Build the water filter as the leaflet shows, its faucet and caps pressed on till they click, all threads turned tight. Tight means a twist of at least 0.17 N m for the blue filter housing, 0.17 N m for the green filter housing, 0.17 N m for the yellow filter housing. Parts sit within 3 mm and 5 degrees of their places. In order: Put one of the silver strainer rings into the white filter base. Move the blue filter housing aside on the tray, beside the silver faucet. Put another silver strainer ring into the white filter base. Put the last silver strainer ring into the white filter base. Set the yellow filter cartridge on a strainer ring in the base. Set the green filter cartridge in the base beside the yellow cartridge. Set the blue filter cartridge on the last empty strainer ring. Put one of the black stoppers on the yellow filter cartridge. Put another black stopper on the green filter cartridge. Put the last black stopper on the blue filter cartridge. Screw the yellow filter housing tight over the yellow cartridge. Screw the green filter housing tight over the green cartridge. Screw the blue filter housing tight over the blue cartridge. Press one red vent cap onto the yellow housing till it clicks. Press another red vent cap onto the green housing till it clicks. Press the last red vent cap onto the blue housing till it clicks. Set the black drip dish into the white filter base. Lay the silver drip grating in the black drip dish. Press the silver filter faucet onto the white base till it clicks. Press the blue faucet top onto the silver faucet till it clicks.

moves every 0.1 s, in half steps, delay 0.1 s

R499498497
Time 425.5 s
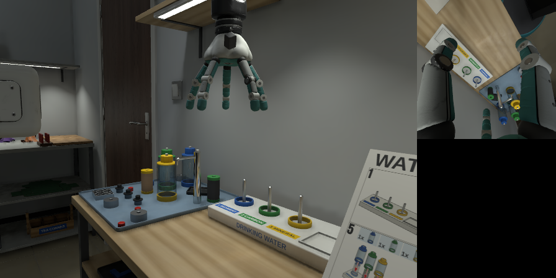C506 R511498413500600500444500583158t500410647i585472647m553573647r447573647l415472647e444380360

R491506489500504500500t500504500i496501500m498497500r502497500l504501500
R480518476500510500500t500507500i493502500m496494500r504494500l507502500
R466530462500516500500t500510500i491503500m494492500r506492500l509503500
R453542451500520500500t500510500i491503500m494492500r506492500l510503500
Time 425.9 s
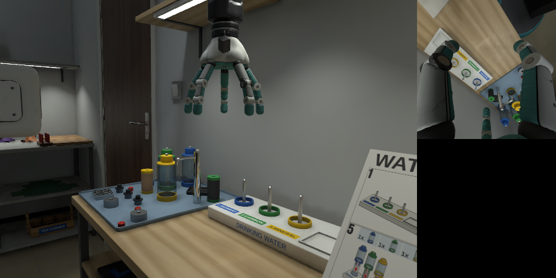C506 R508501410500600499448500585153t500416647i580474647m550568647r450568647l420474647e443380360

R448548445500524500500t500509500i490503500m494492500r506492500l510503500
R447550442500526500500t500506500i490504500m494491500r506491500l510504500
R453546448500522500500t500505500i490504500m494491500r506491500l510504500
R462536460500518500500t500505500i490504500m494491500r506491500l510504500
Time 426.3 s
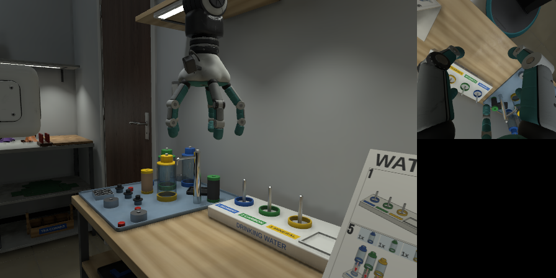C506 R497512399500600499464500593128t500426647i568478647m542558647r458558647l432478647e439378356

R476520474500512500500t500506500i490503500m494491500r507491500l510503500
R489506488t500507500i489503500m493491500r507491500l511503500
R498500496t500508500i489503500m493491500r507491500l511503500
Rt500509500i489503500m493491500r507491500l511503500
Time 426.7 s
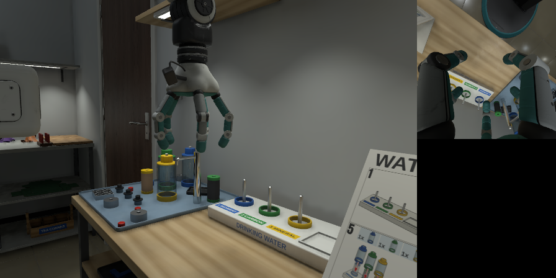C506 R493516394500600500471500596106t500434647i556482647m535547647r466547647l444482647e438377355

Rt500509500i489504500m493491500r507491500l511504500
Rt500509500i489504500m493491500r507491500l511504500
Rt500509500i489504500m493490500r507490500l511504500
R499498494t500510500i489503500m493491500r506491500l507502500
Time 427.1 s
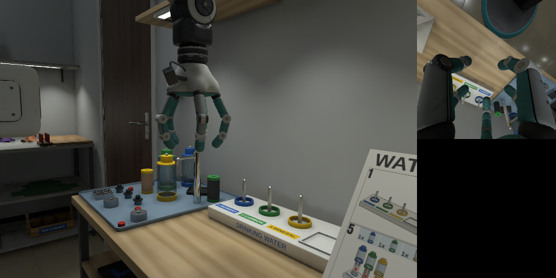C506 R493517394500600499471500596081t500445647i543486647m527537647r474537647l457486647e438377355

Rt500510500i494502500m497495500r503495500l506502500
Rt500511500i496501500m498497500r502497500l505501500
Rt500511500
Rt500506500
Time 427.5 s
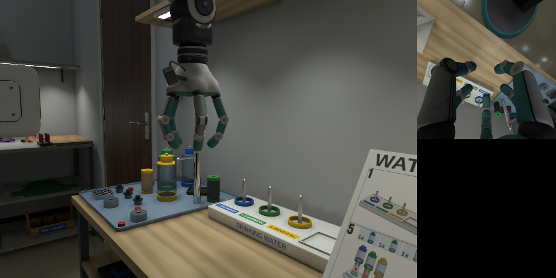C506 R493516394500600499471500596062t500458647i535488647m522530647r478530647l465488647e438377355

Rt500502499i497501499m498497499r502498499l503501499 B500501500
Rt500502500i499500500m499499500r501499500l500501500 B500506501
Rt500502500 B500516502
Ri501500500l499500500 B499528504
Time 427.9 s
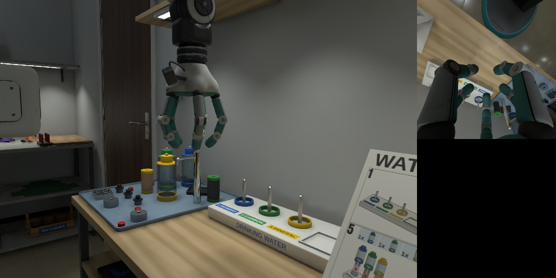C506 R492516395500600500471500596056t500463647i534489647m521528647r479529647l467489647e438377355

B499538505
B499545506
B499551507
B498555508
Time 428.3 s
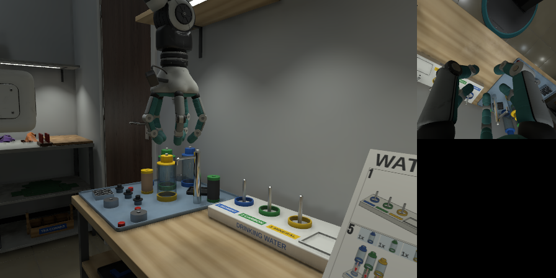C506 R480516411500600500469500595055t500464647i534489647m521529647r479529647l466489647e428377369

R498498499 B498556508
B499555508
B499553507
B499549507
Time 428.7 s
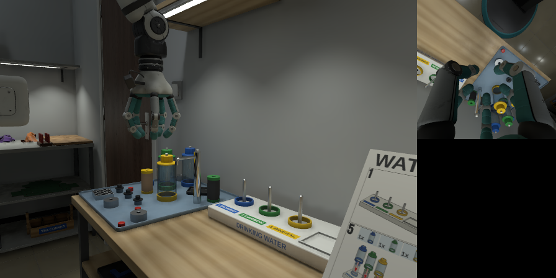C506 R463516434500600499467501594055t500464647i534489647m521529647r479529647l466489647e413377389

B499542506
B499533505
B499523503
B499513502
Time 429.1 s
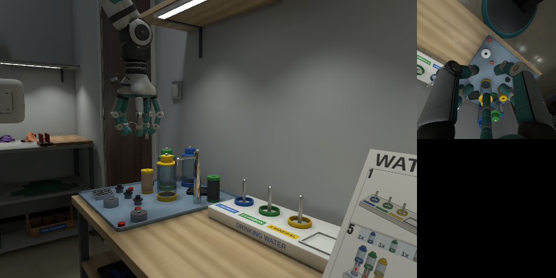C506 R451516449500600499465501594055t500464647i534489647m521529647r479529647l466489647e400377405

hold
hold
hold
hold
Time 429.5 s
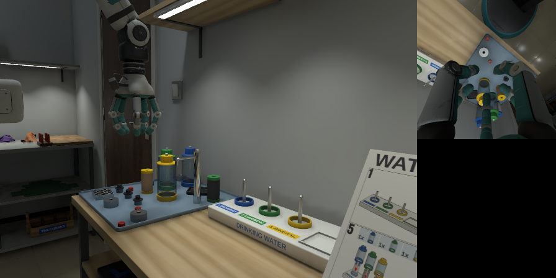C506 R450516450500600500465500594055t500464647i534489647m521529647r479529647l466489647e398377407

hold
hold
hold
hold
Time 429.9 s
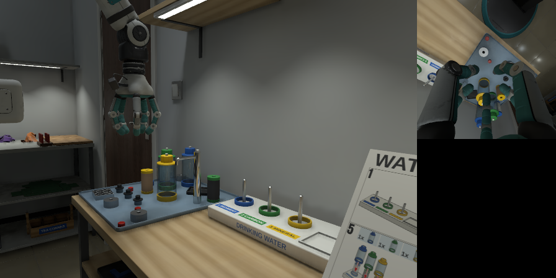C506 R450516450500600499465501594055t500464647i534489647m521529647r479529647l466489647e398377407

hold
R500506497e500506500
R500518497e500518500
R500530497e500532500
R500542497e502540501
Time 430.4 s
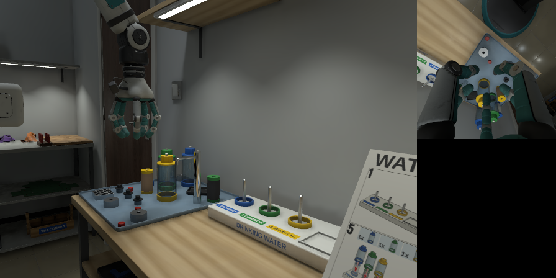C506 R450520450500600499465500594055t500464647i534489647m521529647r479529647l466489647e398379408

R500550497e506544505
R500546497e505542504
R500538497e500540500
R500536497e498540499
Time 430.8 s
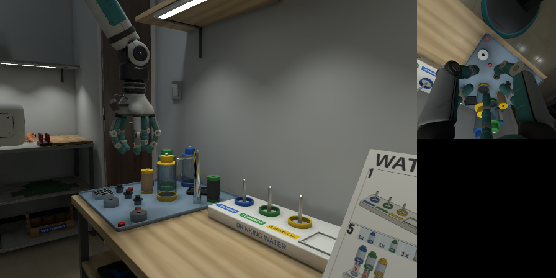C506 R450530450500600499465501594055t500464647i534489647m521529647r479529647l466489647e399389408

R500536497e498540499
R500538497e500540500
R498538499e500540500
R498538499e500540500
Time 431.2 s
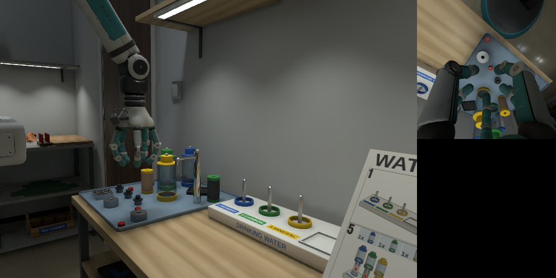C506 R450539450500600499465500594055t500464647i534489647m521529647r479529647l466489647e399397408

R500536497e498540499
R500534497e497540498
R500528497e492538494
R500516497e494524495
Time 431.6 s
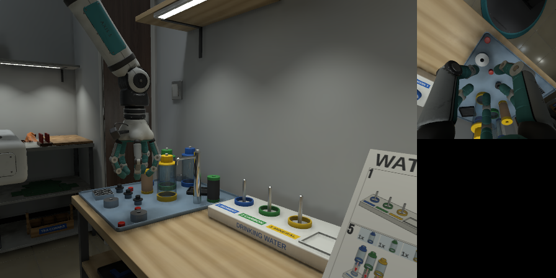C506 R450547450500600499465500594055t500464647i534489647m521529647r479529647l466489647e399406408

hold
hold
hold
hold
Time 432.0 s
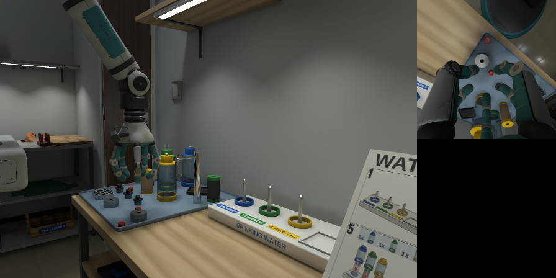C506 R450548450500600499465500594055t500464647i534489647m521529647r479529647l466489647e398409407

hold
R502512494500506500500
R505528491500514500500
R507544488500522500500
R508554486501528498500
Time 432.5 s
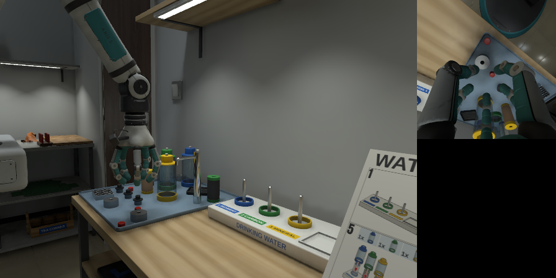C506 R450552449500600499470501595055t500464647i534489647m521529647r479529647l466489647e400410409

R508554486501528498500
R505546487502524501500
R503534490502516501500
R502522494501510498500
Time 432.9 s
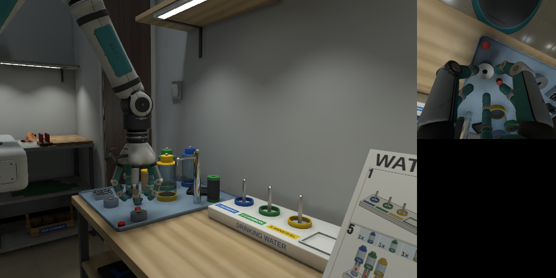C506 R452563447500600500490500599055t500464647i534489647m521529647r479529647l466489647e409414414

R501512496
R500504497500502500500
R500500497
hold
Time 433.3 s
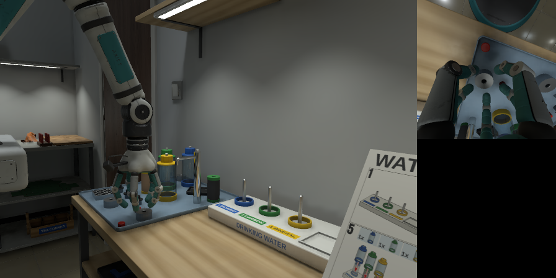C506 R452567446500600500495500600055t500464647i534489647m521529647r479529647l466489647e411416416

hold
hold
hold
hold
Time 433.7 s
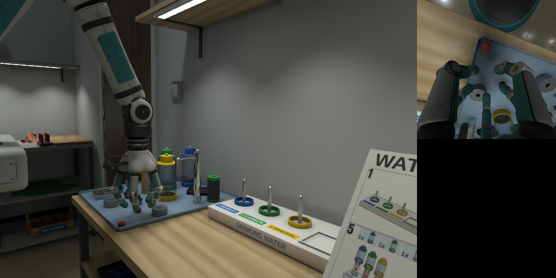C506 R452567446500600500495500600055t500464647i534489647m521529647r479529647l466489647e411416416

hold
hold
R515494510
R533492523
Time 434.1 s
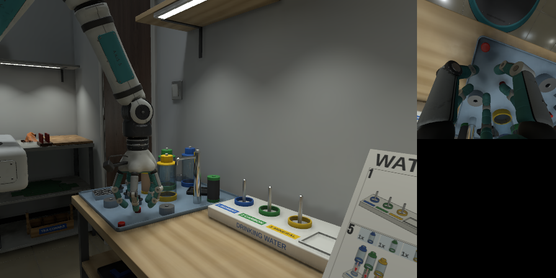C506 R452567446500600500495500600055t500464647i534489647m521529647r479529647l466489647e411416416

R548494533
R553498536
R542502528
R526504518
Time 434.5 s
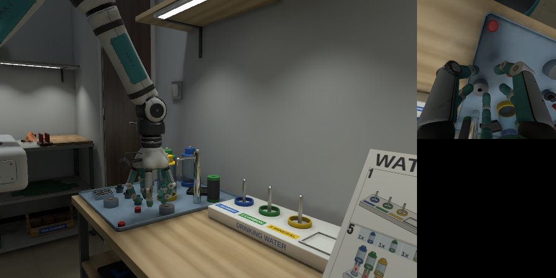C506 R462566453500600500495500600055t500464647i534489647m521529647r479529647l466489647e416419419

R514500508
R506500502
hold
hold
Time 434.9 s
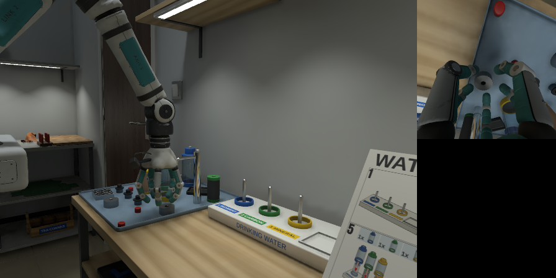C506 R466567456500600500495500600055t500464647i534489647m521529647r479529647l466489647e418421421

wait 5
R501498498
R503498500501502496500t500504500i497501500m498497500r502497500l503501500
R506502502505504491500t500505498i494502498m496494497r504494497l506502498
R508504503510508487500t500501500i499500500m499499500r501499500l501500500
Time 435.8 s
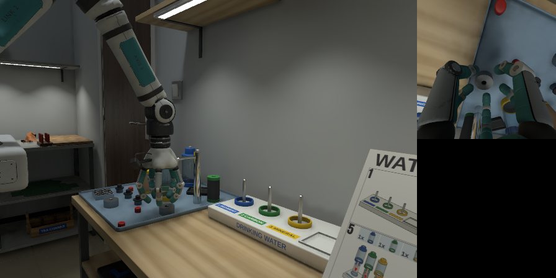C506 R467567456501600500495500600054t500465647i534489647m521528647r479528647l466489647e418421421

R510502503512510484500t500501500i498500500m499498500r501498500l502500500
R510500503511508486500t500507498i491503497m494492497r506492497l509503497
R508500506507506491500t500501500i500500501m500500501r500501500l500500501
R508500506i501500501m501502501r499502501l499500501
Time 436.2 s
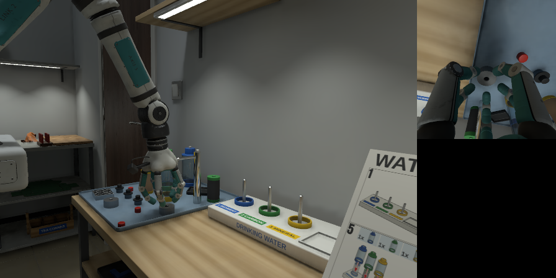C506 R469568458512599508501492600044t500469646i529490646m518524646r482524646l471490646e417420420

R505500504502502497500
Rr498502501
R498498499m501501500
hold
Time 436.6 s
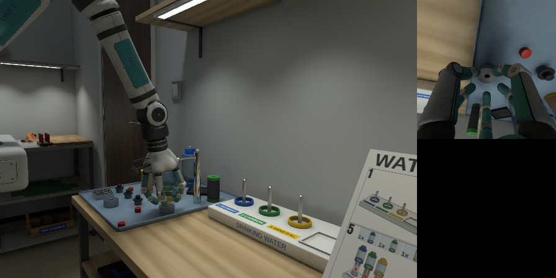C506 R470568459514599509503490599047t500468646i530490647m518525647r482526647l470490647e417420420

hold
hold
R500514497
R500530497t500501500i498501500m499498500r501498500l502500500
R501532498t500504500i495502500m497496500r503496500l505501500
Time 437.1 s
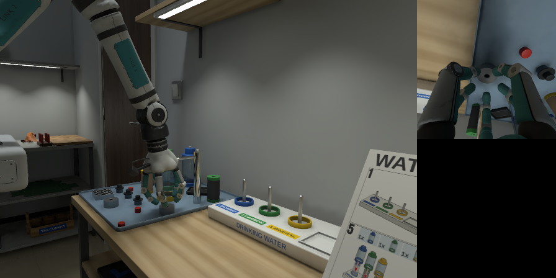C506 R470569459514599509503490599048t500468646i530490647m519526647r481526647l470490647e418421421

R498526499m497496500r503496500
R498514499t500504500i495502500m497496500r503496500l505502500
Rt500499500i500500499m497496499r501499499l500500499
Rt500502499i495502498r504495498l505502498
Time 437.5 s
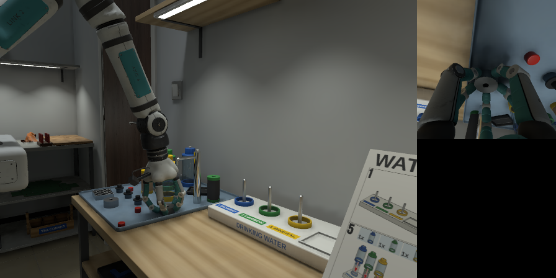C506 R470575460514599509503490599042t500471647i528491647m516523647r482524648l472491647e421424423

Rt500508497i488504494m494491495r508489494l512504494
Rt500513494i482506491m490486491r512484491l519506491
Rt500513494i481507491m489485491r513483490l520506490
Rl519506491
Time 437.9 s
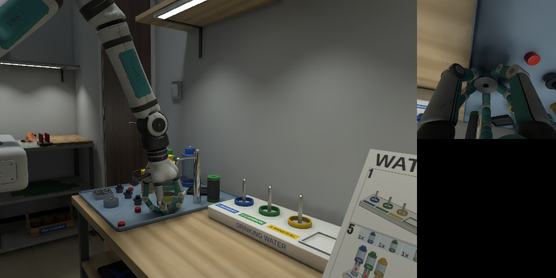C506 R470575460514599509503490599039t500473646i526491646m515521646r483523647l474492646e421424424

Rr512484491
R500496497l519505491
R501484496
R505470491
R517466475501502498500
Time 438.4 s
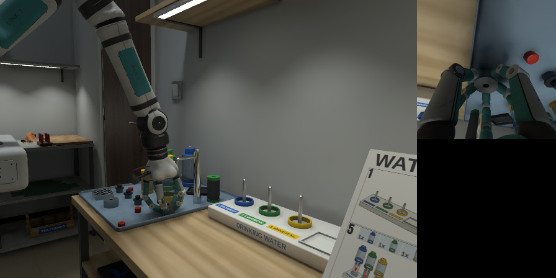C506 R470573459514599509503490599039t500473646i526491646m515521646r483523647l474492646e421424423

R534468463
R544472463503502500500
R552474472
R561468490500502500500
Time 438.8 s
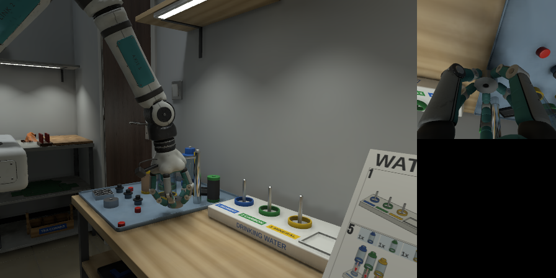C506 R478566452515598511504489599039t500473646i526491646m515521646r483523647l474492646e420420417

R573462504
R584454510498502499500
R589448513498504499500
R592444516
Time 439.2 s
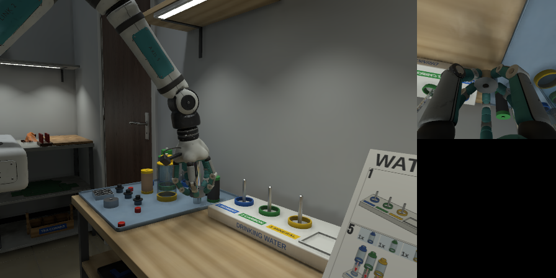C506 R496557454515598510506489599039t500473646i526491646m515521646r483523647l474492646e423422415

R590446517500504500500
R586450517
R580456514498502499500
R570472511498502499500
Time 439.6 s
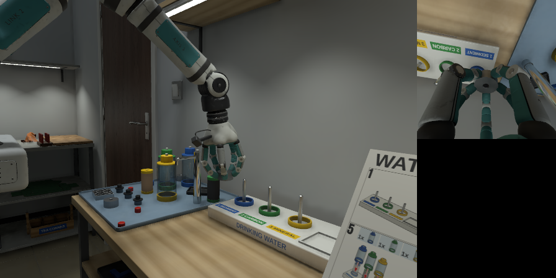C506 R515546458515598509508490599039t500473646i526491646m515521646r483523647l474492646e429426415

R558488510
R539502508501502498500i482508492l519504492
R522510504
R512508501
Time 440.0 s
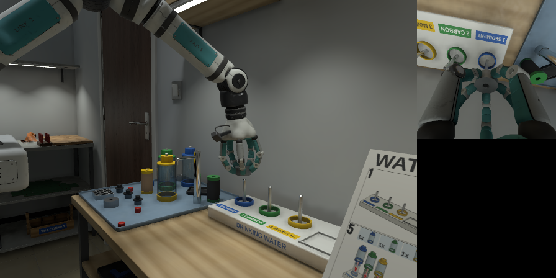C506 R527545460515598508509490599039t500473646i526491647m515521646r483523647l474491646e436433417

R506504499
R501500498
hold
hold
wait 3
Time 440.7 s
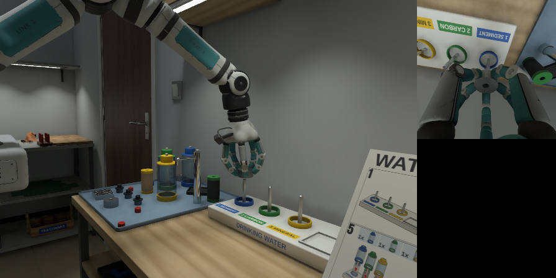C506 R528546460516598508509490599039t500473646i526491647m515521646r483523647l474491647e437434418

hold
R497502500499500502500
R497512500499500504500
R498532499
R500550497
R498558499
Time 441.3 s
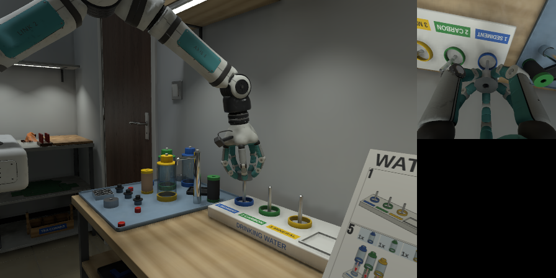C506 R528550460514599508510491599039t500473646i526491647m515521646r483523647l474491647e439437419

R498558499
R498546499
R498532499t500509496i486506493m493489494r510488493l515503493
R498516499t500503499i495502498m497496498r503496498l505501498
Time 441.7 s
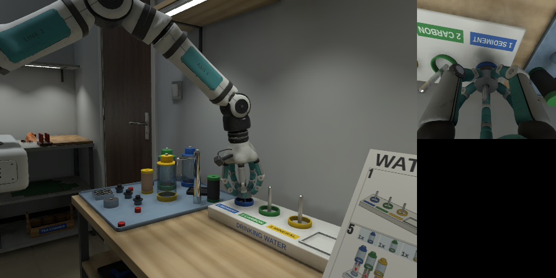C506 R528562461514599508510491599039t500472646i526491647m515521646r483523647l474491647e443442420

Rt500499500i501500500m500501500r500501500l499500500
hold
Rt500499500i501500500m501500500r500501500
Rm501500500l500500499
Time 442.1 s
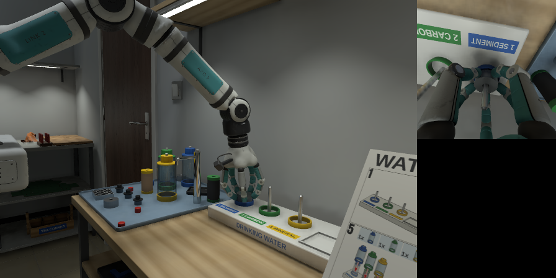C506 R528565461514599508510491599043t500470646i527491647m516523647r481525647l472491647e444443421

Rt500497500i504499501m502502500r499502500l498499500
Rt500496499i505498500m503504499r498503499l496499499
Ri506498501m502503500l497499500
Rt500499500i506498501
Rt500501500
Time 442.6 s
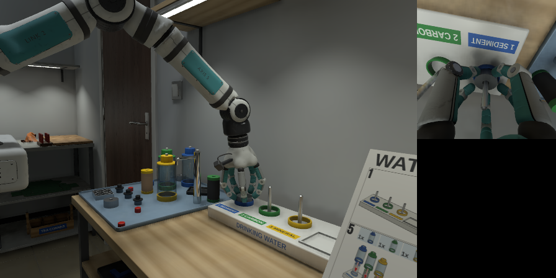C506 R528565461514599508510491599049t500467646i530490646m518525646r480527646l469490646e444443421

Rt500500501i501500500m501501500l499500500
Rm501501500r501500500
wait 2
R498474499
R498450499
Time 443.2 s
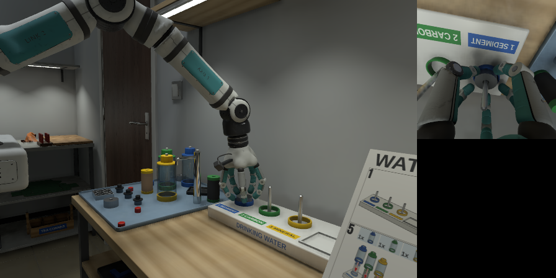C506 R528565461514599508510491599051t500467647i533489647m520527646r480528646l468490647e444443421

R498430499
R497424498t500498500i501500499m501502500r499501500l499499500
R498434499t500494500i504499499m503505500r497504500l495498500
R496448505500502500500t500491500i508498500m505507500r495507501l492497500
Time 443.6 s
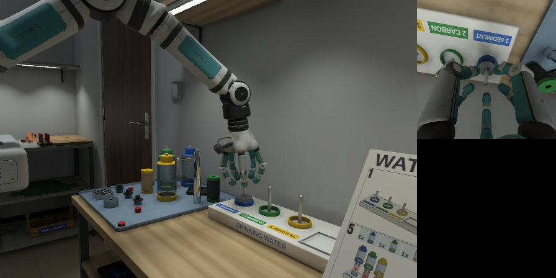C506 R528551461514599508510491599052t500466647i533489647m520527646r480528646l467489647e439437419

R491452521500506503500t500490500i510497500m507509500r494509500l490497500
R486448537500510503500t500492500i508497500r495507500l492498500
R477444556500516503500
R470440568501520506500
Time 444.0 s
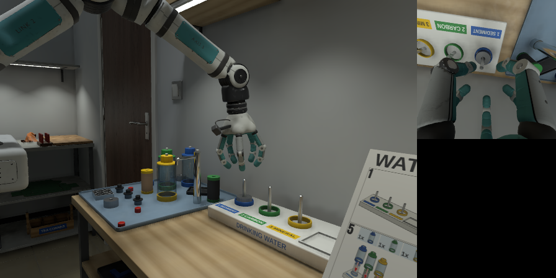C506 R526540465513599507514491599073t500455647i542486646m526536647r474536646l458486647e435433419

R468440574501522508500i501500500
R465442574499522507500
R456452572501522506500
R449462572501522506500
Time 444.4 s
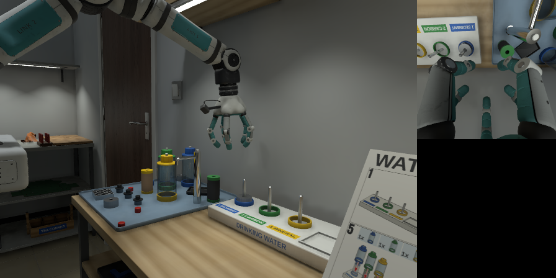C506 R519527481510599505531492595077t500453647i544486646m527538647r473538646l456486647e431433425

R443476572501522506500
R440488577501520506500
R438498579499520504500
R440508577499522504500
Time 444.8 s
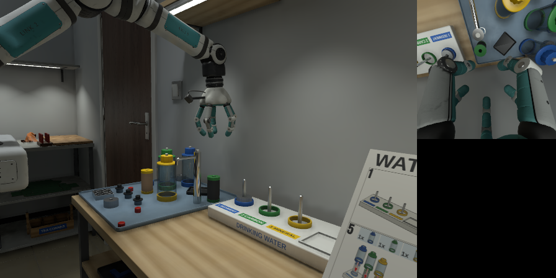C506 R507521498507600504547494588077t500453647i544486646m527538647r473538646l456486647e427433432

R438516576501522506500
R439518574501522506500
R442522574499522504500
R448526576499520504500
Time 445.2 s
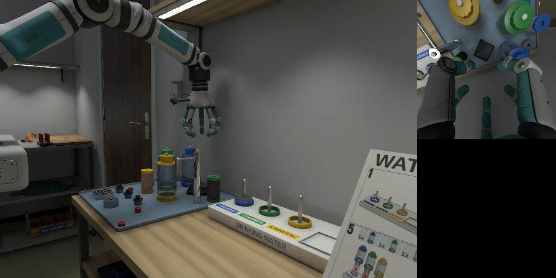C506 R493524516504600502561496579077t500453647i544486646m527538647r473538646l456486647e424438441

R461530573499518504500
R472532565499514504500
R484528540500508503500
R491520518502504501500
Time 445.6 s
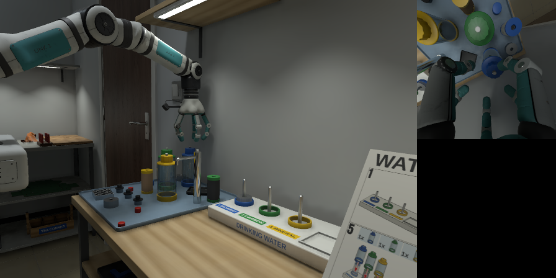C506 R484531533501600500572500570077t500453647i544486646m527538647r473538646l456486647e423449452

R496510505
R499506502500500500500
hold
hold
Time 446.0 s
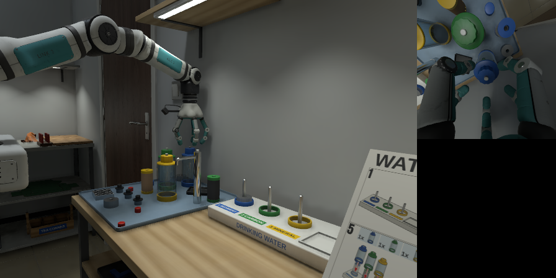C506 R483535536500600500573500568077t500453647i544486646m527538647r473538646l456486647e424453454

hold
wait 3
R501498496
hold
hold
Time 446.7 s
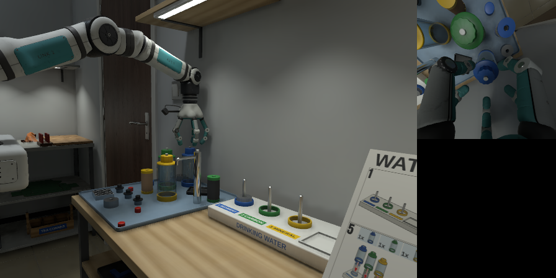C506 R483535536500600500573500568077t500453647i544486646m527538647r473538646l456486647e424453454

hold
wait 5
R499514494
R499534494
R499544494
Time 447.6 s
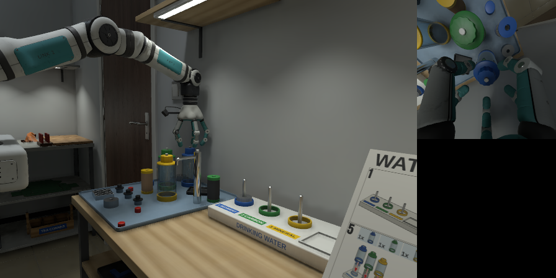C506 R483538536500600500573500568077t500453647i544486646m527538647r473538646l456486647e424454455

R500542497t500502500i499500500m499499500r501499500l502500500
R500536497t500505500i496501500m497496500r503496500l505501500
R500530497t500505500
R498518496t500505500i496501500m497496500r503496500l505502500
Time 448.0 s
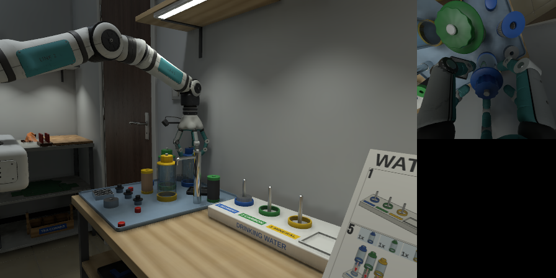C506 R483547535500600499573500568072t500456647i542486646m526536647r474536646l459486647e425457456

Rt500505500i496502500m497496500r502496500l505502500
R500496497t500505500i496502500m497496500r502496500l505502500
Rt500505500i496501500m499500500r503496500l505502500
Rt500504499i496501499m497496499r503496499l505502499
Rt500512496i484505495m490485494r510486495l517505494
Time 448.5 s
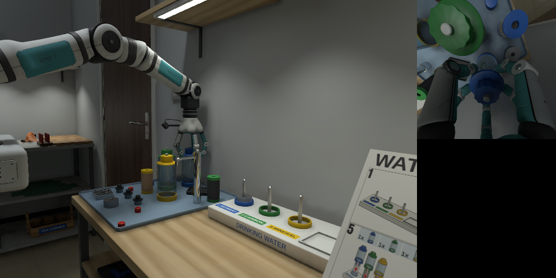C506 R483549535500600500573500568063t500461647i538488647m524533647r477532647l463488647e425457456

Rt500520491i474508488m483476487r516477488l527508487
Rt500522490i471510486m481473485r518475485l530509485
R500492497r518475486
R499476494m482474486l528509486
R500454490r517476487
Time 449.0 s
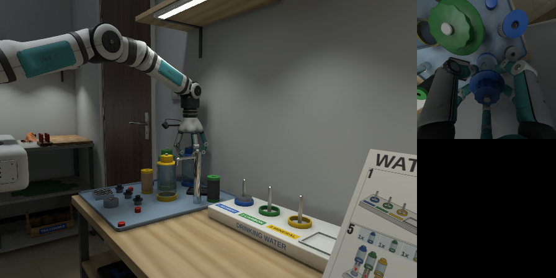C506 R483548535500600499573500568060t500463646i537488646m523532646r478531646l465489646e425457456

R503434477502500497500
R505422461503500492500
R503414444505500491500
R495412435505500491500
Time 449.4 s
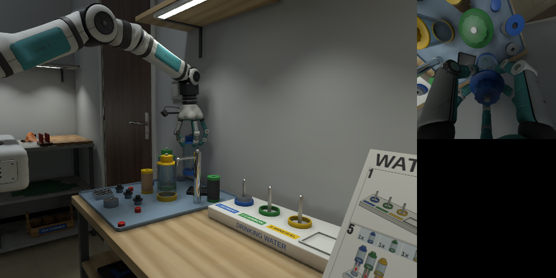C506 R484534530504600502573496568060t500463646i537488646m523532646r478531646l465489646e422447451

R482416432506500489500
R468422434506500489500
R454428436505500491500
R445432437503500492500
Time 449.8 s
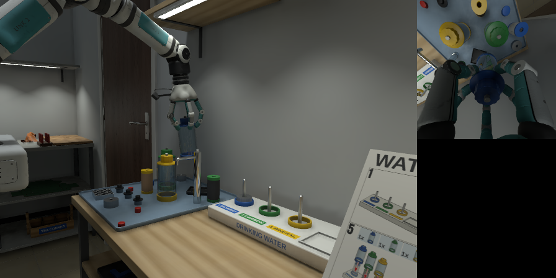C506 R479516515512599506572487568060t500463646i537488646m523532646r478531646l465489646e413426436

R436440435502500497500
R434450435
R439464435500500503500
R451476433499500504500
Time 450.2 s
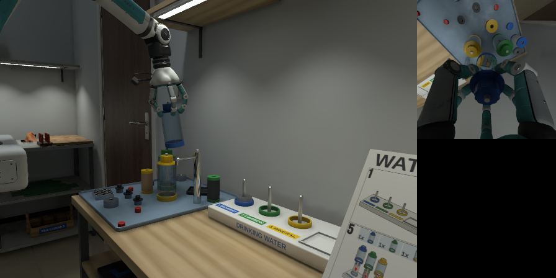C506 R465504502515599509572483568060t500463646i537488646m523532646r478531646l465489646e399413420

R463488428496500505500
R474500423495500506500
R482516420494500508500
R487530419494500508500
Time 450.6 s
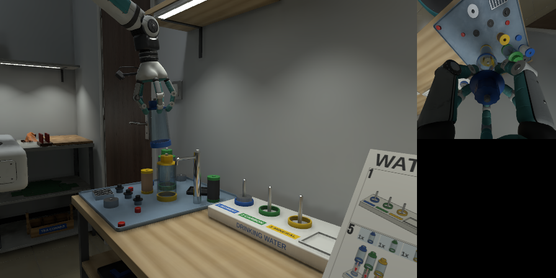C506 R457503486511599506572488568060t500463646i537488646m523532646r478531646l465489646e391408407

R493544421495500506500
R500552429495500506500
R506560444497500508500
R513564457498500506500
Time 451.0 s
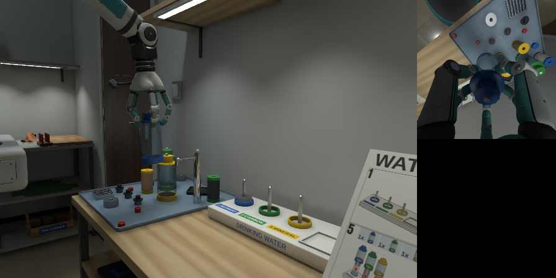C506 R456514469506600503572494569060t500463646i537488646m523532646r478531646l465489646e388407402

R526568470496498505500
R538570481496498505500
R543576493498498503500
R541576499498498503500i472511487m483473486r518476486
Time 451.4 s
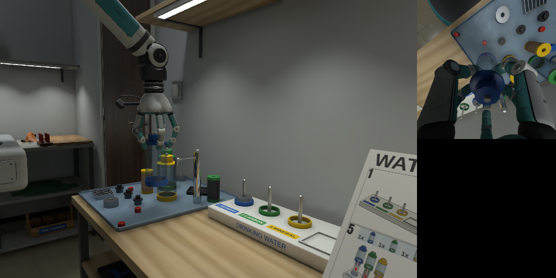C506 R463530464501600501572499569060t500463646i537488646m523532646r478531646l465489646e397409407

R528558499
R513538500
R503518500
R501508498
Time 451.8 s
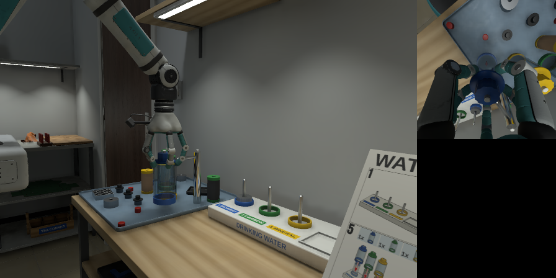C506 R468543465500600500571500570060t500463646i537488646m523532646r478531646l465489646e407414415

R500502497
hold
hold
hold
R500508497
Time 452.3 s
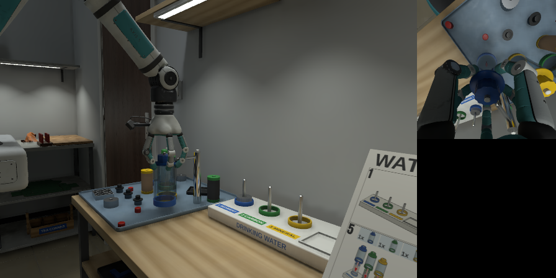C506 R468543465500600500571500570060t500463646i537488646m523532646r478531646l465489646e408414415

R501520496
R501524496
R500520497t500516494i479509491m486479491r513481491l522507491
Rt500505499i492503498m495493498r505493498l508502498
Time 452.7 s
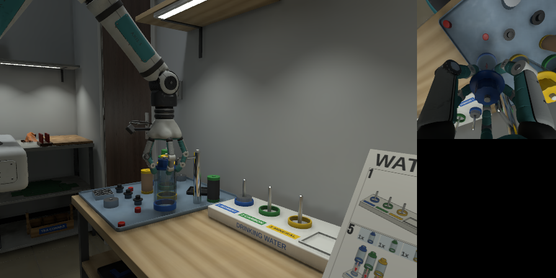C506 R468547464500600500571500570060t500463646i537488646m523532646r478531646l465489646e410416417

R500500497t500499500i500500501m500500501r500500501l500500501
Ri501500500m501500500r500501500l499500500
Rt500500499m500500499r500500499
Rt500500499i500500499m500500499r500500499l500500499
Rt500498499i502499499m501502499r499502499l498499499
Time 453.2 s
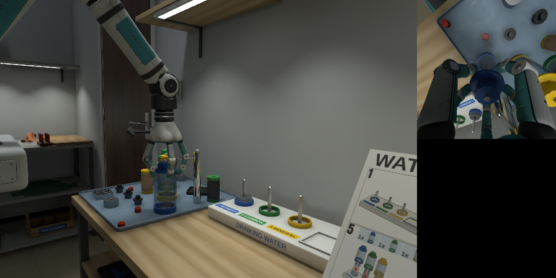C506 R468549464500600500571500570064t500461646i539487646m524534647r477533647l463488647e410416417

Rt500497500i503499500m502502500r498502500l497499500
hold
Ri501500500m500501500l498499500
Rt500499500l498499500
hold
Rt500499500
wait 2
R500472497
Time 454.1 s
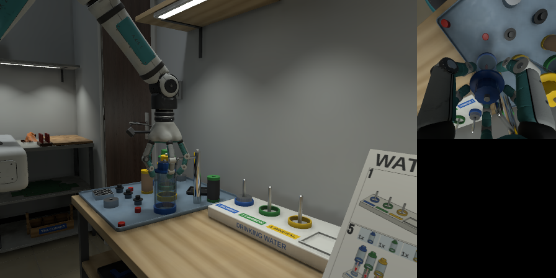C506 R468549464500600500571500570070t500457646i541487646m525536646r475535646l459487646e410416417

R498444499t500501500m500499500r501499500l501500500
R498424499t500504500i496501500m498496500r502496500l504501500
R497416498
R493416502t500504500m498497500r502496500l504502500
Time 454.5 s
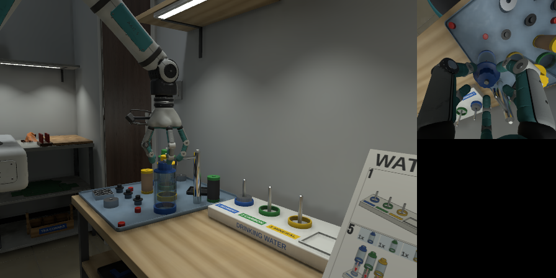C506 R468536464501600500571500570066t500459646i540487646m525534646r476533646l461487646e405413413

R488424509t500504500i496501500m497497500r502497500l504502500
R481436521502498501500m498497500
R472450529501496498500i497501500m498497499r503497499l504501499
R460462542501496498500t500508498i488504497m492489496r508489496l513504496
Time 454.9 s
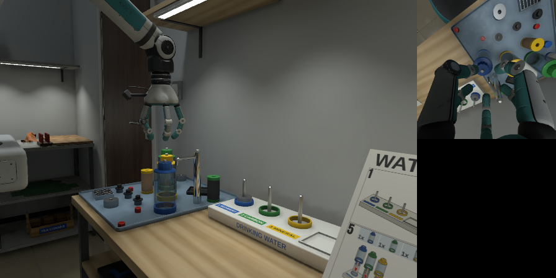C506 R465520468501600501571499571057t500464646i535488646m522530646r478529646l465489646e398410408

R451472556501494498500t500500501i499501501m500499501r500500501l500500501
R449488569501492498500t500504499i495502499m497496499r503496499l505501499
R450500577501492498500t500496501i505499502m503505502r496505502l494498502
R459510588502490497500
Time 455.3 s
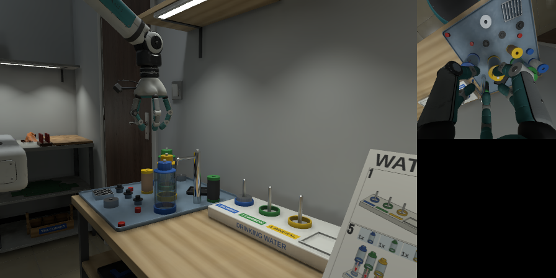C506 R454516482502600501567498574047t500467646i530490646m519525645r482525645l470490645e394409410

R470518593502490497500t500497501
R481516599502490497500
R492510605502488497500
R502504605502488497500r500501500
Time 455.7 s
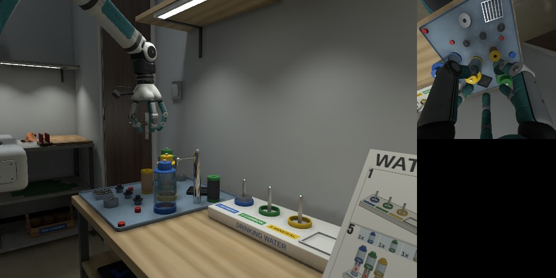C506 R448519504505600502561495579055t500464646i534489647m521529646r479528646l466489647e397413422

R510502601502490497500
R517502595504490495500
R523504587504490495500
R529512571502492497500
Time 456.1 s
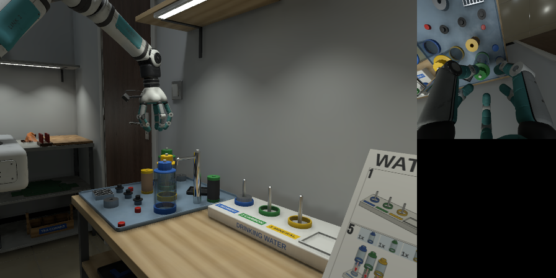C506 R451521527508600503554493584056t500464646i534489647m521529646r479529646l466489647e402423437

R533528561502494497500
R540548556502494497500
R545566553502494497500
R547578547502494497500
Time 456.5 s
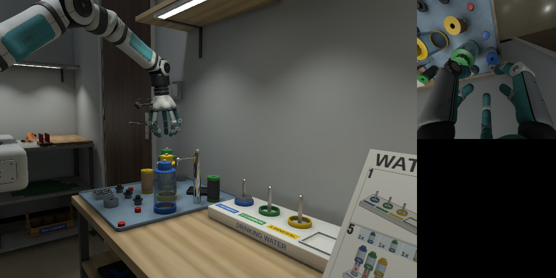C506 R459529542509599504549492587056t500464646i534489647m521529646r479529646l466489647e408436450

R545586540502494497500
R540592534
R535594527501496498500
R526588518
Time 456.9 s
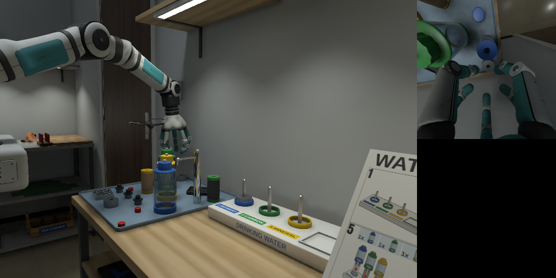C506 R468549551510599504546491588056t500464646i534489647m521529646r479529646l466489647e415455461

R517576511
R508554503
R503536500
R501520498
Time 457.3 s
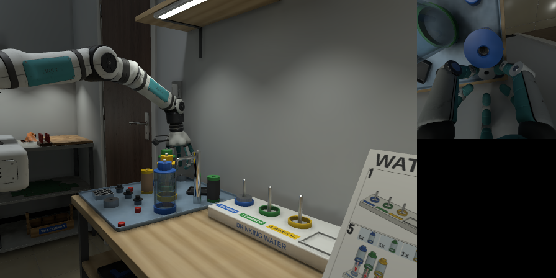C506 R472565554511599505545491589056t500464646i534489647m521529646r479529646l466489647e418470465

R500510497
hold
hold
hold
R498516496
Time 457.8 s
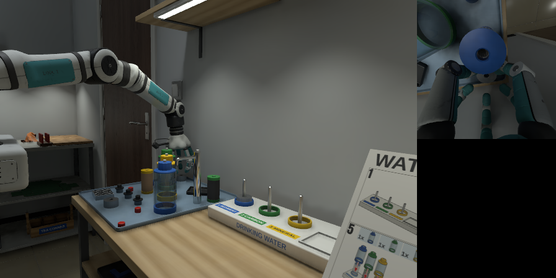C506 R472567554511599505545491589056t500464646i534489647m521529646r479529646l466489647e419472466

R498532496t500501500i498500500m500499500r501499500l502500500
R500536497t500505500i495501500m498496500r503496500l505501500
R500526497
R500514497t500505500i495502500m497496500r503496500l505502500
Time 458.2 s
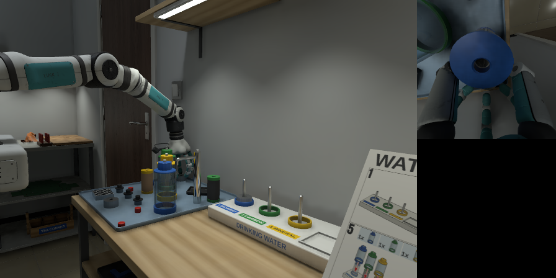C506 R472573554511599505545491589053t500466646i533489647m521528646r480528646l467489647e419475467

Rt500505500i495502500m497496500r503496500l505502500
Rt500505500i495502500r503496500l505502500
Rt500505500i499500500m497496500r503496500l501500500
Rt500501500i498500499m499500500r500499500l502500499
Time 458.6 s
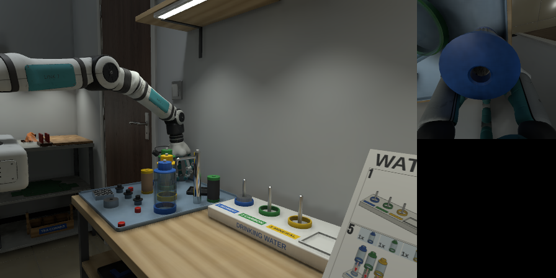C506 R472575554511599505545491589042t500472647i528491647m518524647r483524647l472491647e419476467

Rt500504498i491503496m496494497r505494497l509503496
Rt500509495i484505492m492488493r509488493l516505493
Rt500513493i480506490m489485491r512484490l520506490
R498494496t500512494r511485491l519506491
R498474496
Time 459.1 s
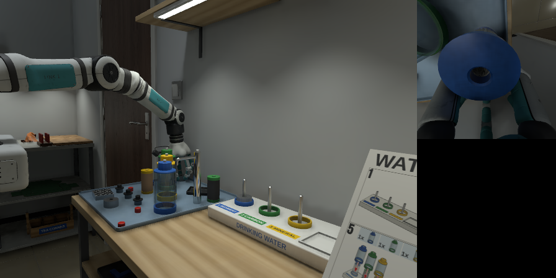C506 R472575554511599505545491589038t500474646i527492646m517522646r484522646l473492646e419477467

R500448497
R501426493
R502416484
R507412475
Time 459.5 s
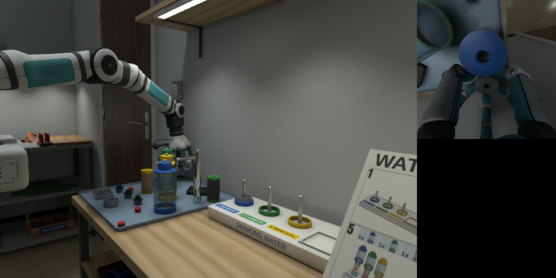C506 R472566554511599505545491589038t500474646i527492646m517522646r484522646l473492646e419470465

R510416467500502500500
R513428457
R516442447502502501500
R522458436502504501500
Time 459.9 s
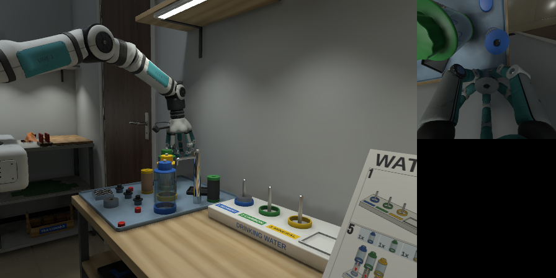C506 R474548547511599505546490588038t500474646i527492646m517522646r484522646l473492646e418455459

R529470427
R538484418500504500500
R547492410
R559500412499502502500
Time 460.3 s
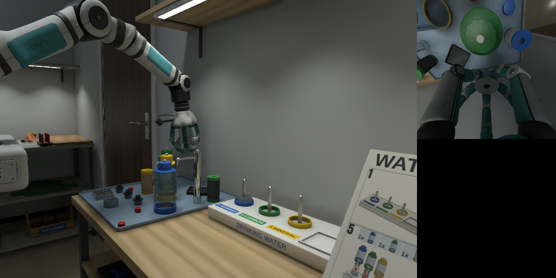C506 R481542532511599506548489587038t500474646i527492646m517522646r484522646l473492646e419442450

R568504419i481505491m488487492l519504491
R575504427
R578498429498498499500
R576494425
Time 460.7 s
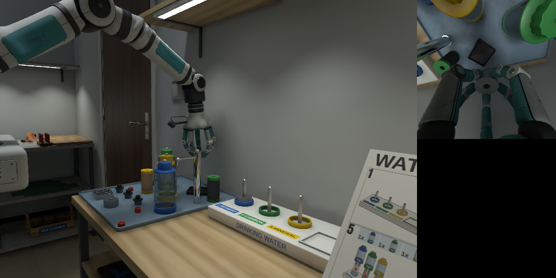C506 R496542514510599506549490587038t500474646i527492646m516522646r484522646l473491646e425439442

R570488420498498499500
R565484416
R559484414
R555488411
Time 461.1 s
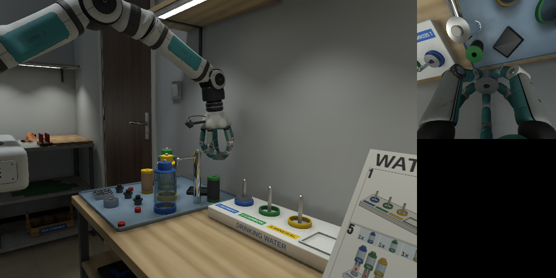C506 R512541497510599505548491587038t500474646i527492646m516522646r484522646l473491646e432439434

R553492407501502498500
R553496407
R553498407
R553502407498502499500
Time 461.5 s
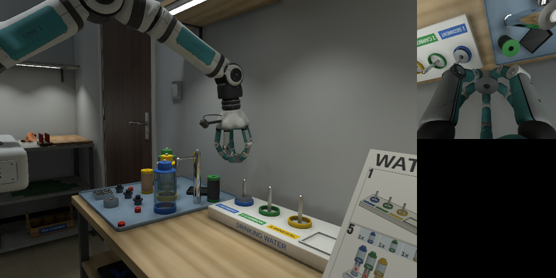C506 R524539477511599506548490587038t500474646i527492646m516522646r484522646l473491646e436437425

R551502408
R555502411500502500500
R557500410i481504492r512486492
R556502409
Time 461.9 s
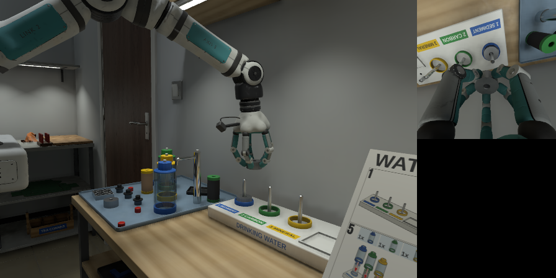C506 R537540457511599505549490586038t500474646i527492646m516522646r483522646l473491646e442439417

R555502411498502499500
R556500412
R555502413
R546510425
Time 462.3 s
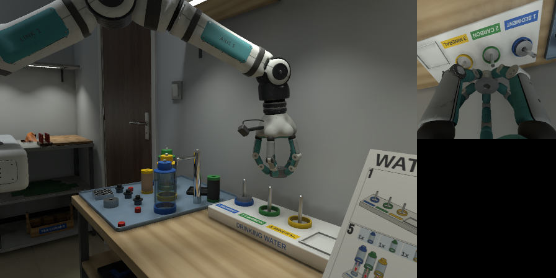C506 R550541437511599505550490586038t500474646i527492647m516522646r484522646l473491646e449445409

R534516440
R520516465500502500500
R508514483
R503510492
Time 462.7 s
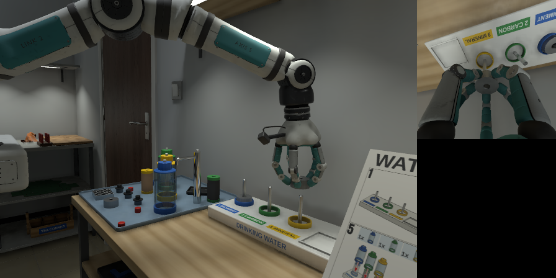C506 R558544424511599505551490586038t500474646i527492647m516522646r484522646l473491646e455452404

R501504496500500497500
R498502499
hold
hold
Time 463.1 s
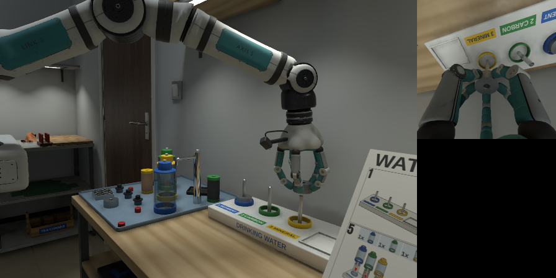C506 R559546423511599505551490586038t500474646i527492647m516522646r484522646l473491646e455453403

Ri480503491m489487492
hold
hold
R496496502
hold
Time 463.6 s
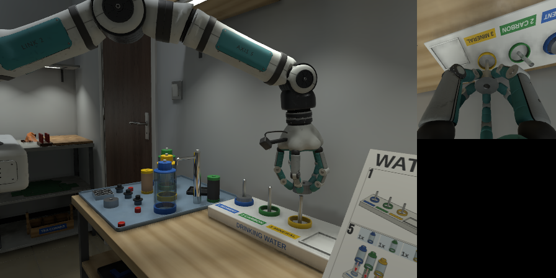C506 R559546423512599505551490586038t500474646i527491647m517522646r484522646l473491646e455453404

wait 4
R497498500
hold
hold
R496520499499500502500
R496546499
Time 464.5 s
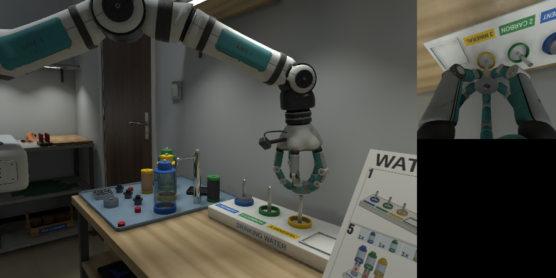C506 R558546423512599505551490586038t500474646i527491647m517522646r484522646l473491646e455453404

R498562499500500503500
R498564499
R497558500
R497544500t500509496i485503494m491491495r508490494l514503494
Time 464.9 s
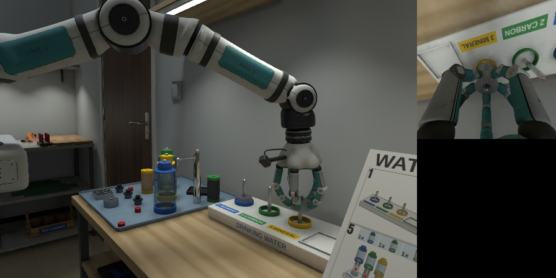C506 R558559423509599504551491586038t500474646i527491647m517522646r484522646l473491646e458460404

R497522500t500503498i495501498m497497498r503496498l505501498
Rt500499500i501500500m500501500r500501500l499500500
hold
Rm501501500r500501500
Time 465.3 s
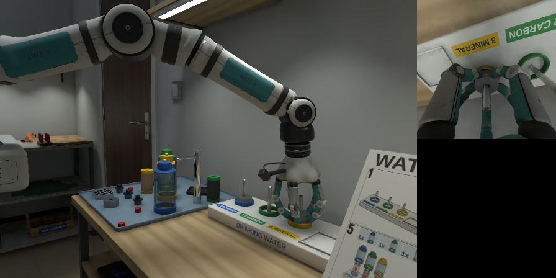C506 R558565423510599505551491586040t500472646i527491647m517523646r483523646l472491647e459463404

Rt500499500i501499500l500500499
Rt500497500i504499501m502502500r499502500l498499500
Rt500495500i505498501m502503500r498503500l497498500
Rt500497500i505498500m501502500
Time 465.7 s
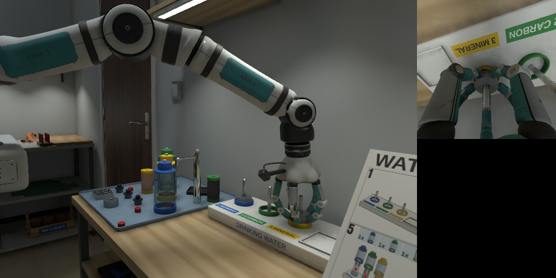C506 R558565423510599505551491586043t500471646i528491647m518524646r482524646l470491646e459463404

Rt500498500
Rt500499500i501500499m500501500l499500500
hold
Rt500499500
hold
Rm501501500
R498494499
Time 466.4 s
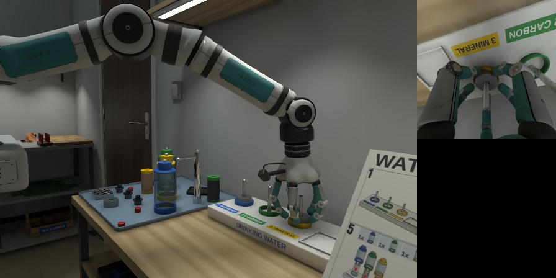C506 R558565423510599505551491586050t500467646i532490646m519527646r480527646l468490647e459463404

R498474499
R498448499
R497430500
R496426499t500498500i502499500m501502500r498502500l498499500
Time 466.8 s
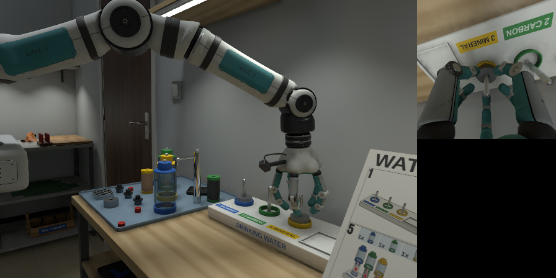C506 R558558423510599505551491586051t500466646i532490646m520527646r480527646l468490647e458460404

R493438499
R487456500r499502500
R465474503
R439484506499498502500
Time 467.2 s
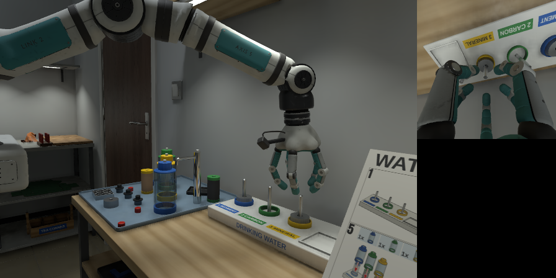C506 R556546423510599505551491585055t500465646i534489646m521529646r479529647l466489647e455453404

R417488509499496502500
R401490509
R395492511499496502500
R395494511
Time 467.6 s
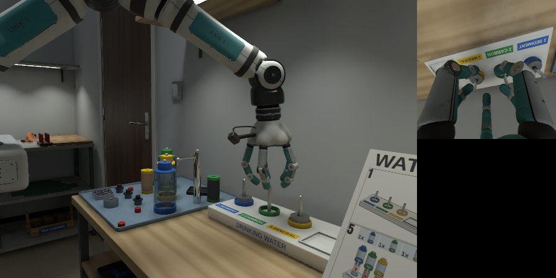C506 R537544425509599504549492587056t500465646i534489646m521529646r479529647l466489647e444437404

R396494510500498503500
R394492509500496503500
R394492509499496504500
R394492509
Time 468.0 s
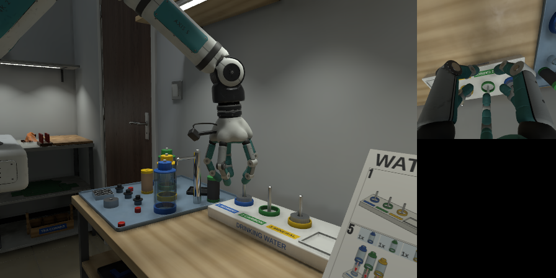C506 R514543427508600504547492588056t500465646i534489646m521529646r479529647l466489647e429423404

R397494508500496503500
R395494507
R396494510499496502500
R396494510498496503500
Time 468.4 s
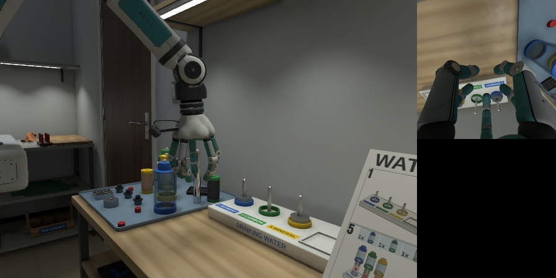C506 R490541430507600504545493589056t500465646i534489646m521529646r479529647l466489647e414414402

R396494513
R398496517500498503500
R398498520500496503500
R397500524499498504500
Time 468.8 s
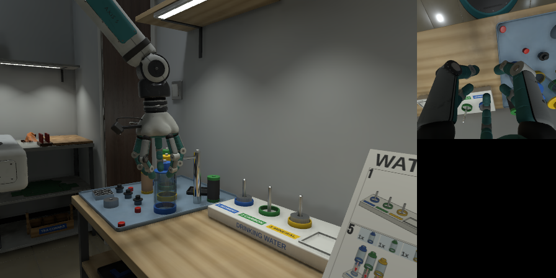C506 R467541433506600503543495590056t500465646i534489646m521529646r479529647l466489647e399408400

R401504532499498504500
R408512540
R413520549500498503500
R420526557499496504500
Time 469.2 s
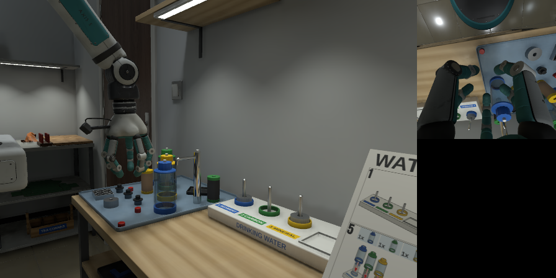C506 R446543441505600502542496591056t500465646i534489646m521529646r479529647l466489647e388406398

R431534565499496504500
R441542573499498504500
R451546579499498504500
R460550580499496504500
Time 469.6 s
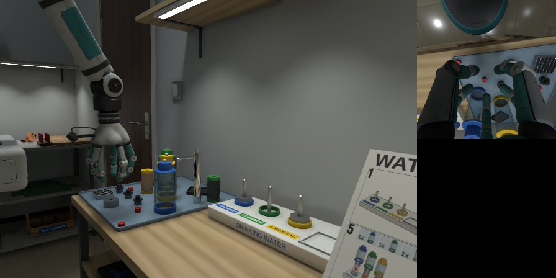C506 R431551456503600500540499592056t500465646i534489646m521529646r479529647l466489647e390407405

R469554575
R478554564502498504500
R487544543
R494530521
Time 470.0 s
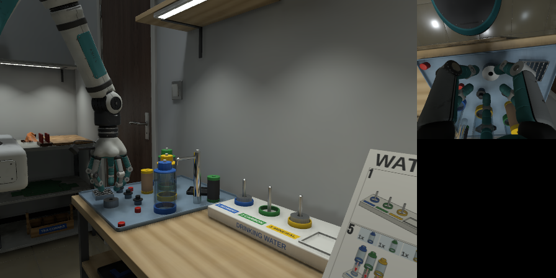C506 R424563471500600499538501593056t500465646i534489646m521529646r479529647l466489647e396413422

R498518506
R499510502
hold
hold
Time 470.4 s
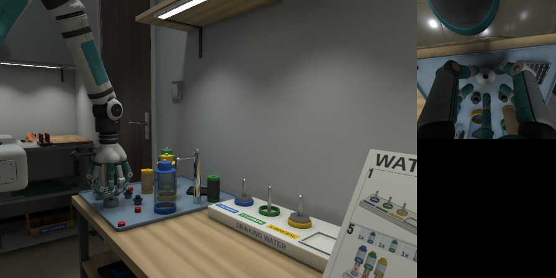C506 R423567473500600500538500593056t500465646i534489646m521529646r479529647l466489647e398416428

hold
hold
hold
R504500495
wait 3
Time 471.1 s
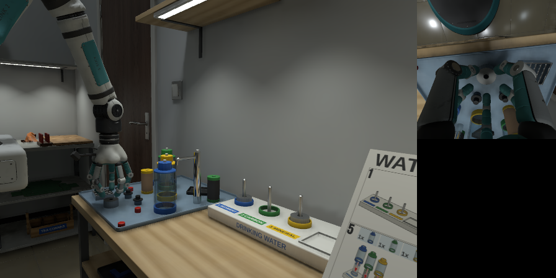C506 R424567473500600500538500593056t500465646i534489646m521529646r479529647l466489647e399416428

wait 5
R500514497
R501530496t500501500i499500500m500499500r501499500l502501500
R501532498t500504500i496501500m498497500r503496500l505502500
R500526497
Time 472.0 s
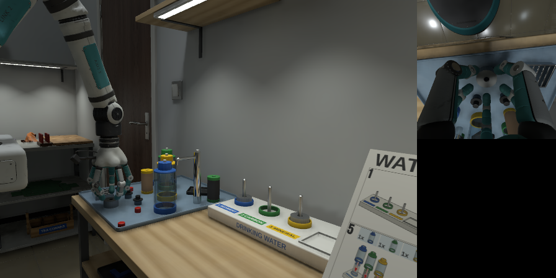C506 R424570473500600500538500593055t500465646i534489646m521529646r479529647l466489647e400418430

R500514497t500504500i496501500m498497500r503496500l505502500
Rt500504500i496501500m498497500r503496500l505502500
R500498497t500504500i496501500m498497500r503496500l505502500
Rt500504500i496502500m498497500r503496500l505502500
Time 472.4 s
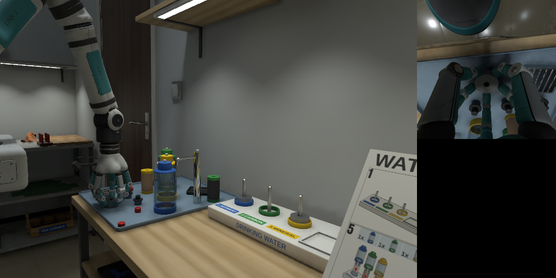C506 R424574473500600500538500593046t500470646i530490646m519526646r482525647l472491647e402420433

Rt500499500i496502500m498497500r500500499l505502499
Ri501500500m499499500r499500499l501500499
Rt500505498i494502498m496495498r504492497l507502497
Rt500511496i487504494m492489494r509486494l514504493
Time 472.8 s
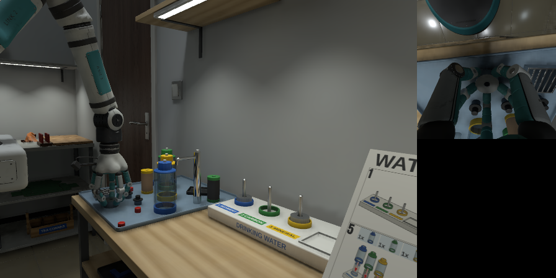C506 R424574473500600500538500593044t500470647i528491647m518524647r483525647l474492647e402420433

R500496497t500514494i482506491m489485491r512483491l520506490
R501482496
R503466492m490486492
R513458480l518507491
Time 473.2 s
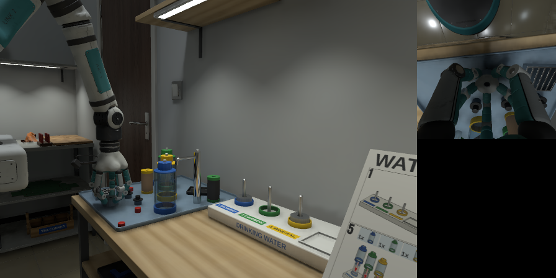C506 R424572473500600500538500593040t500472646i526491646m516523646r485523646l476492646e401419432

R527454463
R542450444501500498500
R551448431
R556446425
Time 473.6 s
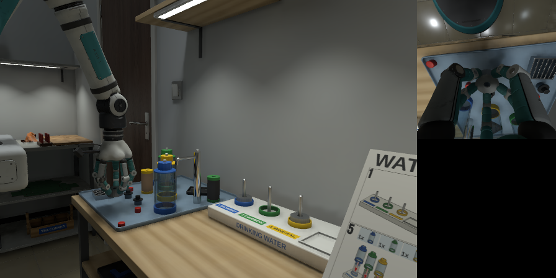C506 R431561463500600501538499593040t500472646i526491646m516523646r485523646l476492646e399413421

R559448424
R564452431500500497500
R571454439
R581460452
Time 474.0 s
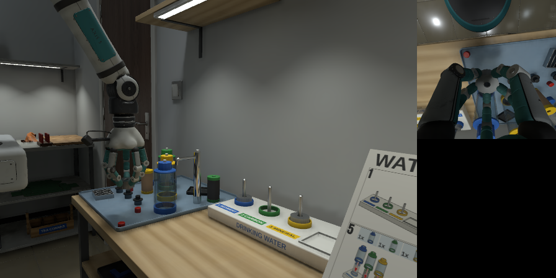C506 R445550448501600502538498593040t500472646i526491646m516523646r485523646l476492646e396409407

R591470462500498500500
R599478474m491486493r510483491
R604482480
R605486489498498499500
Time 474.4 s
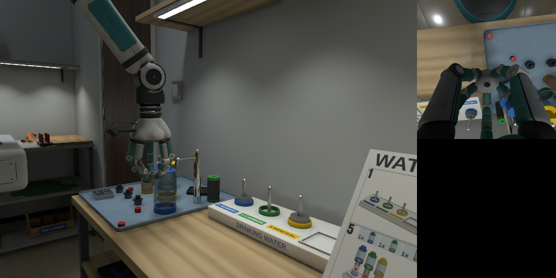C506 R466544441501600502537498593040t500472646i526491646m516523646r485523646l476492646e401409404

R606490494
R606492497
R605494499498500499500
R606494501
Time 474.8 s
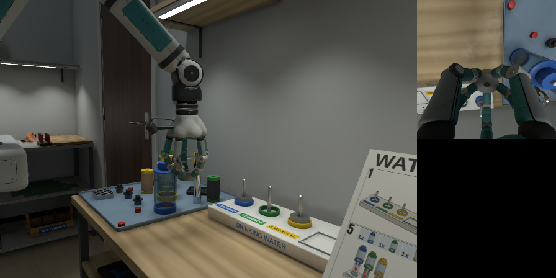C506 R490542440500600501536498593040t500472646i526491646m516523646r485523646l476492646e414415407

R604494503
R604496503
R606496501
R606498501500500500500
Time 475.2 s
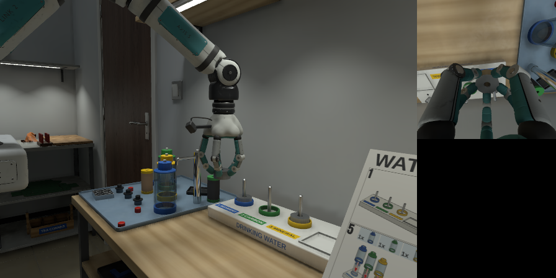C506 R514542441500600501536499593040t500472646i527491646m516523646r485523646l476492646e429425410

R604500503
R599504504498500499500
R587506502
R558510500
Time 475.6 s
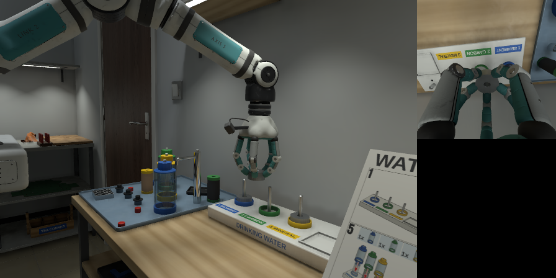C506 R536543441499600500536501593040t500472646i526491646m516523646r485523646l476492646e445440412

R531512499
R513506500
R506502499
hold
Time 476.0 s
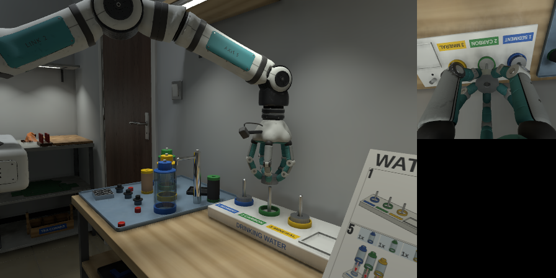C506 R543545441500600500536500593040t500472646i527491646m516523646r485523646l476492646e451449413

R500498500i484506492m492486493
hold
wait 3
R497498500
hold
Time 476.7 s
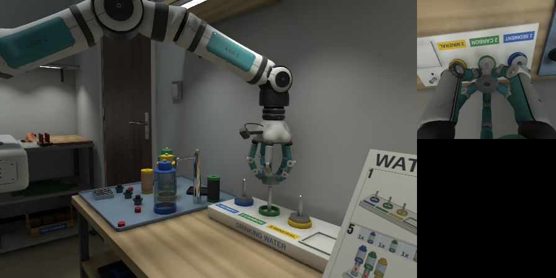C506 R544545442500600500536500593040t500472646i527491646m517523646r485523646l476492646e451450413

R496496499
hold
hold
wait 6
R498516499
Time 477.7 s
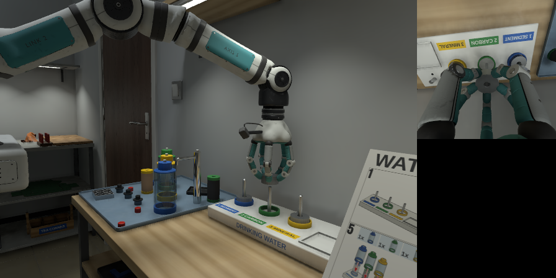C506 R543545442500600500536500593040t500472646i527491646m517523646r485523646l476492646e451449413

R498534499m492486493r510482490l517508490
R498546499
R498552499
R498556499
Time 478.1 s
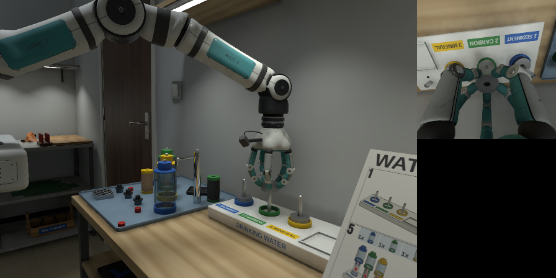C506 R543552442500600500536500593040t500472646i527491646m517523646r485523646l476492646e452452414

R498552499
R498542499
R498530499t500510496i488504495m494489495r508486493l513506494
R498514499t500503499i496502499m498496499r503495498l505502498
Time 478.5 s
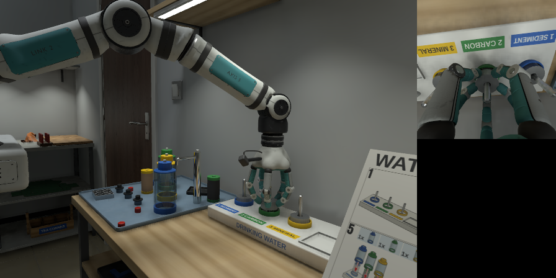C506 R543564442500600500536500593040t500472646i527491646m517523646r485523646l476492646e455458414

Rt500499500i501500500m500501500r499500500l499500500
Rr499500500
Rt500499500m500500499r499500500
Ri501500500m501500500r499500500l499500500
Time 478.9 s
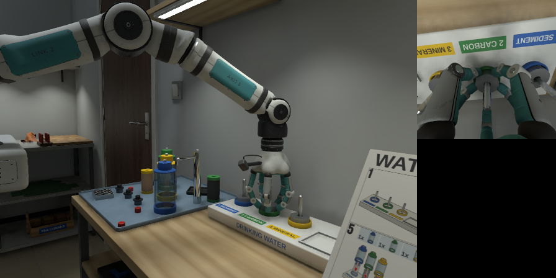C506 R544566442500600500536500593043t500470646i528491646m518524646r484524647l475492646e455459414

Rt500497500i503499500m502502500r498502500l497499500
Rt500497500i504499500l496499500
Ri502499499r499502499l496499500
Rt500500499i501500500
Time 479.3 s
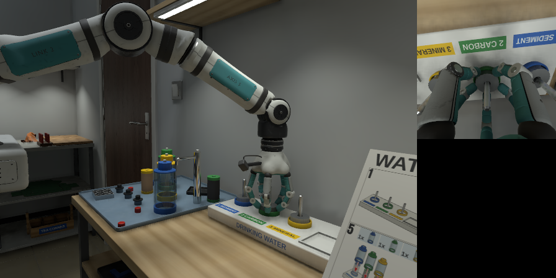C506 R544566442500600500536500593047t500468646i530490646m519526646r482526647l473491646e455459414

Rt500499500r499502500l496499500
Rm500501500r498501500
Ri501500500
hold
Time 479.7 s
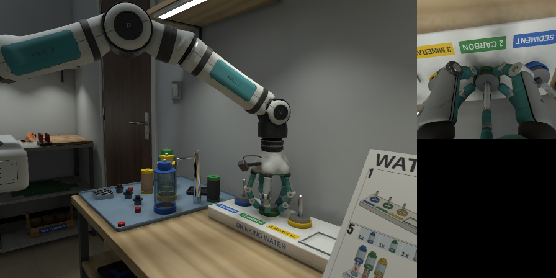C506 R544566442500600500536500593050t500467646i531490646m519527646r481527646l469490646e455459414

hold
R498472499m501500500
R498446499
R498426499
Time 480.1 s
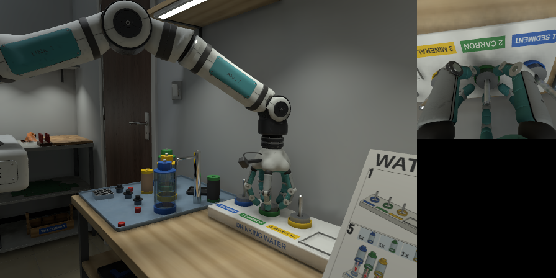C506 R544562442500600500536500593051t500466646i532490646m520527646r480527646l468490646e455458414

R496422499t500499500m500501500r500501500l499499500
R494434501
R489452504
R474460517500502500500
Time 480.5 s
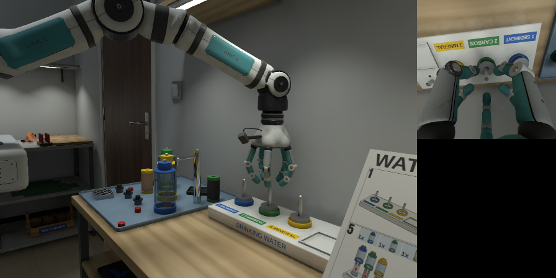C506 R543547442500600500536500593052t500466646i532490646m520528646r480528646l467489646e451450413

R454456530501506498500
R434452539501510498500
R422452548501510498500
R418452553501510498500
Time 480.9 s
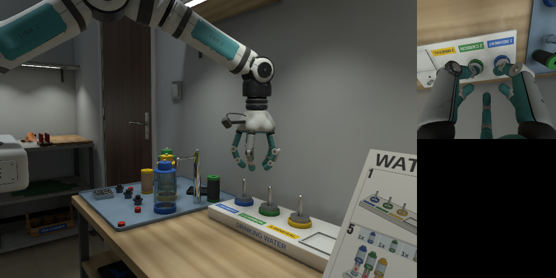C506 R532538449502600501541499591053t500465646i532490646m520528646r480528646l467489646e443440415

R419452551503512500500
R418452550502512501500
R418452550502510501500
R418454550503510500500
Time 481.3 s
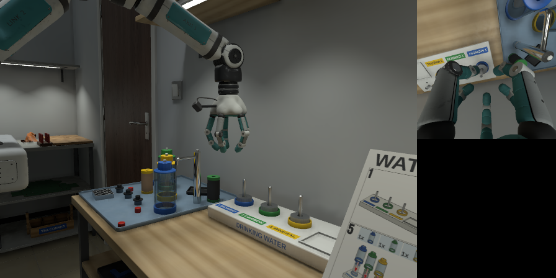C506 R513527461503600501549497587053t500465646i532490646m520528646r480528646l467489646e430427416

R415458550503512500500
R414466552502512501500
R413476553502510501500
R413488553500510500500
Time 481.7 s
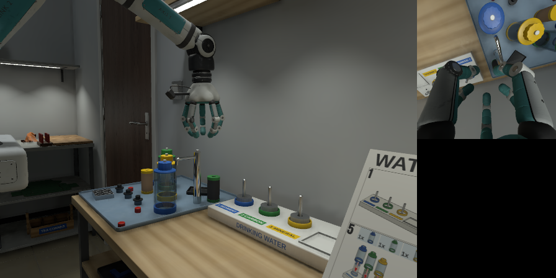C506 R494519473504600503556496583053t500465646i532490646m520528646r480528646l467489646e416419417

R411498555501510498500
R410508554503510500500
R411514552502510501500
R413518553502510501500
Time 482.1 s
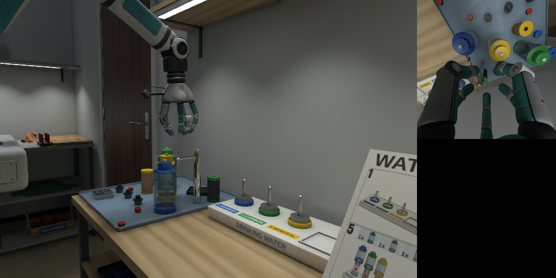C506 R474520486505600503563495578053t500465646i532490646m520528646r480528646l467489646e406415418

R415522553503510500500
R422532551502510501500
R431542550502510501500
R440556547503508500500
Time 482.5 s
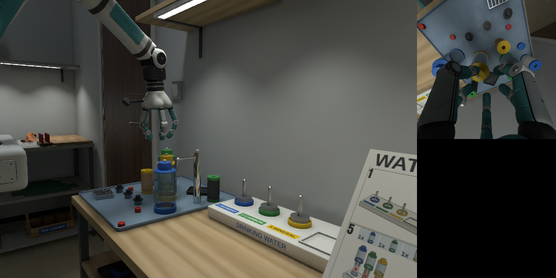C506 R456527498505600503569494572053t500465646i532490646m520528646r480528646l467489646e401415422

R451568543504506501500
R463578537503506502500
R473580527502506501500
R483562515
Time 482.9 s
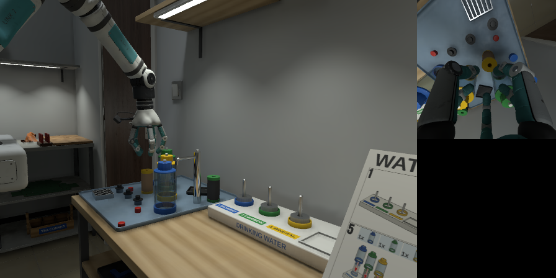C506 R446543508505600504573494569053t500465646i532490646m520528646r480528646l467489646e402419432

R495538503503500500500
R498520499
R498510499
R498504499
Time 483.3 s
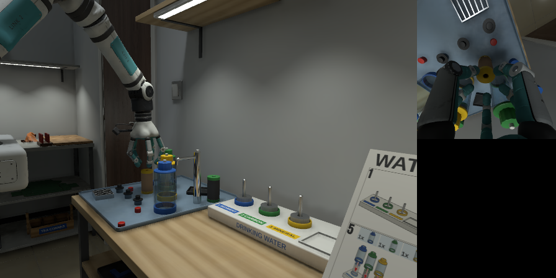C506 R445551509505600505573493568053t500465646i532490646m520528646r480528646l467489646e403423437

R500500497
hold
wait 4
R501498496
hold
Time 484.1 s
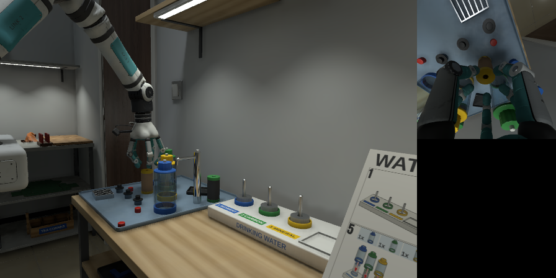C506 R445552509505600505573493568053t500465646i532490646m520528646r480528646l467489646e404424438

hold
hold
R501514496
R501528496t500501500i499500500m500499500r500499500l501500500
R501532496t500504500i496501500m498496500r502497500l504501500
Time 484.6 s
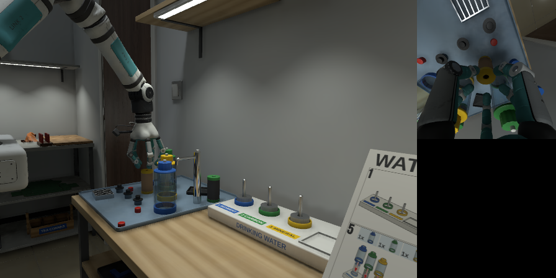C506 R445553509505600505573493568053t500465646i532490646m520528646r480528646l467489646e404424438

R501526496
R500514497t500504500i496501500m497496500r502497500l504502500
Rt500504500i496501500m497496500r502497500l504502500
Rt500504500i496501500r502497500l504502500
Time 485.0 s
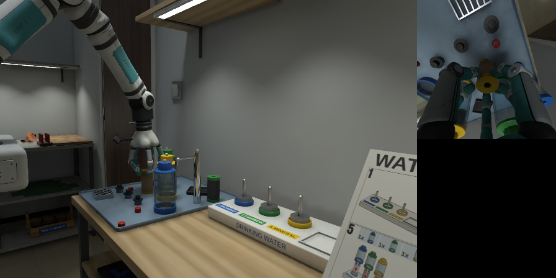C506 R445559509505600505573493568045t500469646i529491646m518525646r482525646l470490646e406427441

Rt500504500i496501500m497496500r502497500l504501500
Rt500499500i501500500m500500499r502496500l504501500
Rt500503498i496502498m497495497r502496498l505501498
Rt500510496i487504494m492488493r508490494l513504494
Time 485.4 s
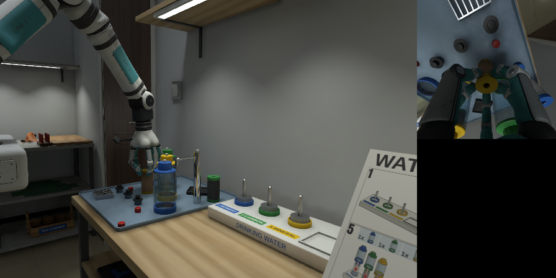C506 R445559509505600505573493568041t500472647i527491647m517523647r483523647l473491647e406426441

Rt500516493i478507489m487482489r512484490l519507489
R500494497t500516493i478507489m486481489r512484490l520508489
R499472494r512484490
R499444492i479506489m488481489r513484490
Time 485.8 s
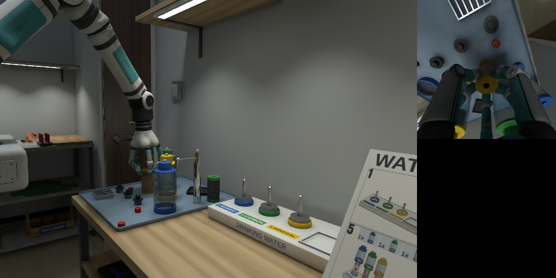C506 R445559509505600505573493568037t500474646i525492646m515522646r484521646l475492646e406426441

R498418483
R497402472500502503500i479505489
R498396460
R504400452
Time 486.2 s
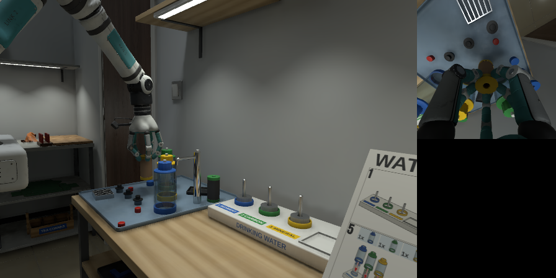C506 R445543506505600505573493568037t500474646i525492646m515522646r484521646l475492646e401419431

R514412450499502502500
R523426447498502503500
R537438446
R552450444
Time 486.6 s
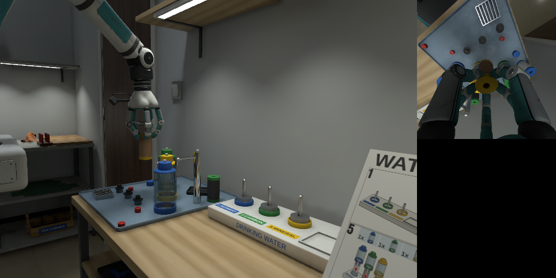C506 R447523495503600505574494567037t500474646i525492646m515522646r484521646l475492646e396412418

R567462441
R579472438500502500500
R585480437
R589488438498502499500
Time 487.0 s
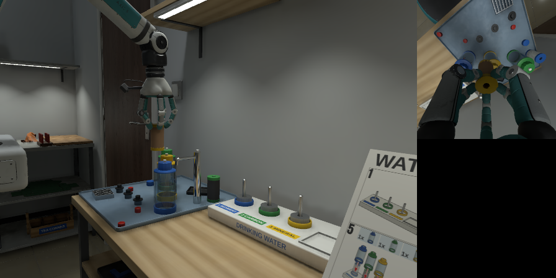C506 R462515482503600505575495566037t500474646i525492646m515522646r484521646l475492646e397410411

R591496439
R592502440
R592504440
R591506442500502497500
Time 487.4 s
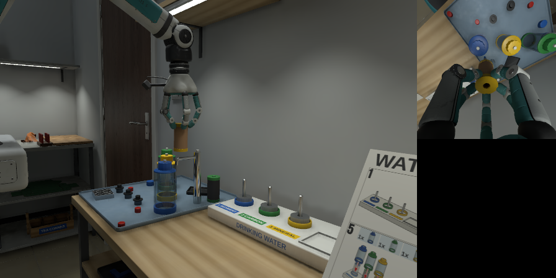C506 R482514469502600504575495566037t500474646i525492646m515522646r484521646l475492646e405412411

R593506443
R592508445i479505489m489481490r514485490l520508489
R592512445498502499500
R592514445
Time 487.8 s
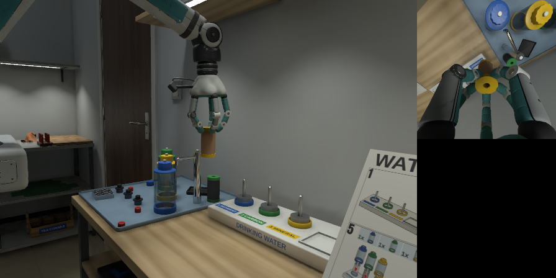C506 R503516457503600504576495565037t500474646i525492646m516522646r484521646l475492646e416417411

R593514443
R591516442501502498500
R588520442
R587520441500502497500
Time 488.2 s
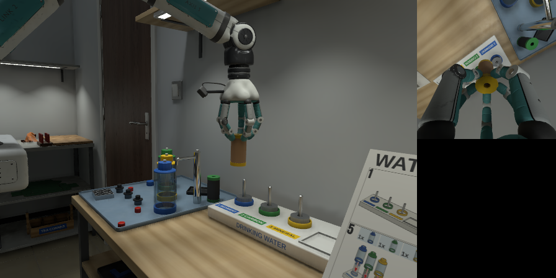C506 R524520445503600504577495564037t500474646i525492646m516521646r485522645l475492646e431426409

R587520441
R586520443
R584520444
R578520449500502497500
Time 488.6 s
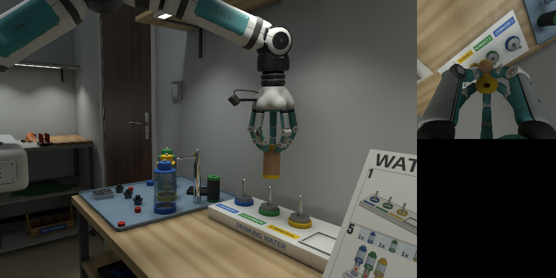C506 R544525432503600504577495564037t500474646i525492646m516521646r485522645l475492646e445439406

R555518462
R532514479
R516506490
R507502495
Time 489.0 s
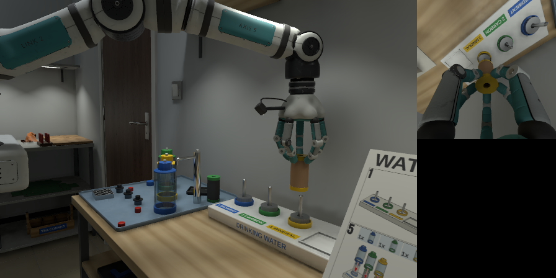C506 R558529423504600504578494563037t500474646i525492646m516521646r485522645l475492646e455453404

hold
R498498499
Rm488481489r512484490l520506489
hold
hold
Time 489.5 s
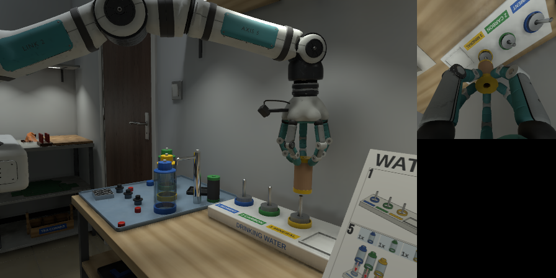C506 R559530423505600504578494563037t500474646i525492646m516521646r485522645l475492646e456455404

hold
R496496502
R495496503
hold
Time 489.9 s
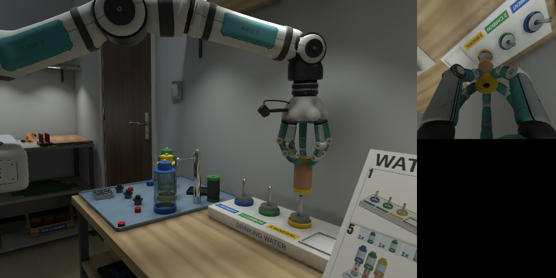C506 R559530423505600504578494563037t500474646i525492646m516521646r485522645l475492646e456455404

hold
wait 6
R497516498
R497536498502500501500
R496550499
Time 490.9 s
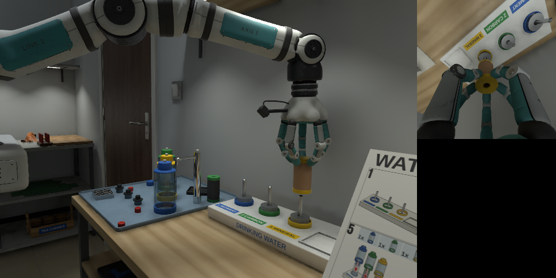C506 R559531423505600504578494563037t500474646i525492646m516521646r485522645l475492646e456455404

R497554500
R497548500
R498534499t500511494i483504492m491486492r509488493l515505492
R498514499t500504498i494501498m497495498r503496498l505502498
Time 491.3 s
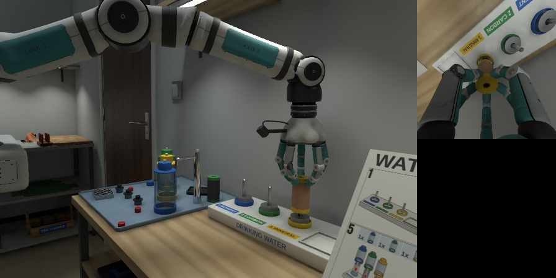C506 R558543423504600504578494563037t500474646i525492646m516521646r485522645l475492646e458458404

Rt500499500i501500500m501500500r500501500l499500500
hold
R497498500m500501500r500501500
Rt500499500i500500499l499500500
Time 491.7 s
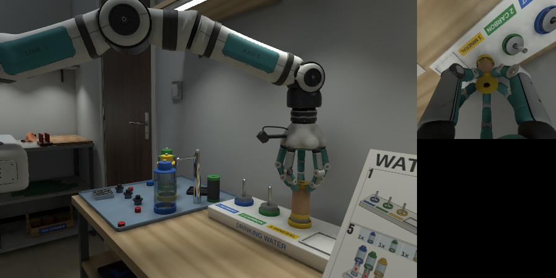C506 R559546423504600504578494563041t500472646i527491647m517523647r484523646l473491646e458459404

Rt500497500i502499500m501502500r498502500l498499500
Rt500495500i505498500m503504500r497504500l495498500
Rr497504500
Ri503499500
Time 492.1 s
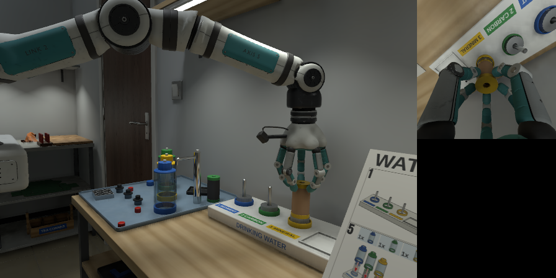C506 R559546423504600504578494563047t500468646i530490646m519525647r482526646l470490646e458459404

hold
hold
R496478499t500499500i501500500l499500500
R494460501
R490458510
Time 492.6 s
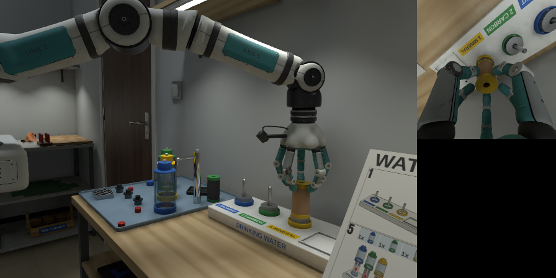C506 R558544423504600504578494563051t500466646i532489646m520527647r480528646l468489646e458458404

R483468522497498500500
R467478545496494502500
R454484568495490503500
R444496581495490503500
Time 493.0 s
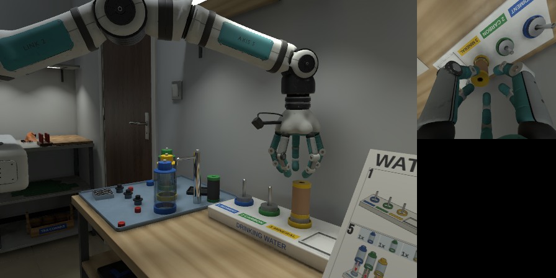C506 R555537428503600503576495565052t500466646i533489646m520527647r480528646l467489646e454453406

R439508584495490503500
R438514586493490505500
R439518587493488505500
R441518586496488505500
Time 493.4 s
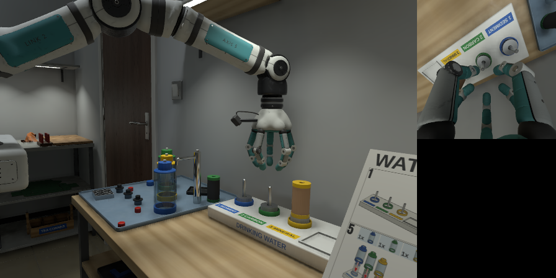C506 R542539447500600498571501571052t500466646i533489646m520527647r480528646l467489646e449448416

R439518584496490505500
R439520584495490506500
R441522586495490506500
R443522582496490505500
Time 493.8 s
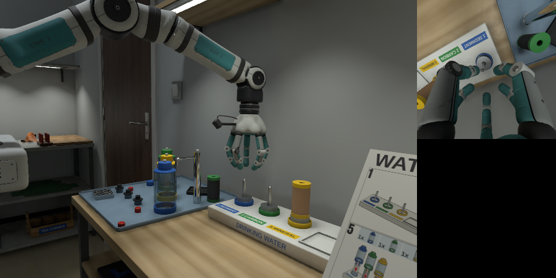C506 R528543466497600494564507576052t500466646i533489646m520527647r480528646l467489646e445448425

R441522576496490505500
R435520564496488505500
R433516549496488505500
R448514531498490503500
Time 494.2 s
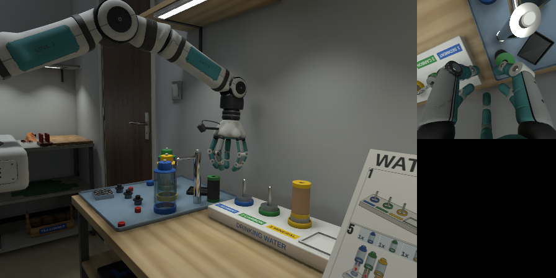C506 R515549484494599490557512581052t500466646i533489646m520527647r480528646l467489646e440450435

R465512516500494503500
R479506507
R490502503500498500500
R496500499
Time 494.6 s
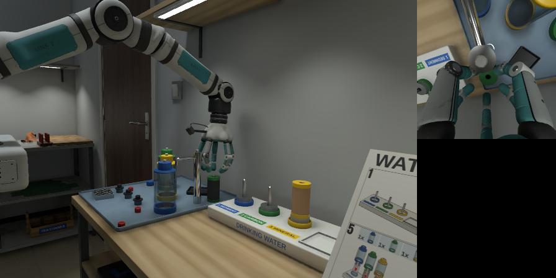C506 R506551489493599488553514584052t500466646i533489646m520527647r480528646l467489646e437448438

hold
hold
hold
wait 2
R502498494
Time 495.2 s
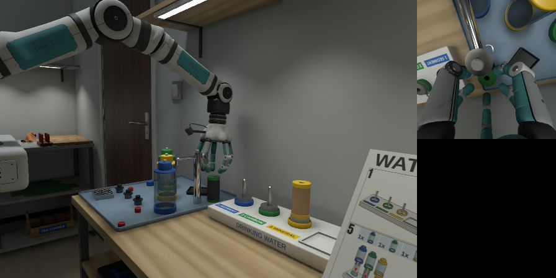C506 R506552489493599488553514584052t500466646i533489646m520527647r480528646l467489646e437448438

hold
hold
hold
R500514497
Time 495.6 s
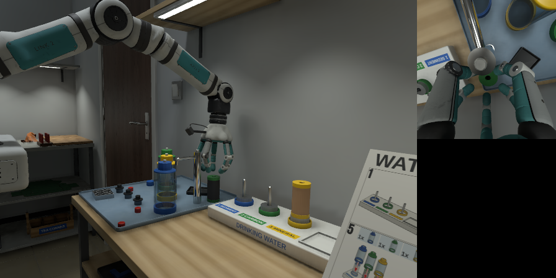C506 R506552489493599488553514584052t500466646i533489646m520527647r480528646l467489646e437448438

R501530496t500501500i499500500m499498499r500499500l501500500
R501532496t500504500i496501500m497496499r502497500l504501500
R500524497m497496500
R500514497t500504500i496501500r502497500l504501500
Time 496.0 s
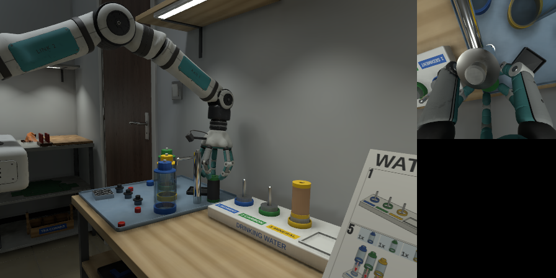C506 R506558488493599488553514584048t500468646i531490646m519525646r481526646l469490646e438451438

Rt500504500i496502500m498497500r502497500l504501500
R500498497t500504500i496502500m497496500r502497500l504501500
Rt500504500i496502500m497496500r502497500l504502500
Rt500499500i500499500m500501500r502497500l504502500
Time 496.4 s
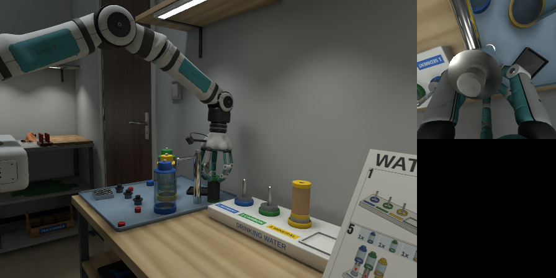C506 R506559488493599488553514584040t500472647i527491647m516523647r484523646l474491646e439452439

Rm501500499r502497500l499500500
Rt500507497i491503496m494491496r504494497l507502497
Rt500512495i484506493m490486493r508489494l514505493
R500496497t500516493i479507490m487482490r511485490l519507490
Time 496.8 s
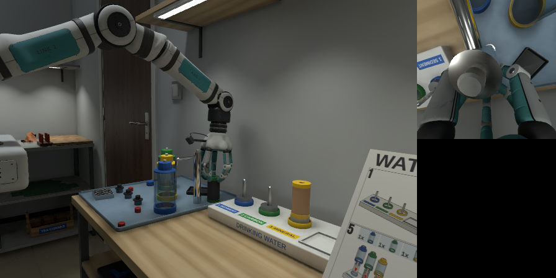C506 R506559488493599488553514584038t500472646i526491646m516522646r485521646l475492646e439452439

R501480498t500513495i483506492m490485492r510487492l517506492
R504462498t500511496i485505493r509488493l515505493
R517450495502494501500t500511495m490486492
R532444492503488500500t500512494i483505492m490485491r509487492l516505492
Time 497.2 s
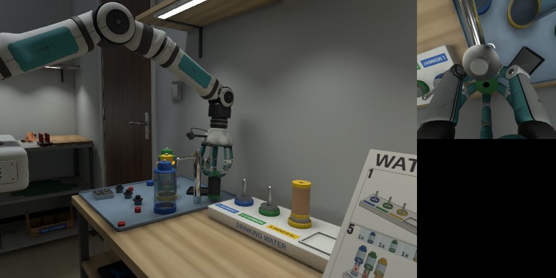C506 R507554488493599488552514584036t500473646i526492646m515522646r485521646l475492646e438450438

R538446481501486498500t500514494i481506491m488483490r511485491l518506491
R536448470501482498500t500515493i479506489m487481488r512484489l520507489
R535442451503476500500t500516493i478506489m486480488r513483489l521507489
R535436436503472500500
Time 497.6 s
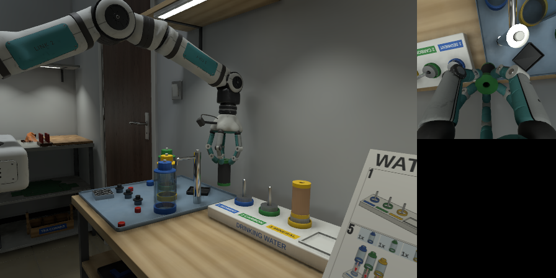C506 R516542484495599489541512591036t500474646i525492646m515522646r485521646l476492646e439448435

R537436433501472498500
R541440435500472500500
R545454433500472500500
R547470427500472500500
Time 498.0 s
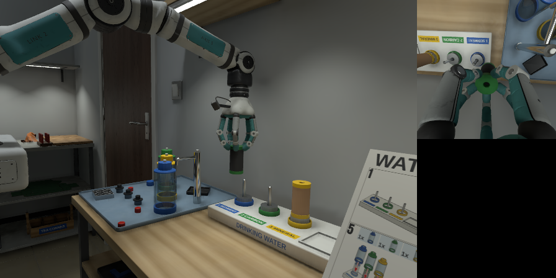C506 R525529469498599489520511597036t500474646i525492646m515521646r485521646l476492646e440443427

R550484420500470500500
R554494415500470500500
R553504419498472499500
R548510429498474499500
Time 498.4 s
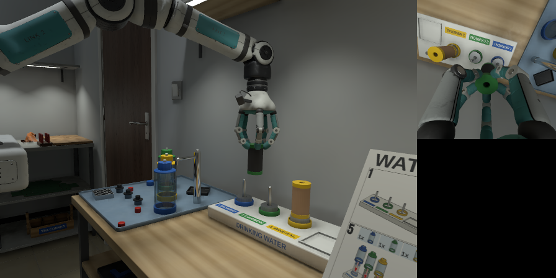C506 R536527452500599489497511599036t500474646i525492646m515521646r485521646l476492646e444443420

R532512449498482499500
R516512470498490499500
R507506485
R502504494501498498500
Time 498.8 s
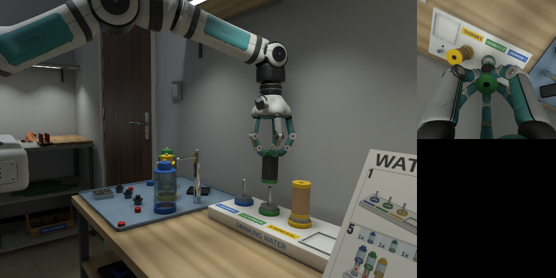C506 R543530442501599488485512598036t500474646i525492646m515521646r485521646l476492646e448446416

R500500497
hold
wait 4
R497498500
hold
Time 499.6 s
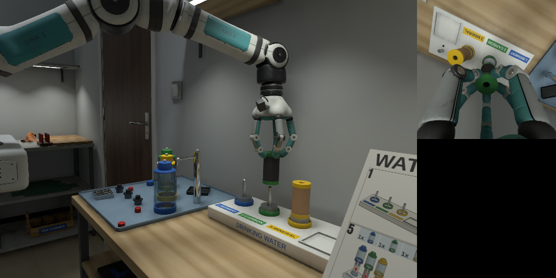C506 R544530442502599489485511598036t500474646i525492646m515521646r485521646l476492646e448446415

R497498500
hold
hold
R497502500498500503500
R497510500495500503500t499516492m486480487r512483489l520508489
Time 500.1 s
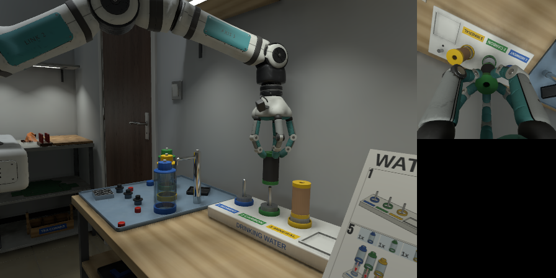C506 R543530442502599489485511598036t500474646i525492646m515521646r485521646l476492646e448446415

R499528502
R498542499
R497548498
R498546499
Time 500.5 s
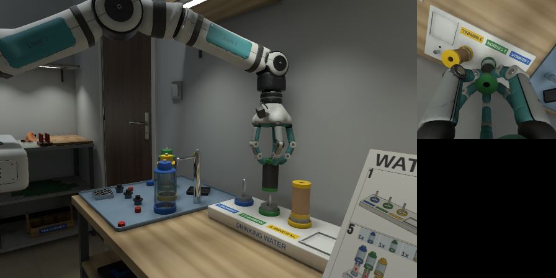C506 R543536442500599487485513598036t500474646i525492646m515521646r485521646l475493646e450450417

R498536499
R497526498t500512494i484505492m489485491r509487492l515506492
R498512499t500504499i494502498m496495498r503495498l505502498
Rt500499500i501500500m501500500r500501500l499500500
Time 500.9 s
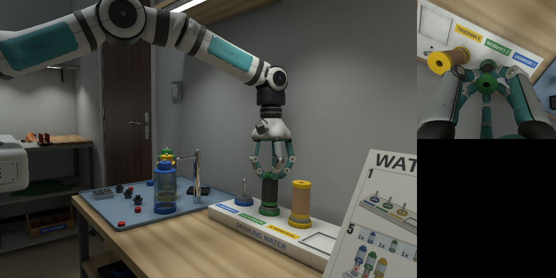C506 R543545442500599487485513598036t500474646i525492646m515522646r485521646l475492646e451452417

hold
Rm500500499r500501500
Rt500500499i500500499m500501500l499500500
Rt500497500i502499500m501502500r498502500l497499500
Rt500494500i505498500m504505500r496505500l494498500
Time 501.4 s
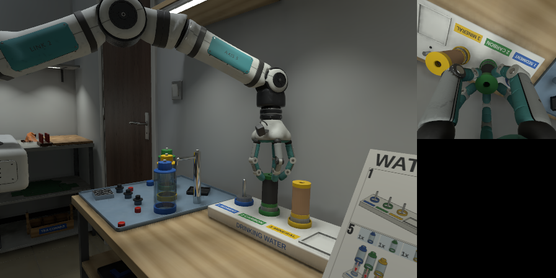C506 R543546442500599487485513598040t500471647i527491647m516523647r484523646l474492646e451453417

Rt500494500i505498500r496505500
Rt500497500i503499500m503503500
Rm501501500
hold
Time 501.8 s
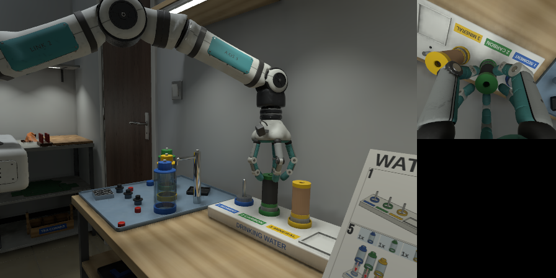C506 R543546442500599487485513598052t500466647i532489647m520528647r480527646l468490646e451453417

hold
R497478498i501500500
R497460500
R491460511500502500500
R482470526502504501500
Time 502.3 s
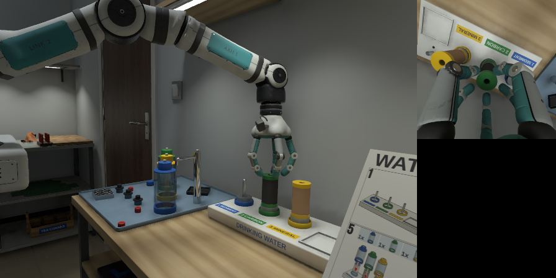C506 R543541442501599487485513598052t500466647i533489647m520528647r480528646l468490646e451451417

R467474548503506500500
R457472568501508498500
R449472582503510500500
R446472585503512500500
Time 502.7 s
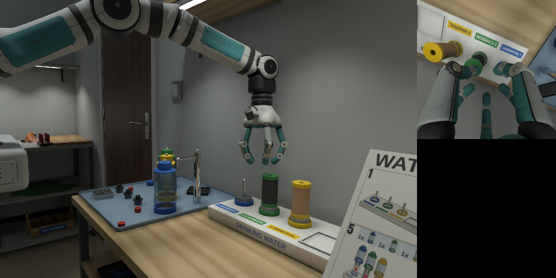C506 R537535453500599488489512599052t500466647i533489647m520528647r480528646l468490646e446447421

R445472584503512500500
R445472584503512500500
R443474582503512500500
R442474584503512500500
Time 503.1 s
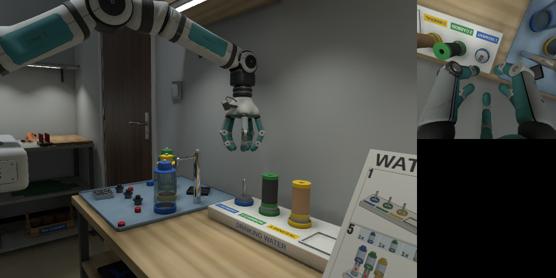C506 R525530472500599489498511599052t500466647i533489647m520528647r480528646l468490646e440443428

R440478583504512501500
R439482582504510501500
R437484580503510500500
R434488581504512498500
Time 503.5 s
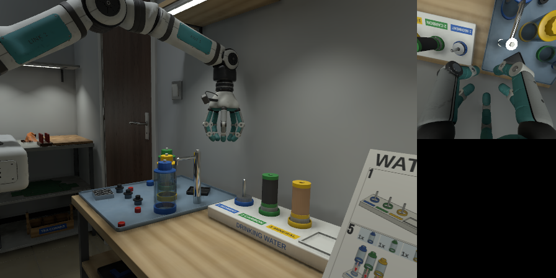C506 R512525491499600492507508599052t500466647i533489647m520528647r480528646l468490646e434441434

R431494578504512498500
R431498575503512500500
R431500575504512501500
R429502574504510501500
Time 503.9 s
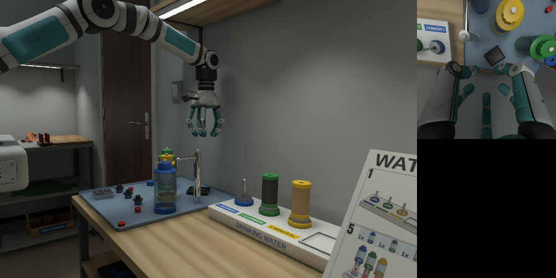C506 R497524509500600493517506598052t500466647i533489647m520528647r480528646l468490646e427441441

R429502574503510500500
R431504575503512500500
R431508573503512500500
R431514568504510501500
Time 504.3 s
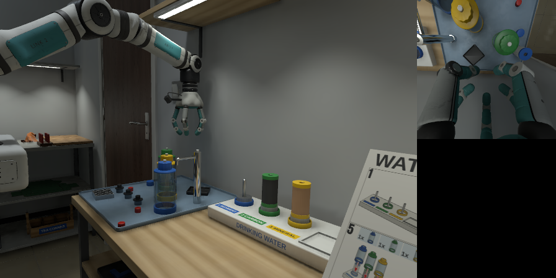C506 R481525527500600495525504597052t500466647i533489647m520528647r480528646l468490646e421443449

R434524558504510501500
R440534544503510500500
R443546531503508500500
R447556522506506499500
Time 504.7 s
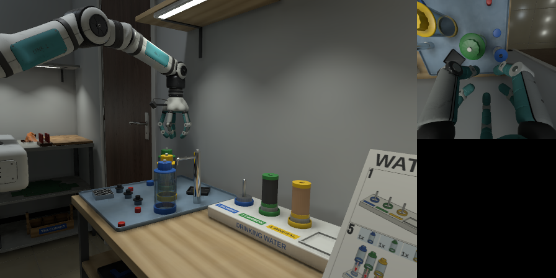C506 R466531541500600497533503594052t500466647i533489647m520528647r480528646l468490646e416448456

R459566514506506499500
R468570508
R483558502502502501500
R493538499
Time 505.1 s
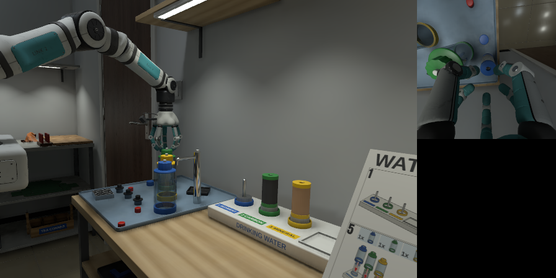C506 R457545545500600500537500593052t500466647i533489647m520528647r480528646l468490646e413449459

R497520498
R498510496
R500504497
hold
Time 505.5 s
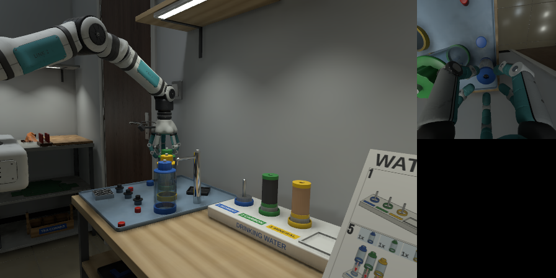C506 R456552545500600500537500593052t500466647i533489647m520528647r480528646l468490646e413452460

hold
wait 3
R501496496
hold
hold
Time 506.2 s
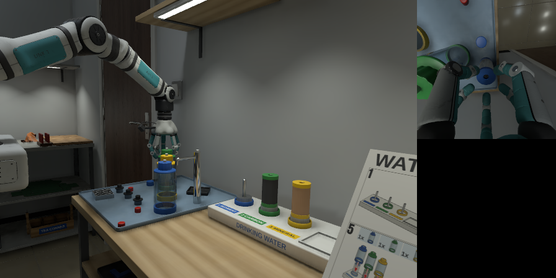C506 R456552545500600500537500593052t500466647i533489647m520528647r480528646l468490646e413452460

hold
R499512494
R499528494t500502500i498501500m499498500r500499500l501500500
R501530496t500505500i495502500m497496500r502497500l504501500
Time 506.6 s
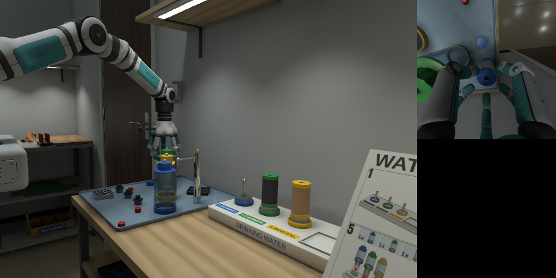C506 R456554545500600500537500593052t500466647i533489647m520528647r480528646l468490646e413452460

R501524498t500505500m497496500
R500512497t500505500i495501500m497496500r503497500l504501500
R498502496t500505500i495501500m497496500r503497500l504501500
Rt500505500i495501500m497496500r503497500l504501500
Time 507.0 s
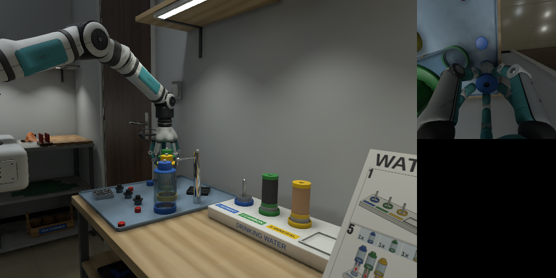C506 R456559545500600500537500593043t500472647i528491647m517524647r482525646l472491646e414455461

Rt500501500i495502500m500499500r502496500l504501500
Rt500502499i498501499m499498499r500499500l501500500
Rt500508496i490503495m494490495r505493496l509503496
Rt500514493i482506490m488483490r510486491l517506491
Rt500517492i477507487m485479487r514482488l522507488
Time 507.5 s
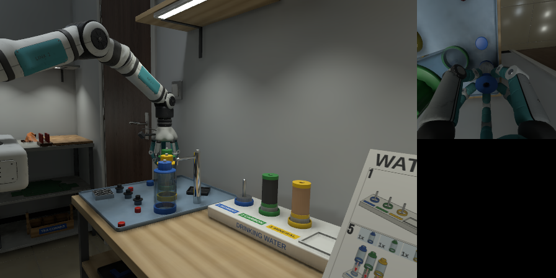C506 R456559545500600500537500593039t500473647i525492647m516523647r483523647l474491647e414454461

R500494497t500514494i481506491m488483490r511485492l518506491
R501474498t500511495i485505493m490486492r509488494l514504493
R504452498
R516442500
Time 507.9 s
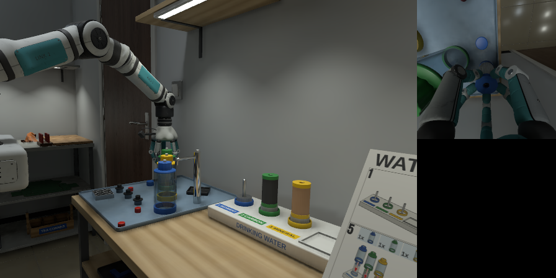C506 R456557545500600500537500593037t500474646i524492646m515522646r484522646l475492646e414454461

R528444499500502500500
R541450494
R551458487
R558464472500500497500
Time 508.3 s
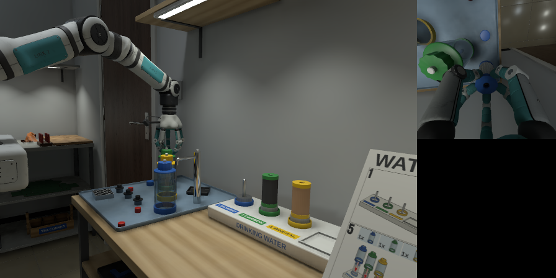C506 R462545545500600500538500592037t500474646i524492646m515522646r484522646l475492646e415452459

R561472454
R562474437
R564480421
R565480414
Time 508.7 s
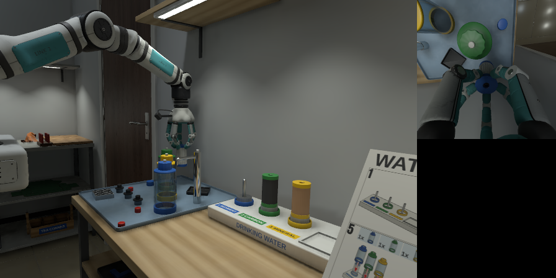C506 R476539536501600500538500592037t500474646i524492646m515522646r484522646l475492646e420449454

R562480411500498500500
R557480410
R557482410
R559482409
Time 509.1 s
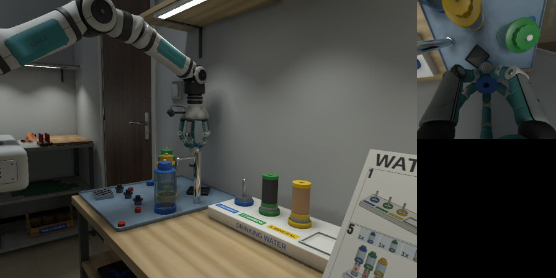C506 R490535517501600500537499593037t500474646i524492646m515522646r484522646l475492646e425441444

R559482409
R559482412
R559482412
R560482410500498500500
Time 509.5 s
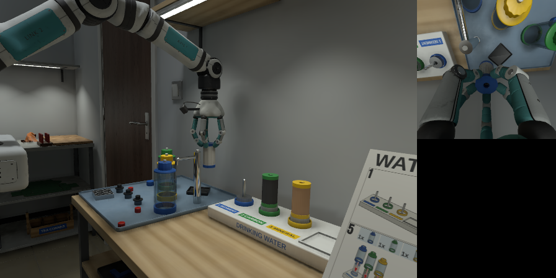C506 R503532497501600500537499593037t500474646i524492646m515522646r484522646l475492646e429436434

R560482410
R559484412
R559486412
R554494415
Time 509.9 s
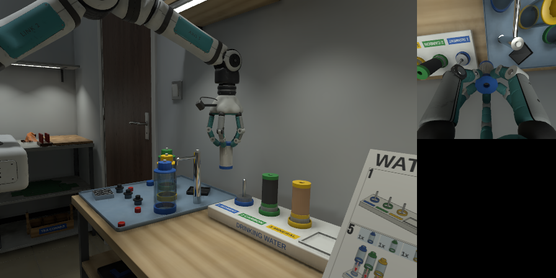C506 R517528478500600501536499593037t500474646i524492646m515522646r484522646l475492646e434435425

R546502425
R531508448
R516510470
R507506485
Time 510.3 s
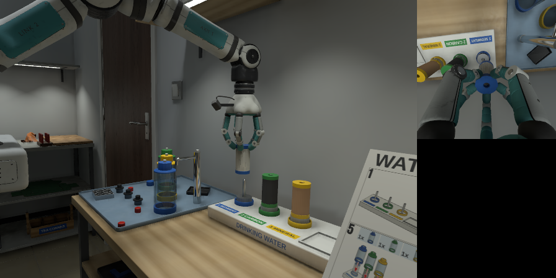C506 R527529462500600501536499593037t500474646i524492646m515522646r484522646l475492646e438436419

R502502494
R500500497
hold
hold
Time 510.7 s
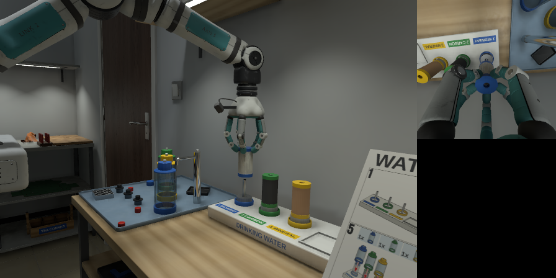C506 R528530460500600500536499593037t500474646i524492646m515522646r484522646l475492646e439437419

R498498499499498502500
hold
R498508499500500500500
R497526498
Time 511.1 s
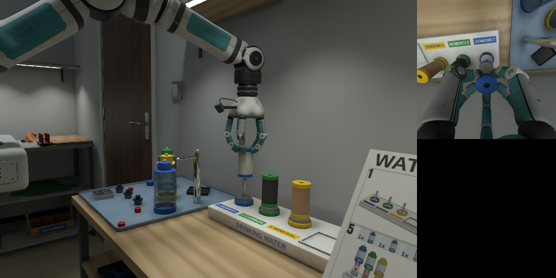C506 R528530460500600500536500593037t500474646i524492646m515522646r484522646l475492646e440438419

R497544498
R500554497
R500550497i485506492m490487492r509488493l515503493
R498540499
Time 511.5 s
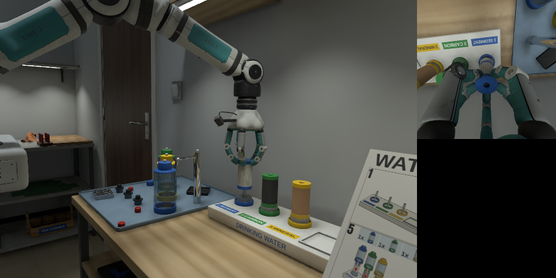C506 R528541460500600500536500593037t500474646i524492646m515522646r484522646l475492646e442440420

R498524499t500506498i492503497m495493497r505494497l508502497
R497510498t500499500i500499500m500499500r501500500l500501500
Rm501500500r500501500l499500500
Ri501500500
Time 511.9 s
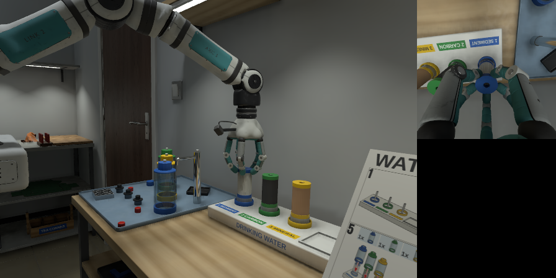C506 R528545460500600500536500593039t500473647i526491647m516523647r484523646l474492646e443442421

Rt500500499m500501500r499500500l499500500
Rt500499500i501500500r499501500
Rt500495500i505498500m503504500r497504500l495498500
Rt500494500i506498499m504505499r496505500l495498500
Rr497504500
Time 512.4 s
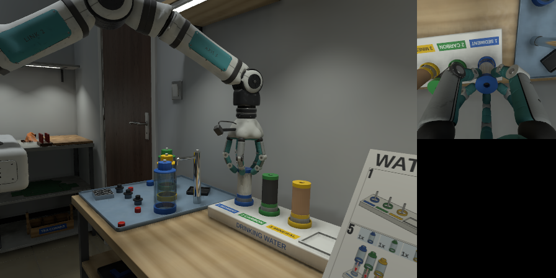C506 R528545460500600500536500593043t500471646i527491647m517524647r482525646l472491646e443442421

Rm501502500r499501500
Ri501500500
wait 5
R498500499
hold
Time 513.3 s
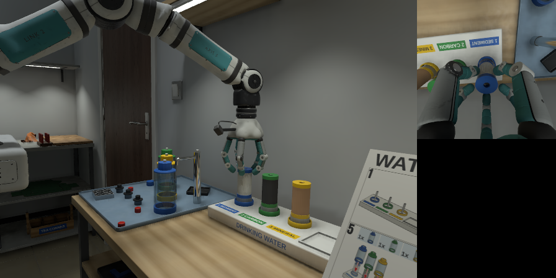C506 R528545460500600500536500593052t500466646i532489646m520528647r480528646l468490647e443442421

hold
hold
R498478499t500503500i498501500m498497500r501498500l503501500
R497460500t500506500i494502500m496494500r503495500l507502500
R488458499t500509500i491503500m494491500r505492500l510503500
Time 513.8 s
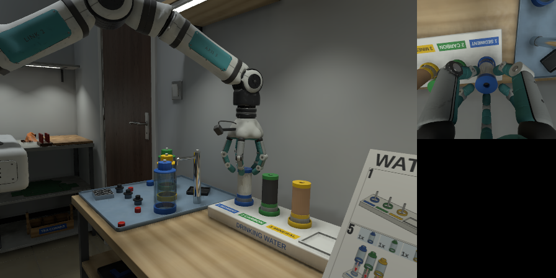C506 R528544460500600500536500593051t500467646i532489646m520528647r480528646l468490647e442442420

R476464499t500511500i490503500m493490500r507491500l511503500
R450464502503500500500t500504500i491503500m497495500r506492500l505502500
R428460505t500504500i496501500m497495499r503496500l505502500
R412458505t500501500i499500500m499498499r500499500l501501499
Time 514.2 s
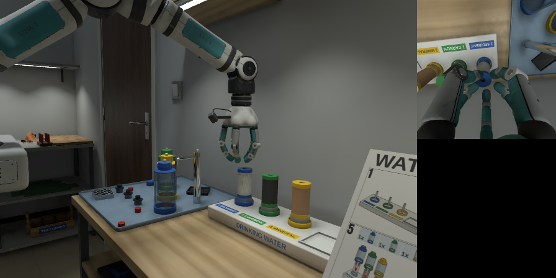C506 R522536460500600501536499593029t500478646i522493646m513518647r486519647l478493647e437434419

R405460507t500505498i495502497m495493496r503496497l507502496
R405464512t500501500i499501500m499499500r501499500l502500500
R404468516t500501499i498501499m499499499r502498499l502500499
R403474520t500506497i492503496m495494496r506493496l508502496
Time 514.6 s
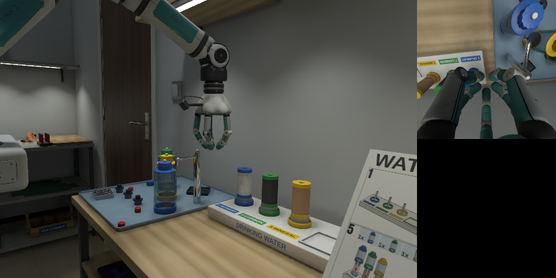C506 R502527463501600501536499593021t500480645i518494645m510514645r489515645l483494645e421421416

R402482525t500500501i501500501m501501501r500501501l499500501
R404490529t500500501i499500500m499499500r501499500l501501500
R406494533t500504498i493502497m496494497r504494497l507503497
R408502537t500500501i501499501m501501501r499500501l499500501
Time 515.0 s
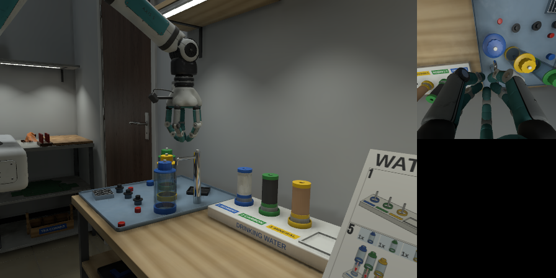C506 R480523468501600501536499593018t500481646i517495645m509513645r490514645l484495645e407414413

R406510539t500498501i503499502m503504502r497503502l496498502
R408516540r496505503
R411522539500502500500t500498501
R417530542
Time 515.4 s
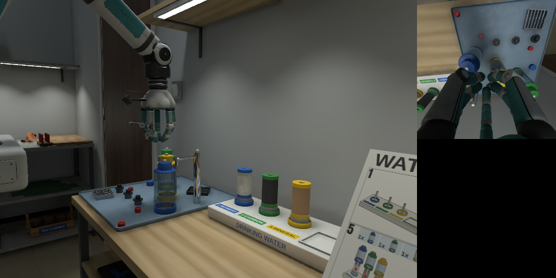C506 R459526477501600501536499593020t500481646i517494646m510514646r489514646l483494646e399411413

R420540544l499500501
R429550546
R435556548
R442562548500500503500
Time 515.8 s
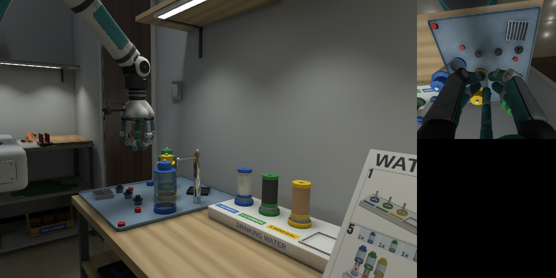C506 R442535488501600500537499593022t500480647i518494646m511515646r489515646l481494647e396412419

R445566551
R447566552
R447564552502502501500
R450562545
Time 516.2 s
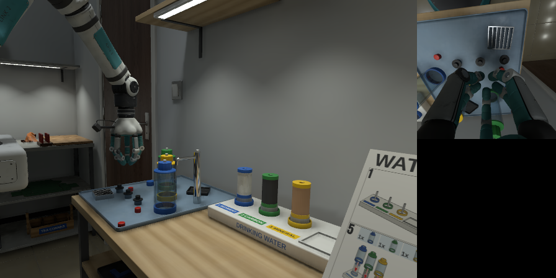C506 R429550500500600500537500593022t500480647i518494646m511515646r489515646l481494647e397418432

R459558536
R474546520
R488530509
R497516500
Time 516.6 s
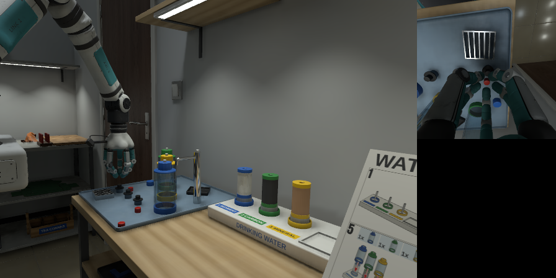C506 R420563508500600500538500593022t500480647i518494646m511515646r489515646l481494647e396425443

R498508499
R498504499
hold
hold
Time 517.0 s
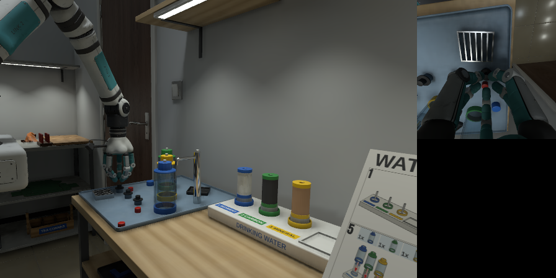C506 R419566509500600500538500593022t500480647i518494646m511515646r489515646l481494647e397427445

hold
hold
hold
R501496496
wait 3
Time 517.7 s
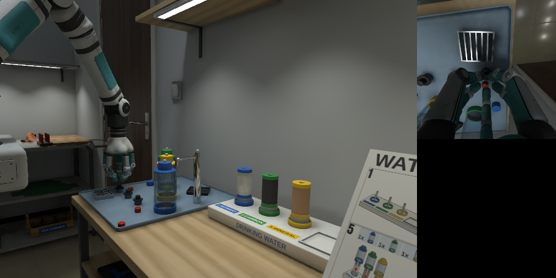C506 R420566509500600500538500593022t500480647i518494646m511515646r489515646l481494647e397426445

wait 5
R501512498
R501526498t500502500i499500501m500500501r501499501l502501500
R501530498t500505500i496501501m498497501r503496501l505502500
R501524498t500505500r503496500l505502500
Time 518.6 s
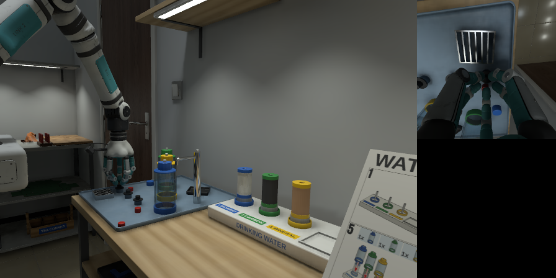C506 R420570509500600500538500593022t500481647i518494647m511516647r489515647l482494647e398428446

R500510497t500505500i494502500m497495500r504495500l506502500
Rt500505500i494502499m496495499r504495499l506502499
R500500497t500500499i498501499m496495499r501499499l504501499
Rt500503498i495502497m497496497r503496497l505501497
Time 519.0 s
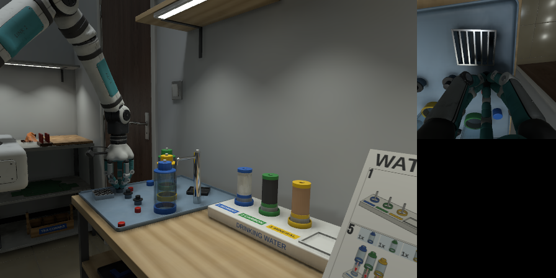C506 R420572509500600500538500593012t500486648i514495648m509512648r492511648l487496648e398430448

Rt500507496i489504494m494492494r507491494l510503494
Rt500512494i484505491m491488491r510487491l515505491
Ri483505490m490487491r510486490l516505490
Rt500511494
R500496497
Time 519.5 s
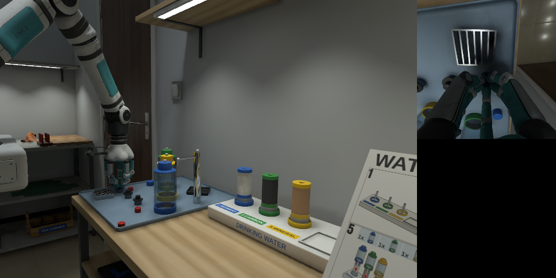C506 R420572509500600500538500593010t500487646i513496647m508511647r492511647l488496647e398430448

R500480497
R500462497
R506456492
R517458485
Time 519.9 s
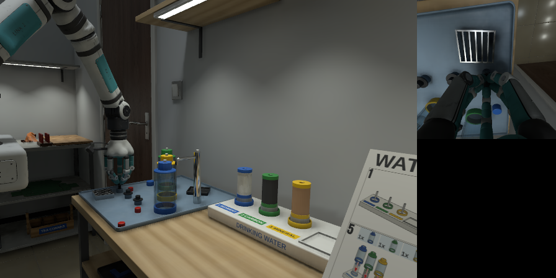C506 R420567509500600500537500593010t500487646i513496647m508511647r492511647l488496647e397428446

R535452471
R552446459
R561442454
R565440452
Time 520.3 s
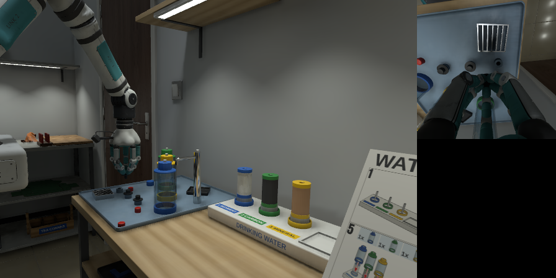C506 R429556502500600501538500593010t500487646i513496647m508511647r492511647l488496647e399422438

R567438451
R567438451498500499500
R565438452
R567440453
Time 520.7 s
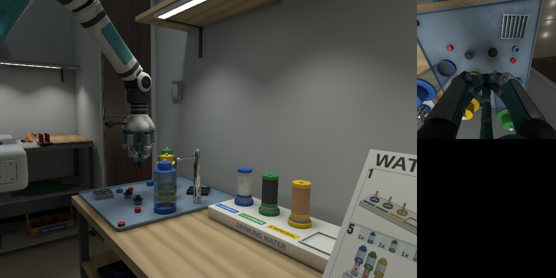C506 R444543492500600500537500593010t500487646i513496647m508511647r492511647l488496647e400416426

R574448457
R582454460
R588462465
R590470469
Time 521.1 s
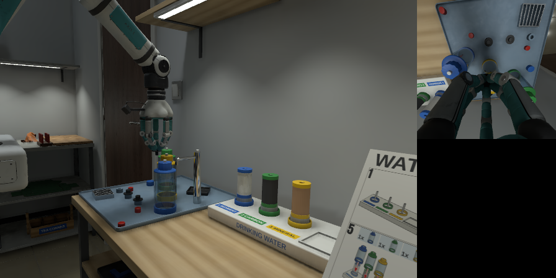C506 R461531483500600500537500593010t500487646i513496647m508511647r492511647l488496647e403414419

R592476470
R595482470
R596488468
R596498471
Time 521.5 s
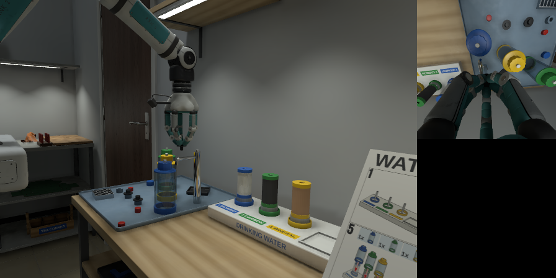C506 R483527477500600500538500593010t500487646i513496647m508511647r492511647l488496647e411417419

R595508476
R591514477
R576514481501498498500
R557510486
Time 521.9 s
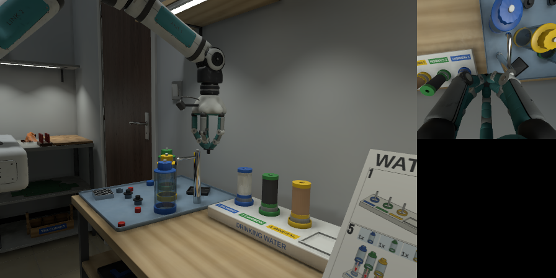C506 R503529472499600500537500593010t500487646i513496647m508511647r492511647l488496647e424425421

R529504492
R508500496m491487490r508486490
hold
hold
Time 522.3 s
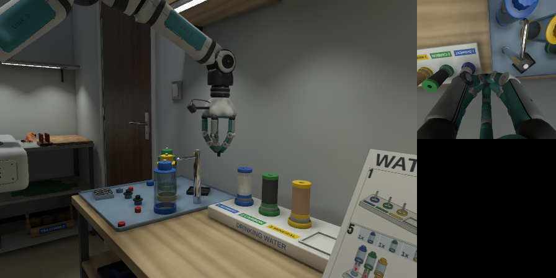C506 R509530471500600500537500593010t500487646i513496647m508510647r492510647l488496647e429428421

hold
hold
hold
R498498499
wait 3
B500497500
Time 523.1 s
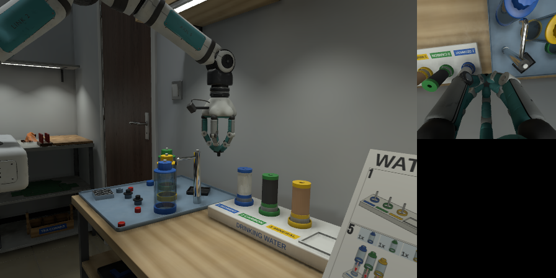C506 R509530471500600500537500593010t500487646i513496647m508510646r492510647l488496647e428428421

B500487501
B500473501
B500459501
B500449502
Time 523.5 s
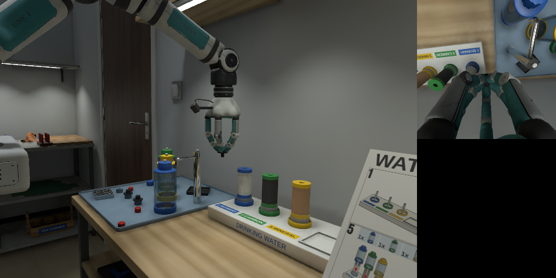C506 R513530465500600500536500593010t500487646i513496647m508510646r492510647l488496647e432428417

B500443502
B500441502
B501443502
B501448502
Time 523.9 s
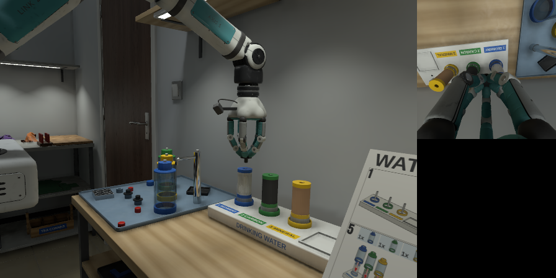C506 R529530445500600500536500593010t500487646i513496647m508510646r492510647l488496647e447428398

B500456502
B500467501
B500481501
hold
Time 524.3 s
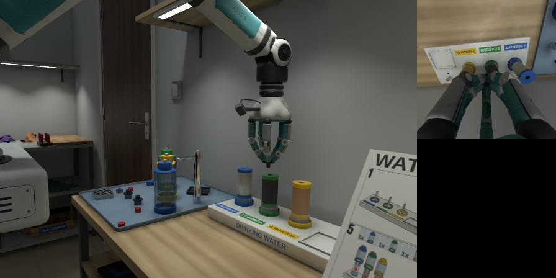C506 R540530432500600501535499594010t500487646i513496647m508510646r492510647l488496647e459428383

R493498505498500499500m491488492r508487492
R496498502
hold
hold
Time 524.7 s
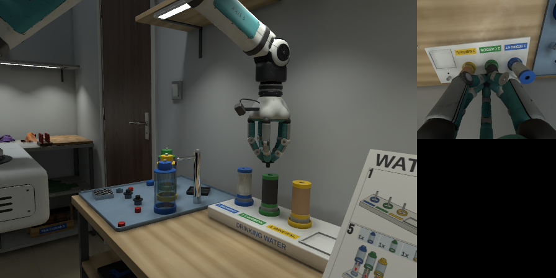C506 R540530433500600500535500594010t500487646i513496647m508511647r492510647l488496647e460428382

hold
hold
hold
R521502486
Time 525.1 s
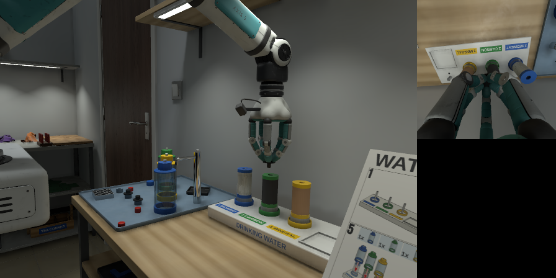C506 R540530432500600500535500594010t500487646i513496647m508511647r492510647l488496647e460428382

R547508474
R566514463
R573516461
R556512468
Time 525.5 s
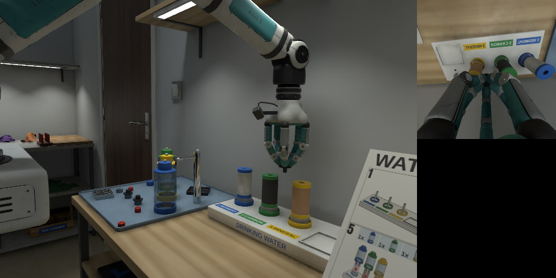C506 R551533427500600500535500594010t500487646i513496647m508511647r492510647l488496647e466433381

R531508481
R513504490
R507502495
hold
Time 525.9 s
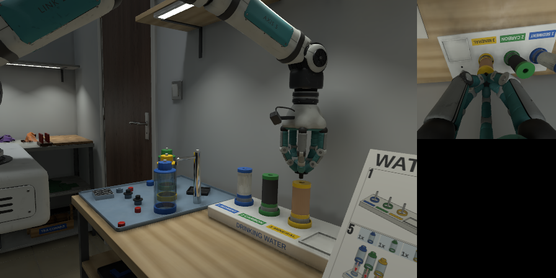C506 R558535423500600500535500594010t500487646i513496647m508511647r492510647l488496647e471438380

R500498497500502500500
hold
hold
R498510499
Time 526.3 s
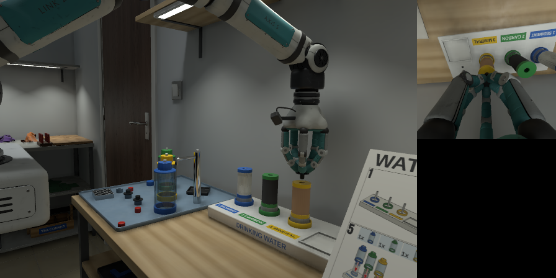C506 R558535423500600500536500593010t500487646i513496647m508511647r492510647l488496647e472439380

R498522499
R498524499
R498520499
R498512499
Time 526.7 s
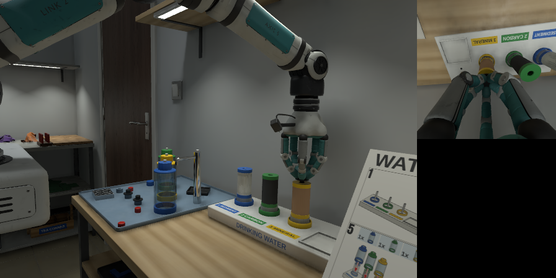C506 R559540423500600500536500593010t500487646i513496647m508511647r492510647l488496647e473440381

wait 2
Rt500508495i487504492m493490493r506490493l512503493
Rt500503499i496501498m498497498r502496498l504501498
Rt500499500i501500500m500501500r500501500l499500500
hold
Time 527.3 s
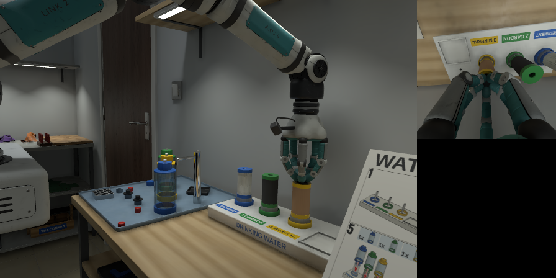C506 R559541423500600500536500593011t500486647i513495647m508511647r492511647l487496647e473440381

Rm500501500r500501500
Rt500499499i501500499m501500499r499500499l499500499
Rt500497499i503499499m502502499r498502499l497499499
Rt500494499i506498499m503504499r496505499l494498499
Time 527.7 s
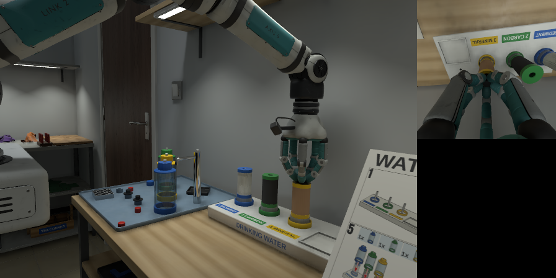C506 R559541423500600500536500593015t500485646i515495647m509512647r491512647l486496647e473440381

Rt500495500l495498500
Rt500498500i503499500r498503500
Rt500500501l499500501
hold
R497496497i499500500m499500500r501499500l501500500
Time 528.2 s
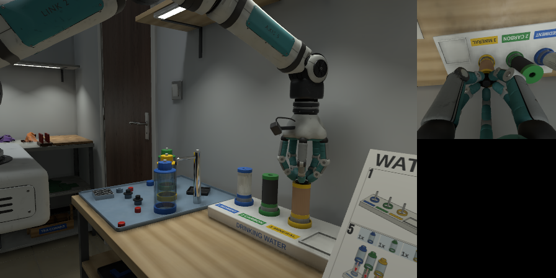C506 R559541423500600500536500593024t500480646i520494646m512516646r488516646l480494647e473440381

R497482497t500502499i497501499m498497499r502497499l504501498
R496468499t500501500i499500501m499499501r501499501l501500500
R485466506
R467474515i501500501m501501501r500501501
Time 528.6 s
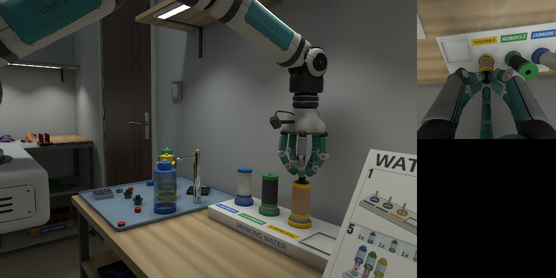C506 R558536423500600500536500593021t500481646i518494646m511515646r489515647l482494646e472439381

R442478528t500499500
R424480537
R414482543
R408484544500498500500
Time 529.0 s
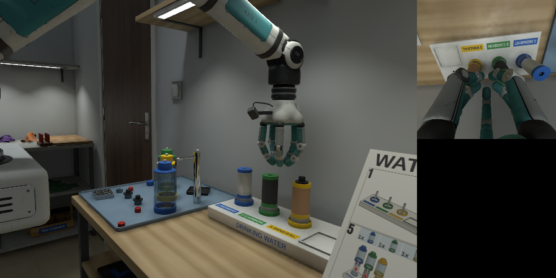C506 R544532430500600500536500593023t500480647i519494647m512516647r489516647l481494647e464432382

R408484544
R408484544
R410486545
R410486545
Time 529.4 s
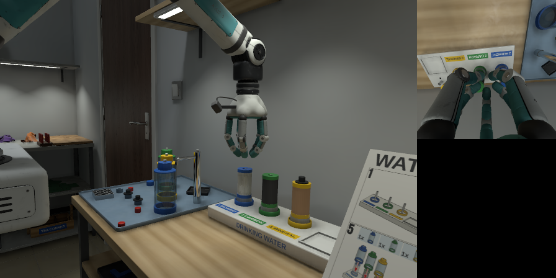C506 R524529441501600500535500594023t500480647i519494647m512516647r489516647l481494647e452423383

R408484544
R408484544
R411484544
R411486544500500500500
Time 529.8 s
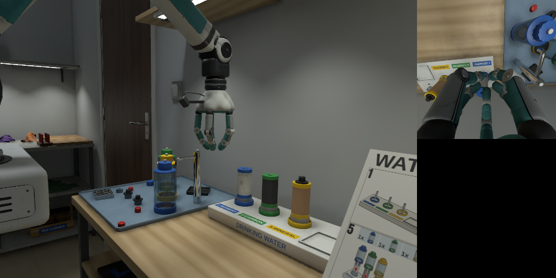C506 R503526451501600500535500594023t500480647i519494647m512516647r489516647l481494647e442418384

R410488545
R408488544
R409490543502500501500
R409494543
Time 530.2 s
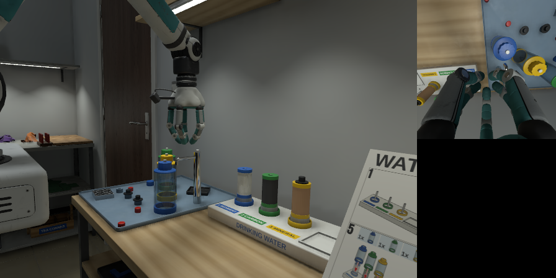C506 R483524462501600499536500593023t500480647i519494647m512516647r489516647l481494647e433416385

R410500545
R409506543
R411518541
R410528538
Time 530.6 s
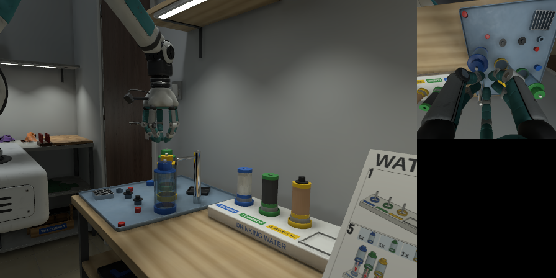C506 R462525472502600500536500593023t500480647i519494647m512516647r489516647l481494647e426415388

R414538536
R420548536
R430558536
R437566537
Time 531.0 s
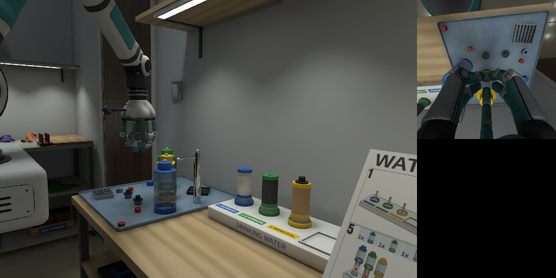C506 R444535481501600500536500593023t500480647i519494647m512516647r489516647l481494647e422418395

R449574538502502501500
R460580540
R474582533502502501500
R484580523
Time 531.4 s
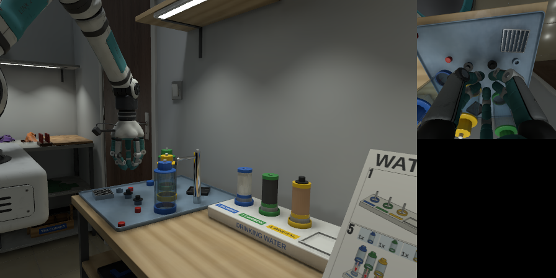C506 R433552490501600499537500593023t500480647i519494647m512516647r489516647l481494647e419427408

R493562512
R497538503502500501500
R498520499
R500510497
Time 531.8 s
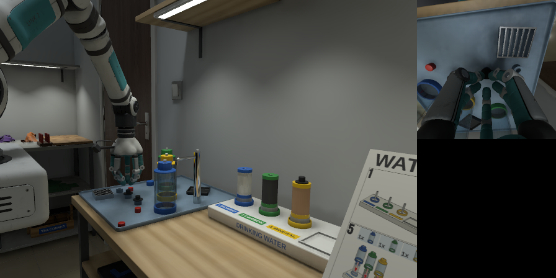C506 R432565493500600500537500593023t500480647i519494647m512516647r489516647l481494647e420435416

hold
hold
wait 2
R501512498
R503524500t500502500i497501500m498498500r502498500l502501500
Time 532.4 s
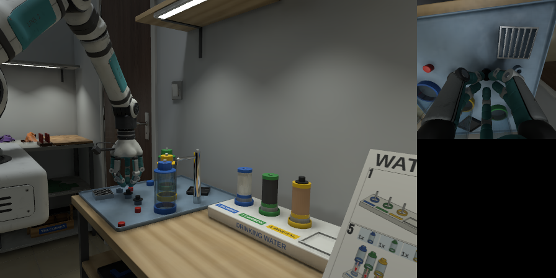C506 R432566493500600500537500593023t500480647i519494647m512516647r489516647l481494647e420436416

R503526500t500505500i494502500m496495500r503495500l505502500
R501522498l506502500
R500512497t500505500i494502499m496495499r504494499l506502499
Rt500505500i494502499m496495499r504495499l506502499
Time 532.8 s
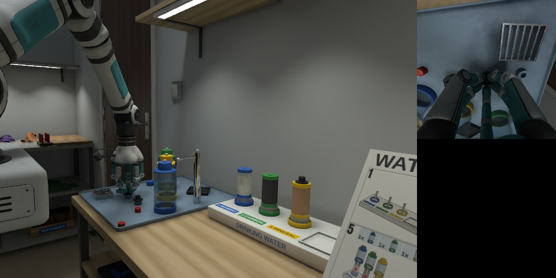C506 R432572493500600500537500593015t500484647i515495647m509513647r491512647l485495647e420439419

Rt500502499i496501498m498497498r503497498l504501498
Rt500505496i490503494m494492494r506492494l510503494
R500500497500502500500t500509493i485505490m491487490r509487490l515505490
Rt500511494i484505490m490487490r510486490l516505490
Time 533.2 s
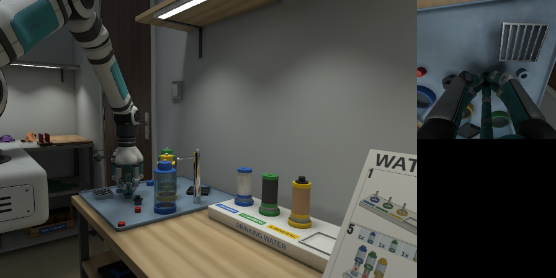C506 R432572493500600500537500593011t500485647i513496647m508511647r492511647l487496647e420439419

Rm491488491r509487490
Rt500510495
R500494497
R500476497
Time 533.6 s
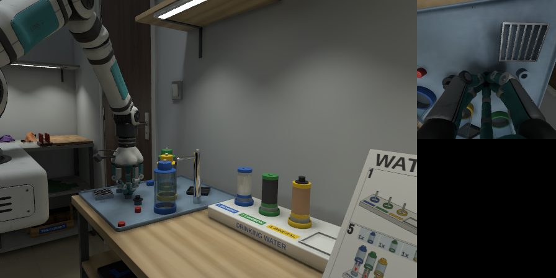C506 R432572493500600500538500593010t500486646i513496647m508510646r493510647l487496647e420439419

R500456497
R506444492
R518438484
R535430472
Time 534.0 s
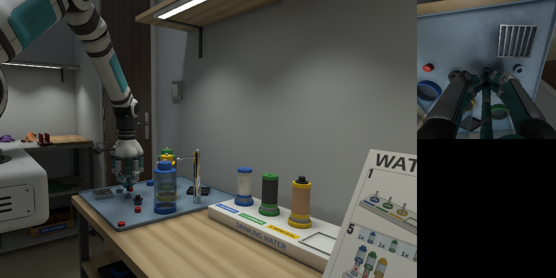C506 R433564493500600500538500593010t500486646i513496647m508510646r493510646l487496647e420435415

R549424462500498500500
R559424458
R565426460
R570432464
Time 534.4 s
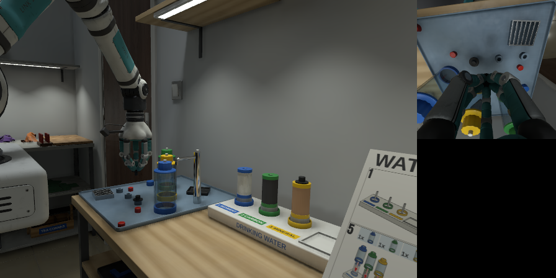C506 R443548486500600501537499593010t500486646i513496647m508510646r493510646l487496647e423425405

R574436465
R580440464
R583444464
R587454462
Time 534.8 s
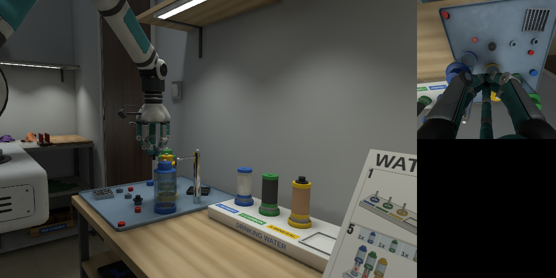C506 R460534478500600500537500593010t500486646i513496647m508510646r493510646l487496647e427420395

R591464460
R592478459
R594488457
R595498456
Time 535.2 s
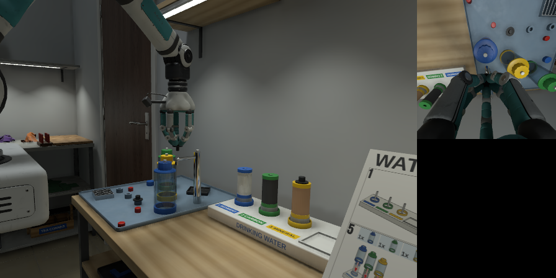C506 R480526470500600500537500593010t500486646i513496647m508510646r493510646l487496647e433419390

R593508454
R593514454501498498500
R593514454
R593514454
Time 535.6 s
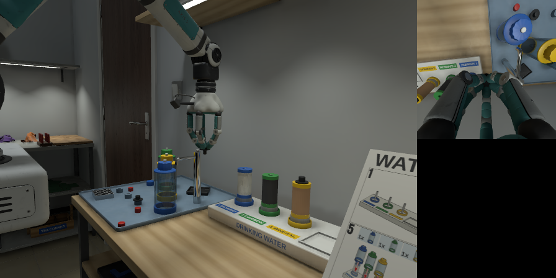C506 R501528460500600501536499593010t500486646i513496647m508510646r493510646l487496647e442421389

R595512456498500499500
R595510456
R593510454
R589510456
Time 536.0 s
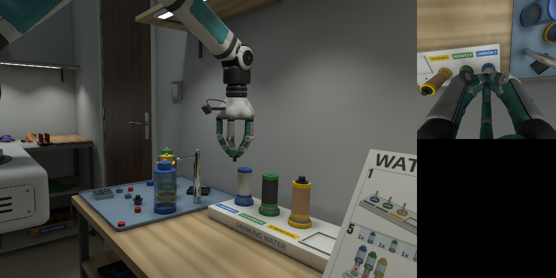C506 R523531451500600500536500593010t500486646i513496647m508510646r493510646l487496647e453427389

R584512460
R562510471
R536508480
R517504488
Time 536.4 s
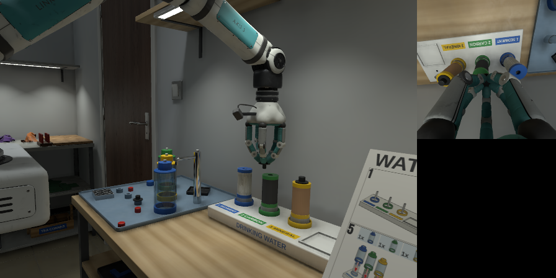C506 R541534443500600500536500593010t500486646i513496647m508510646r493510646l487496647e463434388

R508502493t500510494i485506490r508488491
R503500497
hold
hold
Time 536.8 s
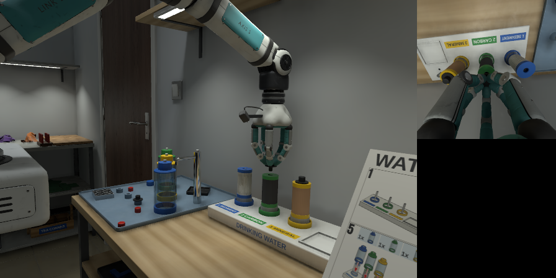C506 R543535442500600500536500593010t500487646i513496646m507510646r492510646l487496647e464435388

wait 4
R500498497
R500500497
R500510497
R498520499
R498524499
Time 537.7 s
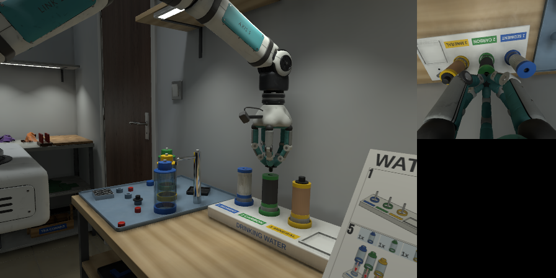C506 R543536442500600500536500593010t500487646i512496646m507510646r492510646l487496647e465436388

R498522499
R500512497
hold
hold
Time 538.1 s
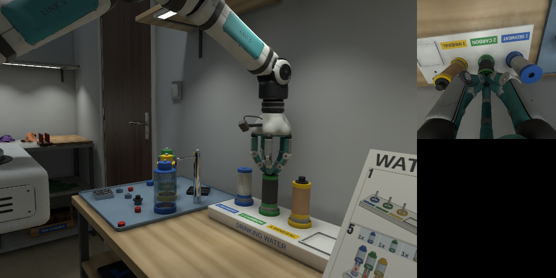C506 R543541442500600500536500593010t500487646i512496646m507510646r492510646l487496647e466437389

hold
Rt500505497i491503495m495493496r505493496l509503495
Rt500501500i499500500m500499500r500499500l501500500
Rt500499500i501500500m500501500r500501500l499500500
Rr500501500
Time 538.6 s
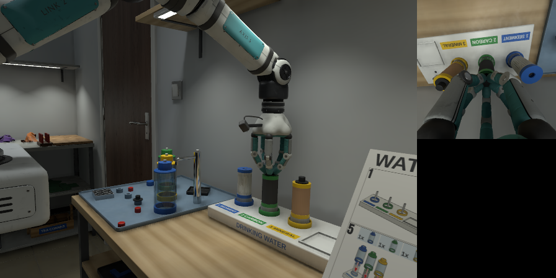C506 R543541442500600500536500593012t500485647i514496647m508511647r492511647l486496647e466437389

Rt500499499i500500499m500500499r500500499l499500499
Ri501500499m501501499r499501499
Rt500496499i504499499m503503499r497503499l496499499
Rt500496500i505498500m503504500r497504500l496498500
Rt500497500l496498500
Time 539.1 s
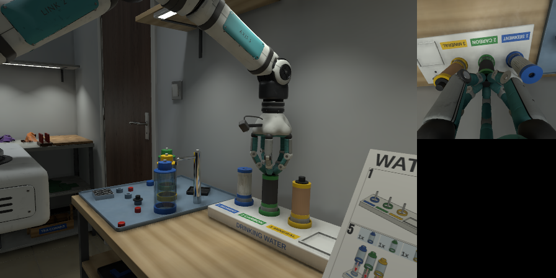C506 R543541442500600500536500593016t500484646i515495646m509513646r491513646l485495646e466437389

Rt500499501
hold
hold
R498492499i499500500l501500500
R498476499
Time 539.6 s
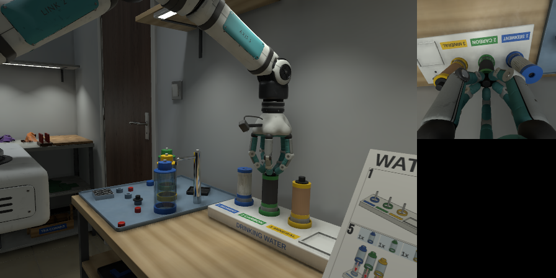C506 R543541442500600500536500593023t500481646i519494647m511516647r488516647l481494646e466437389

R492464501
R478468505
R455476515
R430480526
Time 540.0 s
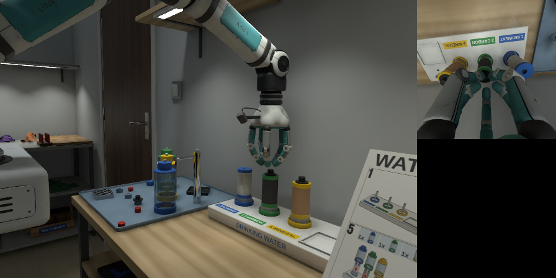C506 R541535442500600500536500593023t500481647i518494647m511516647r488516647l482494646e463434388

R414480531
R407478533
R404478533
R402478532499502502500
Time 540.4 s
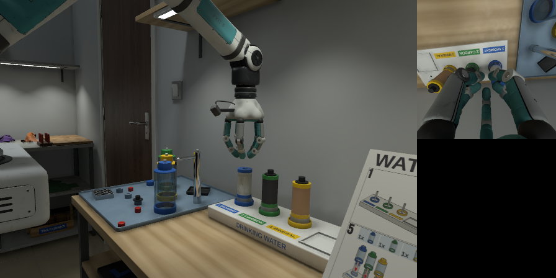C506 R523531449501600500536500593023t500481647i518494647m511516647r488516647l482494646e453426388

R404478530
R402480529
R402482529
R403484528
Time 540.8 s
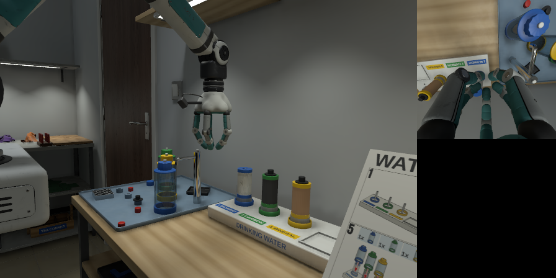C506 R501527457501600499537500593023t500481647i518494647m512516647r488516647l482494646e441420387

R402484526
R401484528502502501500
R402488526
R402496526500500500500
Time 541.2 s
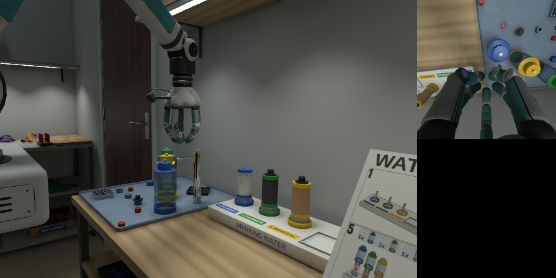C506 R479523464501600500538500593023t500481647i518494647m512516647r488516647l482494646e431416385

R402508523500500500500
R404522520
R414532518
R428540519
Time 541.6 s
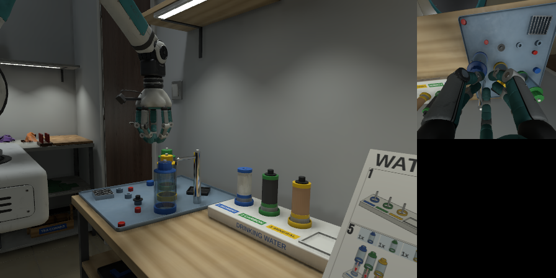C506 R457525469501600499538500592023t500481647i518494647m512516647r488516647l482494646e424414386

R446548516
R465552515
R480562515
R493580515502500501500
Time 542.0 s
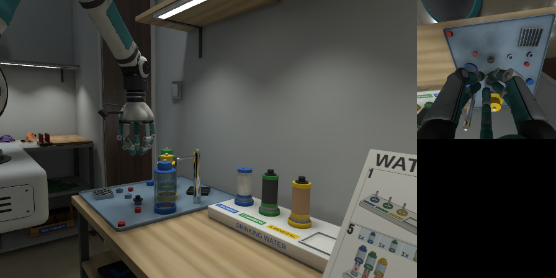C506 R445536474501600499538500592023t500481647i518494647m512516647r488516647l482494646e421417392

R500590513
R504592508502498501500
R503580503
R501556498
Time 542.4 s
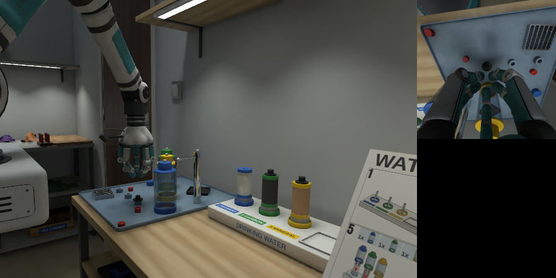C506 R444556477500600499538500593023t500481647i518494647m512516647r488516647l482494646e424425404

R500532497
R500516497
R500506497
hold
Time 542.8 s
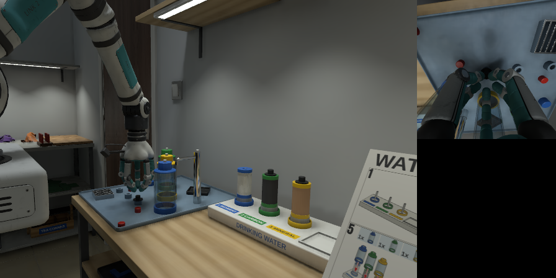C506 R444565477500600500537500593023t500481647i518494647m512516647r488516647l482494646e426429408

hold
hold
R500514497
R500528497t500502500i499501500m499499500r501498500l501501500
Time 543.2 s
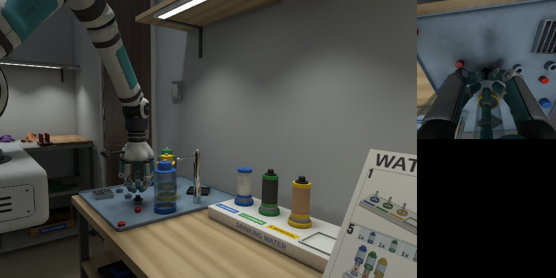C506 R444566477500600500537500593023t500481647i518494647m512516647r488516647l482494646e426429409

R500530497t500505500i495502500m497496500r503496500l504502500
R500522497
R500512497t500505500i495502500m497496500r504496500l504501500
Rt500505500i495502500m497495500r504495500l505501500
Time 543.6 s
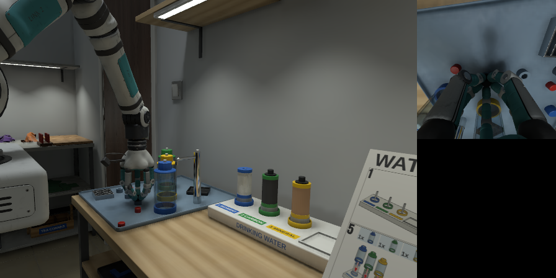C506 R444572477500600500537500593015t500485647i514495647m509513647r491513647l485495646e426433412

Rt500499500i499500500m497496500r501500500l505501500
Rt500503498i497501498m498497498r502497498l503501498
Rt500507496i491503495m495493495r506493495l508503495
Rt500511494i486505491m492489491r509488491l512505491
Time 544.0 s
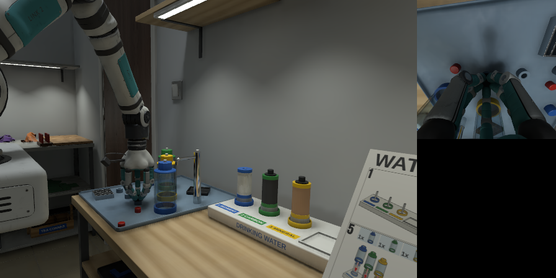C506 R444572477500600500537500593012t500485647i514495647m508511647r492511647l486495647e427433412

Rt500512494i484505491m491488491r510487491l514505491
Ri485505491m491488491r509487491
R500498497
R500480497
R500454497
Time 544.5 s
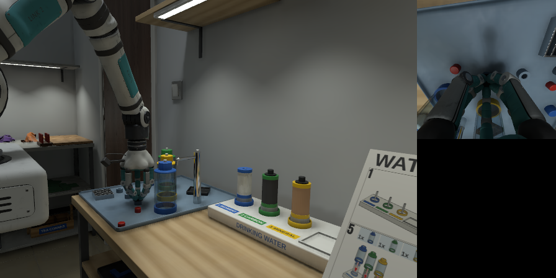C506 R444572477500600500537500593010t500487646i512496646m508511646r492511646l487496646e427433412

R498428496
R499414494
R504412495500502500500
R513418497
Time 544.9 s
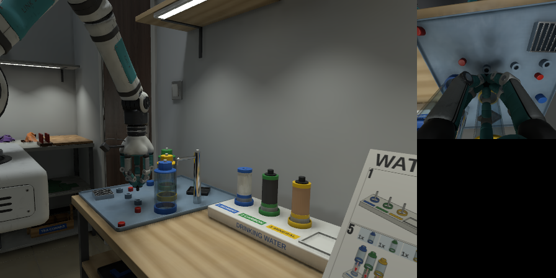C506 R444558477500600500537500593010t500487647i512496646m508511646r492511646l487496646e424426405

R530428498
R546436501
R564438500
R579440497
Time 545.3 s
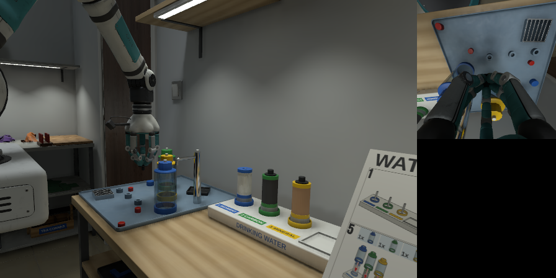C506 R451542477500600500538500592010t500487647i512496646m508511646r492511646l487496646e425421397

R589444492501498498500
R588450486
R586462479
R587476475
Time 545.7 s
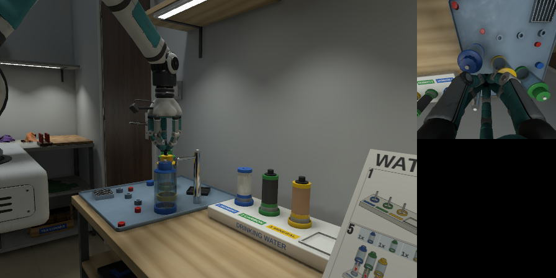C506 R469530476501600501537499593010t500487647i512496646m508511646r492511646l487496646e430420394

R591490473
R596502470500500500500
R598512468
R598516468500498500500
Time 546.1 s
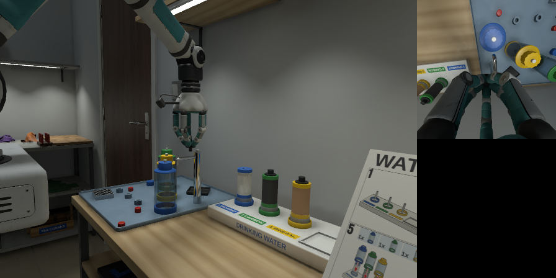C506 R490528471500600501537500593010t500487647i512496646m508511646r492511646l487496646e438422393

R598516468
R598516471
R595514471
R588514473
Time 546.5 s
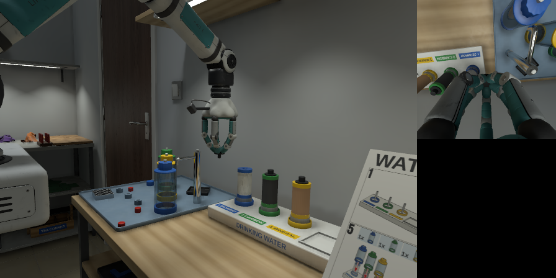C506 R512531464499600500536500593010t500487647i512496646m508511646r492511646l487496646e450428394

R565512480
R538510487
R519504492
R511500493
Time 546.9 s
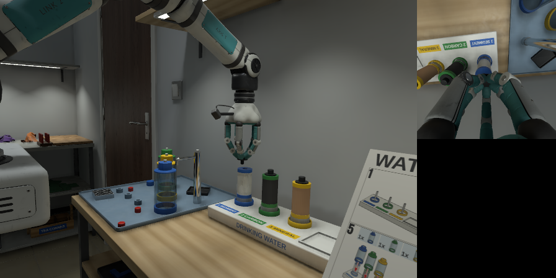C506 R527535461499600500536500593010t500487647i512496646m508511646r492511646l487496646e458435395

hold
R500500497
hold
hold
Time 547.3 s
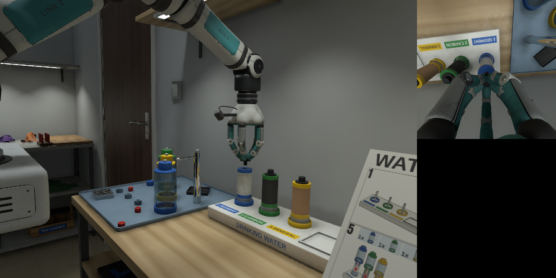C506 R528535460500600500536500593010t500487647i512496646m508511646r492511646l487496646e458435395

R500510497500498500500
R498522499
R498526499500500500500
R500520497
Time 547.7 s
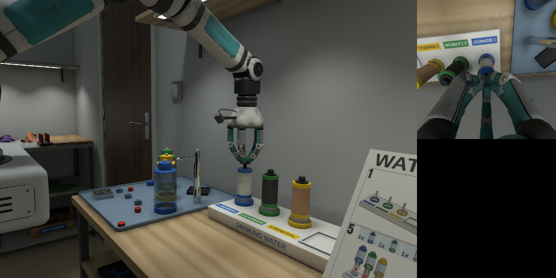C506 R528538460500600500536500593010t500487647i512496646m508511646r492511646l487496646e459436396

R500510497
hold
hold
Rt500508495i489503493m494490493r507490493l510503494
Rt500503499i496501498m498497498r502497498l504501498
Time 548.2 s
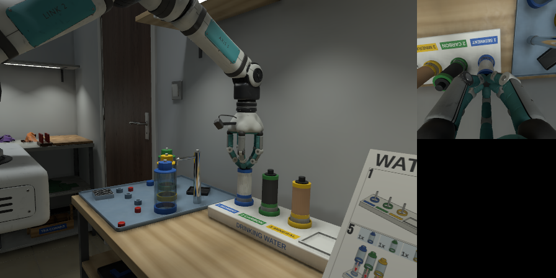C506 R528541460500600500536500593010t500487647i512496646m508511646r492511646l487496646e460437396

Rt500499500i501500500m500501500r500501500l499500500
hold
Rt500499500m500501500r499500500l499500500
Ri501500500r499500500
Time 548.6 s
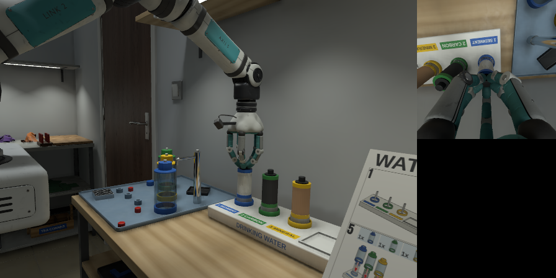C506 R528541460500600500536500593013t500485647i514496647m509512647r491512647l486496647e460437396

Rt500497499i503499499m502502499r498502499l497499499
Rt500494499i505498499m503504499r497505499l495498499
Rt500495500i504498500m503503500l496498500
Rr498503501l498499501
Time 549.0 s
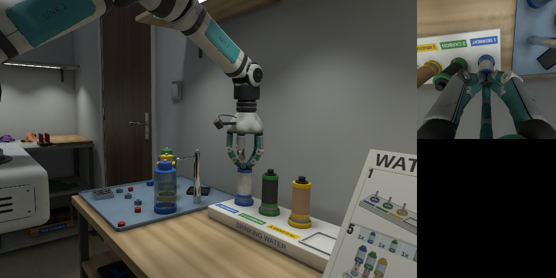C506 R528541460500600500536500593018t500483646i516495646m510514646r490514646l483495646e460437396

hold
hold
R500496497t500499500i502500500m501502500r499501500l498500500
R500482497t500495500i506498500m503505500r497504500l495498500
R497466497t500492500i509497500m505508500r495507500l491497500
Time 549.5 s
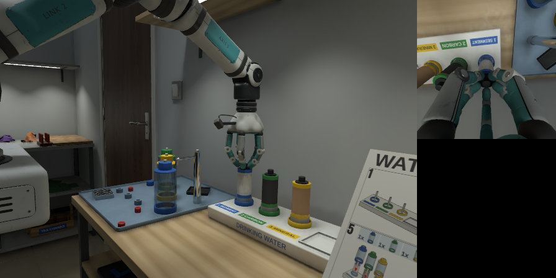C506 R528541460500600500536500593026t500479647i519494646m512516646r487517647l481494647e459437396

R489462501500498500500t500490500i511497500m507509500r494509500l489497500
R475466508500496500500t500489500i511497500m507510500r493509500l489496500
R453464516500494500500t500489500i511496500m507510500r493510500l489496500
R436456525500492500500t500488500i511496500m507510500r493510500l489496500
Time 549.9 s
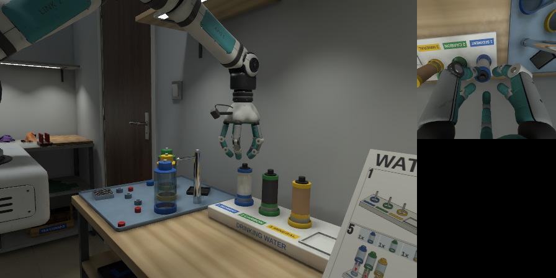C506 R524533462500600500534500594049t500467647i531490646m519526646r481526647l469490646e457434395

R425452529500490500500t500489500i512496500m507510500r493510500l488496500
R421452531500488500500t500492500
R417456533500488500500
R416462535502488501500
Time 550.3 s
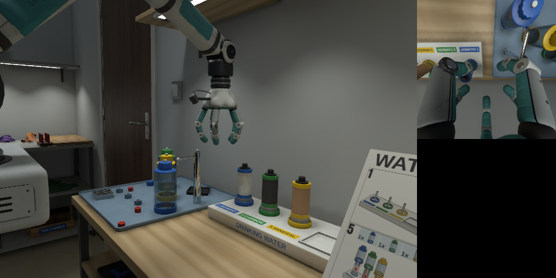C506 R507523469501600500526500597075t500454647i543486646m526537646r473537647l457486647e447427394

R414472536502488501500
R414484536500488500500
R416500538500488500500
R420512538500488500500
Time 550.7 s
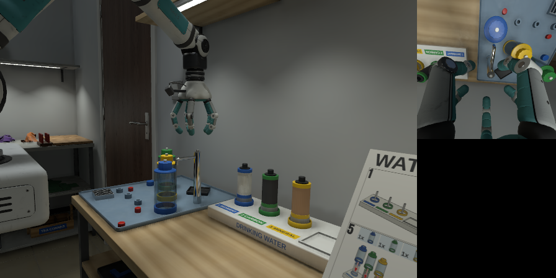C506 R488518478501600500517500599077t500454647i544486646m527538646r473538647l456485646e438423395

R425528539499488502500
R430540539500488503500
R440548539502490501500
R451550535502490501500
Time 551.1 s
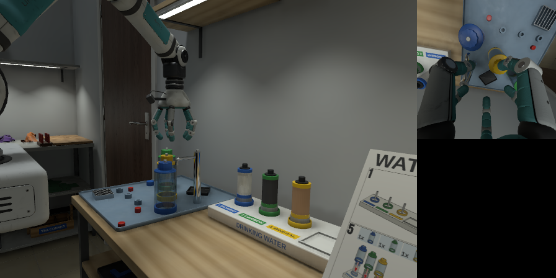C506 R472526487501600500508500600077t500454647i544486646m527538646r473538647l456485646e433424400

R470540522
R487528510
R494516501500498500500
R497506500
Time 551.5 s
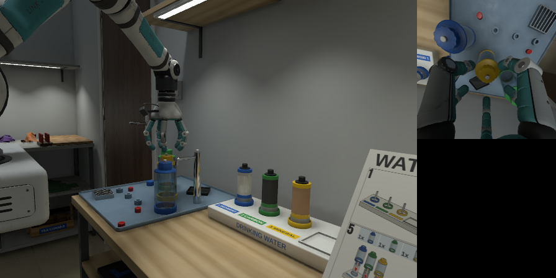C506 R466534492500600500504500600077t500454647i544486646m527538646r473538647l456485646e432428406

R498500499
hold
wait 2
R500498497
R500508497
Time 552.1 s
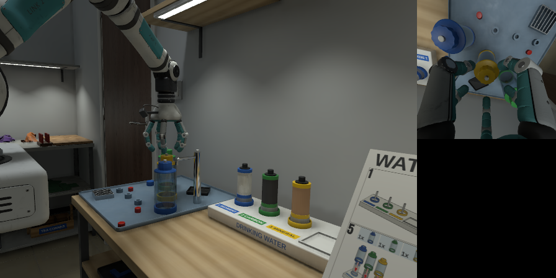C506 R466535492500600500504500600077t500454647i544486646m527538646r473538647l456485646e432429406

R500526497
R498538496
R500544497
R500540497t500504500i497501500m498497500r502497500l503501500
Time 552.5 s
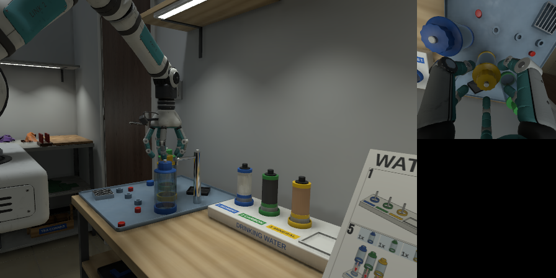C506 R466542492500600500504500600077t500454647i544486646m527538646r473538647l456485646e432431408

R501536496t500506500i496501500m498496500r503496500l504502500
R501524496m498496500r503496500l504502500
R500510497t500506500i496501500m498496500r503496500l504502500
Rt500506500i496502500m497496500r503496500l504501500
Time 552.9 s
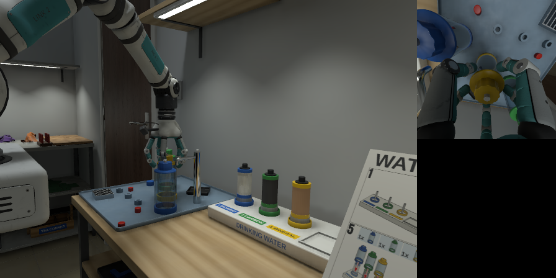C506 R466549492500600500504500600067t500459647i541487646m525534646r475534647l459487646e433434410

Rt500503500i496502500r503496500l505501500
Rt500500499i496501500m500501500r500499499
Rt500503499i499500500m499499500r501498499l501500500
Rt500511496i489503496m492489496r508489495l511504496
Rt500520493i478507491m485479490r515479490l522507491
Rt500524490i471510487m481474486r520473486l530510486
R500484497i472509487r519474486l529509487
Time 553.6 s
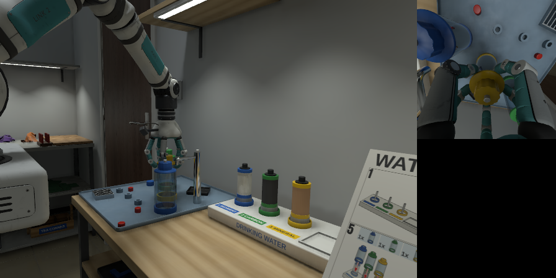C506 R466549492500600500504500600061t500462646i537488646m523532646r477532646l463488646e433434411

R500460497
R499432494503496500500
R502410491503492500500
R503398487503488497500
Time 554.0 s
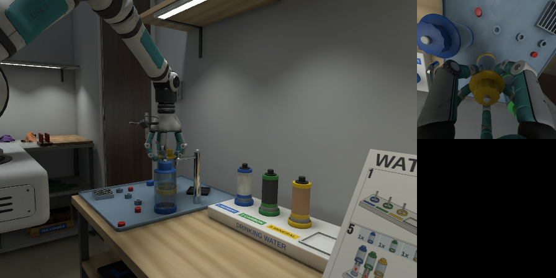C506 R466541492500600501502499600060t500463646i536488646m523531646r478531646l464489646e432430408

R505394484504482495500
R509398476505478494500
R515404468505474494500
R519416461503474493500
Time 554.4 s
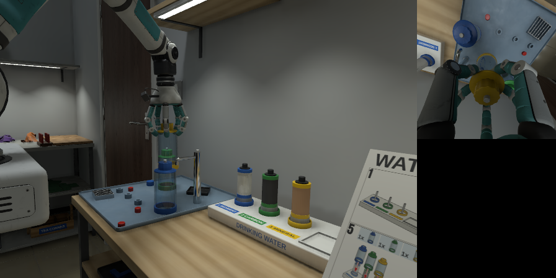C506 R467519489503600504489496599060t500463646i536488646m523531646r478531646l464489646e429421397

R522434456503474493500
R529450451503476493500
R537464445501476493500
R547478435501474493500
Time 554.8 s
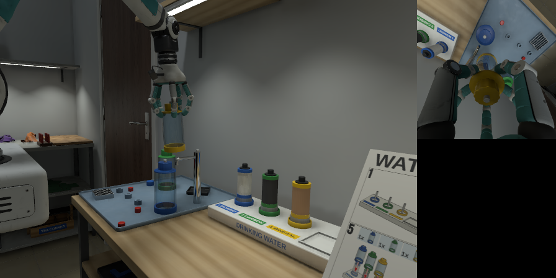C506 R473504480508599508469495595060t500463646i536488646m523531646r478531646l464489646e426414386

R559490427499474492500
R567498423499474492500
R570504423498474493500
R573506425496474492500
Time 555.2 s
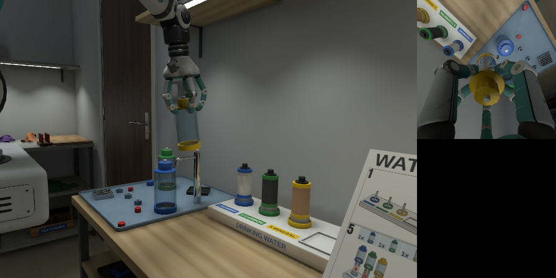C506 R485502465511599510450497587060t500463646i536488646m523531646r478531646l464489646e426411376

R576506428495474493500
R578502432495474493500
R578502432495472493500i473510488r517474487
R578502429496472492500
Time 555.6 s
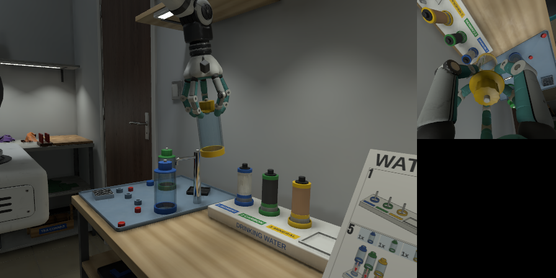C506 R503503450514599510434502575060t500463646i536488646m523531646r478531646l464489646e429410371

R575504427496470492500
R575506427495470491500
R575510429495470491500
R580510439495470493500
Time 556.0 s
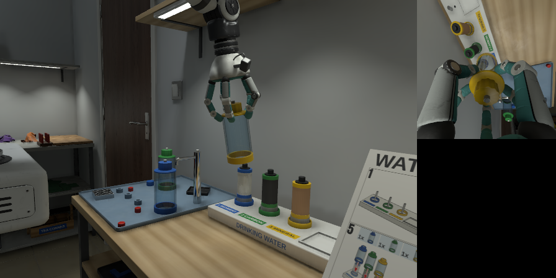C506 R520505434517598510419508558060t500463646i536489646m523531646r477531646l464489646e433410368

R587508449494472495500
R590506462493476497500
R591506470494478498500
R578504480496482499500
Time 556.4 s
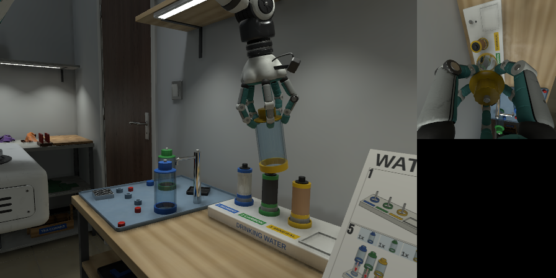C506 R539507423518598510409513538060t500463646i536489646m523531646r477531646l464489646e443414369

R553502486497490500500
R529500493498494499500
R514500496
R505498497
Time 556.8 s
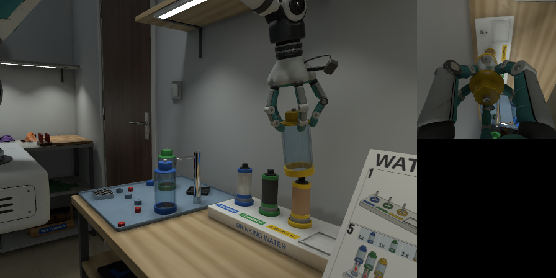C506 R552509420516598509405513529060t500463646i536489646m523531646r477531646l464489646e453420371

R501498498
hold
hold
hold
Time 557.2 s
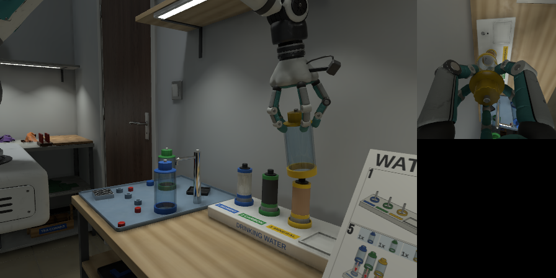C506 R553509420517598509405514529060t500463646i536489646m523531646r477531646l464489646e454420371

R504516501497500503500
R511538506497500507500
R518556509493500515500
R522560510491500518500
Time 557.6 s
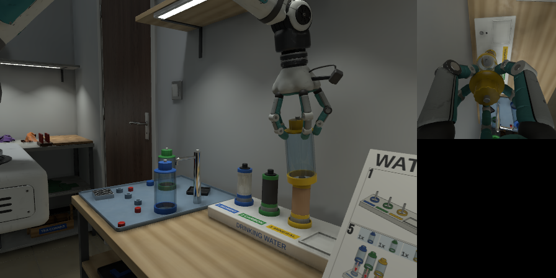C506 R555515421513599507405510528060t500463646i536489646m523531646r477531646l464489646e457423373

R521564509492500517500
R513564506493500512500
R506560502497500507500
R500556500
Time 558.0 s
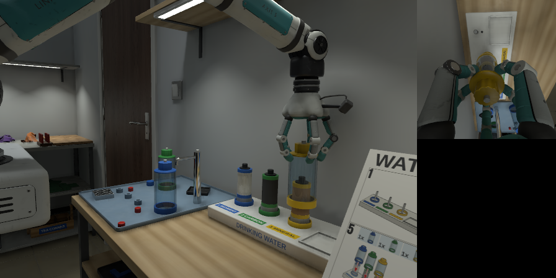C506 R559530423501600500404501528060t500463646i536489646m523531646r477531646l464489646e470436379

R498544499
R498530499
R498512499
R498502499
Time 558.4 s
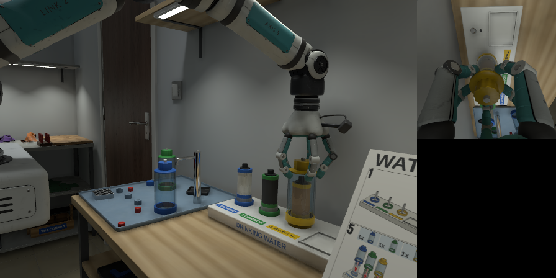C506 R559539423500600500404500528060t500463646i536489646m523531646r477531646l464489646e473440381

hold
hold
R500500497500528500500t500520492i476507489m484477488r516477488l526508488
R500500497500560500500t500518493i478507491m485479490r515479490l523507490
R500500497500582500500t500517494i480506492m486481491r514480491l522507491
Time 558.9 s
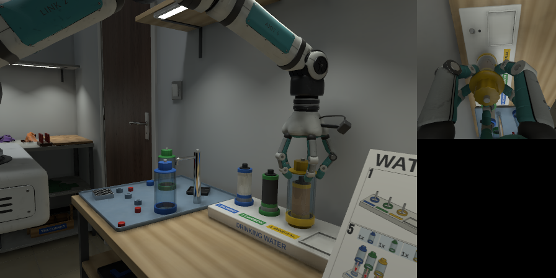C506 R559539423500600500407500536060t500463646i536489646m523531646r477531646l464489646e473440381

R500500497500598500500t500516494m487482491r513481492l521506491
R498500499500604500500t500515495i481506493m487483492r512482493l520506492
R498500499500604500500i482506493l519505492
R498500499500604500500r511483493
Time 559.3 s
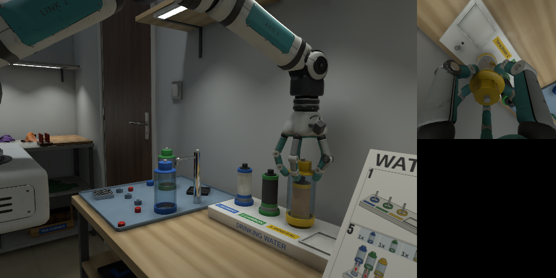C506 R559539423500600500452500588060t500463646i536488646m523531646r478532646l464489646e473440381

R498500499500604500500t500514495i483506494m488484493l518505493
R500500497500604500500
R500500497500604500500
R498500499500604500500
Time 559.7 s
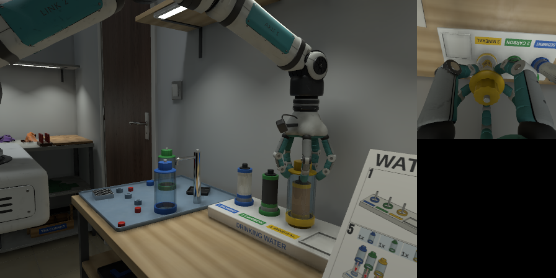C506 R559539423500600499530501595061t500463646i536488646m523531646r478531646l464488646e473440381

R498500499501604498500m488485493r510484494
R498500499501604498500
R498500499502604501500
R501500498502604501500
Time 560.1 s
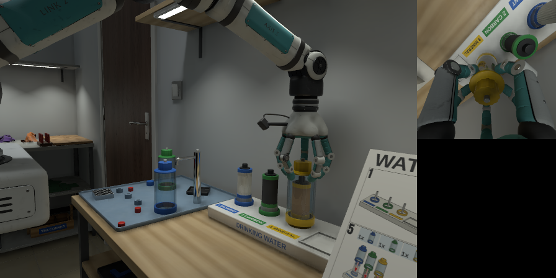C506 R558539423500600500589500545061t500463646i536488646m523531646r477531646l464488646e473440381

R500500497500604500500
R498500499500604500500
R500500500500604500500
R501500498500604500500
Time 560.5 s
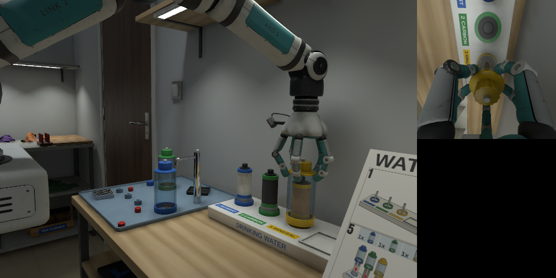C506 R558539423500600500594500467061t500462646i536488646m523531646r477531646l464488646e473440381

R500500497501604498500
R500500497501604498500
R501500498502604501500
R501500498502604501500
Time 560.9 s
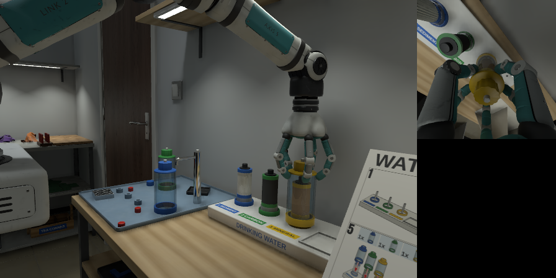C506 R558539423500600500542500409061t500462646i536488646m523531646r477531646l464488646e473440381

R500500497500604500500
R500500497500604500500
R500502497500600500500t500511497i488504496m492488495r509488496l514504495
R500502497500588500500t500504499i496502499m497496499r503496499l505502499
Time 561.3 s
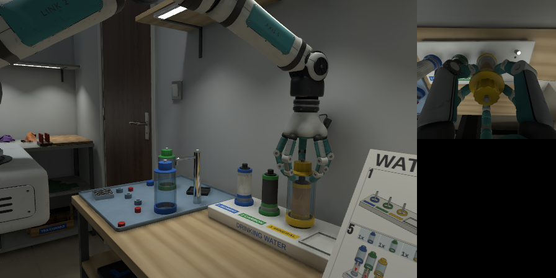C506 R559539423500600501464500407061t500462646i536488646m523531646r477531646l463488646e473440381

R500502497500570500500t500499500i501500500m500501500r499500500l499500500
R500502497500540500500
Rt500499500m500501500r499500500
R498500499t500499500i501500500l500499500
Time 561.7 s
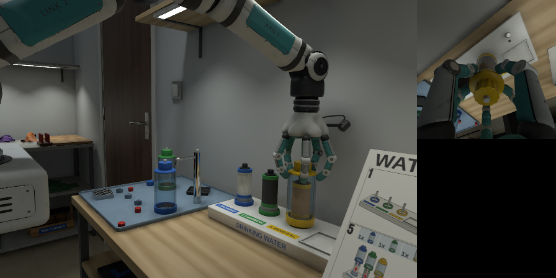C506 R559540423500600501422500437064t500461647i538488646m523533646r476533647l462488646e473440381

R498500499500492500500t500497500i503499500m502502500r499502500l498499500
R498500499500456500500t500497500i503499500m502502500r498502500l497499500
R500498497498418499500r499502500
R500496497500402497500l499500500
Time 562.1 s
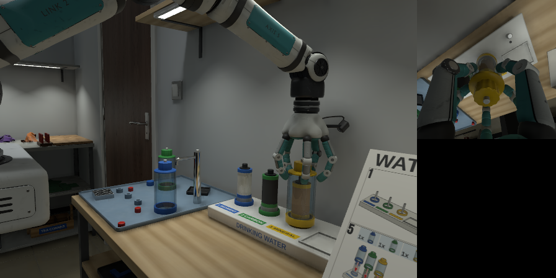C506 R559540423499600500432500427068t500458647i540487646m525534646r475534647l460487646e473441381

R497496497501400498500t500499500
R497498497500398500500
R498500499500398500500
R498500499500400500500
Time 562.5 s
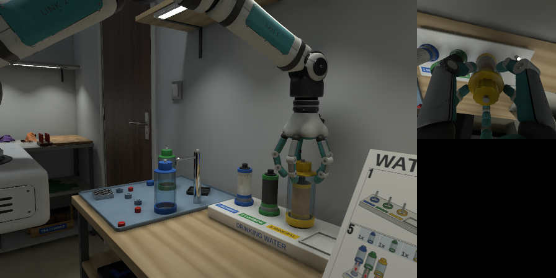C506 R559540423500600500502500400071t500457647i541487646m525535646r474535647l459487646e473440381

R498498499500400500500i501500501
R498496499500398500500
R498498499500398500500
R500498497500400500500
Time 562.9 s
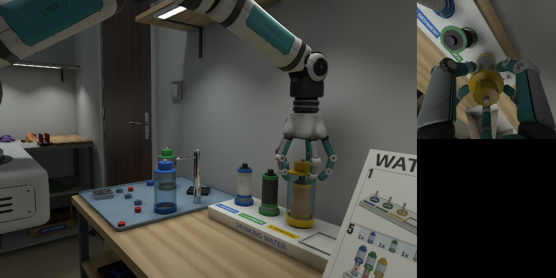C506 R559540423500600500572500430071t500457647i542487647m525535646r474535647l459487646e473440381

R500498497500400500500
R498498499500398500500
R498498499500398500500
R498498499500400500500
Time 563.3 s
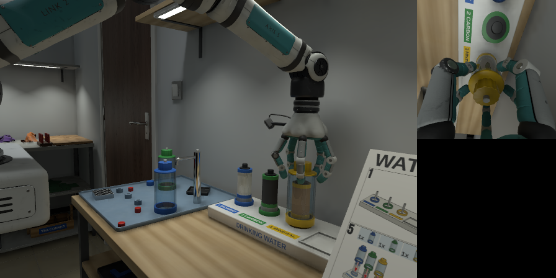C506 R559540423500600500600500501071t500457647i542487647m525535646r474535647l459487646e473440381

R500498497501400498500
R498498499501398498500
R498498499498398499500
R498498499498400499500
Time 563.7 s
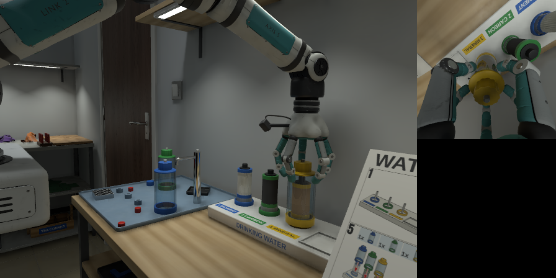C506 R559540423500600501570500571071t500457647i542487647m525535646r474535647l459487646e473440381

R498498499500400500500
R498498499500400500500
R500498497500398500500
R498498499500398500500
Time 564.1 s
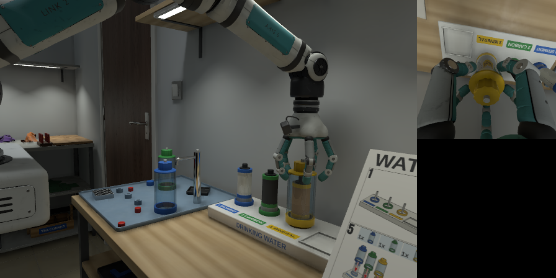C506 R559540423500600500501500600071t500457647i542487647m525535646r474535647l459487646e473440381

R498498499500400500500
R498498499500400500500t500502500i498500500r501499500
R500498497501398498500t500505500i495501500m498497501r503496500l504501501
R500498497501400498500t500506500i494501500
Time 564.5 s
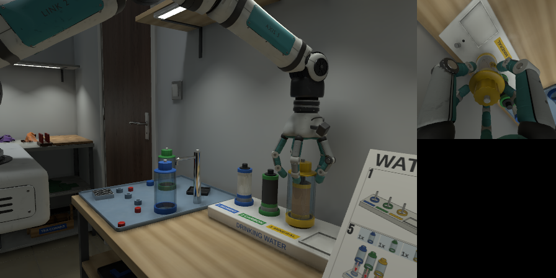C506 R559540423500600500430500572071t500457647i542487647m525535646r474535647l459487646e473441381

R497498497500430500500t500506500i494502500m497496500r503496500l505501500
R498498499500472500500t500501500i499500500m497495500r501500500l506502500
Rt500502499i497501499m499498499r502499499l502501499
Rt500508497i490503496m495492497r507492497l509503497
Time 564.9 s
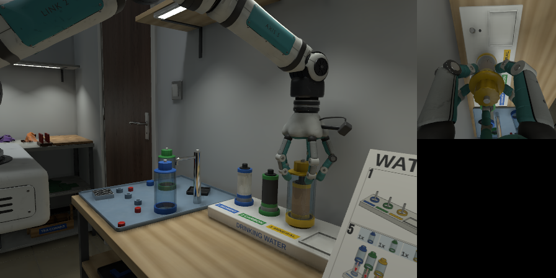C506 R559540423500600500404500528064t500461647i538488647m524533647r476532647l463488647e473440381

Rt500513496i483505494m490486494r511486494l515505494
Rt500515494i479506492m488483492r513483492l519506492
Rt500514495i480506493m489484493r512484493l518506493
R498498499500520500500t500513496i482505494m490485494r511486494l516505494
R497498497500548500500t500512496i483505494l515505495
R497498497500574500500m490486495r510487495l515504495
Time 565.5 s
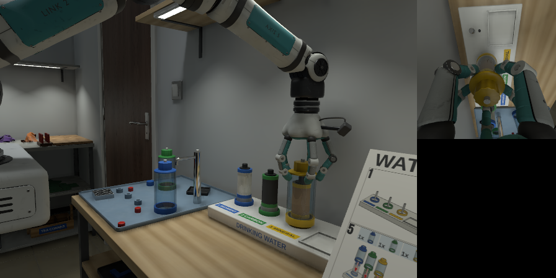C506 R559540423500600500406500534061t500463646i537488647m523532646r477531646l464489646e473440381

R498498499500594500500t500511496i484505494m490487495r509487495
R498498499500602500500l514504495
R498498499500604500500i484505495m491487495
R498498499500604500500r509488495
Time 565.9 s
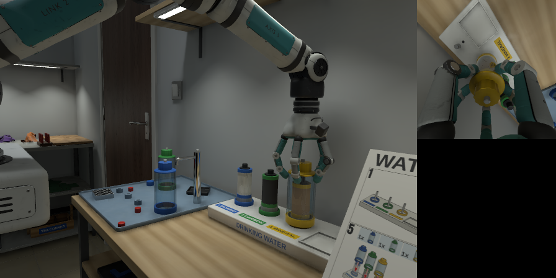C506 R559540423500600500447500585061t500462646i537488647m523532646r477531646l464488646e473440381

R498498499500604500500
R498498499500604500500
R498498499500604500500
R498498499501604498500
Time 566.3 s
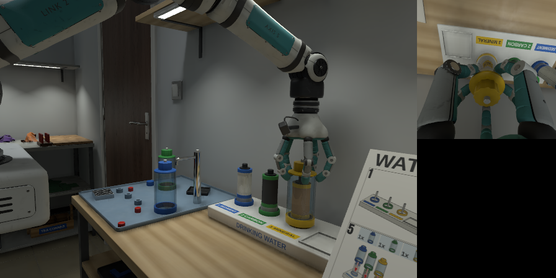C506 R559540423500600500524500597061t500462646i537488647m523532646r477531646l464488646e473440381

R498498499501604498500
R498498499502604501500
R498498499502604501500
R498498499500604500500
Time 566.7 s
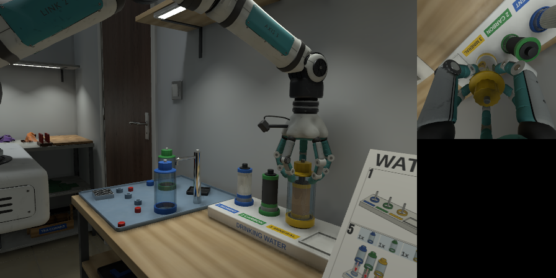C506 R558540423500600500587500550061t500462646i537488647m523532646r477531646l464488646e473440381

R498498499500604500500
R498498499500604500500
R498498499500604500500
R498498499500604500500
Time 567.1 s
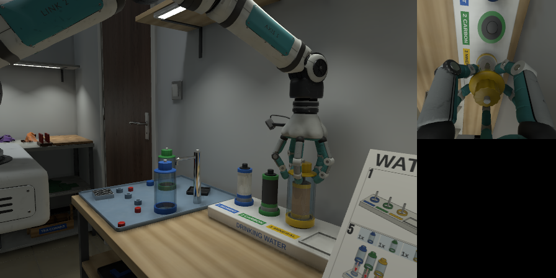C506 R558540423500600500596500472061t500462646i537488647m523532646r477531646l464488646e473440381

R500498497500604500500
R500498497500604500500m491488496r508488496l513503496
R500498497500604500500
R500498497500604500500
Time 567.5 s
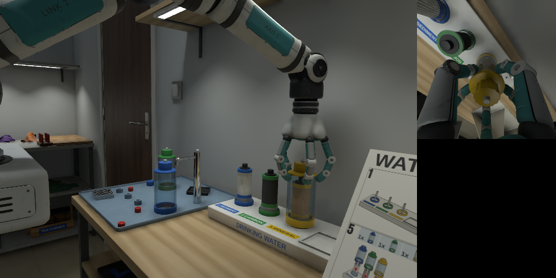C506 R558540423500600500547500412061t500462646i537488647m523532646r477531646l464488646e473440381

R500498497500604500500
R500498497500604500500
R498498499500604500500t500510497i486504495m492489496r508490496l512504496
R498498499500592500500t500505499i494502499m497495499r504495499l506502499
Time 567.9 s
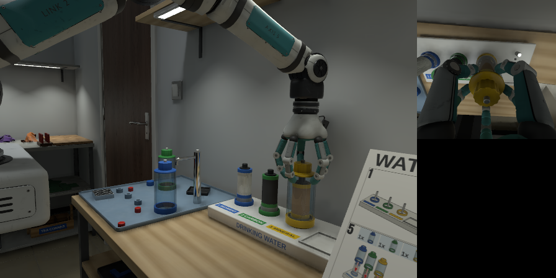C506 R559541423500600500470500405061t500462646i537488647m523532647r476531646l464488646e473441381

R500498497500576500500t500499500i500500501m501500500r500500501l500499500
R500498497500548500500i501500500r499500500
R498498499501520498500m500501500r500500499l499500500
Rt500500499i501500499r500501499
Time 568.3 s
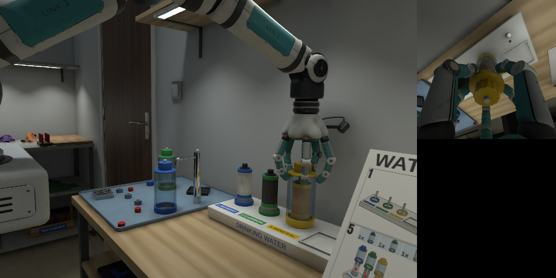C506 R559540423500600500423500436064t500460647i538488648m524533647r475532647l462487647e473441381

R498498499500498500500t500498500i502499500m501502500r499502500l498500500
R500498497500468500500t500496500i503499500m502503500r498503500l497499500
R498498496500426500500t500497500r498502500
R497498497500404500500m501501500r499501500
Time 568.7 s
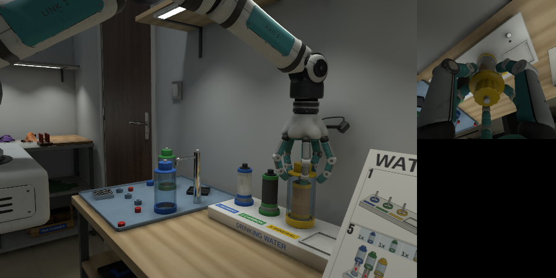C506 R559541423500600500428500430068t500458647i540487647m525535647r475534647l461487647e473440381

R498498499500400500500
R498498499500400500500r501500500
R498498499500400500500
R498498499500398500500
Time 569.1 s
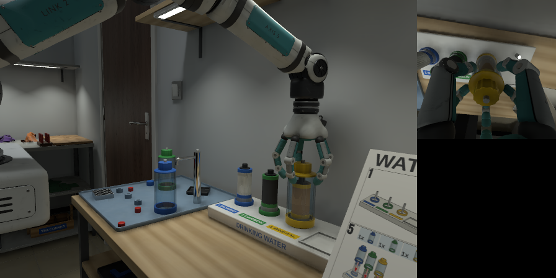C506 R559540423500600500496500400071t500457646i542487647m526536647r474535647l459487647e473440381

R498498499500398500500
R500498497501400498500
R500498497501400498500
R498498499500398500500
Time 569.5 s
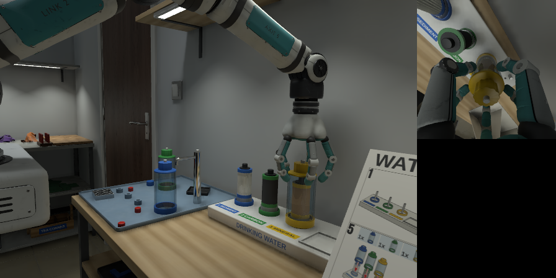C506 R559541423500600500567500426071t500457646i542487647m526536647r474535647l459487647e473440381

R498498499500398500500
R498498499500400500500
R497498497500400500500
R498500499500398500500
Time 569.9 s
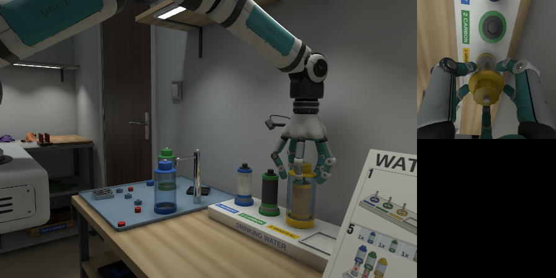C506 R559540423500600500600500495071t500457646i542487647m526536647r474535647l459487647e473440381

R500498497500398500500
R500498497498400499500
R498498499498400499500
R497498500500398500500
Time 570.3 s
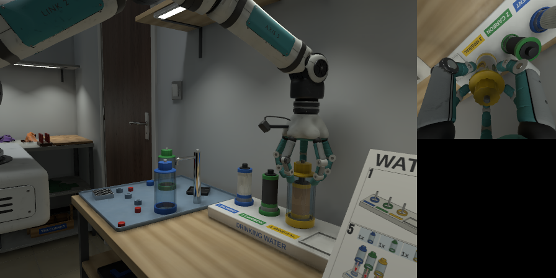C506 R559541423500600500575500566071t500457646i542487647m526536647r474535647l459487647e473440381

R498498499500398500500
R500498497500400500500
R498498499500400500500
R498498499500400500500
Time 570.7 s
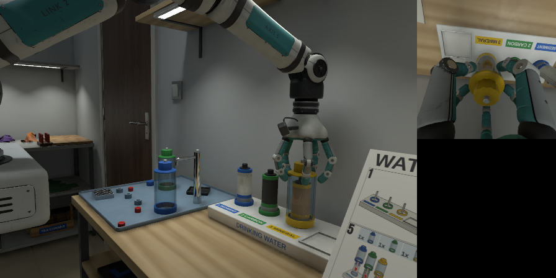C506 R559541423500600500506500600071t500457646i542487647m526536647r474535647l459487647e473440381

R498498499500398500500
R500498497500398500500
R500498497501400498500t500503500i496501499m497496499r502497500l504502499
R498498499501400498500t500505500i494502499m497495499r503496500l506502499
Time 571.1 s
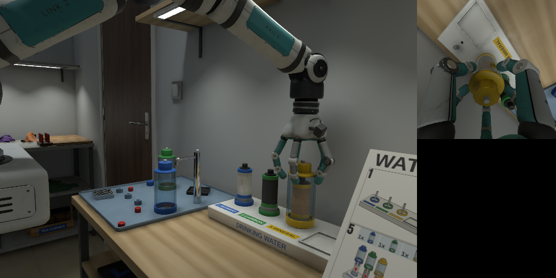C506 R559541423500600500434500575071t500457646i542487647m526536647r474535647l459487647e473441381

R498498499500418500500i495502500m497495500r503496500l505502500
R498498499500458500500t500505500i496501500m500499500r503496500l504501500
Rt500501499i497500499m499498499r502498499l502501499
Rt500505498i492502497m495493497r505494497l507503497
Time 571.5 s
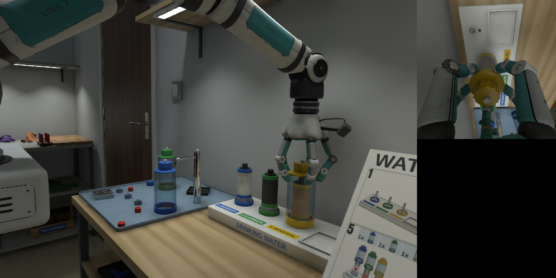C506 R559540423500600500404500528064t500461647i538488647m524533647r476532647l463488647e473440381

Rt500509497i487504495m492488495r508489495l512504495
Rt500510497i486505495m492487495r509488495l514505495
Rm492488496l513504496
R497496497500514500500
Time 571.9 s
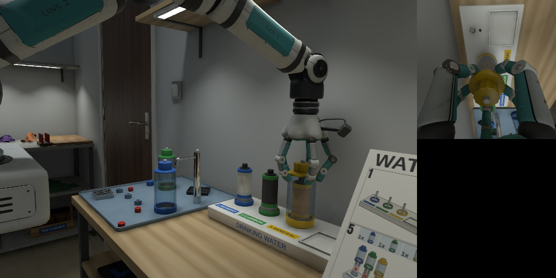C506 R559541423500600500404500528061t500462646i537488646m523532646r477531646l464488646e473440381

R497496497500540500500
R500498497500568500500r508489496
R500498497500588500500
R498498496500600500500
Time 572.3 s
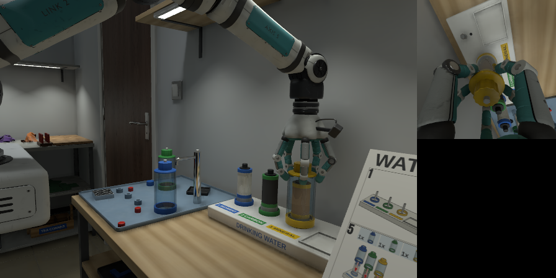C506 R559541423500600500421500562061t500462646i537488646m523532646r477531646l464488646e473440381

R498498496500604500500
R498498496502604501500
R497498497502604501500
R498498499500604500500
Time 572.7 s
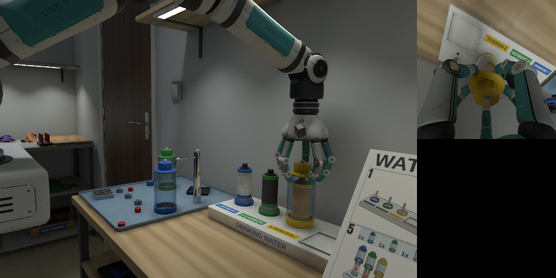C506 R559541423500600500489500599061t500462646i537488646m523532646r477531646l464488646e473440381

R498498499500604500500
R497498497500604500500
R498498496500604500500
R498498496502604501500
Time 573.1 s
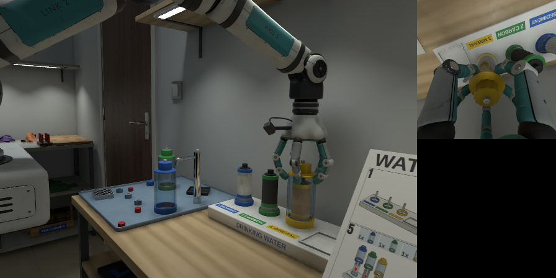C506 R558541423500600500564500577061t500462646i537488646m523532646r477531646l464488646e473440381

R498498499502604501500
R498498499500604500500
R497498497500604500500
R498498499500604500500
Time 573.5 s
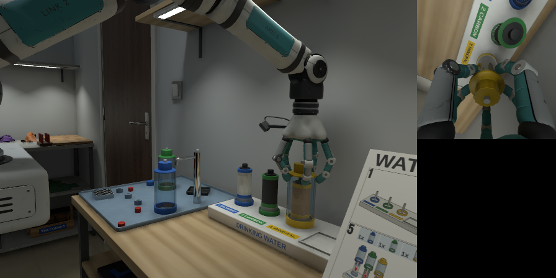C506 R558541423500600500600500508061t500462646i537488646m523532646r477531646l464488646e473440381

R498498499500604500500
R498498499500604500500
R498498499501604498500
R498498499501604498500
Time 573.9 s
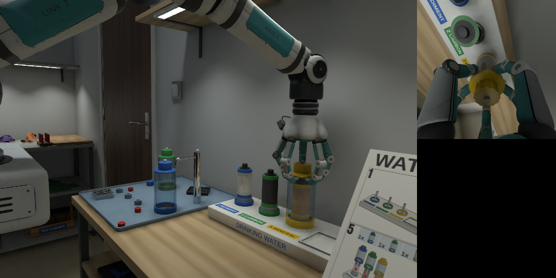C506 R558541423500600499575500434061t500462646i537488646m523532646r477531646l464488646e473441381

R500498497502604501500
R500498497502604501500
R498498499500602500500
R498498499500602500500i487506496
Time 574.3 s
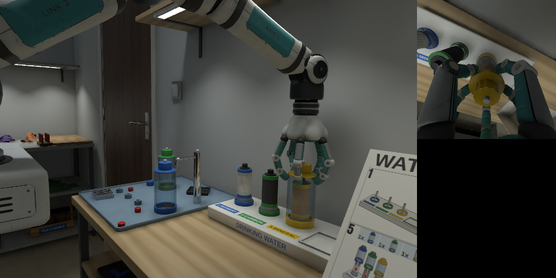C506 R558541423500600500505500400061t500462646i537488646m523532646r477531646l464488646e473441381

R498498499500604500500
R498498499500598500500t500505499i493503498m496493498r504494498l507502498
R500498497500582500500t500501500i499500500m500499500r500499500l501500500
R500498497500558500500t500499500i500499500m500501500r500501500l499500500
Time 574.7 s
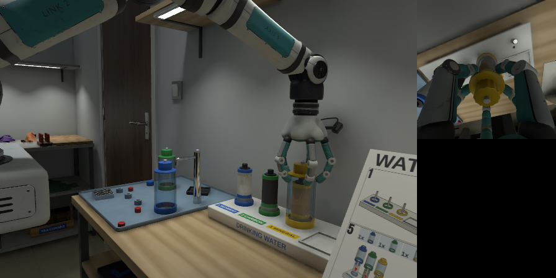C506 R558541423500600500435500424062t500461646i538488646m523532646r477531646l464488646e473441381

R498498499500528500500i501500500m500501500r500501500
Rt500499500m500501500r500501500l499500500
Ri501500500m501501500r499501500
R498498496500480500500t500498500i502500500m501502500r498502500l498499500
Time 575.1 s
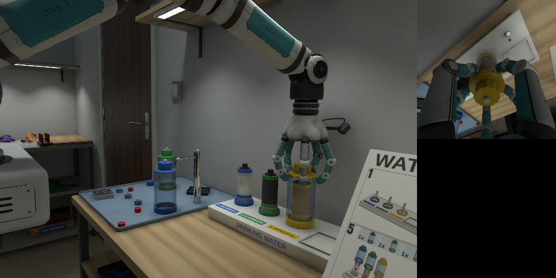C506 R558541423500600500422500438065t500460646i539487647m524534647r476533647l462488646e473441381

R498498496500440500500r499501500
R500498497501412498500m501501500
R498498499501402498500
R498498499500402500500r499501500l499500500
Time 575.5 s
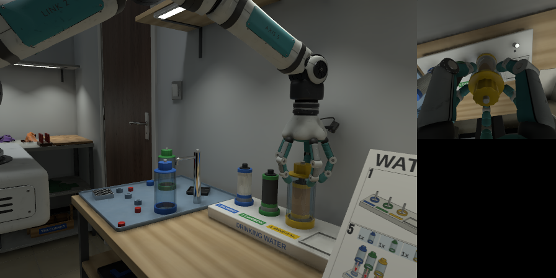C506 R559541423500600500461500408069t500458646i541487647m525535647r475534647l460487646e473441381

R498498499500402500500t500499500
R498498499500400500500l499500500
R498498499500400500500
R498498499500402500500l499500500
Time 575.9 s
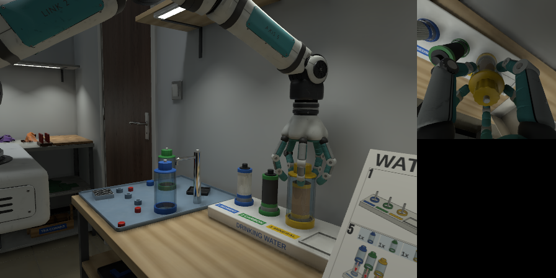C506 R558541423500600500536500407070t500457647i541487647m525535647r475535647l460487646e473441381

R500498497500402500500
R500498497501402498500
R498498499501402498500
R498498499500400500500
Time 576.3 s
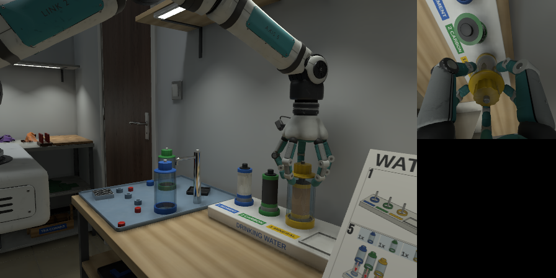C506 R559541423500600500590500456070t500457647i541487647m525535647r474535647l459487646e473441381

R498498499500400500500
R498498499500402500500
R498498496500402500500
R500498497500402500500
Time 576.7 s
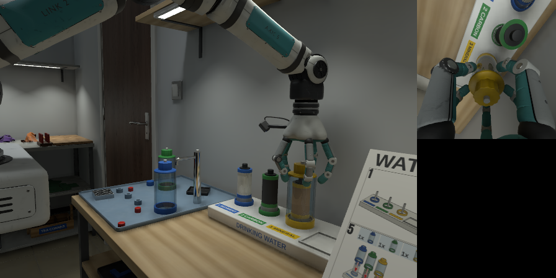C506 R558541423500600500595500531070t500457647i541487647m525535647r474535647l459487646e473440381

R498498499500402500500
R498498499498400499500
R498498499498400499500
R498498499500402500500t500503500i497501500m498497500r502497500l503501500
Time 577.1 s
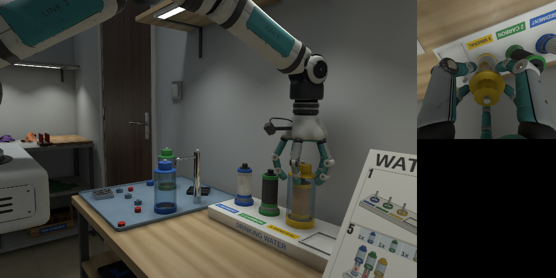C506 R559541423500600500547500588070t500457647i541487647m525535647r474535647l459487646e473441381

R498498499500402500500t500505500i495501500m497496500r503496500l504501500
R498498499500420500500m497496500r503496500l504501500
R498498499500460500500t500505500i495501500m500499500r501499500l504501500
Rt500502499i498501499m499498499r502498499l502501499
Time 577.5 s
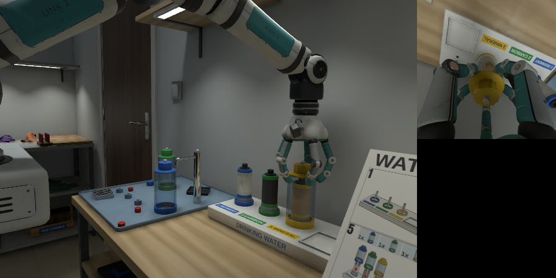C506 R558541423500600500485500599064t500460647i538488647m523533647r476532647l462488647e473441381

Rt500505498i493503497m495493497r506493497l507502498
Rt500509497i488504496m492488496r509489496l512504496
Rt500510497i486504495m491487495r510488495l514504496
Rl513504496
R497498497500514500500
R497498497500540500500
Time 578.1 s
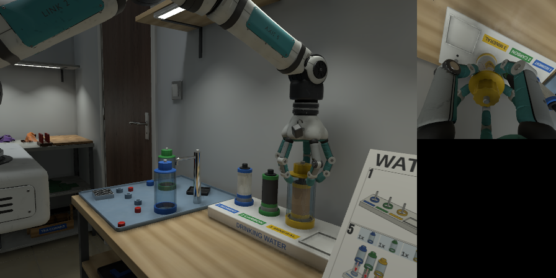C506 R559541423500600500484500599061t500462646i536488646m523531646r477531646l463488646e473441381

R497498497502566501500i487505496m491489496
R497498497502588501500
R497498497500598500500
R498498499500600500500
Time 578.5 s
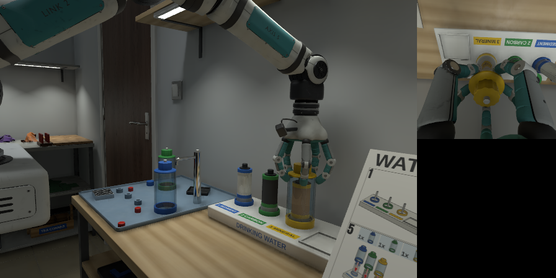C506 R558541423500600500531500595061t500462646i536488646m523532646r477532646l463488646e473441381

R498498499500600500500
R498498499500600500500
R498498499500600500500
R498498499501602498500
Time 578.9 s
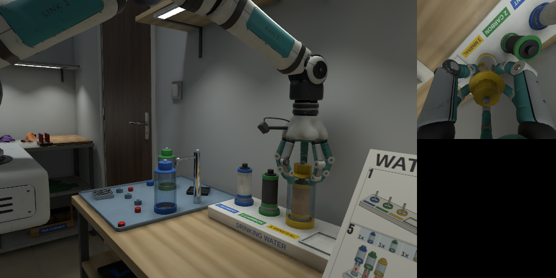C506 R558541423500600500588500547061t500462646i536488646m523532646r477532646l463488646e473441381

R498498499501602498500
R498498499500600500500
R498498499500600500500
R498498499500600500500
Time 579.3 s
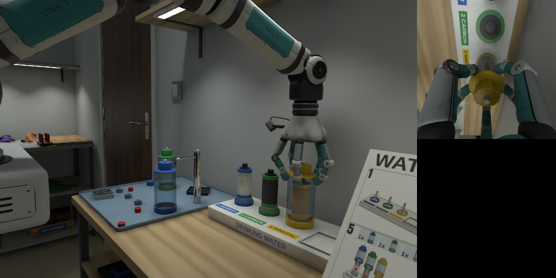C506 R558542423500600500596500471061t500462646i536488646m523532646r477532646l463488646e473441381

R498498499500600500500
R498498499500602500500
R498498499501602498500
R498498499501600498500
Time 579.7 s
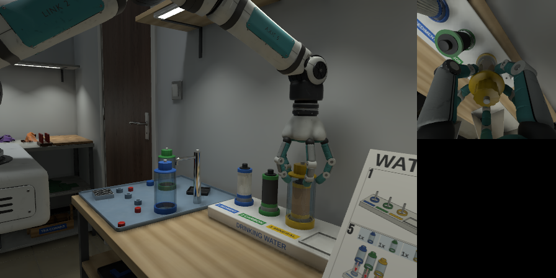C506 R558542423500600500548500412061t500462646i536488646m523532646r477532646l463488646e473441381

R498498499500600500500r508487496
R498498499500602500500i487507495m488490495
R498498499500602500500m487491495r505486496l513501496
R498498499500488500500t500505498i495505498m490497498r501492498l507499498
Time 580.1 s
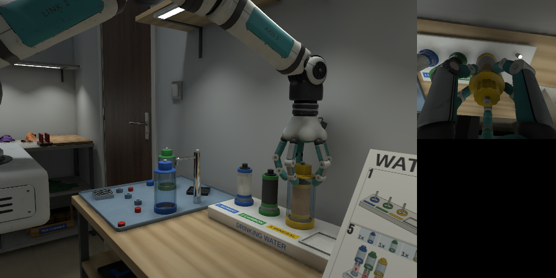C506 R558542423500600500474500403062t500462646i534482646m529528646r482535646l463494646e473441381

Rt500499500i503504501m498502500r497499500l500497500
Ri503502501m500501500r497499500l501497500
R497498497500496500500t500499500i503503501m502500500l500499500
Ri502503500r499500500
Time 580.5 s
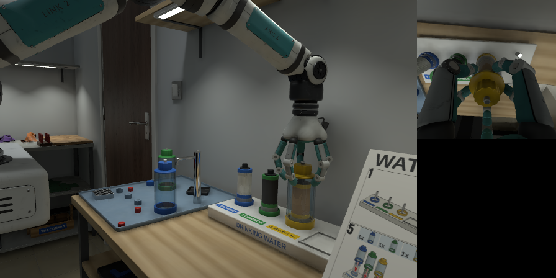C506 R558542423500600500479500402064t500461646i536482646m525532647r478534647l462491646e473441381

Rt500499500i502503500m502500500r499501500l499499500
Rt500497500i504501500m503501500r499502500l497499500
hold
R501498498m501501500
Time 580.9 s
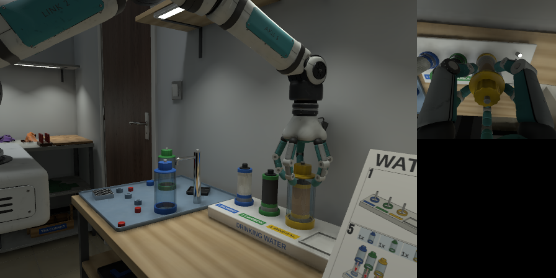C506 R558542423500600500480500402067t500459646i538485647m527533647r477535647l461490646e473441381

Ri501501500m499501500r499500500l499499500
Rm498501500r498500500l500498500
Ri500502500m498501500
Ri500501500m499501500
R498482499r499500500
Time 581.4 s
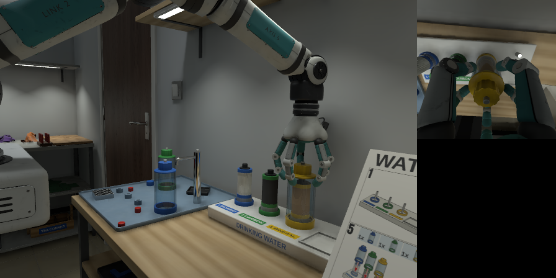C506 R559542423500600500480500402070t500457646i541486647m526534647r475535647l459488646e473441381

R498456499t500499500l499499500
R498438499t500496500i503500500m501503500r498502500l497498500
R497436497
R492448504500496500500
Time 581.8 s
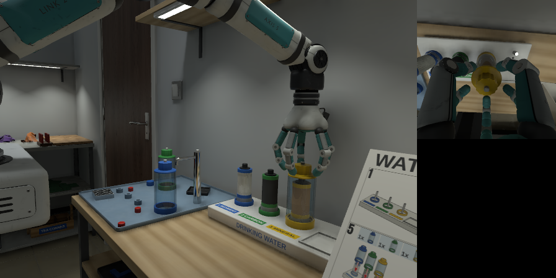C506 R559534423500600500480500402072t500456646i541486647m526535647r474536647l458487646e472438381

R479466514500490500500m501501500
R462478525500482500500
R446484539500472500500
R436486551501466498500
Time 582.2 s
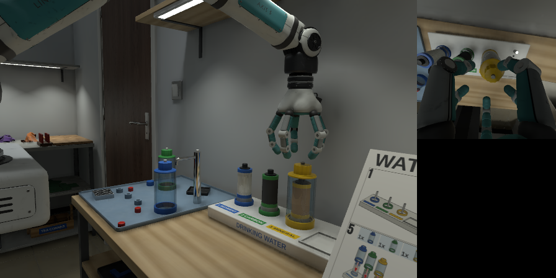C506 R554526427500600500488500401077t500453646i544486647m527537647r473537647l456485646e467434381

R433488554501464498500
R436488557500462500500
R438490561499462502500
R441490563499462502500
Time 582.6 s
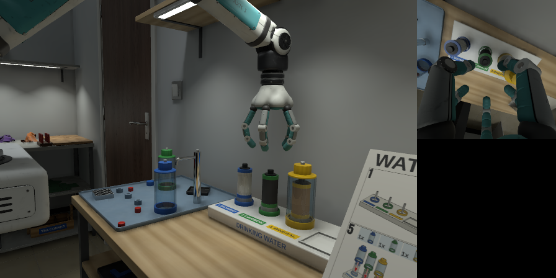C506 R540523439501600500515500401077t500453646i544486647m527537647r473537647l456485646e459429384

R443490564502462501500
R444490563502464501500
R443490562500464500500
R441490563500462500500
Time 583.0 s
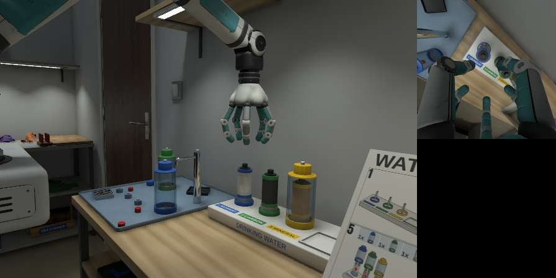C506 R527521454501600500543500410077t500453646i544486647m527537647r473537647l456485646e454428389

R441490563500462500500
R443492562502464501500
R444492563502464501500
R443494562500462500500
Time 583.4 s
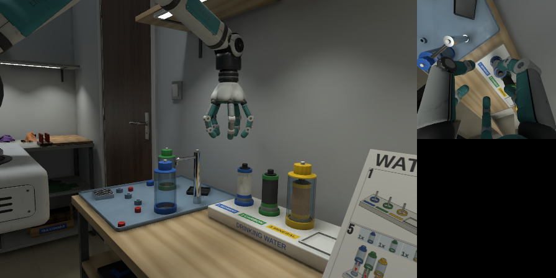C506 R514519468501600500567499426077t500453646i544486647m527537647r473537647l456485646e449428395

R441494563500462500500
R441496563500464500500
R444498563499464502500
R443500562500462503500
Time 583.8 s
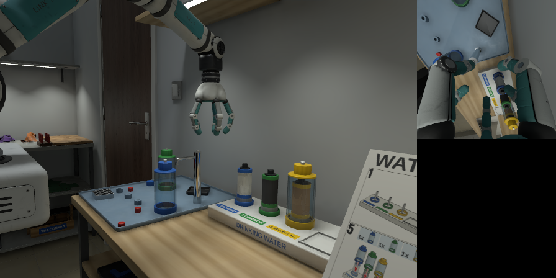C506 R501519483501600500586499449077t500453646i544486647m527537647r473537647l456485646e445431401

R443504562502462501500
R441508560500464500500
R438512561500464500500
R438516561502462501500
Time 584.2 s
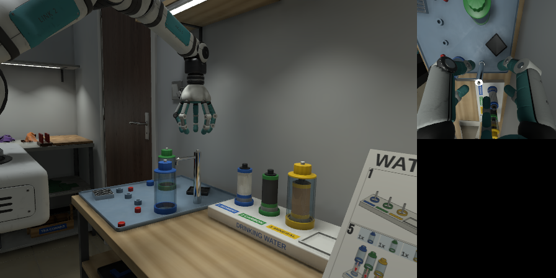C506 R488520498501600499597499475077t500453646i544486647m527537647r473537647l456485646e441436410

R438518558502462501500
R439522556502464501500
R438526555503464500500
R440530552501464498500
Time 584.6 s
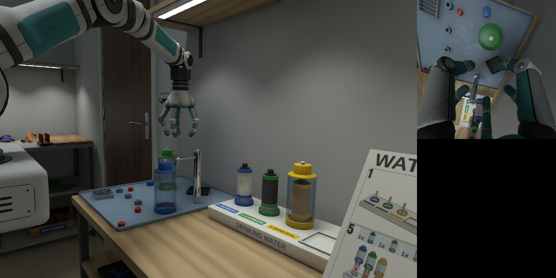C506 R474525512500600499600500504077t500453646i544486647m527537647r473537647l456485646e437444418

R445534546500468500500
R461532533502476501500
R479526516502486501500
R489516504
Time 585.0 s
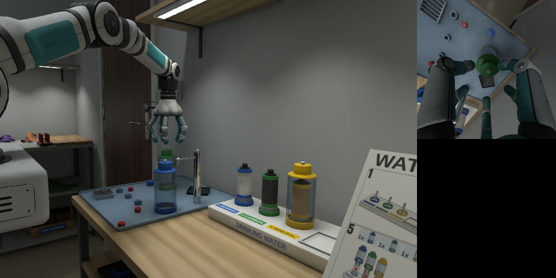C506 R463533522501600499596500528077t500453646i544486647m527537647r473537647l456485646e433454426

R494510501500498500500
R497502500
hold
hold
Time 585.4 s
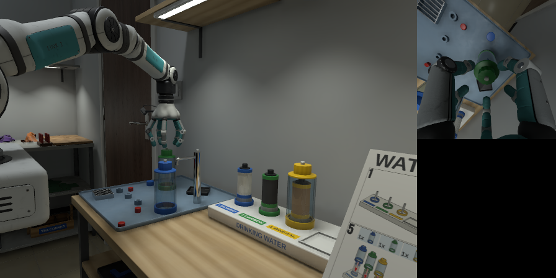C506 R461535524500600499595500531077t500453646i544486647m527537647r473537647l456485646e432456427

hold
hold
R499498494
hold
R501496496
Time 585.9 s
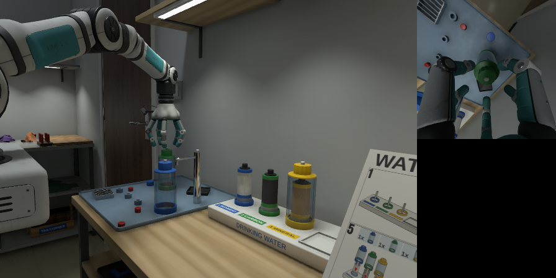C506 R461536523500600499595500531077t500453646i544486647m527537647r473537647l456485646e432456427

hold
hold
R498500496
R501516496
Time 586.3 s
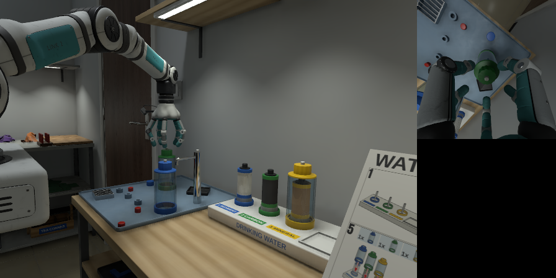C506 R461535523500600499595500531077t500453646i544486647m527537647r473537647l456485646e432456427

R501532496
R501542496
R500542497t500501500i498501500m499499500r501498500l501501500
R500536497t500505500i495502500m497496500r503496500l504502500
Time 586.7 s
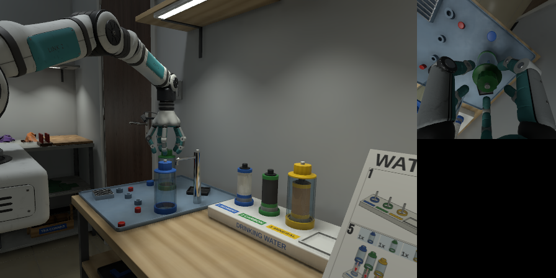C506 R461543523500600499595500531077t500453646i544486647m527537647r473537647l456485646e433457428

R500530497r503496500
R500516497t500505500i494501500m497496500r503496500l504501500
Rt500505500i494501500m497496500r503496500l504501500
Rt500505500i494501500m497496500r503496500l504501500
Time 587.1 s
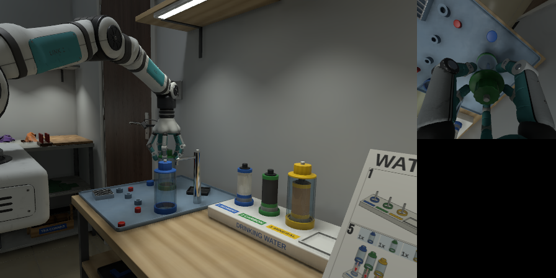C506 R462549523500600499595500531066t500459646i539488647m524533647r476533647l460487646e433460429

Rt500505500i500500499m497496500r500499500l504501500
Rt500504499i493502498m496495498r504495498l505502499
Rt500512496i482506493m489485494r511485494l516505495
Rt500520492i471510487m483477487r518476487l526508489
Rt500522490i469510485m482474485r519474485l529509486
R501494496t500521491m482475486
R501482496
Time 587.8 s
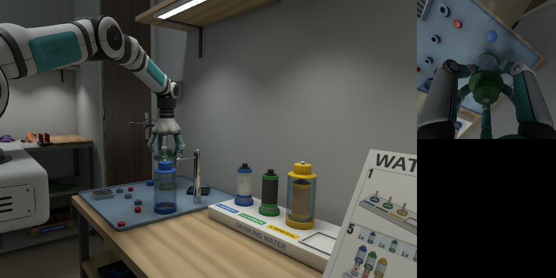C506 R462549523500600499595500531060t500462646i535488646m522531646r477531646l464488646e433460429

R503468493503498500500r519475486
R515460484503492500500l528510487
R531458474501486498500
R551456462501478496500
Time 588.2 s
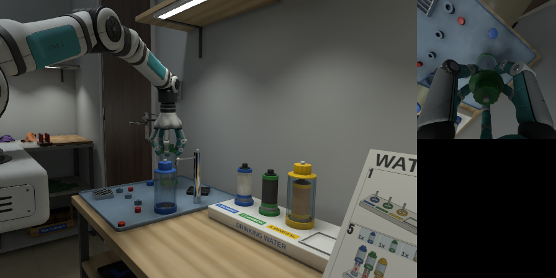C506 R464543521501600501594499535060t500462646i535488646m522531646r477531646l464488646e433456427

R569454450502470494500
R575452445503468493500
R576452443503468493500
R575452442503466493500
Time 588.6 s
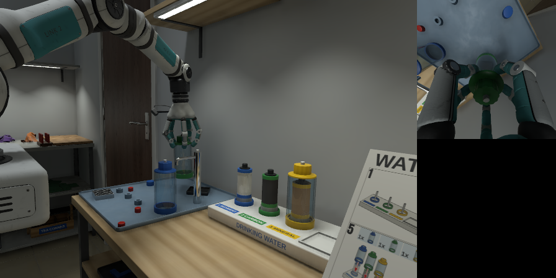C506 R479533511505600503583494555060t500462646i535488646m522531646r477531646l464488646e438445419

R573454441502466491500
R572454440502466491500
R569456437500466490500
R561456434500468490500r520476486
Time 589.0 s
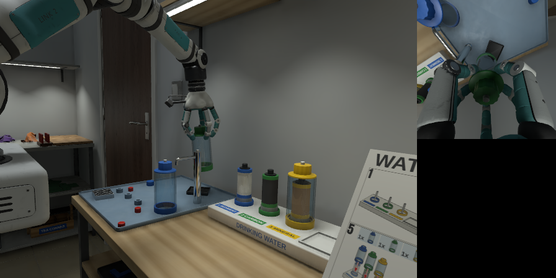C506 R496523498510599507566488575060t500462646i535488646m522531646r477531646l464488646e441435409

R551458428499468492500
R540456419499468492500
R527456412499468492500
R520458405498468493500
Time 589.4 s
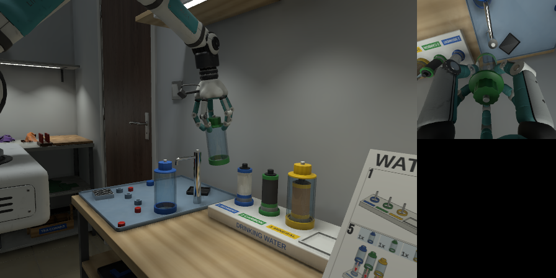C506 R507514482514598510544484589060t500462646i535488646m523530646r477531646l464488646e442426397

R515462402496468492500
R515470402496470492500
R518478404496472492500
R528486414496472492500
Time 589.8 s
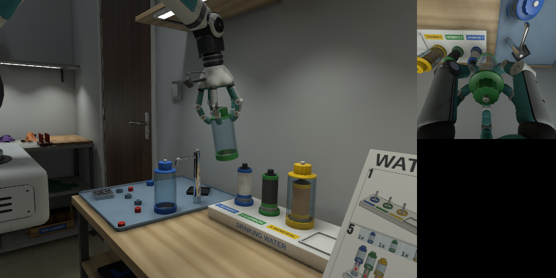C506 R511507461517598512520484597060t500462646i535488646m523530646r478531646l464488646e437416382

R539492426495474493500i471510486m481476486l528509487
R554498436495476496500
R567500446494476498500
R578504455493476499500
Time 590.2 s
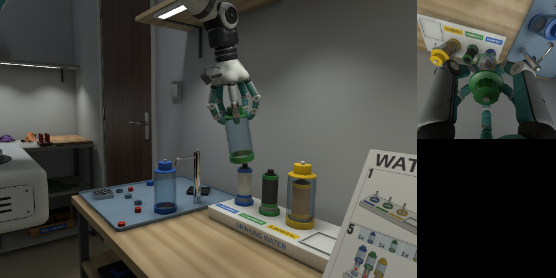C506 R521507446518597513500487599060t500462646i535488646m523531646r477531646l464488646e436413374

R580504462493478499500
R561504472494484501500
R538504485497490500500
R520502491
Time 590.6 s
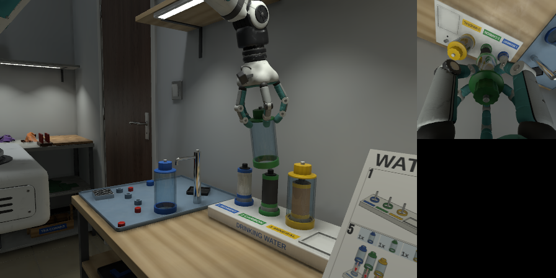C506 R536508439516598511485491598060t500462646i535488646m523531646r477531646l464488646e445417375

R509500495500498500500
hold
hold
R500496497
hold
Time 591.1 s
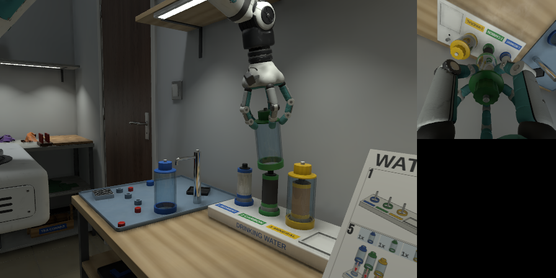C506 R538509438515598511483491598060t500462646i535488646m523531646r477531646l464488646e448418376

R500500497
R501516498499500502500
R506532502496500505500
R514548508491500511500
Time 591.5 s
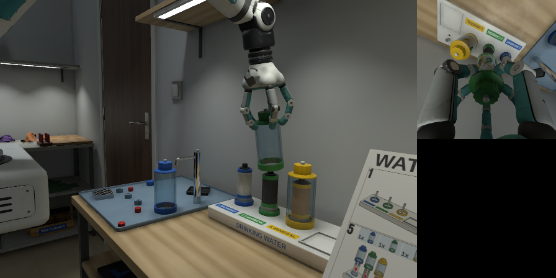C506 R539510438515598511484492598060t500462646i535488646m523531646r477531646l464488646e449419377

R520560513487500516500
R520566513489500517500i471511486m480477486
R515566510490500515500
R509562502
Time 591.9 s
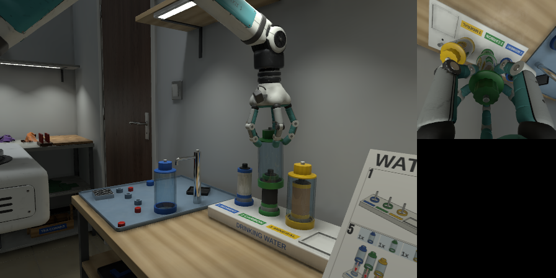C506 R542524441504600503484498599060t500462646i535488646m522531646r477531646l464488646e459429384

R501558498
R498546496
R498532499
R501514498500500500500
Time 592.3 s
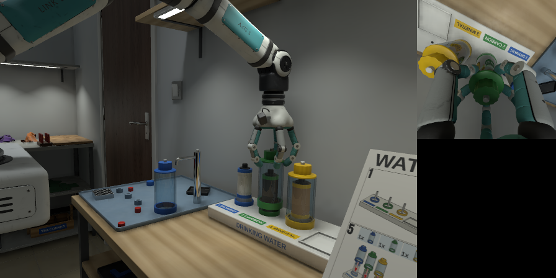C506 R543537441501600500484500599060t500463646i535489646m522531646r477531646l464488646e465436388

R500502497
hold
hold
R500500497500528500500t500518493i474509489m483479489r519479489l525508489
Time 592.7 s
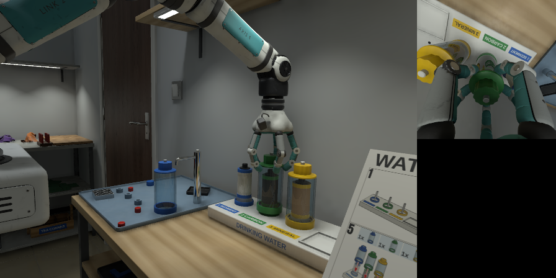C506 R543539442501600500484500599060t500463646i536489646m522531646r477531646l464488646e465436388

R500500497500560500500t500516494i476508490m484481490r518481490l523508490
R500500497500582500500t500515494i478507491m485482491r517482491l521507491
R501500498500594500500t500514495i479507492m485483492r516483492l520507492
R501500498500600500500i480507492m486484492r515484492l519506492
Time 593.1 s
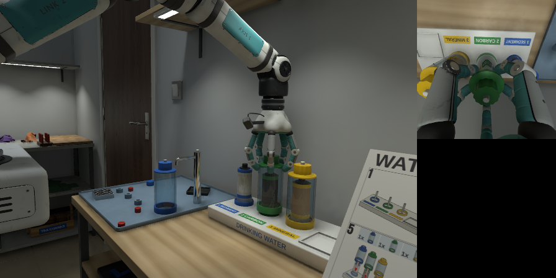C506 R543539442500600500532500595060t500463646i536488646m523531646r478532646l464489646e465437388

R500500497501602498500t500513495r514484492
R500500497501604498500i481507493m486485492l518506493
R501500498502604501500
R503500497502602501500t500512496m486485493r513485493l517505493
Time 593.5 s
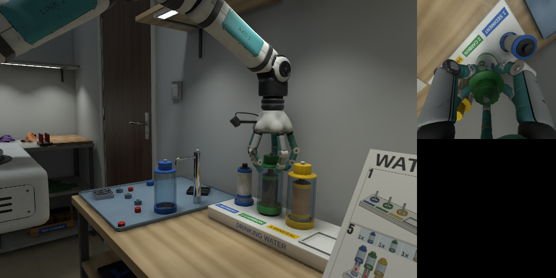C506 R543539442501600500589500545061t500462646i536488647m523531646r478532646l464489646e465437388

R503500497500602500500i482507493m486486493
R500500497500602500500
R501500496500602500500i482508493
R501500496500602500500
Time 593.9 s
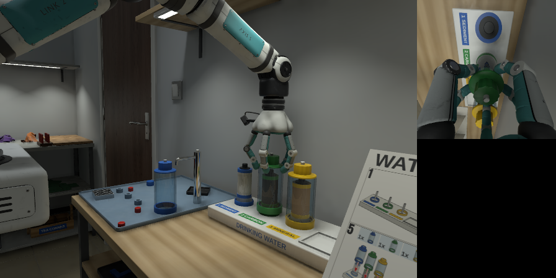C506 R543539442500600500595500469061t500462646i536488647m523531646r478531646l463488646e466437389

R501500496500600500500
R501500496500600500500
R501500496500602500500
R501500496501602498500
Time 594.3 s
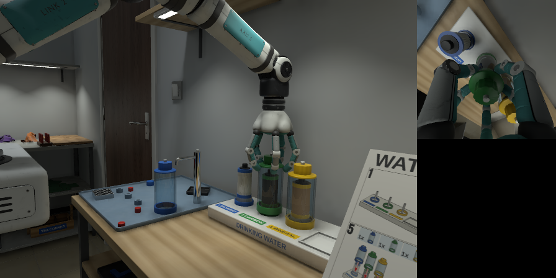C506 R544539442500600500546500411061t500462646i536488647m522531646r477531646l463488646e466437389

R501500496501602498500
R501500496502600501500
R501500496502598501500t500509497i486505496m490489496r511489496l513505496
R501500496500586500500t500503499i495502499m497496499r504496499l505502499
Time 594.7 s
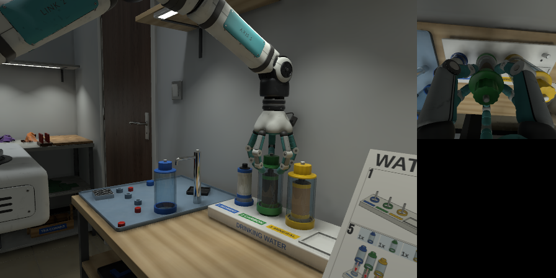C506 R544539442500600500471500404061t500462646i536489647m522531646r477531646l463488646e466437388

R500500497500568500500t500499500i501500500m501500500r501500500l500499500
R500500497500538500500r500500499
R500502497500512500500t500499500i501500500m500501500r500500499l500499500
Rt500499500m500501500r500501500l499500500
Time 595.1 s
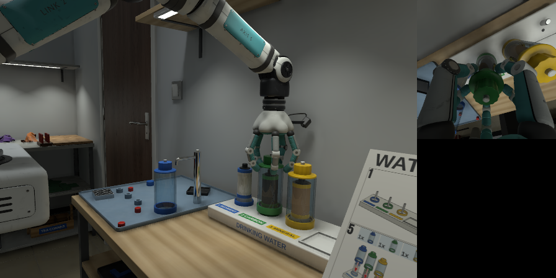C506 R544539442500600500434500424064t500460646i537488647m524532647r476533647l462488646e466437388

R500500497501494498500t500497500i503499500m501502500r499502500l498499500
R498498496501456498500m501502500l497499500
R498498496500418500500r499502500
R500498497500402500500r499501500l499500500
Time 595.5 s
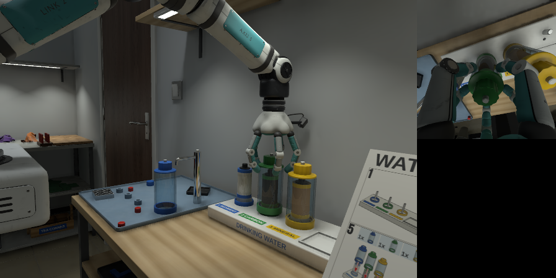C506 R544540441500600500453500412069t500458646i540487647m525534647r475535646l459487646e466437388

R500498500500398500500i501499500m501501500
R498498499500398500500
R498498499500400500500i501500500
R500498497501400498500t500499500
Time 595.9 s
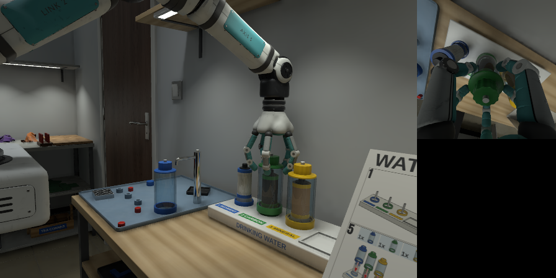C506 R544540442500600500529500404070t500457646i541486647m525535647r474535646l459487646e466437388

R500498497501398498500
R500498497500398500500
R500496497500400500500
R498498499500400500500
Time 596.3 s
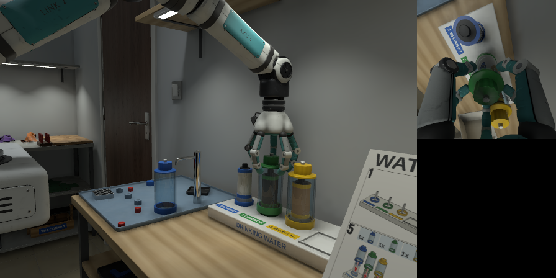C506 R544540442500600500588500452071t500456646i541487647m526535647r474535646l459487646e466437388

R498498499500400500500
R500498497500398500500
R500498497500398500500
R500498497500400500500
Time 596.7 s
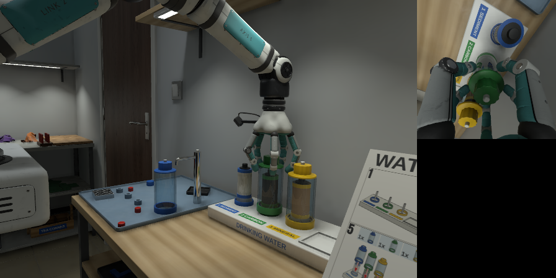C506 R544539442500600500596500528071t500456646i541487647m526535647r474535646l459487646e466437388

R498498499500400500500
R497498497500398500500
R498498496501398498500
R500498497501400498500
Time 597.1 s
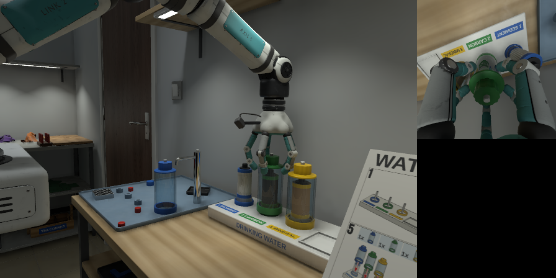C506 R543539442500600500549500587071t500456646i541487647m526535647r474535646l459487646e466437388

R500498497498400499500
R498498499498398499500
R498498499500398500500
R500498497500400500500
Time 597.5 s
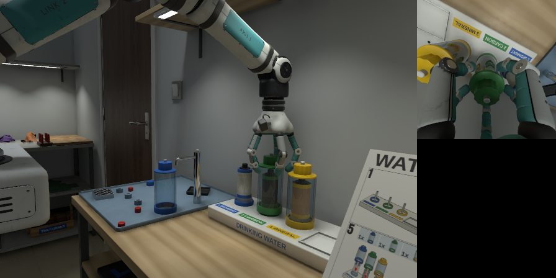C506 R543539442500600500473500596071t500456646i541487647m526535647r474535646l459487646e466437388

R500498497500400500500
R500498497500400500500i498500500m499499500r501499500
R500498497500400500500t500504500i495501500m497496500r503497500l504501500
R498498499500400500500i495502500r503496500
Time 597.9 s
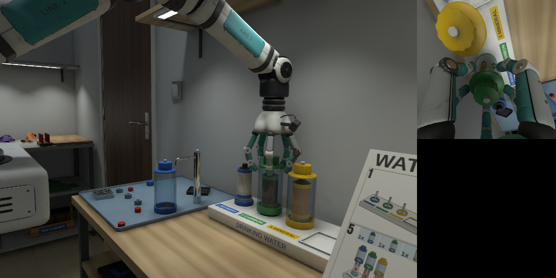C506 R544539441500600500413500550070t500456646i541487647m525535647r475535646l459487646e466437388

R498498499500430500500t500504500i495502500m497496500r503496500l504501500
R500498497501472498500t500504500i495502500m497495500r500501500l504501500
R500498497501494498500t500502501i499500500m500499500r499501500l499500501
Rt500504499i493502498m496494498r504494498l506502499
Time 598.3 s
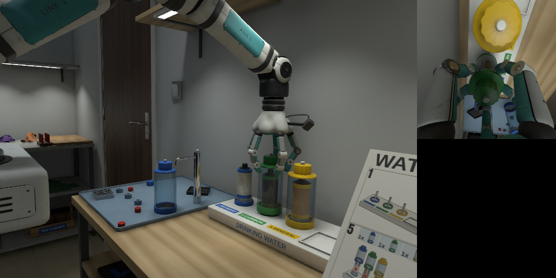C506 R544539442500600500401500511064t500461647i537489647m523532647r476533647l462487647e466437388

Rt500508497i486504495m492488495r509487496l513505496
Rt500513495i480506492m488482492r513483493l520507492
Rr512484493
Rl518507493
R500498497500508500500t500511496i482505493m490485493r510486494l516506494
R500498497500534500500t500510497i483505494m490486494r509487495l515506495
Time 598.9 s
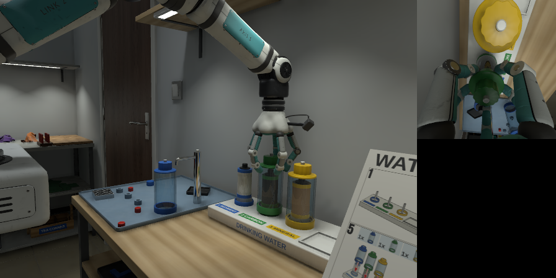C506 R543540442500600500401500512061t500462646i536489647m522531647r477532646l463488646e466437388

R500498497500562500500i484505494m490487494l514505495
R500498497500584500500t500509497i485505494m491487495r508487495
R500498497500598500500
R498498499500604500500m491488495r508488496
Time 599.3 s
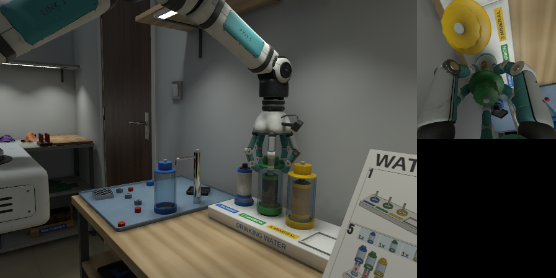C506 R543540442500600500420500560061t500462646i536489647m522531647r477532646l463488646e466437388

R498498499502604501500i485505495r507488496
R500498497502604501500t500509497l513504495
R500498497500604500500i486505495
R500498500500604500500
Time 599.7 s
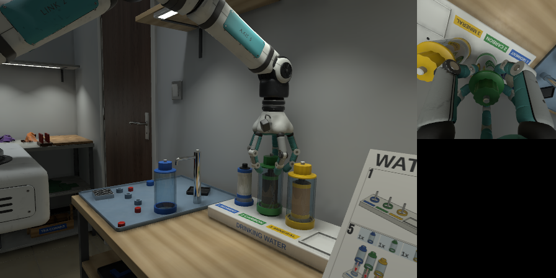C506 R543540442500600500487500599061t500462646i536489647m522531647r477532646l463487646e466437388

R500498500500604500500
R501498498500604500500
R501498498500604500500
R500498497501604498500
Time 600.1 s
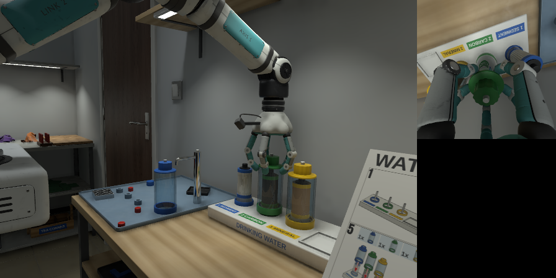C506 R543540442500600500562500578061t500462646i536488647m522531646r477531646l463487646e466437389

R500498497501604498500
R501498498502604501500
R501498498502604501500
R500498497500604500500
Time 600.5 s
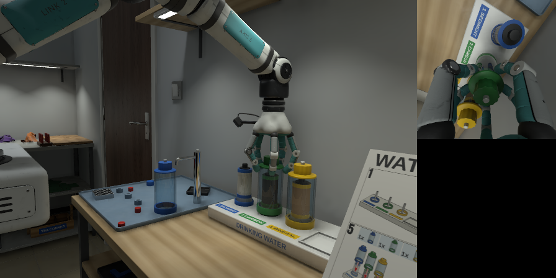C506 R543540442500600500600500510061t500461646i536488647m522531646r477531646l463487646e466437389

R500498497500604500500
R500498497500604500500
R500498497501604498500
R500498497501604498500
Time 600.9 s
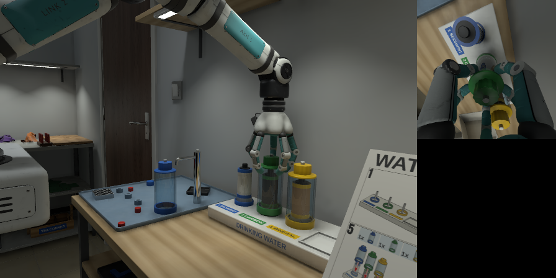C506 R544540442500600500576500435061t500461646i536488647m522531646r477531646l463487646e466437389

R500498497500604500500
R500498497500604500500
R500498497500604500500
R500498497500604500500
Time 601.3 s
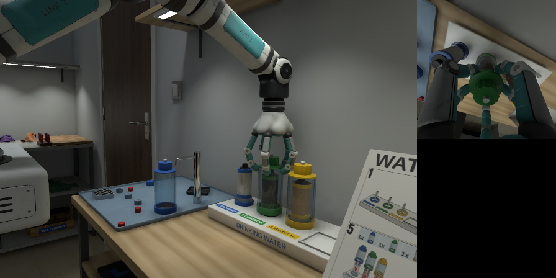C506 R544540442500600500507500400061t500461646i536488647m522531646r477531646l463487646e466437389

R500498497500600500500t500506498i491503497m495492497r505493497l509504497
R500498497501586498500t500501500i498501500m499498500r501498500l502501500
R500498497501564498500t500499500i501500500m500501500r499500500l499500500
R500498497500532500500
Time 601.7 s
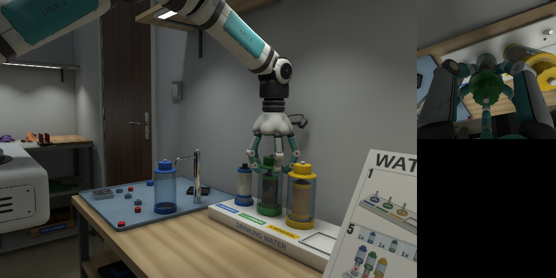C506 R544540442500600500441500419063t500461646i536488647m523532647r476532647l462487646e466437388

Rt500499500i501500500m500501500r499500500l500499500
R500498497500502500500t500499500m501500500r500501500l500499500
R498498499500488500500t500497500i503499500m502502500r499502500l498499500
R498498499500448500500i502499500
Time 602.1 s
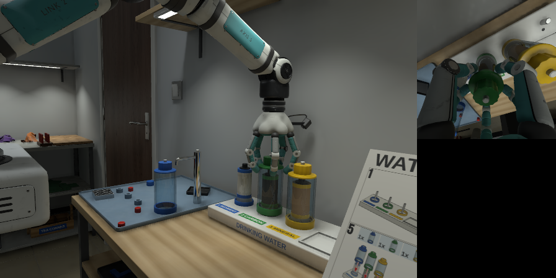C506 R544540442500600500435500424065t500459646i538488647m523533647r475534647l461486647e466437388

R498498499500412500500t500499500i502499500
R498498499500400500500t500499500i502499500m501501500
R500498497500400500500l500501500
R500498497500400500500
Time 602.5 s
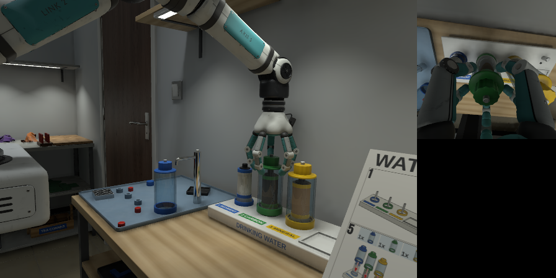C506 R544540442500600500494500400070t500457647i540487647m525535647r474535647l459485646e466437389

R500498497500398500500l500501500
R497500497500398500500
R497500497500400500500
R500498497500400500500
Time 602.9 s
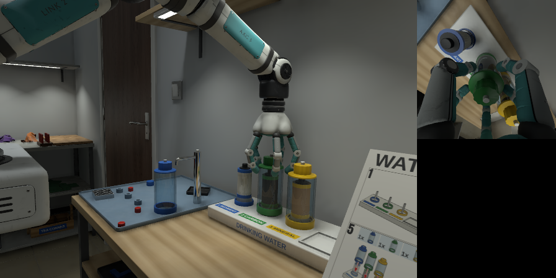C506 R543540442500600500566500425070t500457647i541487647m525535647r474535647l459486646e466437389

R501496498500398500500
R500498497500398500500
R500498497500400500500
R500498497500400500500
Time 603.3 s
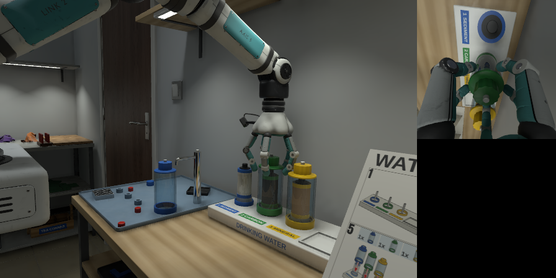C506 R544540442500600500600500493070t500457647i541487647m525535647r474535647l459486647e466437389

R498498499500400500500
R498498499500400500500
R500498497500398500500
R500498497500398500500
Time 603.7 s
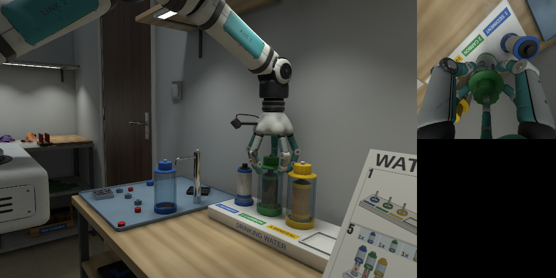C506 R544540442500600500576500565070t500457647i541487647m525535647r474535647l459486646e466437389

R500498497500400500500
R498498499500400500500
R498498499500398500500
R500498497500398500500
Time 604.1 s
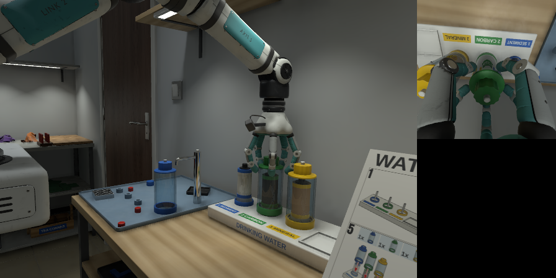C506 R544540442500600500509500600070t500457647i541487647m525535647r474535647l459486646e466437389

R498498496500400500500
R498498496500400500500
R498498499501398498500
R498498499501398498500t500502500i497501500m499498500r501498500l501501500
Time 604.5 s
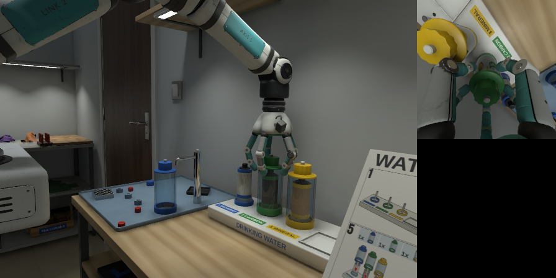C506 R544540442500600500436500577070t500457647i541487647m525535647r474535647l459486647e466437388

R500498497500400500500t500505500i494502500m497495500r503496500l505502500
R500498497498404499500
R500498497500438500500t500505500i494502500m497495500r503496500l505501500
R498498499500478500500t500501500i497501499m498497499r502498499l502500500
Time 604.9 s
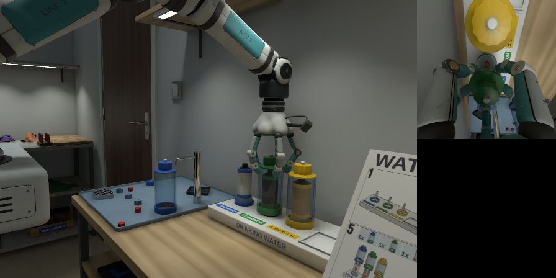C506 R543540442500600500401500515064t500460647i538488647m523532647r476532647l462488647e466437389

Rt500505498i492502497m495493497r505494498l507502498
Rt500508497i487504495m492489495r508490496l512504496
Rt500510496i484505494m491487494r509488495l514505495
Rt500510497m491488495
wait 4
R500498500
hold
hold
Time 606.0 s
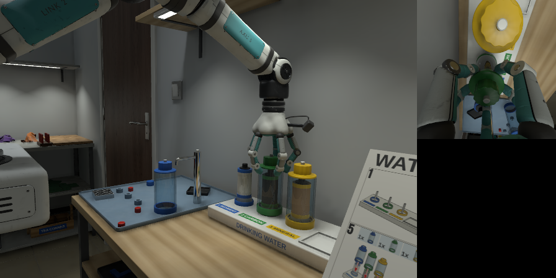C506 R543540442500600500401500511061t500462646i536488647m522531646r477531646l463488646e466437389

R500498500500528500500
R500498500500560500500
R500498500501582498500
R500498500501598498500
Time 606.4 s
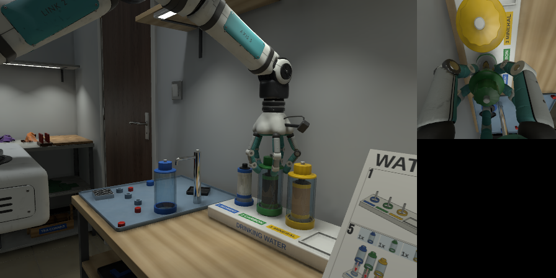C506 R543540442500600500408500540061t500462646i536488647m523531646r477531646l463488646e466438389

R500498500502604501500
R500498500502606501500
R500498500500606500500
R500498500500604500500
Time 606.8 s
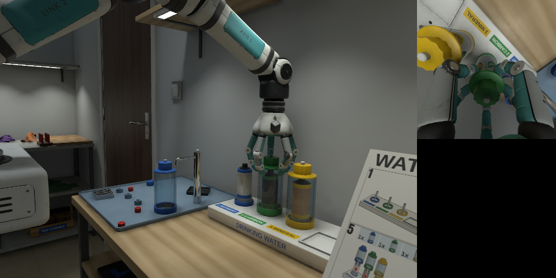C506 R543540442500600500464500593061t500461646i536488647m523531646r477531646l463488646e466438389

R500498500501604498500
R500498500501606498500
R500498500500606500500
R500498500502604501500
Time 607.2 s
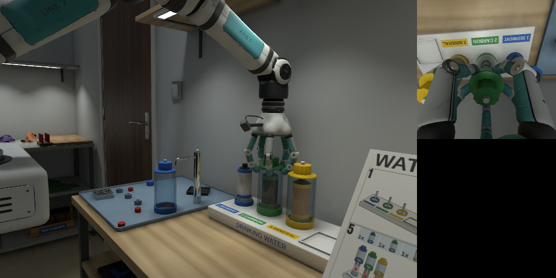C506 R543540442500600500542500591061t500461646i536488647m523531646r477531646l463488646e466437389

R500498500503604500500
R500498500501606498500
R500498500500606500500
R500498500500606500500
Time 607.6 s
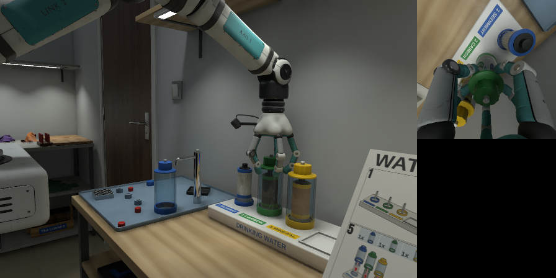C506 R543541442500600500594500534061t500461646i536488647m522531646r477531646l463488646e466437389

R500498500501606498500
R500498500501604498500
R501498498500604500500i486506496m492489496r508489496
R501498498500606500500
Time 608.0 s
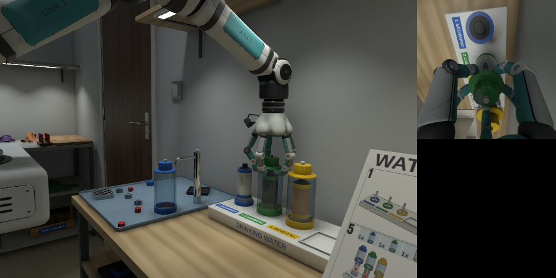C506 R543541442500600500590500456061t500461646i536488646m522531646r477531646l462488646e466438389

R498498499501606498500
R498498499501604498500
R500498497500604500500
R500498497500604500500
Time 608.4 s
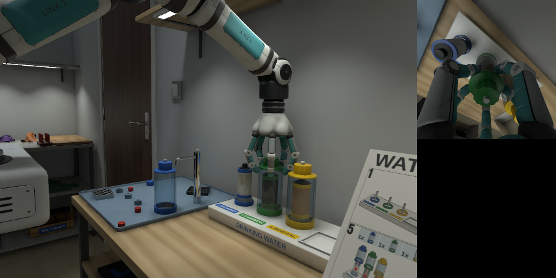C506 R544541442500600500531500405061t500462646i536489647m522531647r476531646l462488646e466438389

R498498499500604500500
R498498499500602500500t500507498i489503497m494491497r506491497l511504497
R498498499500588500500t500502499i496501499m498497499r502497499l504501499
R498498499501570498500t500499500i501500500m500501500r499500500l499500500
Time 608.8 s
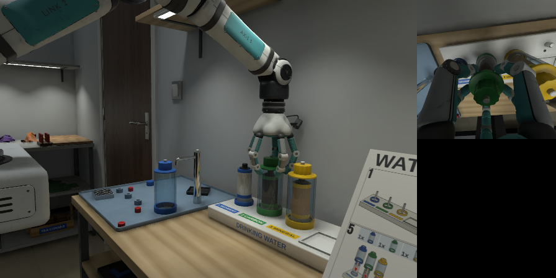C506 R544541442500600500455500411061t500462646i536489647m522532647r476532647l462488646e466438389

R498498499501540498500r499500500
Rt500499500r499500500l499499500
R498498499500502500500t500499500i500500499m500501500r499500500l499499500
R498498499500494500500t500497500i502499500m501502500r498502500l497499500
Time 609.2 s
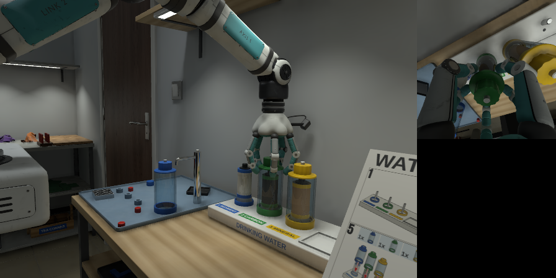C506 R544541442501600500434500425065t500460646i538488647m523533647r476533647l461488647e466437389

R498498499500456500500i503499500m501503500r498502500
R500498497500418500500l499500500
R500498497500402500500m501501500
R500498497500400500500i502499500
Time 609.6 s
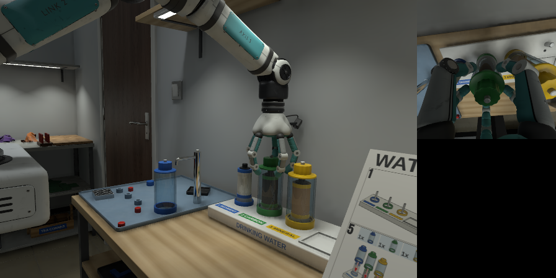C506 R544541442500600500471500404070t500457646i541488647m524536647r474535647l459487647e466437389

R500498497500398500500r501500500
R500498497500398500500t500499500i501499500
R500498497500400500500
R498498499500400500500
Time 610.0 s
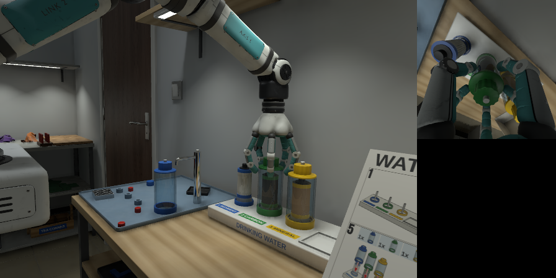C506 R544541442500600500547500412071t500457646i542487647m525536647r474535647l459487647e466437389

R498498499500398500500
R500498497500398500500
R500498497500400500500
R500498497500400500500
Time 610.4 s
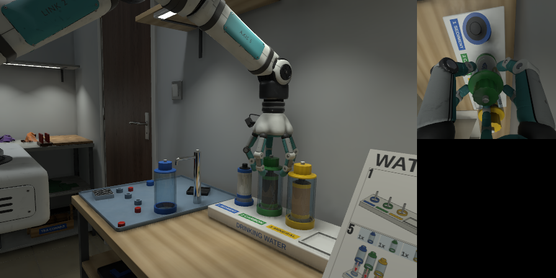C506 R544541442500600500595500470071t500456646i542486647m525536647r474535647l459487647e466438389

R500498497500398500500
R500498497500398500500
R498498499500400500500
R498498499500400500500
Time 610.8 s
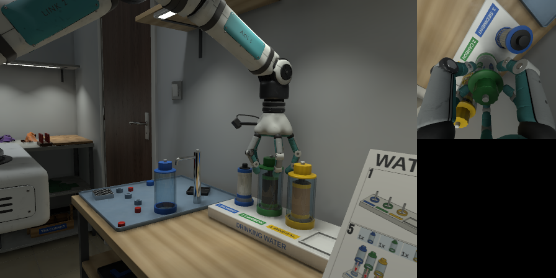C506 R544541442500600500589500546071t500456646i542486647m525536647r475535647l459487647e466438389

R500498497500398500500
R498498496500398500500
R498498496501400498500
R498498499501400498500
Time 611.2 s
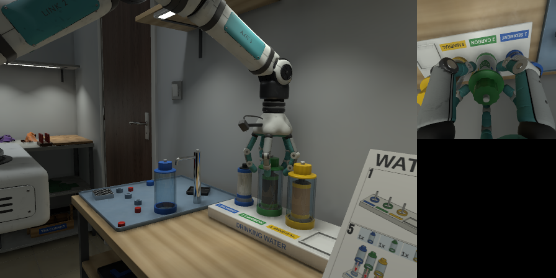C506 R543541442500600500531500595071t500456646i542486647m525536647r475535647l459487647e466438389

R498498499498400499500
R500498497498398499500
R500498497500398500500
R500498497500400500500
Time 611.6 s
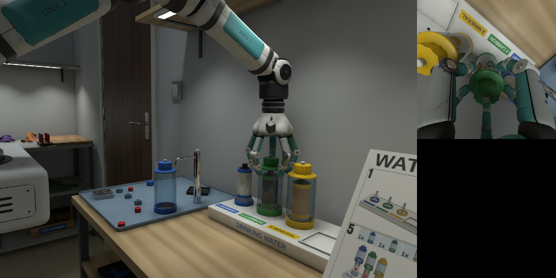C506 R544541442500600500455500589071t500456646i542486647m525536647r475535647l459487647e466437389

R498498499500400500500t500501500i498501500m499498500r501499500l501500500
R498498499500398500500t500504500i494502500m497495500r503496500l504501500
R500498497500400500500t500505500l505501500
R500498497500430500500t500505500i494502499m497495499r503496500l505501500
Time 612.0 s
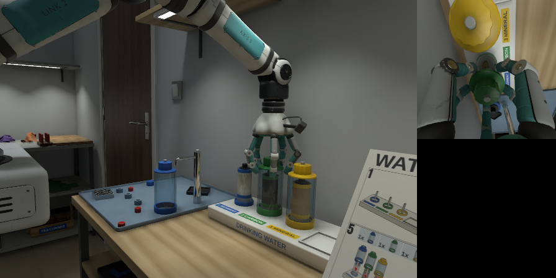C506 R543541442500600500405500532066t500459646i539488647m523533647r476533647l461487647e466438389

R500498497501472498500t500499500i499500499m500499499r503495500l505501500
Rt500502499i494501498m497495498r503496499l504501499
R498498499500500500500t500507498i489503497m494490497r505492497l508503497
Rt500511497i483504495m491486495r508489495l513505495
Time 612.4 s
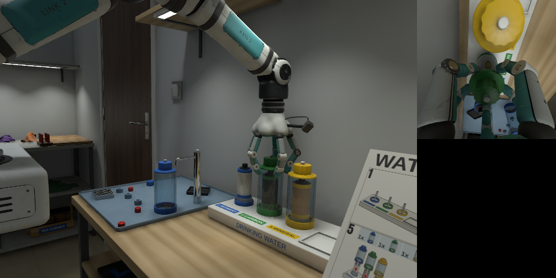C506 R543541442500600500401500511063t500459646i539488647m523532647r477531647l463488647e466437389

R501498498t500511497r508489495l513505495
hold
R501498498500522500500r508489495
R501498498500550500500l513504496
R500498497501574498500
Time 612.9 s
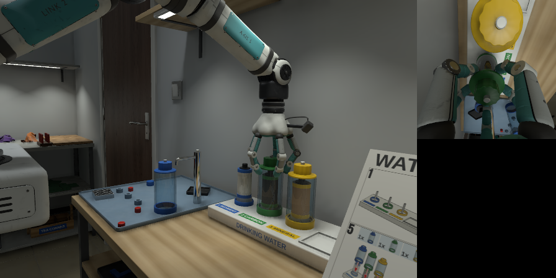C506 R543541442500600500402500517061t500461646i538489647m522532647r478531646l464489646e466438389

R500498497501594498500
R501498498502604501500
R501498498502604501500
R500498497500604500500
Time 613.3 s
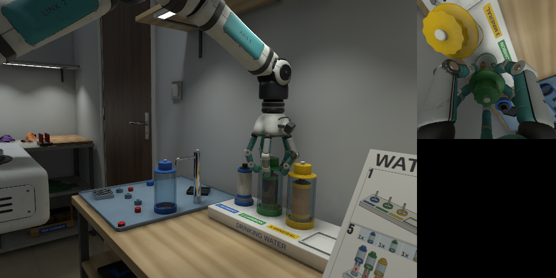C506 R544541442500600500434500575061t500461646i538488647m523531647r478531646l464489646e466438389

R500498497500604500500
R500498497503604500500
R500498497503604500500
R498498499500604500500i484505495l513503496
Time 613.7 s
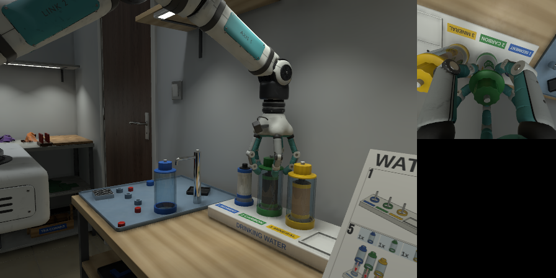C506 R544541442500600500507500600061t500461646i538488647m523531647r478531646l464489646e466438389

R498498499500604500500
R498498499500604500500
R498498499501604498500
R498498499501604498500
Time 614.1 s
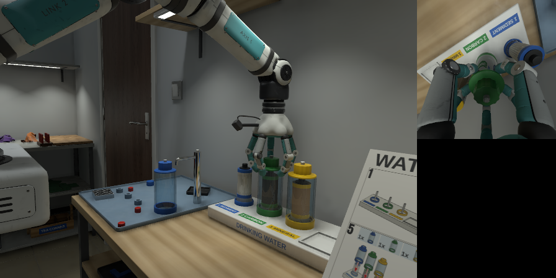C506 R544541442500600499577501564061t500461646i537488647m522531646r478531646l464488646e466438389

R498498499503604500500
R500498500502604501500
R498498499500604500500
R498498499501604498500i485505495m492488496l514503495
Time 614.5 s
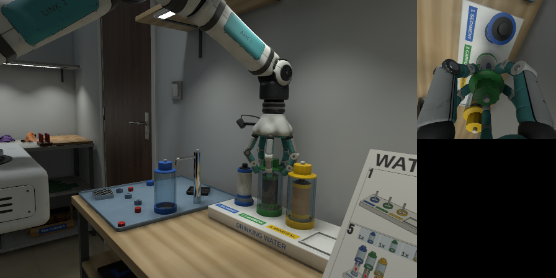C506 R544541442499600500599501489061t500461646i537489647m522531646r478530646l464488647e466438389

R498498499501604498500
R500498500500604500500
R500498500500602500500
R500498500500602500500
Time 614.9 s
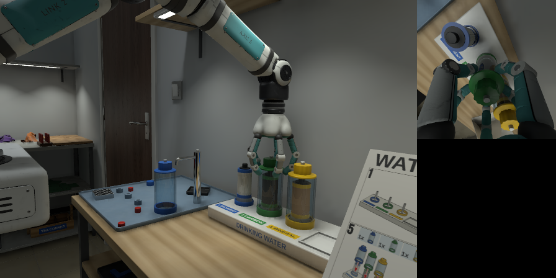C506 R543541442500600500562500421061t500461646i537489647m522532647r477531646l463488646e466438389

R500498500500604500500
R500498500500606500500
R500498500501604498500t500509497i487504496m492489496r507489496l513501496
R500498500501594498500t500504499i494503499m495496499r502494499l506499499
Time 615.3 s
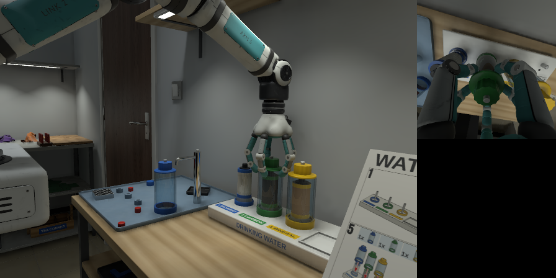C506 R543541442500600500487500401061t500461646i536487647m523531647r479532646l463490646e466438389

R498498499500488500500t500499500i502503500m497502500r497498500l501497500
R497498497t500498500i505506500m494506500r494496500l501497500
Ri504502500m497505500r497498500l501497500
Rt500498500i502501500r497498500
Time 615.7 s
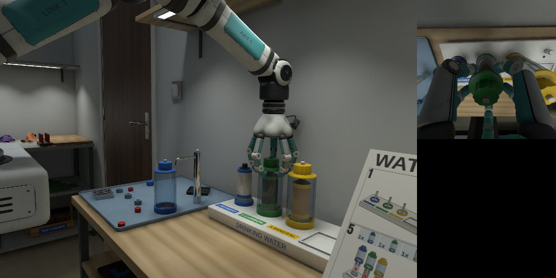C506 R544541442500600500474500404064t500460646i536486647m526530647r481536647l461489647e466438389

Rt500498500i503500500m499503500r496499500l499499500
Rt500497500i503500500m500504500r495500500l497499500
Rt500498500r495499500
Ri502500500m501502500r497500500
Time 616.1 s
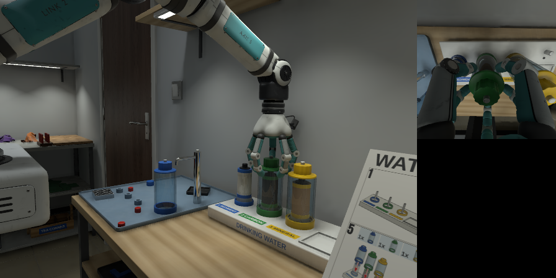C506 R543541442500600500474500403068t500458646i540487647m525534647r477535647l460488647e466438389

Rr499500500
Rl500499500
hold
Rm500499500
R498482496
R498458496
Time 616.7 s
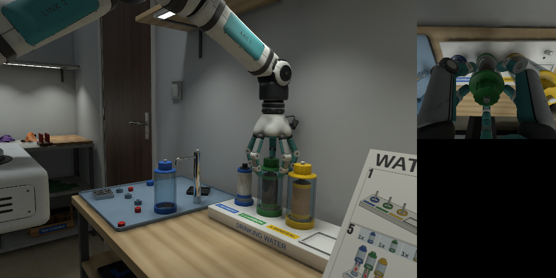C506 R543541442500600500474500403071t500457646i541487647m526536647r475535647l459487647e466438389

R498440499t500497501i503499500m502502500r498503500l497499500
R498434499
R492448501500496500500t500497500r498502500
R482466503500492500500
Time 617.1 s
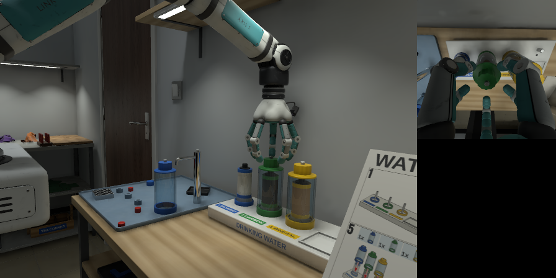C506 R543530442500600500474500403074t500455647i543486647m527536647r473537647l457486647e463434387

R460482511500484500500
R437490518500476500500
R418494522500470500500
R412496524500466500500
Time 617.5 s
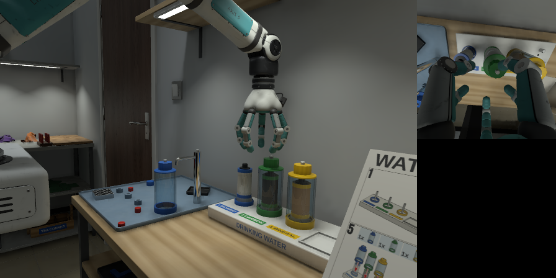C506 R535525445501600500486500401077t500453647i544486647m527537647r473537647l456486647e457429386

R409500524500464500500
R407502526500464503500
R407502526500464503500
R410502525500464500500
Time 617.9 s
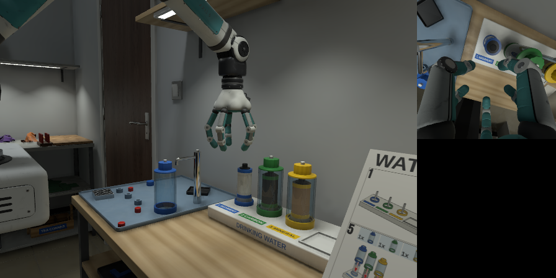C506 R514526451500600500513500401077t500453647i544486647m527537647r473537647l456486647e447422386

R410504525500464500500
R409506524500464503500
R410508525502464501500
R410512525500464500500
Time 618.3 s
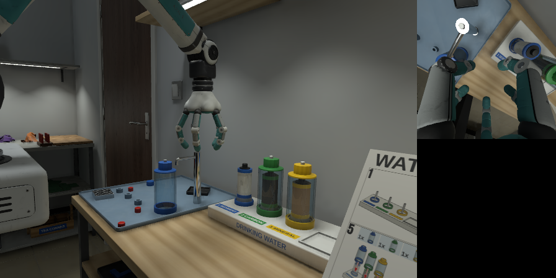C506 R494527457500600500540500408077t500453647i544486647m527537647r473537647l456486647e438418385

R412518524500464500500
R417524523500466503500
R437524518500476503500
R461520510500486500500
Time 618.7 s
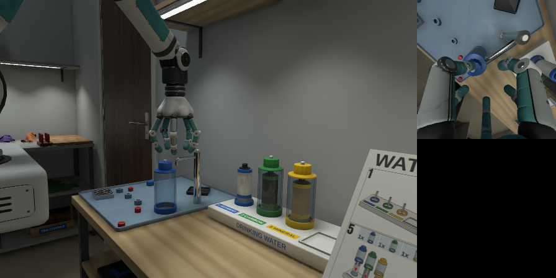C506 R475531463500600500564500423077t500453647i544486647m527537647r473537647l456486647e431416387

R479514504500492500500
R489506501502496501500
R496502499
hold
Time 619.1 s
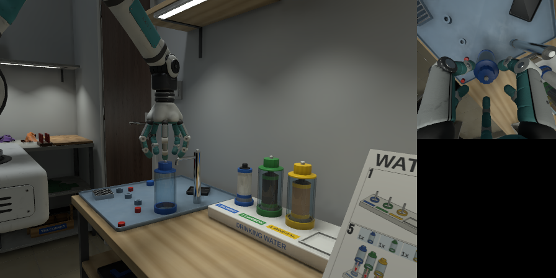C506 R468535465500600500570500428077t500453647i544486647m527537647r473537647l456486647e429417389

hold
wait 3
R501498496
hold
hold
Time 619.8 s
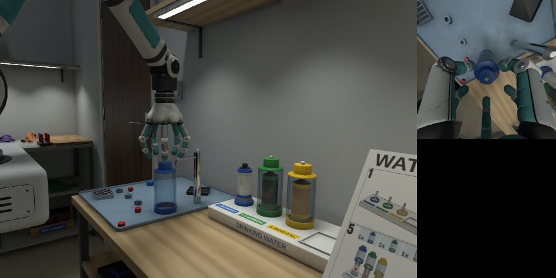C506 R468535465500600500570500428077t500453647i544486647m527537647r473537647l456486647e429417389

R500500497
R499516494
R501534493500498500500
R501542496
R500542497t500502500i498500500m498498500r501498500l502501500
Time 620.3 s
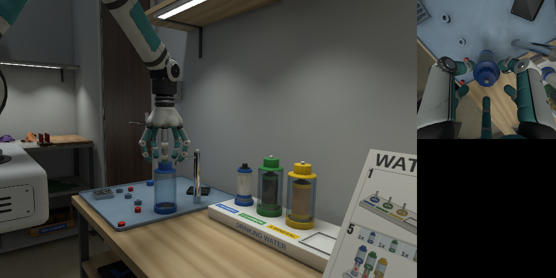C506 R469539464500600500570500429077t500453647i544486647m527537647r473537647l456486647e430418390

R498538496t500505500i495501500m496495500r503496500l505502500
R500532497l505502500
R500516497t500505500i495502500m496495500r503496500l505502500
R500502497t500505500i495502500m496495500r503496500l505502500
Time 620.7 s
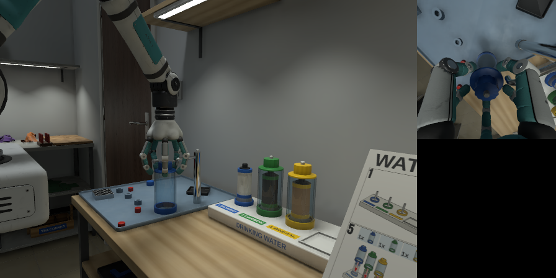C506 R469548464500600500570500429069t500457647i541487647m524534647r475534647l459487647e432420394

Rt500505500i495502500m496495500r503496500l505501500
Rt500499500i500500499m500499500r503496500l501500500
Rt500504499i493502498m496493498r504495499l507502498
Rt500513495i482506493m489483492r510486493l518506493
Rt500522492i471509488m482475486r516478488l528509487
Rt500524490i469510485m481473484r518476486l531510485
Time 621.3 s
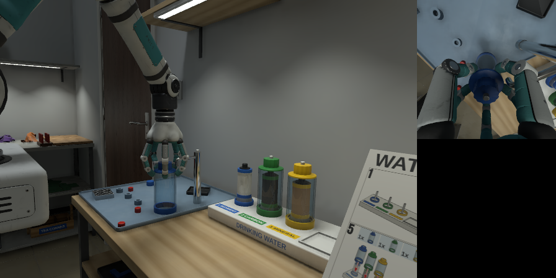C506 R469549464500600500570500429061t500460647i538488647m522531647r478530647l463488647e433421394

R500494497l530510486
R498480496
R497464495500498500500t500522491l529509486
R488452486501490498500
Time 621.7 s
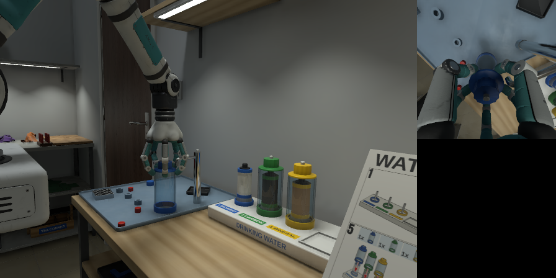C506 R468547464500600500570500429059t500461646i537488646m522530647r478530646l464489646e432420394

R483446476503484497500
R489448473503484497500
R504452473503484497500
R528450471502482494500
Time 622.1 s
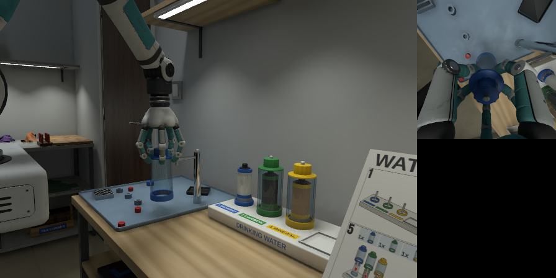C506 R466537460502600501577500436059t500461646i537488646m522530647r478530646l464489646e427414385

R545446470502480494500
R558440475502478494500
R569434484505476494500
R578438489503474493500
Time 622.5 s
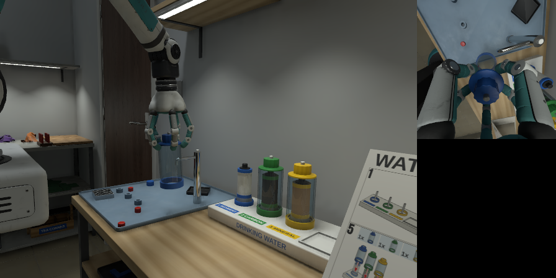C506 R475525455506600504586497449059t500461646i537488646m522530647r478530646l464489646e426411377

R584444491505474491500
R586450489505476491500
R587454488503476490500
R584466491502476491500
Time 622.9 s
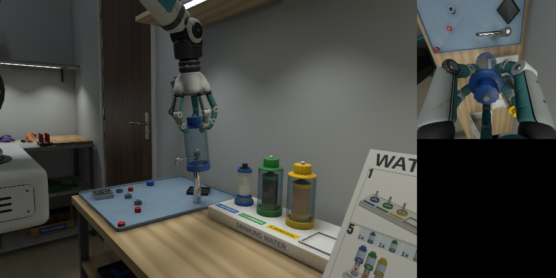C506 R494513453510599510594494466059t500461646i537488646m522530647r478530646l464489646e429411374

R581478498502478491500
R583488508501482493500
R584494514501484496500
R564502510500490497500
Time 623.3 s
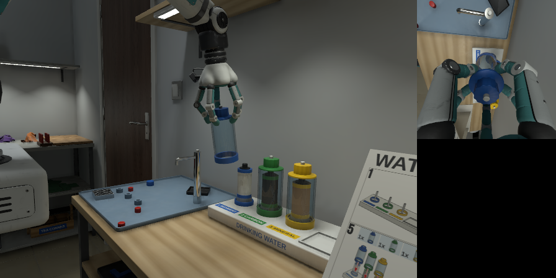C506 R513508454514598512598489482059t500461646i537488646m522530647r478530646l464489646e436414377

R539504506500494497500l530508486
R519500502
R510498498
R504500498
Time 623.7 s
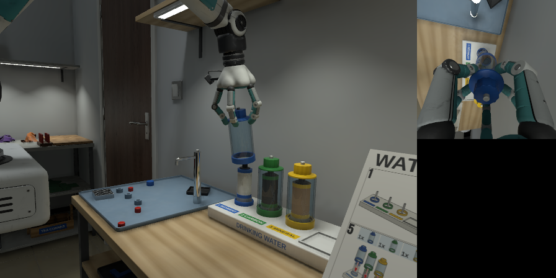C506 R523509456514598513599488488059t500461646i537488646m522530647r478530646l464489646e443418381

hold
hold
hold
R506514499497498503500
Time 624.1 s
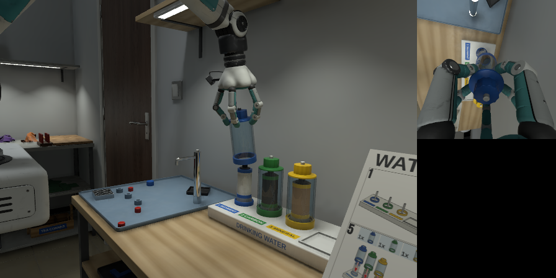C506 R524509456514598513598487488059t500461646i537488646m522530647r478530646l464489646e443418381

R512536504495498509500
R517554511490500512500
R519560515486500514500
R516564513489500514500
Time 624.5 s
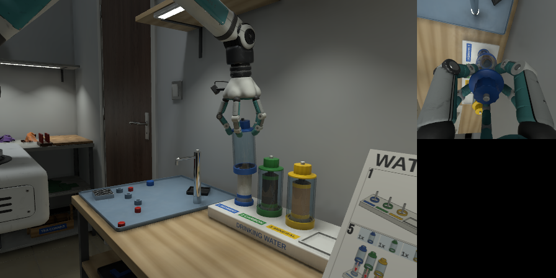C506 R527518458507600507599494490059t500461646i537488646m522530647r478530646l464489646e449423386

R512564510491500511500
R507560503495500506500
R501556498
R498542496
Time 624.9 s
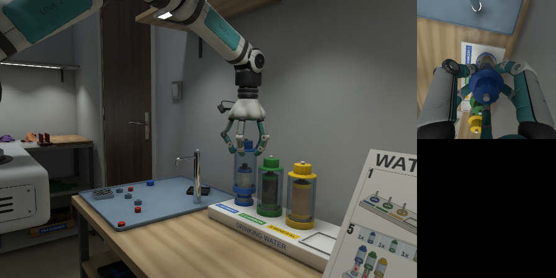C506 R529533460499600501599501490059t500461646i537488646m522530647r478530646l464489646e458434394

R498530496
R500514497
R501502498
hold
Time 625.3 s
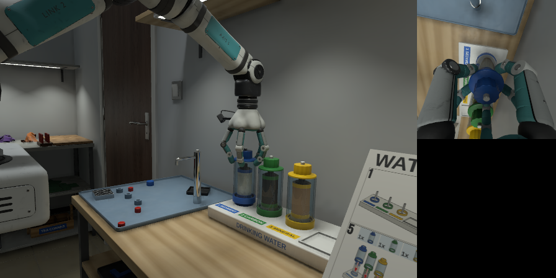C506 R529539460500600501599500490059t500461646i537488646m522530647r478530646l464488646e459436396

hold
R500500497500530500500t500520493i473508489m485475487r515479489l526507489
R500500497500560500500t500518493i475507490m486477489r514481490l524506490
R500500497500582500500t500517494i476507491m487478490r512482491l523506491
R500500497501598498500i478507492m487480491r512483492l522505492
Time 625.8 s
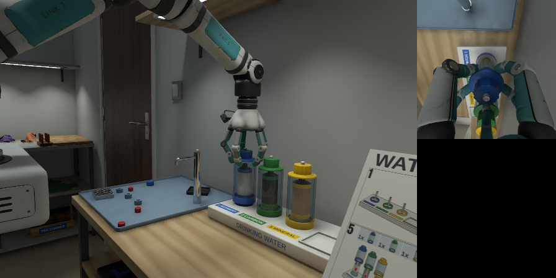C506 R529539460500600501595500468059t500461646i537488646m522530647r478530646l464488646e459437396

R500500497501604498500t500516494i478506492m488481491r511484492l521505492
R500500497502604501500t500515495i479506493r511485493l520505493
R498500499502604501500m489481492
R498500499500604500500i480506493l519504493
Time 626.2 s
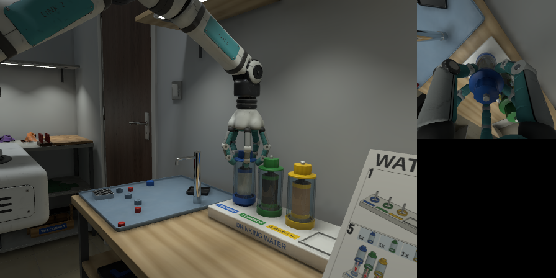C506 R528539460500600501546501411059t500461646i537488646m522530647r478530646l464488646e459436396

R498500499500604500500m489482492r510485493
R498500499500602500500t500511496i485505495m492486494r508489495l515503495
R498500499500590500500t500504499i495502499m497495499r503496499l505501499
R500500497500572500500t500499500i500499500m500500501r500500501l499500500
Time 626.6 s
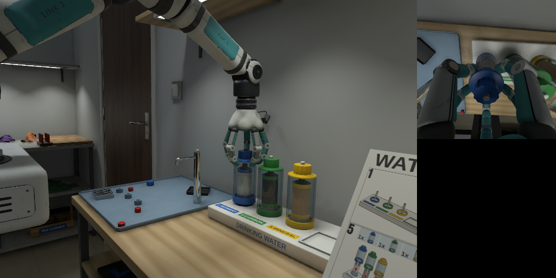C506 R528539460501600500470500405060t500461646i537488647m522530647r478530646l464488646e459436396

R500500497500540500500m500501500r499500500
R500502497500514500500t500499500i501500500
Rt500499500i501500500m500500499r499500499l500499500
R500500497500494500500t500497500i503499500m502502500r498502500l497499500
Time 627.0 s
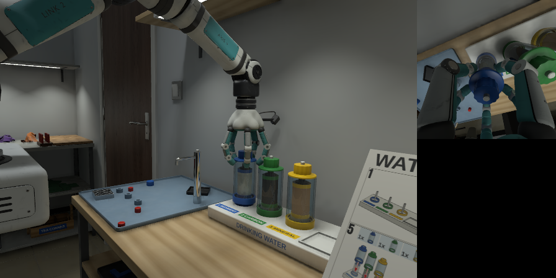C506 R528539460501600500440500420064t500459646i539487647m523532647r477531647l462488647e459436396

R501498498500456500500m502502500r498502500l497498500
R501498498502418501500
R501498498502402501500t500501500r500501500l499500500
R501498496500400500500t500501500i499500500m501501500r500501500l499500500
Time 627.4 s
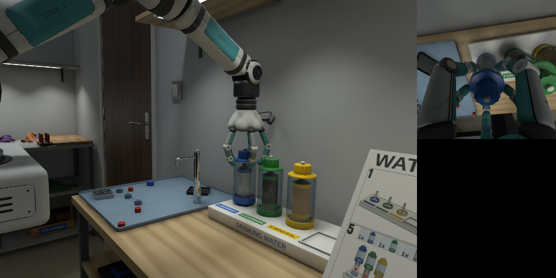C506 R528539461500600500469500405069t500456647i542486647m525534647r475533646l459487647e459437396

R500498497500400500500r500501500
R500498497500398500500i499501500r499501500
R500498497500398500500r499501500
R500498497500400500500
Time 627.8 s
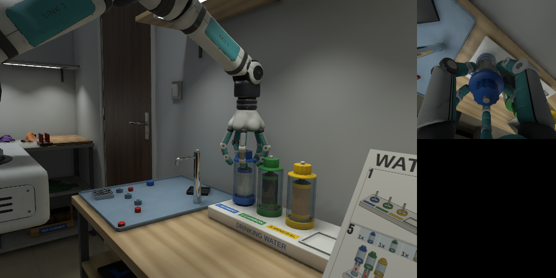C506 R528539460500600500545500411069t500457647i541486647m526535647r475534646l459487647e459437396

R500496497500400500500
R500498497500398500500
R500498497500398500500
R500498497500400500500
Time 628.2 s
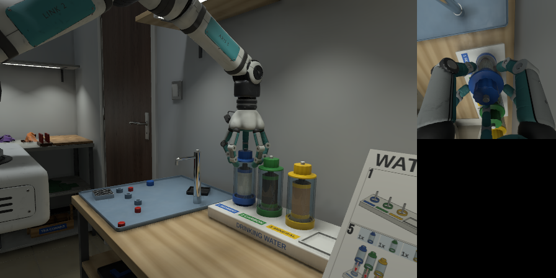C506 R528539460500600500595500468070t500457647i541487647m526535647r474535646l459487647e459437396

R500498497500400500500
R500498497500398500500
R500498497500398500500
R498498496500400500500
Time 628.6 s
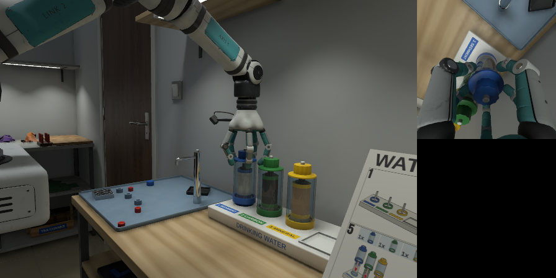C506 R528539460500600500590500544070t500457647i541487647m526535647r474535646l459487647e459437396

R498498496500400500500
R500498497500398500500
R501498498500398500500
R500498497500400500500
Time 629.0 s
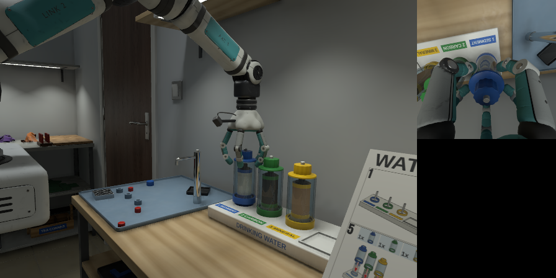C506 R528539460500600500533500594070t500457647i541487647m526535647r474535646l459487647e459437396

R500498497500400500500
R500498497500400500500
R500498497500398500500
R500498497500398500500
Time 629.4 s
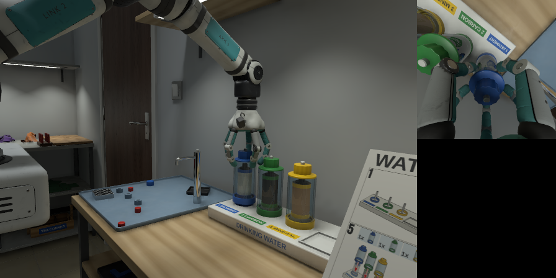C506 R528539460500600500457500591070t500457647i541487647m526535647r474535646l459487647e459437396

R500498497500400500500t500501500i498500500m498498500r501500500l501500500
R498498496500400500500t500504500i495502500m496496500r503497500l505501500
R498498496500400500500t500505500i495502500m496495500r503496500
R500498497501430498500t500505500i495502500m496495500l505502500
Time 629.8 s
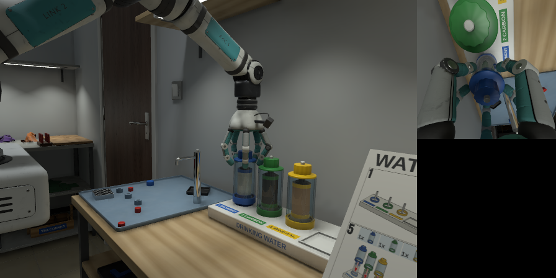C506 R528539460500600500406500534067t500458647i539487647m524533647r475534646l460487647e459437396

R501498498501472498500t500501500i498500500m499497499r500499500l501501500
R500498497500494500500t500505498i491502497m495491496r505494498l508503497
Rt500510496i484505494m490485493r509488495l515505494
Rt500514495i480506492m488482492r512484493l519506493
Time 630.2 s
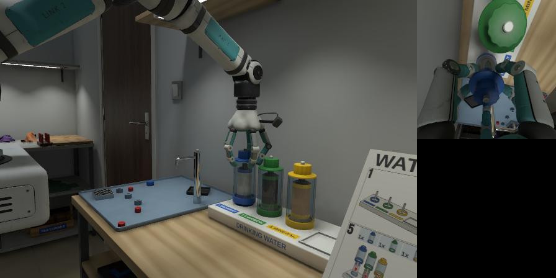C506 R528539460500600500400500503063t500461647i537488647m522532647r477532647l462488647e459437396

hold
Rt500512496i482506493m489483493r510486494l517506494
R500496497502520501500i483506494m490484494r509487495l516505495
R500496497502550501500t500511497i484506494m490485494r509488495l515505495
R501496498500576500500t500510497m490486494
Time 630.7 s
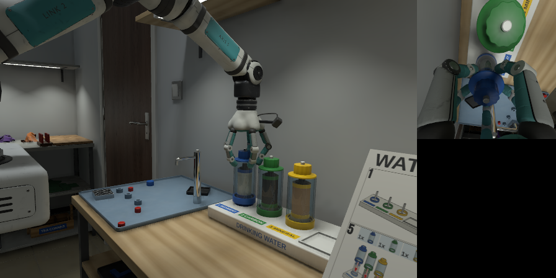C506 R528539460500600500400500509061t500462646i536488646m522531647r478531646l463488646e459437396

R501496498500592500500i485506495m491486494r508488495l514504495
R500496497500600500500
R500496497500604500500r508489496
R500496497500604500500i486506495m491487495
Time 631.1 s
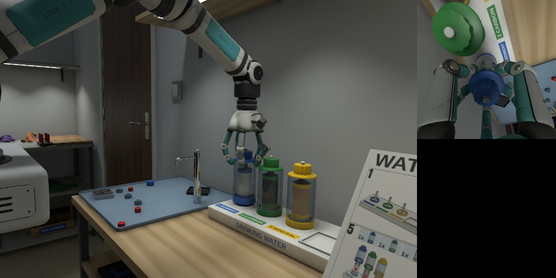C506 R528539460500600500428500569061t500462646i537488647m522531647r478531646l463488646e459437396

R500496497500604500500
R500496497501604498500t500509497
R500496497501604498500
R500496497502604501500
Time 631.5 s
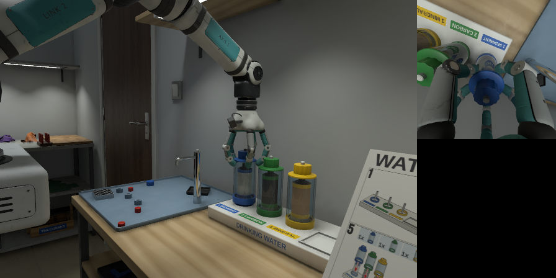C506 R528540460500600500499500600061t500462646i537488647m522532647r478532646l463488646e459437396

R501496498502604501500
R500496497500604500500
R500496497500604500500
R500496497500604500500
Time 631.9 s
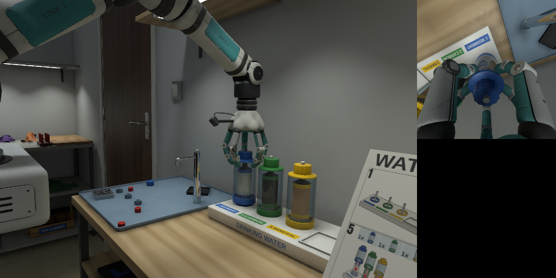C506 R528540460500600500571500570061t500461646i537488647m522531647r478531646l463488646e459437396

R500496497500604500500
R500496497500604500500
R500496497500604500500
R500496497500604500500
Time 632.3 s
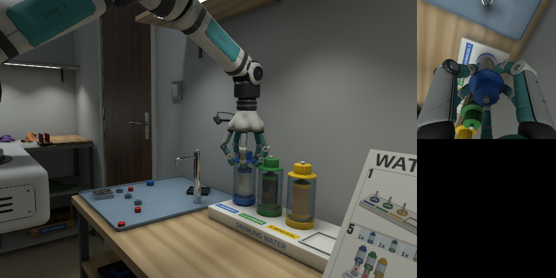C506 R528540460500600500600500498061t500461646i537488647m522531647r478531646l463488646e459437396

R500496497501602498500
R500496497501602498500
R500496497500604500500
R500496497502604501500r507489496l513503496
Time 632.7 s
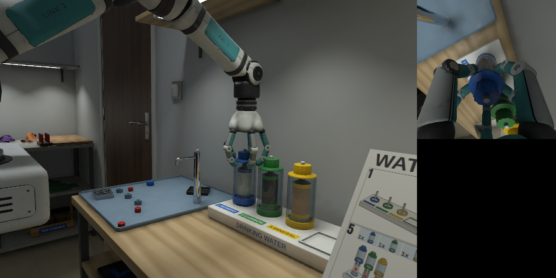C506 R528540460500600500569500427061t500461646i537488647m522532647r478531646l463488646e459437396

R500496497500604500500
R500496497500604500500
R500496497500604500500t500509497i488506495m493488495r507490496l512503496
R500496497500592500500t500504499i494502498m497494498r503496498l506501498
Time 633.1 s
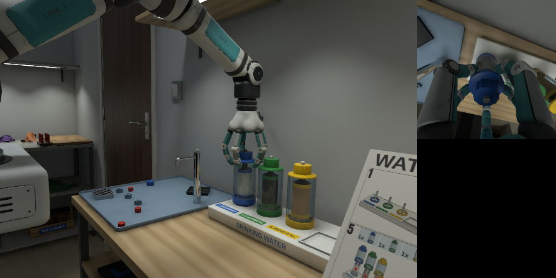C506 R528540460500600500495500400061t500461646i537488647m522532647r477531646l463488646e459437396

R500496497500576500500t500499500i500499500m501500500r500500501l500500501
R500496497500550500500i501500500r500501500l499500500
Rt500499500i501500500m500501500
Rt500499500m500501500r499500500l499499500
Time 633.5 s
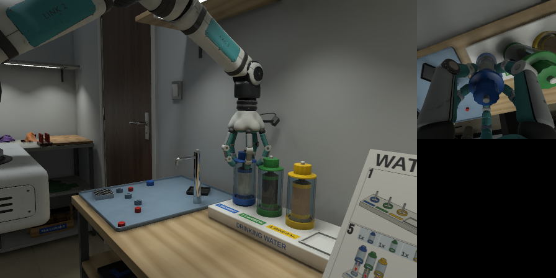C506 R528540460500600500442500419064t500460646i538487647m523533647r476533647l462487647e460437396

Rt500498500i502500500m501501500r499501500l499499500
R500498497501470498500t500497500i502499500m501502500r498502500l498499500
R500498497501428498500t500499500
R498498496500404500500
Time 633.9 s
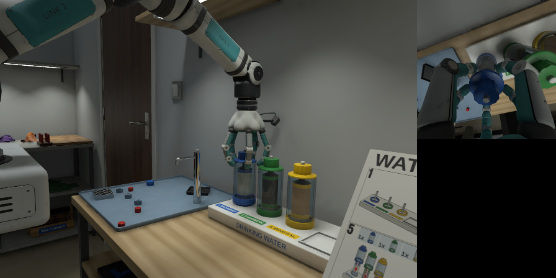C506 R529540460500600500449500414068t500458646i540487647m524534647r475534647l461487647e459437396

R500498497500398500500t500499500i501500500m501501500
R500498497500398500500t500499500l499500500
R500498497500400500500
R500498497500400500500
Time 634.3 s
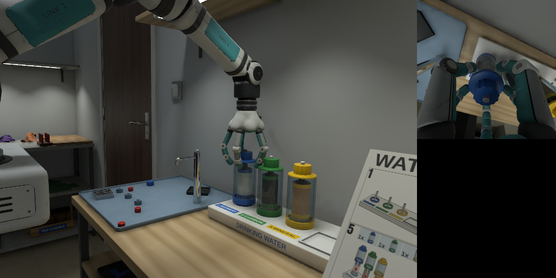C506 R528540460500600500522500402071t500457646i541487647m525536647r475535647l459486647e459437396

R500498497500398500500
R500498497500398500500
R500498497500400500500
R500498497500400500500
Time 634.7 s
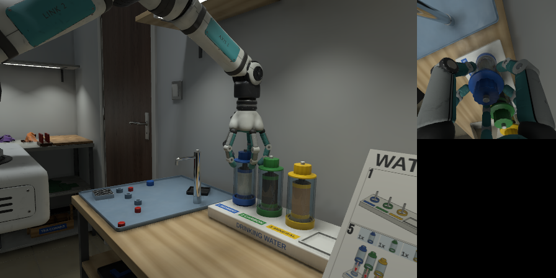C506 R528540460500600500584500446071t500457646i541487647m525536647r474535647l459486647e459437396

R500498497500400500500
R500498497500398500500
R500498497500398500500
R500498497500400500500
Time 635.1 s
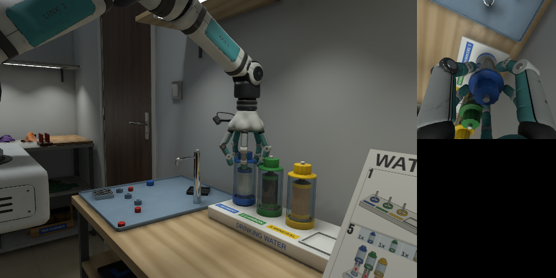C506 R528540460500600500598500521071t500457646i541487647m525536647r474535647l459486647e459437396

R500498497500400500500
R500498497500398500500
R500498497500398500500
R498498496500400500500
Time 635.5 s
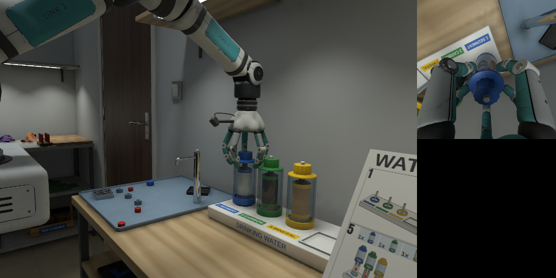C506 R528540460500600500555500584071t500457646i541487647m525536647r474535647l459486647e460437396

R498498496500400500500
R500498497500398500500
R501498498501398498500
R500498497501400498500
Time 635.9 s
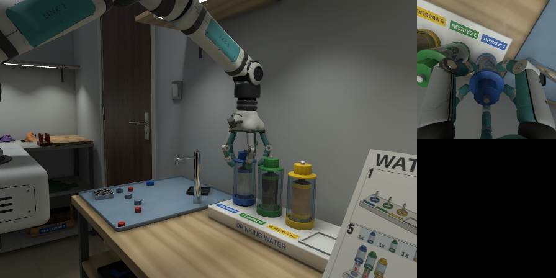C506 R528540460500600500480500598071t500457646i541487647m525536647r474535647l459486647e460437396

R498496496500400500500
R500496497500398500500
R500498497500398500500t500503500i496501500m498496500r502497500l504501500
R500500497500400500500t500505500i495502500m497494500r503496500l505502500
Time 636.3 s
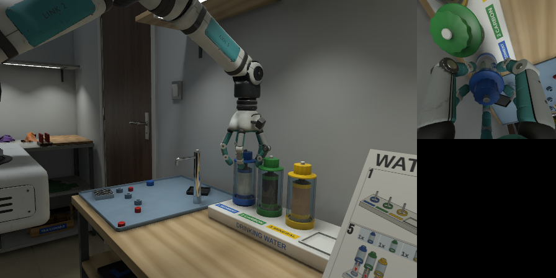C506 R528540460500600500417500556071t500457646i541487647m525536647r474535647l459486647e459437396

R498498499500420500500i495502500r503496500l505502500
R500498497501460498500t500505500i494502500m499498499r503496500l505502500
R500498497t500502500i496501499m497496499r502498499l503501499
R500498497500500500500t500505498i491502497m494491497r505493497l508503497
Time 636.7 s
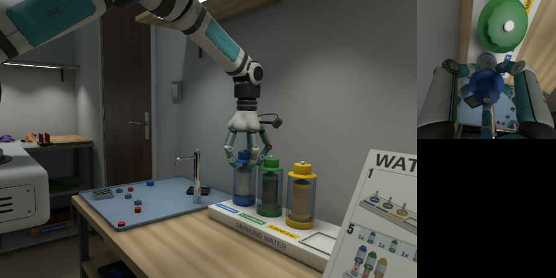C506 R528540460500600500400500503064t500461647i538488647m523533648r476532647l463488647e459437396

Rt500509497i486504495m491486495r509489495l514505495
Rt500510496i485505494m490486494r509488495l515505494
Rl514505495
R500496497500512500500t500509497
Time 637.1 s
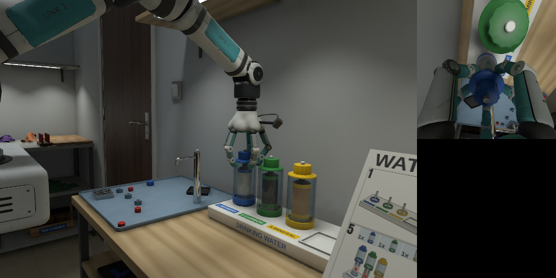C506 R528540460500600500400500503061t500462646i537488647m523532647r477531646l464488646e459437396

R500496497500540500500
R500496497500568500500
R500496497501588498500
R500496497501600498500
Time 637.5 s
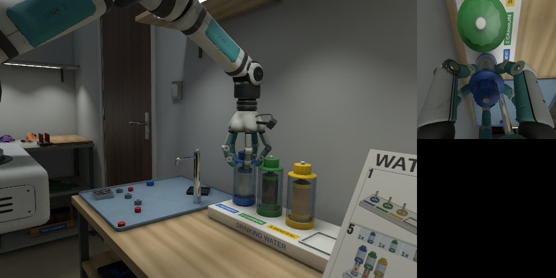C506 R528540460500600500408500539061t500462646i536488647m523532647r477531646l464488646e460437396

R500496497502604501500
R500498497502604501500
R500496497500604500500
R500496497500604500500
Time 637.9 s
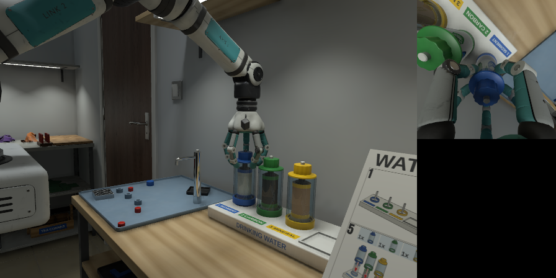C506 R528540460500600500464500593061t500462646i536488646m523532647r477531646l464488646e459437396

R500498497500604500500
R500496497500604500500
R500496497500604500500
R500498497502604501500
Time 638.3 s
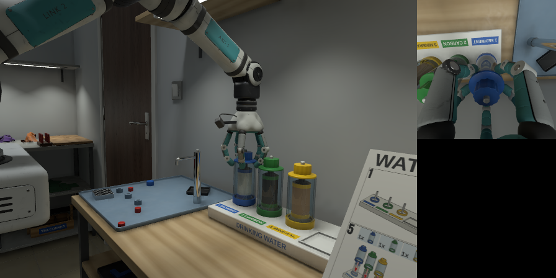C506 R528540460500600500542500591061t500462646i536488647m523531647r477531646l464488646e459437396

R500498497502604501500
R500496497500604500500
R500496497500604500500
R500498497500604500500
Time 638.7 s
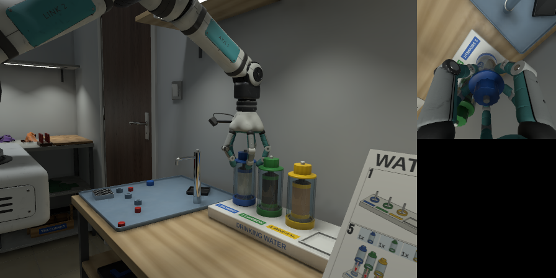C506 R528540460500600500594500533061t500462646i536488647m523531647r477531646l464488646e459437396

R500498497500604500500
R500496497500602500500
R500496497500604500500
R500496497501604498500
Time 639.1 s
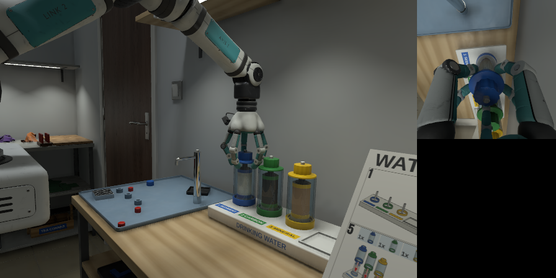C506 R528540460500600499590500456061t500462646i536488646m523531647r477531646l464488646e460437397

R500496497501604498500
R500496497502604501500
R500496497502604501500
R500496497500604500500
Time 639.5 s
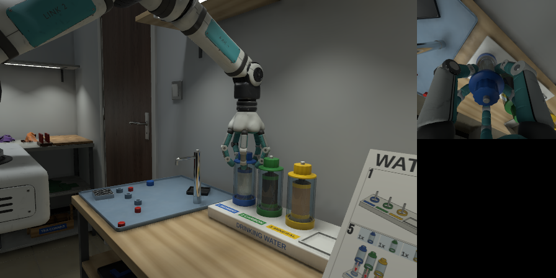C506 R528541460500600500531500405061t500462646i536488646m523531647r477531646l464488646e460437396

R500496497500604500500i486506495m490488495r510489496l514504495
R500496497500596500500t500505499i492503498m494493498r505494498l508502498
R500496497500582500500t500501500i499500500m499499500r500499500l501500500
R500498497500558500500t500499500i501500500m501500500r499500500l499500500
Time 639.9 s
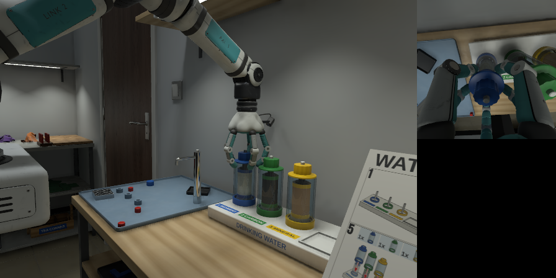C506 R528541460500600500457500410062t500461646i537488647m523532647r477532647l463488647e460437396

R500498497500528500500r500501500
Rt500499500i501500500m500500499r500501500l499500500
Rt500499500m500501500r500501500
R500498497501480498500t500497500i503499500m501502500r498502500l497499500
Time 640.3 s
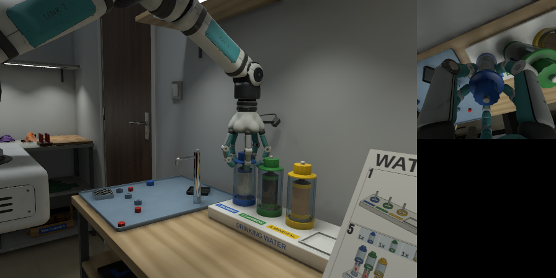C506 R528540460500600500441500420065t500460647i538488647m524533647r476533647l461488647e460437397

R500498497501440498500m501502500l498499500
R498498496500410500500t500499500i502499500
R500498497500400500500l499500500
R500498497500398500500t500499500
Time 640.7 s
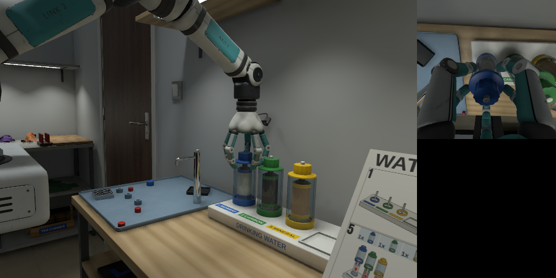C506 R528541460500600500486500401070t500457647i541487647m525535647r474535647l459487647e459437396

R500498497500398500500t500499500
R500498497500398500500
R500498497500400500500
R500498497500400500500
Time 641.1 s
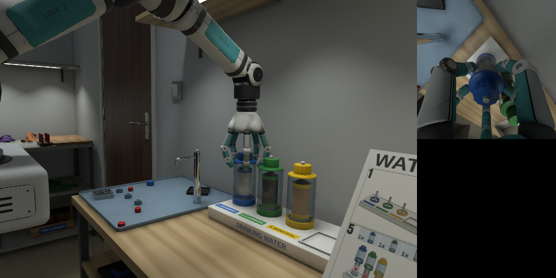C506 R528541460500600500561500420071t500457647i541487647m525535647r474535647l459487647e460437396

R500498497500398500500
R500498497500398500500
R500498497500400500500
R500498497500400500500
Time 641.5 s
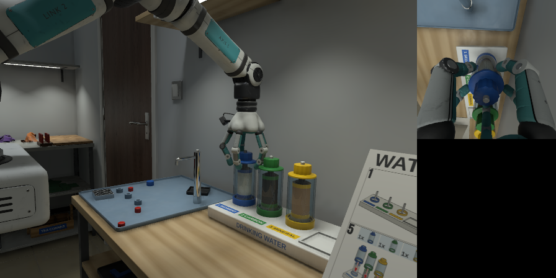C506 R528541460500600500599500486071t500457647i541487647m525535647r474535647l459487647e460437396

R500496497500398500500
R500496497500398500500
R500498497500400500500
R500498497500400500500
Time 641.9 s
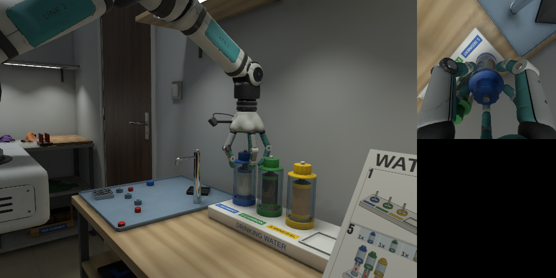C506 R528540460500600500580500560071t500457647i541487647m525535647r474535647l459487647e460437396

R500498497500400500500
R498498496500400500500
R498498496500398500500
R500498497500398500500
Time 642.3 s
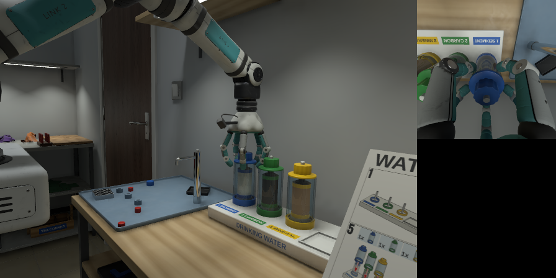C506 R528540460500600500516500599071t500457647i541487647m525535647r474535647l459487647e460437396

R500498497500400500500
R500498497500400500500
R500498497501398498500
R500498497501398498500
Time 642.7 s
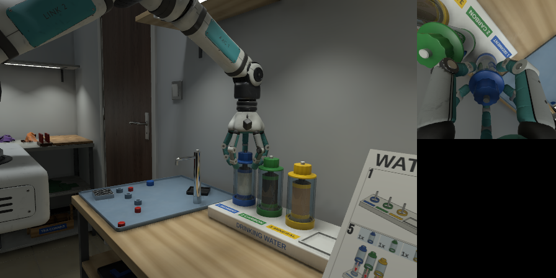C506 R528540460500600500441500581071t500457647i541487647m525535647r474535647l459487647e460437396

R500498497500400500500t500502500i497501500m498497500r502498500l503501500
R500498497500400500500t500505500i494502500m497495500r504496500l506502500
R500498497500408500500
R500496497500446500500t500505500i494502500m499499500r503495500l506502500
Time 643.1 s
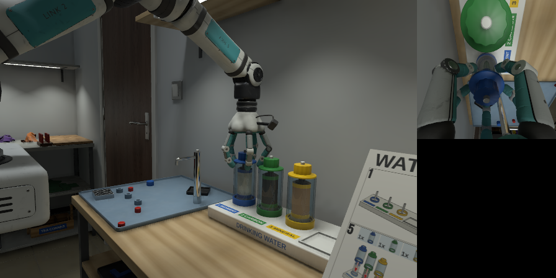C506 R528541460500600500402500518065t500460647i538488647m524533647r476533647l462488647e460437396

R500498497t500501500i496501499m498497499r502497499l503501499
R500498497500498500500t500505498i491502497m494492497r505493497l509503497
Rt500508497i486504495m491487495r508489495l514504495
Rt500510496i484505494m490486494r510487494l516505494
hold
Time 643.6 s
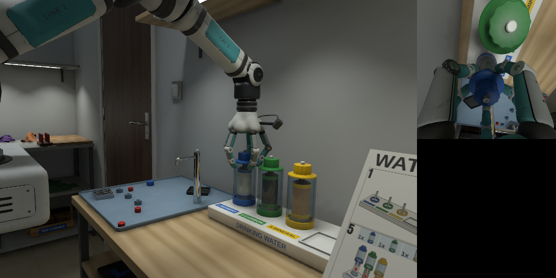C506 R528541460500600500400500502062t500462646i537488647m523532647r477531647l463488647e460437397

R500496497501506498500t500509497r509488495
R500496497501532498500m491487495l515506495
R500496497500560500500
R500496497502584501500
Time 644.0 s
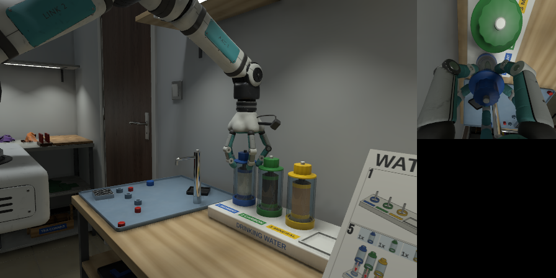C506 R528541460500600500402500519061t500462646i536488647m523531647r477531646l464488647e459437396

R500496497502598501500
R500496497500602500500
R500498497500604500500
R500498497500604500500
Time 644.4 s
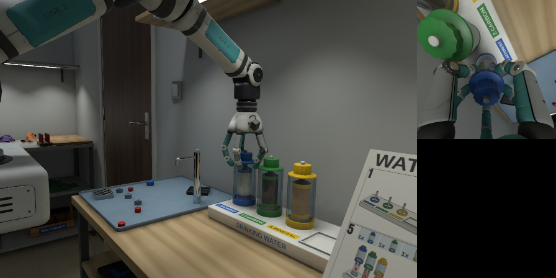C506 R528541460500600500441500580061t500462646i536488647m523531647r477531646l464488647e460437396

R500496497500604500500
R500496497500604500500
R500498497500604500500
R500498497500604500500
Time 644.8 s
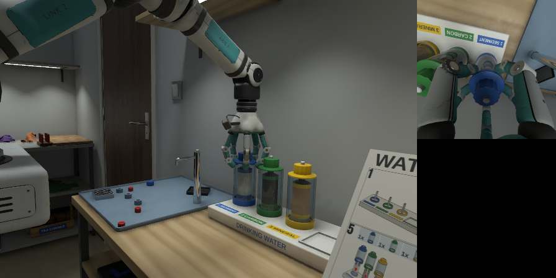C506 R528541460500600500517500599061t500462646i536488647m523531647r477531646l464488647e460437397

R500496497501604498500
R500496497501604498500
R500498497502604501500m490488495r509489496l515505495
R500498497502604501500
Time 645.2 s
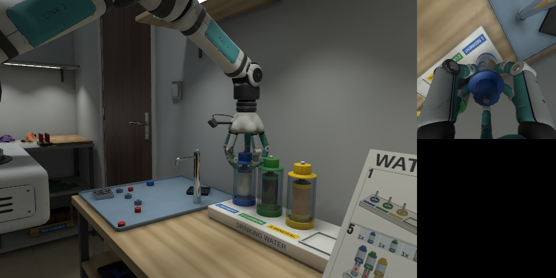C506 R528541460500600500582500557061t500462646i536488647m523531647r477531646l463488647e459437396

R500496497500604500500
R500496497500604500500
R500498497500604500500
R500498497500604500500
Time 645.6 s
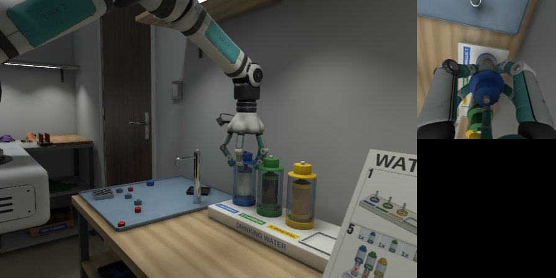C506 R528541460500600500598500480061t500462646i536488647m523531647r477532647l464488647e460437397

R500496497500604500500
R500496497500604500500
R500498497501604498500
R500498497501604498500
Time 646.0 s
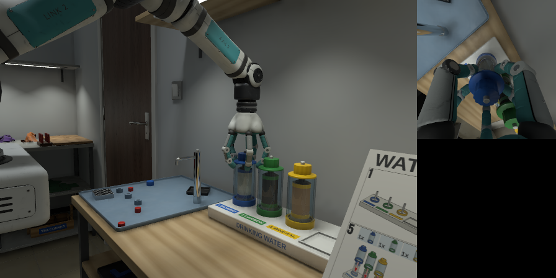C506 R528541460500600500554500416061t500462646i536488647m523531647r477532647l463488647e460438397

R500496497502604501500
R500496497502604501500i485506494m490488495
R500498497500600500500t500506498i490505496m493492497r507492497l511503496
R500496497500586500500t500502499i497501499m498498499r502498499l503501499
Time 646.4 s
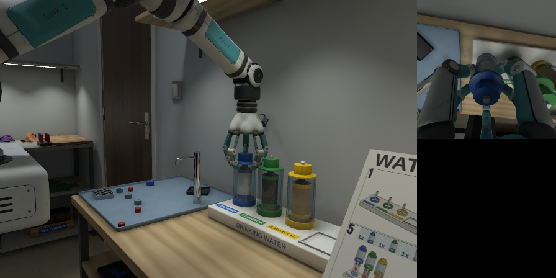C506 R528541460500600500478500403061t500462646i536488647m523531647r477532647l463488647e460437396

R500496497500566500500t500499500i500499500m501500500r500501500l499500500
R500498497500536500500i500499500
Rt500499500i501500500m500501500r499500500
R500498497500502500500t500499500i501500500m500501500r499500500l499499500
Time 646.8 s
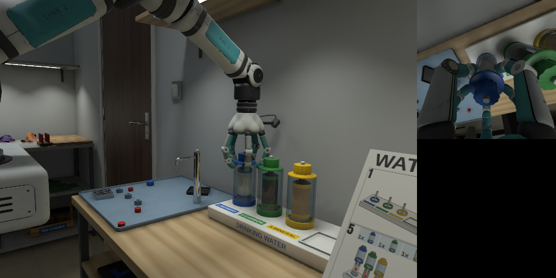C506 R528541460500600500441500419065t500460646i538487647m524532647r476533647l462488647e460438397

R500498497500492500500t500497500i503500500m501503500r498502500l497499500
R500498497501454498500
R498498496501418498500t500499500l498499500
R498496496500406500500i502499500
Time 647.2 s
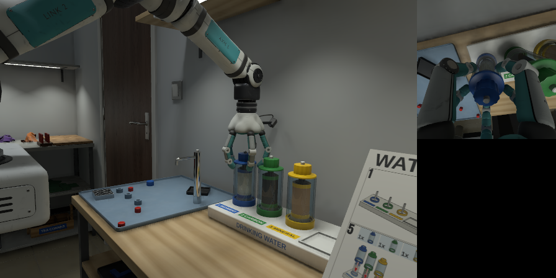C506 R528541460500600500462500408070t500457646i540487647m525535647r475535647l459487647e460437397

R500498497500404500500t500500501
R500498497500404500500
R500498497500404500500t500499500
R500498497500402500500
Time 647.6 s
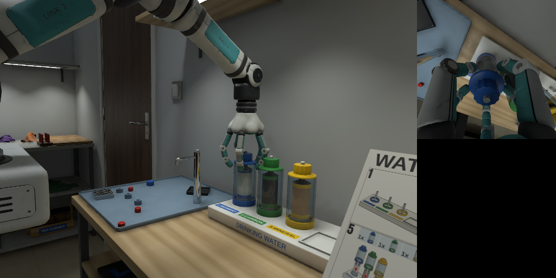C506 R528541460500600500534500406070t500457647i542486647m525535647r474535647l459487647e460437396

R500498497500402500500
R500498497500404500500
R500498497500404500500t500502500i497501500m498497500r502498500l503501500
R500498497500404500500t500505500i494502500m497495500r503496500l506502500
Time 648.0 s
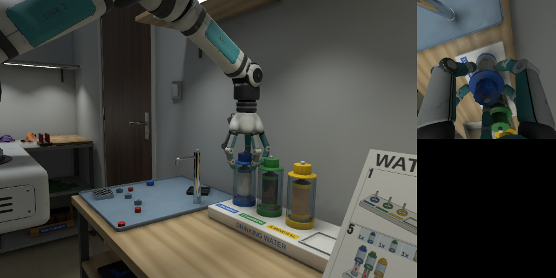C506 R528541460500600500589500454071t500457646i542486647m525535647r474535647l459487647e460437397

R500498497500412500500r503496500
R500498497500448500500t500505500i494502500m497495500r503496500l506502500
Rt500501500i497501499m498498499r501498499l503502499
Rt500504498i492503497m495493497r505494497l508503497
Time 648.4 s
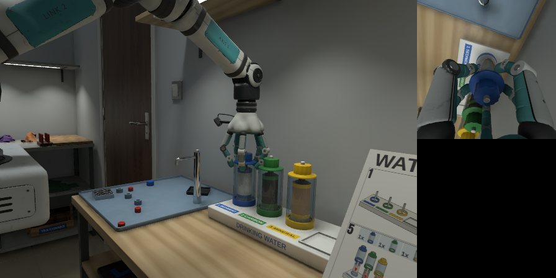C506 R528541460500600500600500504063t500461647i537488648m523532648r476532647l462487648e460437396

Rt500508497i487504495m492489495r508489496l513505495
Rt500510496i485505494m491487494r509487495l516506494
Rt500510497
R500496497500506500500i486505495m491488495
R500496497500528500500
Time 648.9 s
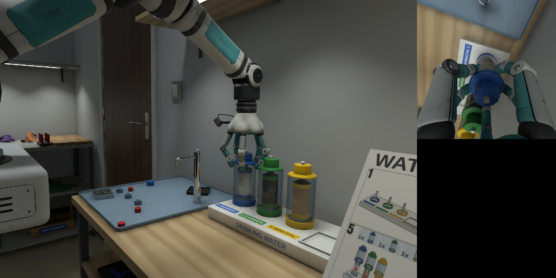C506 R528541460500600500600500503061t500462646i536488646m522531646r477531646l463487647e460437397

R500496497502552501500
R500496497502572501500
R500498497500586500500
R500496497500592500500
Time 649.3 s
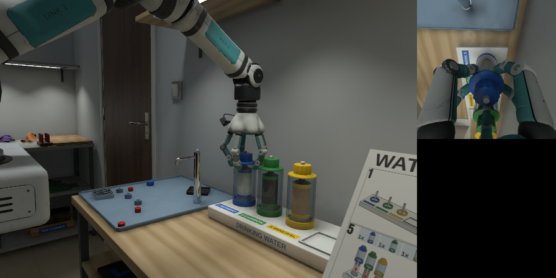C506 R528541460500600500594500467061t500462646i536488647m522531646r477531646l463487647e460438397

R500496497500592500500
R500498497500592500500
R500496497501592498500
R501496496501592498500
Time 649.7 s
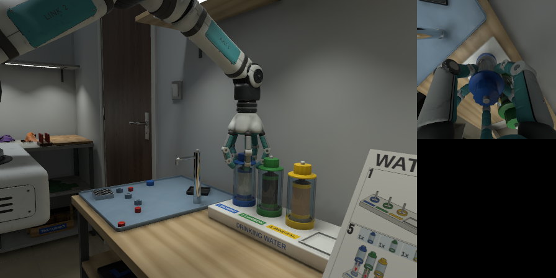C506 R528541460500600500551500414061t500462646i536488646m522531646r477532646l463488647e460438397

R501498496500594500500
R501498496500594500500i487507495r506487495
R500496497500586500500t500506498i491506497m492493497r503490497l511502497
R500498497500484500500t500502500i499504500m496500500r499496500l504498500
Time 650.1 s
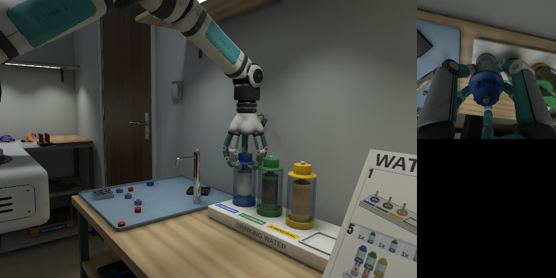C506 R528542460500600500483500401061t500462646i533482646m528527646r482535646l462494646e460438397

Rt500499500i503503500m497504500r497498500l501495500
Rt500499500i503502500m498503500r498499500l501497500
Ri502502500m498503500l501497500
Rt500499500i502502500m498503500r499500500l500497500
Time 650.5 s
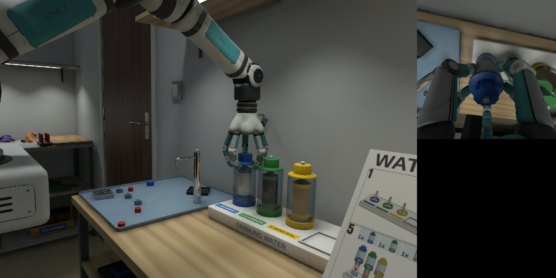C506 R528541460500600500491500400064t500460646i536484646m527529646r478534647l461491647e460438397

Rt500497500i504501500m499505500r499502500l498496500
Rr499502500
hold
Rr499500500
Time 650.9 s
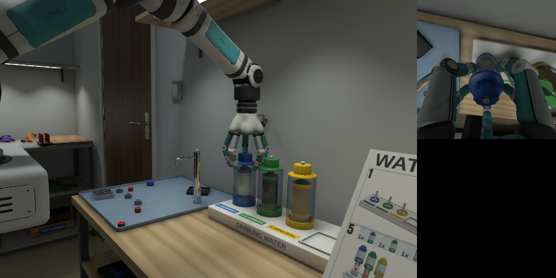C506 R528542460500600500490500400068t500457646i540486646m526533646r476535647l459487647e460438397

Rm500501500r499500500
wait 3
R498480499
R498456499i500501500m499500500r500499500l502500500
R500440497t500504500i497502500m497497500r502496500l505502500
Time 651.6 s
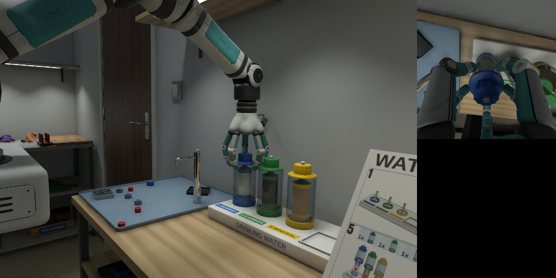C506 R528540460500600499490499400070t500457646i541486646m526534646r475535647l459487647e459437396

R500436497t500507500i493503500m495494500r504493500l508503500
R492448501500498500500t500510500i490504500m494492500r506491500l510503500
R479464506500494500500t500511500i489504500m493491500r507491500l511503500
R456474516500484500500t500511500i489504500m493491500r507490500l511504499
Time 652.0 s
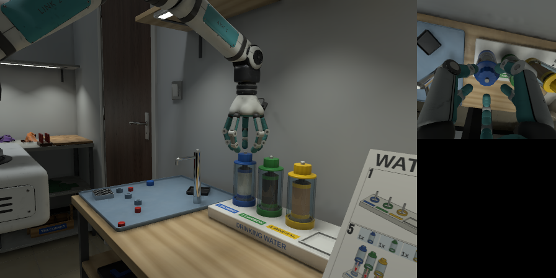C506 R528528461500600500491500400057t500463646i535488647m522530647r479530647l466489647e457433394

R432476527500474500500t500511500i489504500m493491500r506491500l506502499
R416474535500468500500t500505500i495502500m497496500r503495500l506502500
R409474537500466500500t500504500i495502500m497496500r503496500l505501500
R406476537500466500500t500503499i495501498m497496498r504495498l506502498
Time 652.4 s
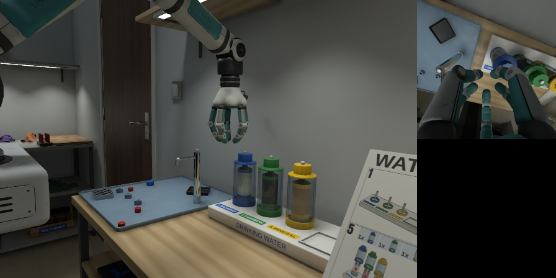C506 R514522467501600500508500400033t500476647i523492647m515520647r486520647l475492647e449428394

R405480539500464500500t500500501i499500500m500499500r501499500l501500500
R406488540500464500500t500500501m500499500
R409498540500464500500t500500501i501500501m500500501l500500501
R411510541502464501500
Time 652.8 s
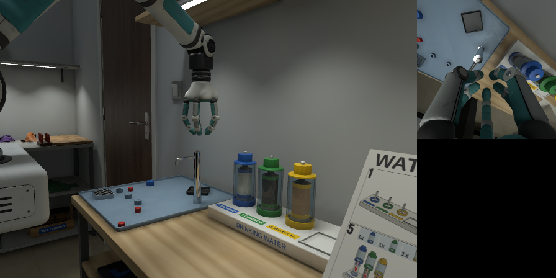C506 R493519476502600500535499406028t500477647i521493646m513518646r488517647l479493646e439423395

R413522541502466501500t500501499
R418534542500466500500
R422544540499464502500
R426554541499464502500
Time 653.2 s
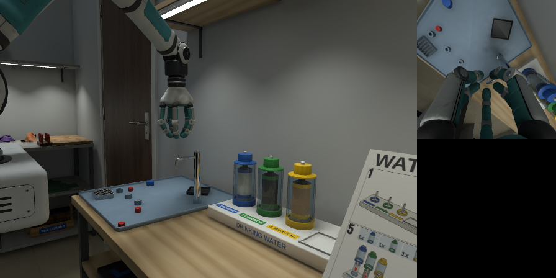C506 R473524486502600500559499419028t500478647i521493647m513518647r487518647l479493647e432424399

R431560542502464501500
R433564541502464501500
R433564541502464501500
R433564541502464501500
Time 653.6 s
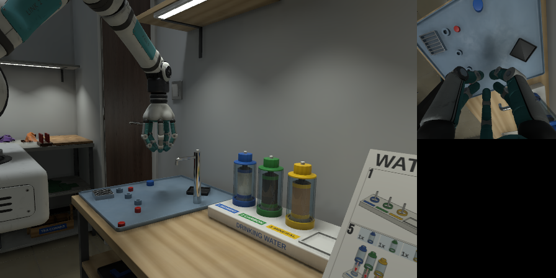C506 R458537496501600499579499439028t500478646i521493647m513518647r487518647l479493647e429430408

R433564541502466501500
R432564540502466501500
R432562540500464500500
R436560538500466500500
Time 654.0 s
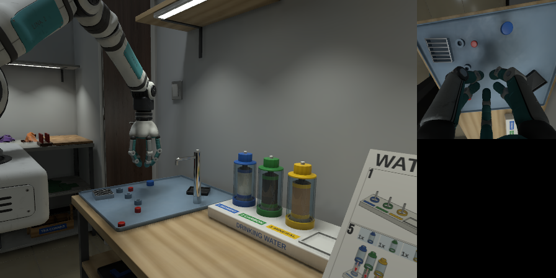C506 R442552506501600500593499463028t500478646i521493647m513518647r487518647l479493647e424439418

R444560535502470501500
R461550523502480501500
R480536509502490501500
R493520502502496501500
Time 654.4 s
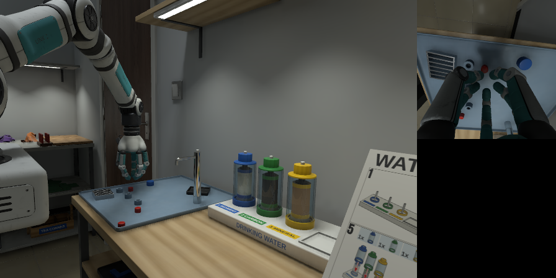C506 R430566514501600499599499485028t500478646i521493647m513518647r487518647l479493647e419450427

R497510500502498501500
R498504499
hold
hold
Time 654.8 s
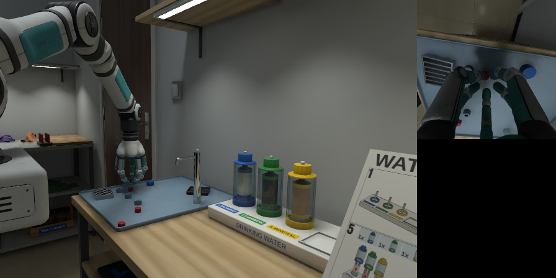C506 R429569514500600500599500487028t500478646i521493647m513518647r487518647l479493647e419452428

R497512495
R495526493500498500500t500501500i498501500m499498500r501498500l502501500
R497530495t500504500i495502500m497496500r503495500l505502500
R498526496i495502500m497496500
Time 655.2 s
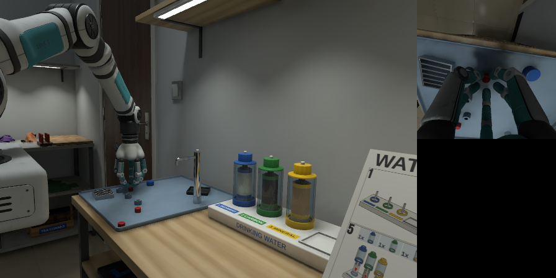C506 R429573514500600500599500488027t500478646i521493647m513518647r487518647l480493647e419454429

R500514497t500504501i494502500m496495500r504495500l505502500
R500502497t500504500i494502499m496495499r504495499l505502499
Rt500505500i494502500m496495500r504495500l505502500
Rt500502499i498500499m499498499r502498499l502500499
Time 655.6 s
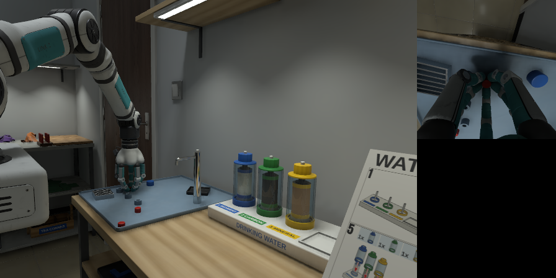C506 R429576514500600500599500488017t500483647i516495647m509513647r490513647l485495647e419456430

Rt500506496i490503494m494492494r506492494l509503494
Rt500511493i483506488m489485488r511486488l517505489
Rt500515491i478507485m486482485r514482485l522507486
Rm487483486r513482486l521507486
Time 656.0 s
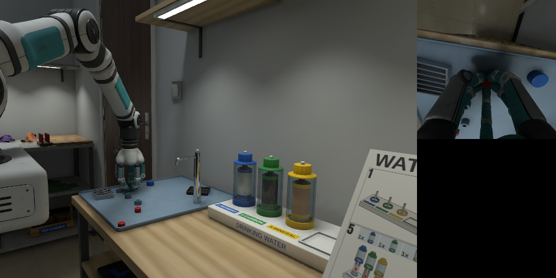C506 R429576514500600500599500488013t500485646i514495647m508511647r491511647l486495646e419456430

R500494497
R501478496m488483487l520507487
R505460494
R521448484
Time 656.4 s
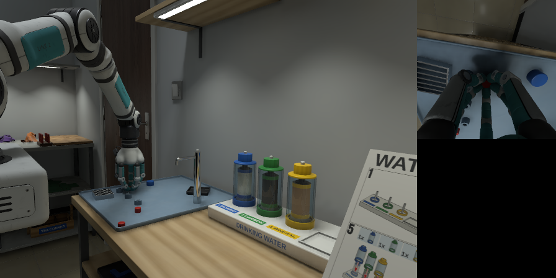C506 R429575513500600500599500488012t500485646i514495646m508511646r492511646l486495646e419455429

R537446470
R555440460
R567438451
R574436446
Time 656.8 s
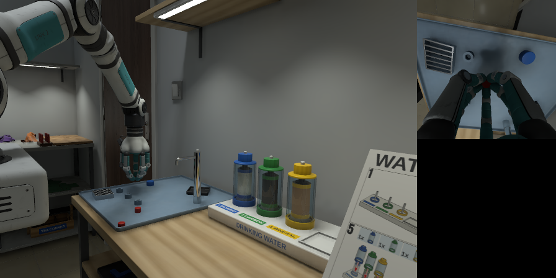C506 R436563508500600500599500488012t500485646i514495646m508511646r492511646l486495646e422445423

R575436445
R574436446
R573436448
R573436448
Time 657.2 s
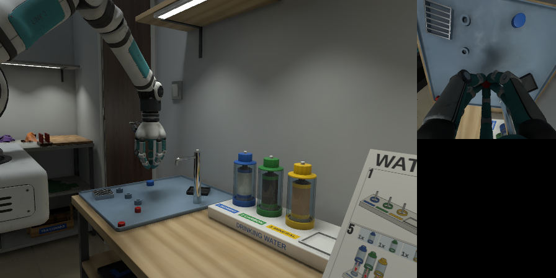C506 R453549497500600500599501488012t500485646i514495646m508511646r492511646l486495646e428434412

R574438447497500500500
R578442445
R580450442498500499500i480508486m487484487
R582458440
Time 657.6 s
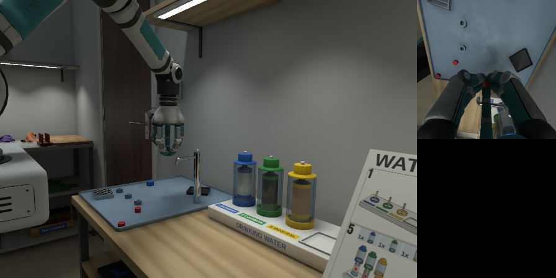C506 R470536485499600500599501488012t500485646i514495646m508511646r492511646l486495646e433426403

R585464440
R586472438
R587478437
R588484435
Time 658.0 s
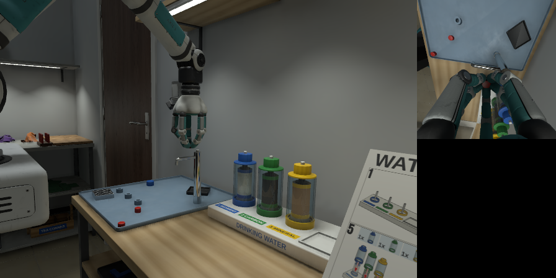C506 R489528472499600499599501488012t500485646i514496646m508511646r491511646l486495646e439423395

R588490435
R588492435
R588492435
R588492435501498498500
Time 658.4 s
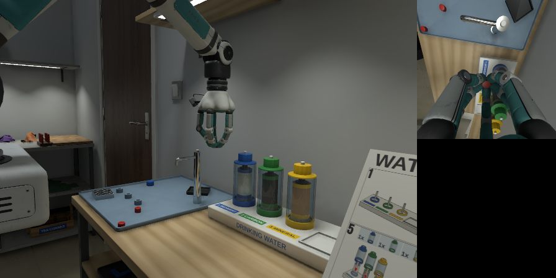C506 R509526458499600499599501488012t500485646i514496646m508511646r491511646l486495646e446423389

R587492434
R587490434
R587490434
R588490435
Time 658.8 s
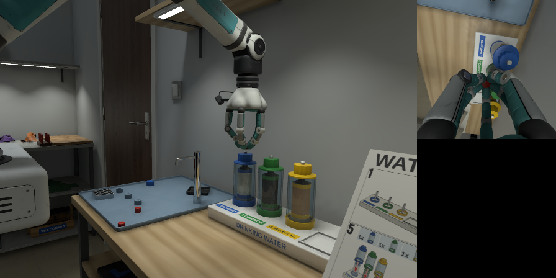C506 R529524444499600500599501489012t500485646i514496646m508511646r491511646l486495646e454426385

R588492435
R585496435
R579498440
R556500456
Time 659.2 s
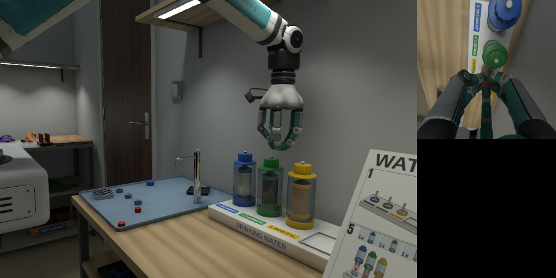C506 R549523430499600500599501489012t500485646i514496646m508511646r491511646l486495646e464431381

R535502472501498498500
R518502484
R509500492
R503500497498500499500i479506487m488484488l521507486
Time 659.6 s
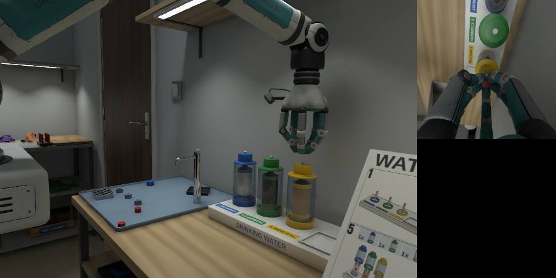C506 R558524423500600500599500490012t500485646i514496646m508511646r491511646l486495646e469435379

hold
hold
hold
hold
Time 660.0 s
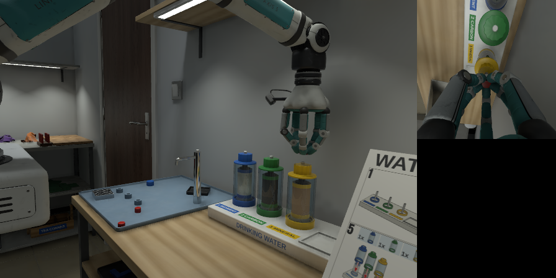C506 R559524423500600500599500490012t500485646i514495647m508511646r492511646l486495646e470436379

hold
R497498500
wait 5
Ri479508486r512482486
hold
hold
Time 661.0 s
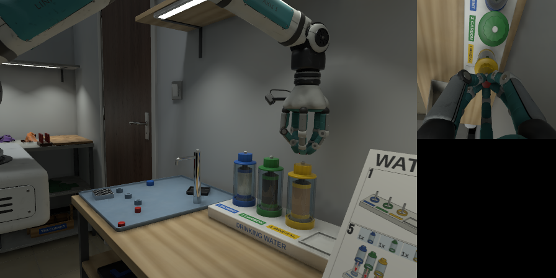C506 R559524423500600500599500490012t500485646i514495647m508511646r492511646l486495646e470436380

R497512497
R497528497
R498530499
R500522497
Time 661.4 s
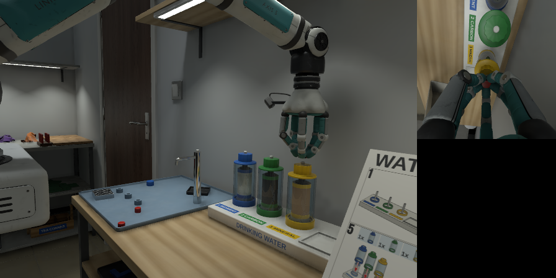C506 R558527423500600500599500490012t500485646i514496647m508511646r491511646l486495646e470436380

R500512497
R497504497
hold
hold
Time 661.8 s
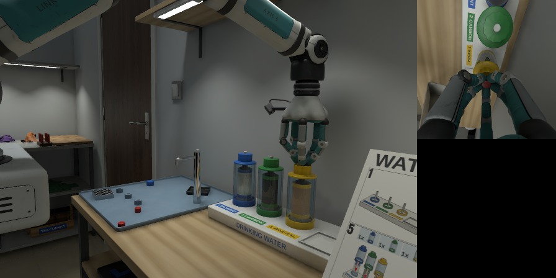C506 R559530423500600500599500490012t500485646i514496647m508511646r491511646l486495646e471437380

R498510499t500516490i475508482m486480484r515479482l525509482
R498518499t500525482i465511469m479471471r522470469l535512469
R497524497t500527480i462512465m477469467r524468465l538513465
R497530497
R497532497t500527480m477468466l537512466
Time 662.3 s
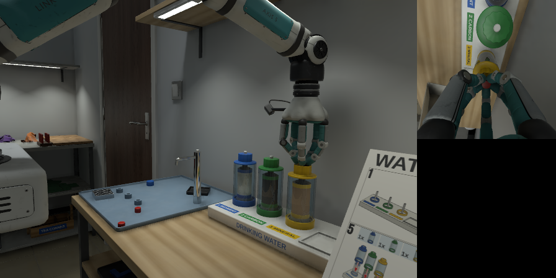C506 R559531423501600500599499490011t500486645i513496646m508511646r491511646l487496646e471437380

R497534497
hold
hold
R497524497
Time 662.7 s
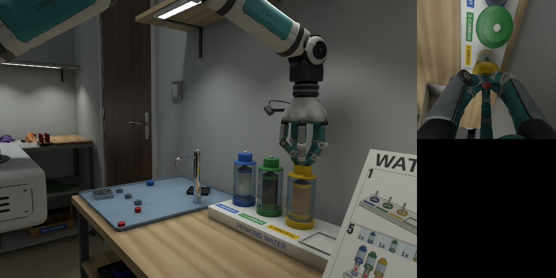C506 R559531423502600500599498490011t500486645i513496646m508511646r491510646l487496645e471438380

R497512497
R497502497
R497494497
R497492497
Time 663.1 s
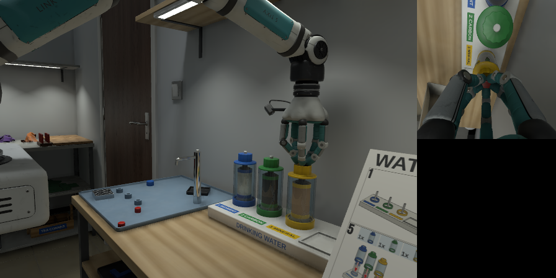C506 R559531423500600500599500490011t500486645i513496646m508511646r492510646l487496646e471438380

hold
hold
R497496497
hold
hold
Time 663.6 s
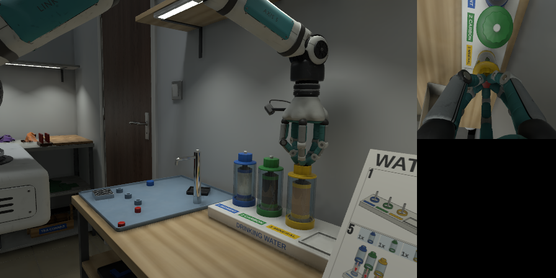C506 R559530423500600500599500490011t500486645i513496646m508511646r492510646l487496646e471437380

hold
R497494497t500518489i475508482m485479482r516479482l525508482
R497492497t500503499i495502498m497496498r503496498l505502498
R497492497502500501500t500499500i501500500m500501500r499500500l499500500
R497490497r500500499
R497478497t500500499i500500499m500500499r500500499
R497464497t500499499r500500499l500499499
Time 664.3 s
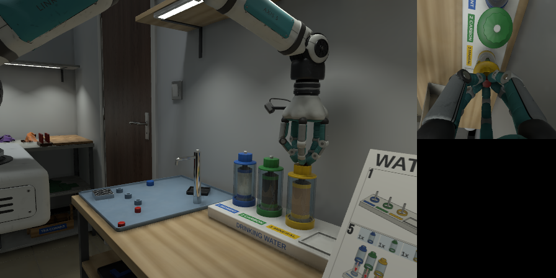C506 R558529423500600500599500490016t500484646i516496647m509513647r490512647l485495646e470437380

R486466499t500496500i503498500m502502499r498503500l496498500
R472476503t500495501i505498500m504505500r496505500l494498501
R448486507t500496501i505498500
R426494509500502500500t500497501
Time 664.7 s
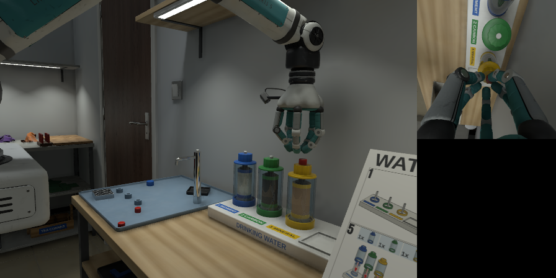C506 R554523424500600501599500490022t500481646i518495646m511515646r488515646l482494646e467433379

R410506513m501502501r499502501
R403516515l499500500
R404528518
R408536518
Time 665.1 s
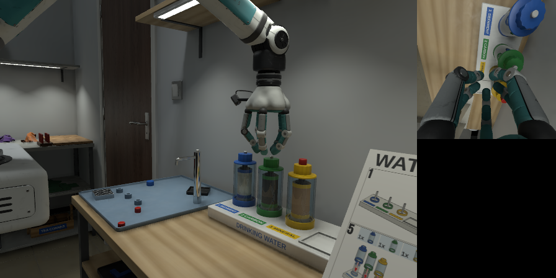C506 R534525427500600500599500489028t500479646i520494646m513518647r487518647l480493647e455423377

R408540518
R408540518
R408540518
R410538520
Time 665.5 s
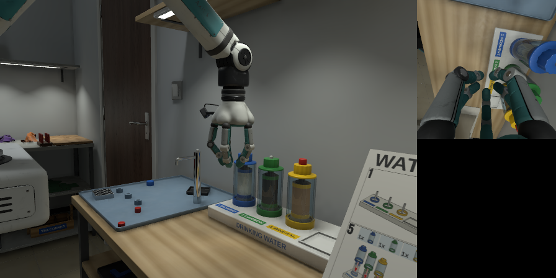C506 R513535432500600500599500489028t500478646i520494646m513518647r487518647l480493647e446418378

R408538521
R408536521
R408538521
R408538521503502500500
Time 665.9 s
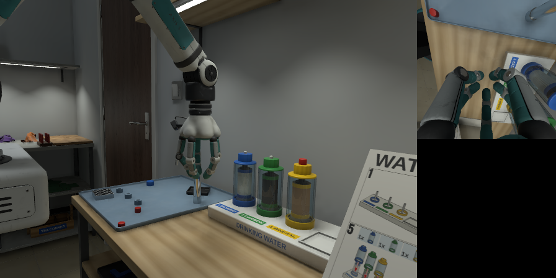C506 R493544437500600500599500489028t500478646i520494646m513518647r487518647l480493647e439416380

R408538521
R410538523
R412540527
R414540531
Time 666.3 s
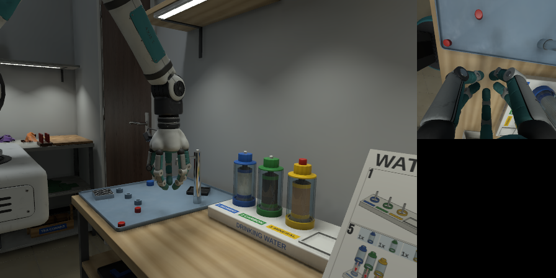C506 R473553442501600501599499488028t500478646i520494646m513518647r487518647l480493647e433415383

R417538539
R426536548
R435534555500500503500
R448532555
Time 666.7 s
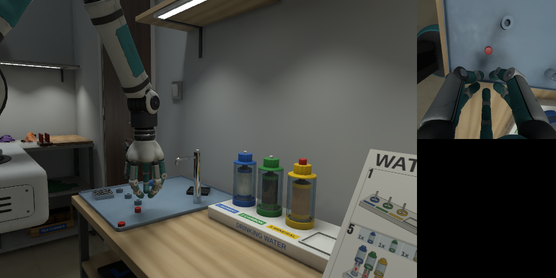C506 R455562452501600501599499488028t500478646i520494646m513518647r487518647l479493647e429418392

R466528539
R481520521
R491510508
R497504503500500500500
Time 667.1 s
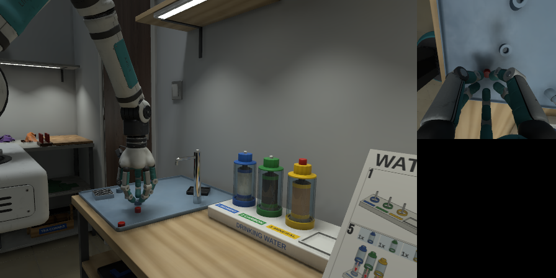C506 R448568460500600500599500488028t500478646i520494646m513518647r487518647l479493647e428424401

hold
hold
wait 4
R501498496
hold
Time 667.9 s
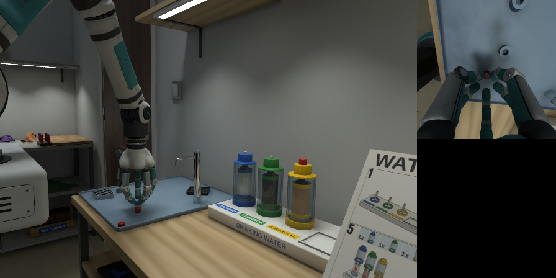C506 R448568461500600500599500488028t500478646i520494646m513518647r487518647l479493647e428424402

hold
hold
R501514498
R503532497t500501500i499500501m499498500r502498500l502500500
R503534497t500505500i496501501m497496500r504495500l505501500
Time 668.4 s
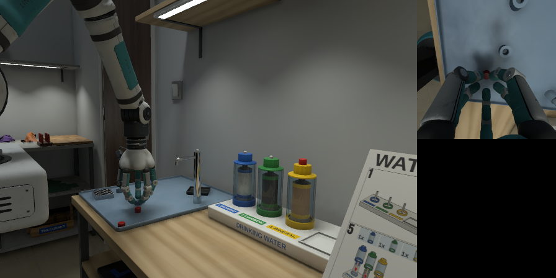C506 R448569461500600500599500488028t500478646i520494646m513518647r487518647l479493647e428425403

R500528497m497495500
R500514497t500505500i494502500m497495500r504495499l505502500
Rt500505500i494502499m497495500r504495499l505502500
R500498497t500505500i494502499m496495499r504495499l505502500
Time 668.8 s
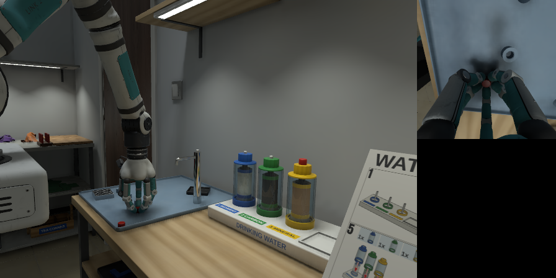C506 R449576461500600500599500488017t500483646i517495647m510514647r490513647l484494647e430428407

Rt500501500i497501499m498498499r501498499l502501499
Rt500506496i490503494m494492494r506492494l509503494
Rt500511493i483505489m490486489r511485489l516505489
Rt500515490i478507485m487482485r513482485l521507485
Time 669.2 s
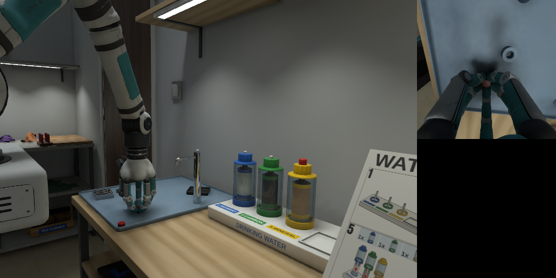C506 R449576461500600500599500488013t500485647i514496647m509512647r491512647l486495647e430428406

Rt500514491i479507486m488483487l520507487
R500496497
R501482496r512483487
R504470495l519506487
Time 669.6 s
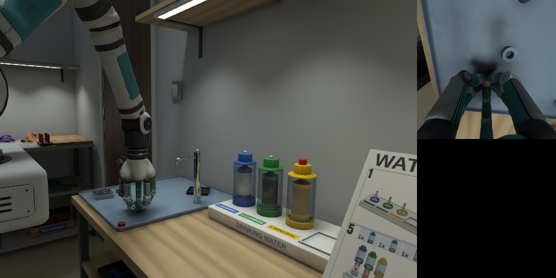C506 R449575461500600500599500488012t500486646i514496647m508511646r492511646l487496646e430428406

R519464489
R537462483
R558458475
R575454471
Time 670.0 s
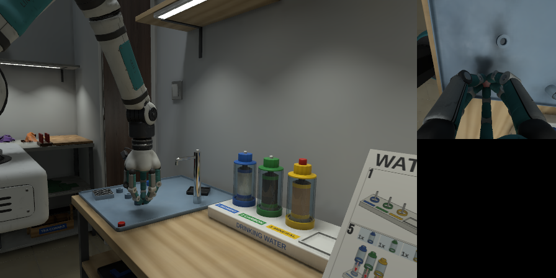C506 R454567458500600500599500488012t500486646i514496647m508511646r492511646l487496646e430424401

R580452467
R580452467500498497500
R582450471
R583450474
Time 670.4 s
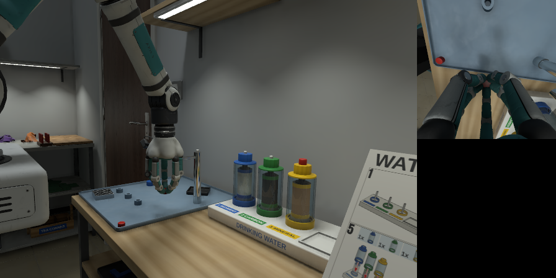C506 R472557451501600500599500489012t500486646i514496647m508511646r492511646l487496646e435420393

R586450479500500500500
R586450482
R587450485
R587452485
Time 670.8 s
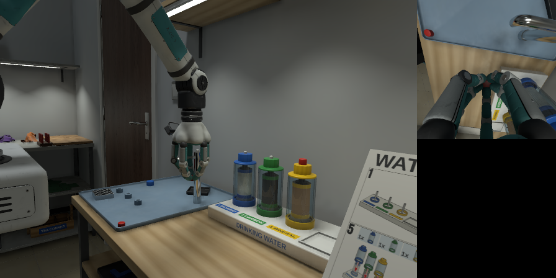C506 R492546448500600501599500489012t500486646i514496647m508511646r492511646l487496646e440419387

R587452488
R587450488
R585450487
R585450487
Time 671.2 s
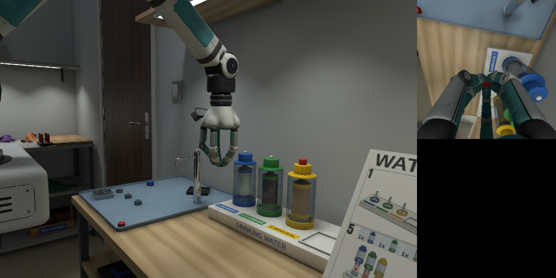C506 R511535445500600501599500489012t500486646i514496647m508511646r492511646l487496646e446421385

R587450488498498499500
R587454488
R585464487
R580476487
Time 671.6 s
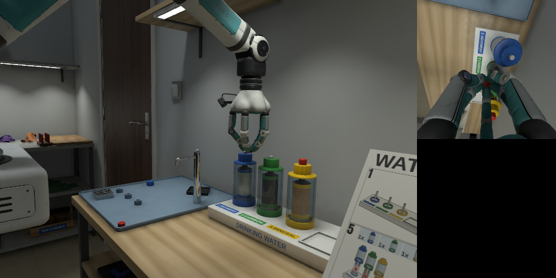C506 R531525443500600500599500490012t500486646i514496647m508511646r492511646l487496646e454425385

R559488491
R535496492
R517498495
R508500496
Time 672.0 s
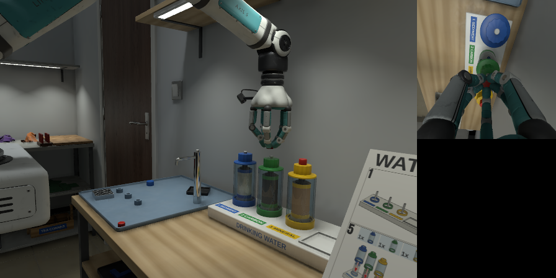C506 R543523441500600500599500490012t500486646i514496647m508511646r492511646l487496646e461431386

R504500498
hold
Rl519505488
hold
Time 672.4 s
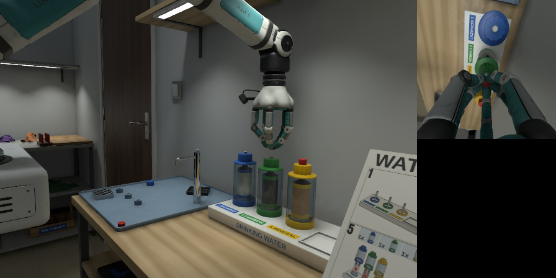C506 R544524441500600500599500490012t500486646i514496647m508511646r492511646l487495646e462432386

R498500499
R498512499
R500526497
R500530497
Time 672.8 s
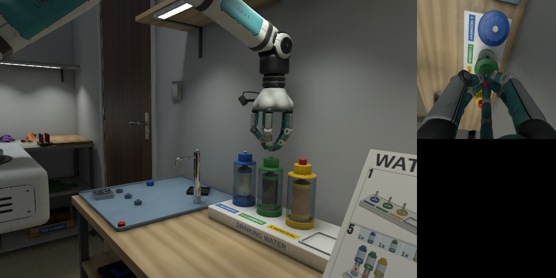C506 R543526442501600500599499490012t500486646i514496647m508511646r492511646l487495646e462433386

R500526497
R498514499
hold
hold
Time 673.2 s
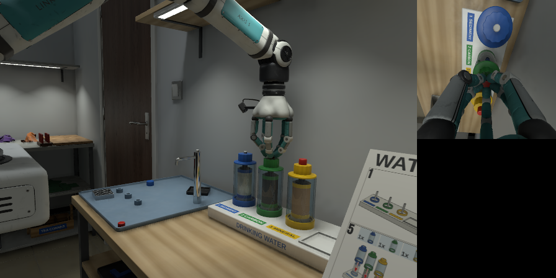C506 R543530442501600500599499490012t500486646i514496646m508511646r492511646l487495646e463434387

R500514497t500521486i470510476m482476478r518475477l528509479
R500524497t500527479i463512465m477469467r523469466l535512468
R500530497t500528479i462512465r523468465l536512467
R500534497m477469466l537512467
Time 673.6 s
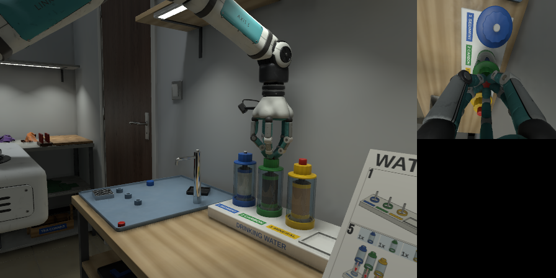C506 R544530442501600500599499490011t500486645i513496646m508511646r492511646l487496645e464434387

R500536497
R500540497
hold
hold
R500530497
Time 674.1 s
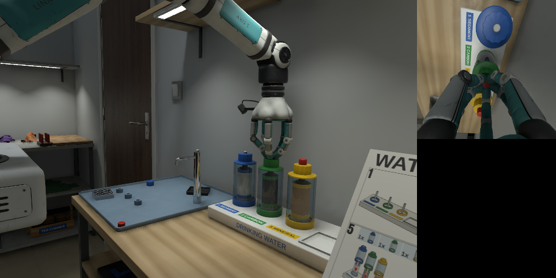C506 R543530442502600501599498490011t500486645i513496645m507511645r492511646l487495645e464434387

R500518497
R500508497
R500500497
R500498497
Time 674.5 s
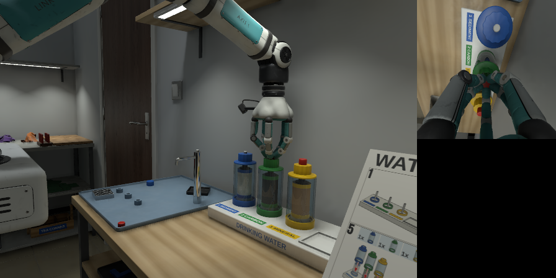C506 R543530442501600500599499490010t500486645i513496646m507511645r492510646l487495645e464434387

hold
hold
R498500496t500515491i479507486m487482486r513482486l521507486
R499502494t500499500i499500500m500499500r500499500l501500500
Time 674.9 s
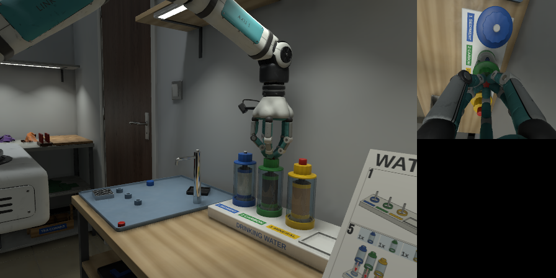C506 R543530442501600500599499490010t500486645i513496646m507511645r492510646l487495645e464434387

Ri501500500m500500499r499500500l499500500
R500500497t500501499i499500499m499499499r500499499l501500499
R498486496t500501499m499499499r501499499l501501499
R495468496i499500499m499500499r500500499l501500499
R484462497500502500500t500497499i502500499m501502499r499502499l497499499
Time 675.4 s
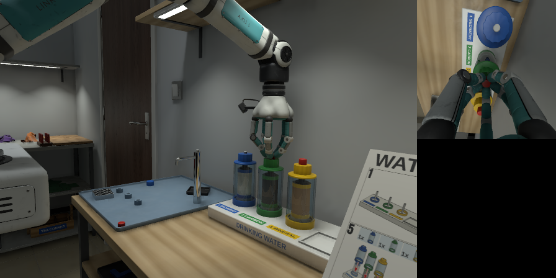C506 R543529442500600500599500490015t500484646i515495647m509512646r491512646l485495646e463434387

R467472496t500497500i504499500m502504500r497504500l496499500
R443486498500504500500t500496501m503504501l496499501
R422496499502506501500i503499501r498503501l497499501
R408510496502506501500t500498501
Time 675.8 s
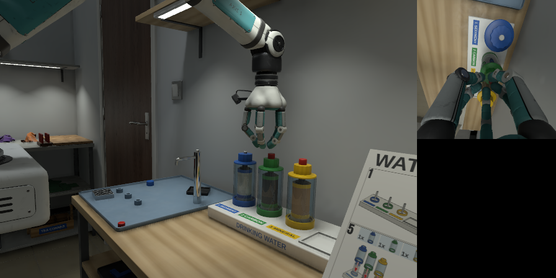C506 R536524441501600500599499488020t500482645i517495646m510515646r489514646l483494646e457428385

R407524492500506500500m501501501
R406538489500508500500
R406546489500508500500
R408548487500508503500r500501500
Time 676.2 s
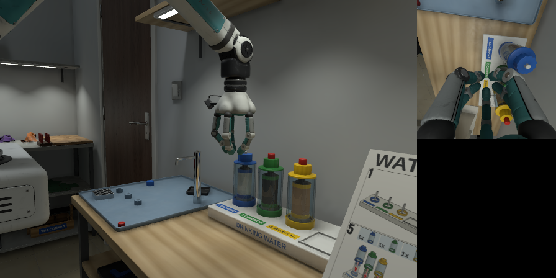C506 R516529440501600500598499482024t500480646i519494646m511516647r488516646l481493646e446419381

R405546488500508503500
R405544488500508500500i501499500
R405542488500508500500
R405544488502508501500
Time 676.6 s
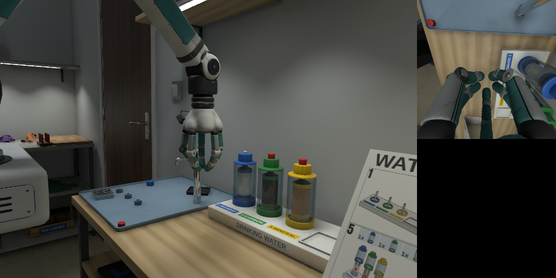C506 R494540438501600500597499476024t500480646i519494646m512517647r488516646l481493646e438415379

R406546489500508503500
R406546489500508503500
R406546489502508501500
R405546488500508500500
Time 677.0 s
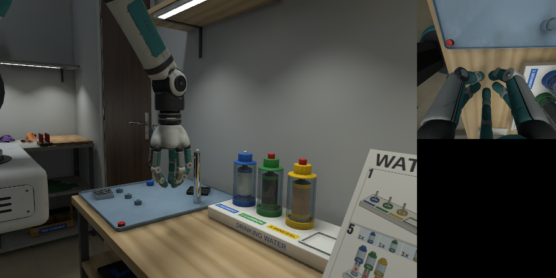C506 R473550436500600500595500470024t500480646i519493646m512517647r488517646l481493646e432413380

R405544488500508500500
R411544490502508501500
R421540490502506501500
R447532493500504503500
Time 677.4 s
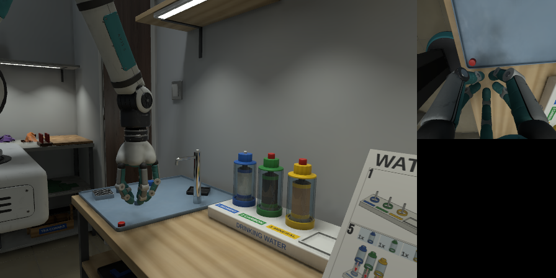C506 R452561434501600500593499464024t500480646i519493646m512517647r488517646l481493646e426413383

R473524496
R488514496
R495506496
R497502497
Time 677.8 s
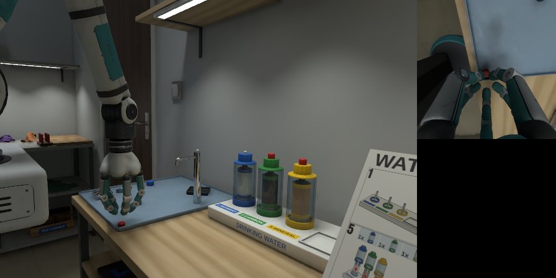C506 R444567433500600500593500462024t500480646i519493646m512517647r488517646l481493646e425415387

hold
hold
hold
R501514496
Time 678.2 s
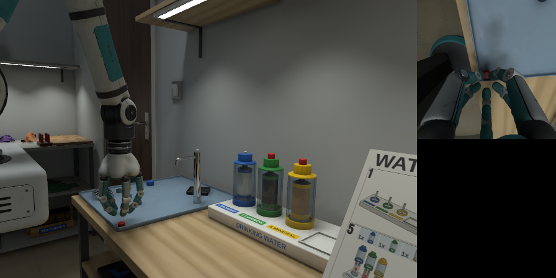C506 R444567433499600500593501463024t500480646i519493646m512517647r488517646l481493646e425415387

R501530496t500501500i499501500m499498500r501499500l501501500
R500534497m499498499
R500528497t500505497i492503496m495492495r505493496l508503496
R500514497t500502500i498501500m499499500r501498500l502501500
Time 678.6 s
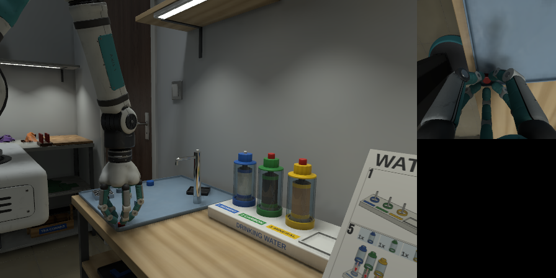C506 R444573433499600500593501463022t500481646i519494646m511515646r489516646l482494646e427418392

R500502500t500503499i495502498m497495498r503496498l505502498
R501498508t500507497i490503495m494491495r506492495l509503495
R501498518t500499501i501499501m501502501r499501501l498499501
R501498524t500501500i498500499m499499499r501498499l502501499
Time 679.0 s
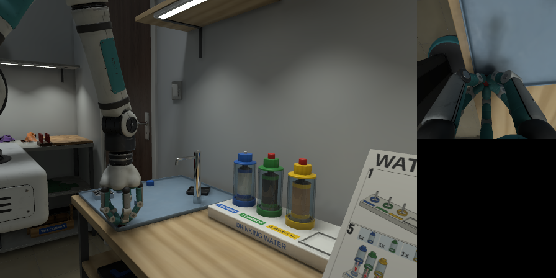C506 R444574434499600500593501463008t500487644i511496643m507509643r493510643l489496643e428419394

R501500527t500501500i498501499m498498499r502498499l503501499
R503500528501500498500t500498502i504499502m503504502r497504503l495498503
R502500522t500494502i507498503m505506503r495507504l491497504
R501500511t500492502i510497503m506508503r492511504l487496505
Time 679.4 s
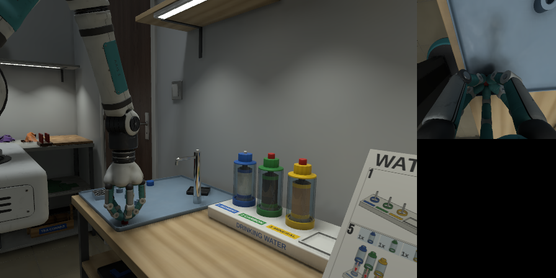C506 R445574441500600500593500463013t500485646i513495645m508511645r492512645l487495644e428421397

Rr493509502l488497503
R501500496r498503500l496499500
R499504494r501499499l501500499
R499508494
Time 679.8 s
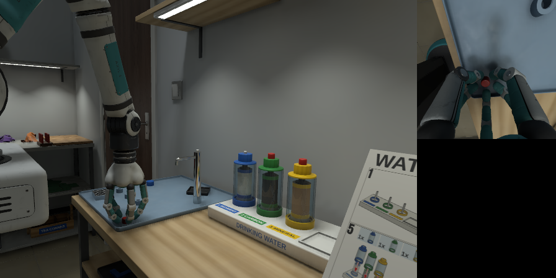C506 R445575441500600500593500463030t500478647i521493647m513517647r485520648l476492648e428421398

R499508494
hold
R500500497
Rt500502500i498501500m498498500r501498500l502501500
Rt500506500i495502500m496496500r503496500l505502500
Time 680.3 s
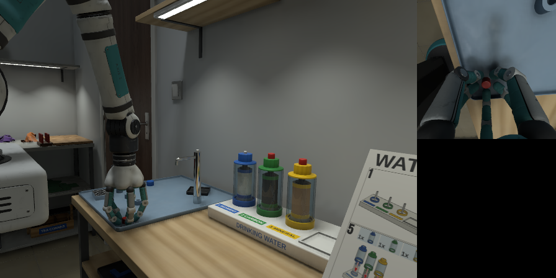C506 R445576441500600500593500463028t500478647i522493647m513518647r487518647l478493647e428422399

Ri495502500m496495500r503496500
Rt500506500i494502500m496495500r503495500l506502500
Rt500506500i494502500m496495500r503495500l507503499
Rt500504500i494502500r503495500l507503499
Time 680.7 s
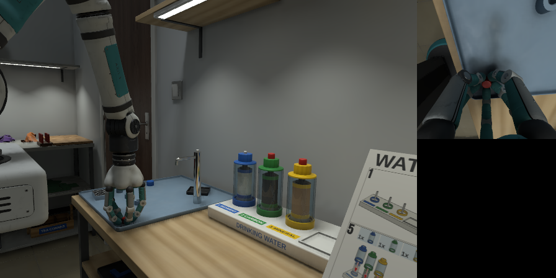C506 R444576441500600500593500462017t500484647i516495647m509514648r490514647l480493648e428422399

Rt500500499i494502499m500499498r501499499l508503498
Rt500505497i495502497m497494497r504496497l505502497
Rt500512494i488504492m492488492r509489492l512504492
Rt500517491i481506486m487481487r513483487l519506487
Rt500517490i479507485m486480485r515481485l521507486
Ri480507486
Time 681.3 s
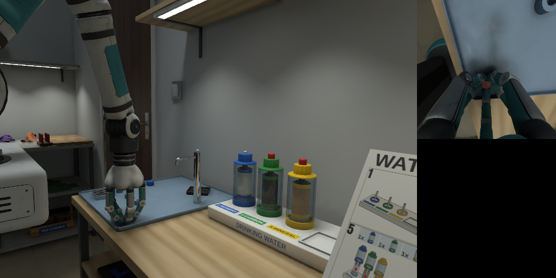C506 R445576441500600500593500463012t500486647i512496646m507512647r491512647l485495646e428422399

Ri480507487
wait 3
R501484498
R506470499
R520462501
R537458504
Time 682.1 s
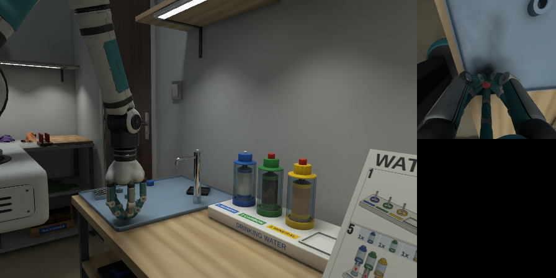C506 R446572441500600500593500463012t500486647i512496646m508512647r491512647l486496646e428420396

R560452512
R577448516
R584446516
R584444517
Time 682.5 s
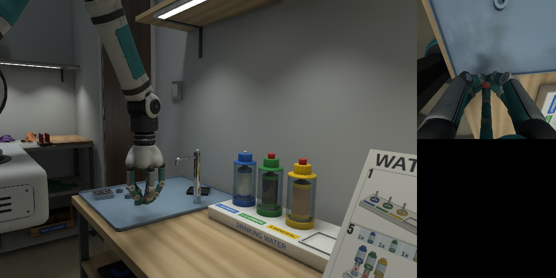C506 R460562444500600500593500462012t500486647i512496646m508512647r491512647l486496646e430418390

R583444518
R583444518
R584444517
R584444517500498500500
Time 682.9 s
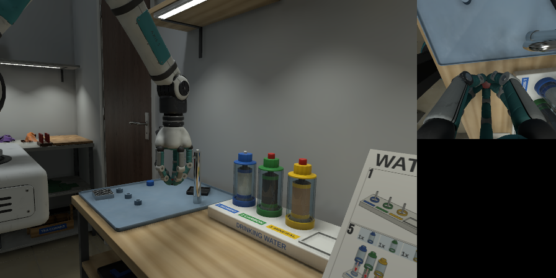C506 R479549449500600500593501463012t500486647i512496646m508512647r491512647l486496646e435418387

R584446517
R584446517
R581444517
R581442517
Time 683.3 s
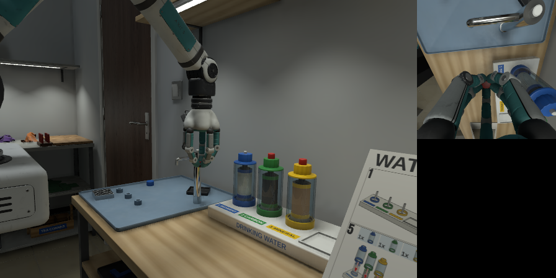C506 R498537453499600500593501463012t500486647i512496646m508512647r491512647l486496646e441420387

R584444516
R584448516
R583460515
R577474516500498497500
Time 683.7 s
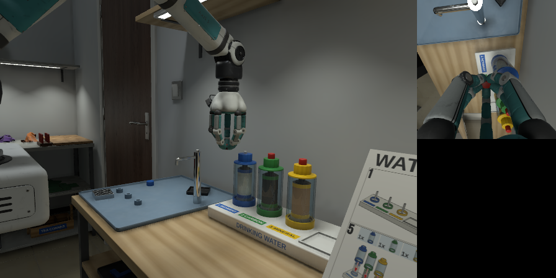C506 R517526458499600500593501463012t500486647i512496646m508512647r491512647l486496646e449425390

R557490510
R532500505
R517500501
R508500499i481507487l520506488
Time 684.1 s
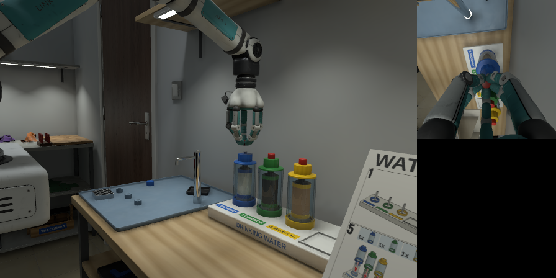C506 R528524460500600500593500464012t500486647i512496646m508512647r491512647l486496646e456432393

R504500498
hold
hold
hold
R500512497
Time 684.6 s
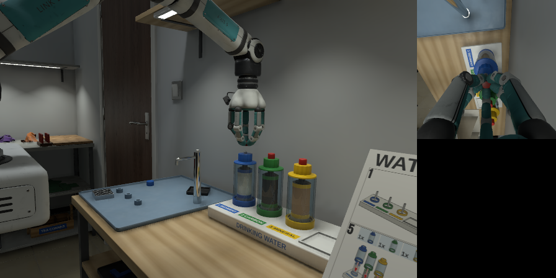C506 R529524460500600500593500464012t500486647i513496646m508512647r491512647l486495647e457433394

R500526497
R500530497
R500524497
R498514496
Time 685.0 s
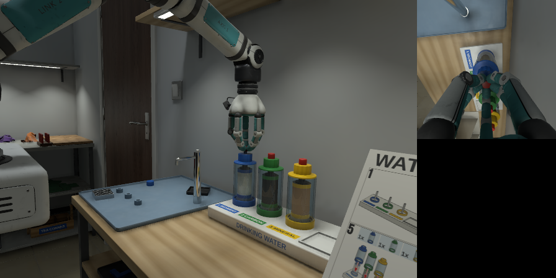C506 R529529461500600500593500464012t500486647i513496646m508512647r491512647l486495647e457434395

hold
hold
hold
R501512496t500519488i477508484m483476480r517478481l524508483
R501520496t500528480i466511471m477468467r523469468l534512471
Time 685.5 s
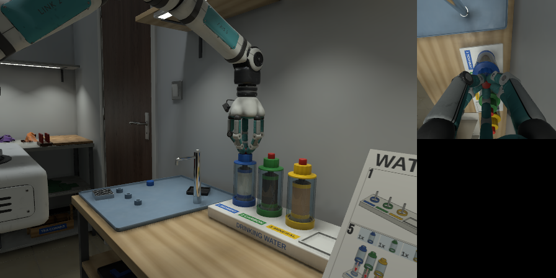C506 R528530461500600500593500464012t500486647i512496646m507512647r491512647l486495647e458434395

R501524496t500530477i463512467m476466463r525467464l537513467
R501530496t500531477i462512465l538512466
R503534497m477466463l538512465
R503536497
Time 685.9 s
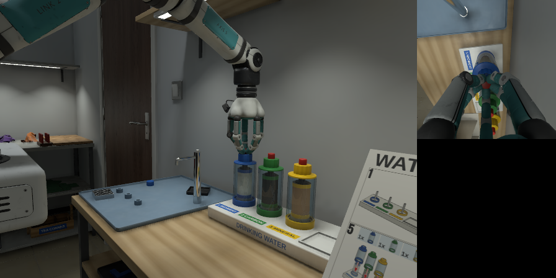C506 R528531461501600501593499464011t500487646i512496646m507512647r491512646l486495646e458435395

hold
hold
R503526497
R501514496
R501504496
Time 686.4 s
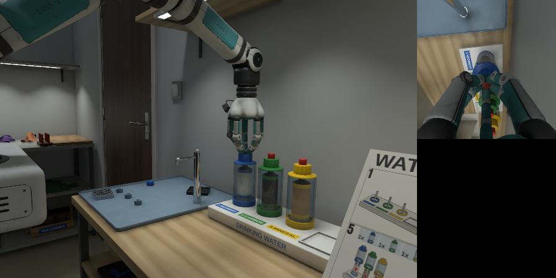C506 R528531461501600501593500464011t500487646i512496646m507512646r491512646l486495646e458435395

R501496496
R501494496
hold
hold
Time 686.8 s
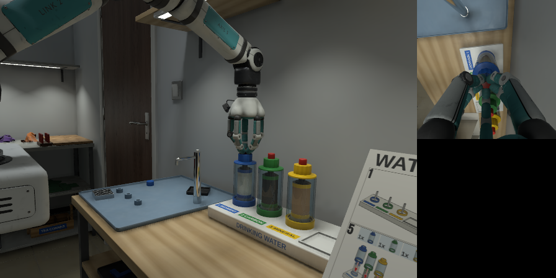C506 R528530461500600500593500464011t500487646i512496646m507512647r491511646l486495646e458434395

R503496497t500517490i479507485m486480484r514481485l522507485
R503500497t500500499i499500500m499500500r500499500l501500500
Rt500499500i501500500m500501500r500501500l499500500
R501498496t500501500i499500500m500499500r501500500l501501500
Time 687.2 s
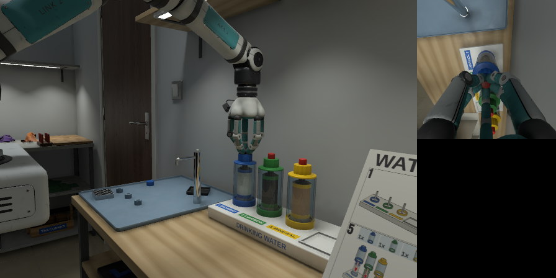C506 R528530461500600500593500464014t500485647i513495647m507512647r490512647l485495647e458434395

R501482496t500502499i499501499m500499499r501500499l501501499
R500466500t500501499i499501499m500500499
R494462513500504500500t500498498i502500498m502503499r498503499l497499498
R482472532500508500500t500492500i507498500m505507500r496506500l493498500
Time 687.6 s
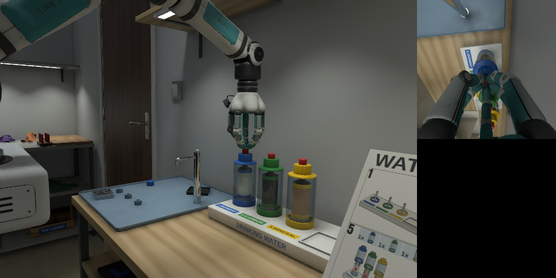C506 R529526461500600500593500464014t500485647i513496646m508512646r490512646l485495646e457433394

R472482560500510500500t500489500i511496500m507509500r494509500l490497500
R463488581501514498500t500488500i513496501m508509500r493510500l488496501
R459498590501518498500t500489500i513496501m508509500r493510500l488496500
R456506593501520498500t500489500i513496501m508509500r493510500l488496500
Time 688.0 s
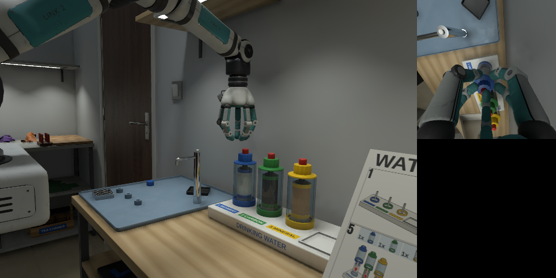C506 R522522476501600500589499455037t500473646i524492646m515521646r484522646l474492646e455437400

R453516590501520498500t500489500i512496500m507510500r493510500l488496500
R448520587501520498500t500488500i512496500m507510500r493510500l488496500
R445528584501520498500t500488500i512496500m507510500r493510500l488496500
R443536577501520498500t500489500i512496500m507510500r493510500l489496500
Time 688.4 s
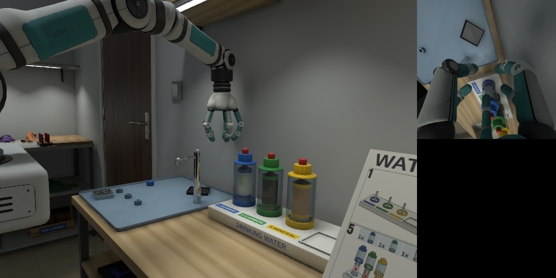C506 R511526497502600500581498441065t500459646i538488646m524532646r476533646l460487646e453447412

R443548567501520498500t500489500i511496500m507510500r493510500l489496500
R446556557503520500500t500491500i509497500m506508500r494508500l491497500
R455564543503520500500r497505500l495499500
R463566530502520501500
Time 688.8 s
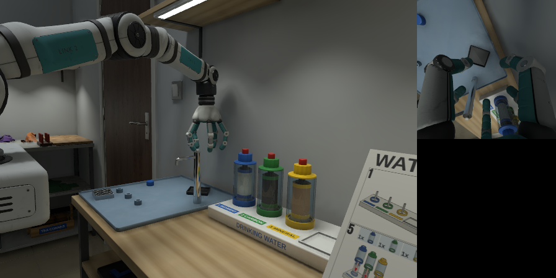C506 R499538512503600500571498429091t500446646i551484646m531543646r468544646l448483646e449460422

R473568511502522501500
R481570498503526503500
R488572486503528503500
R495574478500526503500
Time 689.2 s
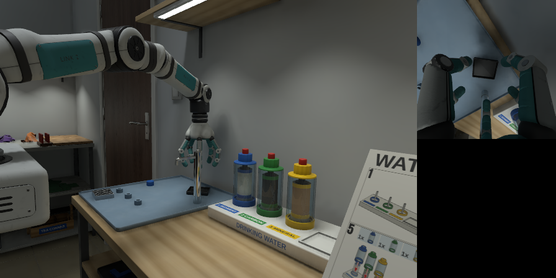C506 R493554515501600500556499417094t500445646i552483646m532545646r468545646l448483646e448467426

R498560483500518503500
R499540489502510501500
R501520493
R499510494
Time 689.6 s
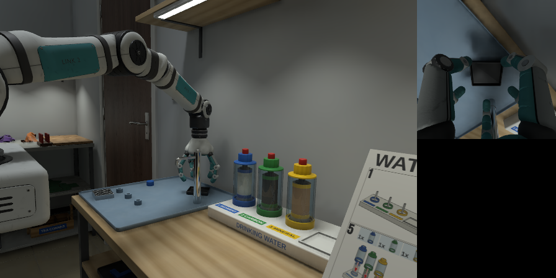C506 R493567512500600500546500411094t500445646i552483646m532545646r468545646l448483646e449469426

hold
hold
hold
R500516497
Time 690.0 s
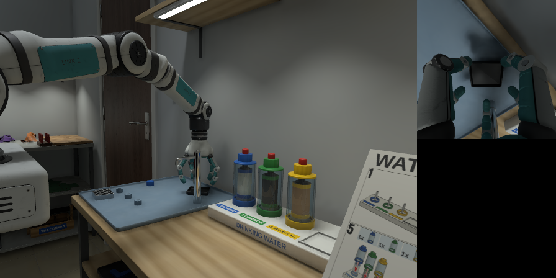C506 R493568512500600500546500411094t500445646i552483646m532545646r468545646l448483646e449469426

R498536499t500502500i498500500m499499500r501499500l502500500
R498540499t500505500i495501500m497496500r503496500l505501500
R500532497
R500516497t500505500i495502500m497496500r503496500l505501500
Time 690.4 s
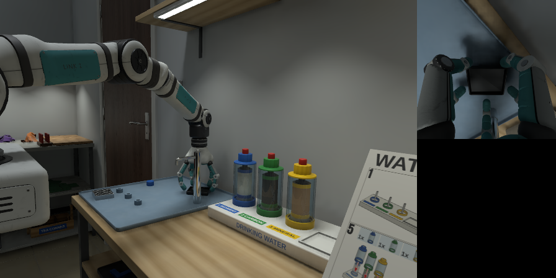C506 R493575512500600500546500411089t500447646i550483647m531543646r469543646l450484646e449474427

Rt500505500i495502500m497496500r503496500l504502500
Rt500505500m497496500l504502500
Rt500505500i495502500m500500501r502496500l500500501
Rt500500501i495502500r502496500
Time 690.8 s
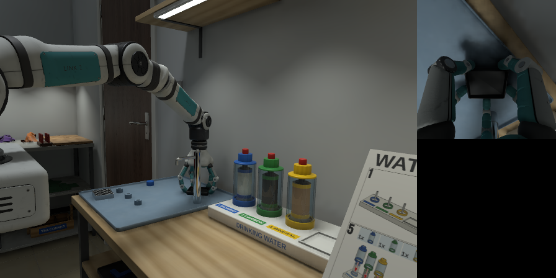C506 R493576512500600500546500411080t500453647i545485647m529540647r472539646l453485647e449475427

Rt500499500i500501500r502496501
Rt500504499i496501499m497496499r502497500l505501499
Rt500511497i487504496m491488496r508490497l514505496
R500496497t500517495i478507493m486481493r513483493l523508493
R500474497t500517495i477508493m485479493r515480492l524508493
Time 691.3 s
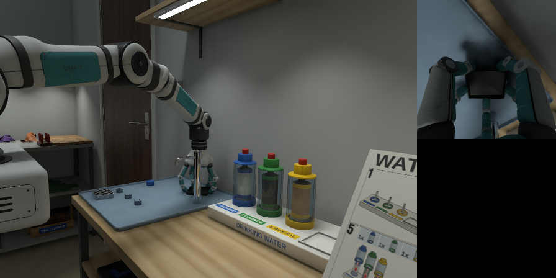C506 R493576512500600500546500411076t500455646i542486646m528539646r473537647l454485646e449475427

R498448496m485480493l524508493
R498422493500504500500i480509493m485481493
R495404491499508502500r514480492
R493396487499512502500
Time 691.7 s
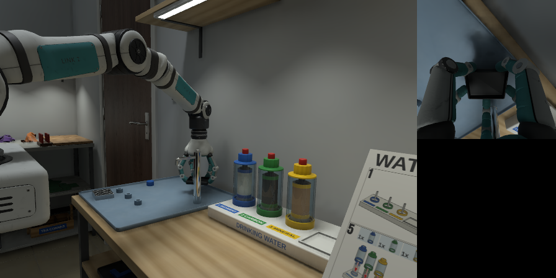C506 R492564511500600500544500410074t500457646i540485646m528538646r473536646l455485646e449468426

R494396479497514500500
R497398472498516499500
R500402464500518500500i481510493m484482493
R505414455499518502500
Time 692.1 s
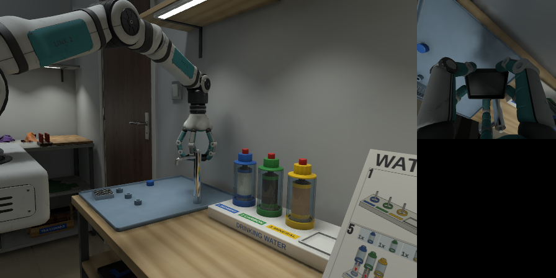C506 R491541507500600499533499406074t500457646i540486646m528538646r473536646l455485646e446454420

R511428448497516500500
R519442438498514499500
R524450429500514500500
R529462416500512500500
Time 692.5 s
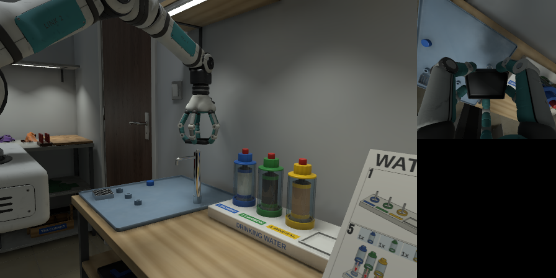C506 R495527495500600499521499402074t500457646i540486646m527538646r473536646l455485646e445440411

R534474407500512500500
R537486404500512500500i481511493r514481492l523510492
R538492402500510500500
R539498400500508500500
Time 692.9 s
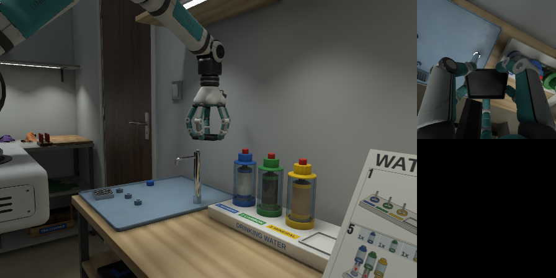C506 R503522475500600500512500401074t500457646i540487646m527539646r473536646l455485646e444428398

R541504402500508500500
R541506405500508500500
R541508405501508498500
R544510404501510498500
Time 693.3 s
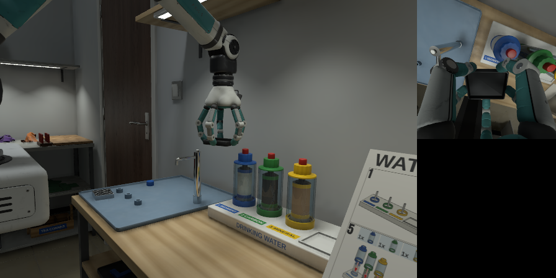C506 R512523453500600500506500400074t500457646i540487646m527539646r473537646l455486646e445422387

R547512404500510500500
R550514406500508500500
R552514411500510500500
R553516412500510500500
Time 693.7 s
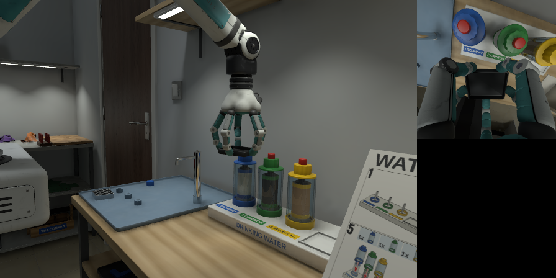C506 R523527433500600501499501400074t500457646i540487646m527539646r473537646l455486646e448419379

R556518411500510500500
R557520413500510500500
R558520416500512500500
R560524420500512500500
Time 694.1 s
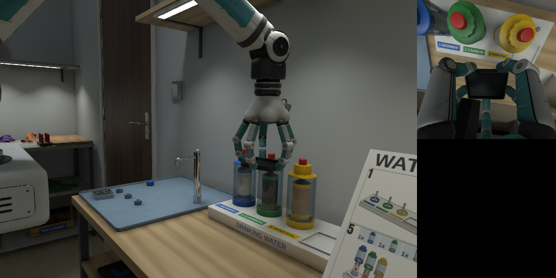C506 R535531414500600502490502400074t500457646i540487646m527539646r473537646l455486646e454421373

R563526422500510500500t500514496i482511494m484481493r515480492l523511493
R565530426500512500500
R564534433498512499500
R557536451498510499500
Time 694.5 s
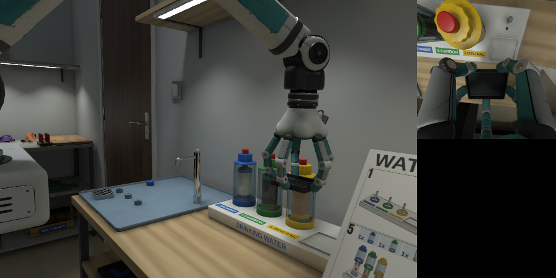C506 R550538397499600502481502402075t500457646i540487646m527539646r473537646l454486646e463426368

R549536470498508499500
R542540490498506499500
R536546506498504499500
R532558518498504499500
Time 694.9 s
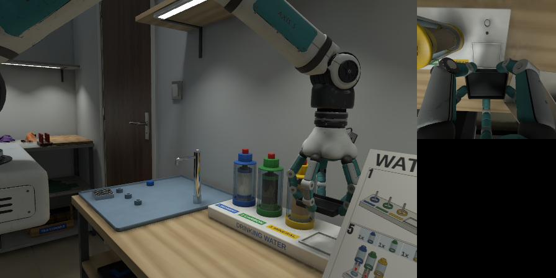C506 R561547392499600501476501403075t500457646i540487646m527539646r473537646l454486646e473435367

R524564524
R513552518498502499500
R504534508
R499520502500500497500
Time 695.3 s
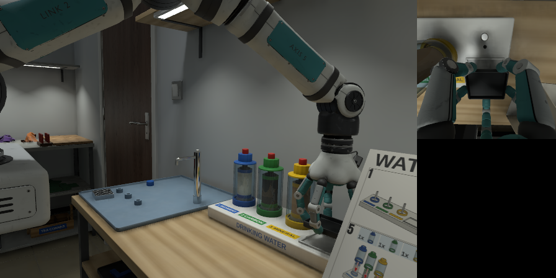C506 R566560396499600500474500403075t500457646i540487646m527539646r473537646l454486646e481446371

R497510500
R499504502
Rt499513496i483511493r514480492
hold
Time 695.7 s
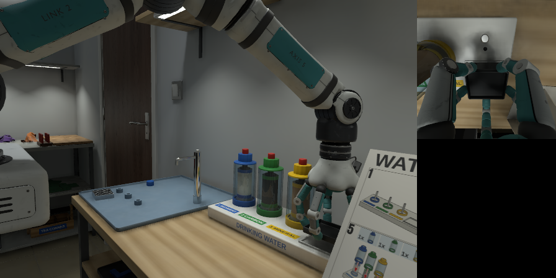C506 R566562397500600500474500403075t500457646i540487646m527539646r473537646l454486646e482447372

hold
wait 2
R496496499
hold
R497498500
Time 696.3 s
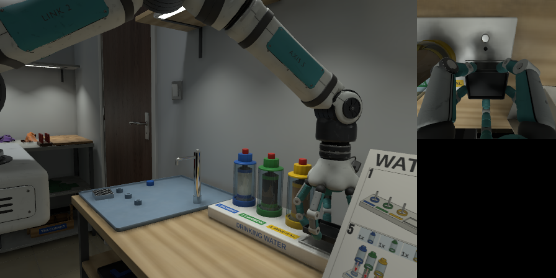C506 R566562397500600500474500403075t500458646i540488646m527539646r472537646l454486646e482447372

hold
Rt499512497i484511494r515480492l523512493
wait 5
R499504502502498504500
R499510502502498507500
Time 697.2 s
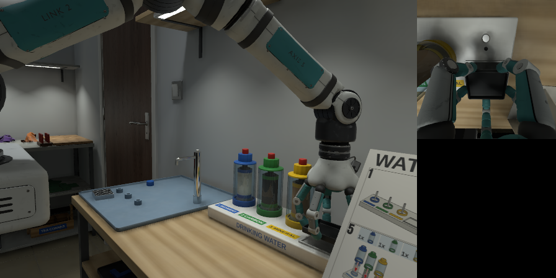C506 R566562397500600500474500403075t500458646i540488646m527539646r472537646l454486646e482447372

R500514500501498508500
R500512500501498508500
R497512500
R498512499
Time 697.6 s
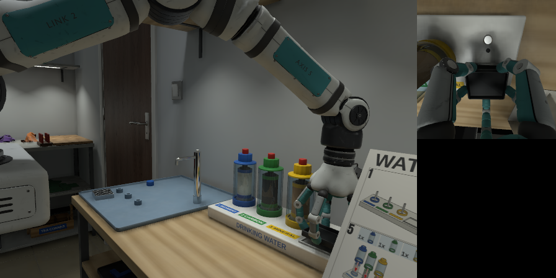C506 R566566397493600501476499403075t500458646i540488646m527539646r472537646l454486646e484452372

R501506498
R504500498
R506500499t499511497i485510495m485481493r516480492l523513492
R504500498
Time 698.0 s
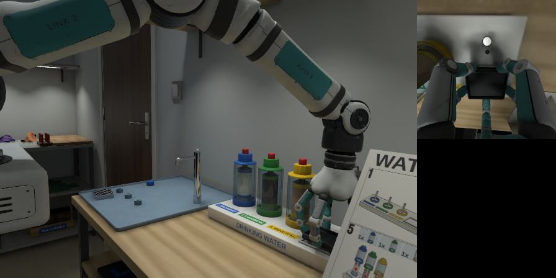C506 R566567397494600501476499403075t500458646i540488646m527540646r472537646l454486646e485453372

R498502499501500493500
R496504499500500484500
R496504499500500487500
R496506499
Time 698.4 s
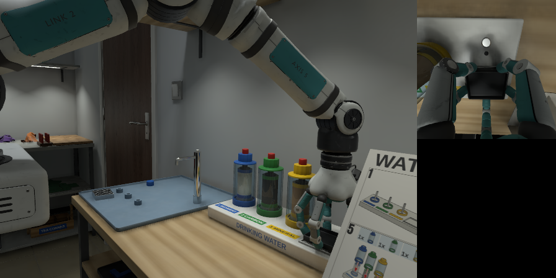C506 R566567397501600501476501403075t500458646i540488646m527539646r473537646l454487646e484451372

hold
R496506499t499508497i488507496m488486495r512485495l518509495
Rt500503499i496503499m496495499r504495499l506503499
R496504499t500499500i500501500m500500501r500500501l499500500
Ri500501500m500501500r499500500
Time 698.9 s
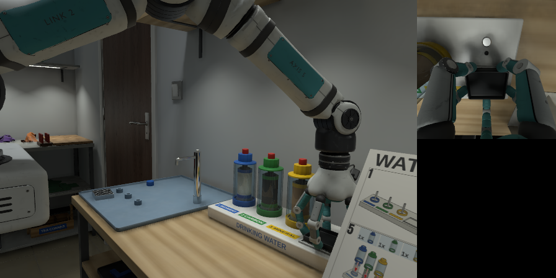C506 R566567397501600501476501403076t500457646i541487646m528540646r473538646l454487646e483450372

Ri501500500r499500500l499500500
R496502499t500499500r499501500l499500500
R496500499t500497500i502500500m501502500r498502501l497499501
R497492497t500491500i508498500m504505500r496505501l492498501
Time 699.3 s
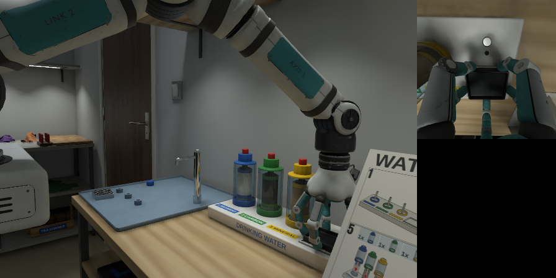C506 R566567397501600501476501403079t500455646i543486646m529541647r472539646l453486646e483450372

R497484497i509497500m504505500r496505500l491497501
R498480499t500495500i506498500m503503500r498503500l496498500
R497482500m500499500r500500499l501499500
R497488500r501499500l503500500
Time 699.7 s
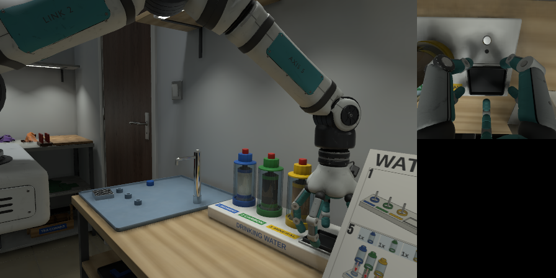C506 R566565397501600501476501403092t500447646i550484646m532546647r468544647l446484647e482448372

Rm499498500l503500500
Ri500499500m499498500
hold
hold
R493488489500498500500t500503500i497501500m498498500r502498500l503501500
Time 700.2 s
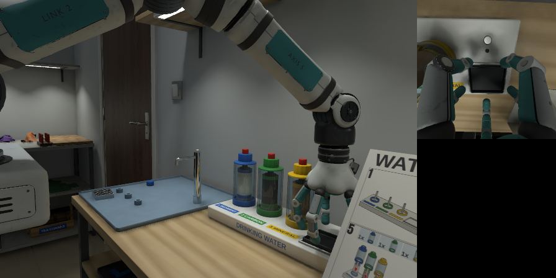C506 R566564397501600501476501403090t500447646i550484646m531543647r469543647l449483647e482447372

R485476477502494501500i496501500m498497500r502497500l504501500
R469474468502490501500t500508499i489504498m493490498r507490498l512504498
R455478464503486500500t500501500i499501500m499499500r501499500l502501500
R446482472503482500500r499501500
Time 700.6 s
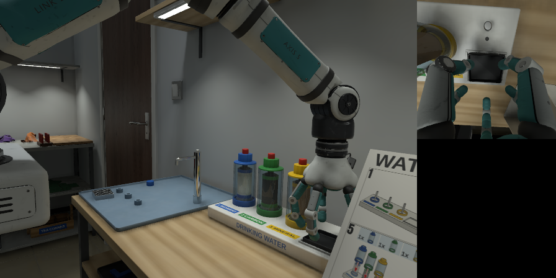C506 R561560392501600502481502402077t500453646i544486646m527538646r473537646l456485646e479442369

R439484487502480501500
R428486506502478501500
R419486524500476500500i501499500
R412486542500476500500
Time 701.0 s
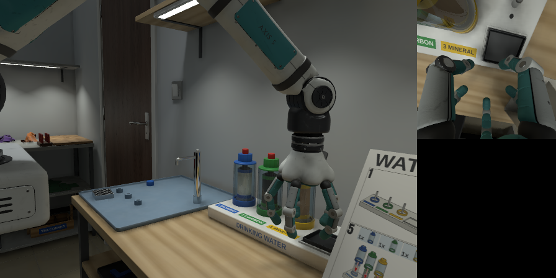C506 R547557391500600504498504400083t500451646i547485646m529540647r471540646l453485647e471432367

R409486553500476500500
R410488558498474499500
R410490558498474499500
R410492558500476500500
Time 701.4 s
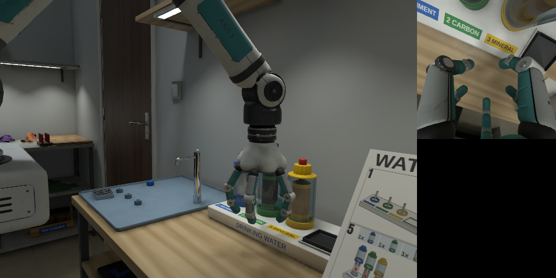C506 R527554403501600503517503402083t500450646i547484646m529541647r471540646l453485647e459423370

R410494558500476500500
R408494554500474500500
R407496551500474500500
R406498550500474500500
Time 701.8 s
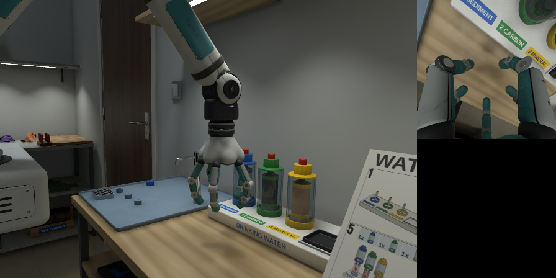C506 R506553416502600503536502407083t500450646i547484646m529541647r471540646l453485647e447418374

R406500550502472501500
R406502547502472501500
R406504547500474500500
R406506547500474500500
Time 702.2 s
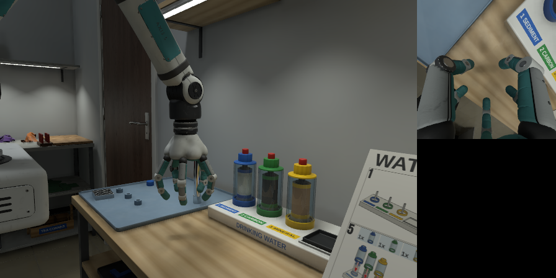C506 R485554427502600503555501416083t500450646i547484646m529541647r471540646l453485647e438414377

R407506548500474500500
R407506551500474500500
R408508554502474501500
R411510557502474501500
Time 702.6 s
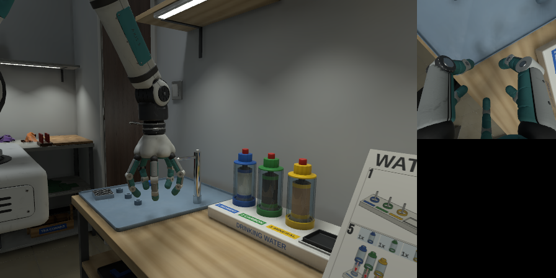C506 R464555439502600502571500429083t500450646i547484646m529541647r471540646l453485647e430414382

R415510560499474502500
R419508566499474502500
R422510568502474501500
R425510573502474501500
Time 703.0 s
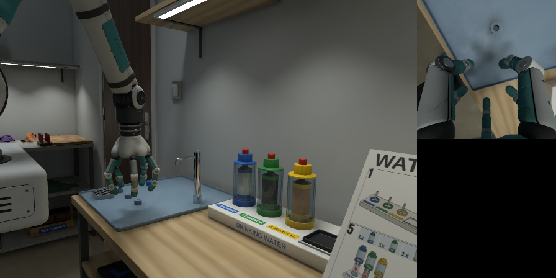C506 R445558453502600501584499445083t500450646i547484646m529541647r471540646l453485647e424416390

R430510577499474502500
R433510580499472502500
R433512580502472501500
R432512579502474501500
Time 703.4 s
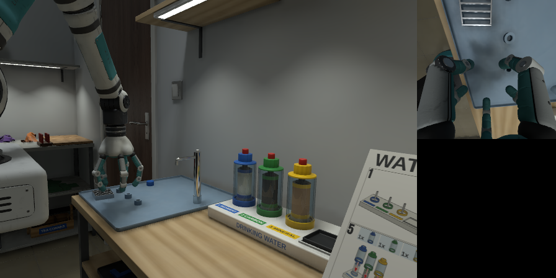C506 R429561471501600501593499464083t500450646i547484646m529541647r471540646l453485647e419422401

R432514579499474502500
R433516574499476502500
R438516568502478501500
R454512548502482501500
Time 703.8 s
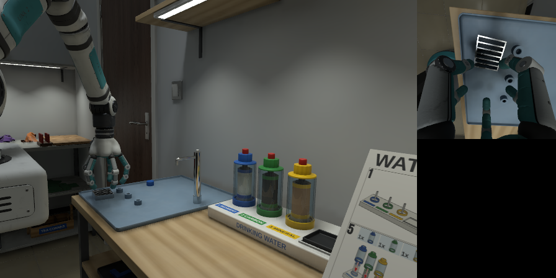C506 R414565489501600500599499483083t500450646i547484646m529541647r471540646l453485647e412431413

R472510529502488501500
R486506514
R492502507502498501500
hold
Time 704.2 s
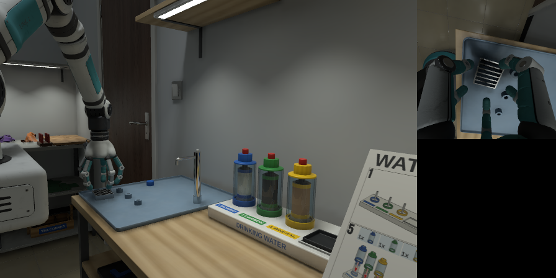C506 R408567495500600500600500490083t500450646i547484646m529541647r471540646l453485647e409437418

hold
R500498497500500500500
hold
R500502497
R500516497
R501532498t500501500i499501500m499498500r501499500l502501500
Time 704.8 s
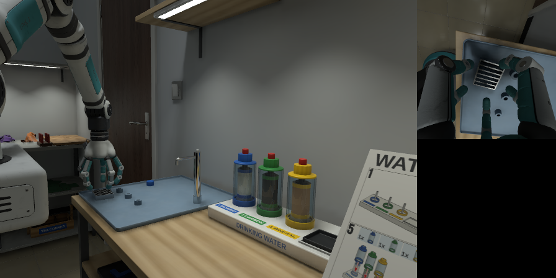C506 R408567496500600500600500491083t500450646i547484646m529541647r471540646l453485647e409437418

R501538498t500504500i496502500m497496500r503496500l505502500
R500532497
R500516497t500504500i495501500m497496500r503496500l505501500
R500502497t500504500i495501500m497496500r503496500l505501500
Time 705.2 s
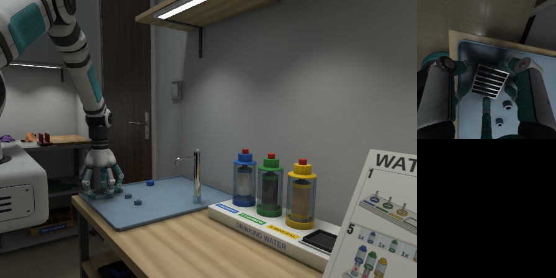C506 R408575496500600500600500491077t500453646i545486646m527538647r473538646l456486647e409442422

Rt500504500i495501500m497496500r500500501l505502500
Rt500504500i500501500m497496500r499501500l505502500
Rt500504500i501500500m497496500l505502500
Rt500504501m500499500l500500499
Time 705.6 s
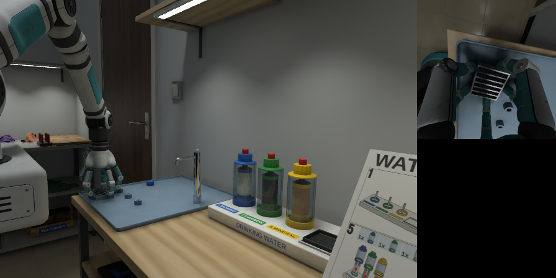C506 R408576496500600500600500491070t500458646i543486647m524534647r473537647l461487647e409442422

Rt500503499i493502498m497495498r504495499l506502498
Rt500508497i485505496m491487495r509487496l515505495
Rt500514494i477507492m485480490r514481492l523508491
Rt500515494i477508492m485479490r514481492l523508491
Rt500514495l520509491
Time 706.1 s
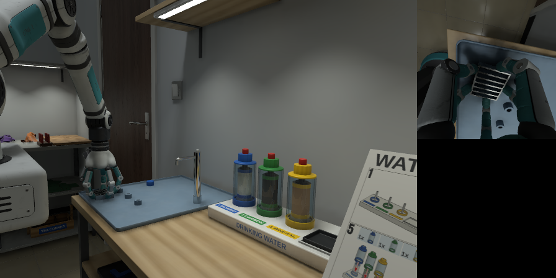C506 R408576496500600500600500491065t500461646i541486646m524533646r475534646l465487646e409442422

R501498496i477508492r514483493l519510492
Rl519511492
hold
hold
R503482497
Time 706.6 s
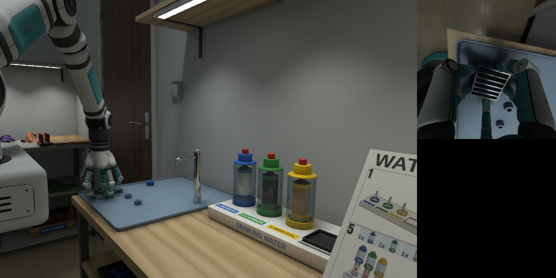C506 R408576495500600500600500491064t500462645i541486646m524533646r475534646l466487646e409442422

R505468494
R521466481m486480491r515483493l518512492
R539472465
R560474451500498500500
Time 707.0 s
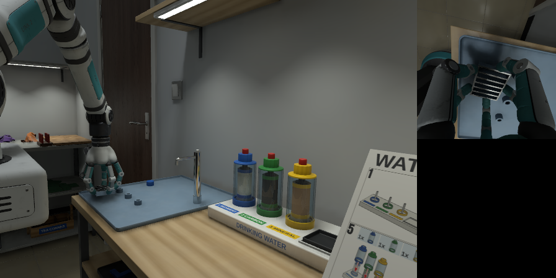C506 R410571494500600500600500491064t500462645i541486646m524533646r475534646l466487646e410438419

R575476439
R581480432500498500500
R581484432
R582486433498498499500
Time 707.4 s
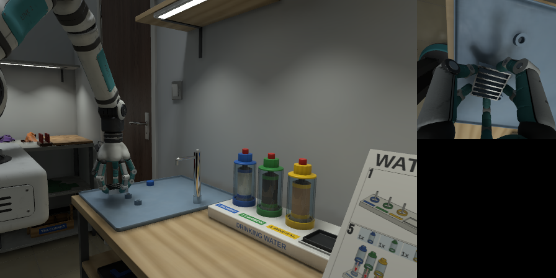C506 R426567481500600501600500492064t500462645i541486646m524533646r475534646l466488646e417430411

R584488434500496497500
R584490434i477509492l518512492
R582490433500498500500
R582490433500498500500
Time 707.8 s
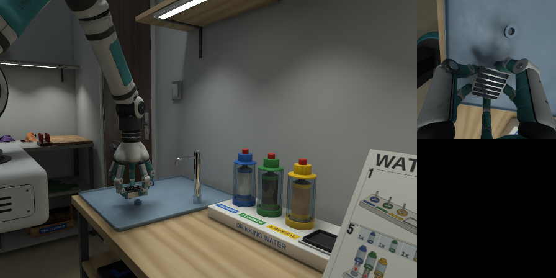C506 R445564467500600501600500494064t500462645i541486646m524533646r475534646l466488646e425424403

R584492431498498499500
R584492431498498499500
R584490434
R584490434501498498500t500512496i477510492l517513492
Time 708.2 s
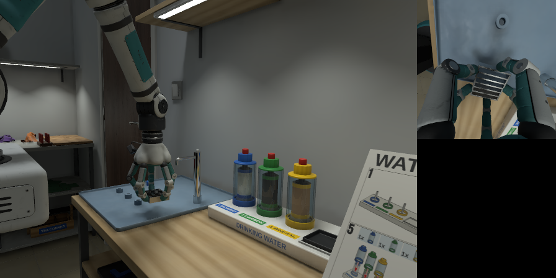C506 R463563452500600501600500496064t500462645i541487646m524533646r476534646l466488646e433421395

R584492434500496497500
R585492435498496499500
R586492438
R586492438498498499500
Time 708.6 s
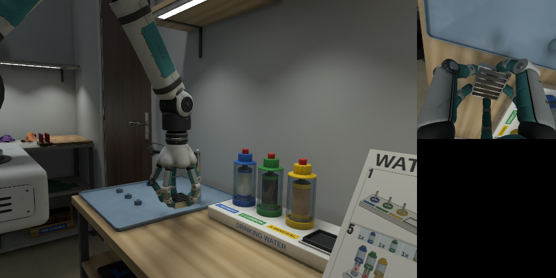C506 R483561438500600501600500498065t500462645i541487646m524533646r476535646l465488646e441420388

R587492437
R587494437501498498500
R585494435
R582494433498498499500
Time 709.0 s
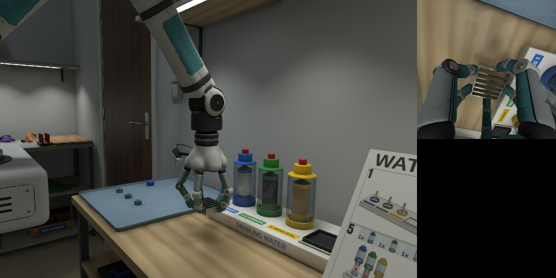C506 R502560425500600501600500500065t500462645i541487646m524533646r476535646l465488646e449421382

R581494432498496499500
R581496432
R582496433501498498500r515482492l516513493
R587496437501498498500
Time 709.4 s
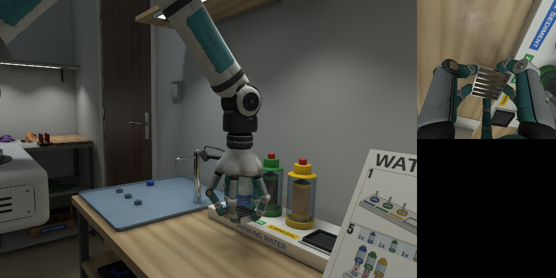C506 R521559410500600501600500502065t500462645i541487646m524533646r476535646l465488646e458424376

R589496443498498499500
R594498457498498499500
R599498469498498499500
R599500482498498499500
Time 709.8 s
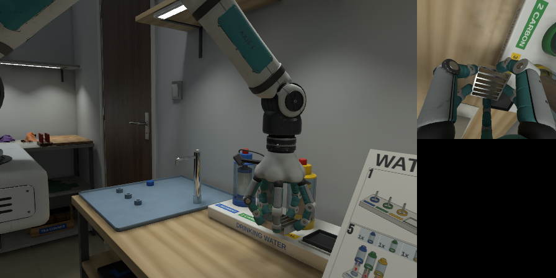C506 R541559398500600501600500504065t500462645i541487646m524533646r476535646l465489646e468430371

R593500490498498499500
R569502497
R541502500t501511496i477511491m484479490r515481491l515513493
R521500499
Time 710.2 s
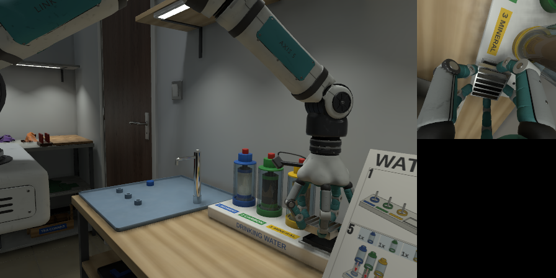C506 R561560395499600500600501505065t500462645i541487646m525533646r476535646l465489646e479442371

R511498499
hold
R500498500
hold
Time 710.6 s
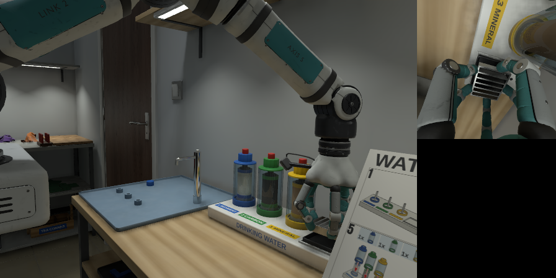C506 R565560395500600500600500505065t500462645i541487646m524533646r476535646l465489646e480445371

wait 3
R497498500t501510497l515513494
hold
R497498500
hold
hold
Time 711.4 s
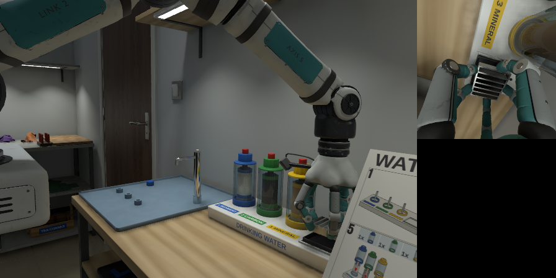C506 R564560396500600500600500505065t500462646i541487646m524533646r475535646l465489646e480445371

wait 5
R496508499499502502500
R494518498
R496520499500502500500t501510497i477512491r516481491l514513493
R498516499
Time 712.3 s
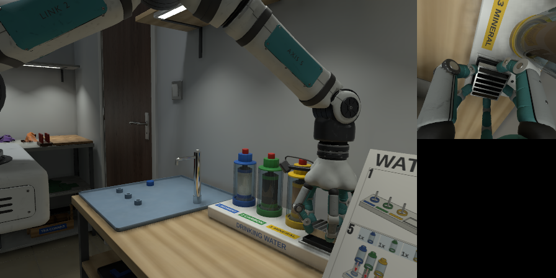C506 R564563396499600500600501504065t500462646i541487646m524533646r475535646l465489646e481446371

R498510499
Rt501507498i482509494m488484493r512486494l511510496
Rt500502500i494503499m496494499r504495499l504504499
Rt500499500i501500500m500500501r500500501l499500500
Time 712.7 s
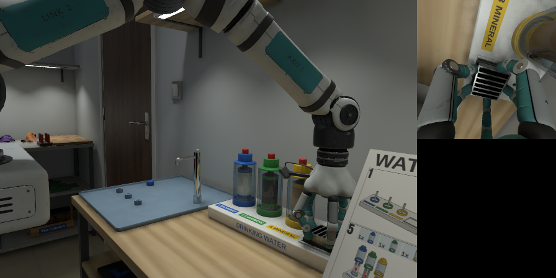C506 R564565396500600500600500504065t500462646i541487646m524533646r475535646l465489646e482447371

Rm500501500r500501500
Rt500499500l499500500
Rt500499500i500500499m500500499r500500499l499500500
Rt500497500i502499500m501501500r499502500l497500500
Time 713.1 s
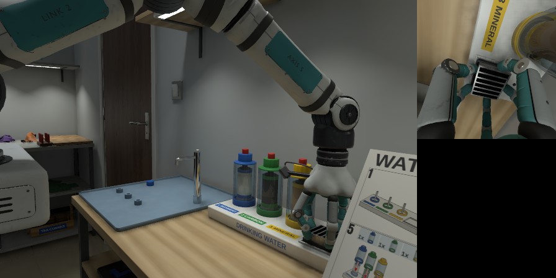C506 R564565396500600500600500504069t500461646i543487646m526535647r474537647l464488647e482447371

Rt500493500i505498500m503503500r497504500l492498500
Rr497504500l490497499
Ri502499500m501502500r498502500l493498500
Ri499500500r499499500l498499500
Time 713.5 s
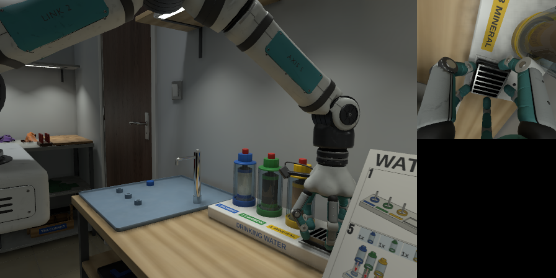C506 R564565396500600500600500504077t500455646i547485646m528537647r472540646l458486646e482447371

Rr501498500
Ri498501500
R498496499
R498494499
R498488499
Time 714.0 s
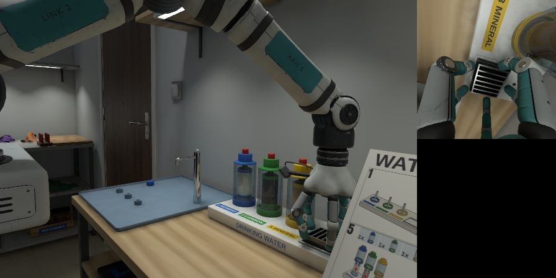C506 R564565396500600500600500504078t500453646i545486646m528538647r472539646l455485646e482447371

R498482499
R498480499
R498484499
R498490499
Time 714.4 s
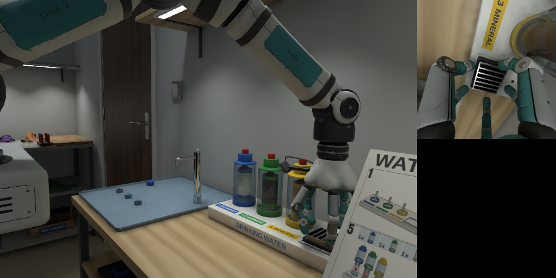C506 R564562395500600500600500504078t500453646i545486646m528538647r472539646l455485646e481446371

hold
hold
R493482497500496500500t500501500i499500500m499498499r500499500l501501500
R485464496500492500500t500504500i495501500m497495499r503496500l505502500
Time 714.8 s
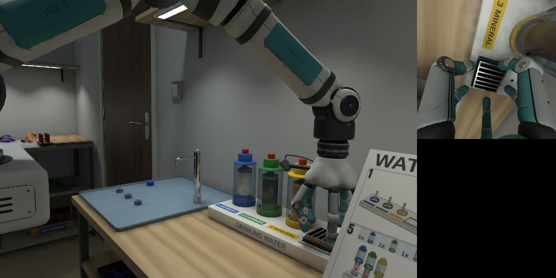C506 R564561395499600500600501504078t500453646i545486646m528538647r472539646l455485646e481445371

R472456493501484498500t500508500i492502500m495493500r505493500l508503500
R458458492501476498500t500510500i490503500m494491500r506491500l510503500
R451460494501470498500t500511500i489504500m493491500r507491500l511503500
R447462499501466498500t500511500i489504500m493491500r507491500l511503500
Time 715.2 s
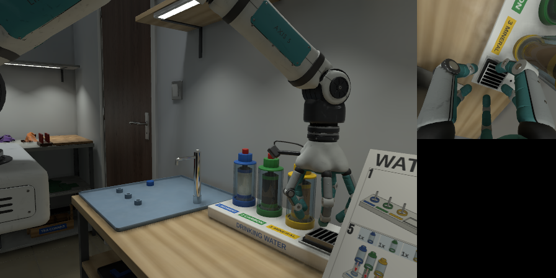C506 R557552394501600501598499519060t500462646i537488646m522530646r477531646l464488646e474437369

R448464504500464500500m496494500l507502500
R452468512500464500500t500504499i494502498m496495498r504494498l506502498
R454472522501466498500t500500501i499500500m500499500r500499500l501501500
R459474529501466498500t500502500i498501500m498498500r501498500l503501500
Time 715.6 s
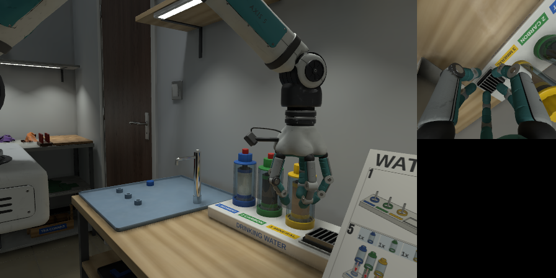C506 R546545396502600502589498545041t500471646i527491646m517523646r483523646l473491646e465427368

R461476535500464500500t500502499i496501499m498497499r502497499l504501499
R463480542500464500500t500510496i487504494m492489494r508489494l513504494
R464482548500464500500t500501501i499500501m500500501r501499501l501500501
R465482549501464498500t500501500i499500500m499499500r501499500l502501500
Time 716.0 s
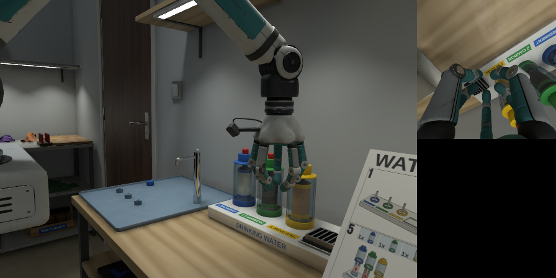C506 R538540405502600502574497567028t500477644i521493643m512517643r487518643l480493643e458422370

R467484551501466498500t500505498i493502497m495494497r504494497l507503497
R469484552498466499500t500498501i503499502m502503502r498503502l496499502
R469484552498464499500
R469486552501464498500
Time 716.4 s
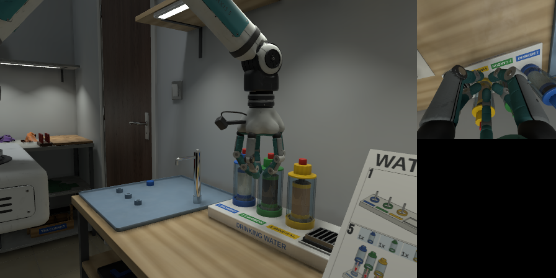C506 R530537417503600502553497585027t500477645i520493644m512517644r488517644l480494644e453420373

R469486552501464498500l497499501
R471486551498464499500m501501500
R471486551498466499500
R469486552501466498500
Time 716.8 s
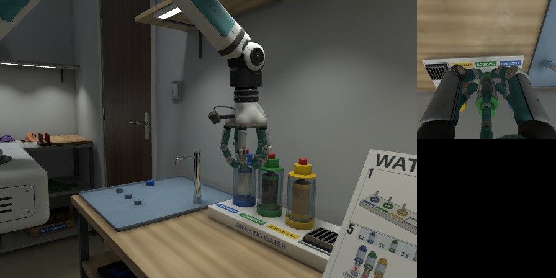C506 R524534429503600502527497596037t500474647i525492647m515522647r485521647l475492647e450420377

R467486551501464498500
R470486550500464500500
R470486550500466500500
R470486550500466497500
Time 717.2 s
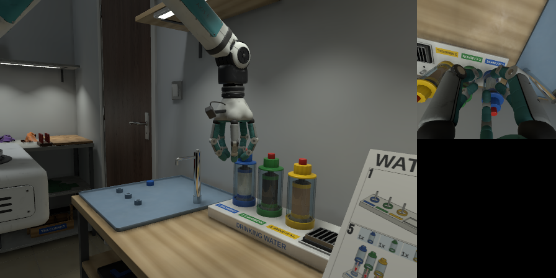C506 R517531441503600503500497600037t500473647i525492647m516522647r485522647l475492647e447419381

R470484550500464497500
R470484550501464498500
R470486550501464498500
R471486551500466497500
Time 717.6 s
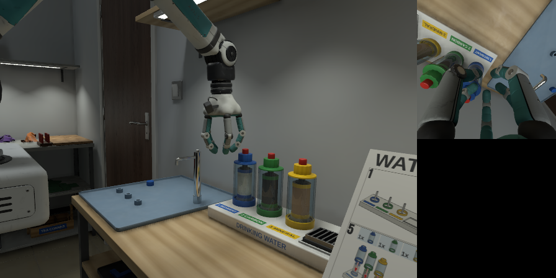C506 R510528453504600504472498596037t500473647i525492647m516522647r485522647l475492647e444420384

R471486551498466499500
R470488550498464499500
R468490549500464497500
R467492550500464497500
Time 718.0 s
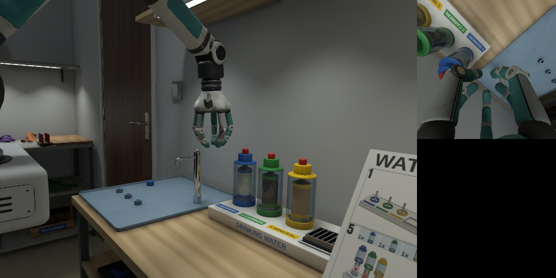C506 R504526465505600504447500585037t500473647i525492647m516522647r485522647l475492647e442421389

R467498551498464499500
R467502551498466499500
R468504546501468498500
R470508540501470498500
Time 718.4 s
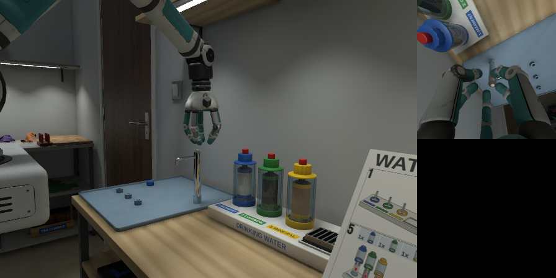C506 R496526477505600503426502567037t500473647i525492647m516522647r485522647l475492647e440424395

R480510528500480500500
R489512514500490500500
R493508505501494498500
R497502500
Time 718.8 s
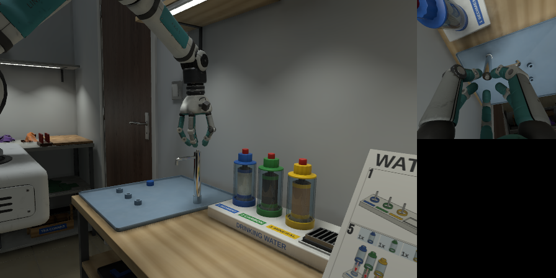C506 R492529483505600504418502557037t500473647i525492647m516522647r485522647l475492647e440427399

hold
R500498497
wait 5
R501498496
hold
hold
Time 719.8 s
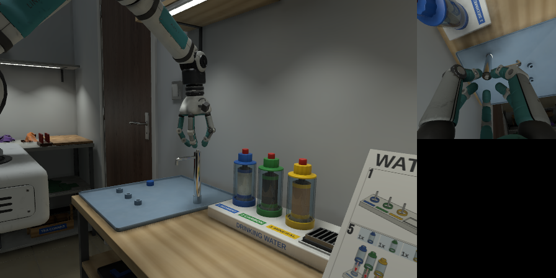C506 R492529483506600504417502556037t500473647i525492647m516522647r485522647l475492647e440427399

hold
R500516497500498500500
R501534496t500502500i498501500m499499500r501498500l502500500
R503538497t500505500i495502500m497496500r503495500l505501500
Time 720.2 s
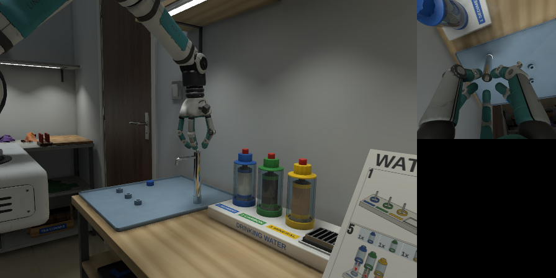C506 R492532483506600504417502556037t500474647i525492647m516522647r484522647l475492647e440427400

R500532497
R498518496t500505500i495502500m497496500r504495500l505502500
R500504497t500505500i494502500m497496500r504495500l505502500
Rt500505500m497496500r504495500l505502500
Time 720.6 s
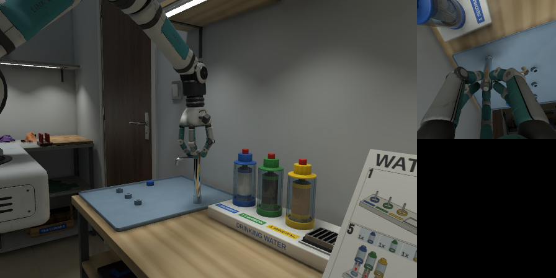C506 R492538483506600504417502556026t500479647i520494647m513518647r488517647l480493647e441429402

Rt500505500i494502500m497496500r504495500l505502500
Rt500500499i499500499r501499499l501500500
Rt500506496i489503494m494492495r507490493l510503494
Rt500513492i481506488m489485489r512483487l518506488
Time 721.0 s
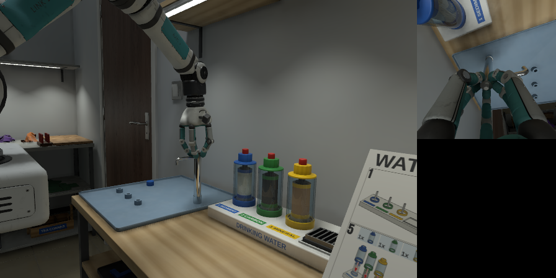C506 R492538483506600504417502556021t500481647i518494648m511515648r489515648l482494648e441429402

Rt500518490i475508483m486480484r516478483l524508483
R500494497m487481485r515480484l523508485
R500476497
R500458497
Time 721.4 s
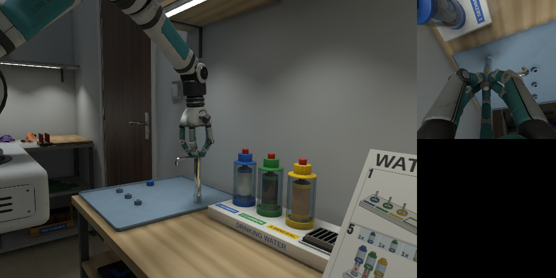C506 R492537483506600504417502556018t500483646i517495647m510514646r490513647l484495646e441429402

R504456495
R513462493
R534468489503500497500
R558470482504500495500
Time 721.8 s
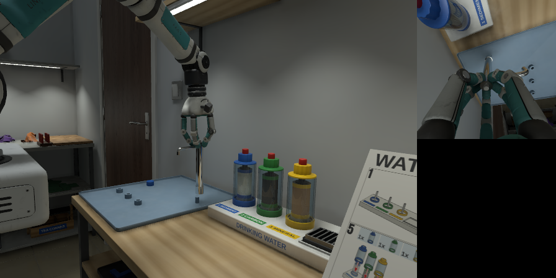C506 R495529482506600505417502556018t500483646i517495647m510514646r490513647l484495646e440427399

R577470477505500497500
R590468477507500495500
R594468478506500492500
R593468477506500492500
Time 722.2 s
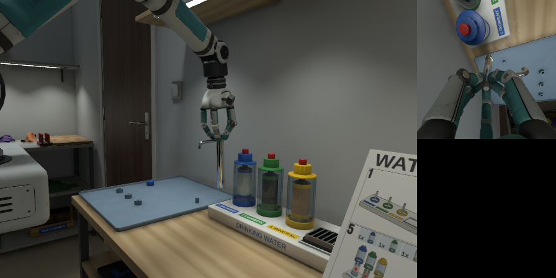C506 R513522478510599509417503556018t500483646i517495647m510514646r490513647l484495646e446428397

R587470472505500494500
R582472466505502494500
R573480454
R567484439504500495500
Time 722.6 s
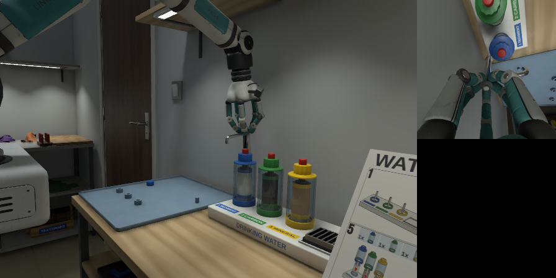C506 R532517472514598512418505556018t500483646i517495647m510514646r490513647l484495646e453430394

R566490427
R562492419501500496500
R562496416501500496500
R562496416501500496500
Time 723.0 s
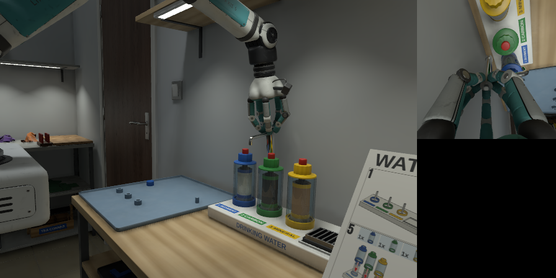C506 R547515456517598514417506556018t500483646i517495647m510514646r490513647l484495646e457430388

R562496416
R561496418498500499500
R561500418
R562500416497500500500
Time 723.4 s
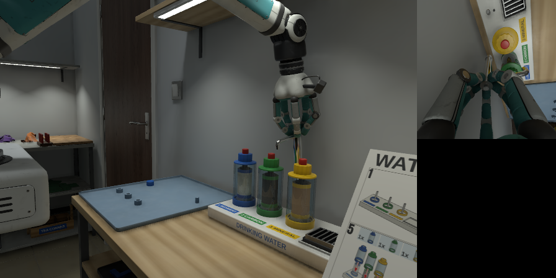C506 R561515438518597514417507556018t500483646i517495647m510514646r490513647l484495646e463430381

R561502415495498503500
R558508418492498509500
R554514420490500512500
R548520428489500514500
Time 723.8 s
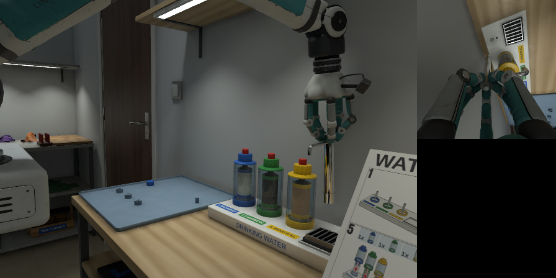C506 R575517420512599510417505555018t500483646i517495647m510514646r490513647l484495646e472437376

R531518448491500511500
R517514470494500508500
R507506485
R501504493499500502500
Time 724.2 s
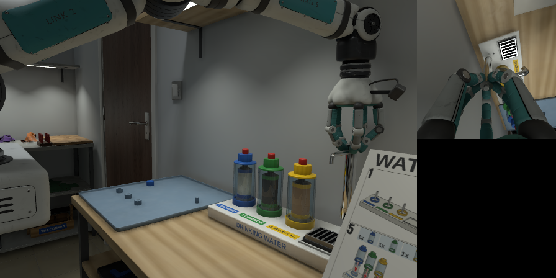C506 R581521410504600504416502555018t500483646i517495647m510514646r490513647l484495646e482448375

hold
hold
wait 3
R497498500
Rt500516491m488480485r515481485l522507486
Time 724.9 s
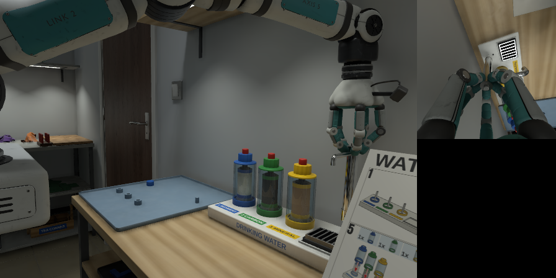C506 R581521409504600504416501555018t500483646i517495647m510514646r490513647l484495646e482450375

R497498500
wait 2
R497504500498496499500
R497512500498494499500
R497520500498496499500
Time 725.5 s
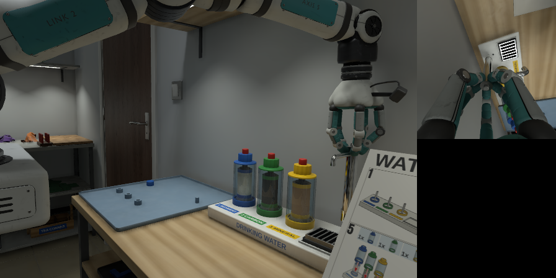C506 R581522410504600503416502554018t500483646i517495647m510514646r490513647l484495646e482450375

R498526499
R498526499
R498524499
R497514497
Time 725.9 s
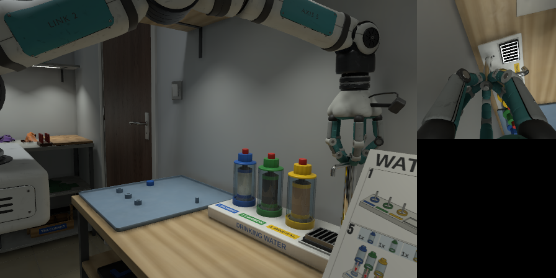C506 R581528410505600502415503552018t500483646i517495647m510514646r490513647l484495646e483451375

hold
hold
hold
R498506499t500524485i467511474m481473475r521473475l531510476
R497514500t500528480i461512466m478468467r524468467l537512468
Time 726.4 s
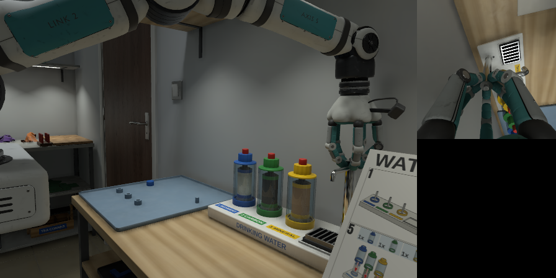C506 R581530410505600503415503552018t500483646i517495647m510514646r490513647l484495646e483451375

R497520500i461513466
R498526499m478468467r524468467
R497530497t500528480m477469468r524467466l537512467
R497532497
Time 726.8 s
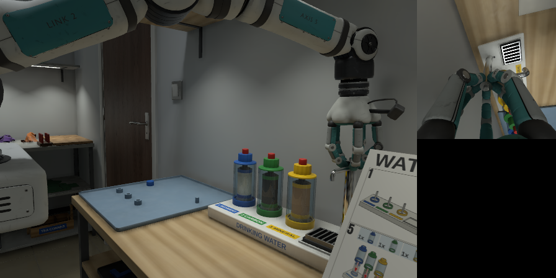C506 R581530410506600503415503552017t500484645i516495646m510514645r490513646l485495646e483451375

hold
R498528499
R498520499
R498508499
R498498499
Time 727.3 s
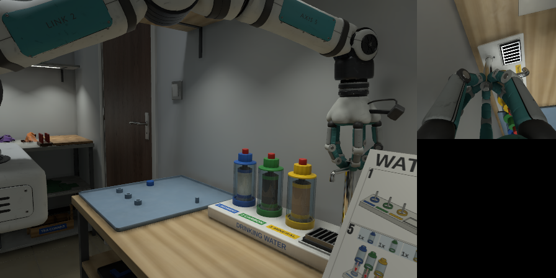C506 R581530410506600503415503552017t500484645i516495646m509514646r490513646l485495646e483451375

R497490500
R497488500
hold
hold
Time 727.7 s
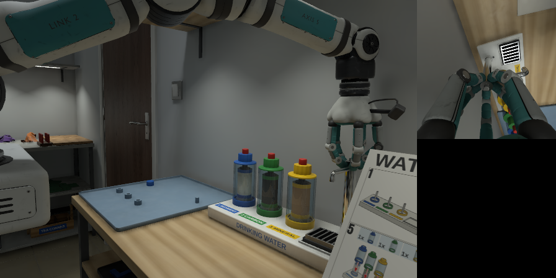C506 R581530410504600502415502552017t500484645i516495646m509514646r490513646l485495646e483451375

R498492499t500515491i478507485m487482486r514481485l521507486
R498494499t500501500i499500500m500499500r500499500l501500500
Rt500499500i501500500m500501500r499500500l499500500
R497492500
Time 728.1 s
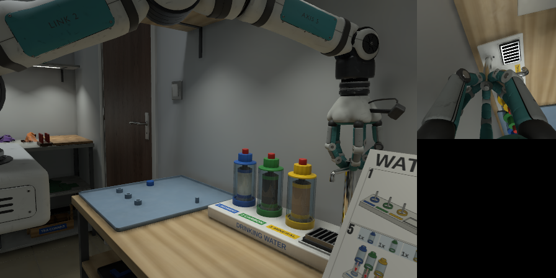C506 R581530410505600503415503552020t500482646i518494647m511515647r489514647l484494647e483451375

R497478500t500500499i500500499m500500499r500500499l500500499
R496460499t500502499i498501499m499498499r501499499l502500499
R493456499t500499499i500500499m501500499r499502499l498499499
R487464503t500494500i505498500m503504500r496506500l494498500
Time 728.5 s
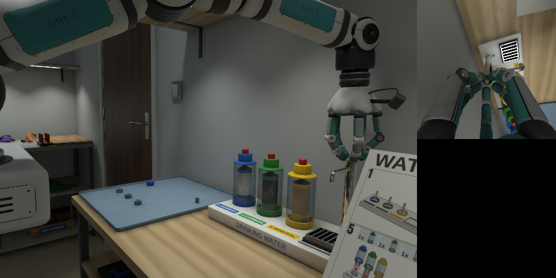C506 R581524410505600503415503552020t500482646i518494647m511515646r489514646l484494646e482450375

R472474516t500491501i508497500m505507500r495508500l491497501
R452478528500502500500
R433482541500504500500l495499501
R419488553502504501500
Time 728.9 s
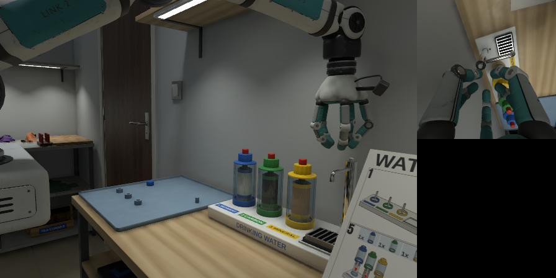C506 R574518415505600503415503553036t500474646i525492646m515521646r485521646l476492646e477443376

R412492558502504501500t500499500
R414496559502504501500
R417498562502506501500
R419500566
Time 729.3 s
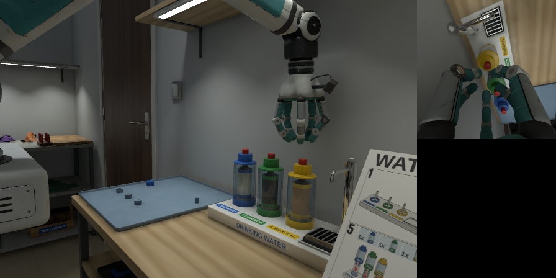C506 R555517428505600503417502556038t500473646i526491647m516522646r484522646l474492647e465431379

R420502567500504500500
R422504568502504501500
R422508568502504501500
R423510567502504501500
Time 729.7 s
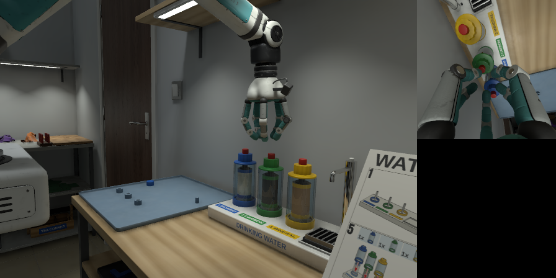C506 R537518444505600503419502559038t500473646i526491647m516522646r484522646l474492647e456426383

R423514567502506501500
R423516567
R425520565502504501500
R426522563502504501500
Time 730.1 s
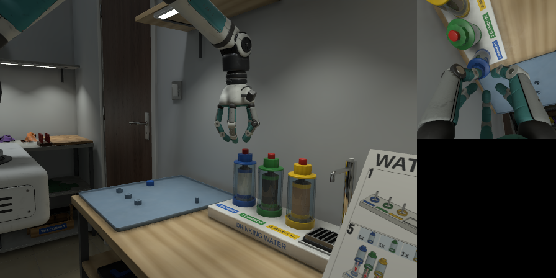C506 R520522459505600504421502562038t500473646i526491647m516522646r484522646l474492647e449425388

R426526563502504501500
R427530565502504501500
R430534564502504501500
R432536566502504501500
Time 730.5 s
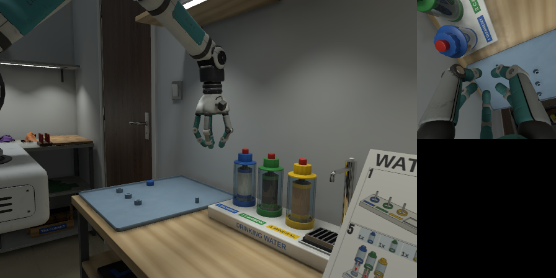C506 R503529474504600504423501564038t500473646i526491647m516522646r484522646l474492647e445426395

R432536566502504501500
R433538564502504501500
R433540564503504500500
R433542564503504500500
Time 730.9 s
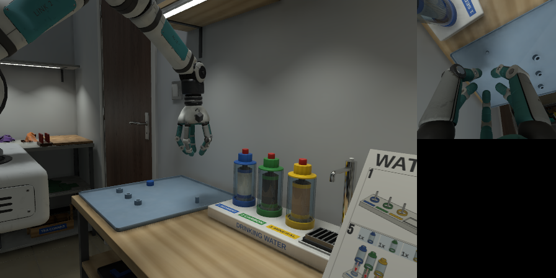C506 R488538490504600504426501567038t500473646i526491647m516522646r484522646l474492647e441431405

R433540564502504501500
R434538563502504501500
R431538563
R431538563503504503500
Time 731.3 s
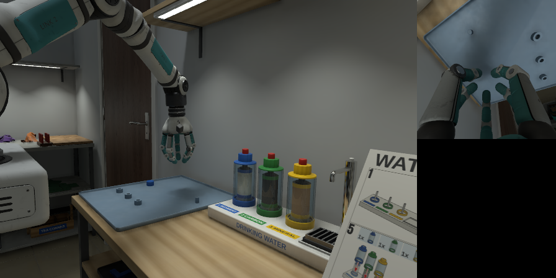C506 R473547505504600504428500569038t500473646i526491647m516522646r484522646l474492647e437439415

R430538564
R430536564503504500500
R429536563503504500500
R431536560502504501500
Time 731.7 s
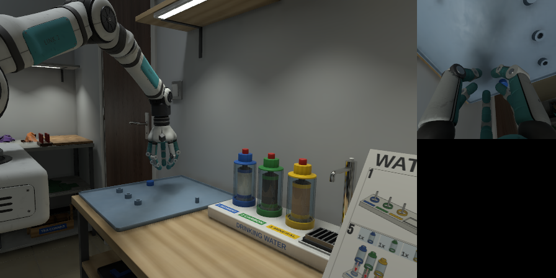C506 R457556520504600505430499571038t500473646i526491647m516522646r484522646l474492647e431451425

R438538555502504501500
R447538550
R465530531
R483522512
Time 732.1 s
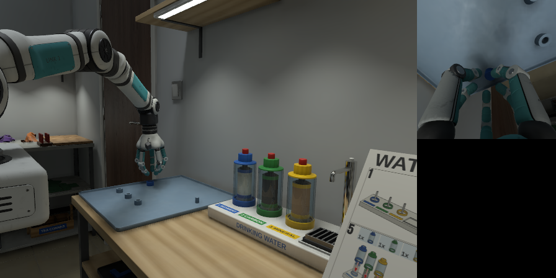C506 R444565532504600505431499573038t500473646i526491647m516522646r484522646l474492647e425466433

R492510504503502500500
R496506502
hold
hold
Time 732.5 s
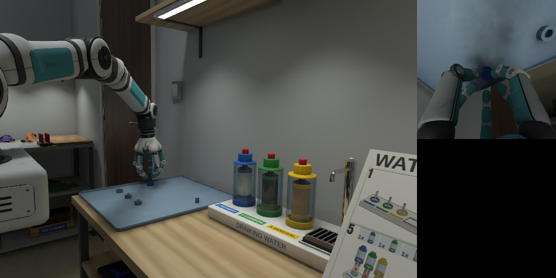C506 R443568533504600506432498573038t500473646i526491647m516522646r484522646l474492647e424470434

hold
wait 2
R502496494
hold
hold
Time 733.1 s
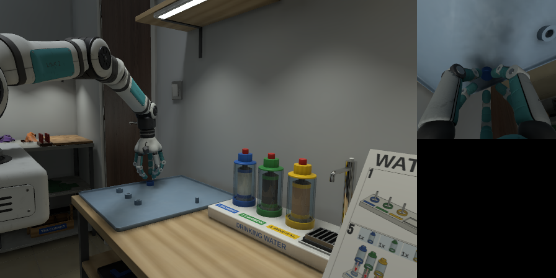C506 R443568533504600506432498573038t500473646i526491647m516522646r484522646l474492647e424470434

hold
R501514496
R501530496t500502500i498501500r501499500l502500500
R501534496t500505500i495502500m498497501r503497500l505501500
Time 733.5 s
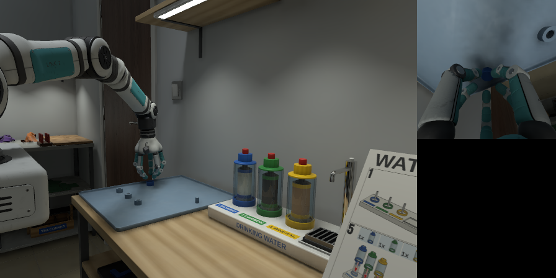C506 R443569533504600506432498573038t500473646i526491647m516522646r484522646l474492647e424471435

R500528497
R500516497t500505500i495502500m498496500r503496500l505502500
Rt500505500i495502500m497495500r502496500l505502500
Rt500505500i495501500m497495500r502496500l505502500
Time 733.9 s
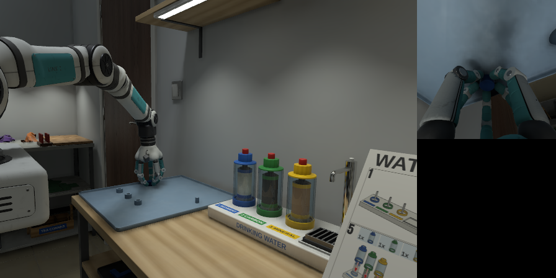C506 R443576533504600506432498573030t500478647i522493647m514520647r487519646l479493647e425475435

Rt500505500i499500500m498498500r499500500l503501500
Rt500505497i491503495m495493495r506493495l509503495
Rt500511493i482506489m489485489r511485490l518506489
Rt500516490i476508484m485479484r515479485l524508484
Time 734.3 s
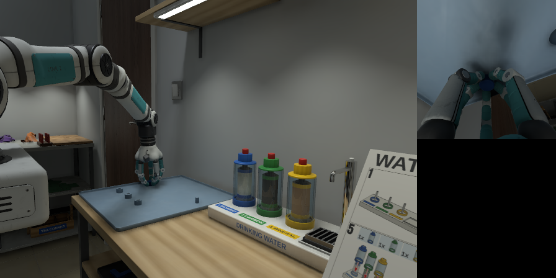C506 R443576533504600506432498573026t500481647i520494647m513518647r487518647l481494648e425475435

Rm486480485r514481486
R501494496m486481486
R501482496i478508486
R503470493
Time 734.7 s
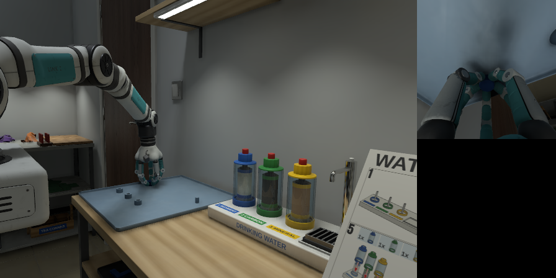C506 R444576533504600506432498573023t500482646i519494646m512517646r488516646l482494646e425474435

R515468481
R531472471499502502500
R551474456499504502500
R566472440500506500500
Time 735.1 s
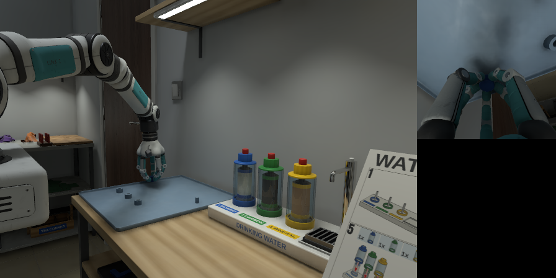C506 R447570530503600506432498574023t500482646i519494646m512517646r488516646l482494646e426468433

R572468432500506500500
R574468431499504502500
R575468432499504502500
R575468432498506499500
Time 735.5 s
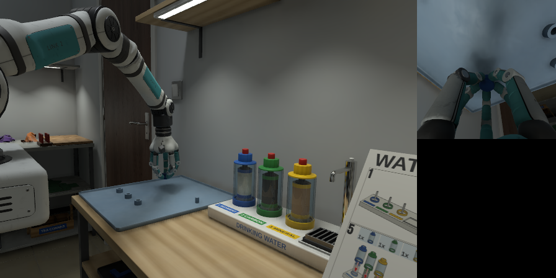C506 R463564516503600506435497576023t500482646i519494646m512517646r488516646l482494646e434454426

R574468434498506499500
R573470435500506500500
R562474445500504500500
R544480458497504500500
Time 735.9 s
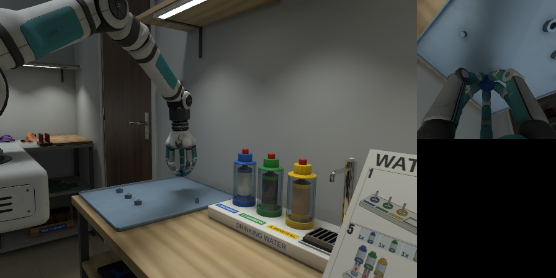C506 R480558502503600506439498579023t500482646i519494646m512517646r488516646l482494646e440445417

R522488476
R506494492500500500500
hold
R500498497
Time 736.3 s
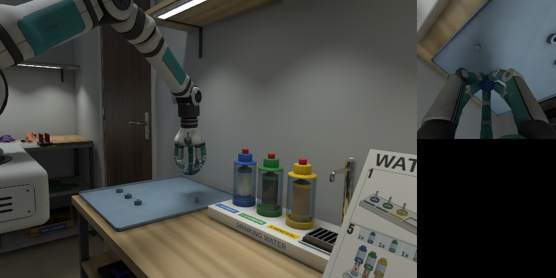C506 R486555496503600505440498580023t500482646i519494646m512517646r488516646l482494646e443442414

B500499500
B500490499
B500476497
B500466496
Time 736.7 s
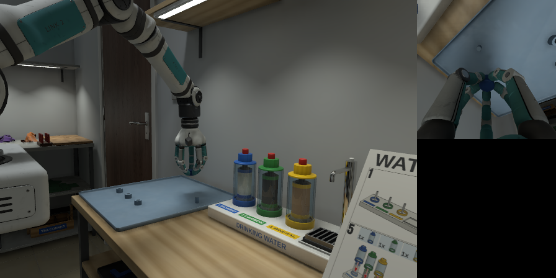C506 R487555495503600504440498580023t500482646i519494646m512517646r488516646l482494646e444442413

B501465497
B501474498
hold
hold
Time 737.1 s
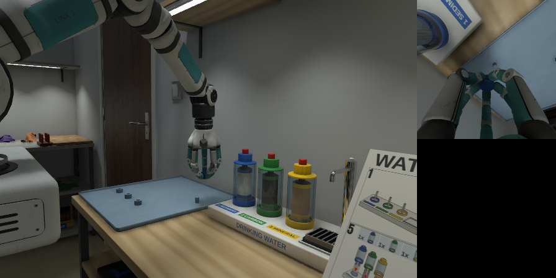C506 R499555482503600505441497581023t500482646i519494646m512517646r488516646l482494646e454442402

hold
hold
Rt500515491r514482487
hold
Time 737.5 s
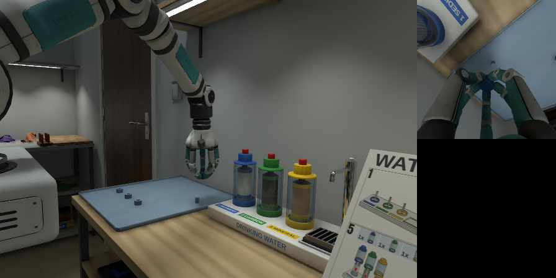C506 R497555484503600505441498581023t500482646i519494646m512517646r488516646l482494646e453442402

hold
hold
R506480482
R518460464500502500500
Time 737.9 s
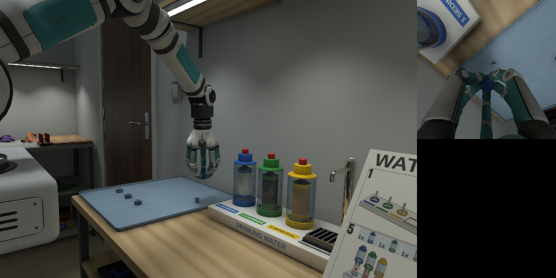C506 R497555483503600505441498581023t500482646i519494646m512517646r488517646l482494646e453442402

R526442447500504500500
R529432437500506500500
R533426432500506500500
R537426430500504500500
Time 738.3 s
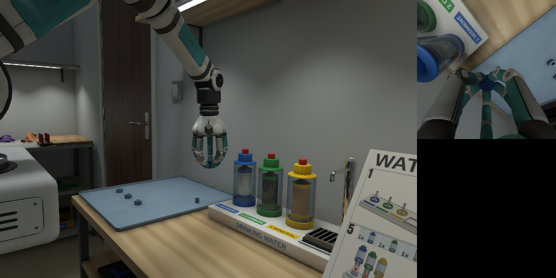C506 R503542471503600505444498583023t500482646i519494646m512517646r488517646l482494646e453433393

R542432431498504499500
R549438432498506499500
R558450433499506502500
R565462437499504502500
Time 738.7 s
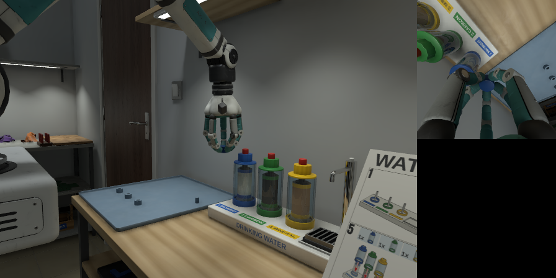C506 R514527456504600505447498585023t500482646i519494646m512517646r488517646l482494646e453424381

R575474437497504500500
R582478438498506499500
R585484440500506500500
R585484440500506500500
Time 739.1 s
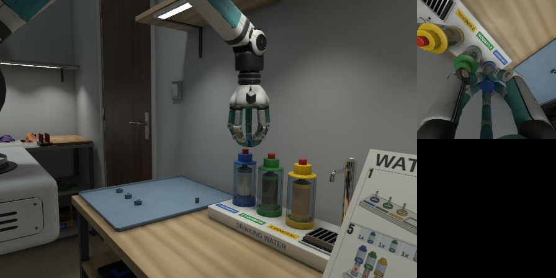C506 R531522443503600504450498587023t500482646i519494646m512517646r488517646l482494646e458424376

R587486438
R585486437498504499500
R585488437500506500500
R585488440500506500500
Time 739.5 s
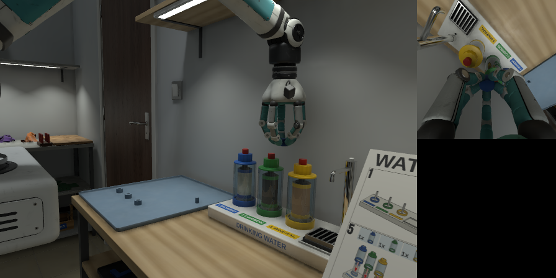C506 R550519430503600503453498588023t500482646i519494646m512517646r488517646l482494646e467427372

R585490440498506499500
R585494440498506499500
R583496443500504500500
R576498448500504500500
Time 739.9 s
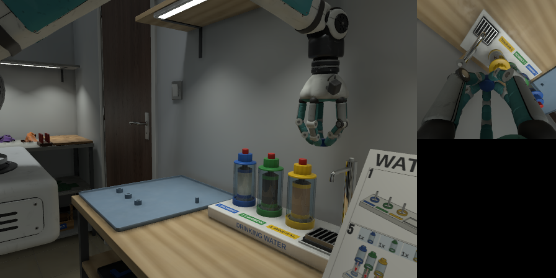C506 R570518417503600503457499590023t500482646i519494646m512517646r488517646l482494646e478435369

R554502461
R530506478
R514502488498502499500
R506500492
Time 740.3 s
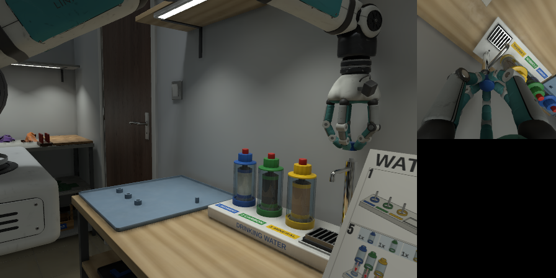C506 R581519410502600503459499591023t500482646i519494646m512517646r488517646l482494646e486443367

hold
R498500499
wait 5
R497500500
hold
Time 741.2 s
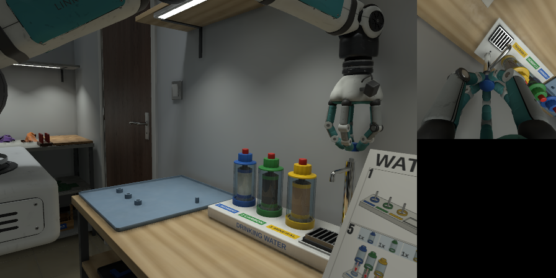C506 R581519409503600502459499591023t500482646i519494646m512517646r488517646l482494646e487444367

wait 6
Ri478509486r513483488l523507485
R497504498
R497516498501500498500
R498524499500500497500
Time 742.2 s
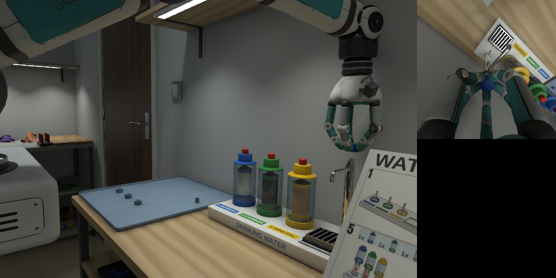C506 R581520410503600502459499591023t500482646i519494646m512517646r488517646l482494646e487444368

R498524499
R498518499
hold
R498506499
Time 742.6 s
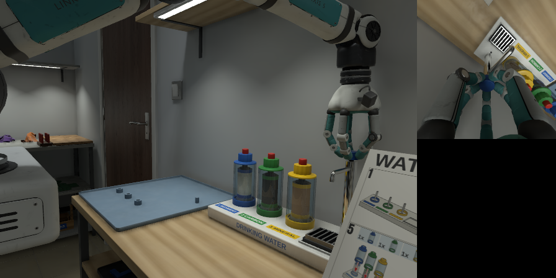C506 R581524409504600502459500591023t500482646i519495646m512517646r488517646l482494646e487444368

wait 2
R498510499t500518489i474510482m483477482r516479484l527509481
R498518499t500526482i464513470m477469470r522470473l536512469
R497524500t500527481i463513468m477468468r523469471l537513467
R497528500
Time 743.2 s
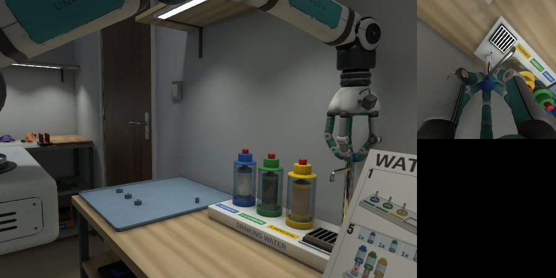C506 R581525409504600502459500591023t500482645i518495646m512517646r488516645l482494646e487445368

R497532500i462511468m477468469r523468469l537512468
R497534500
hold
hold
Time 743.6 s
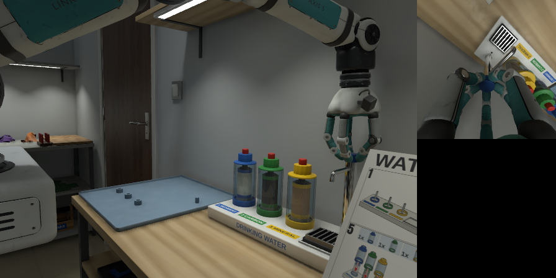C506 R581526409505600502459500591022t500482645i518494645m512517645r488516645l483494645e487445368

R497524500
R497512500
R497502500
R497494500
R497492500
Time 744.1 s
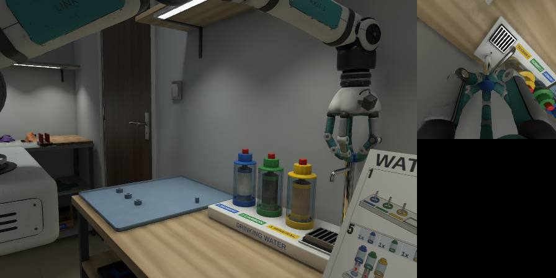C506 R581525409504600502459500591022t500482645i518494645m512516645r488516645l483494645e487445368

hold
hold
R496492499t500515492i479507487m487482488r513482488l521507487
R496492499503500500500t500500499i499500500m500499500r500499500l501500500
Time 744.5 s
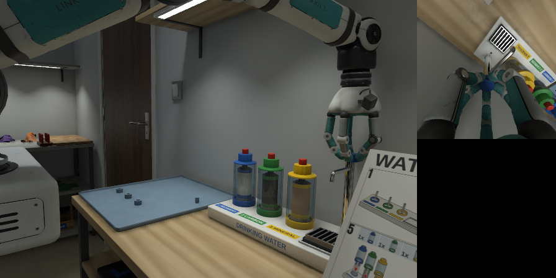C506 R581525409504600502459500591022t500482645i518494645m512516645r488516645l483494646e487445368

Rt500499500i501500500m500501500r500501500l500500499
R497490500t500501499i499501499m499499499r501499499l501501499
R497474500t500502499i499501499m499499499r501499499l502501499
R497460498t500502499m500499499r501499499l501501499
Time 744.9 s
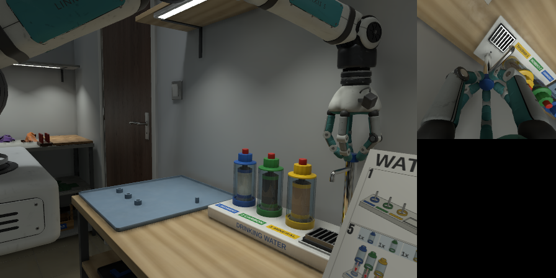C506 R581524410504600503459499591026t500479646i520494646m513518646r487517646l480493646e487444367

R489462491501500496500t500498499i502499499m502503499r498503499l498499499
R480472484505500494500t500491500i508497500m505507500r495507500l492497500
R465470473509500489500t500487501i511496501m507510501r493510501l488496501
R453464460512500484500t500486501i513496501m508511501r492511501l487496501
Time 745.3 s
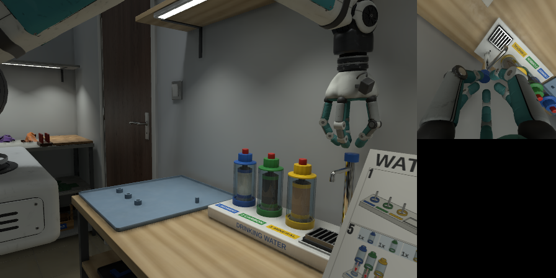C506 R578517408507600505459498591034t500475645i523493646m515521645r485520645l477492646e482438365

R442456451515500481500t500487501i513496501m508511501r492511501l487496501
R440450450515500481500t500488501i512496501m508510501r492511501l488496501
R445452457514500483500t500489500i512496500m507510500r493510500l488496500
R453460463511500486500t500489500i512496500m507510500r493510500l488496500
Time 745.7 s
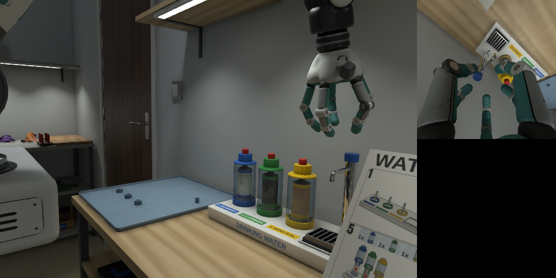C506 R566506398522596516459494591066t500459647i538488647m524533647r476533646l462487647e464419355

R470474476506500492500t500489500i512496500m507510500r493510500l488496500
R487490490t500488500i512496500m507510500r493510500l488496500
hold
Rm503504500
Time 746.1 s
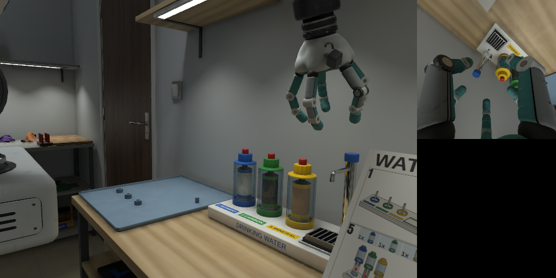C506 R561502394527594520458492591094t500445647i552483647m532545647r468545647l448483647e453413350

hold
hold
hold
hold
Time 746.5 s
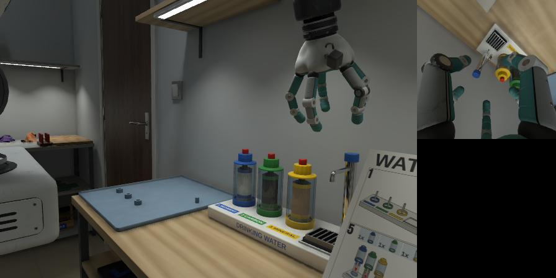C506 R561502394527594520458493591100t500442646i555482647m534547647r466547646l445482647e453413350

hold
hold
hold
hold
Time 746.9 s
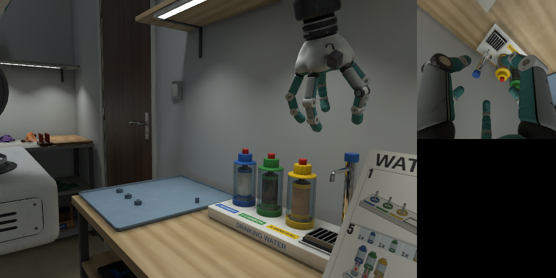C506 R561502394527594520458493591100t500442646i555482647m534547647r466547646l445482647e453413350

done
